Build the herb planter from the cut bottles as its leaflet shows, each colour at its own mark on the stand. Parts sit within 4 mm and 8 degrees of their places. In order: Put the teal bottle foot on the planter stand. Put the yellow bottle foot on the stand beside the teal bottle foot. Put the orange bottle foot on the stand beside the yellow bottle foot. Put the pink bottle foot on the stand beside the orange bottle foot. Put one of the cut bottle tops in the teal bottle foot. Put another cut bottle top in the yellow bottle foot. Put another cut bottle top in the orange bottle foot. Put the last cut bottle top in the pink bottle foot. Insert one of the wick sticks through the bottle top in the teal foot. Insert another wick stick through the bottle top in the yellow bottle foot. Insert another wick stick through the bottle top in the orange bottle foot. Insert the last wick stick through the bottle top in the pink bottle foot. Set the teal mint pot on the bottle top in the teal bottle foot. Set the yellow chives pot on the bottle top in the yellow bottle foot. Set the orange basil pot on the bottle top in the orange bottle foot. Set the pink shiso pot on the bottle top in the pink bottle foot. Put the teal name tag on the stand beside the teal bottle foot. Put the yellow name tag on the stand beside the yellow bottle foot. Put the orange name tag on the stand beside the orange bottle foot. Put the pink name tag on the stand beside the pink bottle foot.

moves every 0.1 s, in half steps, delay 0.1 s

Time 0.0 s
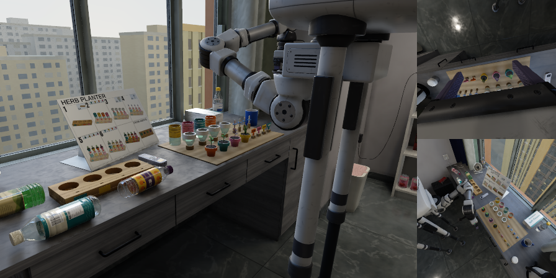C517 R577532554500600500437500422110e503502512

hold
R500494500
R500480500e500482500
R500462500e500464500
R500450500e500450500
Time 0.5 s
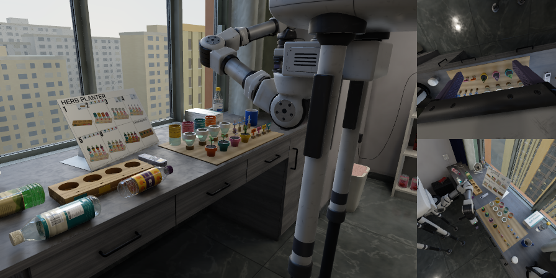C517 R577528554500600500437500422110e503499512

R500446500e503448499
R500450500e502452501
R500458500e500458500
R500472500e496466501
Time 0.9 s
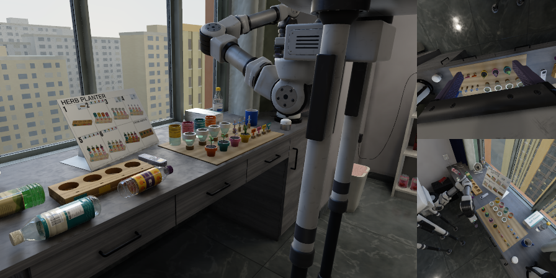C517 R577518554500600500437500422110e503489512

hold
hold
hold
hold
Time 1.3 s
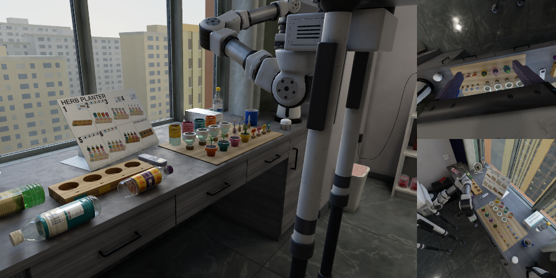C517 R577517554500600500437500422110e503487512

hold
hold
R500500500 B505496499
B515488498
B528478497
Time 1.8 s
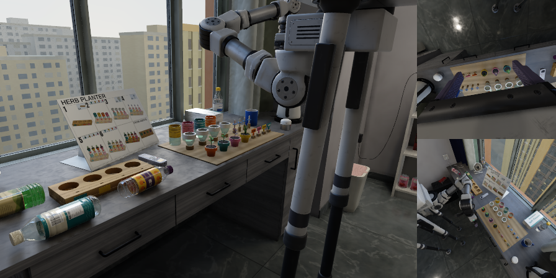C517 R577516556499600501437500422110e503487515

B540470496
B547464494
B549462494
B546464494
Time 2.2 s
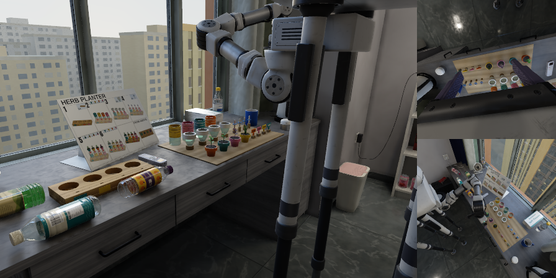C517 R573516579500600500436500423110e499487538

B540469495
B530477496
B517487498
hold
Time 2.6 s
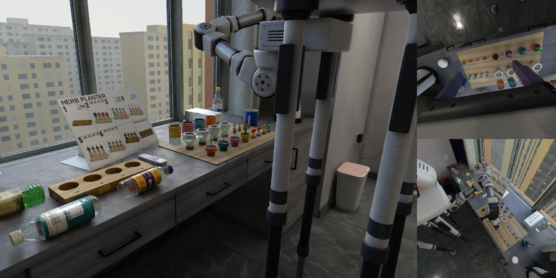C517 R571517596500600500435500424110e497487555

hold
hold
hold
hold
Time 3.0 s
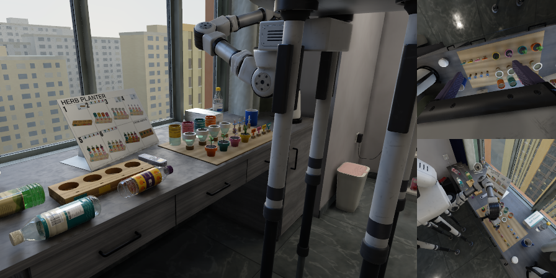C517 R572516595500600500435500424110e497487555

hold
hold
R486510506500484500500
R467524511500464500495
R444538518500440500500
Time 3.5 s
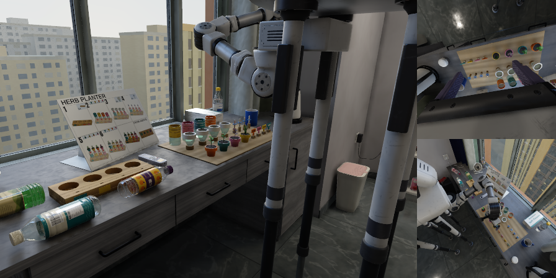C517 R570518596499600500441500419110e495487553

R430548522500424500491
R419554525500412500500
R416556527500410500487
R416556527500410500500
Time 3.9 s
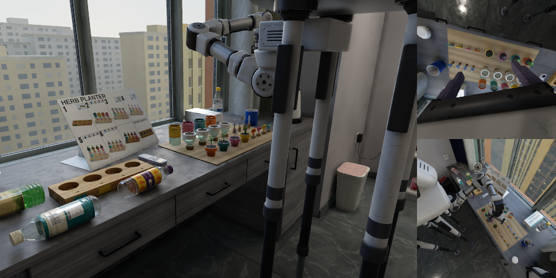C517 R556527600499600500490500400097e486488544

R418556527500410500496
R418556527500410500500
R418556527500410500496e468534475
R419556525500410500500e470540480
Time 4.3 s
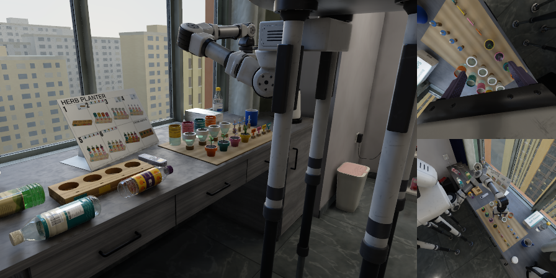C517 R539539605500600500551500414089e480491537

R418558527500410500496e475530480
R418556527501410503500e482512478
R418554527501410503497
R419556525499410502500
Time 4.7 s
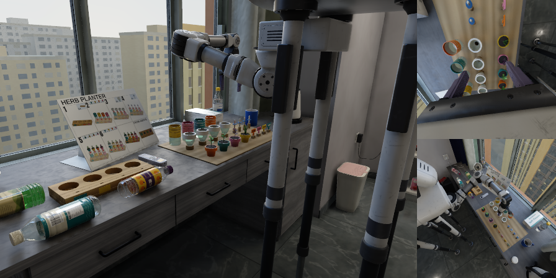C517 R523550610500600500592500460082e476495534

R416556527500408500496
R418556527502410501500
R418556527502410501496
R419556525500410500500
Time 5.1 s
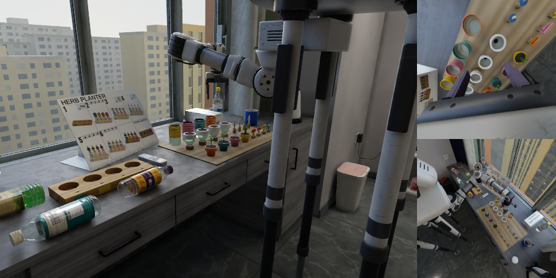C517 R506561615500600500598500522074e474499532

R419558525500412500500
R430566522501426503500
R449572518501446503500
R472564510500470500500
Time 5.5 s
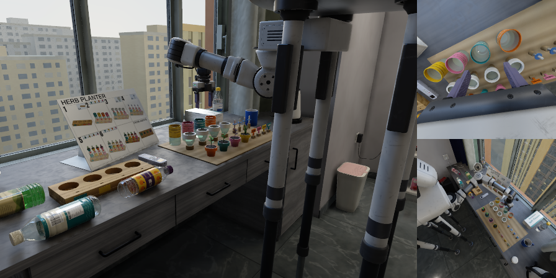C517 R491574620500600500571500571074e473504533

R489548503500490500497
R500526500502500501497
R503510499502502501497
R500500500
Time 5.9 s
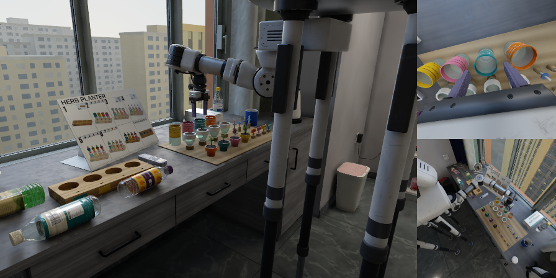C517 R489582621500600500565500576074e473507534

R500500500500500500497
hold
hold
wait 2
R498510499
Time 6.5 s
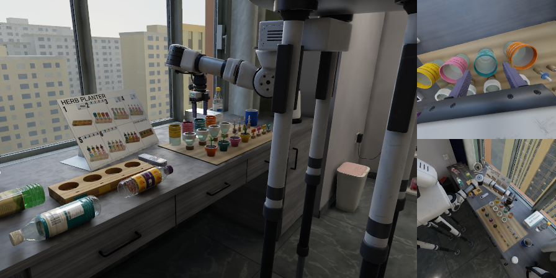C517 R489582621500600500565500576071e473507534

R498522499
R499534497
R501540498
R501536498
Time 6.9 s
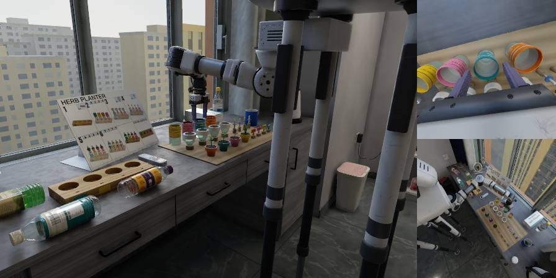C517 R488588620500600500565500576071e472510534

R500526500499500502500
hold
R500504500
hold
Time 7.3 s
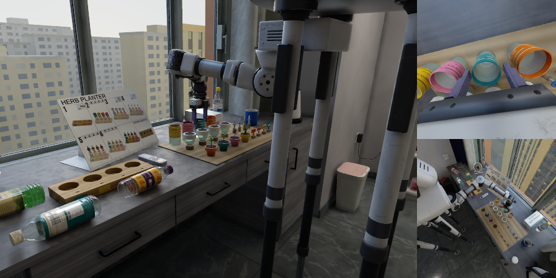C517 R488591620500600500565500576071e472512535

hold
R500500500500500500482
hold
hold
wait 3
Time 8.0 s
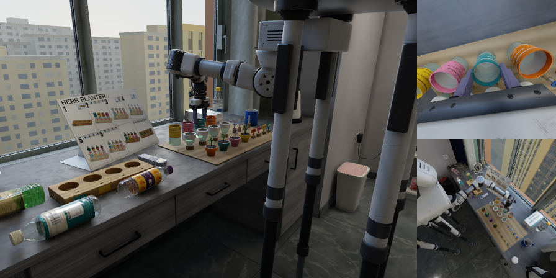C517 R488591620499600500565500576056e472512535

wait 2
R500482500
R500458500
R498422499
R495396494
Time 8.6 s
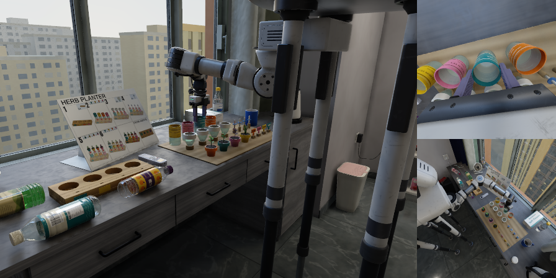C517 R488584620499600500565500576056e473508534

R486382479
R470386455
R449414421
R434448396
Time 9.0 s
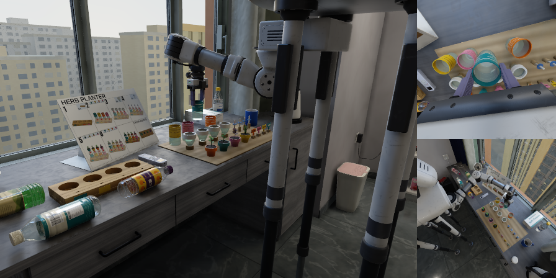C517 R483562612499600500565500576056e471496523

R424482380499500497500
R421500375
R420510373
R420510373e491508374
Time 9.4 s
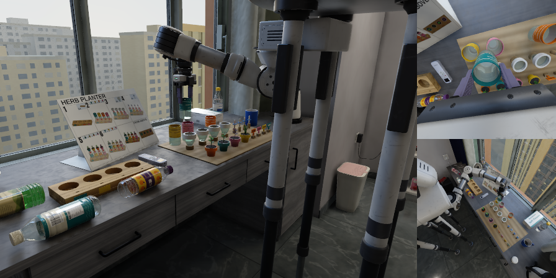C517 R468560587500600500565500576056e467494498

R420510373
R419510375
R419510375
R422510373
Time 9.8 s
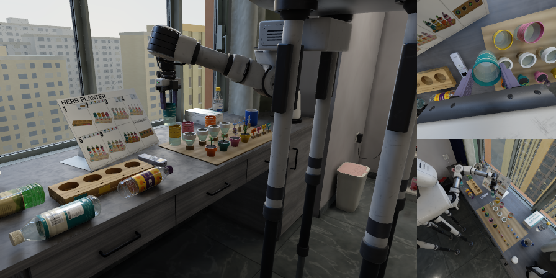C517 R452562561500600500565500576056e468496474

R422510373
R420512373
R420510373
R420510373
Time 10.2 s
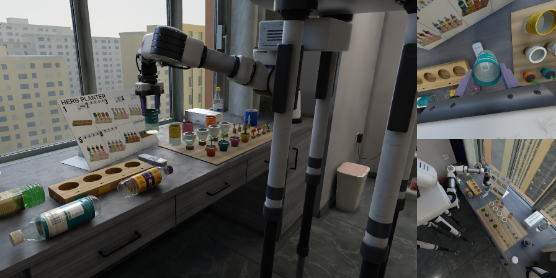C517 R437564536500600500565500576056e474498455

R420510373
R420512373
R420510373
R422510373
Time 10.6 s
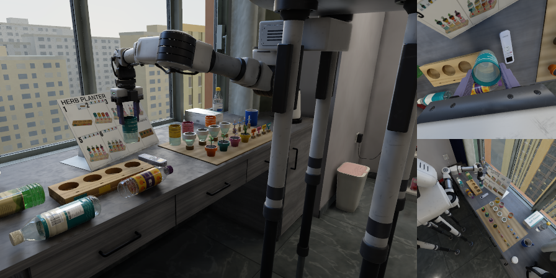C517 R422566510500600500565500576056e480502443

R422510373
R421512375
R419510375
R421510375
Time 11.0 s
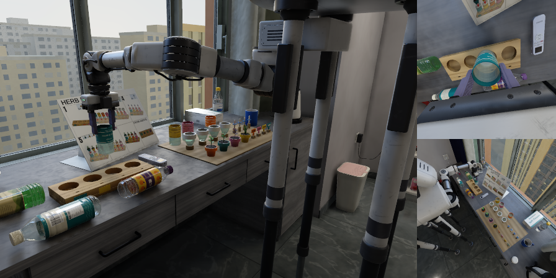C517 R406568485501600500565500576056e482506438

R423510378
R428512386
R444526411
R460540440
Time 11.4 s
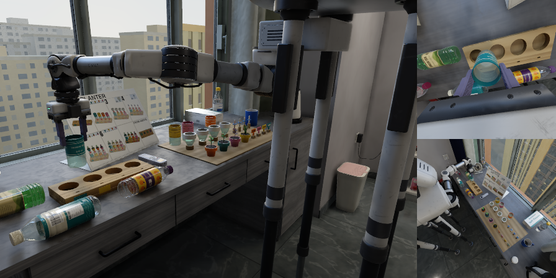C517 R393571462501600500565499576056e479511440

R478548470
R491542489
R498526499
hold
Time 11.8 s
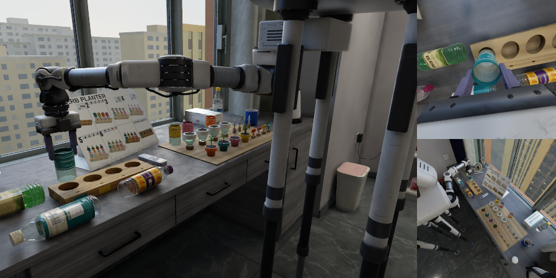C517 R390579457500600500565500576056e478516442

hold
hold
hold
R502510501
R501522503
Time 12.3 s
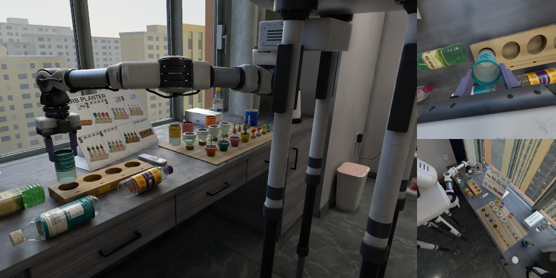C517 R390580458500600500565500576056e478516442

R501530503
R499526502
R500516500
hold
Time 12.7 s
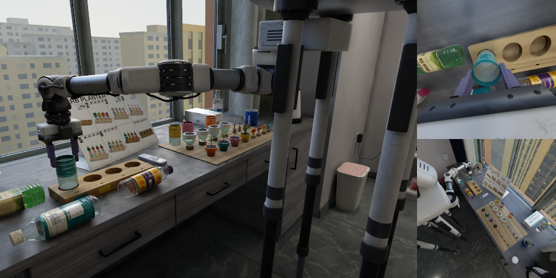C517 R390585458500600500565500576056e478518442

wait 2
R501500498
R501502498
R501506498
R501510498
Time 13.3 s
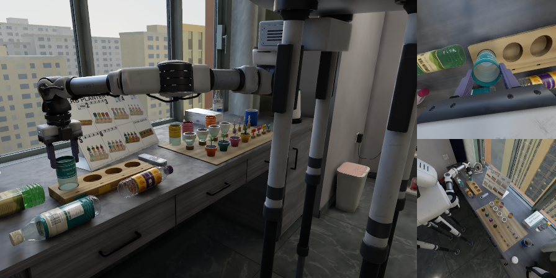C517 R390585458500600500565500576056e478518441

R500508500
hold
hold
hold
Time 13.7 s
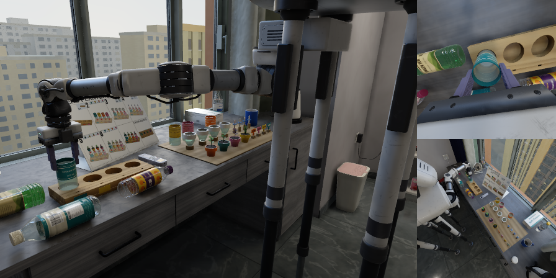C517 R390586458500600500565500576056e478519441

R500508500
R500516500
R500518500
R500514500
R500508500
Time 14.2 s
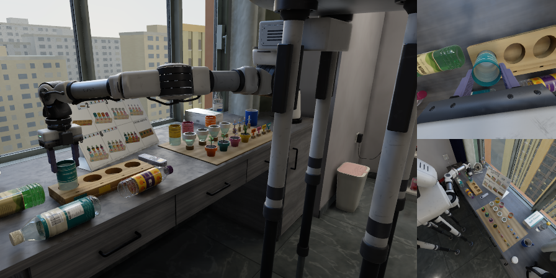C517 R390589458500600500565500576056e478520442

R500506500
hold
hold
R500502500500500500510
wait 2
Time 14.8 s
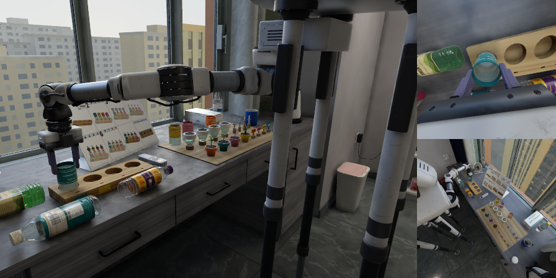C517 R390590458500600500565500576056e478521441

hold
hold
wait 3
R500482500
R500462500
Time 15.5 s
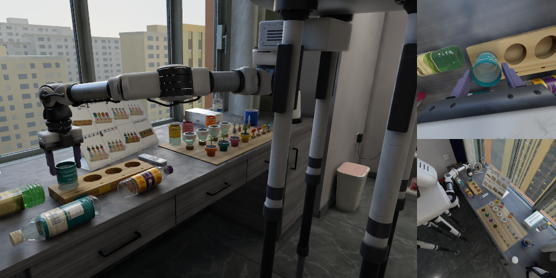C517 R390590458500600500565500576066e478520441

R503440505
R508436515
R521448540
R538470568
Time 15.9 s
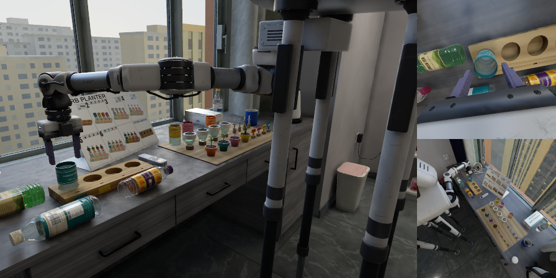C517 R391578460500600500565500576066e479514440

R553486598
R563492616500500500503
R570494626e502486501
R571496629e495492509
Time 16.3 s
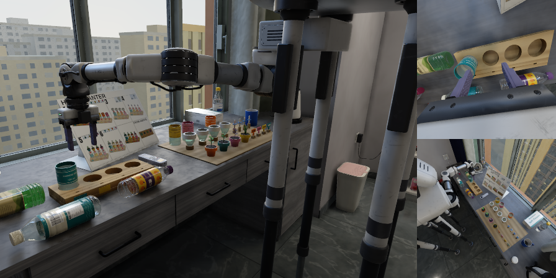C517 R402576480499600499565501576066e481510439

R571496629
R571496629503500499500
R571494629
R571496629
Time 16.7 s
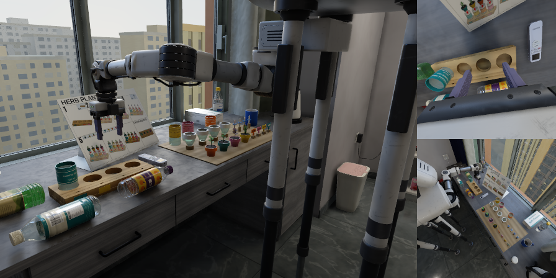C517 R416575505499600499565501576069e478507443

R571496629
R571496629
R572494627
R572496627500500500503
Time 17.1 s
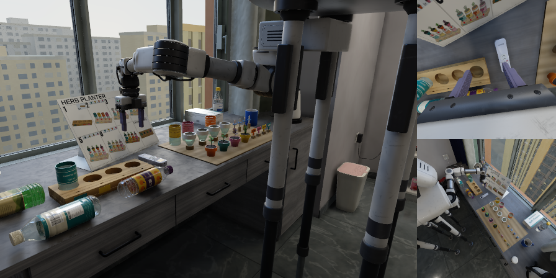C517 R429574531500600500565500576069e472505455

R572496627
R569496628
R569496628
R570496626
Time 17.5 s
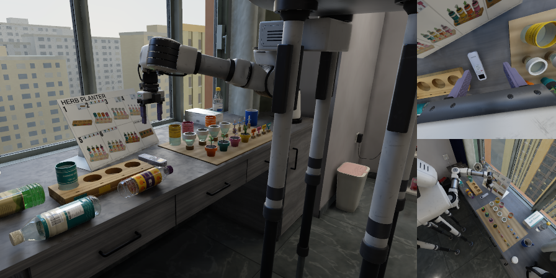C517 R443573557500600499564501576072e466503474

R567496621
R562500611
R549516586
R534534559
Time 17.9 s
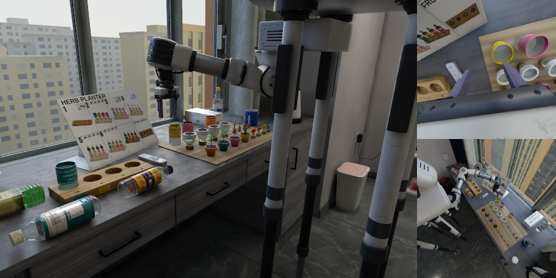C517 R456573581500600499564501576072e464504494

R516542528
R507540511
R502526501
R500510500
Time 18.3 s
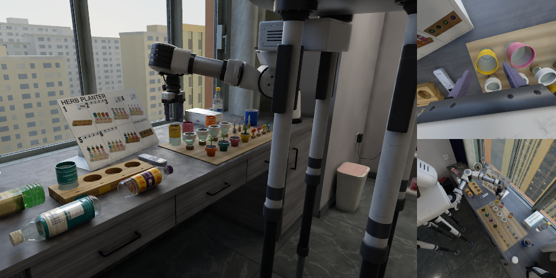C517 R459581586500600500564500576072e463508498

hold
hold
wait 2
R501512498
R503526497
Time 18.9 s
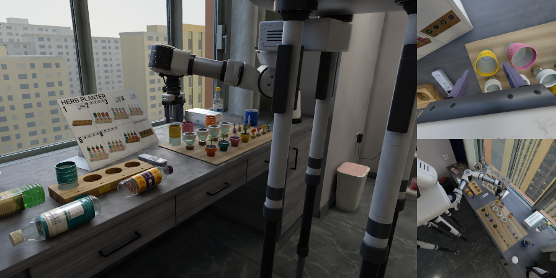C517 R459581586500600500565500576072e463508498

R503540497
R500544500
R500538500
R500528500
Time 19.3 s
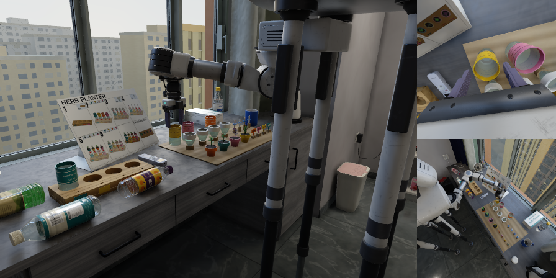C517 R459589586500600500564500576072e462512498

hold
R500504500
R500500500
hold
hold
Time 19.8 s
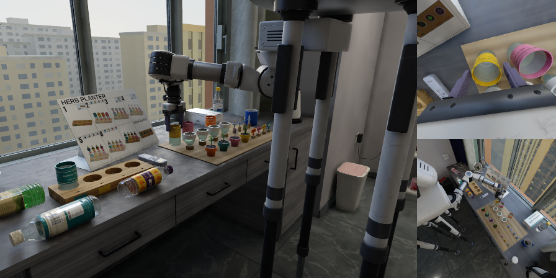C517 R459591586500600500564500576072e462513499

R500500500501500498481
hold
R500500500500500500500
hold
hold
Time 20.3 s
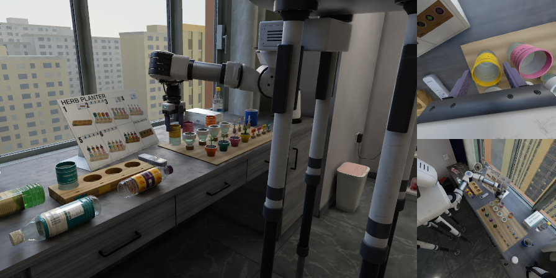C517 R459591586500600500565500576059e462513498

hold
hold
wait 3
R500482500
R498462499
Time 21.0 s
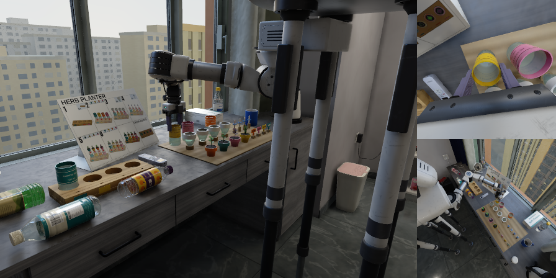C517 R459591586500600500565500576056e462512498

R495430494
R492408485
R480400464
R468410440e509460436
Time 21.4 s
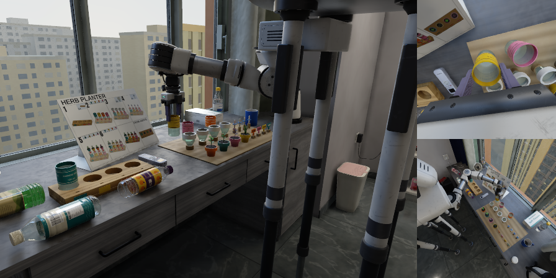C517 R458574583500600500565500576056e464504494

R452440410e509480411
R442470388e513490397
R435494377
R434504375
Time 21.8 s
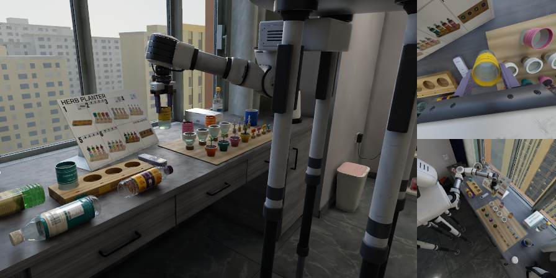C517 R447566562500600500565500576056e466501474

R434510375
R434512373
R434512373
R434512375
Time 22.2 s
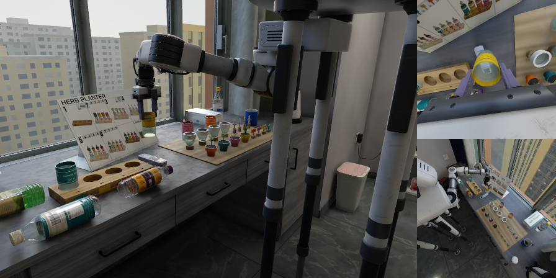C517 R435568536500600500565500576056e472502455

R436512376
R434512375
R434512373
R434512373
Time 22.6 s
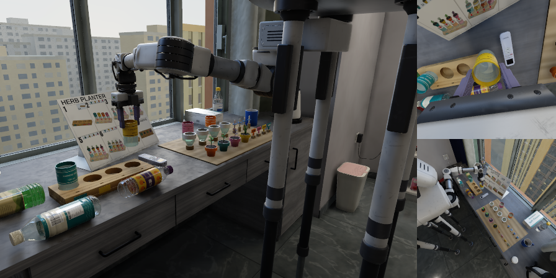C517 R422570511500600500565500576056e479505443

R436512376
R436510376
R438510381
R444514391
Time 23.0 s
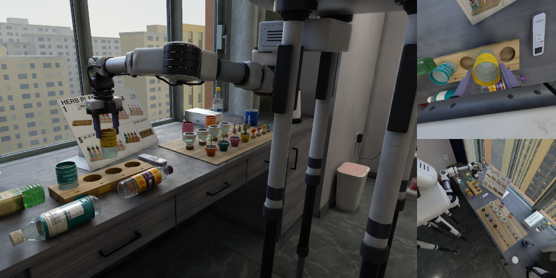C517 R409572486500600500565500576056e483508436

R456530417
R471544443
R485546472
R495540490
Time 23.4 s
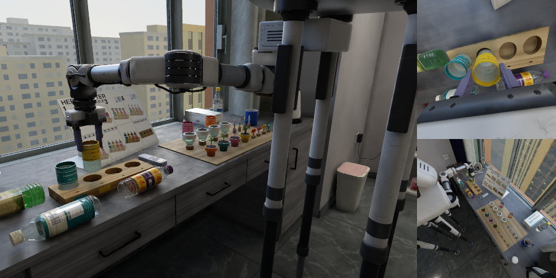C517 R403580473500600500565500576056e484513435

R498524499
hold
hold
hold
hold
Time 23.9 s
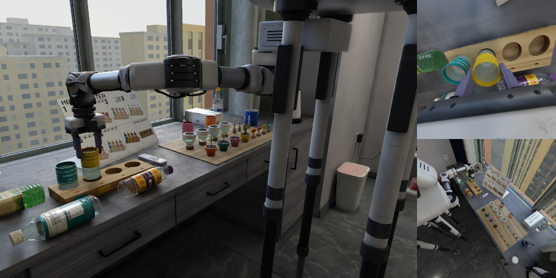C517 R403583473500600500565500576056e483515435

R502504501
R502508501
R502510501
R500510500
hold
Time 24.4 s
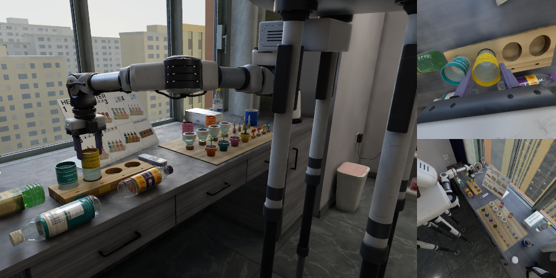C517 R403584473500600500565500576056e483515435

hold
hold
R500504500
R500510500
R502518501
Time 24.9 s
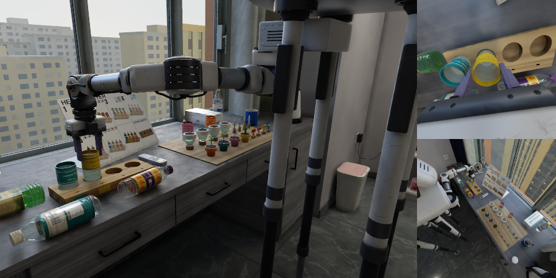C517 R403585473500600500565500576056e483516435

R500520500
R500518500
R500514500
R500510500
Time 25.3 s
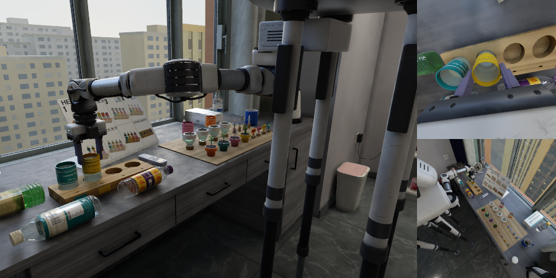C517 R403589473500600500565500576056e483518435

hold
R500502500
hold
hold
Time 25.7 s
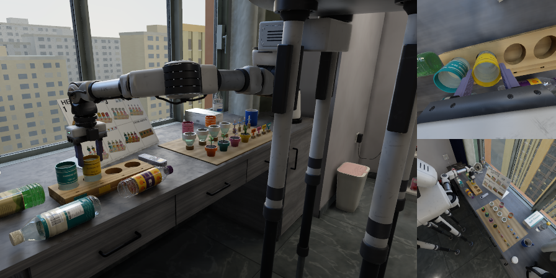C517 R403590473500600500565500576055e483518435

R500500500500500500511
hold
hold
hold
hold
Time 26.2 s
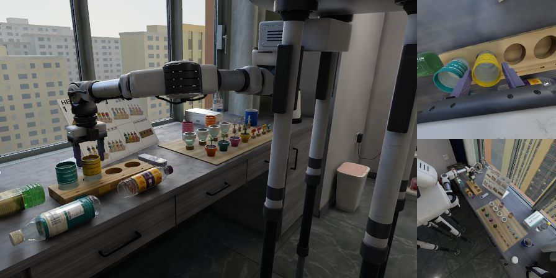C517 R403590473500600500565500576066e483518435

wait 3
R500482500
R500462500
R503440505
R510436516
R525448541
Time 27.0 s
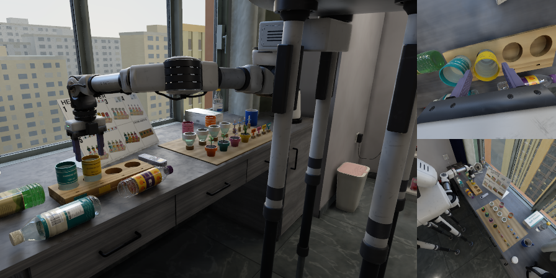C517 R404582474500600500565500576066e484513434

R541470569e502484501
R560488598
R572494614
R577496622
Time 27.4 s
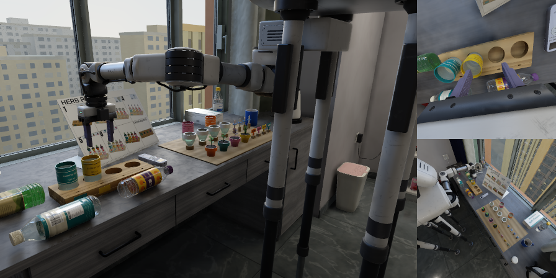C517 R413576489500600500565500576066e484509435

R579496625
R578496627
R578496627
R578496627
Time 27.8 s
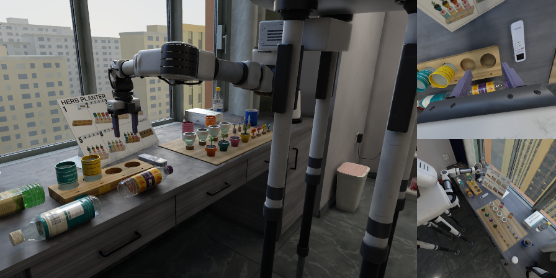C517 R428575514500600499565501576066e479506443

R579496625501500498503
R579496625
R579498625
R579498625
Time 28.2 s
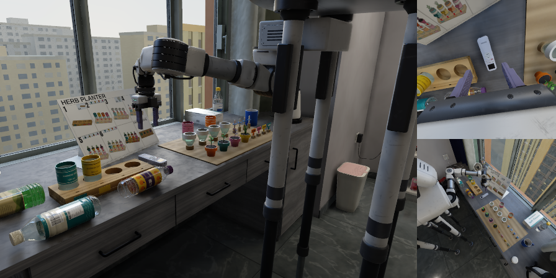C517 R443575539500600499564501576069e471504458

R579496625
R579496625
R579496625
R579498625e484504621
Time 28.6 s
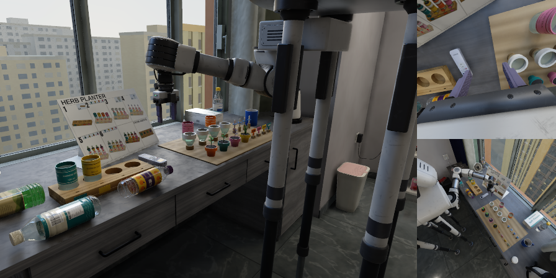C517 R459574564500600499564500576069e465503479

R579496625e491508623
R579496625
R579496625
R579498625
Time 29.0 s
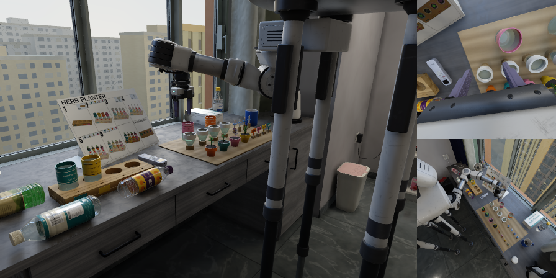C517 R474573590500600499564500576069e464504505

R579498625502500501503
R577498624
R577498622
R574498619
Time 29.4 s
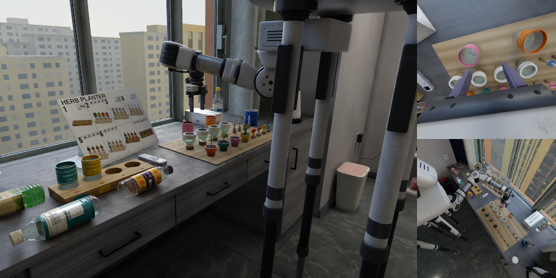C517 R489573615500600500564500577069e472506531

R569502609
R551518585
R534534559
R516544530
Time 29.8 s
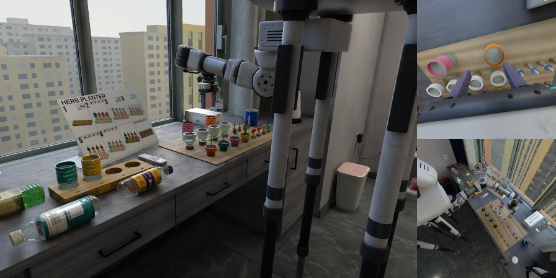C517 R502574635500600500564500576072e482509549

R505540512
R499526502500500500500
hold
hold
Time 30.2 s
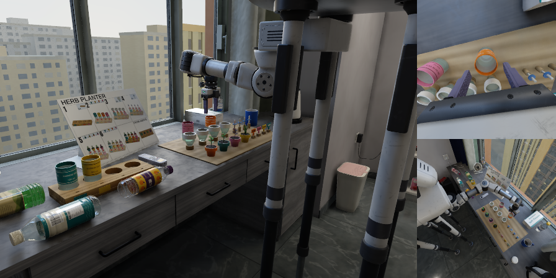C517 R503581638501600500564500576072e483513551

hold
R498500499
hold
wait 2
R501512498
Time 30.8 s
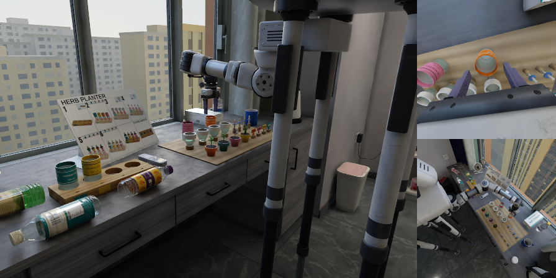C517 R503581638500600500564500576072e483513551

R499526497
R499540497
R500544500
R501540498
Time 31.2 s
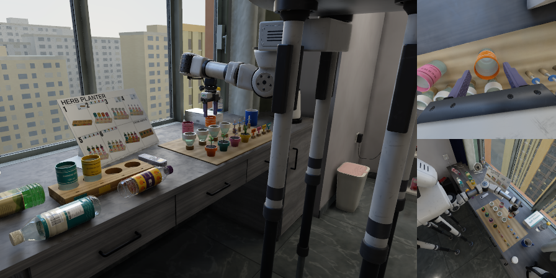C517 R503588637501600500564500576072e483516551

R500528500
R500514500
hold
hold
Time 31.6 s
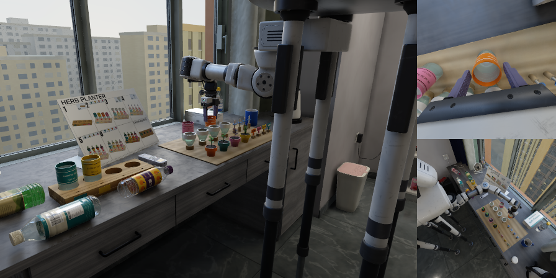C517 R503591637500600500564500576072e483518551

hold
R500500500500500500481
hold
hold
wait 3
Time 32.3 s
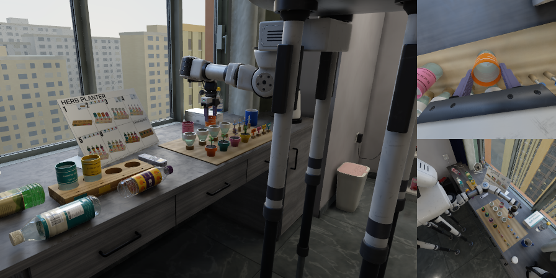C517 R503591637500600500564500576056e483518551

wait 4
R500482500
R498458499
R495424494
R490402484
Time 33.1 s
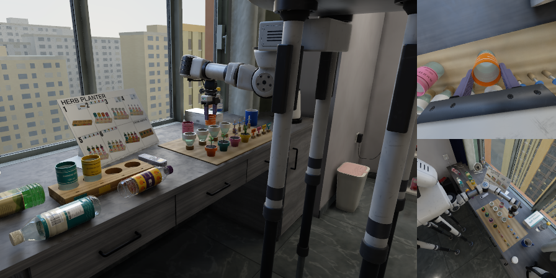C517 R503586637500600500564500576056e482514550

R475394459
R458402433
R440432404
R430462386
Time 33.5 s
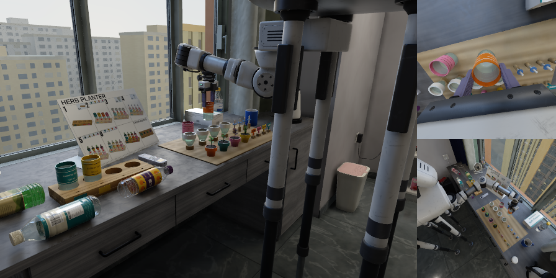C517 R497566627500600500565500576056e476502537

R423486376
R424494374e453494368
R422496371
R422498371
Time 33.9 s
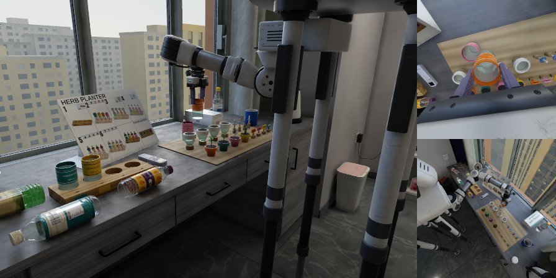C517 R483563603500600500565500576056e466500511

R422498373
R424498374
R422498373
R422498371500500500500
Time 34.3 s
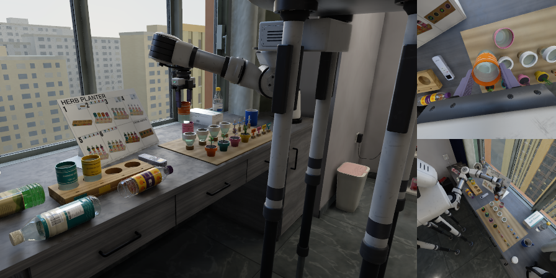C517 R468563577500600500565500576056e465499485

R424498372
R424498374
R424498374
R422498373e534516402
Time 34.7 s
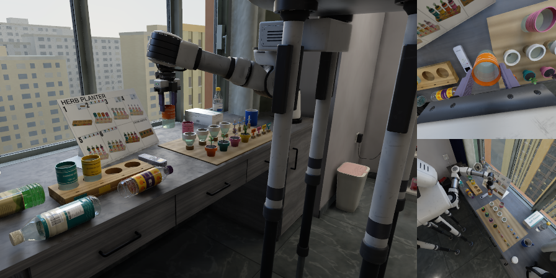C517 R453562552500600500565500576056e471500461

R424498374
R424498374
R424498374
R424498372
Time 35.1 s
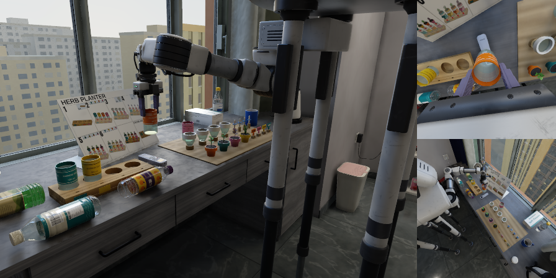C517 R438562526500600500565500576056e479503444

R424500372
R425506376
R432528389
R442554405
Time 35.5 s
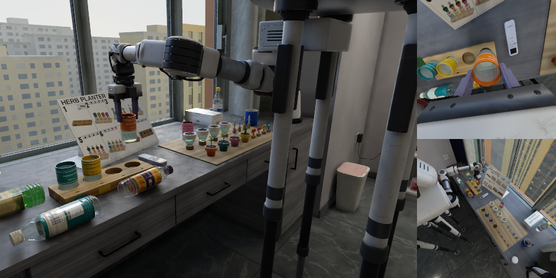C517 R423562501500600500565499576056e485506435

R460580433
R477590459
R492578485
R497554497
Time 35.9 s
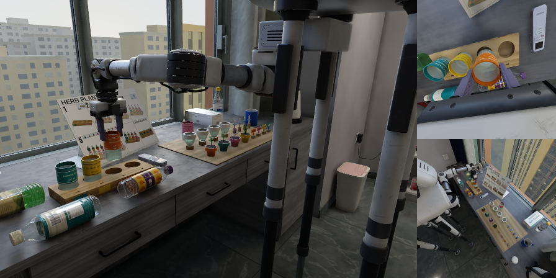C517 R416578488500600500565499576056e486515432

R499526502
R500510500
hold
hold
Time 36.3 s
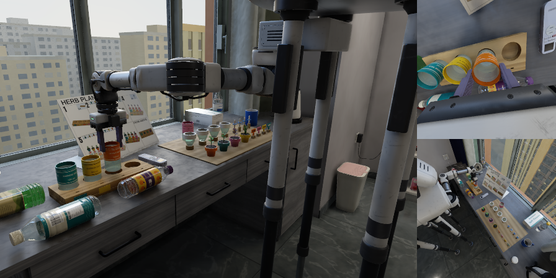C517 R416583488500600500565500576056e486516432

hold
R502504501
R503508499
R501512498
R500512500
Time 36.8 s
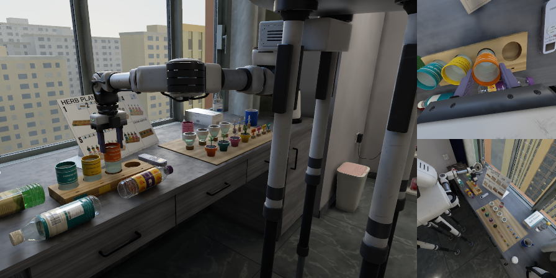C517 R416584488500600500565500576056e486517432

hold
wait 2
R500500500
R499502502
R499506502
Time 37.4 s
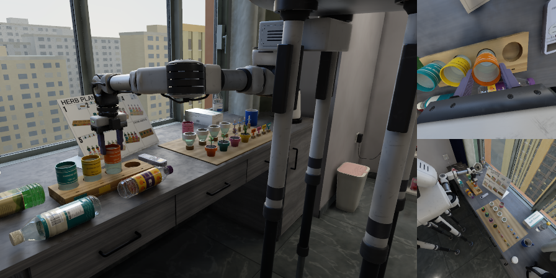C517 R416585488500600500565500576056e485517432

R499510502
hold
hold
hold
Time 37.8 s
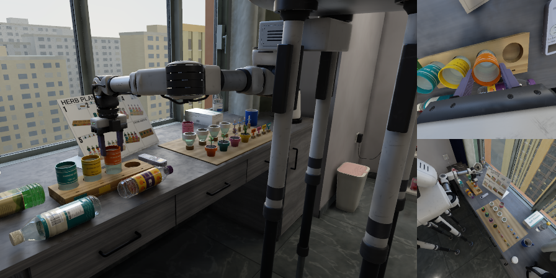C517 R416587488500600500565500576056e485518432

R501500498
hold
hold
R501500498
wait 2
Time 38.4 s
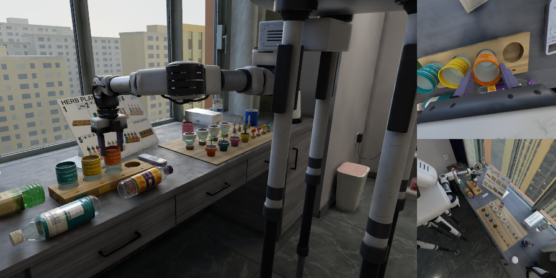C517 R416587488500600500565500576056e486518432

hold
R500508500
R500516500
R500518500
R500514500
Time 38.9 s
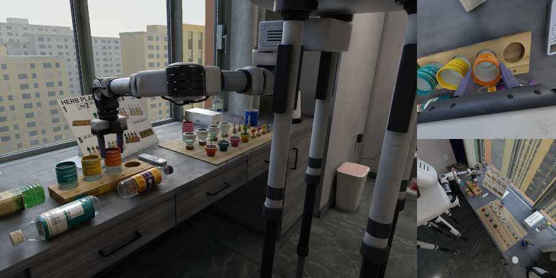C517 R416589488500600500565500576056e485519432

R500510500
R500506500
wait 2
R500504500500500500510
hold
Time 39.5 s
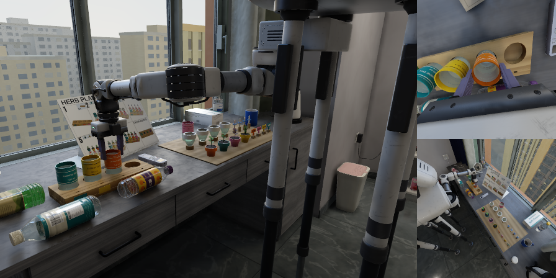C517 R416590488500600500565500576056e485520432

hold
hold
hold
hold
hold
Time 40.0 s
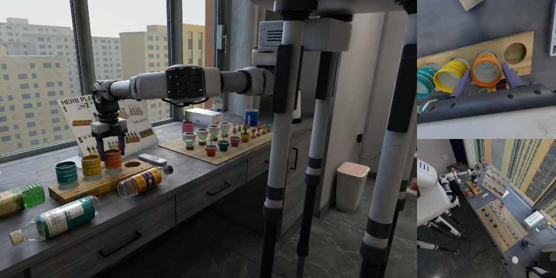C517 R416590488500600500565500576066e485520432

hold
R499498502
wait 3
R500482500
R500464500
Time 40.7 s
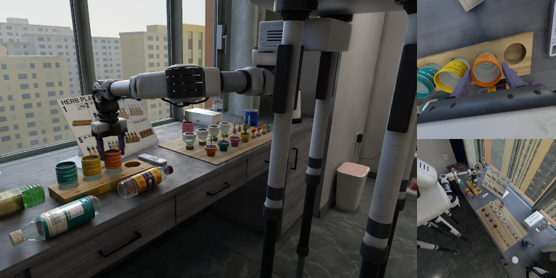C517 R416589488500600500565500576066e485519432

R503442505
R508436515
R519446539e495476509
R534468565e486490517
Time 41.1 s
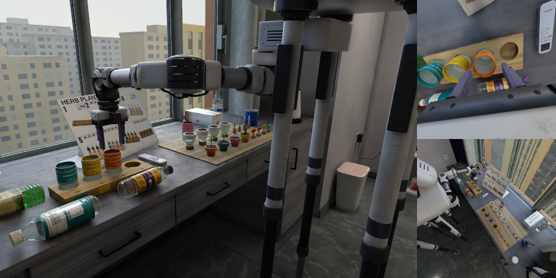C517 R418578491500600500564500576066e485513433

R550486595e480492525
R559492614500500500503
R566494627
R567494629
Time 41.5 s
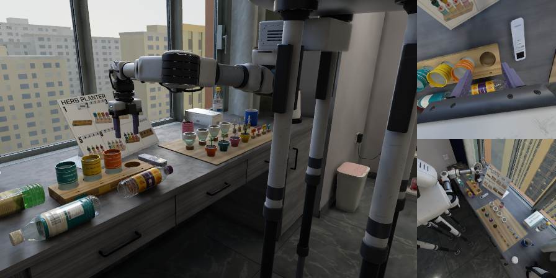C517 R429576513500600500565500576069e480511440

R567494628
R566496627
R567496628
R567496628
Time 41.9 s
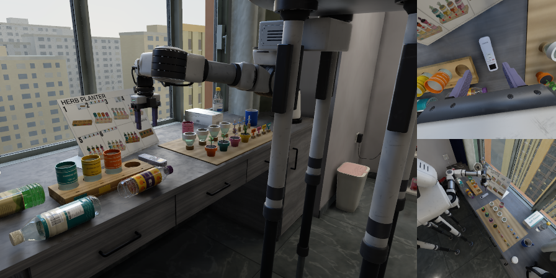C517 R442575539500600500565501576069e471509455

R567494628
R567494628
R567494628
R568494626500500500503e479506615
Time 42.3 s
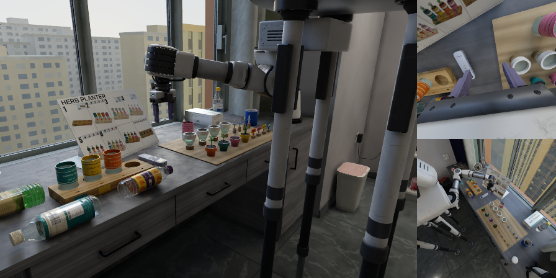C517 R455573564500600500565500576069e464508476

R566494625e487506624
R566496625
R563496620
R558500610
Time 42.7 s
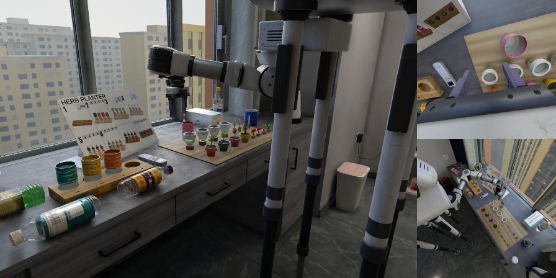C517 R467572589500600499564501576069e463509501

R543516584
R530534558
R515544528
R507540511
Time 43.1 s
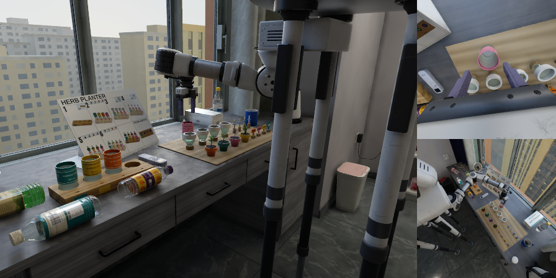C517 R474578603500600499565501576072e465512514

R500524500
hold
hold
R500500500
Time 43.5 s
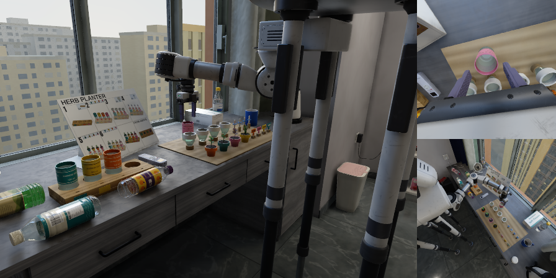C517 R474581603500600500564500576072e464513514

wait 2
R498512499
R497526501
R497542501
R500546500
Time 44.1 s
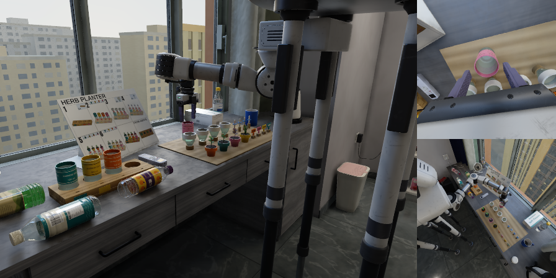C517 R474585603500600500564500576072e464515515

R500540500
R502528501
R500514500
hold
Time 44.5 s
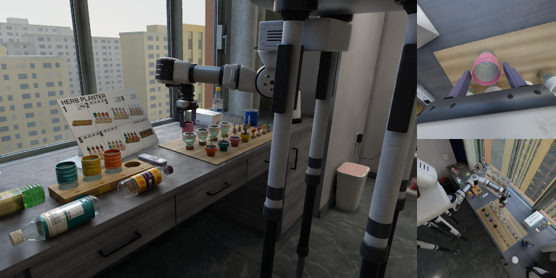C517 R474592603500600500564500576072e464518515

hold
R500500500500500500481
hold
hold
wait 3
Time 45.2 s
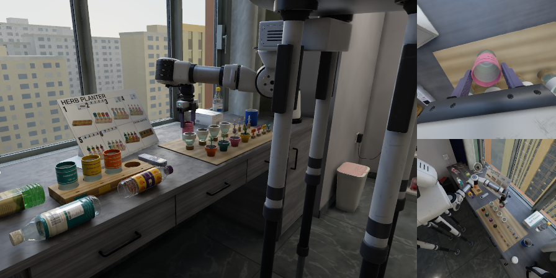C517 R474592603500600500564500576057e464518515

hold
hold
R500484500
R499462497
R495432490
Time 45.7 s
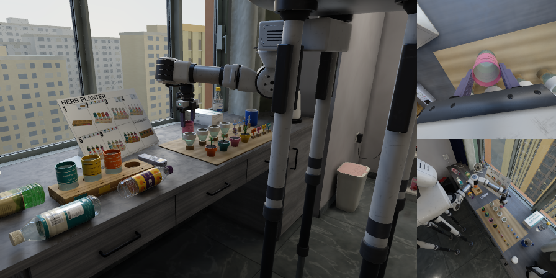C517 R474588603500600500564500576056e464517515

R488416477
R477414453
R464426426
R452452399
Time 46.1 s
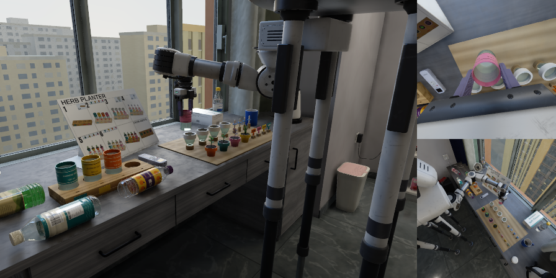C517 R470572594500600500565500576056e463508505

R444476382e495492381
R442492375
R440496375
R440496375
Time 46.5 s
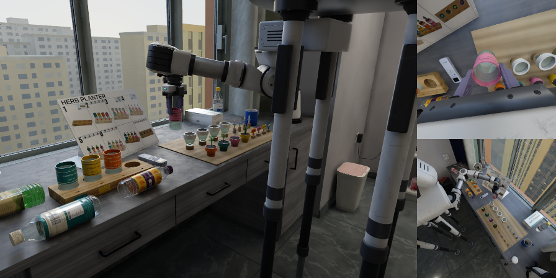C517 R459569570500600500565500576056e464507480

R440496375
R440496375
R440496375
R441496373
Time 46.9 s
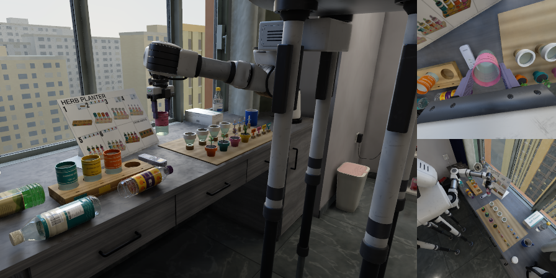C517 R447568544500600500565500576056e470506458

R441496373
R440496375500500500500e547510414
R442500377e543518428
R447514387e540518439
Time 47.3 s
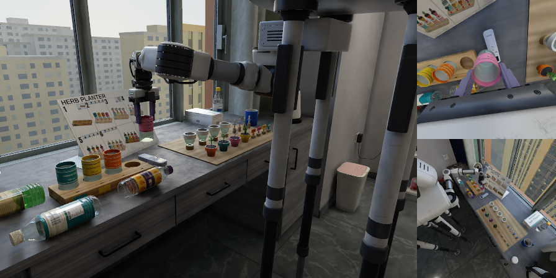C517 R436568519500600500565500576056e480509441

R455530402
R469554432
R481570459
R491564482
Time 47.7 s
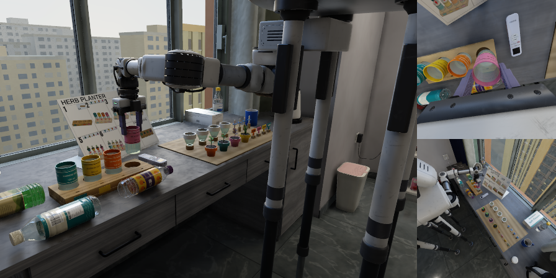C517 R429577504500600500565500576056e484514434

R497546495
R500522500
hold
R500500500
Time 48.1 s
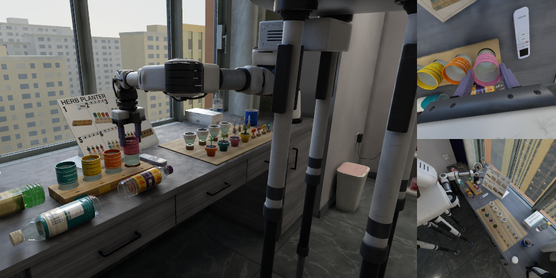C517 R429583503500600500565500576056e484517433

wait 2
R500504500
R500508500
R500510500
R500510500
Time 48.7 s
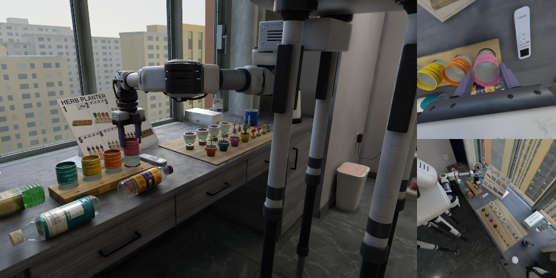C517 R429584503500600500565500576056e484517433

hold
hold
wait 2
R502502501
R502506501
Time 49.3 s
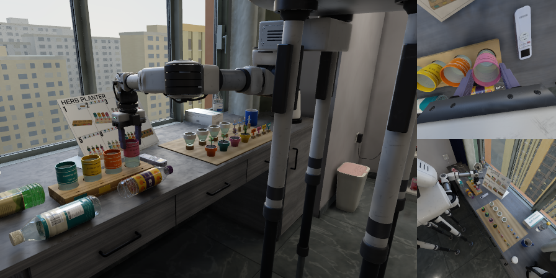C517 R429585503500600500565500576056e484518433

R500510500
hold
R500504500
hold
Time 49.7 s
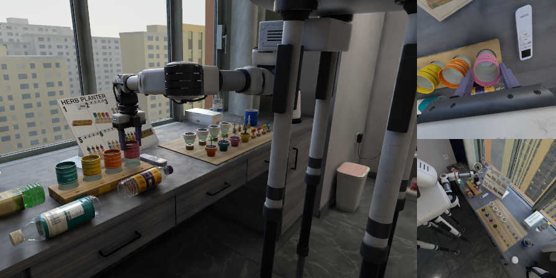C517 R429587503500600500565500576056e484518433

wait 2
R500508500
R500514500
R500518500
R499514502
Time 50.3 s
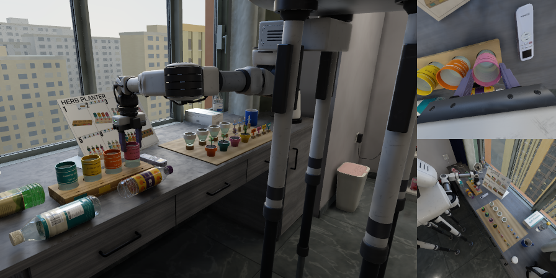C517 R429589503500600500565500576056e484519433

R499510502
hold
R500502500
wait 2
R501502498500500500510
hold
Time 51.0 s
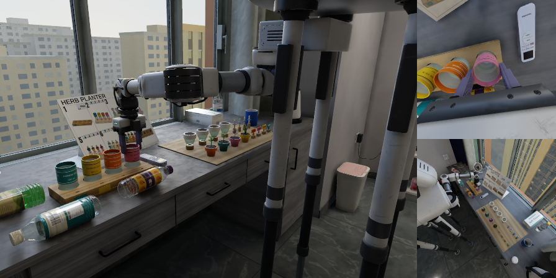C517 R429590503500600500565500576056e484520434

hold
hold
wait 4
R499482502
R499462502
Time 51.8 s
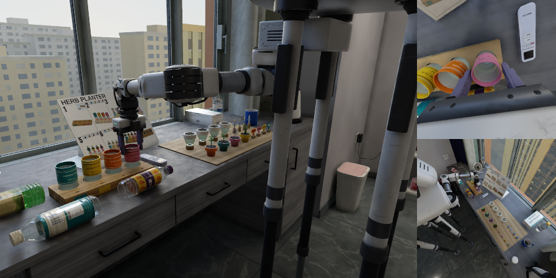C517 R429590503500600500565500576066e484520433

R503442505
R509438511
R524450530
R542470555501500498503
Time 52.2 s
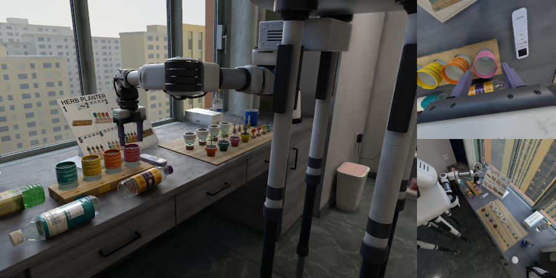C517 R430579505500600500564500576066e484514434

R563488582
R576496599500500500504e468498542
R583500609
R587500613500500500505
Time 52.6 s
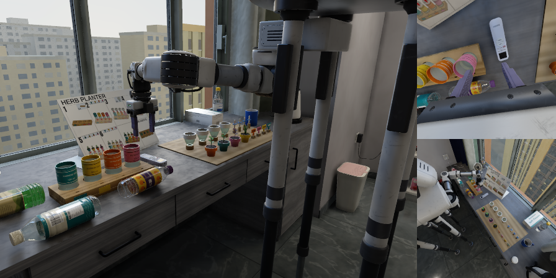C517 R443577522500600500565500576070e478512442

R587500613
R587500613
R587500613
R587500611501500498503
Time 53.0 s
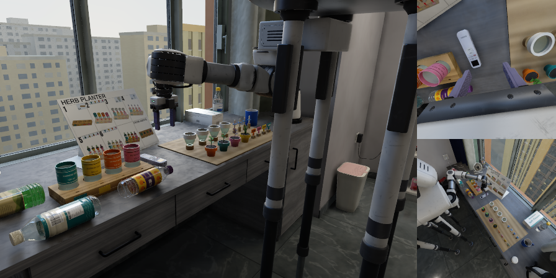C517 R460577545500600499564501576071e469511459

R583502605
R576506594e473510601
R557522572e482516580
R539538550e488524559
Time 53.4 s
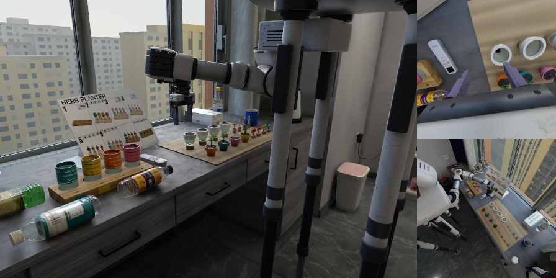C517 R475578565500600499564500576074e463512478

R518544524
R507538511
R500522500
R500508500
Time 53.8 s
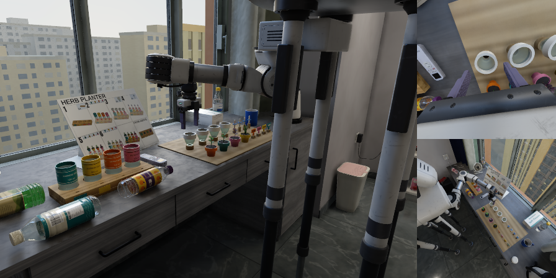C517 R479586570500600500564500577074e462515483

hold
hold
hold
R499512497
R499524497
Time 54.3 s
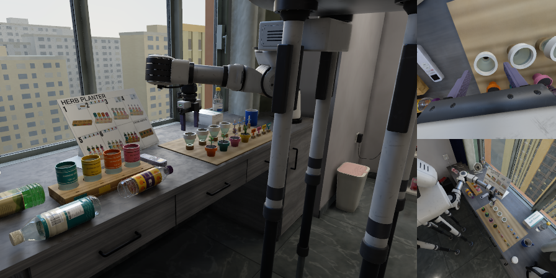C517 R479587570500600500564500576074e462516482

R499536497
R500540500
R501536498
R500526500
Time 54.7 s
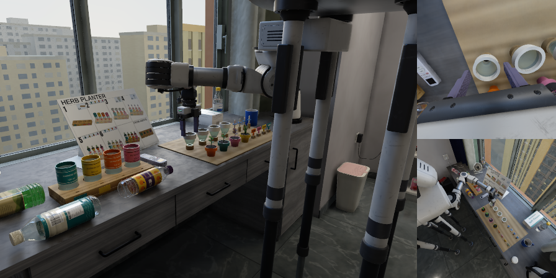C517 R479594569500600500564500576074e462519483

R500514500
hold
hold
hold
R500500500500500500481
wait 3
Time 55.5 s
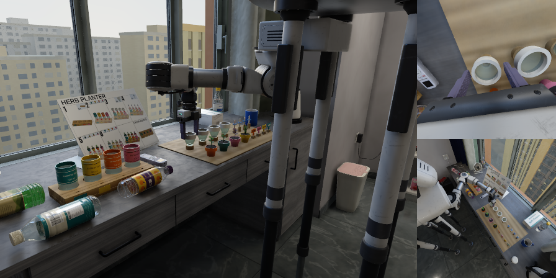C517 R479596569501600500564500576074e462520483

hold
hold
hold
hold
hold
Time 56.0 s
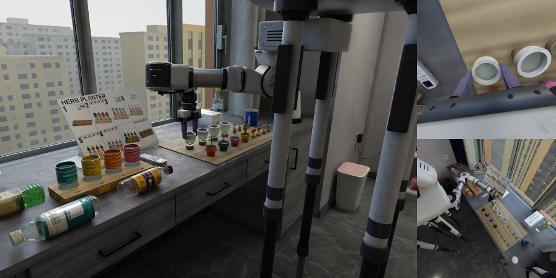C517 R479596569501600500564500576058e462520483

hold
R498482499
R498460499
R497432497
R493416489
R474410469
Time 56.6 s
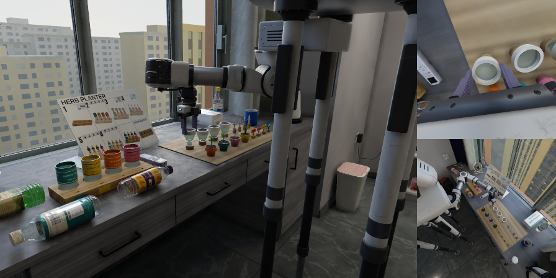C517 R478586569500600500564500577058e463514481

R454418446
R431442418500500500500
R418466399e531494392
R408482390e537502394
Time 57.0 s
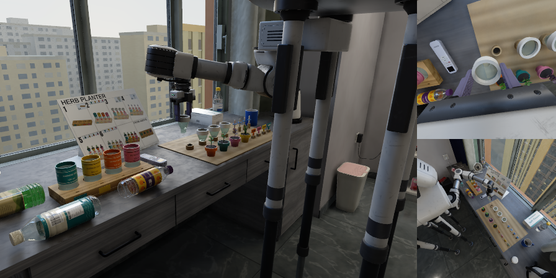C517 R468572556500600500565500576058e468508464

R407484388e541504402
R407484388e542506412
R409484388e543502421
R409486388e541500433
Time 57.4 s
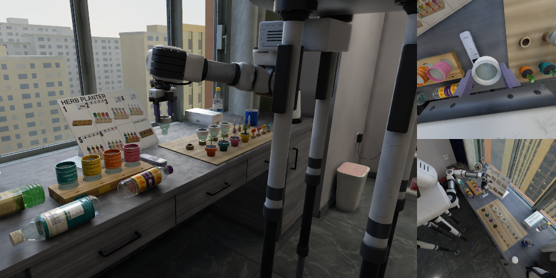C517 R450569534500600500565499576058e476509446

R409486388e539500443
R408486390e533502454
R409486388e528502463
R409486388e521504473
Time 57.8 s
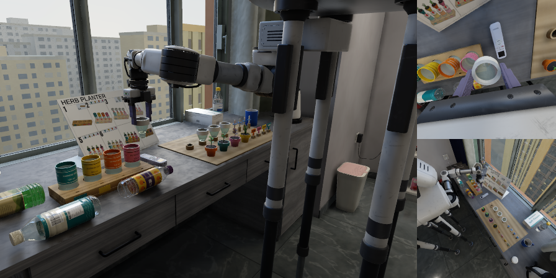C517 R432566511501600500565499576058e483510436

R409484388
R409486388
R409486388
R408486390
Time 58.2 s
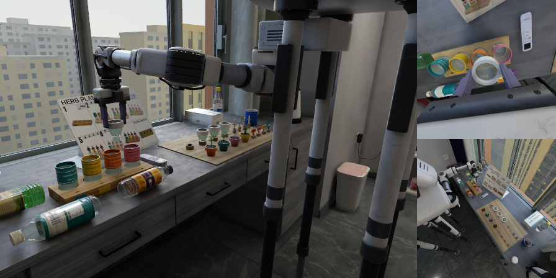C517 R415562489501600501565499576058e485510434

R408484390
R415486396
R422490407
R440510429
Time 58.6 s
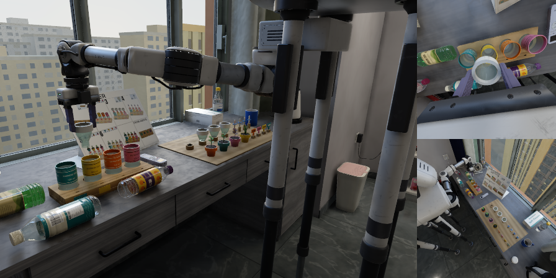C517 R398560467501600501565499576058e481510439

R458530452497500501500
R476542476
R490538493
R498524499
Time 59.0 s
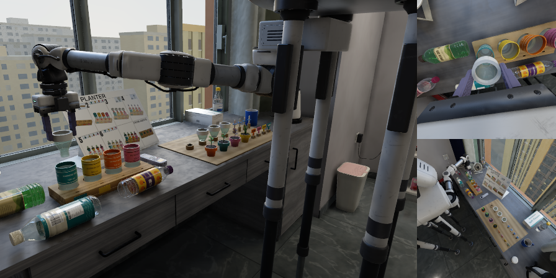C517 R390565458501600500565499576058e478514442

hold
hold
hold
hold
R500506500
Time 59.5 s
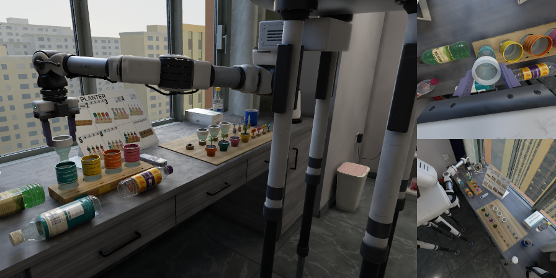C517 R390567458500600500565500576058e478514442

R502512501
R502524501
R500532500
R500542500
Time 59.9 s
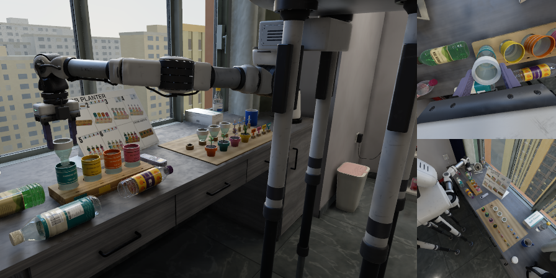C517 R390571458500600500565500576058e478516441

R500544500
R502542501
R500538500
R500530500
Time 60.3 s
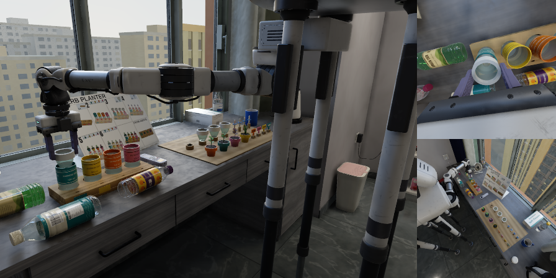C517 R390580458500600500565500576058e478520441

R500522500
R499514502
R500510500
R500508500
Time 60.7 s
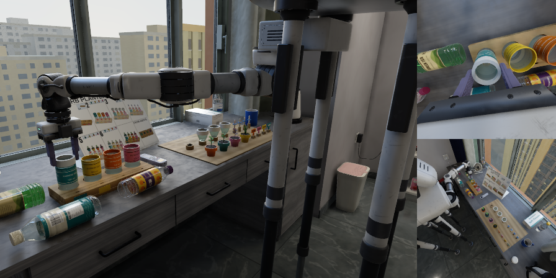C517 R390583458500600500565500576058e478522441

hold
R500502500
hold
hold
R500500500500500500510
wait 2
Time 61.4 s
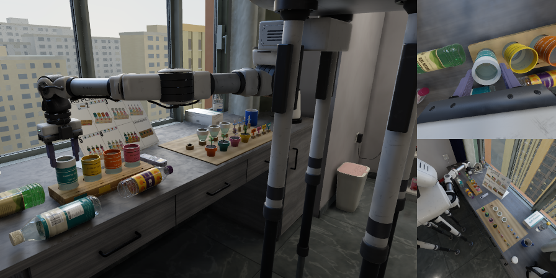C517 R390584458500600500565500576062e478523441

hold
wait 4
R500482500
R501462503
R506444508
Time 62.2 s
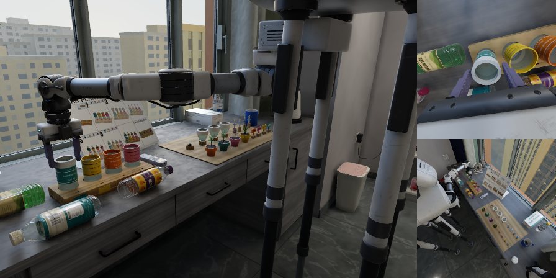C517 R390582458500600500565500576068e478521440

R517442520
R536458545
R556482570
R574498594
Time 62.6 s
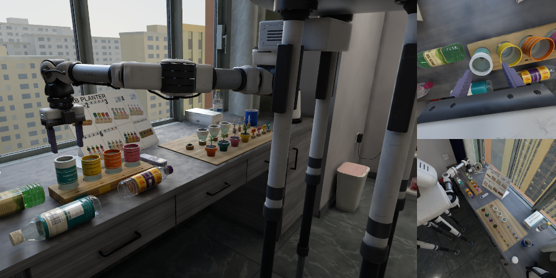C517 R395572464500600500565500576068e482516437

R587502606500500500503e520500475
R594504615
R594506615
R594506615503500499500
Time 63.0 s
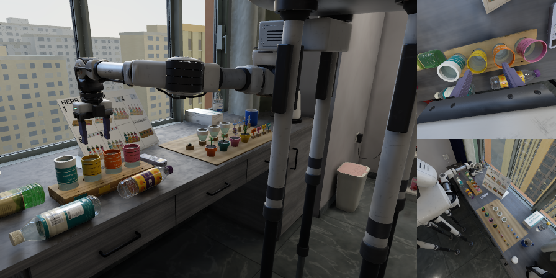C517 R412573485499600499565501576070e485515433

R594506615
R594504615
R594504617
R594504617
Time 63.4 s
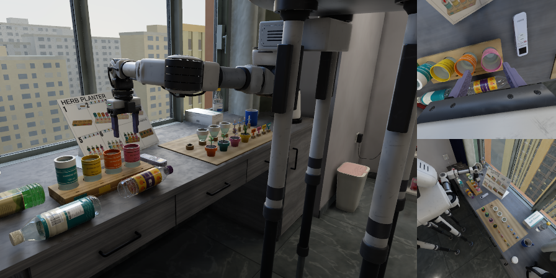C517 R430574508500600500565501576071e482514436

R594506617
R594506615e458506560
R594506615e456506568
R592504614
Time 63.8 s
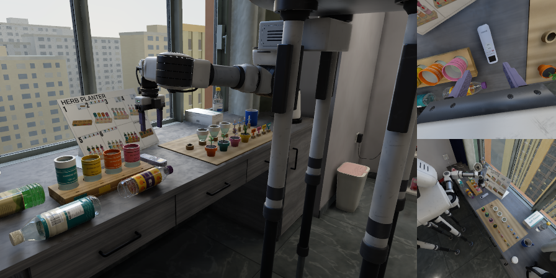C517 R449575531500600500565500576071e474514448

R592504614500500500503
R595506613
R595506613
R593506612
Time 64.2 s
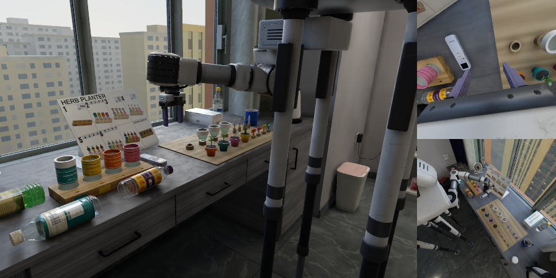C517 R467576554500600499565501576071e465513468

R593504612
R590504609
R582508601
R564524578
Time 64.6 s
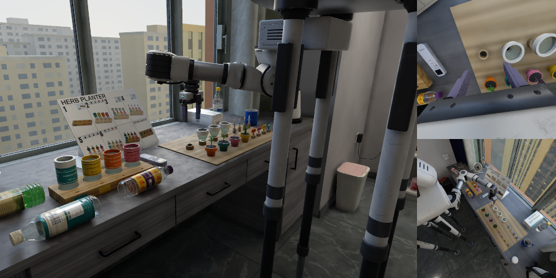C517 R485577577500600499565501576074e462512494

R544538553
R523546526
R509540511
R502526501
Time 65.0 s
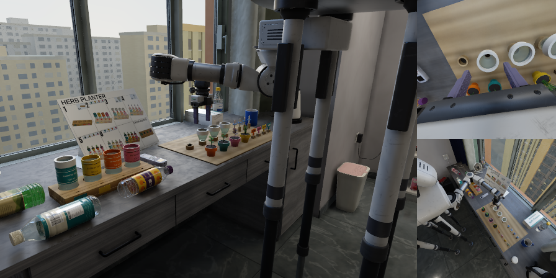C517 R493584586500600499564501576074e462516503

hold
hold
hold
hold
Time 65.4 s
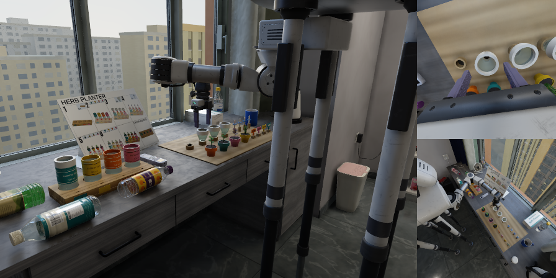C517 R493586586500600500565500576074e462517503

R500510500e499514497
R500522500
R500536500
R500538500
R500534500
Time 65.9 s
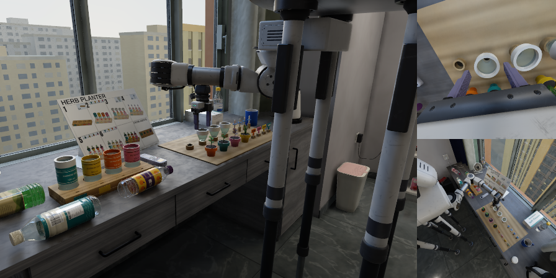C517 R493591586500600500565500576074e462521504

R500526500
hold
hold
R500500500
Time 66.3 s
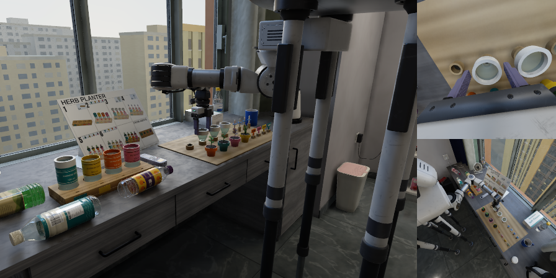C517 R493596586500600500565500576074e462522504

hold
hold
R500500500500500500481
hold
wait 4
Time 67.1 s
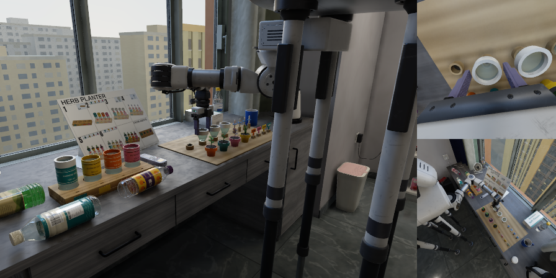C517 R493596586500600500565500576059e462522504

hold
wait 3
R500482500
R498460499
R495432496
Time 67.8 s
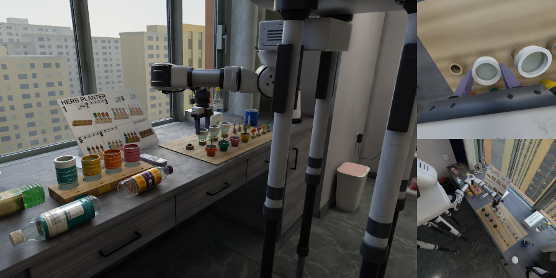C517 R493594586500600500565500576058e462521503

R489418488
R471418466
R449432440
R428454413
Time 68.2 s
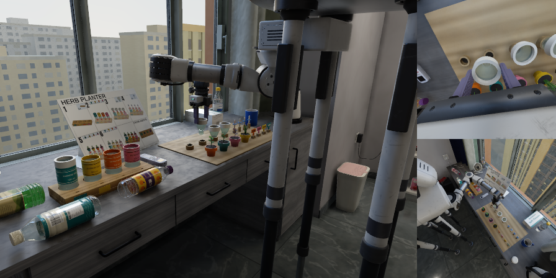C517 R489578582499600500565500576058e462512494

R417472397e509496375
R409482388
R407482388
R407482388
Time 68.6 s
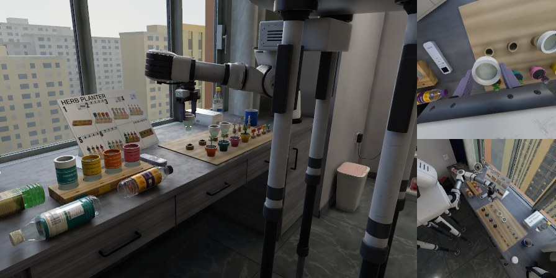C517 R473572561500600500565500576058e466511469

R407482388
R407482388
R407482388
R409482388
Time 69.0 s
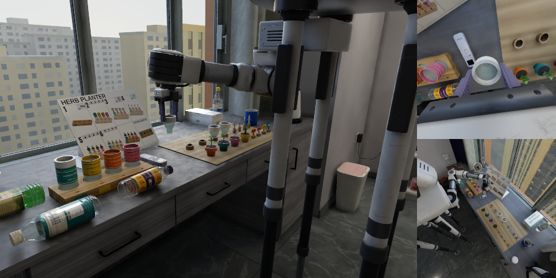C517 R455569538500600500565500576058e474511448

R409482388e541506433
R407482388
R407484388
R408482386
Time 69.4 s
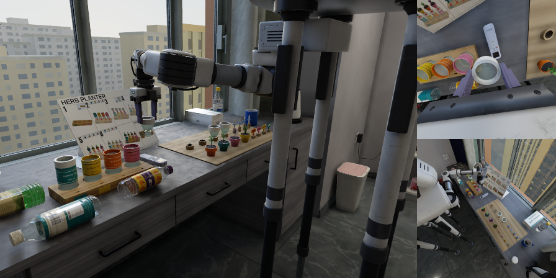C517 R437565516500600500565500576057e482512437

R409482388
R409482388
R411484389
R413484394
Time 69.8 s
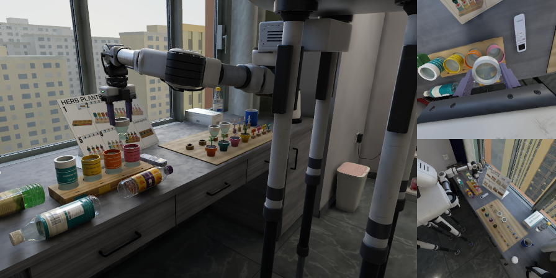C517 R419561493500600500565500576057e485511433

R423490405
R439508427
R458528452
R478540476
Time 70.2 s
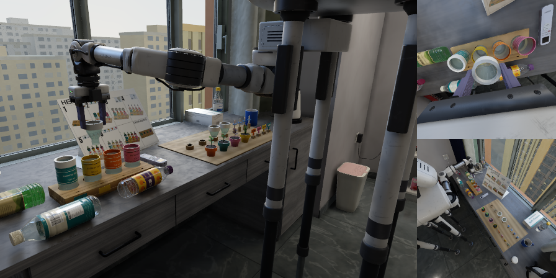C517 R405561475500600500565499576057e484512434

R492540493
R498526499
R499510502
hold
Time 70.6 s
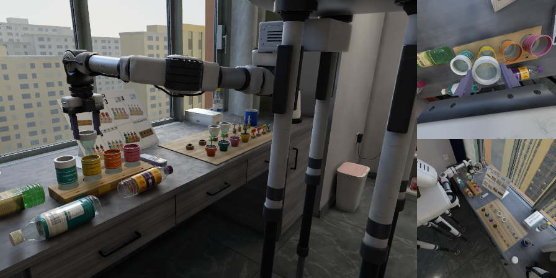C517 R403567473500600500565500576057e484515434

hold
hold
R502504501
R502512501
R502522501
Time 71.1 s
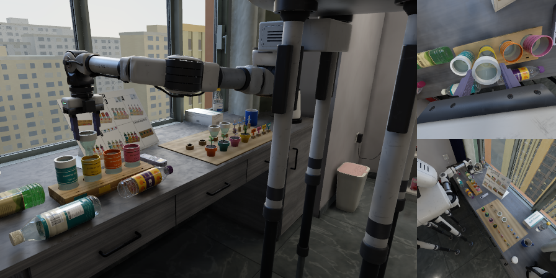C517 R403568473500600500565500576057e484515434

R502532501
R502540501
R500544500
R500542500
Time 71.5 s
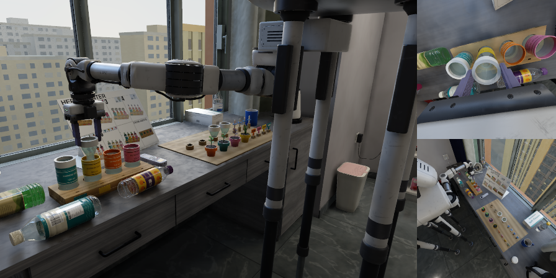C517 R404574473500600500565500576057e484519434

R500538500
R500530500
R500522500
R500514500
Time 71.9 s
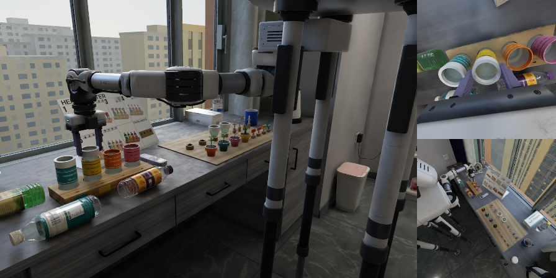C517 R403581473500600500565500576057e484522434

R500510500
R500508500
R500506500
hold
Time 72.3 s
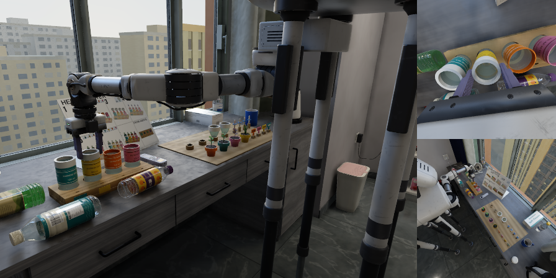C517 R403584473500600500565500576057e484523433

hold
R500502500501500498511
hold
hold
hold
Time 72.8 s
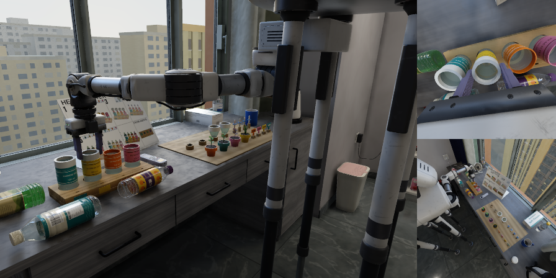C517 R403584473500600500565500576063e484523434

hold
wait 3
R500480500
R502460501
R508442509e500478500
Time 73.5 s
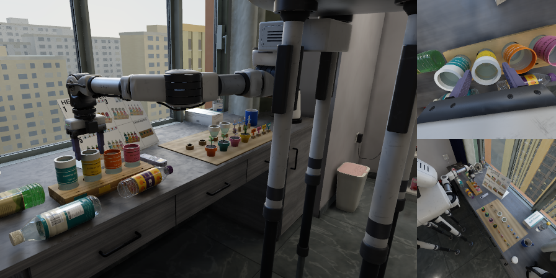C517 R403581473500600500565500576068e484521434

R516442522
R538458547
R557480572
R577500595500500500500
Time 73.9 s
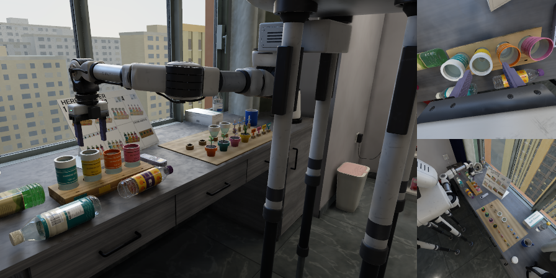C517 R409572479500600500565500576068e485517433

R588504609
R594506615
R594504615
R594504615e477502526
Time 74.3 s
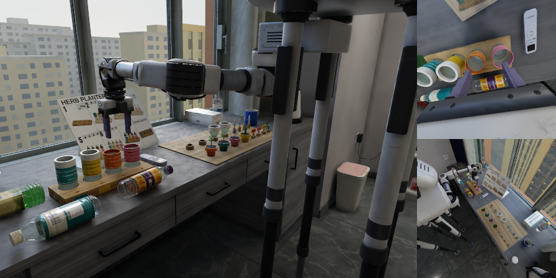C517 R426573501500600500565501576068e484516434

R594506617501500498503e467506540
R594506617
R594506617
R594506615
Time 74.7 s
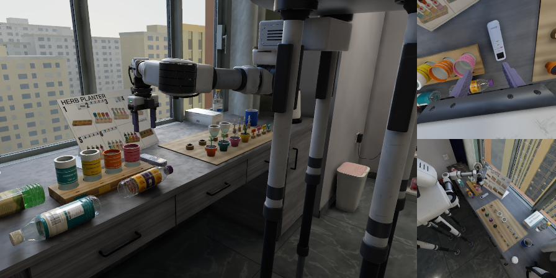C517 R444574524500600499564500576068e477516443

R594504615
R594504615
R594504615
R594506615
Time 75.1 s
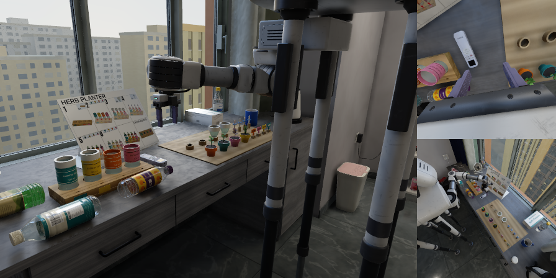C517 R462575548500600499564500576071e468515461

R594506615e467502620
R594506615e475504628
R594504615502500501503e484504633
R594504615e494504636
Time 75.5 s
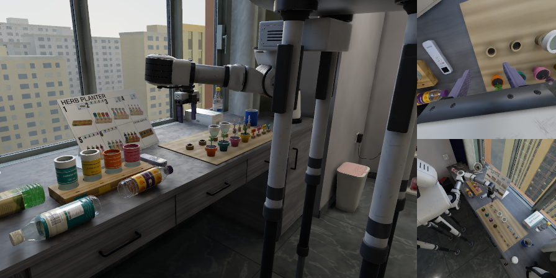C517 R481576571500600499564500576071e462515487

R595506613
R590506609
R584508601500500500500
R566522579
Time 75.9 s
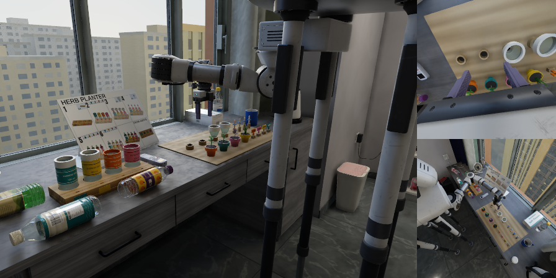C517 R499577594500600500564500577074e464515515

R546540554
R523546528
R509542511
R501524503
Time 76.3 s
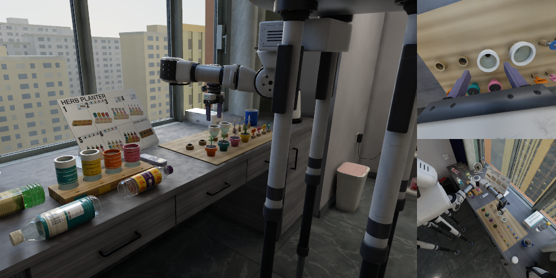C517 R507584604500600499564501577074e467519524

R500510500
hold
hold
hold
R500510500
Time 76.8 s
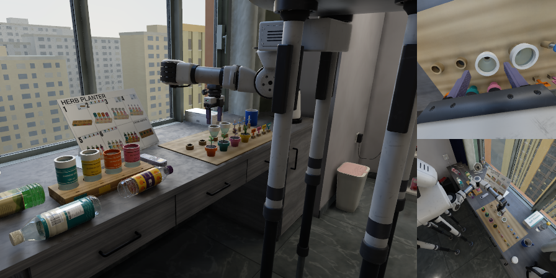C517 R507586604500600500564500577074e467520524

R501522503
R501534503
R502538501
R500534500
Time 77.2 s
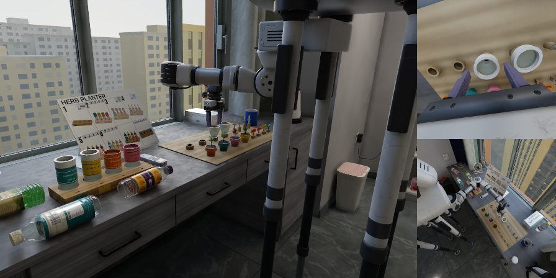C517 R507592604500600500564500576074e467523525

R500524500
R500512500
hold
R500500500
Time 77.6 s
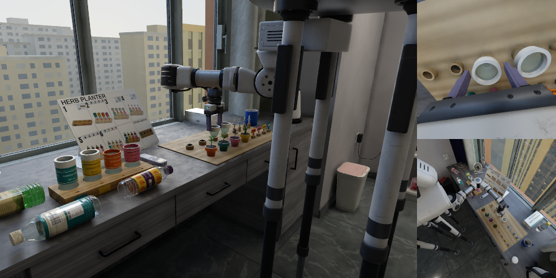C517 R507595604500600500564500577074e467524525

hold
hold
R500500500500500500481
hold
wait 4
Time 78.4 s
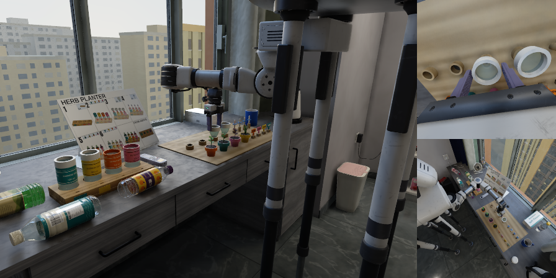C517 R507595604500600500564500577059e467524525

hold
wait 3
R500482500
R498460499
R494440494
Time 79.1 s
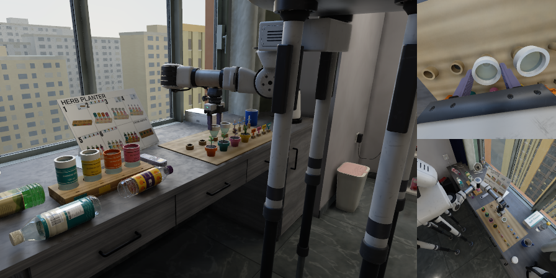C517 R507592604500600500564500577058e467522525

R484434483
R465444458e483480447
R443460432e476488415
R424474407
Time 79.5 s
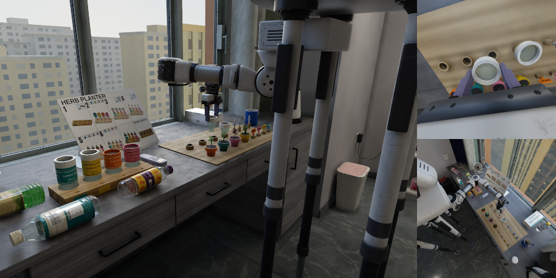C517 R501581596500600500564500577058e464518515

R413476394
R409476386
R408476386
R407478388
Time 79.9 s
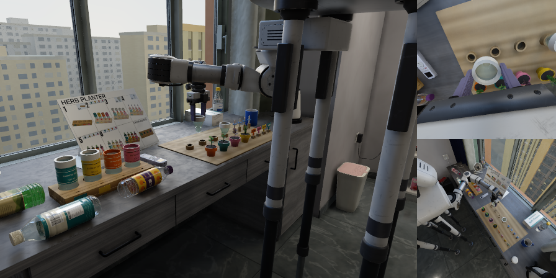C517 R484576574500600500564500576058e462514487

R407476388
R407476388e529500373
R408476386
R409478388
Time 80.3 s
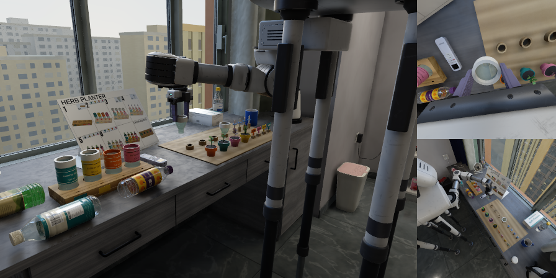C517 R466572551500600500564500576058e468514461

R407478388
R408476386
R408476386500500500500
R408476386
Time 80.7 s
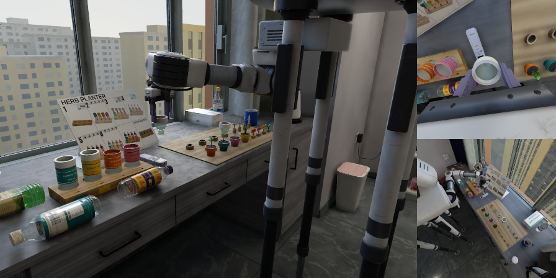C517 R448567528500600500565500576058e477513443

R407478388e537502449
R409478388e531502459
R409478388e527502466
R414478392
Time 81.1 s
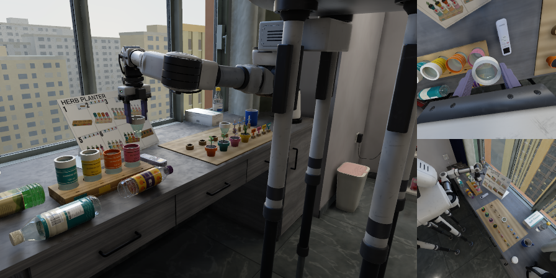C517 R430562505500600500565499576058e484513434

R421484402
R439506427
R457526449
R479540475
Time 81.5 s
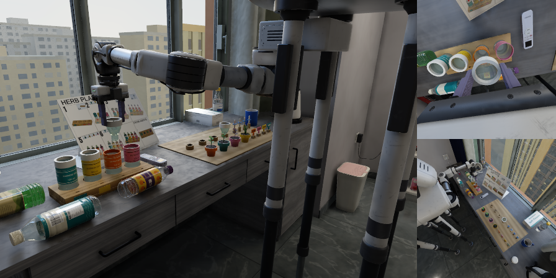C517 R417562489501600500565499576058e486514432

R493538489
R500526500
hold
hold
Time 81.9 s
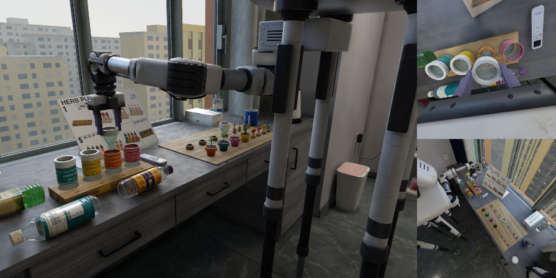C517 R416568488500600500565500576058e486516432

hold
R500500500
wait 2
R501504503
R501512503
R501522503
R500530500
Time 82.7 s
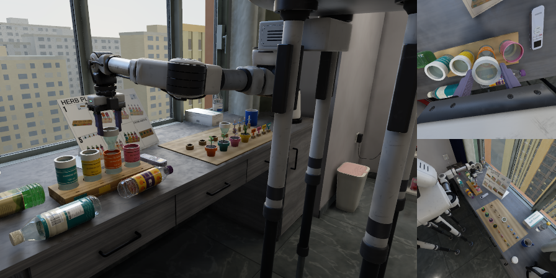C517 R416569488500600500565500576058e486517432

R500538500
R500544500
R500544500
R500540500
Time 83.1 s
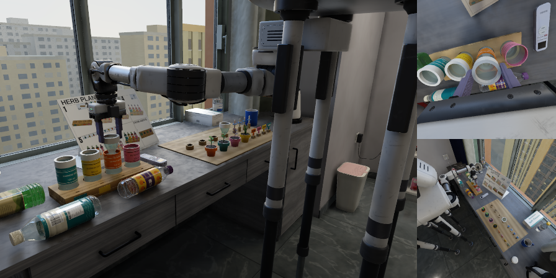C517 R416577488500600500565500576058e486521432

R500530500
R500520500
R502514501
R500512500
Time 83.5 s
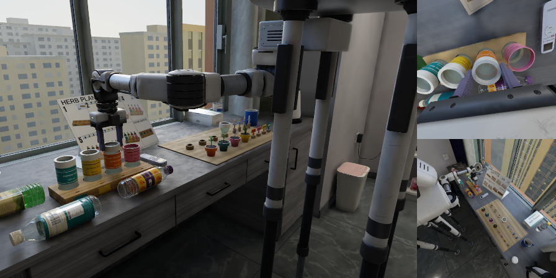C517 R416582488500600500564500576058e486524432

R500508500
R500504500
R500502500
hold
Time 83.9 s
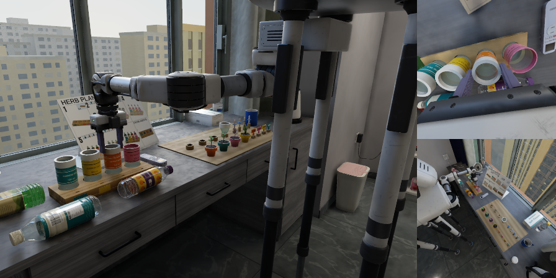C517 R416584488500600500564500576058e486524432

hold
R500502500500500500510
hold
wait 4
R500498500
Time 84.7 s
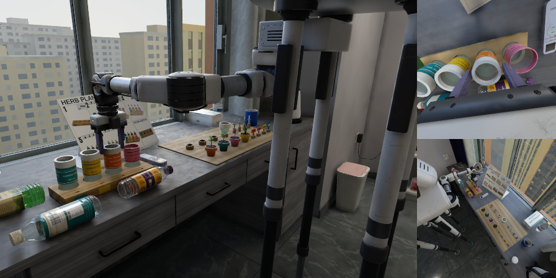C517 R416584488500600500564500576068e486524432

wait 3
R500482500
R500464500
R506446508
R516442517
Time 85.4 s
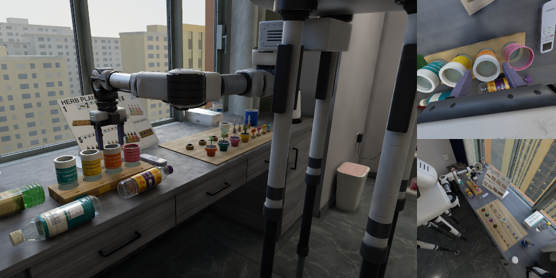C517 R417578488500600500564500576068e486521432

R531456541
R550478561e493492508
R570496586e487500515
R582502601e480502523
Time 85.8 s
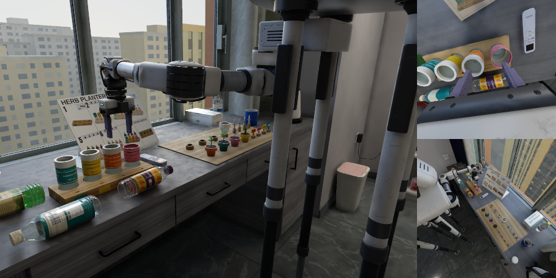C517 R426572500500600500564500576068e485518433

R588504609e474502532
R590504609
R590504609
R590506609501500498503
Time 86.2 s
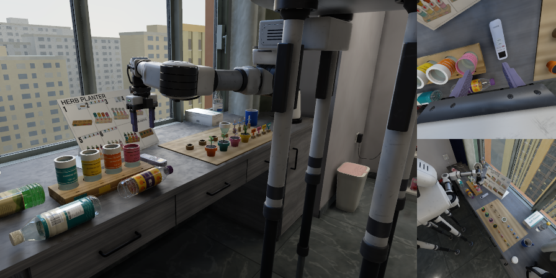C517 R443573522500600500564500576068e479518440

R590504609
R590504609
R590504609
R589504611
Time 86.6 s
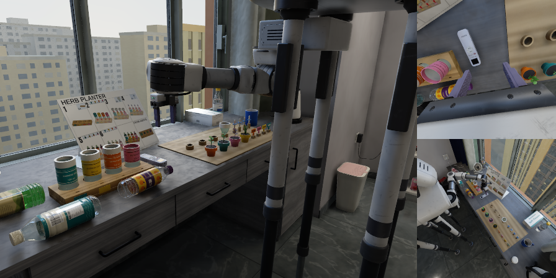C517 R460574544500600500564500576071e470517455

R590504609
R590504609e467502613
R590504609e474504624
R590504609e483502631
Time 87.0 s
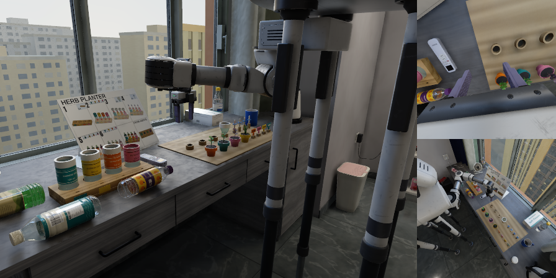C517 R478575566500600500564500576071e463516478

R590504609e492498634
R590504609500500500503e502500637
R590504609
R590504609
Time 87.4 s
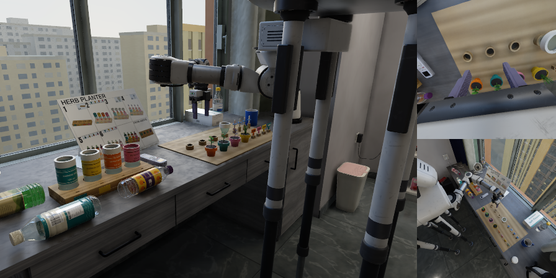C517 R496576589500600499564500576074e463516506

R590504607
R588504607
R583506603
R576510593
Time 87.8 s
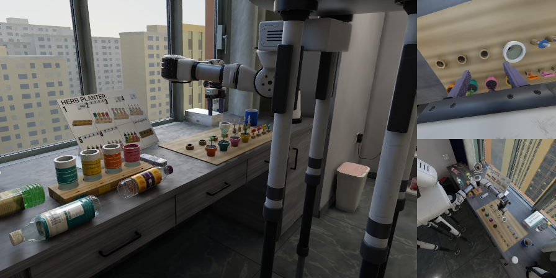C517 R513576610500600499564500576074e470516532

R558524570
R540538548
R518544524
R505540510
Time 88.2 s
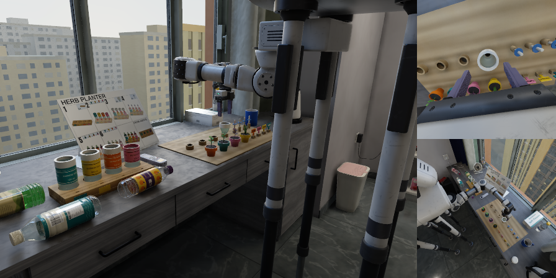C517 R522583622501600499564500576074e477519544

R499524502
hold
hold
hold
hold
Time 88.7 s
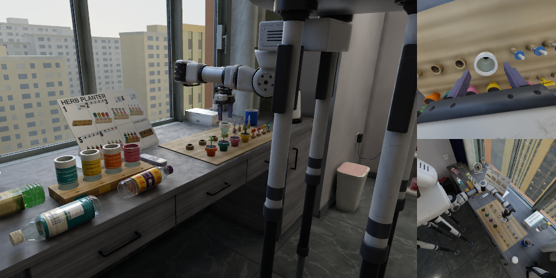C517 R522586622501600500564500576074e477521544

R501512498
R501524496
R499536496
R499540497
R500536500
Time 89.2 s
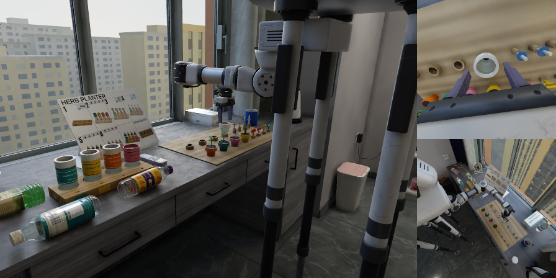C517 R522591621501600500564500576074e477524544

R502526501e499520504
R500514500
hold
hold
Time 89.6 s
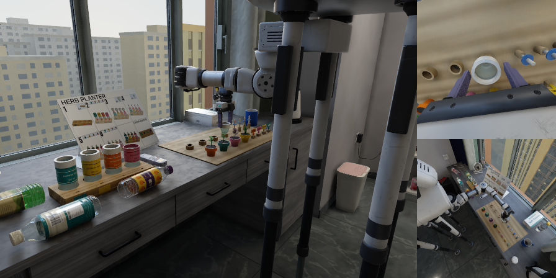C517 R522596621501600500564500576074e477527544

hold
hold
R500500500499500502481
hold
hold
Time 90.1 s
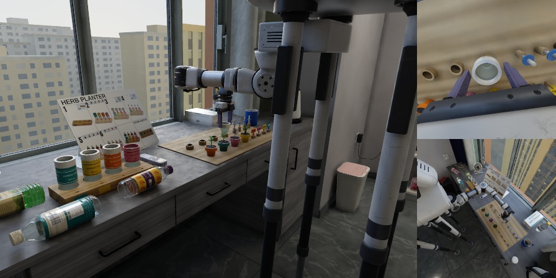C517 R522595621500600500564500576074e477526545

hold
hold
hold
hold
hold
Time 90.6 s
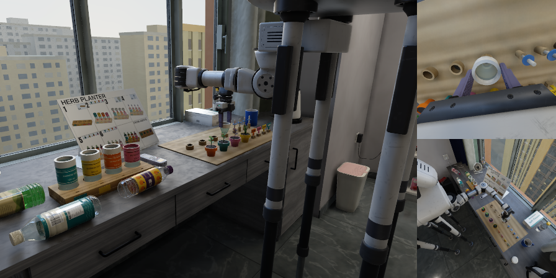C517 R522595621500600500564500576058e477526545

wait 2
R500480500
R500460500
R494438494
R484434483
R464444455
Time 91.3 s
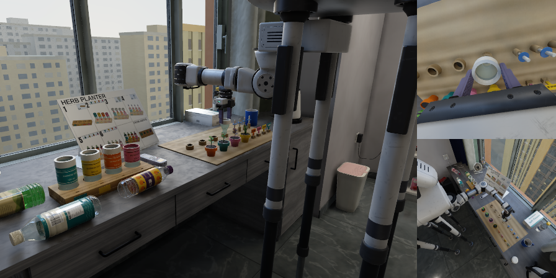C517 R521587620500600500564500576058e476521543

R440462429
R421472404501500498500
R412474393e447492373
R408476386
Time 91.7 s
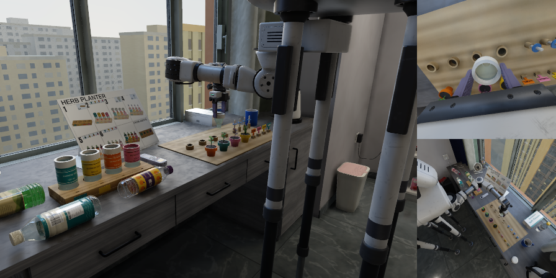C517 R509579605500600500564500576058e466517522

R408478386
R406478385
R403476386
R404476385
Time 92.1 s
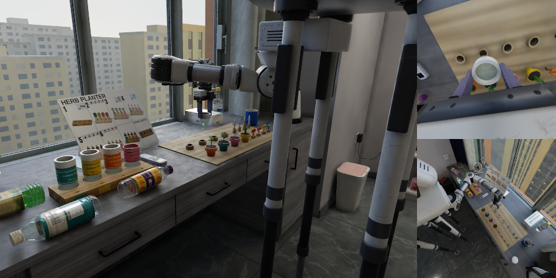C517 R491574582500600501565499576058e462515493

R406476385e512496359
R408476386e521504370
R406478385
R406478385
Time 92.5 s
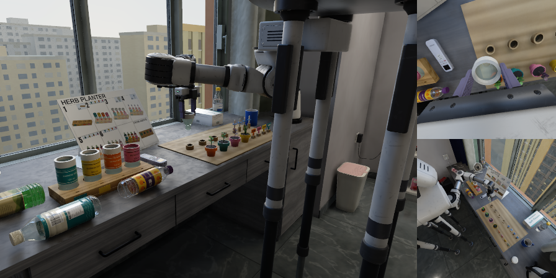C517 R473570559500600500565500576058e466515466

R406478385
R405476387
R405476387
R406478385
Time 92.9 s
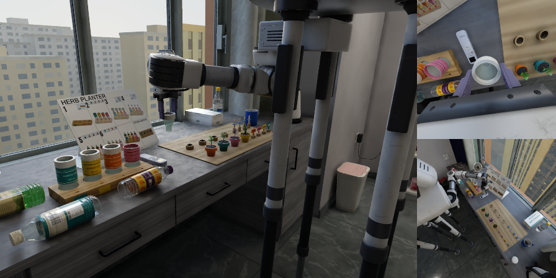C517 R454565536500600500565499576058e475514446

R408478386
R412478391e537502449
R419484402e528504463
R438504424e518510476
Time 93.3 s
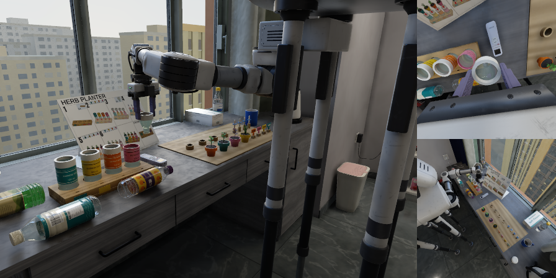C517 R437560513501600500565499576058e483514436

R456524447
R477538472
R491540489
R500526500
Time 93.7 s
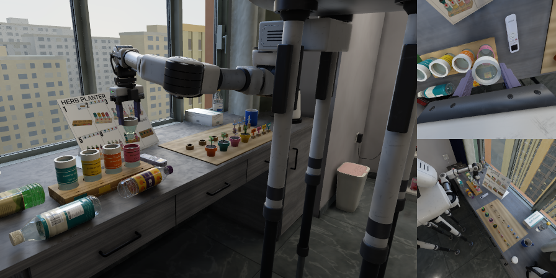C517 R429565503501600500565500576058e484517434

hold
hold
R500500500
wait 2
R500504500
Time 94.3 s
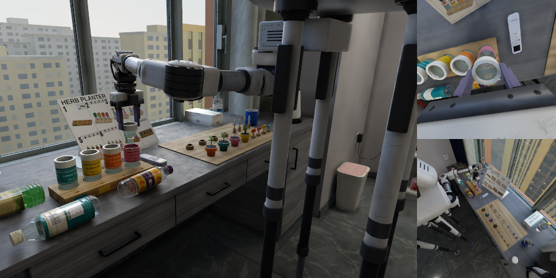C517 R429567503500600500565500576058e484518433

R502512501
R502522501
R502532501
R500540500
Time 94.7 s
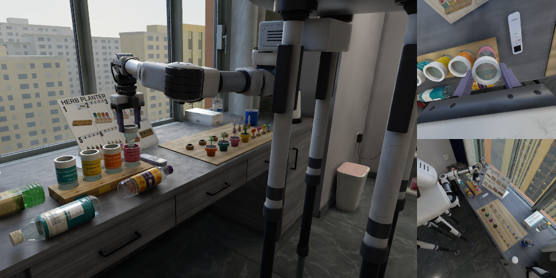C517 R429571503500600500565500576058e484520433

R500544500
R500542500
R500538500
R500530500
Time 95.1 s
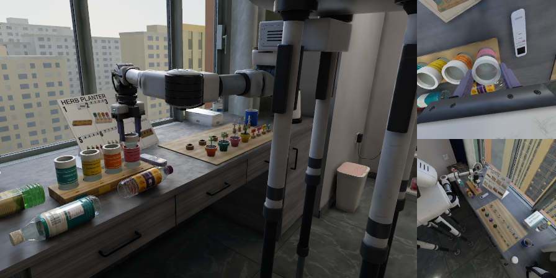C517 R429580503500600500565500576058e484524433

R502522501
R500514500
R500510500
R500508500
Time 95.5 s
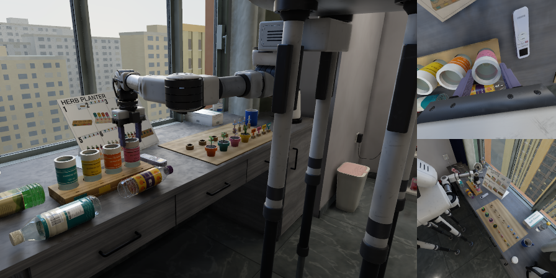C517 R429583503500600500565500576058e484525433

R500506500
hold
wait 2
R500500500500500500510
hold
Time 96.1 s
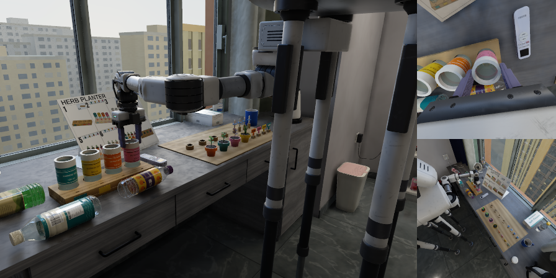C517 R429584503500600500565500576058e484526433

hold
hold
hold
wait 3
R500482500
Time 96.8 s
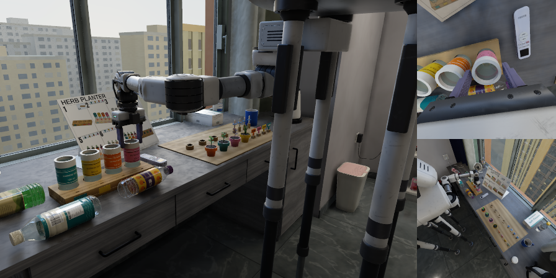C517 R429584503500600500565500576068e484526433

R502464501
R506444508
R513442519500500500497
R533458542
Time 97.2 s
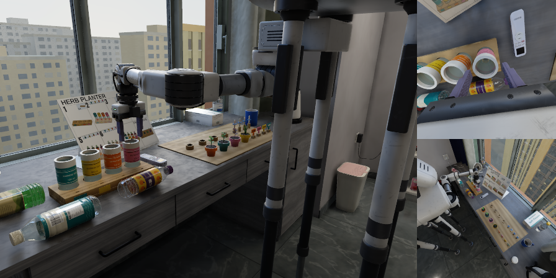C517 R430575505500600500564500576068e484521433

R553480565e483496520
R573496589
R583502603500500500493
R590504609
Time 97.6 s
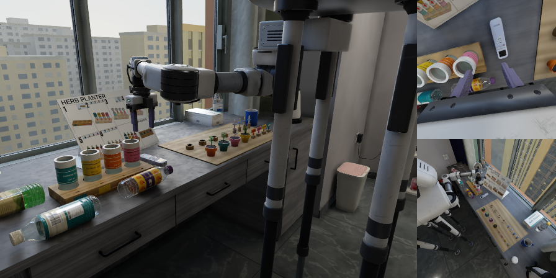C517 R443572521500600500565500576058e479520439

R592504610500500500496
R591504612
R591504612501500498497
R591504612e457502600
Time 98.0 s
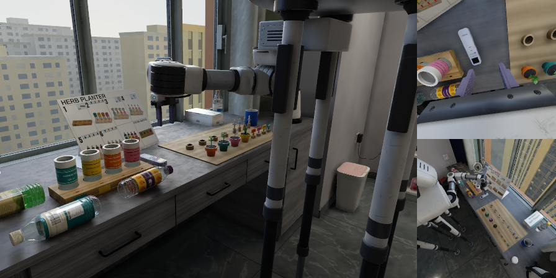C517 R461573544500600499564501576051e470518455

R590504609501500498496e461504607
R592506610e466502617
R592504610502500501496e473500621
R592506610
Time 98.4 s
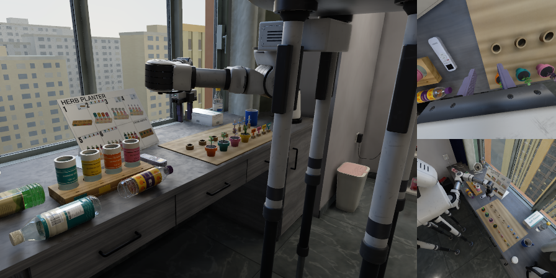C517 R479574566500600499564500577043e463519478

R590504609500500500497
R590506609
R592504610500500500496
R591504612
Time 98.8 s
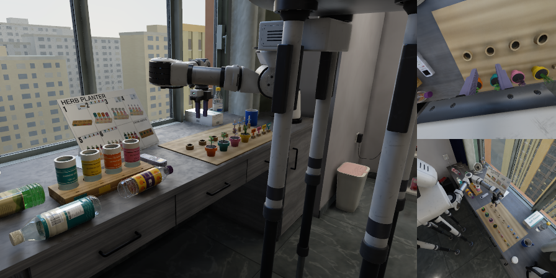C517 R496575588500600499564501577036e462518506

R591504612503500499496
R590506609
R590506609502500501497e553506625
R590506609e563510622
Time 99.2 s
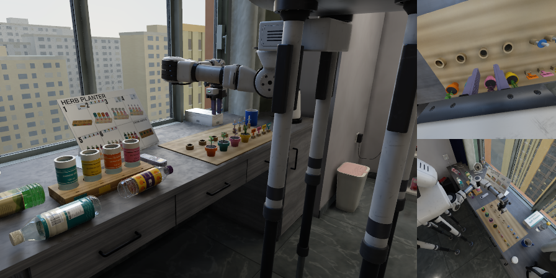C517 R514576611500600499564500577029e471518533

R590506609500500500496
R583504603
R576508594
R559524573
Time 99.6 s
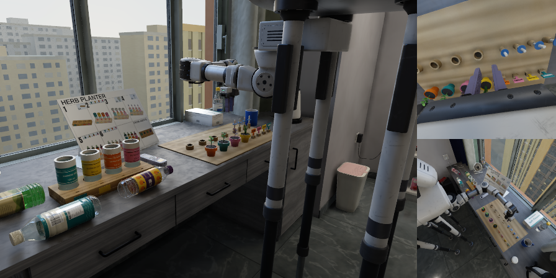C517 R531577632500600499564501577025e486519555

R539540550
R517546526
R505540510
R499524502
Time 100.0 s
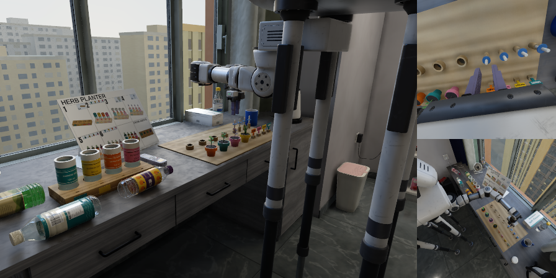C517 R537585639501600499564500577025e492523561

hold
hold
R500500500
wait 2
R498516499
R499530497
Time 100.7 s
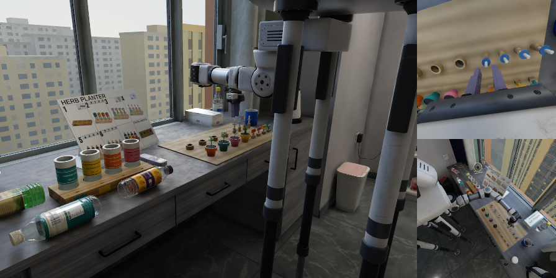C517 R537586639500600500564500577025e492524561

R499536497
R498530499
R498518499
hold
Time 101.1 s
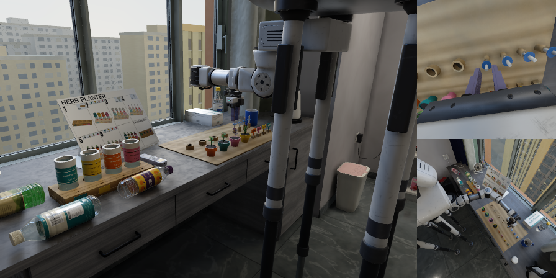C517 R536593639500600500564500577025e492527561

hold
hold
R502500501500502500475
hold
hold
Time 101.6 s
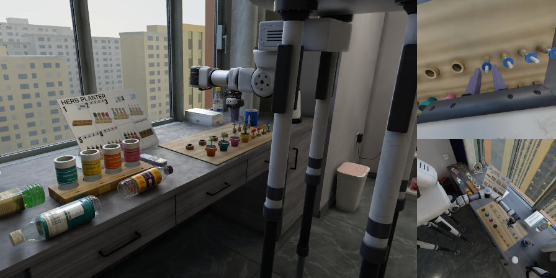C517 R536593639500600500565500576025e492527561

hold
hold
hold
hold
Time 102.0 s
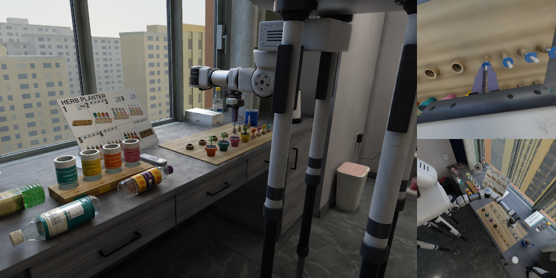C517 R536593639500600500565500576007e492527561

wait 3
R500480500500500500507
R498460499
R498436499
R494430494
R478438476
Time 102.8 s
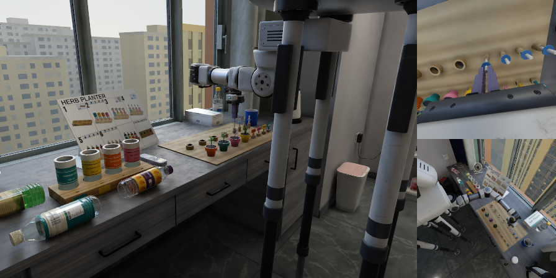C517 R536584638500600500565500576007e491521560

R458456454
R435470426
R421478404e422494407
R410482391
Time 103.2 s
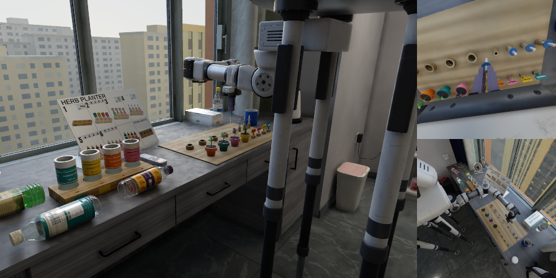C517 R527576627500600500565500576007e479517547

R405484387
R403484386
R405484387
R405482387
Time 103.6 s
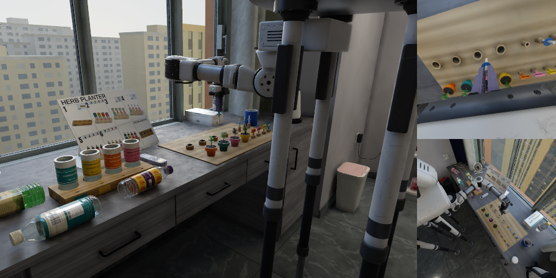C517 R509572604500600500565500576007e466516522

R403482386e466498358
R404484385e478504359
R406484385500500500500
R405484387
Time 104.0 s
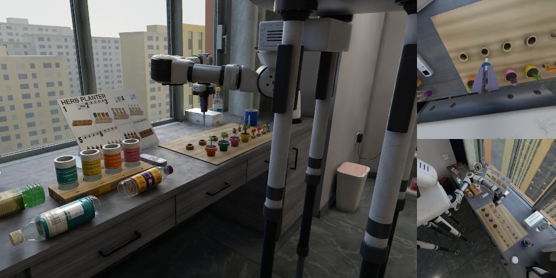C517 R490569581500600500565500576007e462516493

R403482386
R403482386
R403484386e529504379
R405484387e534510389
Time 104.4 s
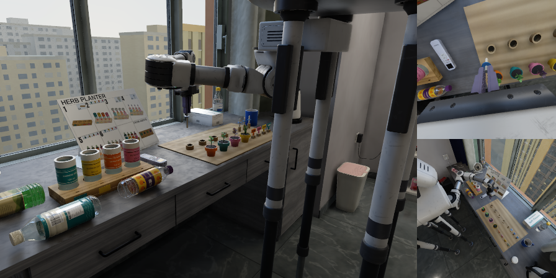C517 R471566558500600500565500576007e466516466

R405484387
R405484387
R405484387
R405484387
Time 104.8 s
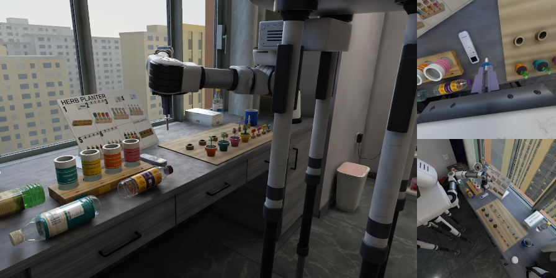C517 R453562535500600500565500576007e474517447

R405484387e542480440
R405484387e538470451
R406482385e533476460
R405482387e526486470
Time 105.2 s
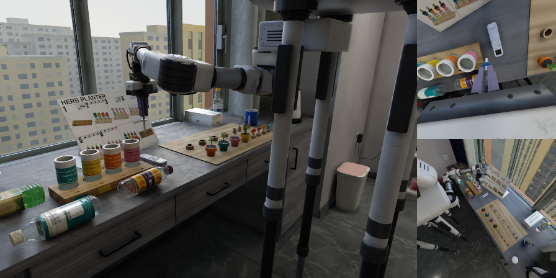C517 R434559512500600500565500576007e482513437

R405484387e519494479
R405484387e509496490
R405484387
R405484387
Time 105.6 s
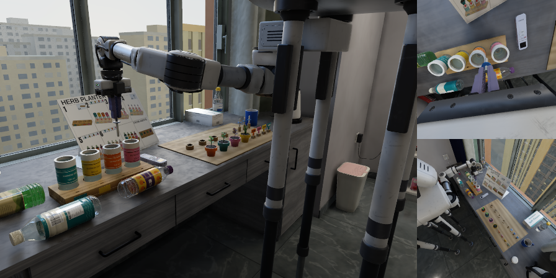C517 R416555489501600501565499576007e484512434

R406486390
R411486395
R417490403
R436508424497500501500
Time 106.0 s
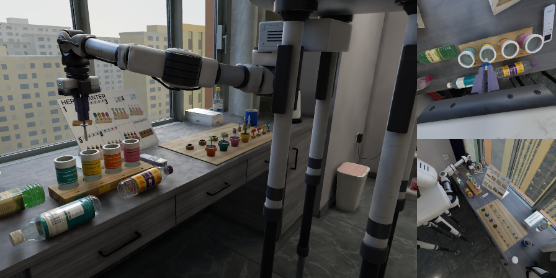C517 R398552467501600501565499576007e480510439

R455528449
R476542476
R488540492
R497526501
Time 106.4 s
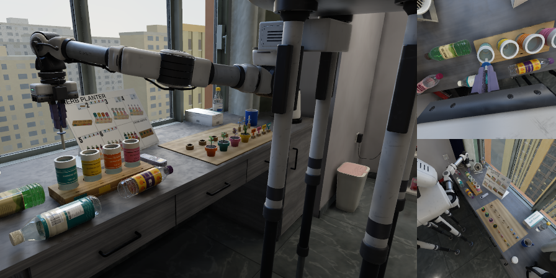C517 R390557457500600500565500576007e478513443

R499510502
hold
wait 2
R502506501
R502514501
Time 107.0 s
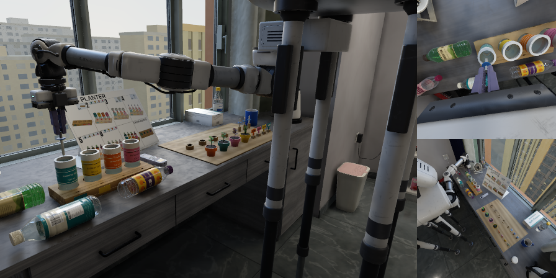C517 R390560458500600500565500576007e478514442

R502536501
R502554501
R502566501
R500566500
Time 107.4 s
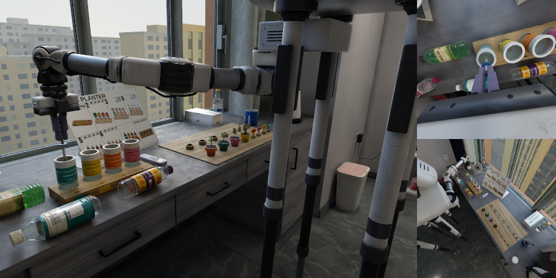C517 R390568458500600500565500576007e478519441

R500564500
R500560500
R500550500
R500542500
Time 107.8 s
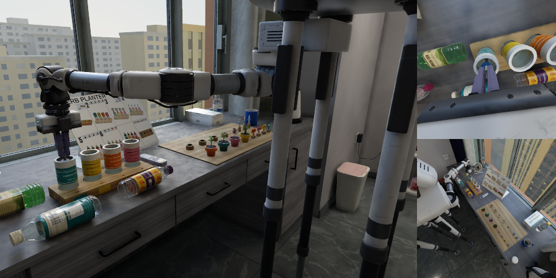C517 R390580458500600500565500576007e478524440

R500528500
R500518500
hold
hold
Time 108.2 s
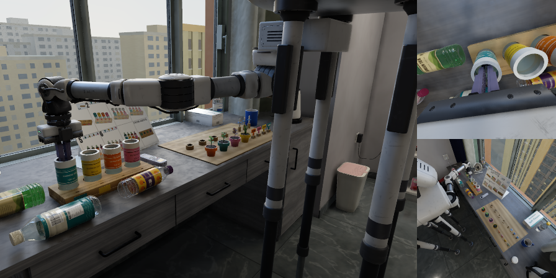C517 R390586458500600500565500576007e478527440

hold
R500506500
R500512500
R500514500
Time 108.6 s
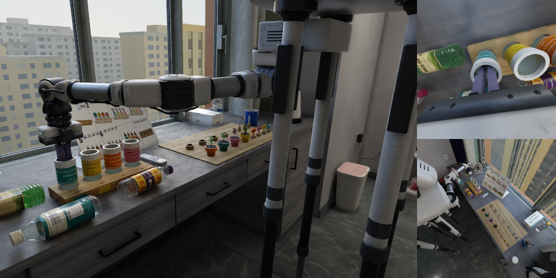C517 R390587458500600500565500576007e478527440

R500512500
R500510500
hold
hold
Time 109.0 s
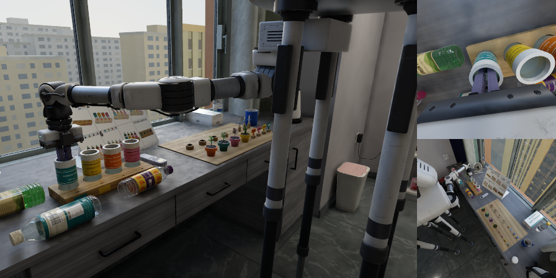C517 R390589458500600500565500576007e478528440

R500500500
hold
hold
R500500500500500500510
R500500500500500500504
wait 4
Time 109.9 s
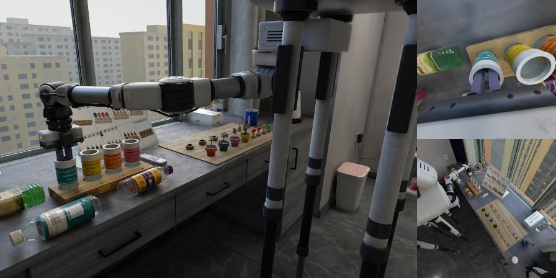C517 R390589458500600500565500576011e478528440

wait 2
R500482500
R500460500
R498438499
R501430503
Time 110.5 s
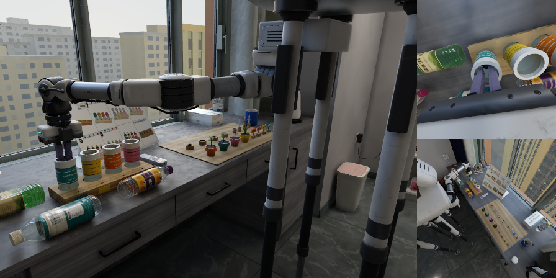C517 R390582457500600500565500576011e478525440

R510434514
R526450531
R547472556
R567490581500500500503e525504468
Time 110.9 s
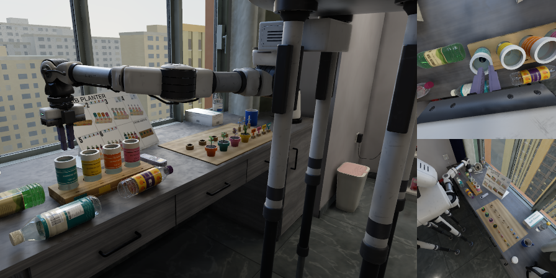C517 R395572463500600500565500576011e481519437

R584502601
R591504612
R596504615
R596504615
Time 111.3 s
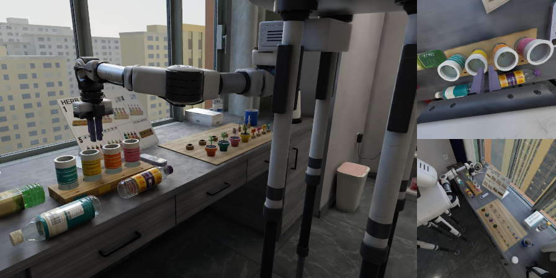C517 R412572485499600499565501576014e485521433

R596504615
R596504617
R596502617503500499500
R596504615e473506534
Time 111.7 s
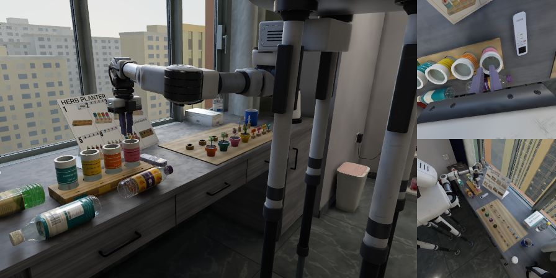C517 R431573508499600499565501576014e483520435

R596504615503500499503e465510546
R598504618501500498500
R596502615
R597506614501500498504
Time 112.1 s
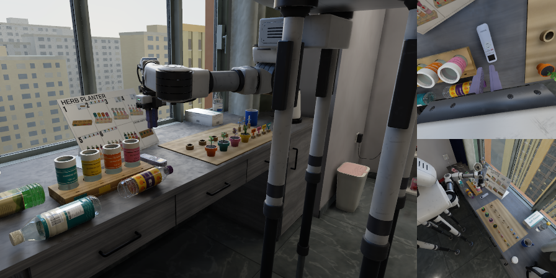C517 R450574531500600499565501576017e475521446

R594504615
R596504615
R596502615
R597502614
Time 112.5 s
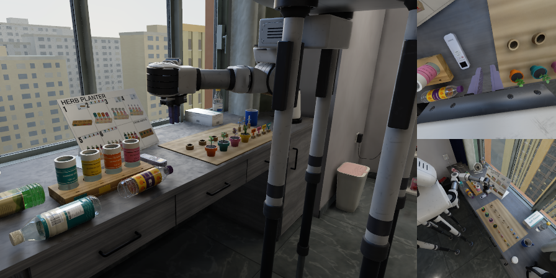C517 R469574554500600500565500576018e466520465

R597504614
R597504614500500500503
R595504613e491504637
R595504613
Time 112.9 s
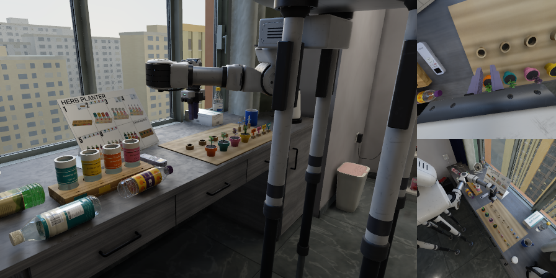C517 R487575577500600499565501576018e461519492

R595504613
R594500615502500501504
R597504614
R597504614
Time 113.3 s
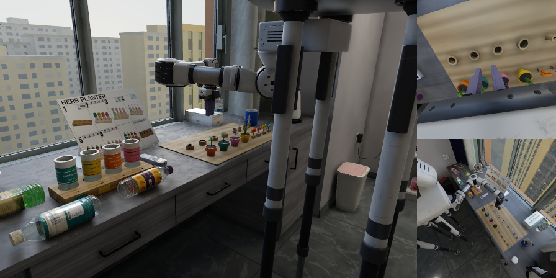C517 R506576601500600499565501576022e466518521

R595506613
R595506613e568512626
R595506613
R593504612500500500503
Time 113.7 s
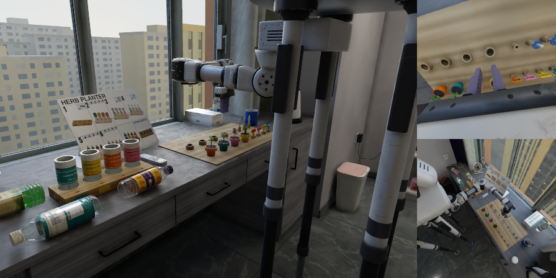C517 R525576624500600499565500576022e479519547

R590506609
R583508603
R565522581
R544538555
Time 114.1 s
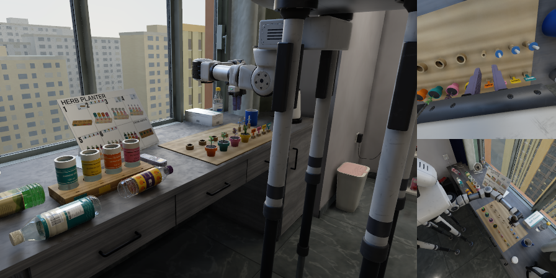C517 R542578644500600499565501576025e498520566

R520548529
R505544512
R497526501
hold
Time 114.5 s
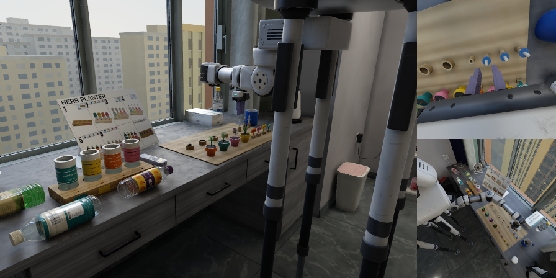C517 R545586648500600499565500576025e503524569

R498500499
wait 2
R497516501
R499530504
R499536504
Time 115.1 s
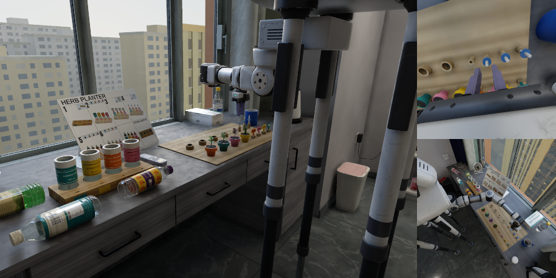C517 R544588648500600500565500576025e503526569

R501530503
R500518500
hold
hold
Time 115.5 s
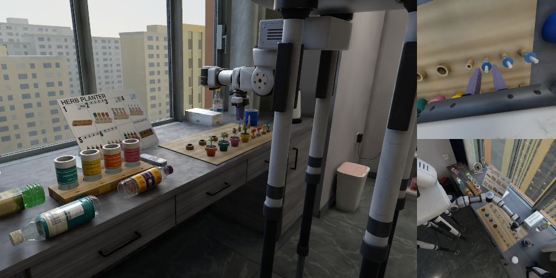C517 R544593648500600500565500576025e503528569

hold
R500500500500500500475
hold
hold
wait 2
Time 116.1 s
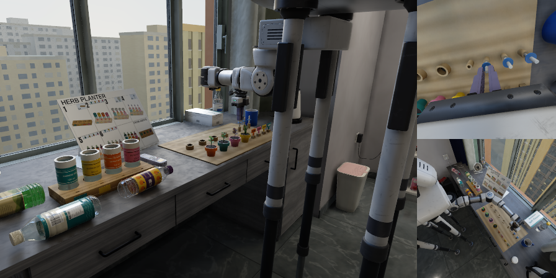C517 R544593648500600500565500576007e503528569

hold
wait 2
R500482500500500500507
R500462500
R498440499
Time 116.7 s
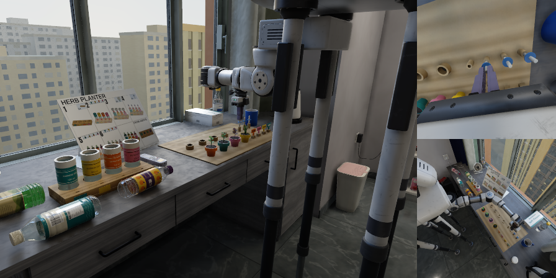C517 R544590648500600500565500576007e503526569

R495432494
R482438478
R464452455
R440468431
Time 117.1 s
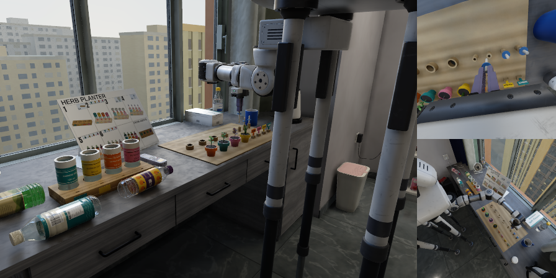C517 R541578644500600500565500576007e497520565

R423478411
R413484396e404500404
R410482391e406498390
R408482390
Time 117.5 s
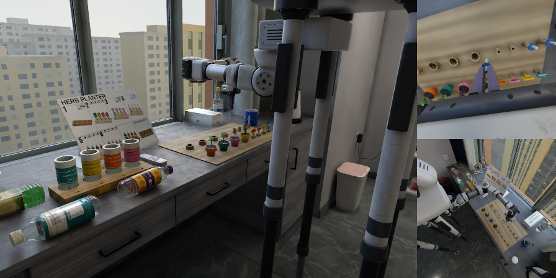C517 R525574624500600500565500576007e479518547

R406482390
R407484388
R406484390
R406484390e456500365
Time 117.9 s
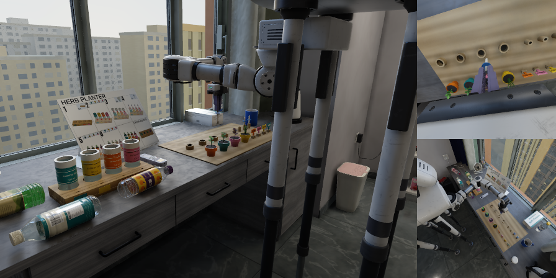C517 R507570602500600500565500576007e466516522

R406484390e467506364
R406482390501500498500e477504357
R406482390e490498363
R406482390e500498364
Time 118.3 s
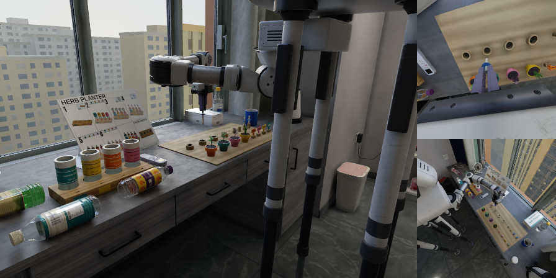C517 R489567579500600501565499576007e462516494

R406484390e510500367
R406484390e519504372
R407484388e526506380
R408484390e532506389
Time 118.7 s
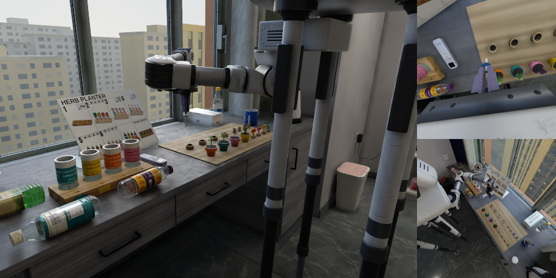C517 R471564557501600500565499576007e465517468

R408482390e537500400
R408484390e542490404
R406482390e548464412
R406484390
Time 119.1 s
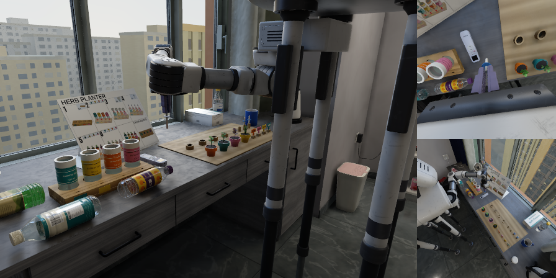C517 R453560534501600500565499576007e474515448

R406484390
R408484390499500502500
R408484390
R408484390
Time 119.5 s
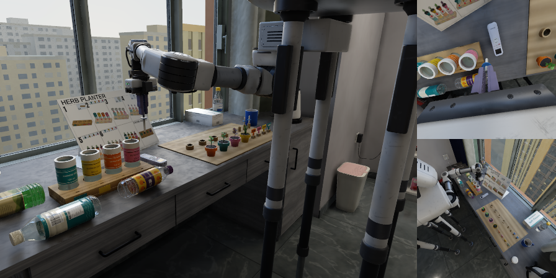C517 R434557512500600500565500576007e482513437

R406484390
R406484390
R408484390
R415486396
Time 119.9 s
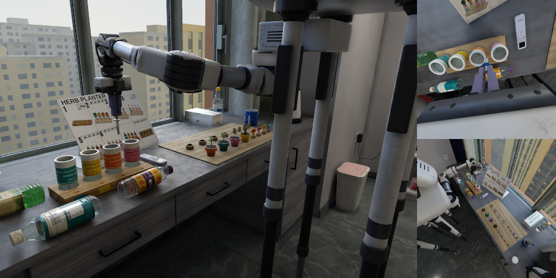C517 R416553490500600501565499576007e484512434

R422492407
R440510429
R458530454
R478540476
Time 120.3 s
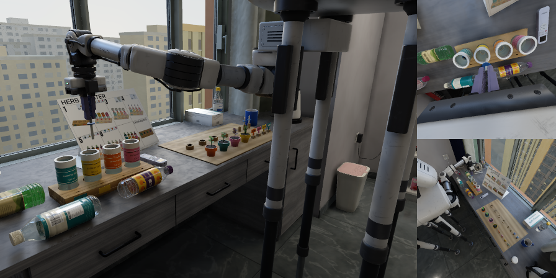C517 R404555474500600500565500576007e483513435

R492538493
R500524500
hold
hold
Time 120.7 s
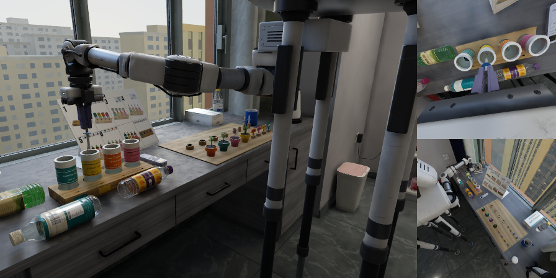C517 R403560473500600500565500576007e483515435

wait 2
R500506500
R502514501
R502536501
R502554501
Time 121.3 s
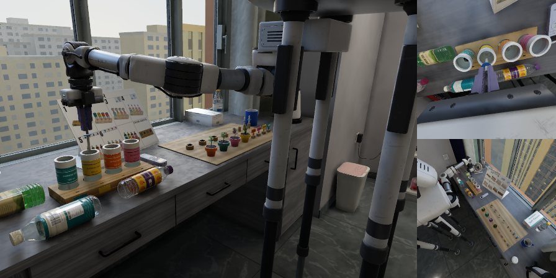C517 R403563473500600500565500576007e483517434

R502566501e502540494
R500566500
R500564500
R500560500
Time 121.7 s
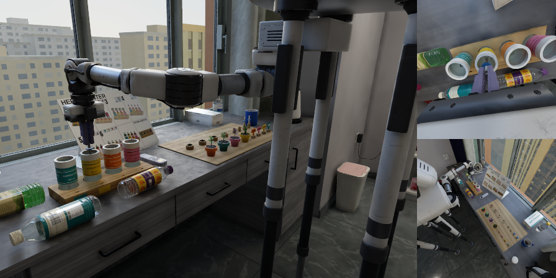C517 R403576473500600500565500576007e484524434

R500550500
R500540500
R500528500
R500518500
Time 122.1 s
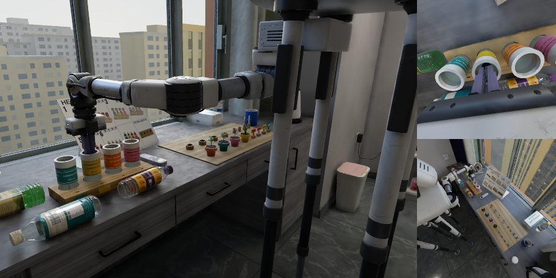C517 R403585473500600500565500576007e484528434

R500508500
hold
hold
R500506500
R500512500
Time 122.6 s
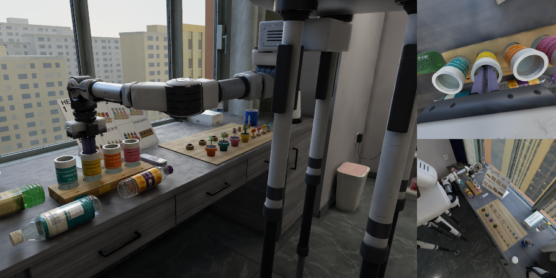C517 R403586473500600500565500576007e484529434

R500514500
R500512500
R500510500
hold
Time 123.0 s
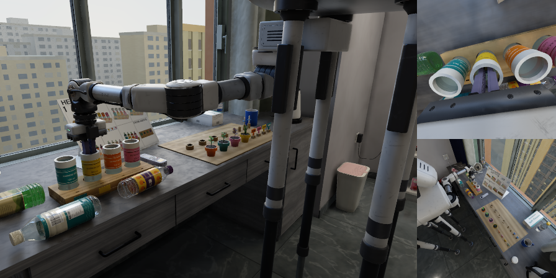C517 R403588473500600500565500576007e484530434

R500502500
hold
hold
R500500500500500500510
R500500500500500500504
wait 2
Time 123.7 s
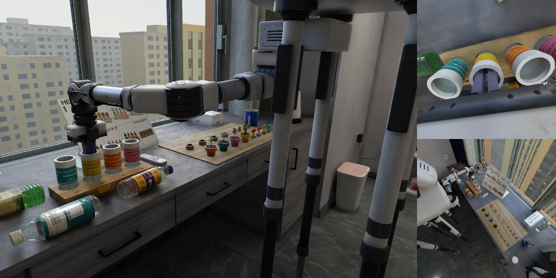C517 R403589473500600500565500576011e484530434

hold
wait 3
R500482500
R500462500
R500440500
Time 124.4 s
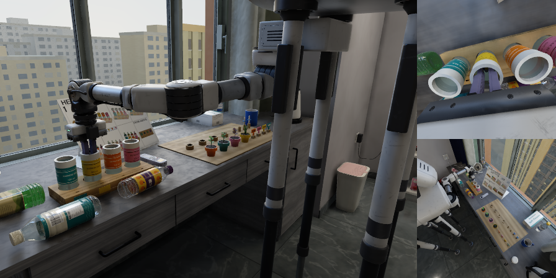C517 R403585473500600500565500576011e484528434

R501434503
R509434513
R521446527
R544468553
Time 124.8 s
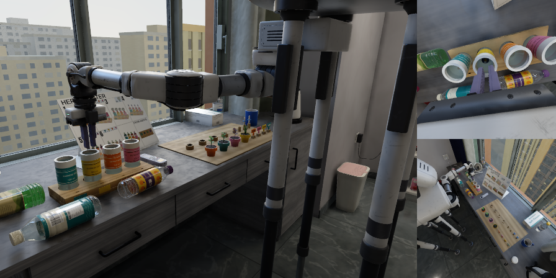C517 R405573476500600500565500576011e484522433

R562490576
R579502596e501510498
R588504607501500498503
R593504612
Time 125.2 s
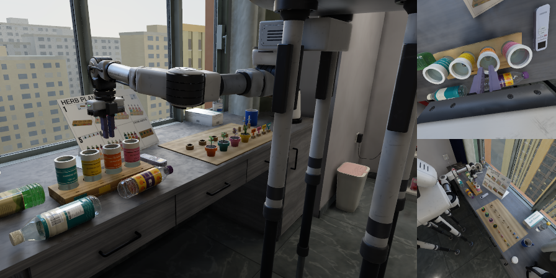C517 R419572493500600500565500576011e485523433

R595504613
R595504613
R595504613
R593504612
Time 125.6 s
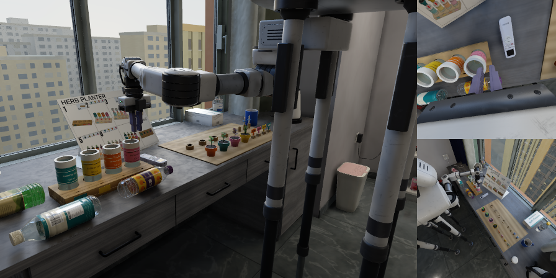C517 R438573516500600500565500576014e480522438

R593504612
R593504612e456506568
R593504612500500500503
R593504612
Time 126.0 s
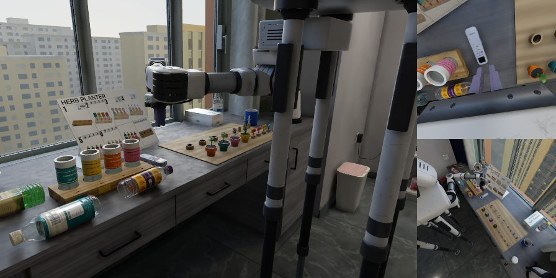C517 R456574539500600500565501576014e472523451

R594502610
R594502610
R594504610
R593504612
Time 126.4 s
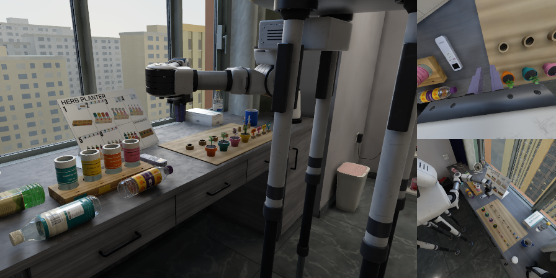C517 R474574561500600499565501576017e464521473

R593504612e483506635
R594504610501500498503e494504636
R594504610e504504637
R594502610
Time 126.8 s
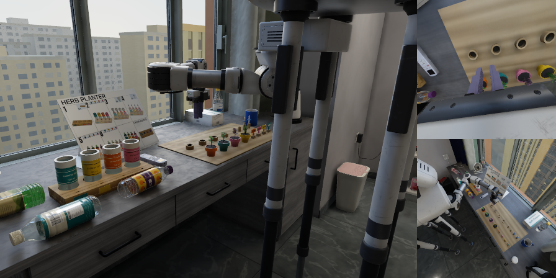C517 R493575584500600499565501576017e462521500

R596504611502500501504
R594506610
R591504612
R591504612
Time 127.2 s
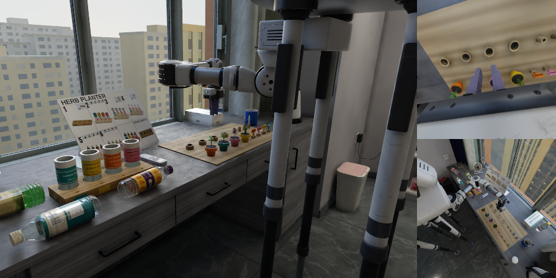C517 R511576607500600499564500576021e468520528

R594504610
R594504610
R592506610500500500503e589506613
R591506612e597512605
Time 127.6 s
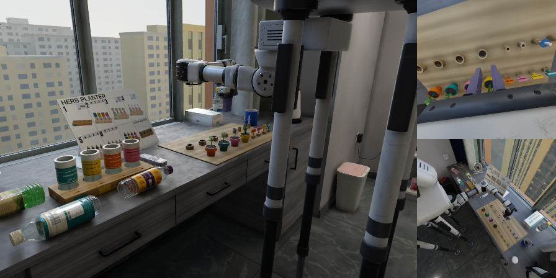C517 R530576629500600499564500576021e484520553

R592506610
R587504606
R579508598
R560522577
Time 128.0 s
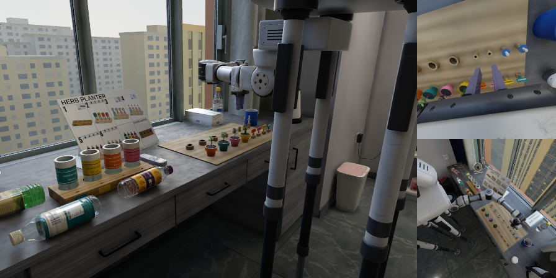C517 R547577650501600499564501576024e506521571

R540538552
R517546526
R505542512
R497526503
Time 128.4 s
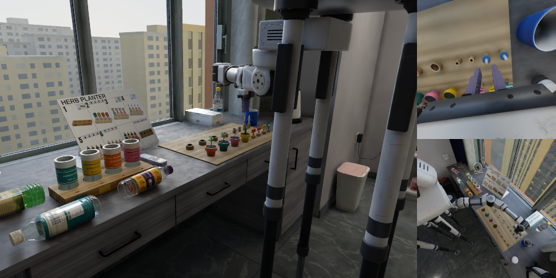C517 R553585658501600499564500577024e516525576

R497510501502500501500
hold
hold
hold
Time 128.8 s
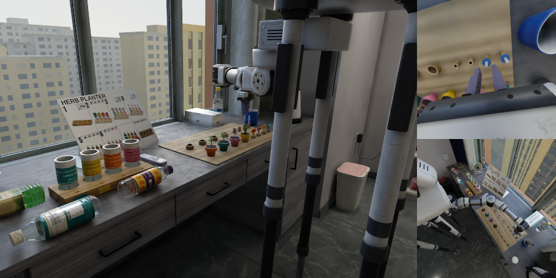C517 R553587658500600500564500576024e516526576

R500514500
R499528502
R497534501
R500528500
R500516500
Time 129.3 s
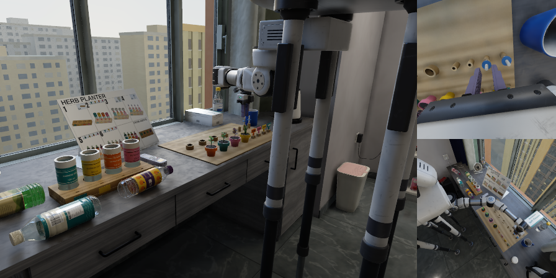C517 R552591658500600500564500577024e516528576

hold
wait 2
R500500500500500500476
hold
hold
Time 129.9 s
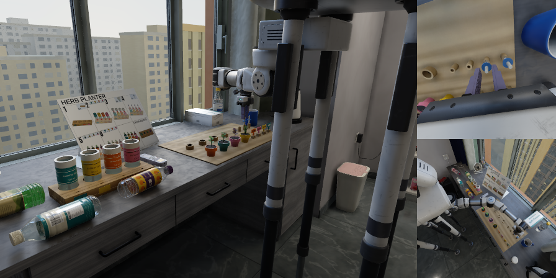C517 R552593658500600500564500577024e516529576

hold
hold
hold
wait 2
R500482500500500500507
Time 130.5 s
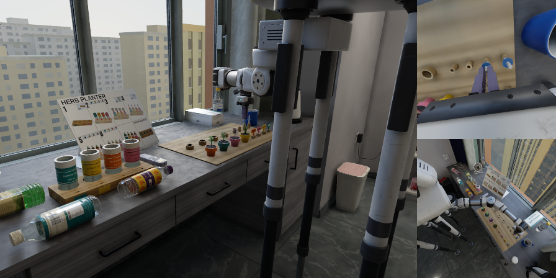C517 R552593658500600500564500577007e516529576

R500460500
R498436499
R494428494
R479438475
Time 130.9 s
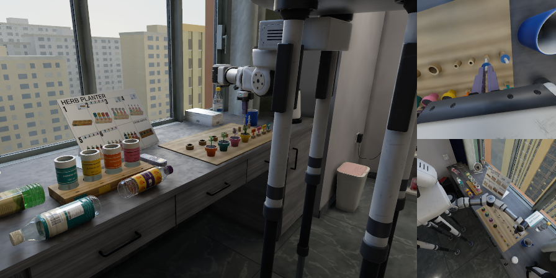C517 R552582658500600500564500576007e515524576

R460454452
R436470424
R419478404
R408482392
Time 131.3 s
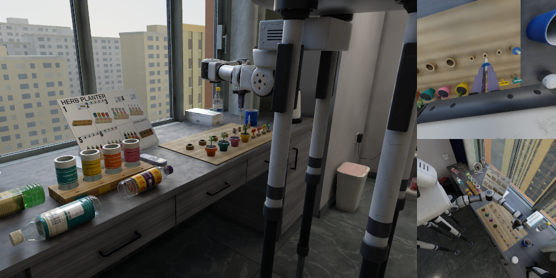C517 R541575644500600501564500576007e497519565

R407482388e391498399
R405482387
R406482385
R405480387
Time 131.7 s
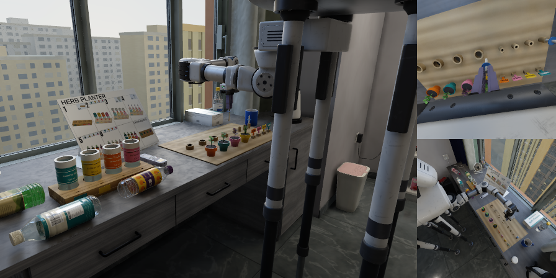C517 R523572621500600501564500576007e477518544

R406482385
R403482386e440500369
R404482385
R404482385
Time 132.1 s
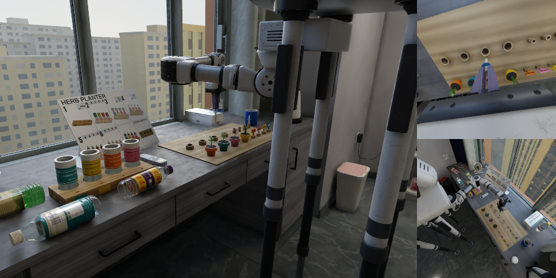C517 R504568598500600500564500576007e465518518

R405482387
R403482386
R403482386e495510360
R403482386e505514361
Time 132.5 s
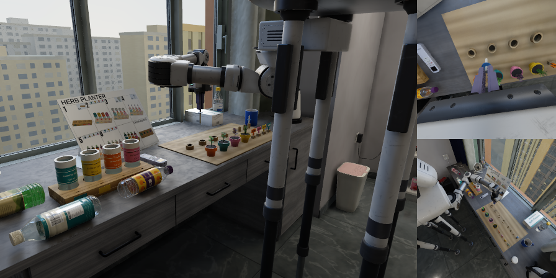C517 R485564575500600500564500576007e462517489

R405482387e517500365
R406482385500500500500e530468367
R405482387e538466378
R403482386e541488387
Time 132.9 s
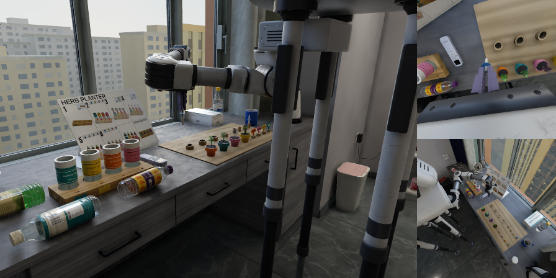C517 R467561552500600500565500576007e467514463

R405482387
R406484385e545490414
R405482387e549466423
R405482387e545472436
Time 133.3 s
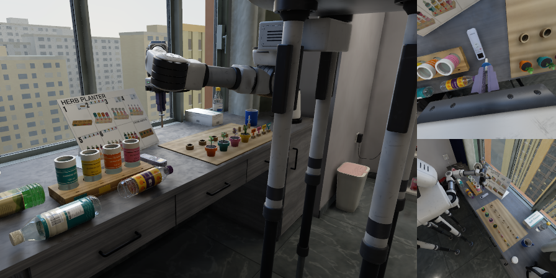C517 R449557529500600500565500576007e476512445

R405482387
R406484385
R405484387
R410484393
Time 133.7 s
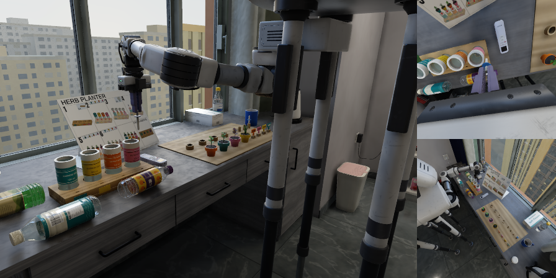C517 R430554506500600500565499576007e483511435

R419490402
R438508424
R455528449
R477540474
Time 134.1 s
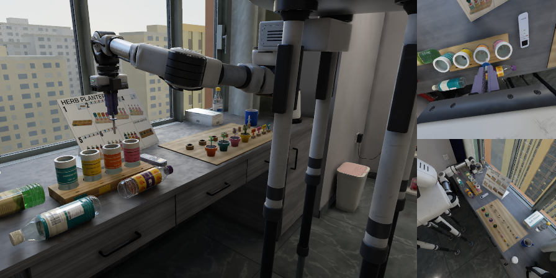C517 R417555489500600500565499576007e485512433

R490540491
R501526498
hold
hold
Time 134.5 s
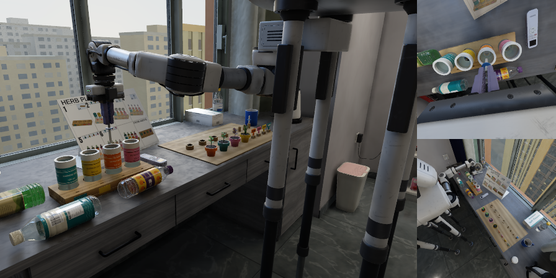C517 R416560488500600500564500576007e485514433

hold
R499500502
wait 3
R500504500
R502514501
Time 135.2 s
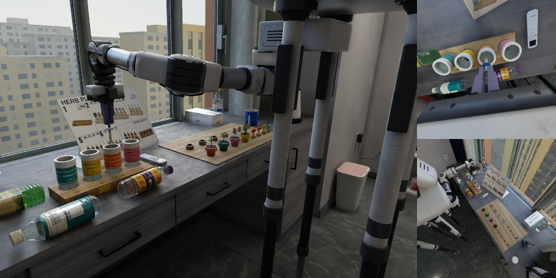C517 R416560488500600500564500576007e485514433

R502534501
R502552501
R502564501
R500566500
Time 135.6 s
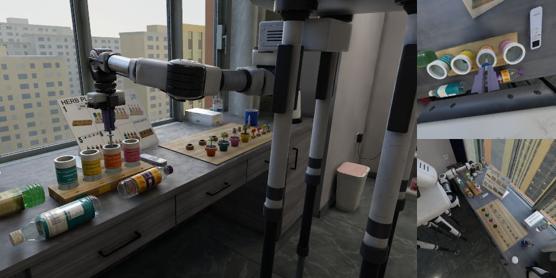C517 R416569488500600500565500576007e485519432

R500564500
R500560500
R502552501
R500542500
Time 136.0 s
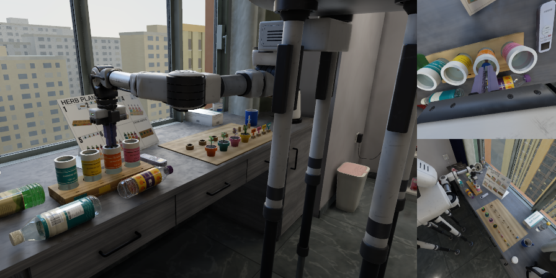C517 R416581488500600500564500576007e486525432

R500528500
R500516500
R500508500
hold
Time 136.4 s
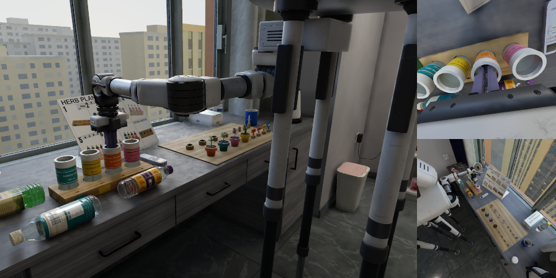C517 R416585488500600500564500576007e486527432

hold
hold
R500506500
R501512498
R501514498e503514499
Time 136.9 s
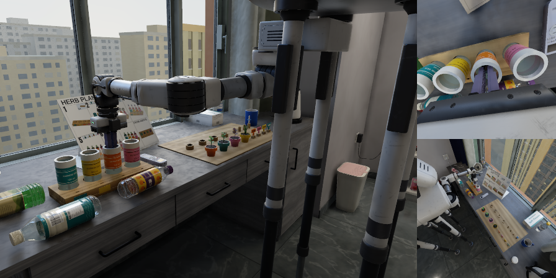C517 R416587488500600500564500576007e486527432

R500512500
R500508500
R500508500
hold
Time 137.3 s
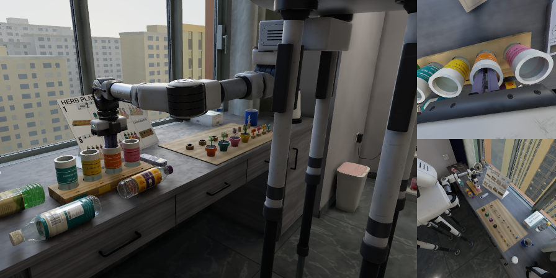C517 R416589488500600500564500577007e486529432

hold
hold
R500500500500500500510
R500500500500500500504
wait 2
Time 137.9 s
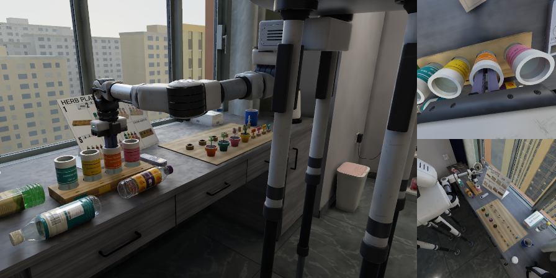C517 R416589488500600500564500577011e486529432

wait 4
R500480500
R500460500
R498438499
R501430503
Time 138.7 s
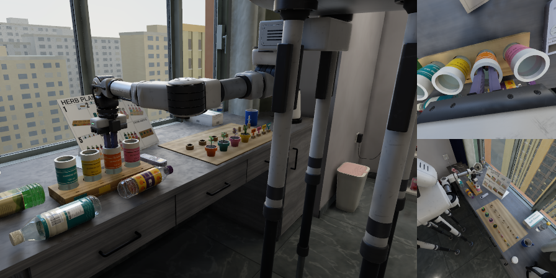C517 R416584488500600500564500576011e486526432

R510434514
R526448531
R549472559
R568490584500500500503
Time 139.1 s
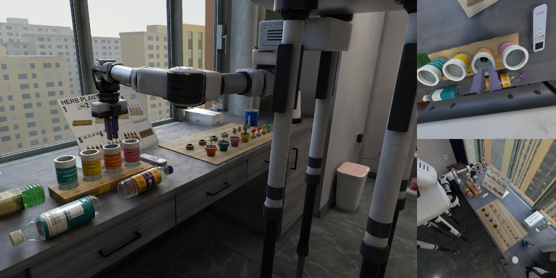C517 R419572492500600500564500577011e485520432

R583502603
R592504610e477508526
R595504613
R596504615
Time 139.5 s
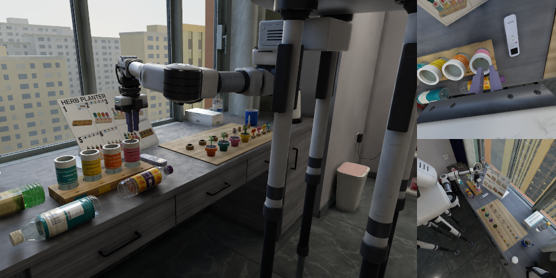C517 R436572513499600500564501576014e481521437

R596504615
R596504615
R594504615
R594504615501500498503
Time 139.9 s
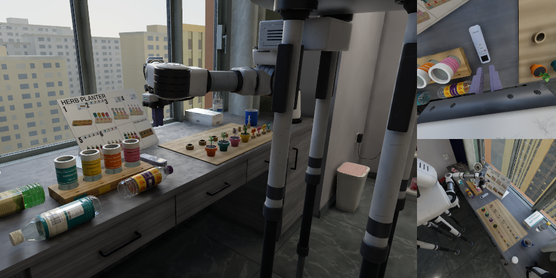C517 R455573536500600500564501577014e472519451

R596504615
R596504615e460502615
R597504614e467504622
R595504613
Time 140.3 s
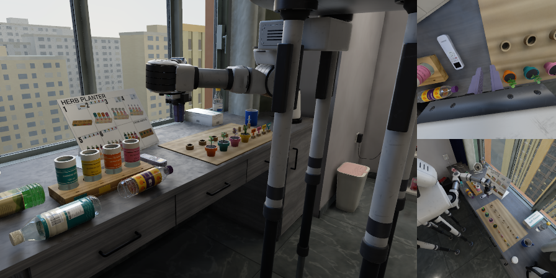C517 R473574559500600500564500577017e464519474

R595502613
R596504615
R596504615500500500503
R597506614
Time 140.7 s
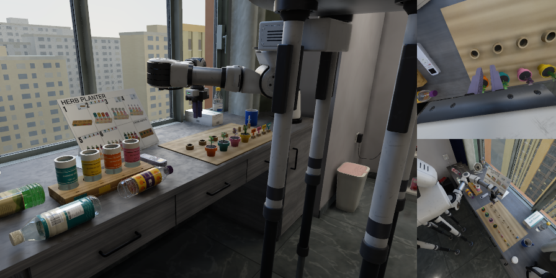C517 R492574583500600499564500577017e462517502

R595504613e530506641
R595504613
R594504615
R594506615
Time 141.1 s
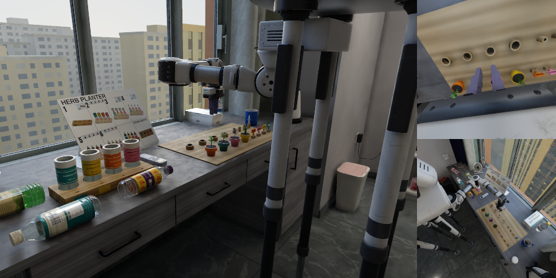C517 R511575606500600499564501577020e470518531

R594506615
R595504613502500501503
R594504615
R592504614
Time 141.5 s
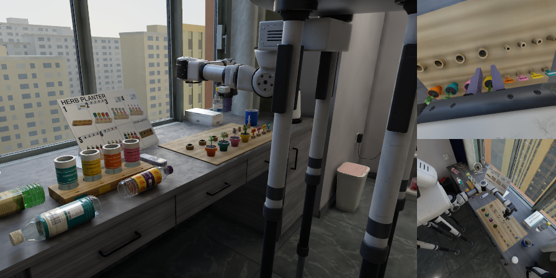C517 R530576629500600499564500577020e486518555

R592506614
R592506614
R589506611
R581508603
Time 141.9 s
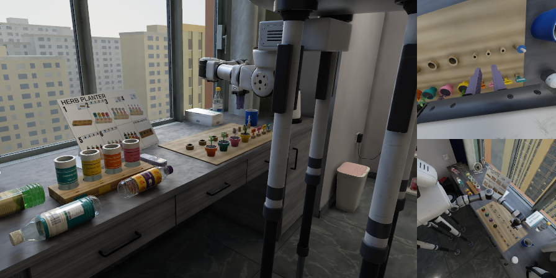C517 R549577652501600499564500577023e512519574

R563522580
R542536555
R518546531
R504542514
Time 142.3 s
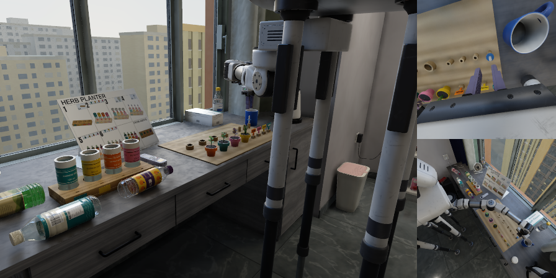C517 R561582667501600499564500577023e533523582

R499526504
R497510501
hold
hold
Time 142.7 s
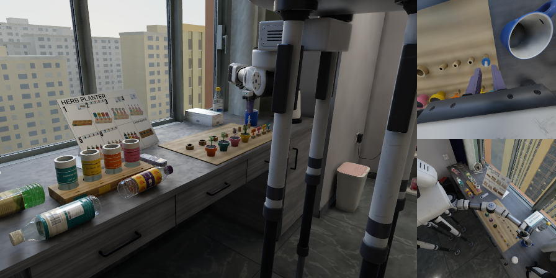C517 R561586668501600500564500577023e534525582

hold
R498514499499500502500
R498528499
R498536499
R497530501
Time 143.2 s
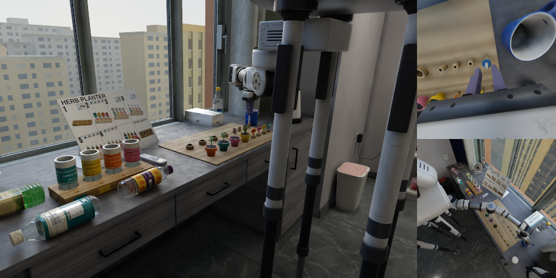C517 R561590668500600500564500577023e534527582

R498518499
hold
R500500500
hold
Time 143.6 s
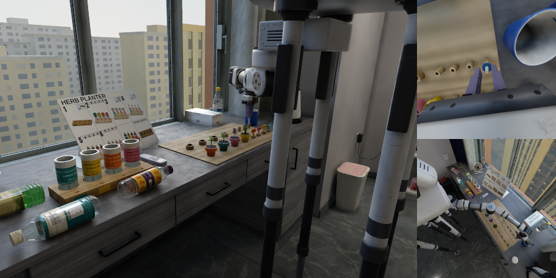C517 R560593668500600500564500577023e534528582

hold
R500500500500500500477
hold
hold
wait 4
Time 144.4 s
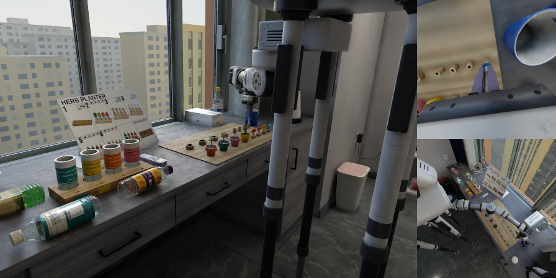C517 R560593668500600500564500577007e534528582

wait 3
R500482500500500500507
R500462500
R500438500
R495432494
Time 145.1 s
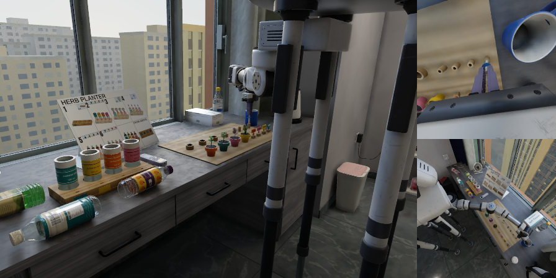C517 R560586668500600500564500577007e534525582

R481436480
R463452457
R440468429499500497500
R423478409e359490440
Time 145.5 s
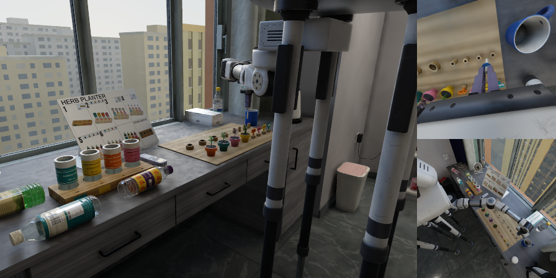C517 R554576660500600500564500576007e518519577

R413482396e358492425
R410482391e368494413
R409482388
R407482388
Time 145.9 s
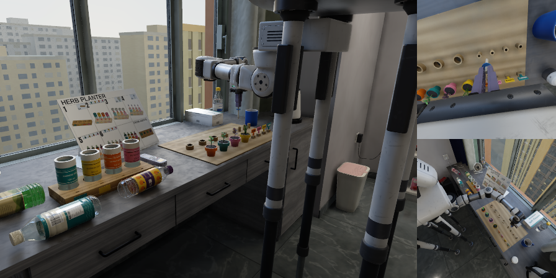C517 R537573638500600501564500577007e492517560

R407482388
R407482388
R408482390
R406480390e431496376
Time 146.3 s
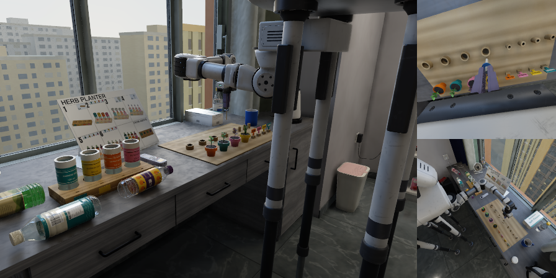C517 R519569616500600500564500577007e474514538

R406482390e441500373
R407482388e449500365
R408482390e462498367
R407482388
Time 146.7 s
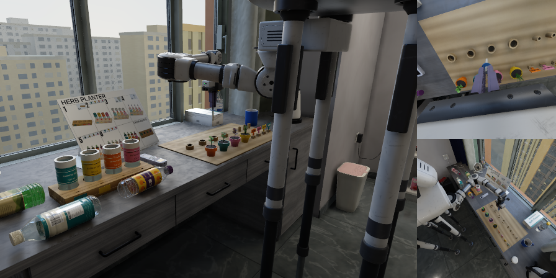C517 R501565593500600500564500577007e464514512

R406482390
R406482390501500498500
R406482390
R406482390e513510368
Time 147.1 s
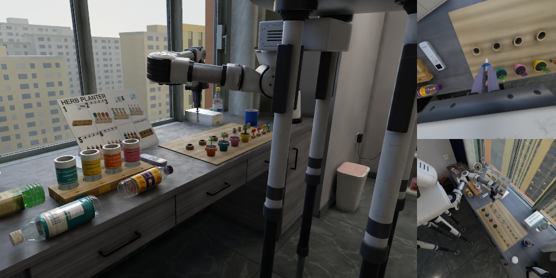C517 R482562570500600500564499577007e462514483

R408482390e521514377
R408482390e532488382
R407482388e542470385
R407482388e545476395
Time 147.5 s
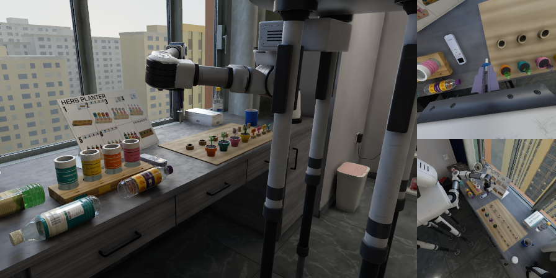C517 R464558548501600500564499576007e469513459

R408484390
R408484390
R408484390e549468429
R408482390499500502500
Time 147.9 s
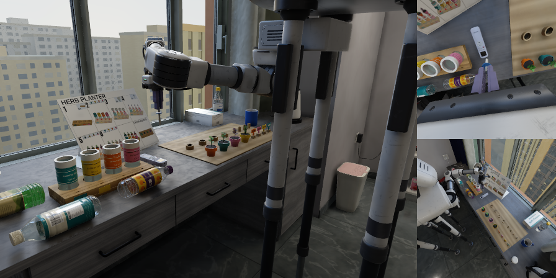C517 R447555526501600500564499576007e478511443

R413482396
R422488407
R441510427
R461530450
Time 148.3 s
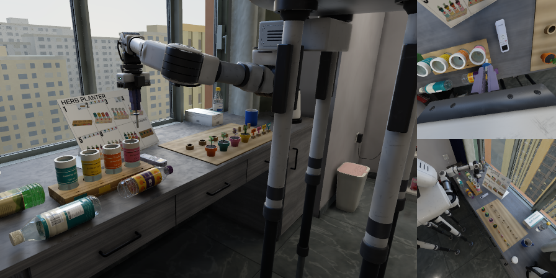C517 R431553507501600500565499576007e484509435

R479540475
R492538491
R500524500
hold
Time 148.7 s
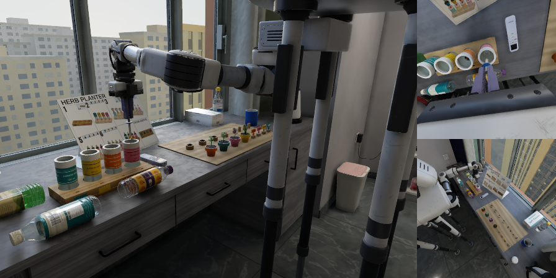C517 R429560503500600500564500576007e484513434

R499500502
hold
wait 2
R501506503
R501514503
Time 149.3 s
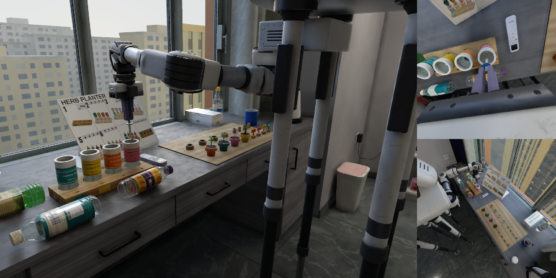C517 R429560503500600500564500576007e484513434

R501536503
R500554500
R500566500
R500566500
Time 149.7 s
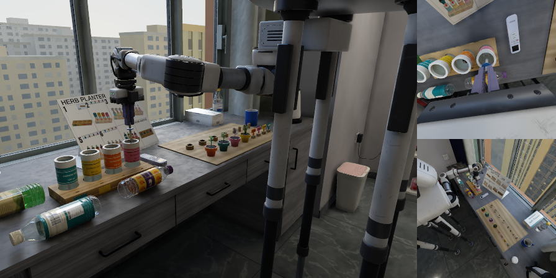C517 R429568504500600500564500576007e484517434

R502564501
R500560500
R500550500
R500542500
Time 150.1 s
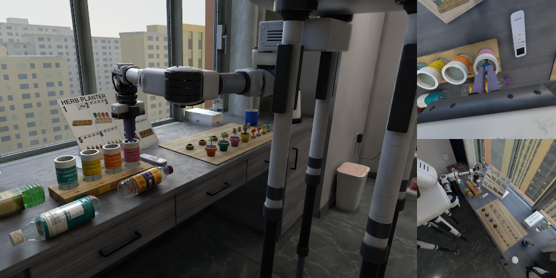C517 R429581504500600500564500577007e484523433

R500528500
R500518500
R500506500
hold
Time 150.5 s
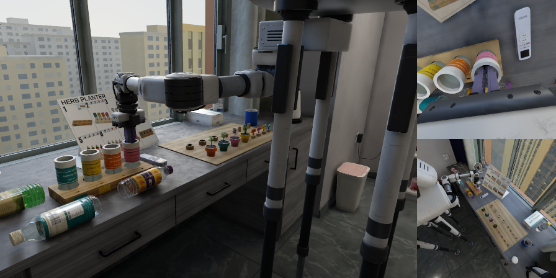C517 R429586504500600500564500577007e484525433

hold
R501506498
R501512498
R501514498
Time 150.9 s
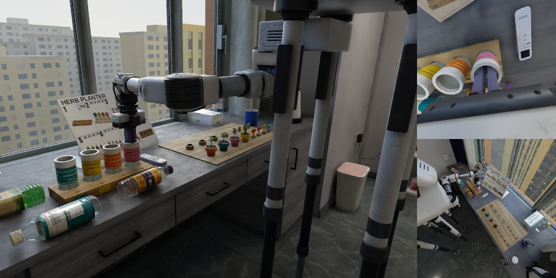C517 R429587503500600500564500577007e484526433

R500512500
R500510500
R500508500
hold
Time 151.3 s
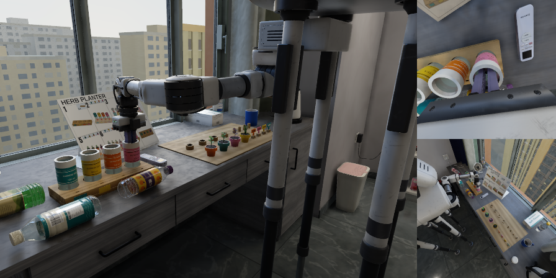C517 R429589503500600500564500577007e484527433

hold
hold
R500500500500500500510
R500500500500500500504
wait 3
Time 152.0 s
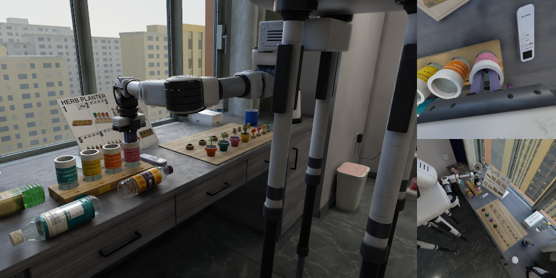C517 R429589503500600500564500577011e484527433

hold
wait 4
R500480500
R500460500e501484498
R500440500e498478499
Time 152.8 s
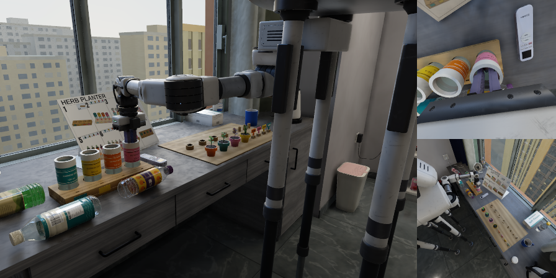C517 R429585503500600500564500577011e484525433

R502432501500500500503
R514434509
R531450520500500500508
R559472541
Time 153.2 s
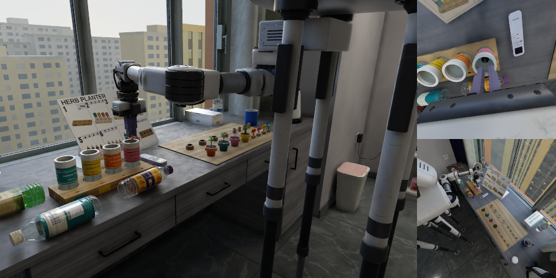C517 R432573505500600500564500576019e485519433

R582494559501500498508
R605504572
R616506580500500500508
R623506584
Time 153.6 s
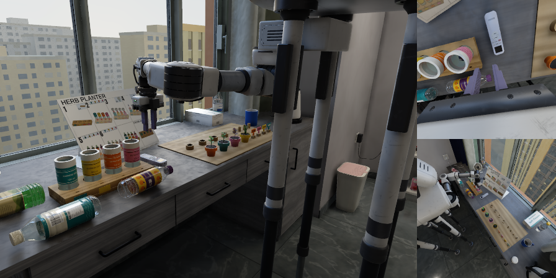C517 R451573519500600500564500576035e483518435

R623508584501500498509e466504544
R623508582
R623508582501500498508
R623508582
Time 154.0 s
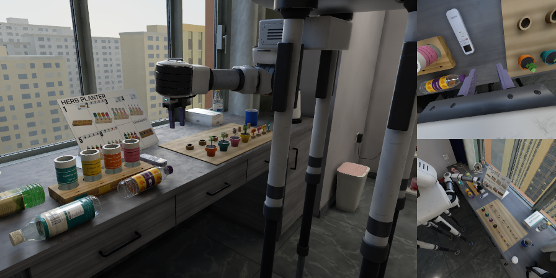C517 R475574535500600500564500577052e475518446

R623506584500500500508
R623506584
R621508581501500498507
R618508578
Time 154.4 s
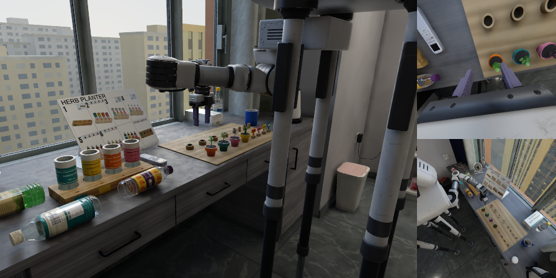C517 R499576552499600500564501577067e465515470

R609510573
R585524558
R559540539
R530546520e501528544
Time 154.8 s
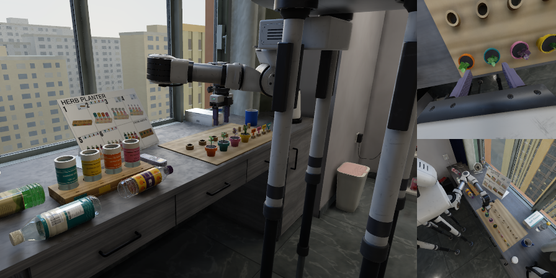C517 R517581565500600500564500577067e462516494

R512540508500500500503e500530521
R501524503e499520504
R499508502
hold
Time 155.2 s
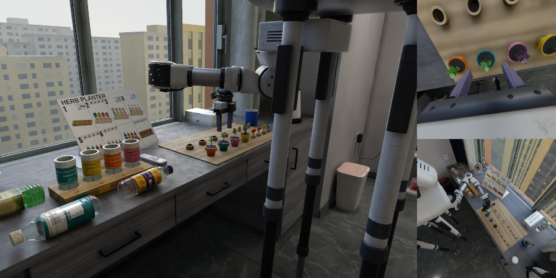C517 R518586566500600500564500577067e461520497

hold
hold
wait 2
R498512499
R498528499
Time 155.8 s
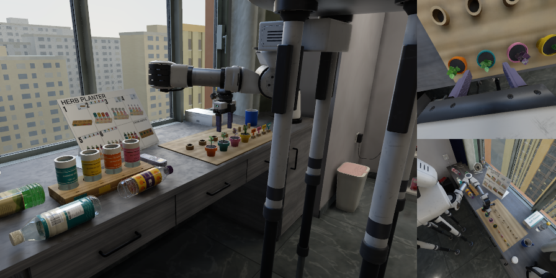C517 R518587566500600500564500577070e461520497

R498544499
R498552499
R500554500
R500552500
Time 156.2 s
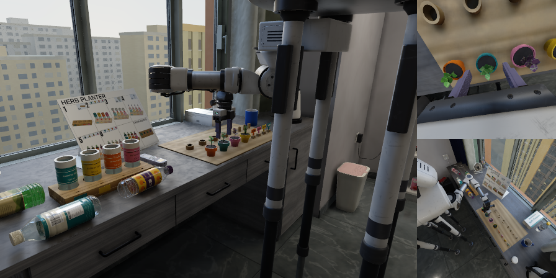C517 R518596566500600500564500577070e461525497

R500540500
R500528500
R500514500
hold
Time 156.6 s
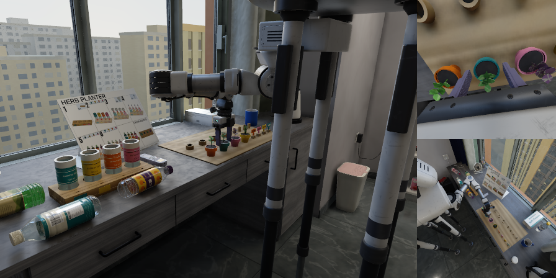C517 R518603566500600500564500577070e462528498

hold
hold
R500500500500500500480
hold
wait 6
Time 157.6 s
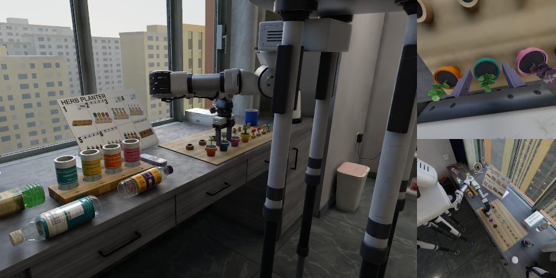C517 R518603566500600500564500577055e462528498

hold
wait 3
R500482500500500500507
R500460500
R500428500
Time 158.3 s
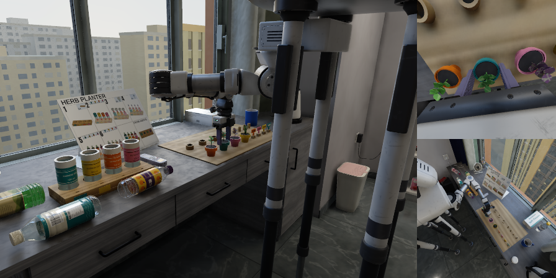C517 R518599566500600500564500577054e461526497

R498406499
R488394492
R476400484
R462428474e502474440
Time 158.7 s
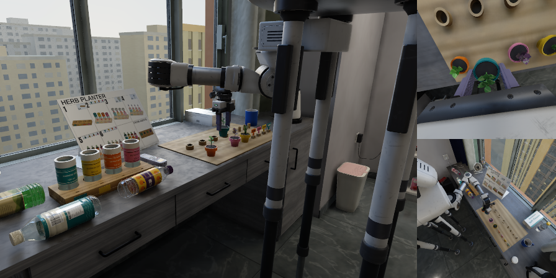C517 R515580564500600500564500577054e462516493

R455458469e502490432
R459482471
R464492474
R456494467
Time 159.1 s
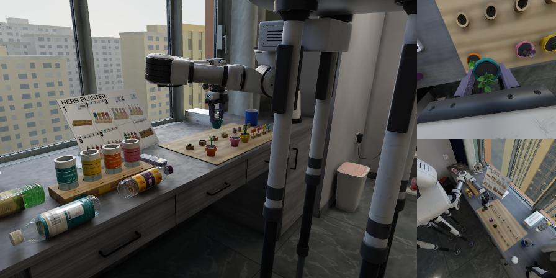C517 R508574558500600500564500577054e463514481

R438492456
R415490436
R401490421
R391488412500500500500e551514369
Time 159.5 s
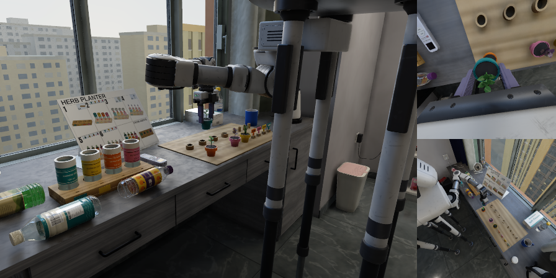C517 R492572546500600500564500576054e468515460

R390486410e556516379
R390486408
R390488408
R388488407
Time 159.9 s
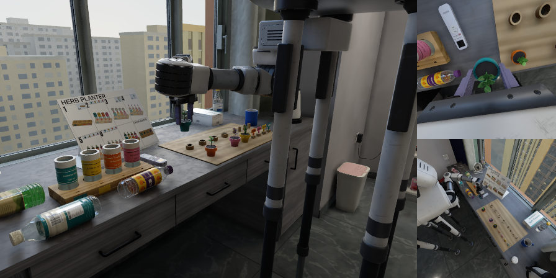C517 R471570528501600500565500576054e480517439

R388488409
R390488408
R390488408e531504468
R390486408e521506479
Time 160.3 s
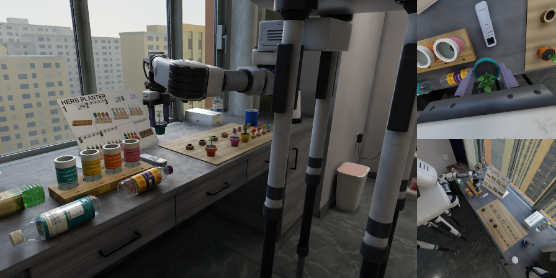C517 R449567509501600500564500576054e489518429

R390486410
R390486410
R390488410
R390488410
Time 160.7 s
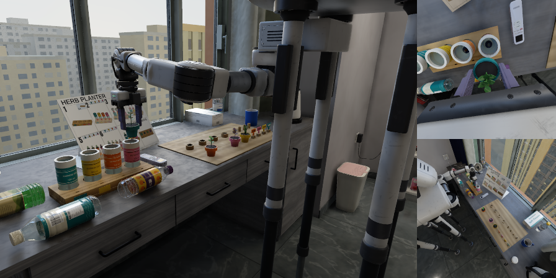C517 R428564490501600500564499576054e490518427

R390488410
R390488410
R390488410
R396488418
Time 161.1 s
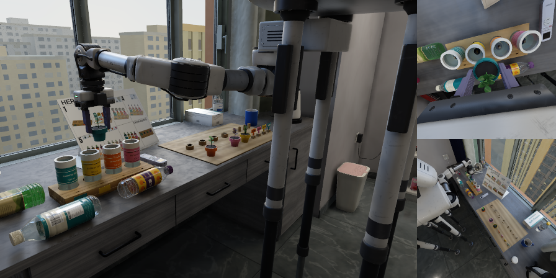C517 R406562471501600501565499576054e486516432

R406494425
R427512444
R449530461
R472540483
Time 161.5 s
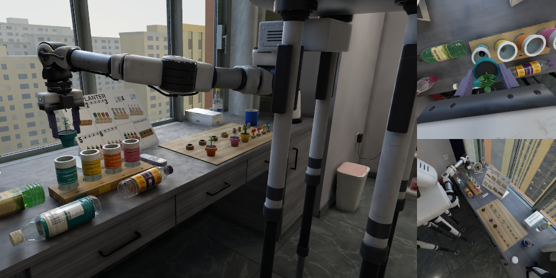C517 R392564458501600501564499576054e479516441

R489538496
R497524503
hold
hold
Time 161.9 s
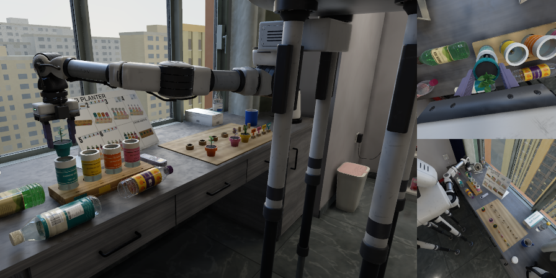C517 R390569458500600500564500576054e478518441

hold
R499500502
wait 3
R502506501
R504512501
R502520501
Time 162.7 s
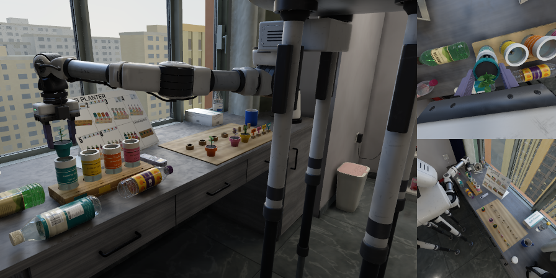C517 R390570458500600500564500576054e478519441

R500524500
R499528502
R500528500
R500526500
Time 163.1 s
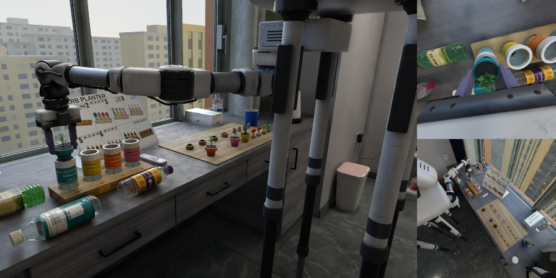C517 R390575458500600500564500576054e478522441

R500520500
R500514500
R500510500
R500508500
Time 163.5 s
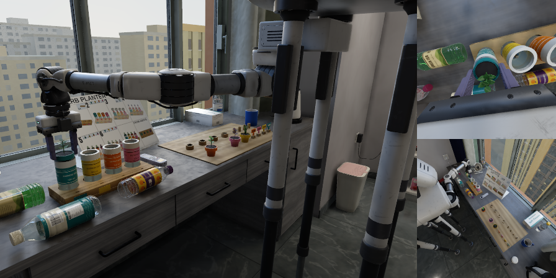C517 R390578458500600500564500576054e478523440

hold
hold
R500502500500500500510
R500502500500500500509
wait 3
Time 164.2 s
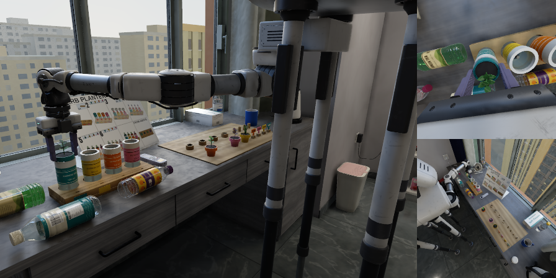C517 R390579458500600500564500576058e478524440

hold
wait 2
R500482500
R502460501
R505430506
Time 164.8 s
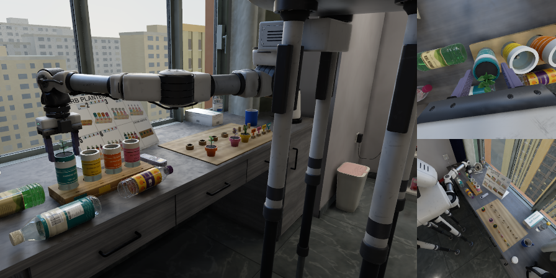C517 R390577458500600500564500576063e478522440

R513414512
R534418531
R557438551e526474468
R582464573e534494458
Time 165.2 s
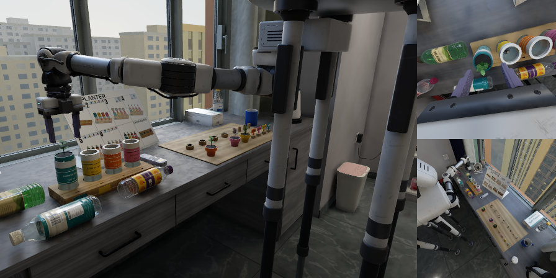C517 R395562462500600500565500576063e482514437

R600486589e536504457
R610498599
R612500599
R610500599
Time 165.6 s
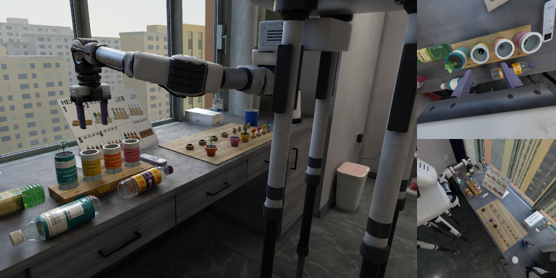C517 R414559480499600499565501576063e488515430

R610500599
R610500599
R612500599503500499503
R612500599
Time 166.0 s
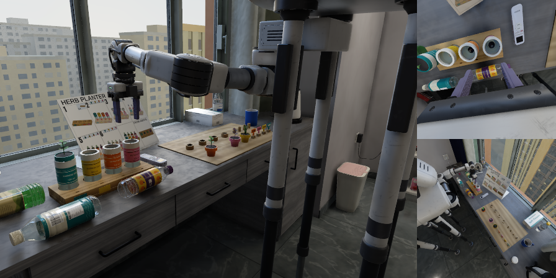C517 R436559500499600499565501576063e489514429

R612500599
R611500601
R611500601
R611500601e453488563
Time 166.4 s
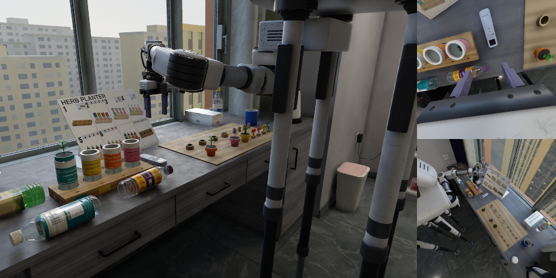C517 R457559519499600499564501576066e483510436

R612500599
R612500599
R612500599501500498500
R612500599
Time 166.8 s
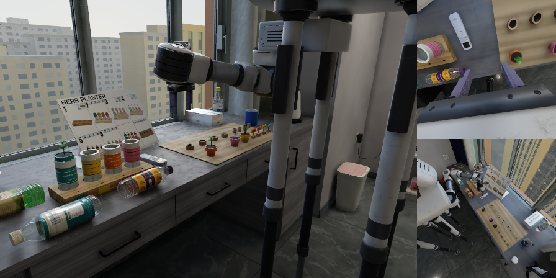C517 R479559539499600499564501576066e473506453

R612500599
R612500599e463476639
R612500599501500498503
R612500599
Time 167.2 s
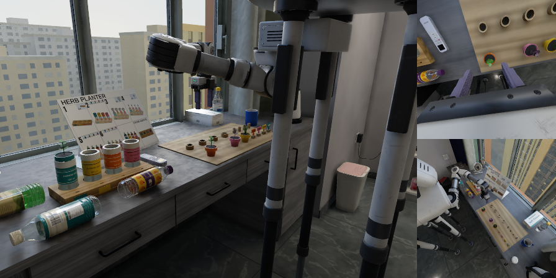C517 R501559559499600499564501576066e465500481

R612500599
R612500599
R612502599
R610510597e541496651
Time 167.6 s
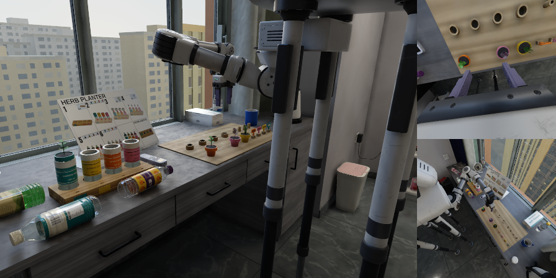C517 R522559579500600499564501576069e468495513

R605524593
R592554583
R572582566
R546600541
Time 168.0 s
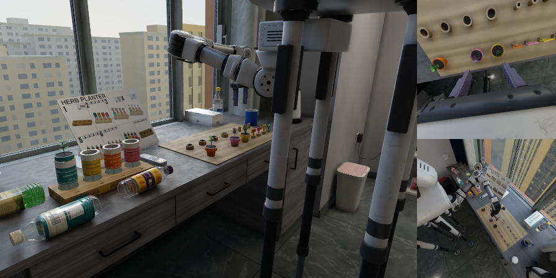C517 R542566596500600499564501576069e478498538

R523602522
R508582509
R501556503
R500528500
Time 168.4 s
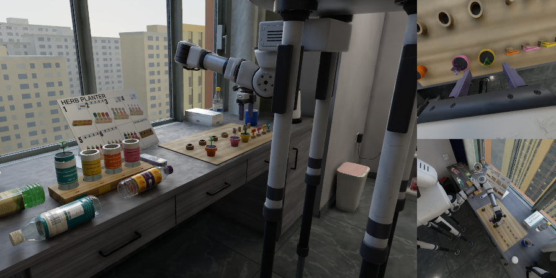C517 R546584601500600500564500577069e480506545

hold
hold
hold
hold
R501512498
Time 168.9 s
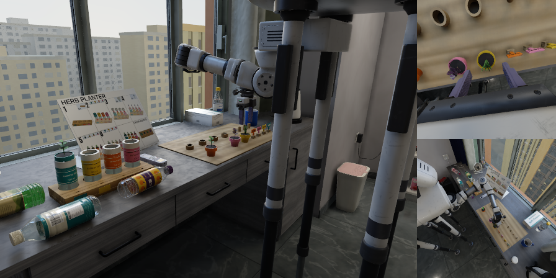C517 R547586601500600500564500576069e480507545

R501526498
R501544496
R501552498
R501556498
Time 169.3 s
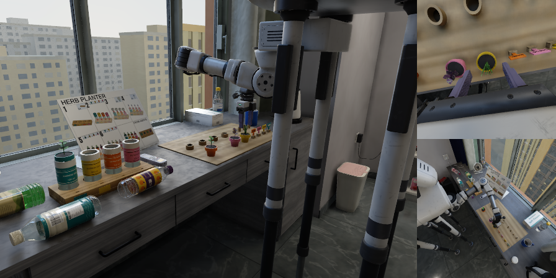C517 R547593600500600500564500577069e480510546

R500552500
R500542500
R500530500
R500516500
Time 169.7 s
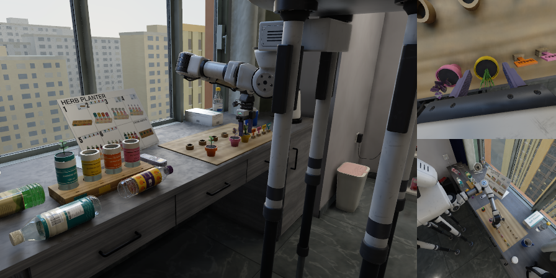C517 R547602600500600500564500576069e480515548

hold
hold
hold
R500500500500500500481
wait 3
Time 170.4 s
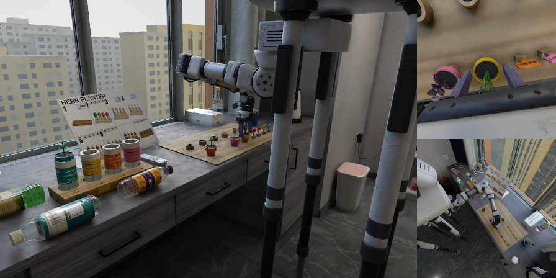C517 R547603600500600500564500577069e480515548

hold
hold
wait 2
R500480500500500500507
R498456499
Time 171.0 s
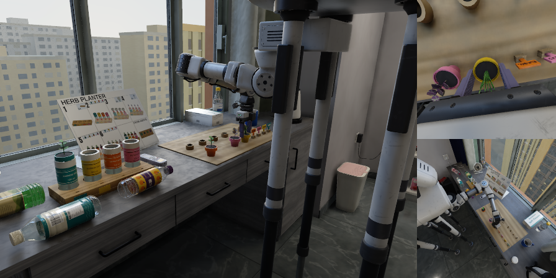C517 R547603600500600500564500577054e480515548

R493424496
R485402489e487452469
R463392470e472446441
R438398450
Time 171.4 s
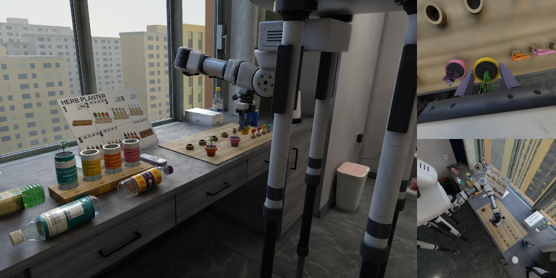C517 R545587599500600500564500576054e477506541

R412426427
R397454414
R389476405
R387484405
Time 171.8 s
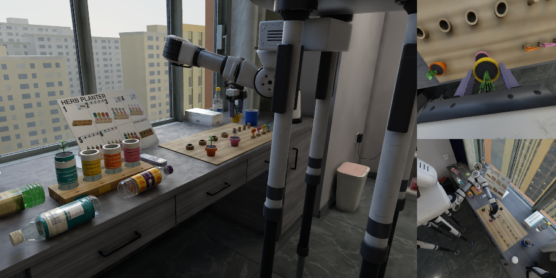C517 R528573584500600500564500576054e467499514

R388488403e476506334
R386490402
R386490402
R386490402
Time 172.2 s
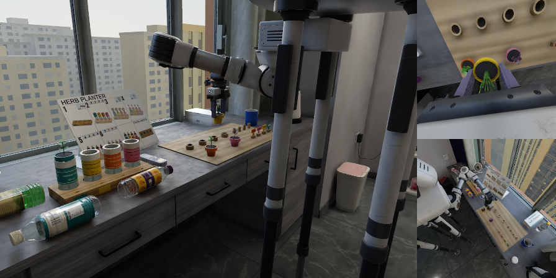C517 R505571564500600500565500576054e465500480

R388488403
R387488405
R387490405e548516379
R387490405e550520392
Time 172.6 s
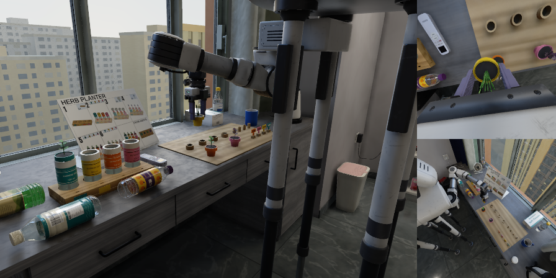C517 R483568544500600500565500576054e474502453

R388490403
R388488403
R387490405
R387490405
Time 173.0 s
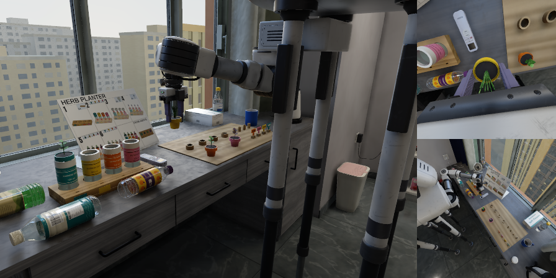C517 R461566524501600500565500576054e484505436

R387490405
R388488403
R388490403
R387490405
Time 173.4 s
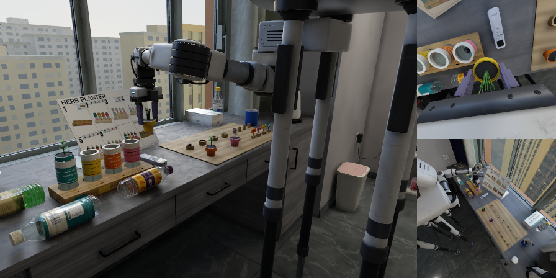C517 R439564505501600500565500576054e489507430

R387490405
R388490407
R394490411
R402494417
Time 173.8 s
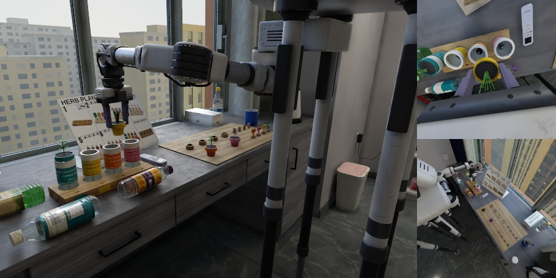C517 R418562485501600500564499576054e488508431

R423512437
R446532458
R470542480
R487540494
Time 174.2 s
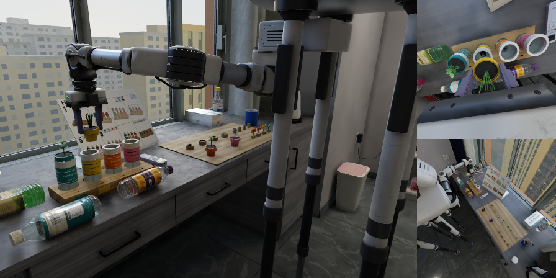C517 R404565473501600500564499576054e484511434

R497524501
hold
R499500502
hold
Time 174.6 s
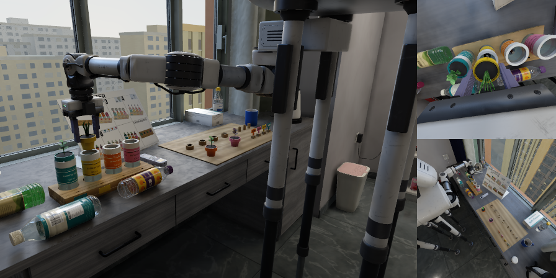C517 R403569472500600500564500576054e484513434

hold
R501506503
R503512503
R503520503
R502524501
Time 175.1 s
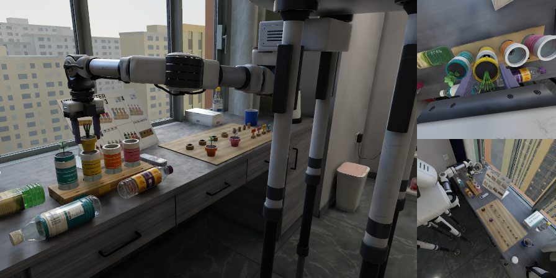C517 R403571473500600500564500576054e484514434

R500528500
R500528500e498520499
R500524500e496520501
R500520500
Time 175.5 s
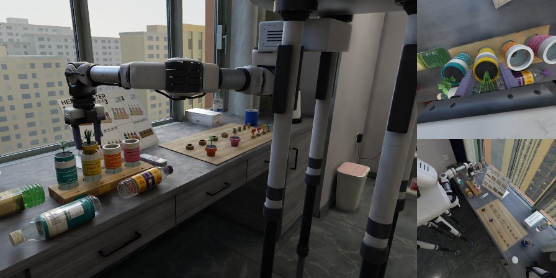C517 R403577473500600500564500576054e484517434

R500514500
R500512500
R500508500
hold
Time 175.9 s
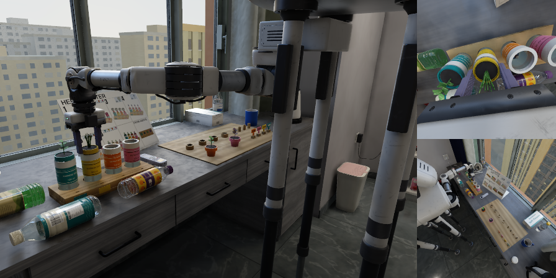C517 R403579473500600500564500576054e484519434

hold
hold
R500502500500500500510
R500502500500500500509
hold
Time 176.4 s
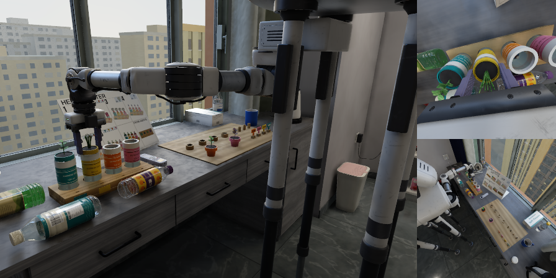C517 R403579473500600500564500576061e484519434

hold
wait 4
R500482500
R500462500
R503434503
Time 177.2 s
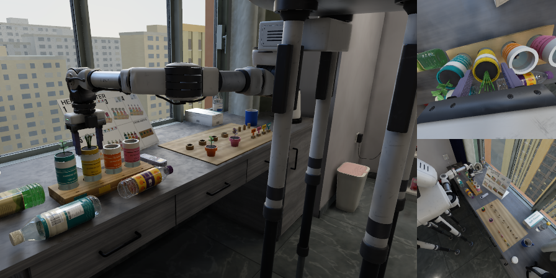C517 R403577473500600500564500576063e484517434

R507420511
R523418528
R539434550
R561462573
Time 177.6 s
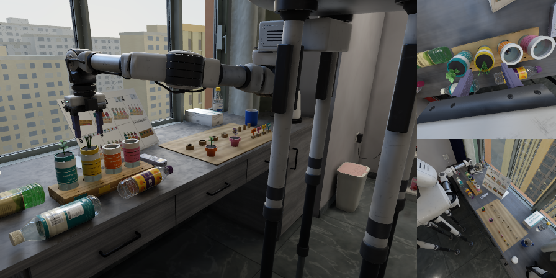C517 R406563477500600500565500576063e485509434

R576488593
R586504602
R588510607501500498503
R590514607
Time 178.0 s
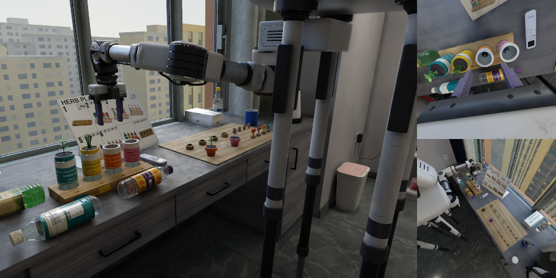C517 R421560495500600499565501576063e486506434

R590514609
R590514607
R590514609
R588514607e467498546
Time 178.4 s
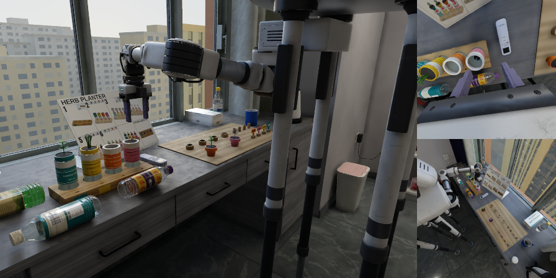C517 R439563517500600499564500576066e481505440

R588512607e461502557
R588512607
R590512607502500501503
R588514607
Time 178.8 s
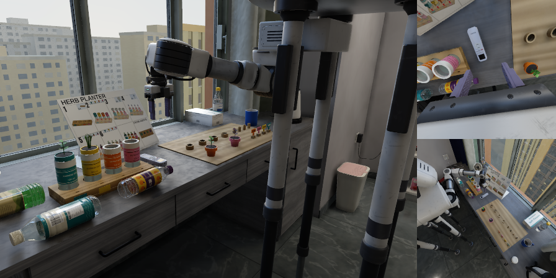C517 R456566539500600499564500576066e473504453

R589516605
R584522601
R578532593
R560552569
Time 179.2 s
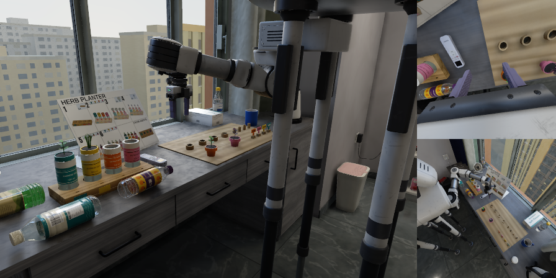C517 R473569559500600500564500577069e466504473

R540566546
R519562520
R508544509
R502524501500500500500
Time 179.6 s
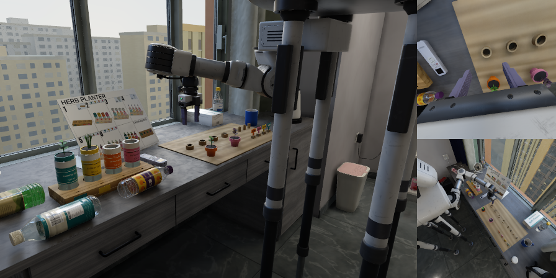C517 R480581568500600500564500577069e463509481

R500508500
hold
hold
hold
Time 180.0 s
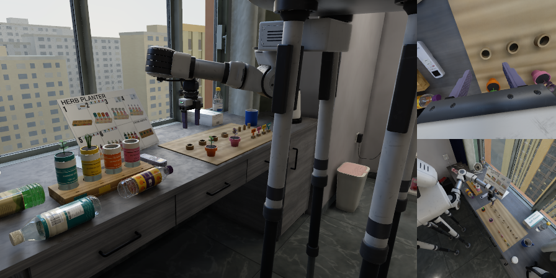C517 R480583568500600500564500577069e463509481

B498500500
B490500500
B476500500
B460500500
B448500500
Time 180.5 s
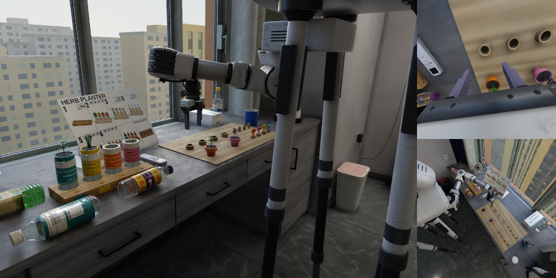C517 R486583563500600500564500577069e469509476

B444500500
B449500499
B461500499
B479500500
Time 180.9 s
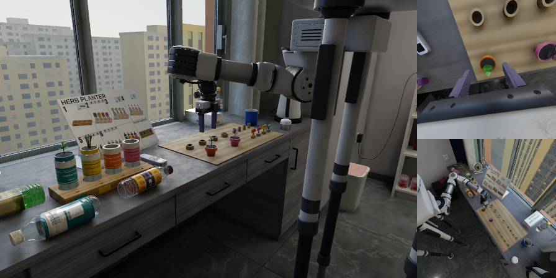C517 R503583549500600500564500576069e485509463

hold
hold
hold
hold
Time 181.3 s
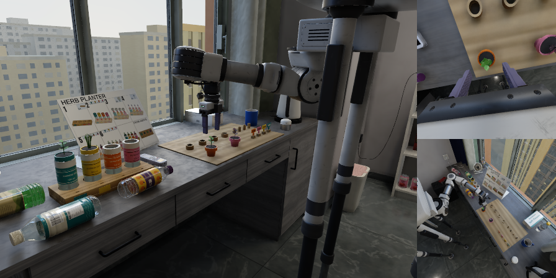C517 R503583549500600500564500577069e486509462

hold
hold
R500504500
R501514498
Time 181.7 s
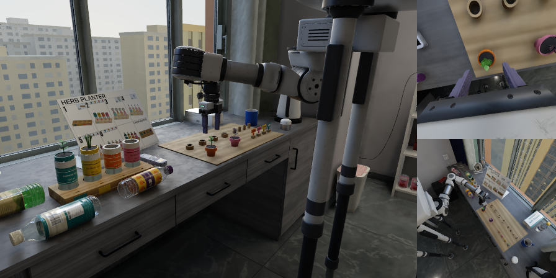C517 R503583549500600500564500577069e486510462

R501530498
R503548499
R503560499
R503564499
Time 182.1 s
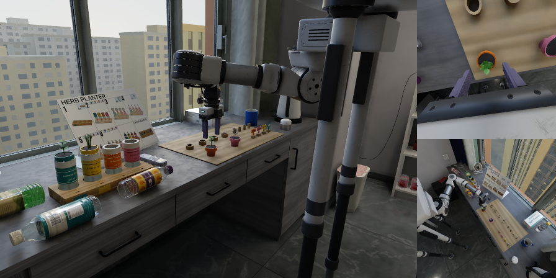C517 R504592548500600500564500577069e485514463

R501560498
R500548500
R500534500
R500518500
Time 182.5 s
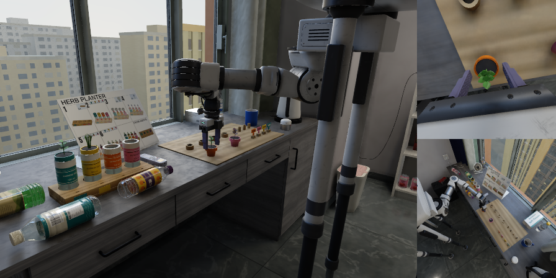C517 R504602548500600500564500577069e485519464

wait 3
R500500500
hold
R499500502
hold
hold
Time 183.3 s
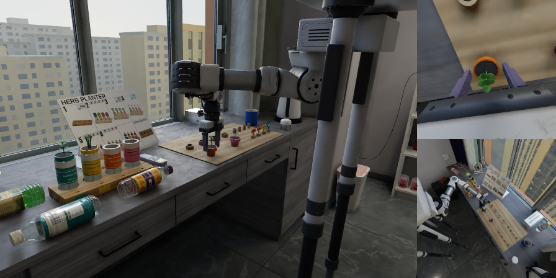C517 R503602548500600500564500577069e485519464

hold
R500500500500500500481
hold
hold
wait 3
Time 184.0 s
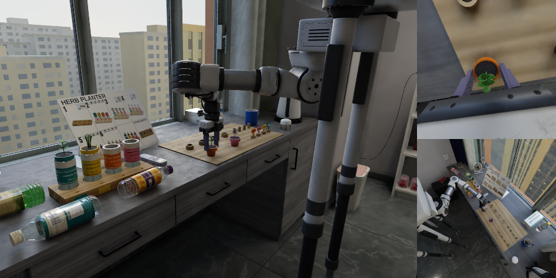C517 R504602548500600500564500577054e485519464

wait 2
R498480499500500500507
R496458499
R488424492
R474404484
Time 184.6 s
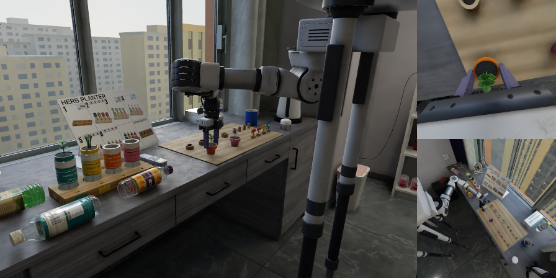C517 R503597548500600500564500577054e485515463

R444400464
R416414447e520464429
R394436430e523482419
R383456424
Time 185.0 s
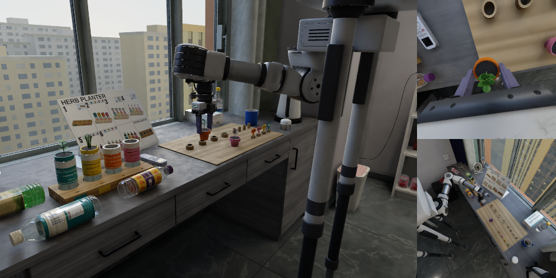C517 R491578540500600500564500576054e489507449

R378468421
R376470420
R377470418
R377468418
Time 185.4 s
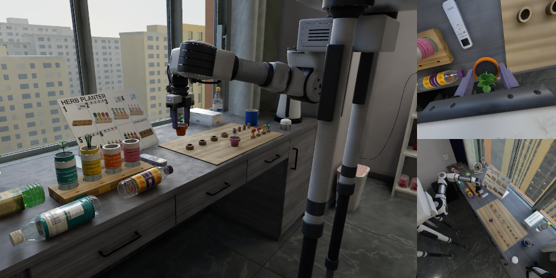C517 R467571524501600500564500576054e494506438

R376468420
R378470421
R378470421
R378470421
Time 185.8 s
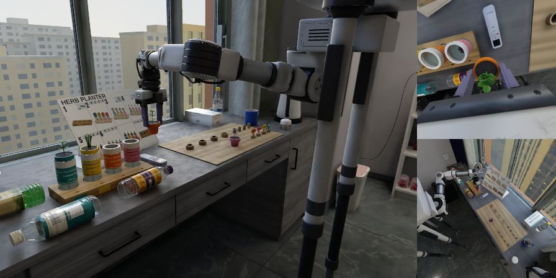C517 R443565507501600500565499576054e495506435

R385472425
R395478432
R419498450
R444522464
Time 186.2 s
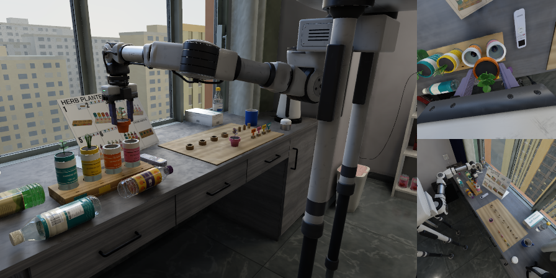C517 R421560492501600501564499576054e493507440

R470538482
R487540494
R497526501
hold
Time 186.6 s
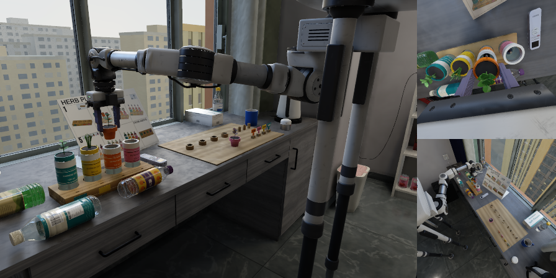C517 R415566489500600500564500576054e491510441

hold
hold
hold
R505512497
R508522496
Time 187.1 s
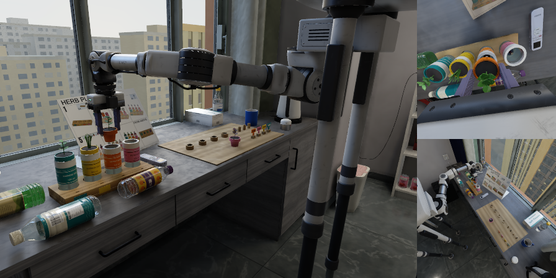C517 R415568489500600500565500576054e491511441

R506530495
R503530499
R500530500
R500528500
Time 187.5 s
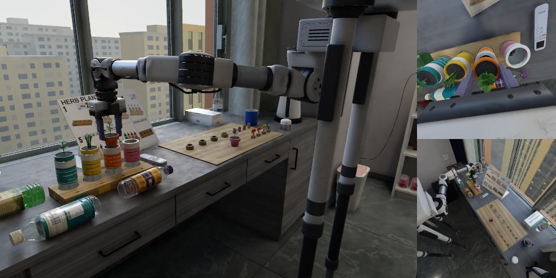C517 R416574488500600500564500576054e492514439

R501524498
R501520498
R500514500
R499512502
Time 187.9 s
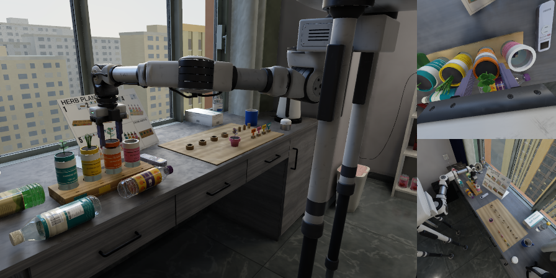C517 R416578488500600500564500576054e492516439

R500508500
hold
R500502500
hold
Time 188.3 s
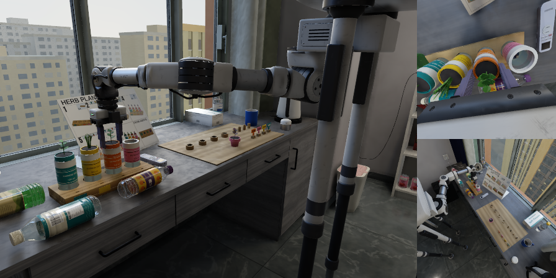C517 R416579488500600500564500576054e491516439

hold
R500502500500500500510
R500502500500500500509
hold
hold
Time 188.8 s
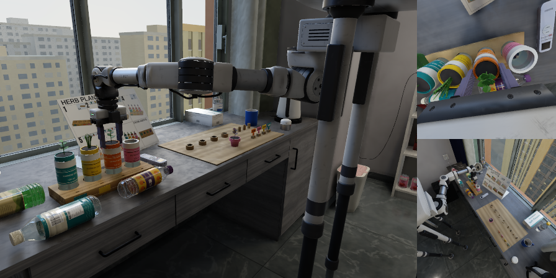C517 R416579488500600500564500576064e491516439

hold
hold
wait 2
R500482500
R502458501
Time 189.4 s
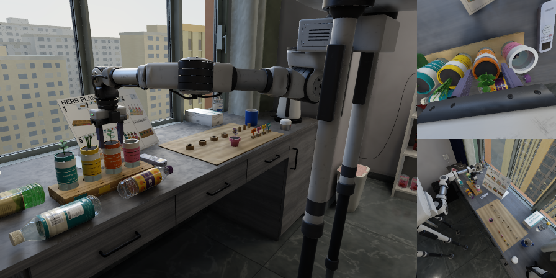C517 R416578488500600500564500576063e491516439

R505428504
R514412510
R535418530
R560438550
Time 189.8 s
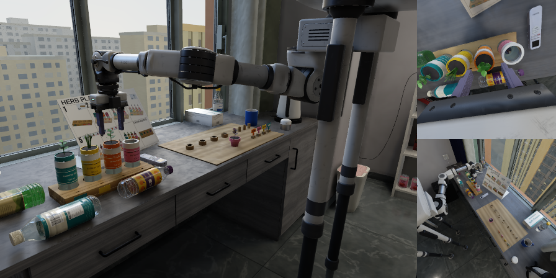C517 R419563491500600500564500577063e493508439

R587472571
R606500583
R615518590e502500494
R616520592501500498503
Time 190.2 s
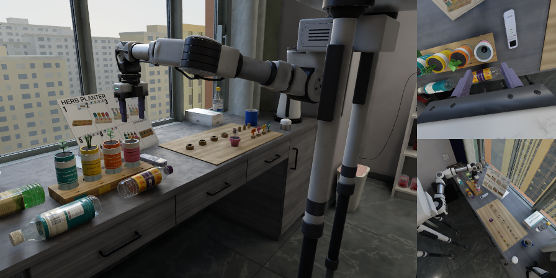C517 R439561506499600499564501576063e495504436

R617520595
R619522595
R618522593
R617522590
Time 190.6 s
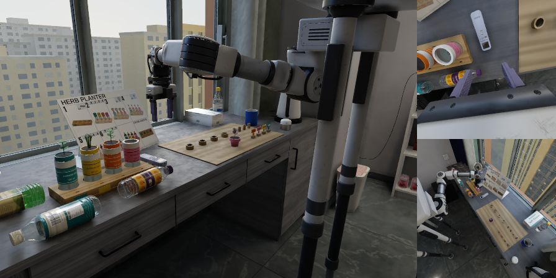C517 R462565525500600499564501577066e493503441

R616520592
R618520593
R618520593
R618520591
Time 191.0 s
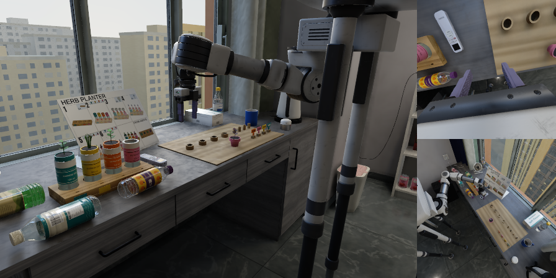C517 R485569544500600499564501577066e489502455

R616520592
R616520592501500498503
R618520593
R618520591e505514621
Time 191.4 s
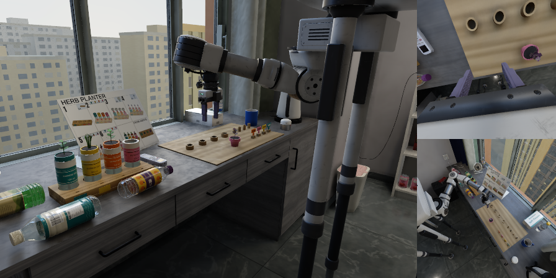C517 R508573563500600499564500577069e487502477

R613520587
R604524582
R584534566
R561546546
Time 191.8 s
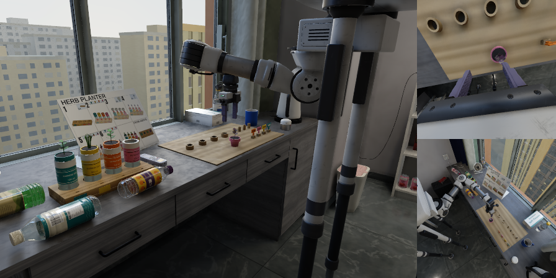C517 R529578579500600499564500577069e490505500

R533550523500500500500
R512542510
R502526501
hold
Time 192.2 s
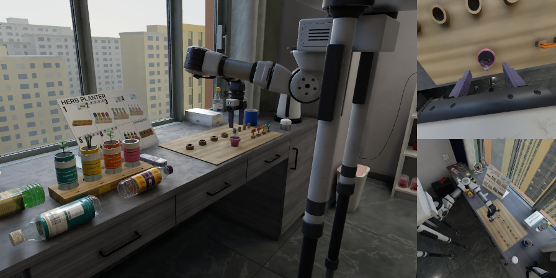C517 R533587582500600499564500577069e491509506

hold
hold
hold
R497512503
R494524505
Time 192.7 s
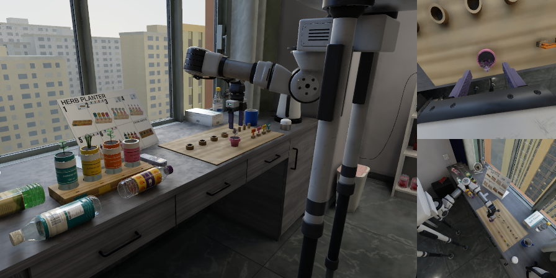C517 R533587582500600500564500577069e491510506

R495540503
R498550499
R500554500
R500550500
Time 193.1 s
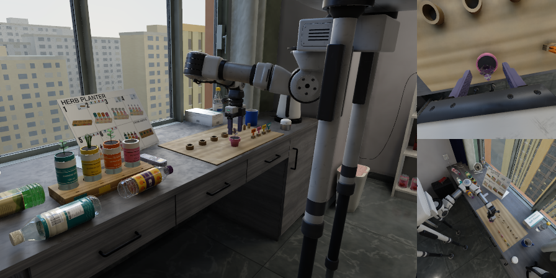C517 R532596583500600499564500577069e491515507

R502540501
R500528500
R500514500
hold
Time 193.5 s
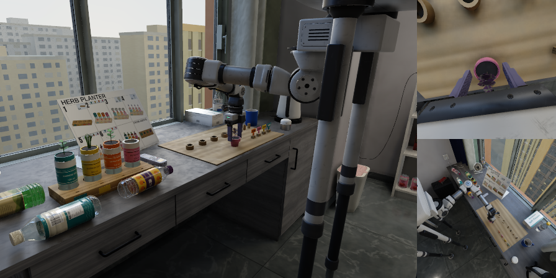C517 R532603583500600499564500577069e491518508

hold
hold
R500500500502500501481
hold
hold
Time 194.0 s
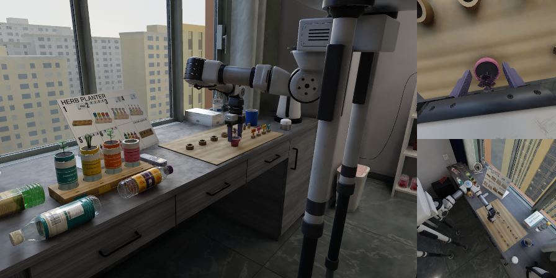C517 R532603583500600500564500577069e491518508

hold
hold
hold
hold
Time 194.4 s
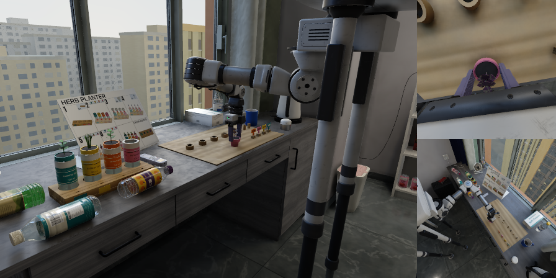C517 R532603583500600500564500577054e491518508

hold
R500482500500500500507
R497462497
R481446488
R462442474
R433448452
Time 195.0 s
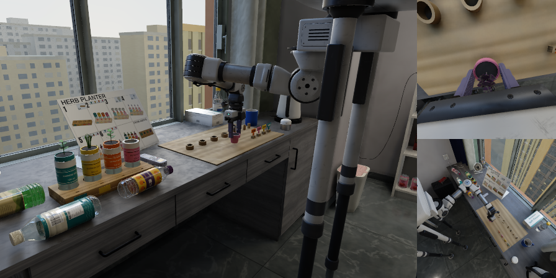C517 R530595581500600500564500577054e490513503

R409458434
R394466421
R389466418e486484383
R389466418
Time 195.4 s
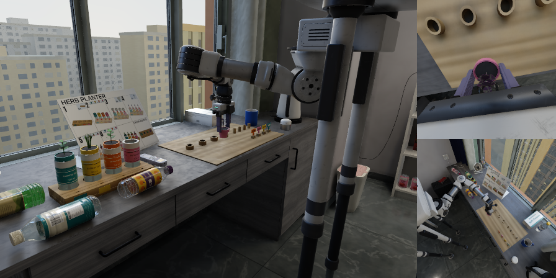C517 R512587568500600501564499577054e486507481

R389466420
R389466420
R389466418
R389466418
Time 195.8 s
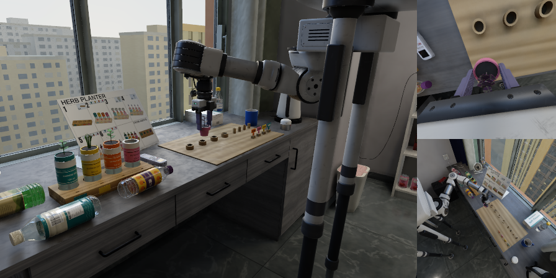C517 R490580551500600500564500576054e487505461

R389466418
R389466418
R389466418
R389466418
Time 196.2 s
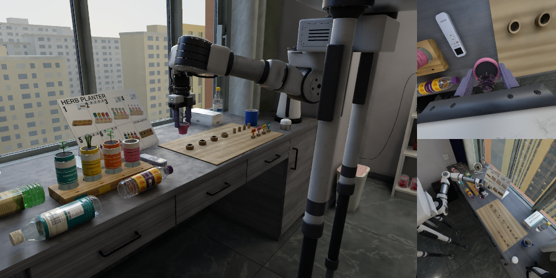C517 R468573534501600500564499576054e491503447

R389466420
R389466418
R391466418
R400470425
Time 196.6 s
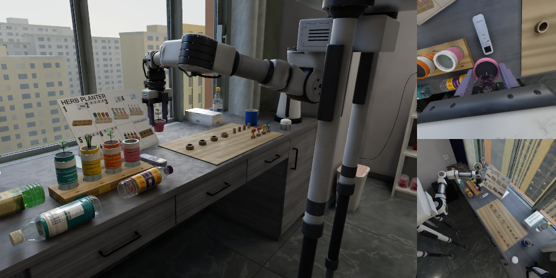C517 R447566517501600500564499576054e493502441

R411478435
R432502450
R454524465
R476538482
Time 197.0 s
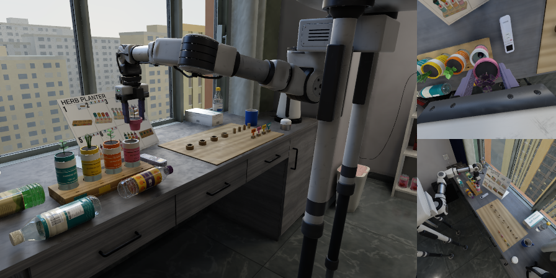C517 R430563505501600501564499577054e493504441

R491536495
R499524502
hold
hold
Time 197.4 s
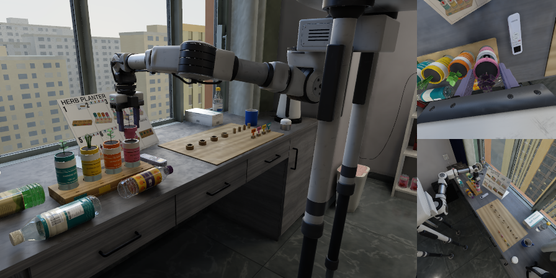C517 R428569504500600500564500576054e492507441

hold
hold
R503506499
R503512499
R503520499
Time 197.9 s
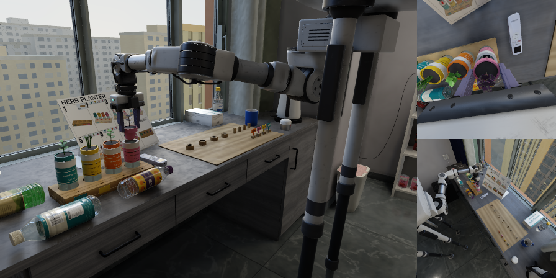C517 R429570503500600500564500577054e492507440

R500524500
R500528500
R502528501
R502524501
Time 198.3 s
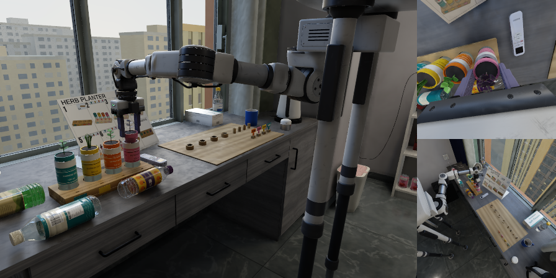C517 R429576504500600500564500577054e492510440

R501520498
R498514499
R500510500
R500506500
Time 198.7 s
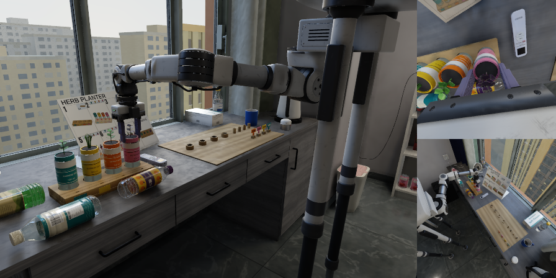C517 R429579503500600500564500577054e492511440

R500506500
hold
R500502500
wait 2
R500502500500502500510
R500502500500502500509
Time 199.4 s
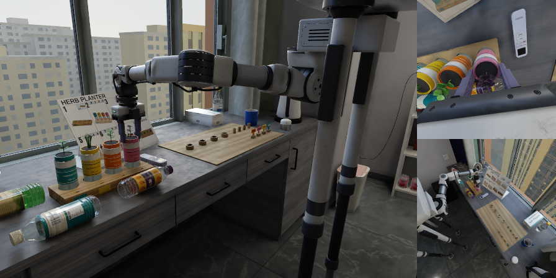C517 R429579503500600500565500576054e492512440

hold
hold
hold
hold
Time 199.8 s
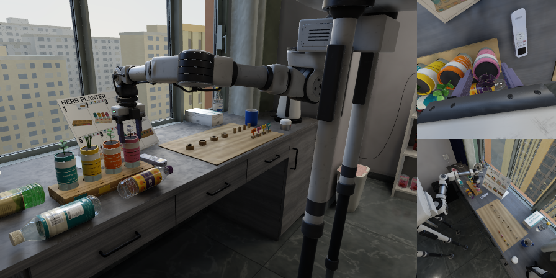C517 R429580503500600500565500576063e492512440

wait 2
R500482500
R500460500
R503432503
R512416510
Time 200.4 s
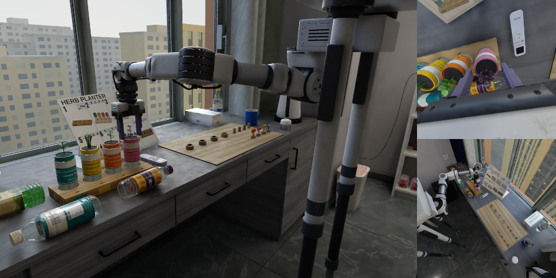C517 R429573504500600500565500576063e492508440

R533416529501500503500e509462499
R556432549503500505500
R581460569506500506500
R597482584510500509497
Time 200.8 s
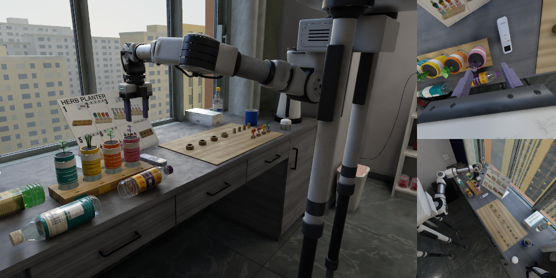C517 R439559512497600502565500576063e494501439

R608500592511500512500
R609502594511500512496
R611504595512500510500
R609502594512500510500
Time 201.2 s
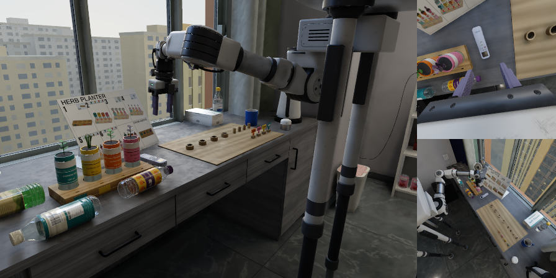C517 R460559531488599509565501576059e495497441

R611502595512500510500
R609502594511500512497
R611504595511500512500e477510568
R612504593512500510500e473522580
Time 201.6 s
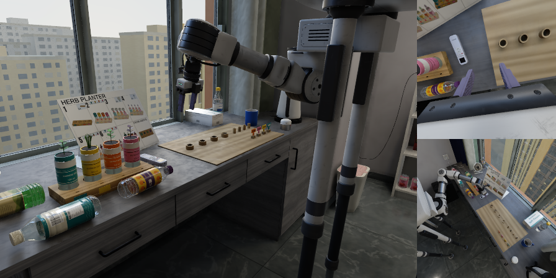C517 R482560550480597516565501576056e492494452

R610504592512500510500e479512590
R610502592511500512500
R612502593511500512500
R612502593511500512496e497514627
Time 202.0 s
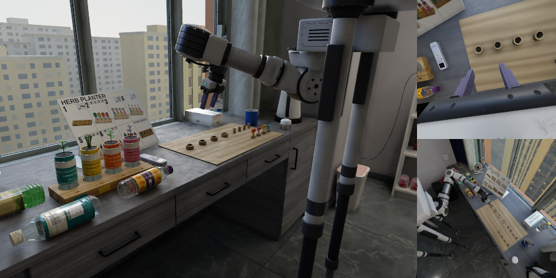C517 R504560569472593523564500576056e489494472

R610502592509500511500e504524635
R610504592509500511495
R609502594511500512500
R610502592511500512500
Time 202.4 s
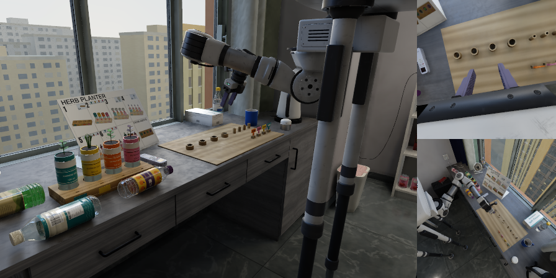C517 R526561588465589529564500577051e493496500

R610502590511500512500
R610502590511502512500
R610502592511502512500
R610502592511500512496
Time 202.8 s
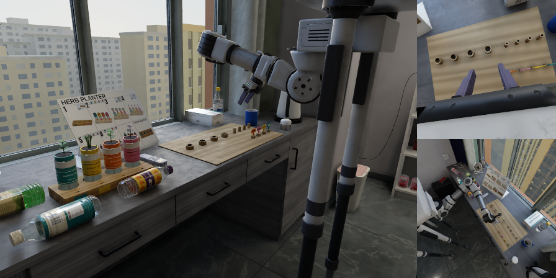C517 R547561607458584535565500576051e507496527

R612502593511500512500
R612502591511500512495
R610504590511502512500
R608510590511502512500
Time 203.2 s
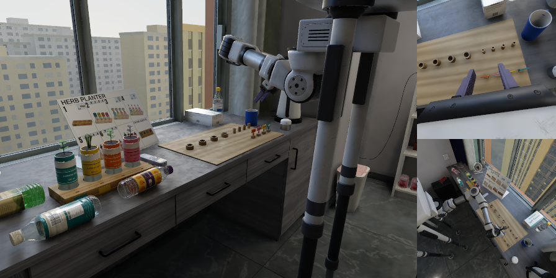C517 R569562626451577541564500577046e529499548

R601528586511500512500
R592554576509500511500
R568588557
R545614537503502503500
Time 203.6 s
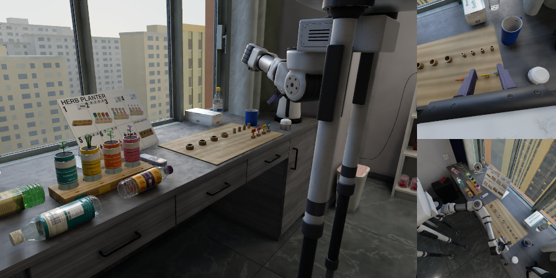C517 R588571641446571545564501577046e552509560

R519618519
R506604508
R494574505
R492548504
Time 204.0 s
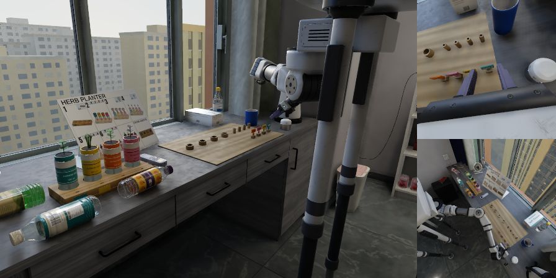C517 R590591644446571545564500577046e558521563

R493522502
R498510499
hold
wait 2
R494508505
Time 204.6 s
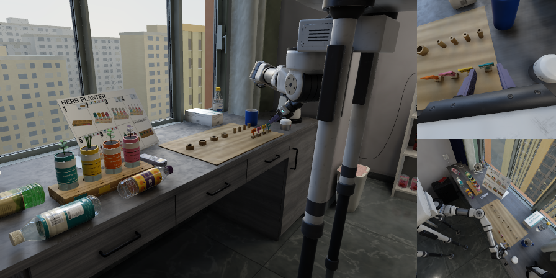C517 R590594645446571545564500576046e557523563

R489516509
R483526514
R481528515
R483524514
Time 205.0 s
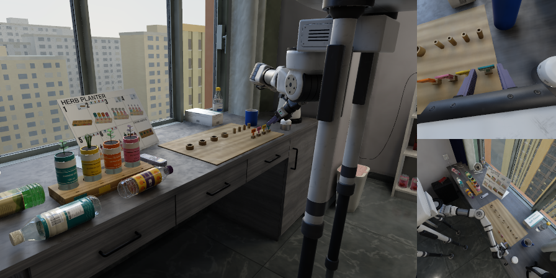C517 R587599647446571545564500577046e557526563

R486516510
R494508506
hold
R500502500
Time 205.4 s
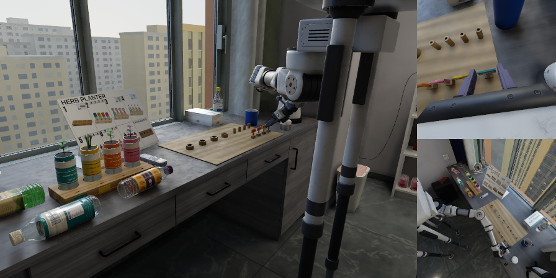C517 R585601648446571545564500576046e557527563

hold
hold
R500500500500500500486
hold
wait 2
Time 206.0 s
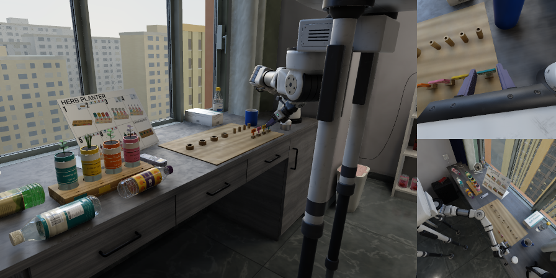C517 R585601648446571545564500576037e557527563

hold
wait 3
R500480500500500500506
R498458499
R493426496
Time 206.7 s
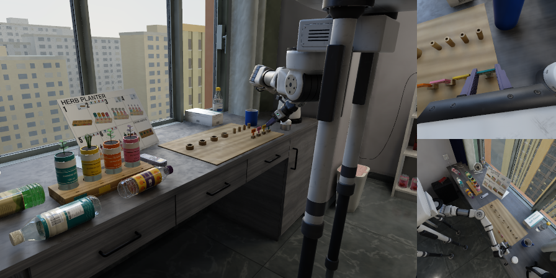C517 R585597648446571546565500576037e556525562

R483412486
R459414469
R435434446e417438470
R408462426e395444455
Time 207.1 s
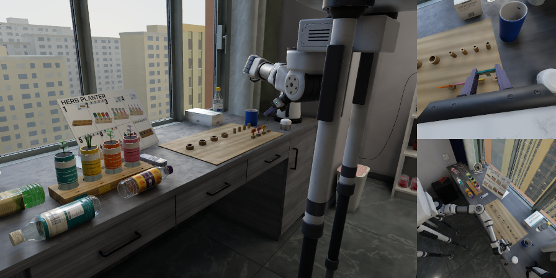C517 R578581642446571546565500576037e545514559

R394484411e384452441
R386498402e381462430
R386498402e388464422
R383500403498498499500e397466414
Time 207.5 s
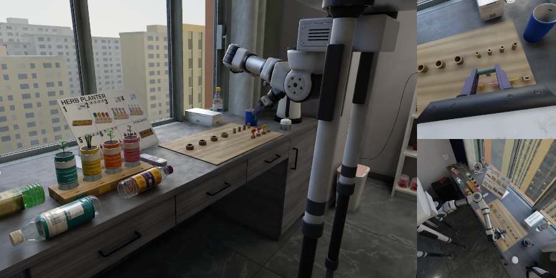C517 R557579623446570546565500576037e522505545

R383500403
R384500401
R386500402
R386500402
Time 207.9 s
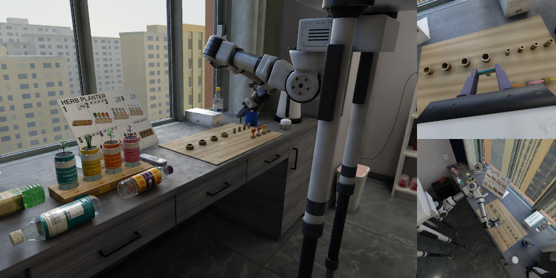C517 R534579603446571546565500576037e504499524

R386500402e420498360
R385498404500500500500e431500351
R385498404e447496346
R387498405e460504339
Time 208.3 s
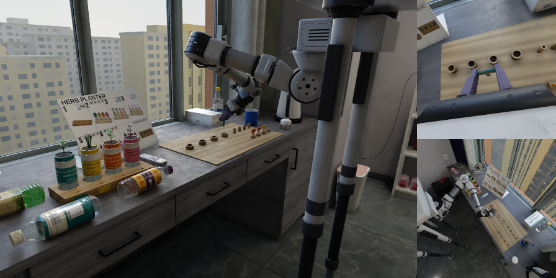C517 R511579583446571546565500576037e491497495

R388498403e473508335
R389500399e492496334
R393498394e507508328
R400498390
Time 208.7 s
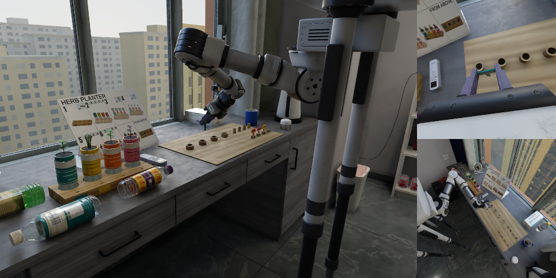C517 R490578563446571545565500576037e489498462

R405498387e537518333
R413498387e550514350
R426498394e557504369
R445498414e552490407
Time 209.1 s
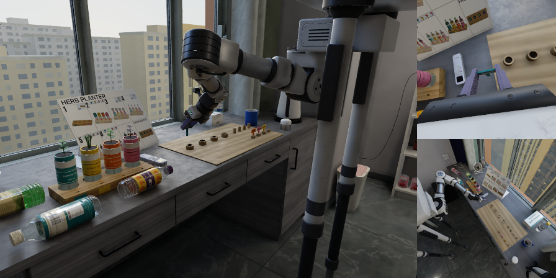C517 R473578540446571545565500576037e498501432

R461500436e541500435
R472502454e530518444
R474500456
R466498441
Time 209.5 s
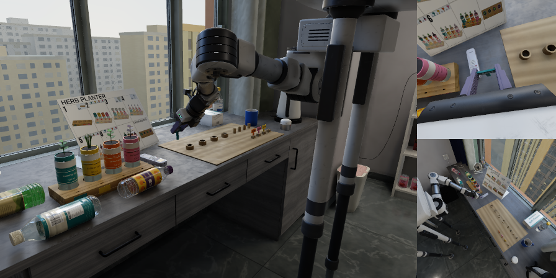C517 R467578529446571545565500576037e505502420

R449500420
R431500397e567488433
R421498384e573490434
R411498381e563478452
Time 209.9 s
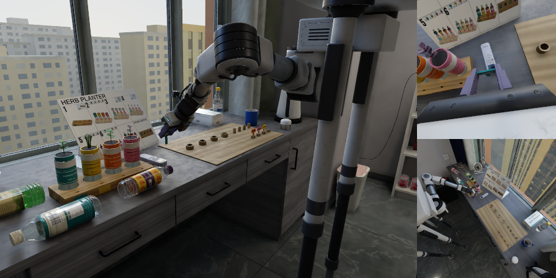C517 R455578510446571545565500576037e518499408

R406498383e544480474
R401500388e530494478
R398500389e519518479
R395500392e509546478
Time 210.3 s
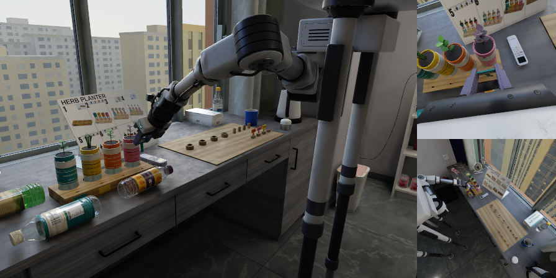C517 R435577487446571545565500576037e525498403

R394498394
R396500395
R398502395
R401506400
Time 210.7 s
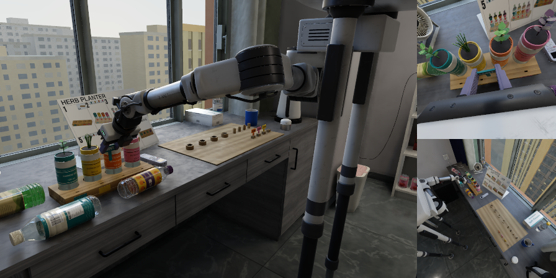C517 R415577465446571546565500576037e524515399

R411514410
R433538433
R455558455
R477562478
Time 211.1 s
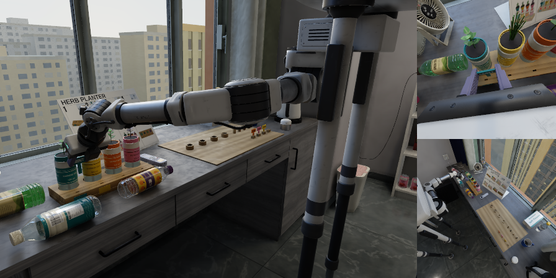C517 R401583450446571546565500576037e518528403

R492548493
R500526500
hold
hold
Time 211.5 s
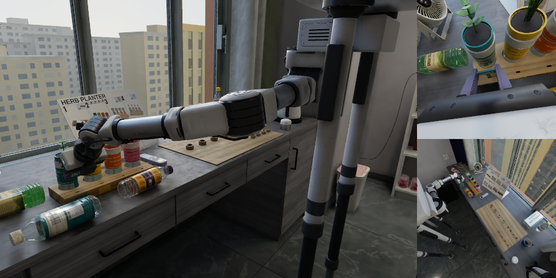C517 R400590449446571546565500576037e518532404

R500500500
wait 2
R500506500
R501512498
R503516499
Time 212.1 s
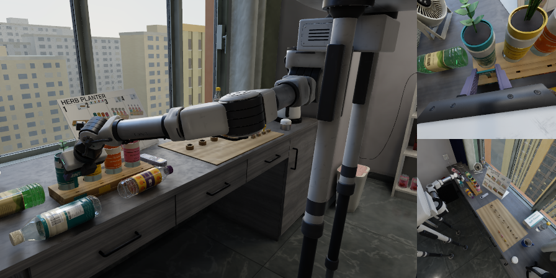C517 R400591449446571546565500576037e518533404

R501514498
hold
R500504500
hold
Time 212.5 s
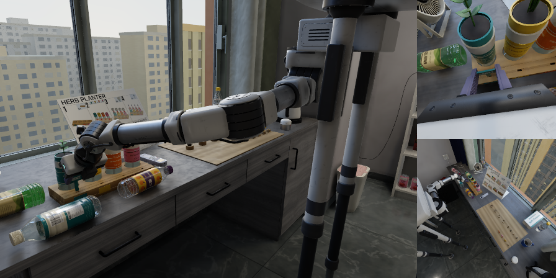C517 R400593449446571546565500576037e518534404

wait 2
R500504500
R500510500
R500518500
R500522500
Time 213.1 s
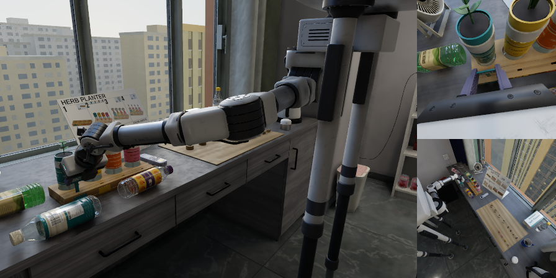C517 R400595449446571546565500576037e518535405

R500522500
R500518500
R500514500
R500508500
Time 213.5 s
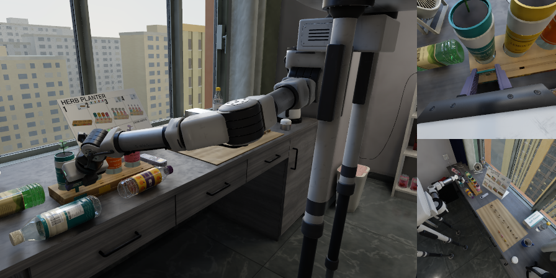C517 R400598449446571546565500576037e517538405

R500504500
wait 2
R500500500501500498510
R500500500500500500508
R500500500500500500500
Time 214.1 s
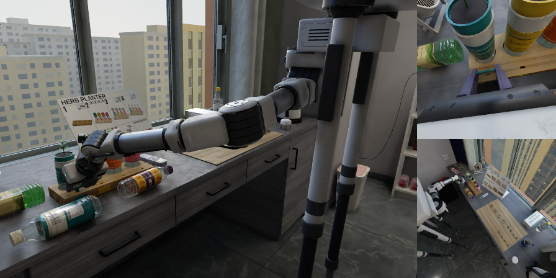C517 R400599449446571546565500576037e517538405

hold
hold
hold
hold
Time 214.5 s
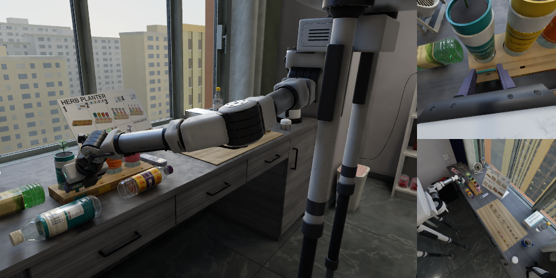C517 R400599449446571546565500576045e517538405

hold
R509486492
R517470486
R515446486
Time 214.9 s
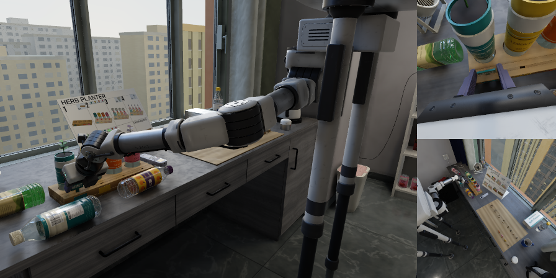C517 R401598448446571546565500576045e519536404

R508428494
R505400504
R512384516
R529384540
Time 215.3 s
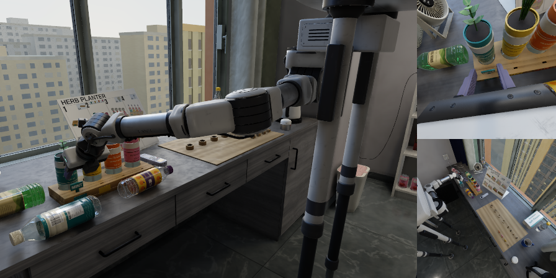C517 R403581448446571545565500576045e522525401

R546404567
R564438591
R574466606
R582488615
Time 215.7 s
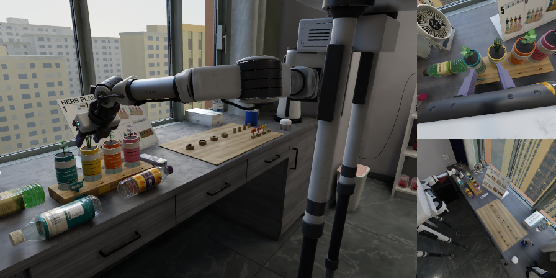C517 R413565462446571545565500576045e526508399

R583496618
R585500618e495444522
R587500619e490486512
R585500618e479526506
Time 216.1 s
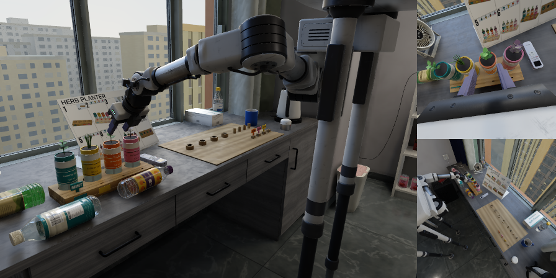C517 R430564486446571545565500576045e525497403

R582498620e469526513
R583498618
R585498618
R586500616
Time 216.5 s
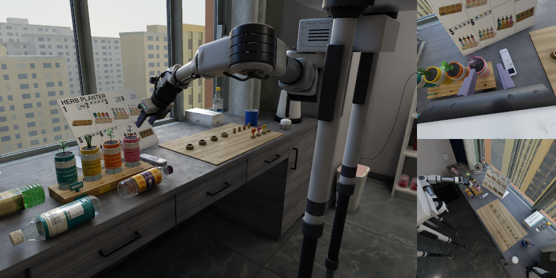C517 R446564509446571545565500576045e518501407

R588500615e434520557
R591500612e432510571
R594500610e429506587
R594500609e428512597
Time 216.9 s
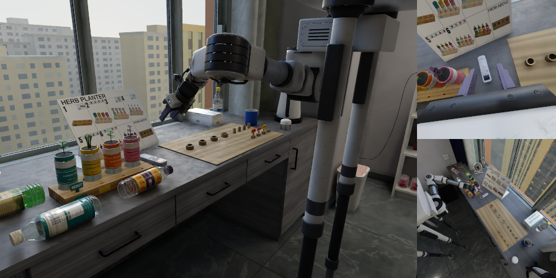C517 R463564532446571545565500576045e504504421

R597500607e430510612
R600500604e436506627
R602502603e444502640
R603500601e455502652
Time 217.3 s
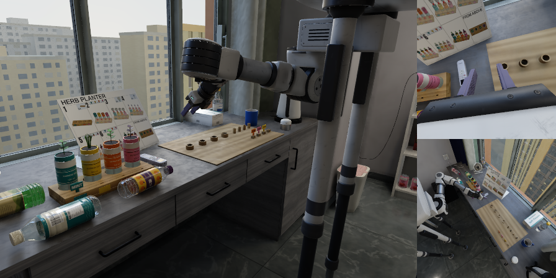C517 R483564554446571545565500576045e491506446

R606500598e468498658
R608500596e481504664
R610502592e499502667
R612502591
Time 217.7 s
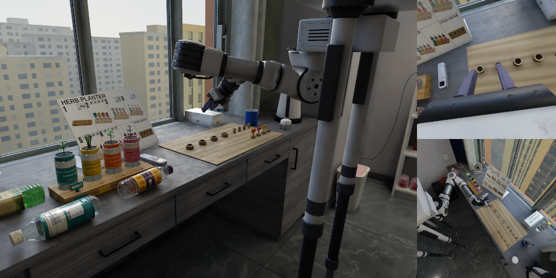C517 R503564574446571545565500576045e486506478

R613500589e532490662
R615500588e547488659
R616500586e558494650
R619500583
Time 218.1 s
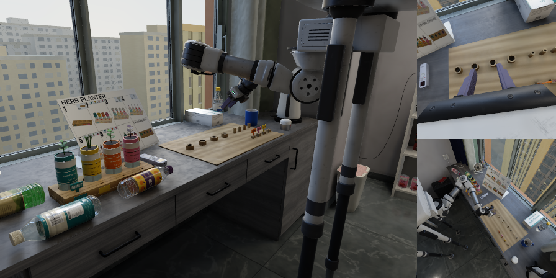C517 R526564592446571545564500576045e494505510

R619500583
R620500581
R620502581
R617502582
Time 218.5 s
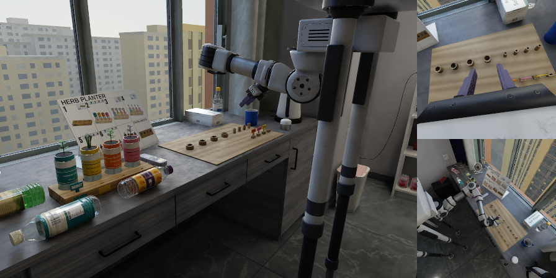C517 R549564609446571545564500577045e510508535

R617504582
R612522576
R604544570
R579580556
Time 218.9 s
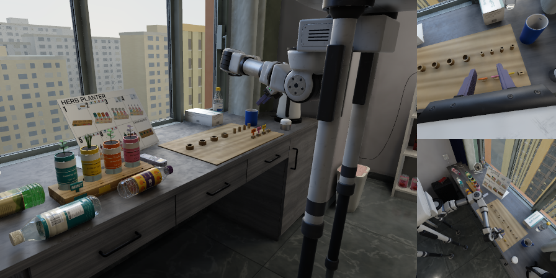C517 R572567625446571545564500577045e532513553

R555604540
R528612519
R510600507
R497574503
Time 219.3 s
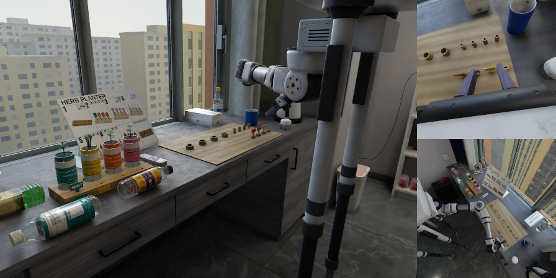C517 R582586633446571545564500577045e541525558

R494548505
R494522505500500500500
R497508501
hold
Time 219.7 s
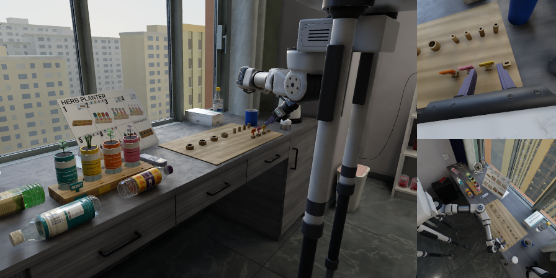C517 R581595633446571545564500577045e542528558

hold
hold
R492506506
R486514512
R478522516
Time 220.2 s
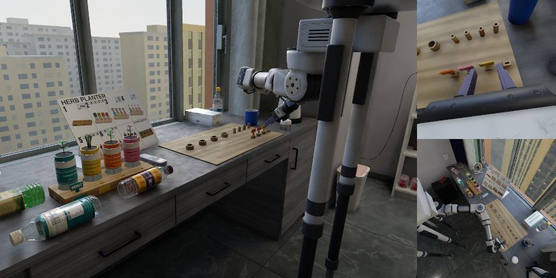C517 R580595634446571545564500577045e542529558

R478526518
R481524515
R488518513
R494508506
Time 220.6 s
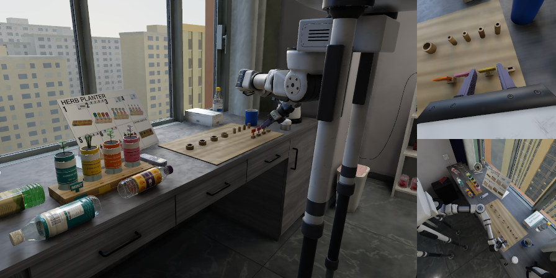C517 R576600637446571545564500577045e541531558

hold
R500500500
hold
hold
R500500500500500500487
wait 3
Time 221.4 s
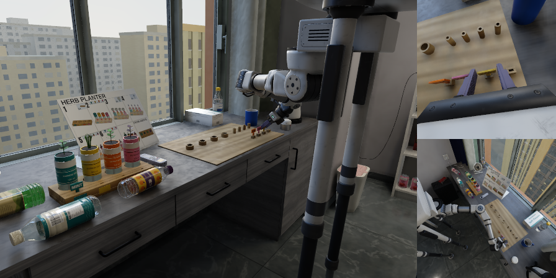C517 R576601638446571545564500577045e541531558

hold
hold
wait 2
R500482500500500500506
R498460499
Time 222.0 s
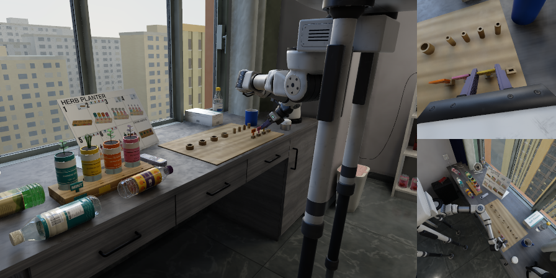C517 R576600638446571545564500577037e541531558

R493428496
R485412487
R459414469e447438475
R436434449
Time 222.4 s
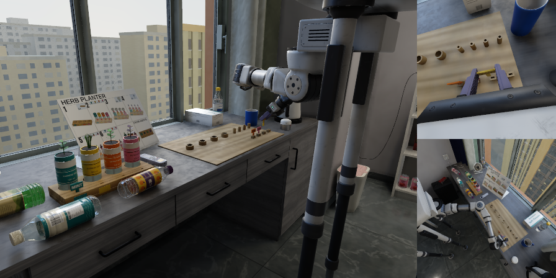C517 R573584635446571546565500576037e535522555

R409460428
R394482415
R385496406
R383500405
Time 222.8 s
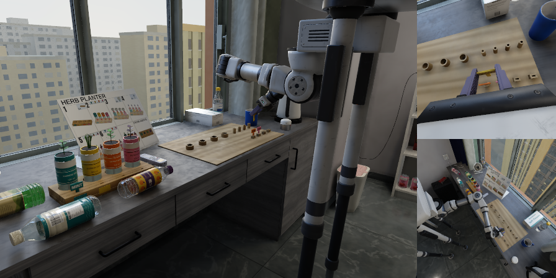C517 R553579618446571546565500576037e515515541

R383500403
R383500405
R385500406e420470373
R385500406e434470369
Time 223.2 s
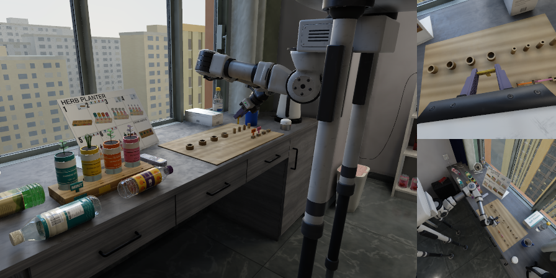C517 R530579599446571546565500576037e497510517

R385498406e442470356
R385498406e454476350
R385498406e467476343
R387498405e483474344
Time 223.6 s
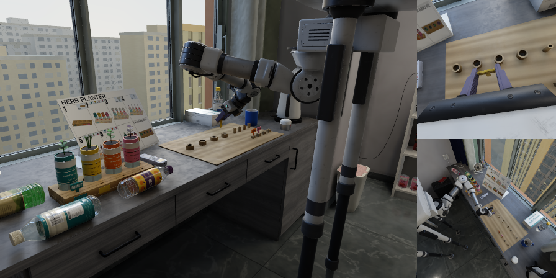C517 R508578580446571545565500576037e487505488

R390498403e496472342
R393498398e513472343
R397498393e527472345
R403498388e537494340
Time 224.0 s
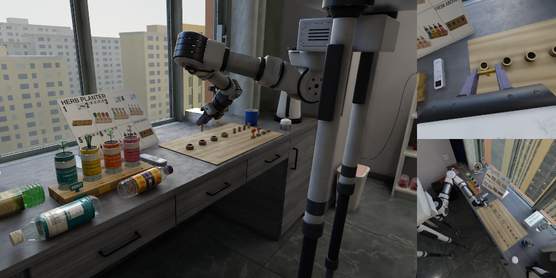C517 R487578559446571545564500576037e489499456

R411498389e546508345
R420498392e555502362
R438498408e553496395
R455498428e544512417
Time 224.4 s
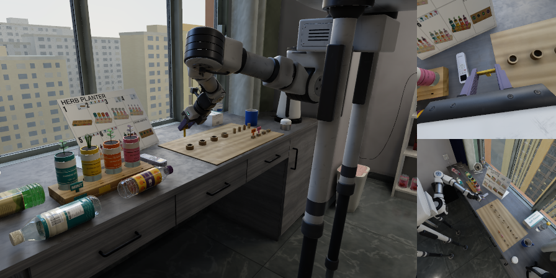C517 R471578537446571545564500576037e500499429

R471500451
R474500461
R470500449
R457500428e550496440
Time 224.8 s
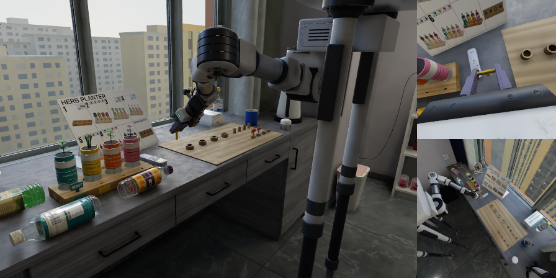C517 R466578528446571545564501576037e506500419

R440500404e564498430
R425498389
R413498383e563476450
R408498384e552488461
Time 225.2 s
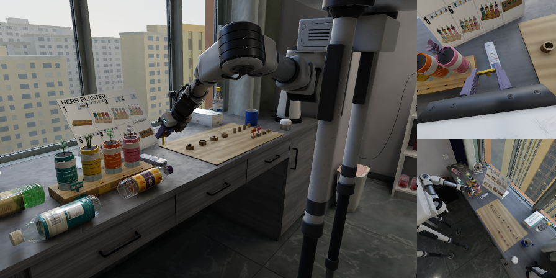C517 R452577507446571545564500576037e519498407

R403500388e537510468
R399500392e524512476
R396500395e511518485
R394500396e500544485
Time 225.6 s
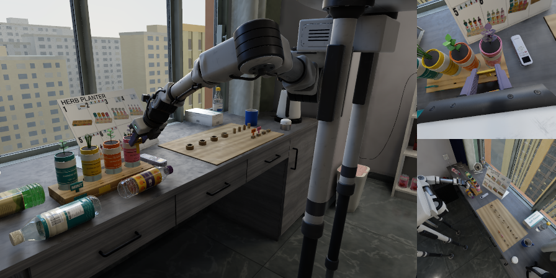C517 R432577484446571545564500577037e524499403

R400508402
R411522414
R436548436
R460570460
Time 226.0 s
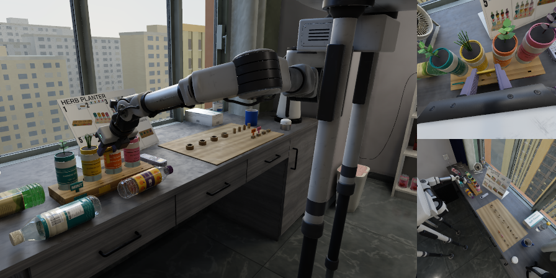C517 R415581467446571546565500576037e523516400

R483568482
R495550494
R500526500
hold
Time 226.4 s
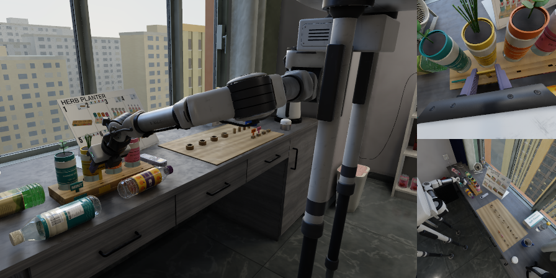C517 R413592464446571545564500577037e521523401

hold
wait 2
R502502501
R502504501
R502506501
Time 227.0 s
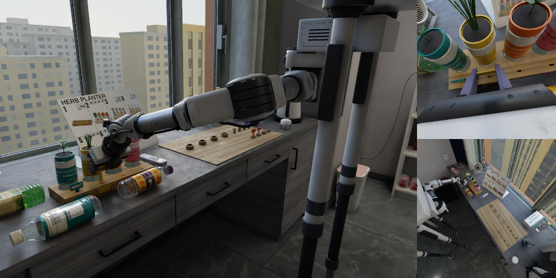C517 R413592464446571545564500576037e521523401

R502506501
hold
R500502500
hold
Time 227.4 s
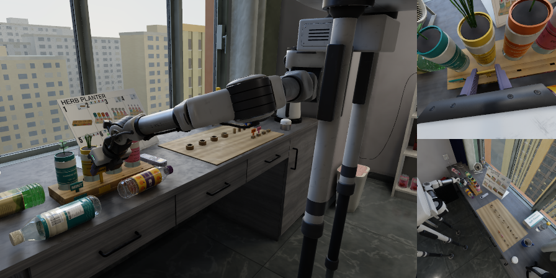C517 R413593464446571545564500576037e521524401

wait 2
R500506500
R500510500
R500518500
R500522500
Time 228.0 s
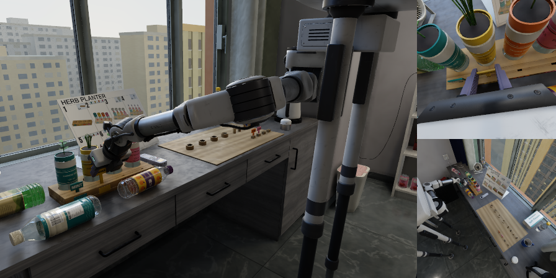C517 R413594464446571545564500577037e521525401

R500528500
R500520500
R500512500
R500508500
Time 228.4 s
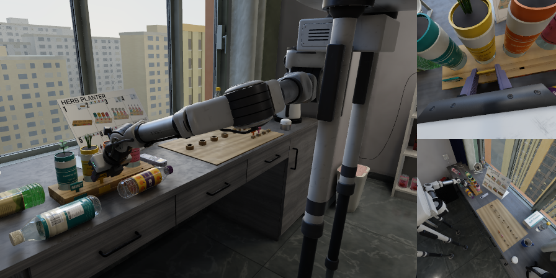C517 R413599464446571545564500576037e521527401

R500504500
hold
hold
R500500500500500500510
R500500500500500500508
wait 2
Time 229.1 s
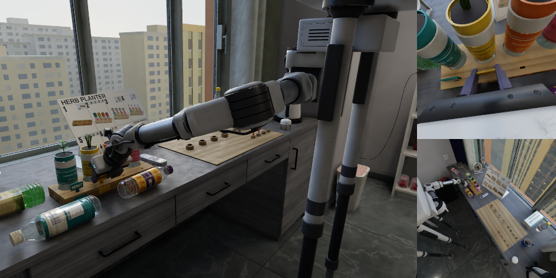C517 R413599464446571545564500576043e521528401

hold
hold
hold
hold
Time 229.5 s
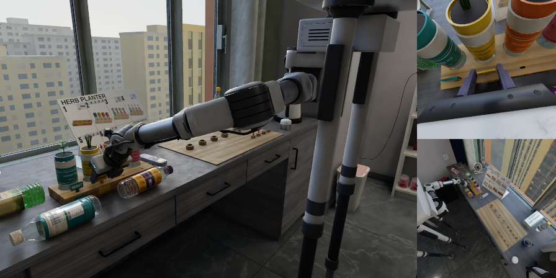C517 R413599464446571545564500576045e521528401

R509488492
R517474486
R517458486
R509450497
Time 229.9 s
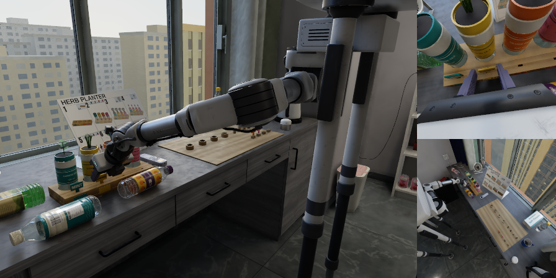C517 R415595462446571545564500577045e523524399

R510432509
R518418529
R537420555
R554438582
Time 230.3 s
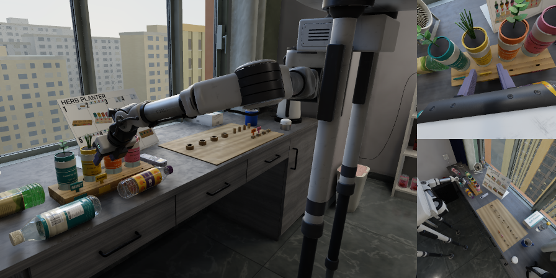C517 R419580468446571545564501577045e525512399

R571466603e491402531
R578484614e488440526
R585498618e482490517
R583498618503500499500e479526508
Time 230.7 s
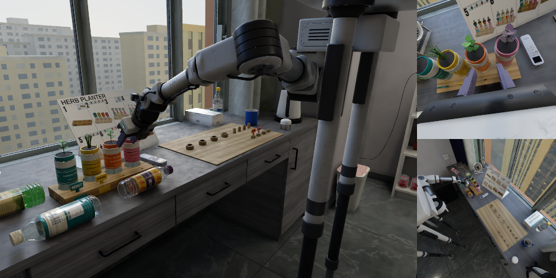C517 R434576490446571545565501576045e523499404

R582498620e467546513
R581496619e458550521
R581498619e448546532
R581498617e439542548
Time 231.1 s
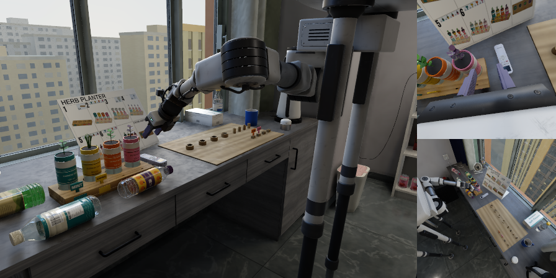C517 R450575514446571545565500576045e515508408

R586498616e432540565
R588498615e428536576
R591498612e427530593
R592498610e428522603
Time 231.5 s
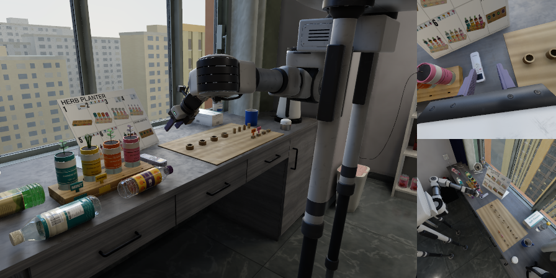C517 R467575537446571545564500576045e501515422

R597498607e432520619
R600498604e439502636
R605500599e448498643
R607500596e461502655
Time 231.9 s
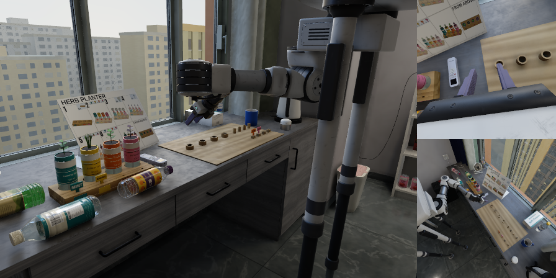C517 R486574558446571546564500576045e488517448

R610498592e473512657
R612498591e487518664
R616498586e503518666
R618498585e515514664
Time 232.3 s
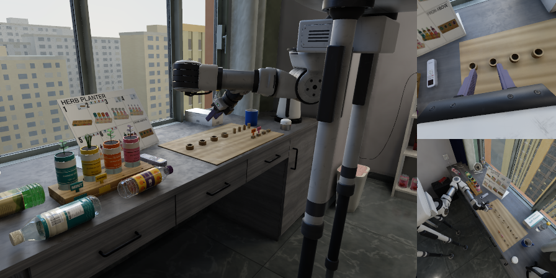C517 R508574576446571546564500576045e485520480

R618498578e533508663
R621500575e546516656
R623500576
R623498576e575472644
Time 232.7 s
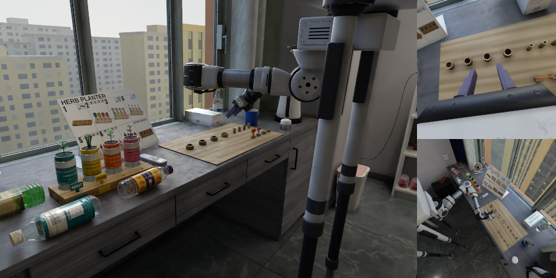C517 R532574593446571546564500577045e493523512

R621502575e586454635
R618506572500500500500e593474621
R606530564
R589558552
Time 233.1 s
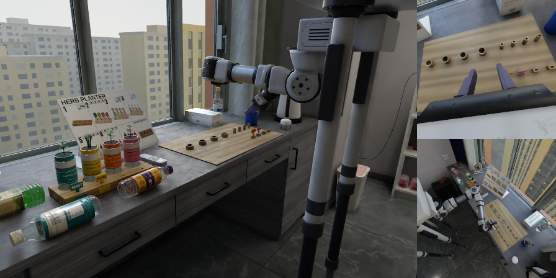C517 R555576607446571545564500577045e510519537

R558578535
R532584518
R508570509
R498546508500502500500
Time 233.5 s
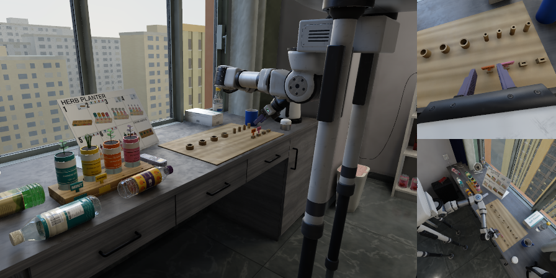C517 R563591613446571545564500577045e519528545

R494522505
hold
hold
hold
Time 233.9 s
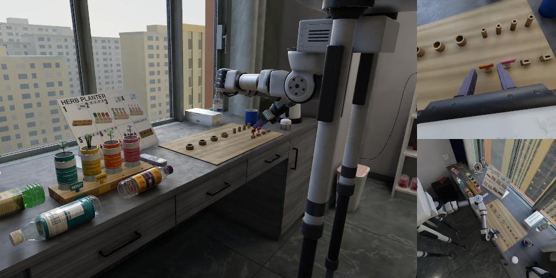C517 R563594613446571545565500576045e519529545

hold
R495508503
R490518505
R482528511
R479530514
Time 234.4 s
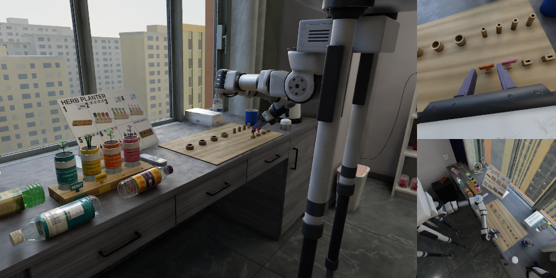C517 R561597614446571546565500576045e518531544

R481524513
R488516511
R494508506
hold
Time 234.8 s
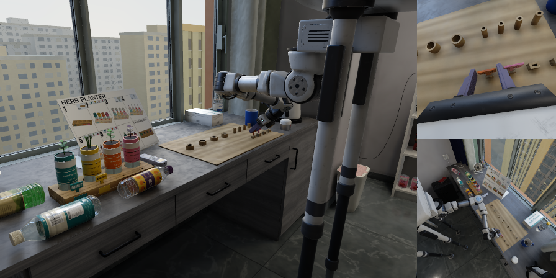C517 R558601617446571545565500576045e518532544

hold
hold
R500500500500500500487
hold
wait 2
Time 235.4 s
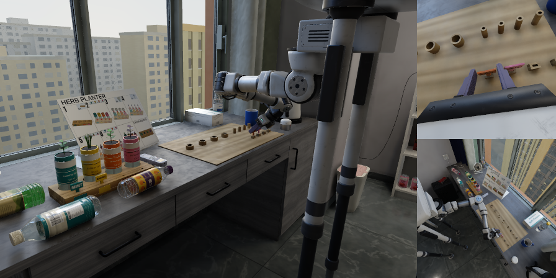C517 R558601617446571546565500576038e518532544

hold
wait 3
R500482500500500500506
R498460499
R493428496
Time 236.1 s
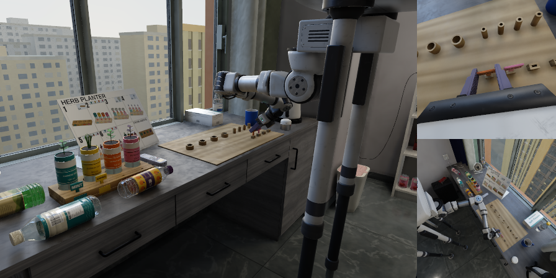C517 R558597617446571546565500576037e517531543

R483410488
R459414471
R431434452e439450439
R404462431e419458410
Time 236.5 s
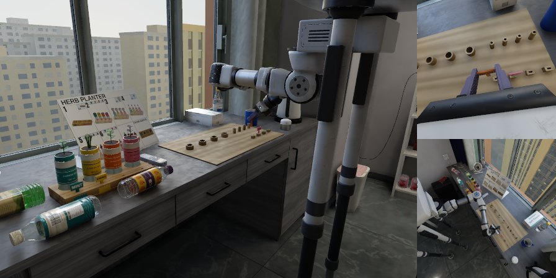C517 R551581611446571546565500576037e509521536

R389482420
R383496412
R381498411
R381498411
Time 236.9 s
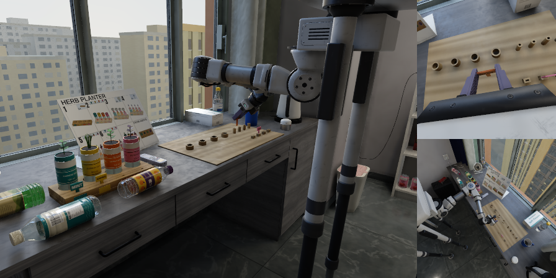C517 R528579594446571546565500576037e493516511

R379498410e453472347
R381498411e465470341
R381498411e480472339
R384496408e496474338
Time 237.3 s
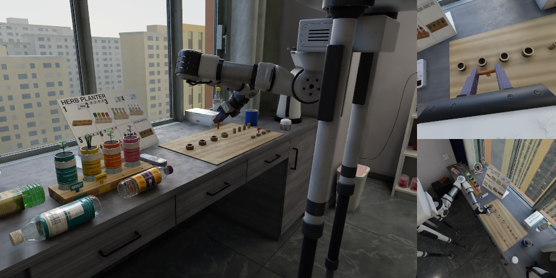C517 R505579575446571545565500576037e485511480

R385496404e511474336
R391498397e526474341
R397498393e539472345
R406498385e554470351
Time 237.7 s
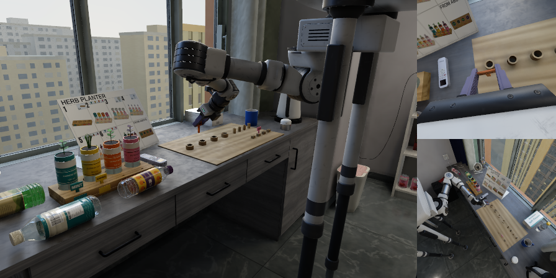C517 R483578555446571545565500576037e490505448

R411496381e566468359
R419496377e577466373
R422498373e583490373
R424500372
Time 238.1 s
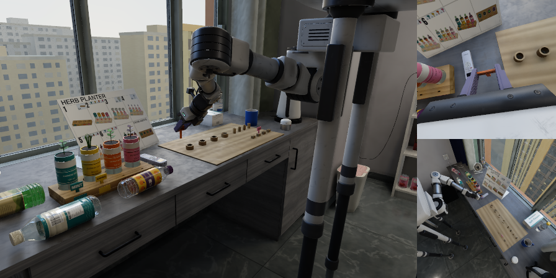C517 R467578530446571545565501576037e505500421

R420498373e587498401
R414498377e575482433
R409498382e560482454
R403498388e542482471
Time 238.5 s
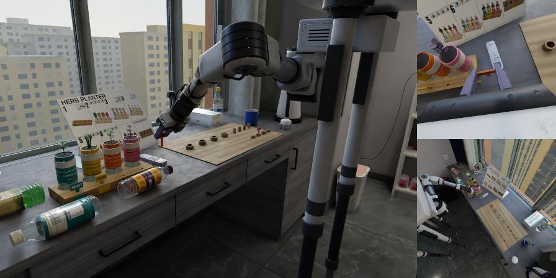C517 R451577505446571545565500576037e520498406

R396500395e525502479
R398508404e510528482
R406522417e498548485
R433550440e488558492
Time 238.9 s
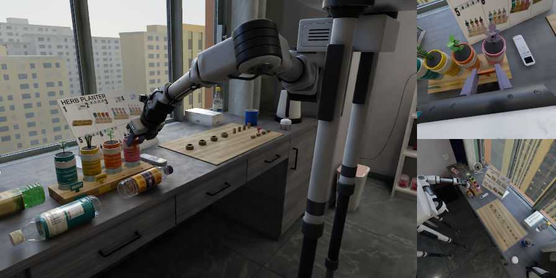C517 R431579485446571545565500576037e523502403

R459570462e484556497
R482570484
R494552494
R500526500
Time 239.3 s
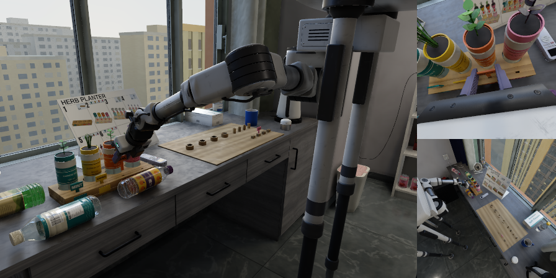C517 R425591480446571546565500576037e520511403

R502510501
hold
R500500500
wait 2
R502502501
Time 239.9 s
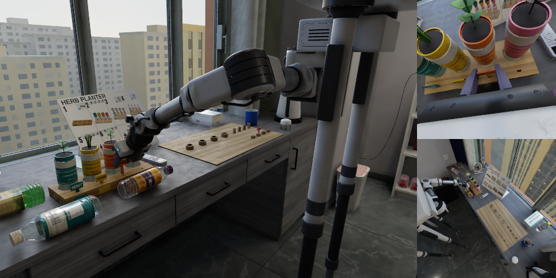C517 R426592480446571545565500576037e520512403

R503504499
hold
R500504500
hold
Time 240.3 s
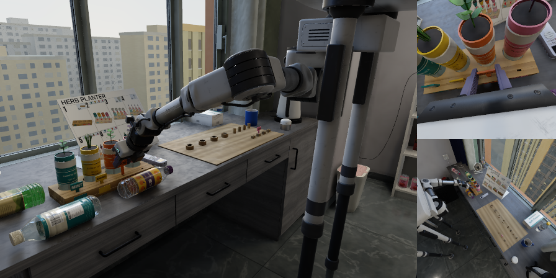C517 R426593480446571545565500576037e520512403

R500502500
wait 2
R500504500
R500510500
R500518500
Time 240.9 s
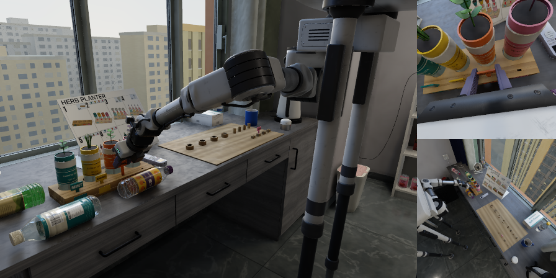C517 R426594480446571545565500576037e520513403

R500522500
R500522500
R500518500
R502514501
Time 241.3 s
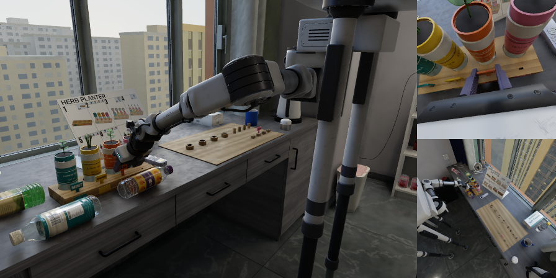C517 R426598480446571545565500576037e519516403

R502508501
R500504500
hold
hold
R500500500500500500510
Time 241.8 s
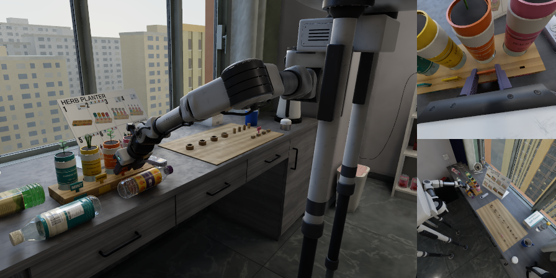C517 R426599480446571545565500576037e519517403

R500500500500500500508
hold
hold
hold
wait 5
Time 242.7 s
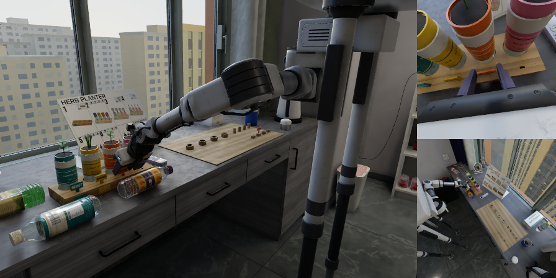C517 R426599480446571545565500576045e519517403

R509488492
R517474486
R516460488
R511454497
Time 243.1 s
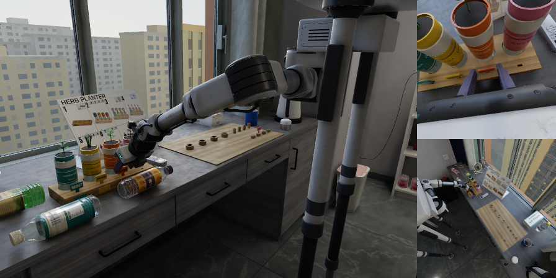C517 R428595478446571545565500576045e522513401

R515450519e508456502
R527448540e505462504
R549466572
R563486595
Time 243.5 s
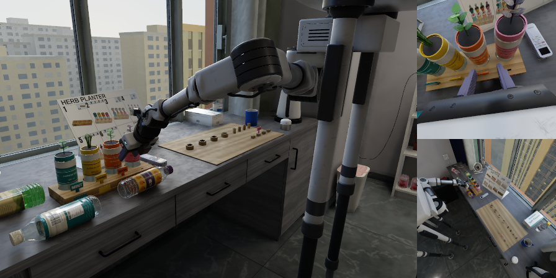C517 R434586485446571545565501576045e523507401

R574498613
R577500618e468570515
R581500619e458568529
R579500618
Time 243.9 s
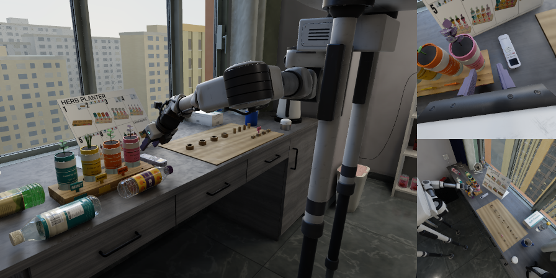C517 R449585508446571545565501576045e518520404

R581500619e442558553
R583500618e434550572
R586502614e431542581
R589504613e430546598
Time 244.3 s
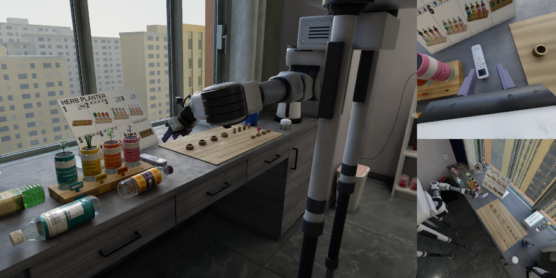C517 R465586532446571545565501576045e505531417

R592500610e433538609
R595500607e438536621
R598502603e445534632
R600502602e454534643
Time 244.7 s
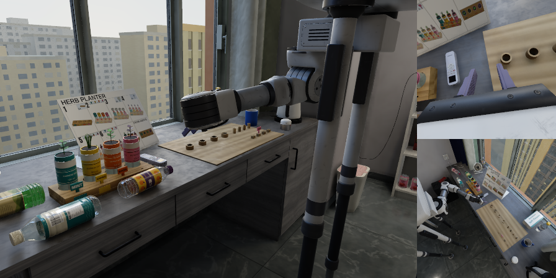C517 R483586554446571545565500576045e492539440

R603500599e466532651
R607500596e478528654
R610502590e492528656
R613502587e504514662
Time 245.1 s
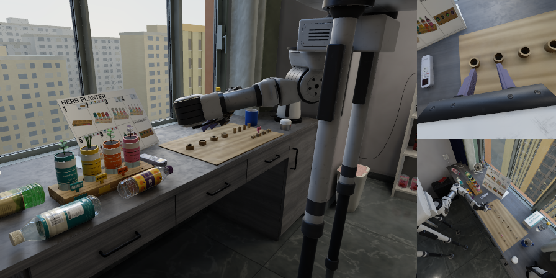C517 R503586573446571545565500576045e487545471

R614502585e511472669
R615500581e521422676
R618500580e539414673
R620498579e557424662
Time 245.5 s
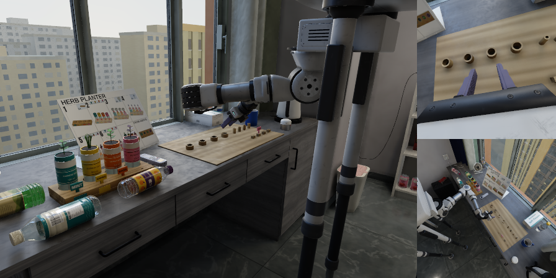C517 R526586590446571545564500576045e491534506

R620500579e577444651
R618500578e585470633
R619502576e595472621
R619502576e601476608
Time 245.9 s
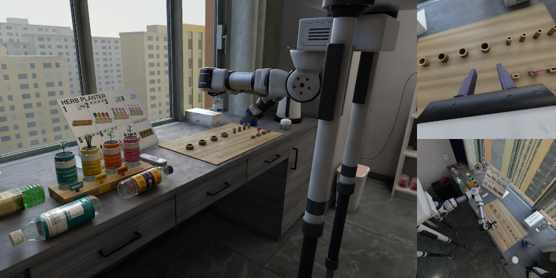C517 R550586606446571545564500577045e507526534

R611500574
R599504566
R575522548
R549538532
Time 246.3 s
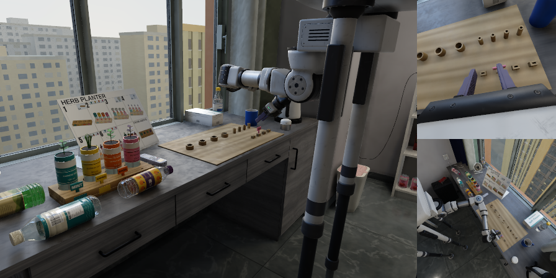C517 R570587620446571545564500577045e526526550

R520544517
R501536511
R496520505
hold
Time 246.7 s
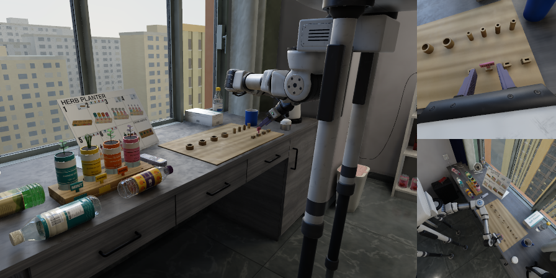C517 R572594623446571545564500576045e529531552

hold
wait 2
R494508506
R488516511
R482524517
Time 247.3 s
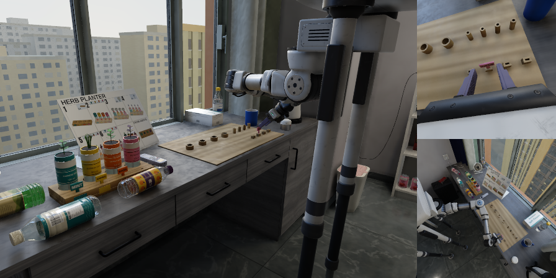C517 R571595624446571546565500576045e529531551

R480526517
R483524516
R488518511
R494508506
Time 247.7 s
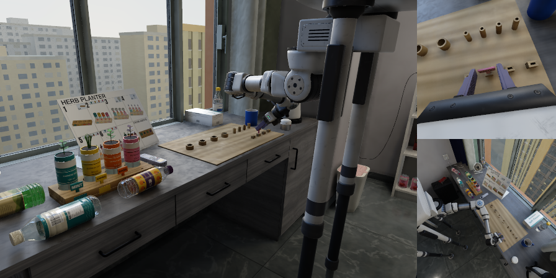C517 R568600627446571545565500576045e529533551

hold
R500500500
hold
hold
R500500500500500500487
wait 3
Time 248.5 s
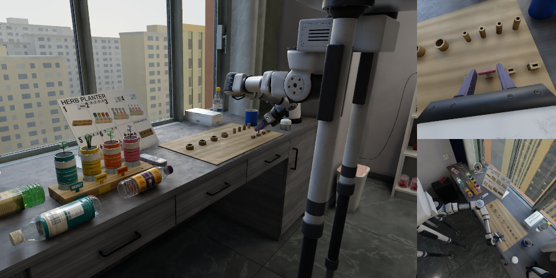C517 R567601627446571546565500576045e529534551

hold
hold
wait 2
R500482500500500500506
R498462499
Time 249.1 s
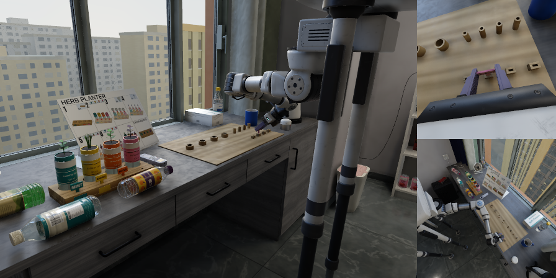C517 R567601627446571546565500576037e528533551

R493434496
R483420488
R461424469
R438444451
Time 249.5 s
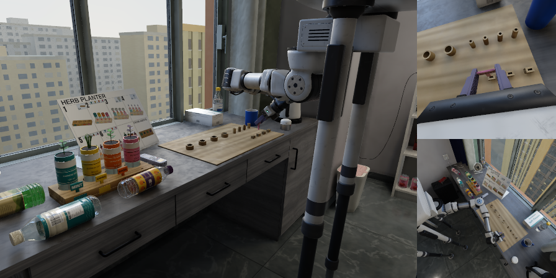C517 R565587626446571546565500576037e523525548

R410470431
R396486418e406470412
R387496411
R385496410
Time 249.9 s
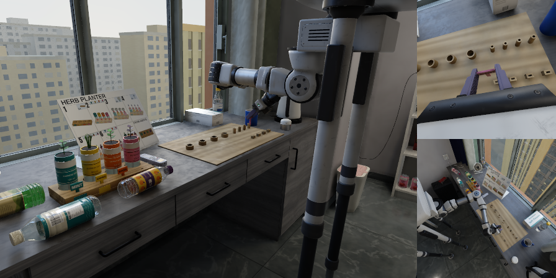C517 R547582611446571546565500576037e505520531

R385496410
R388496409
R388496409e440472362
R388494409e452468356
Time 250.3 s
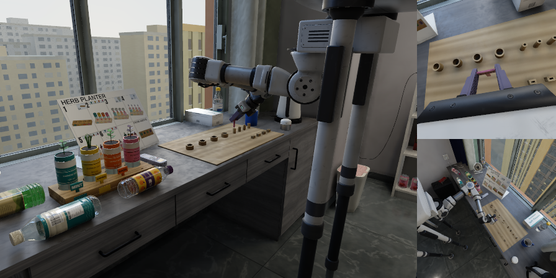C517 R525581592446571546565500576037e490515505

R388494409e464470346
R388496409e477472342
R390496408e492472343
R392494404e507470341
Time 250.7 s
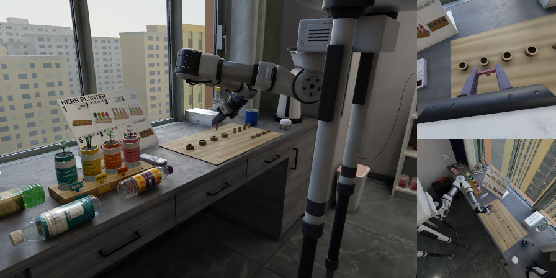C517 R503580574446571546565500576037e485509474

R397494401e521470343
R398496397e536470350
R400496396e548468358
R401496392e558468367
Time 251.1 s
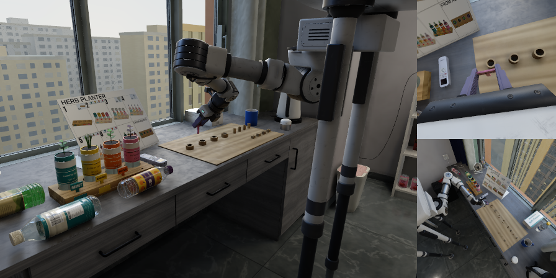C517 R483579553446571545565500576037e492503443

R406496391e564480375
R409494388e569498379
R409496386e572494397
R412494385e572496409
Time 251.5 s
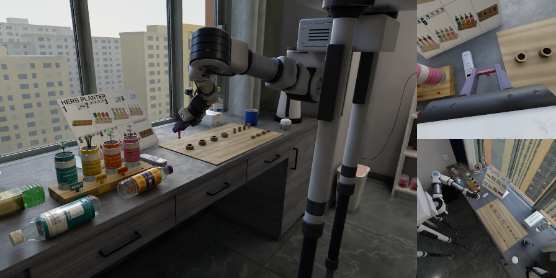C517 R464578531446571545565500576037e506500420

R414496386
R416496386e563488440
R420508394
R431526405
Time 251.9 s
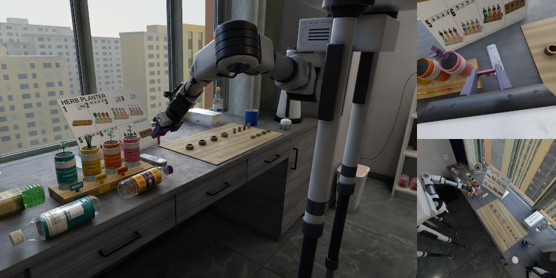C517 R448577508446571545565500576037e518498408

R450552432
R469570457500498500500
R486568483e488562490
R495550494
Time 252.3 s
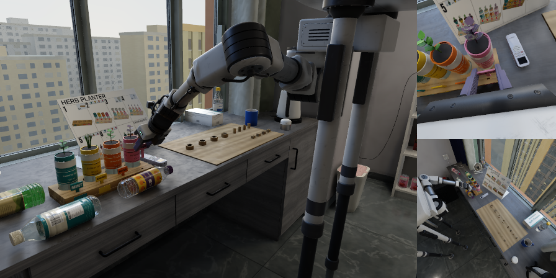C517 R439588495446571545564500577037e518505406

R502526501
hold
hold
hold
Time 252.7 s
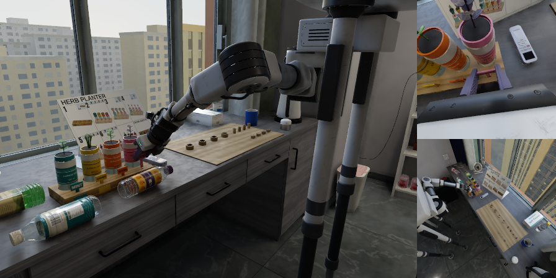C517 R439593495446571545564500577037e518509405

hold
R500502500
R501504498
R501506498
hold
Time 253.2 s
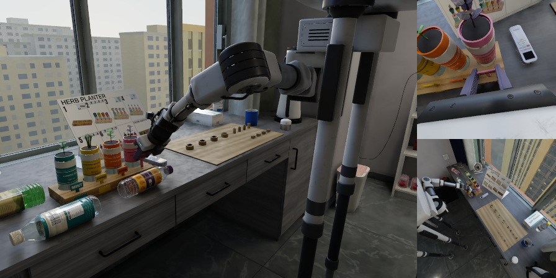C517 R439593495446571545564500577037e518509405

R500502500
hold
hold
R500502500
R499502502
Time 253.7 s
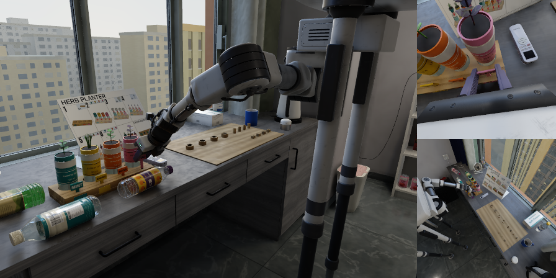C517 R439594495446571545564500577037e518510405

R499506502
R499510502
hold
hold
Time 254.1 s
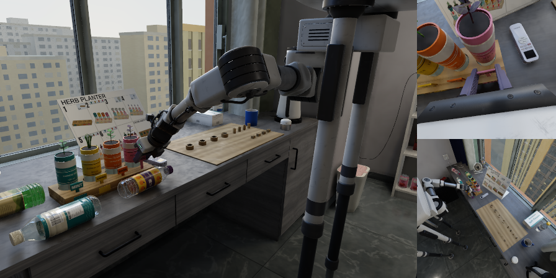C517 R439595495446571545564500577037e517512405

hold
R500508500
R500518500
R500522500
R500518500
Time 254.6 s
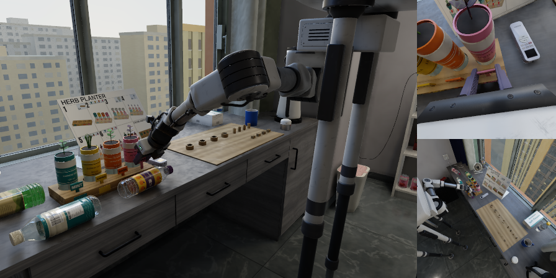C517 R439597495446571545564500577037e517515405

R500512500
R500508500
hold
hold
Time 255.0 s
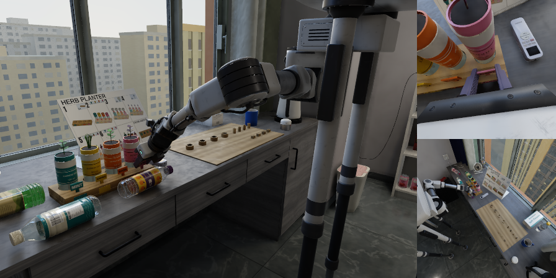C517 R439600495446571545564500577037e517517404

R500502500500500500510
R500502500500500500508
hold
hold
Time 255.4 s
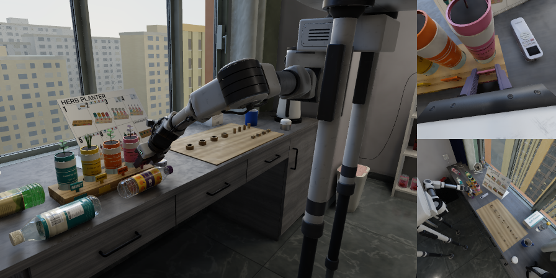C517 R439600495446571545564500577045e517517404

R500500500
hold
hold
hold
R509486490
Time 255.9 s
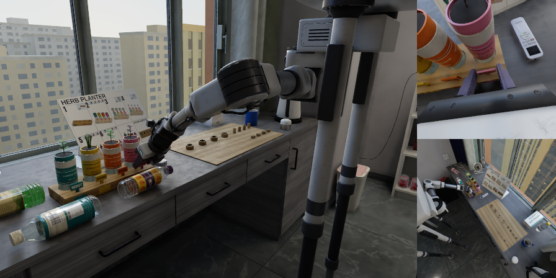C517 R439600495446571545564500577045e517517404

R522468482500500500511
R535440467e542424479
R543418461500500500525
R547406456e567386487
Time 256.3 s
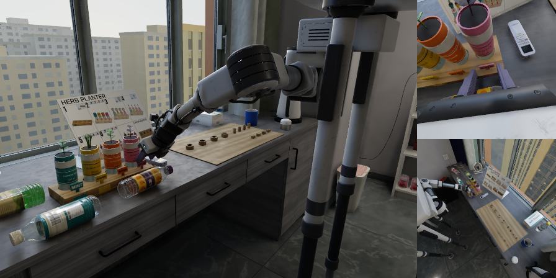C517 R445589489446571545564500577045e525504401

R543410461e574412485
R526442477e554466481
R511476493e528520477
Re512550474
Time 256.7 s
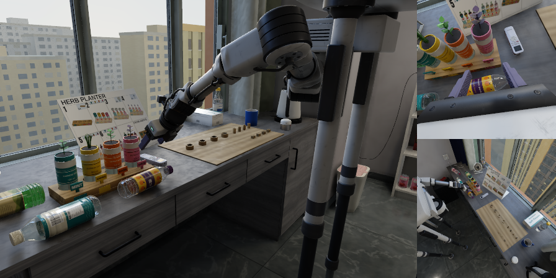C517 R451577484446571545564500577070e536496397

R498502499e509560478
R499500497500500500505e513562477
R506490495e518534483
R511476491e524496489
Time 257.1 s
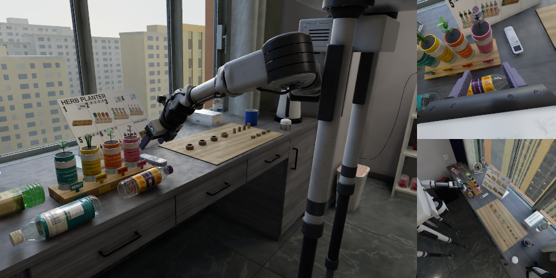C517 R452577484446571545564500577070e538506393

R512478489
R506488495
hold
hold
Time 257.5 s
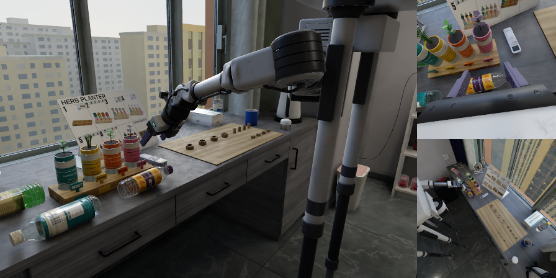C517 R453574483446571545564500577075e541504392

hold
hold
hold
hold
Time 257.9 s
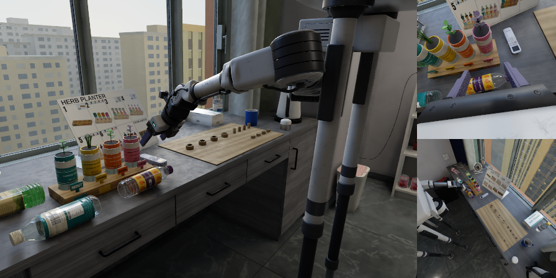C517 R453574483446571545564500577075e541504392

hold
hold
hold
hold
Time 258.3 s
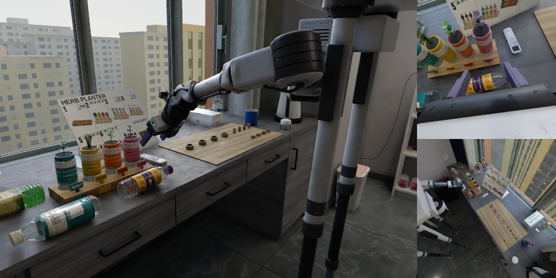C517 R453574483446571545564500577075e541504392

done
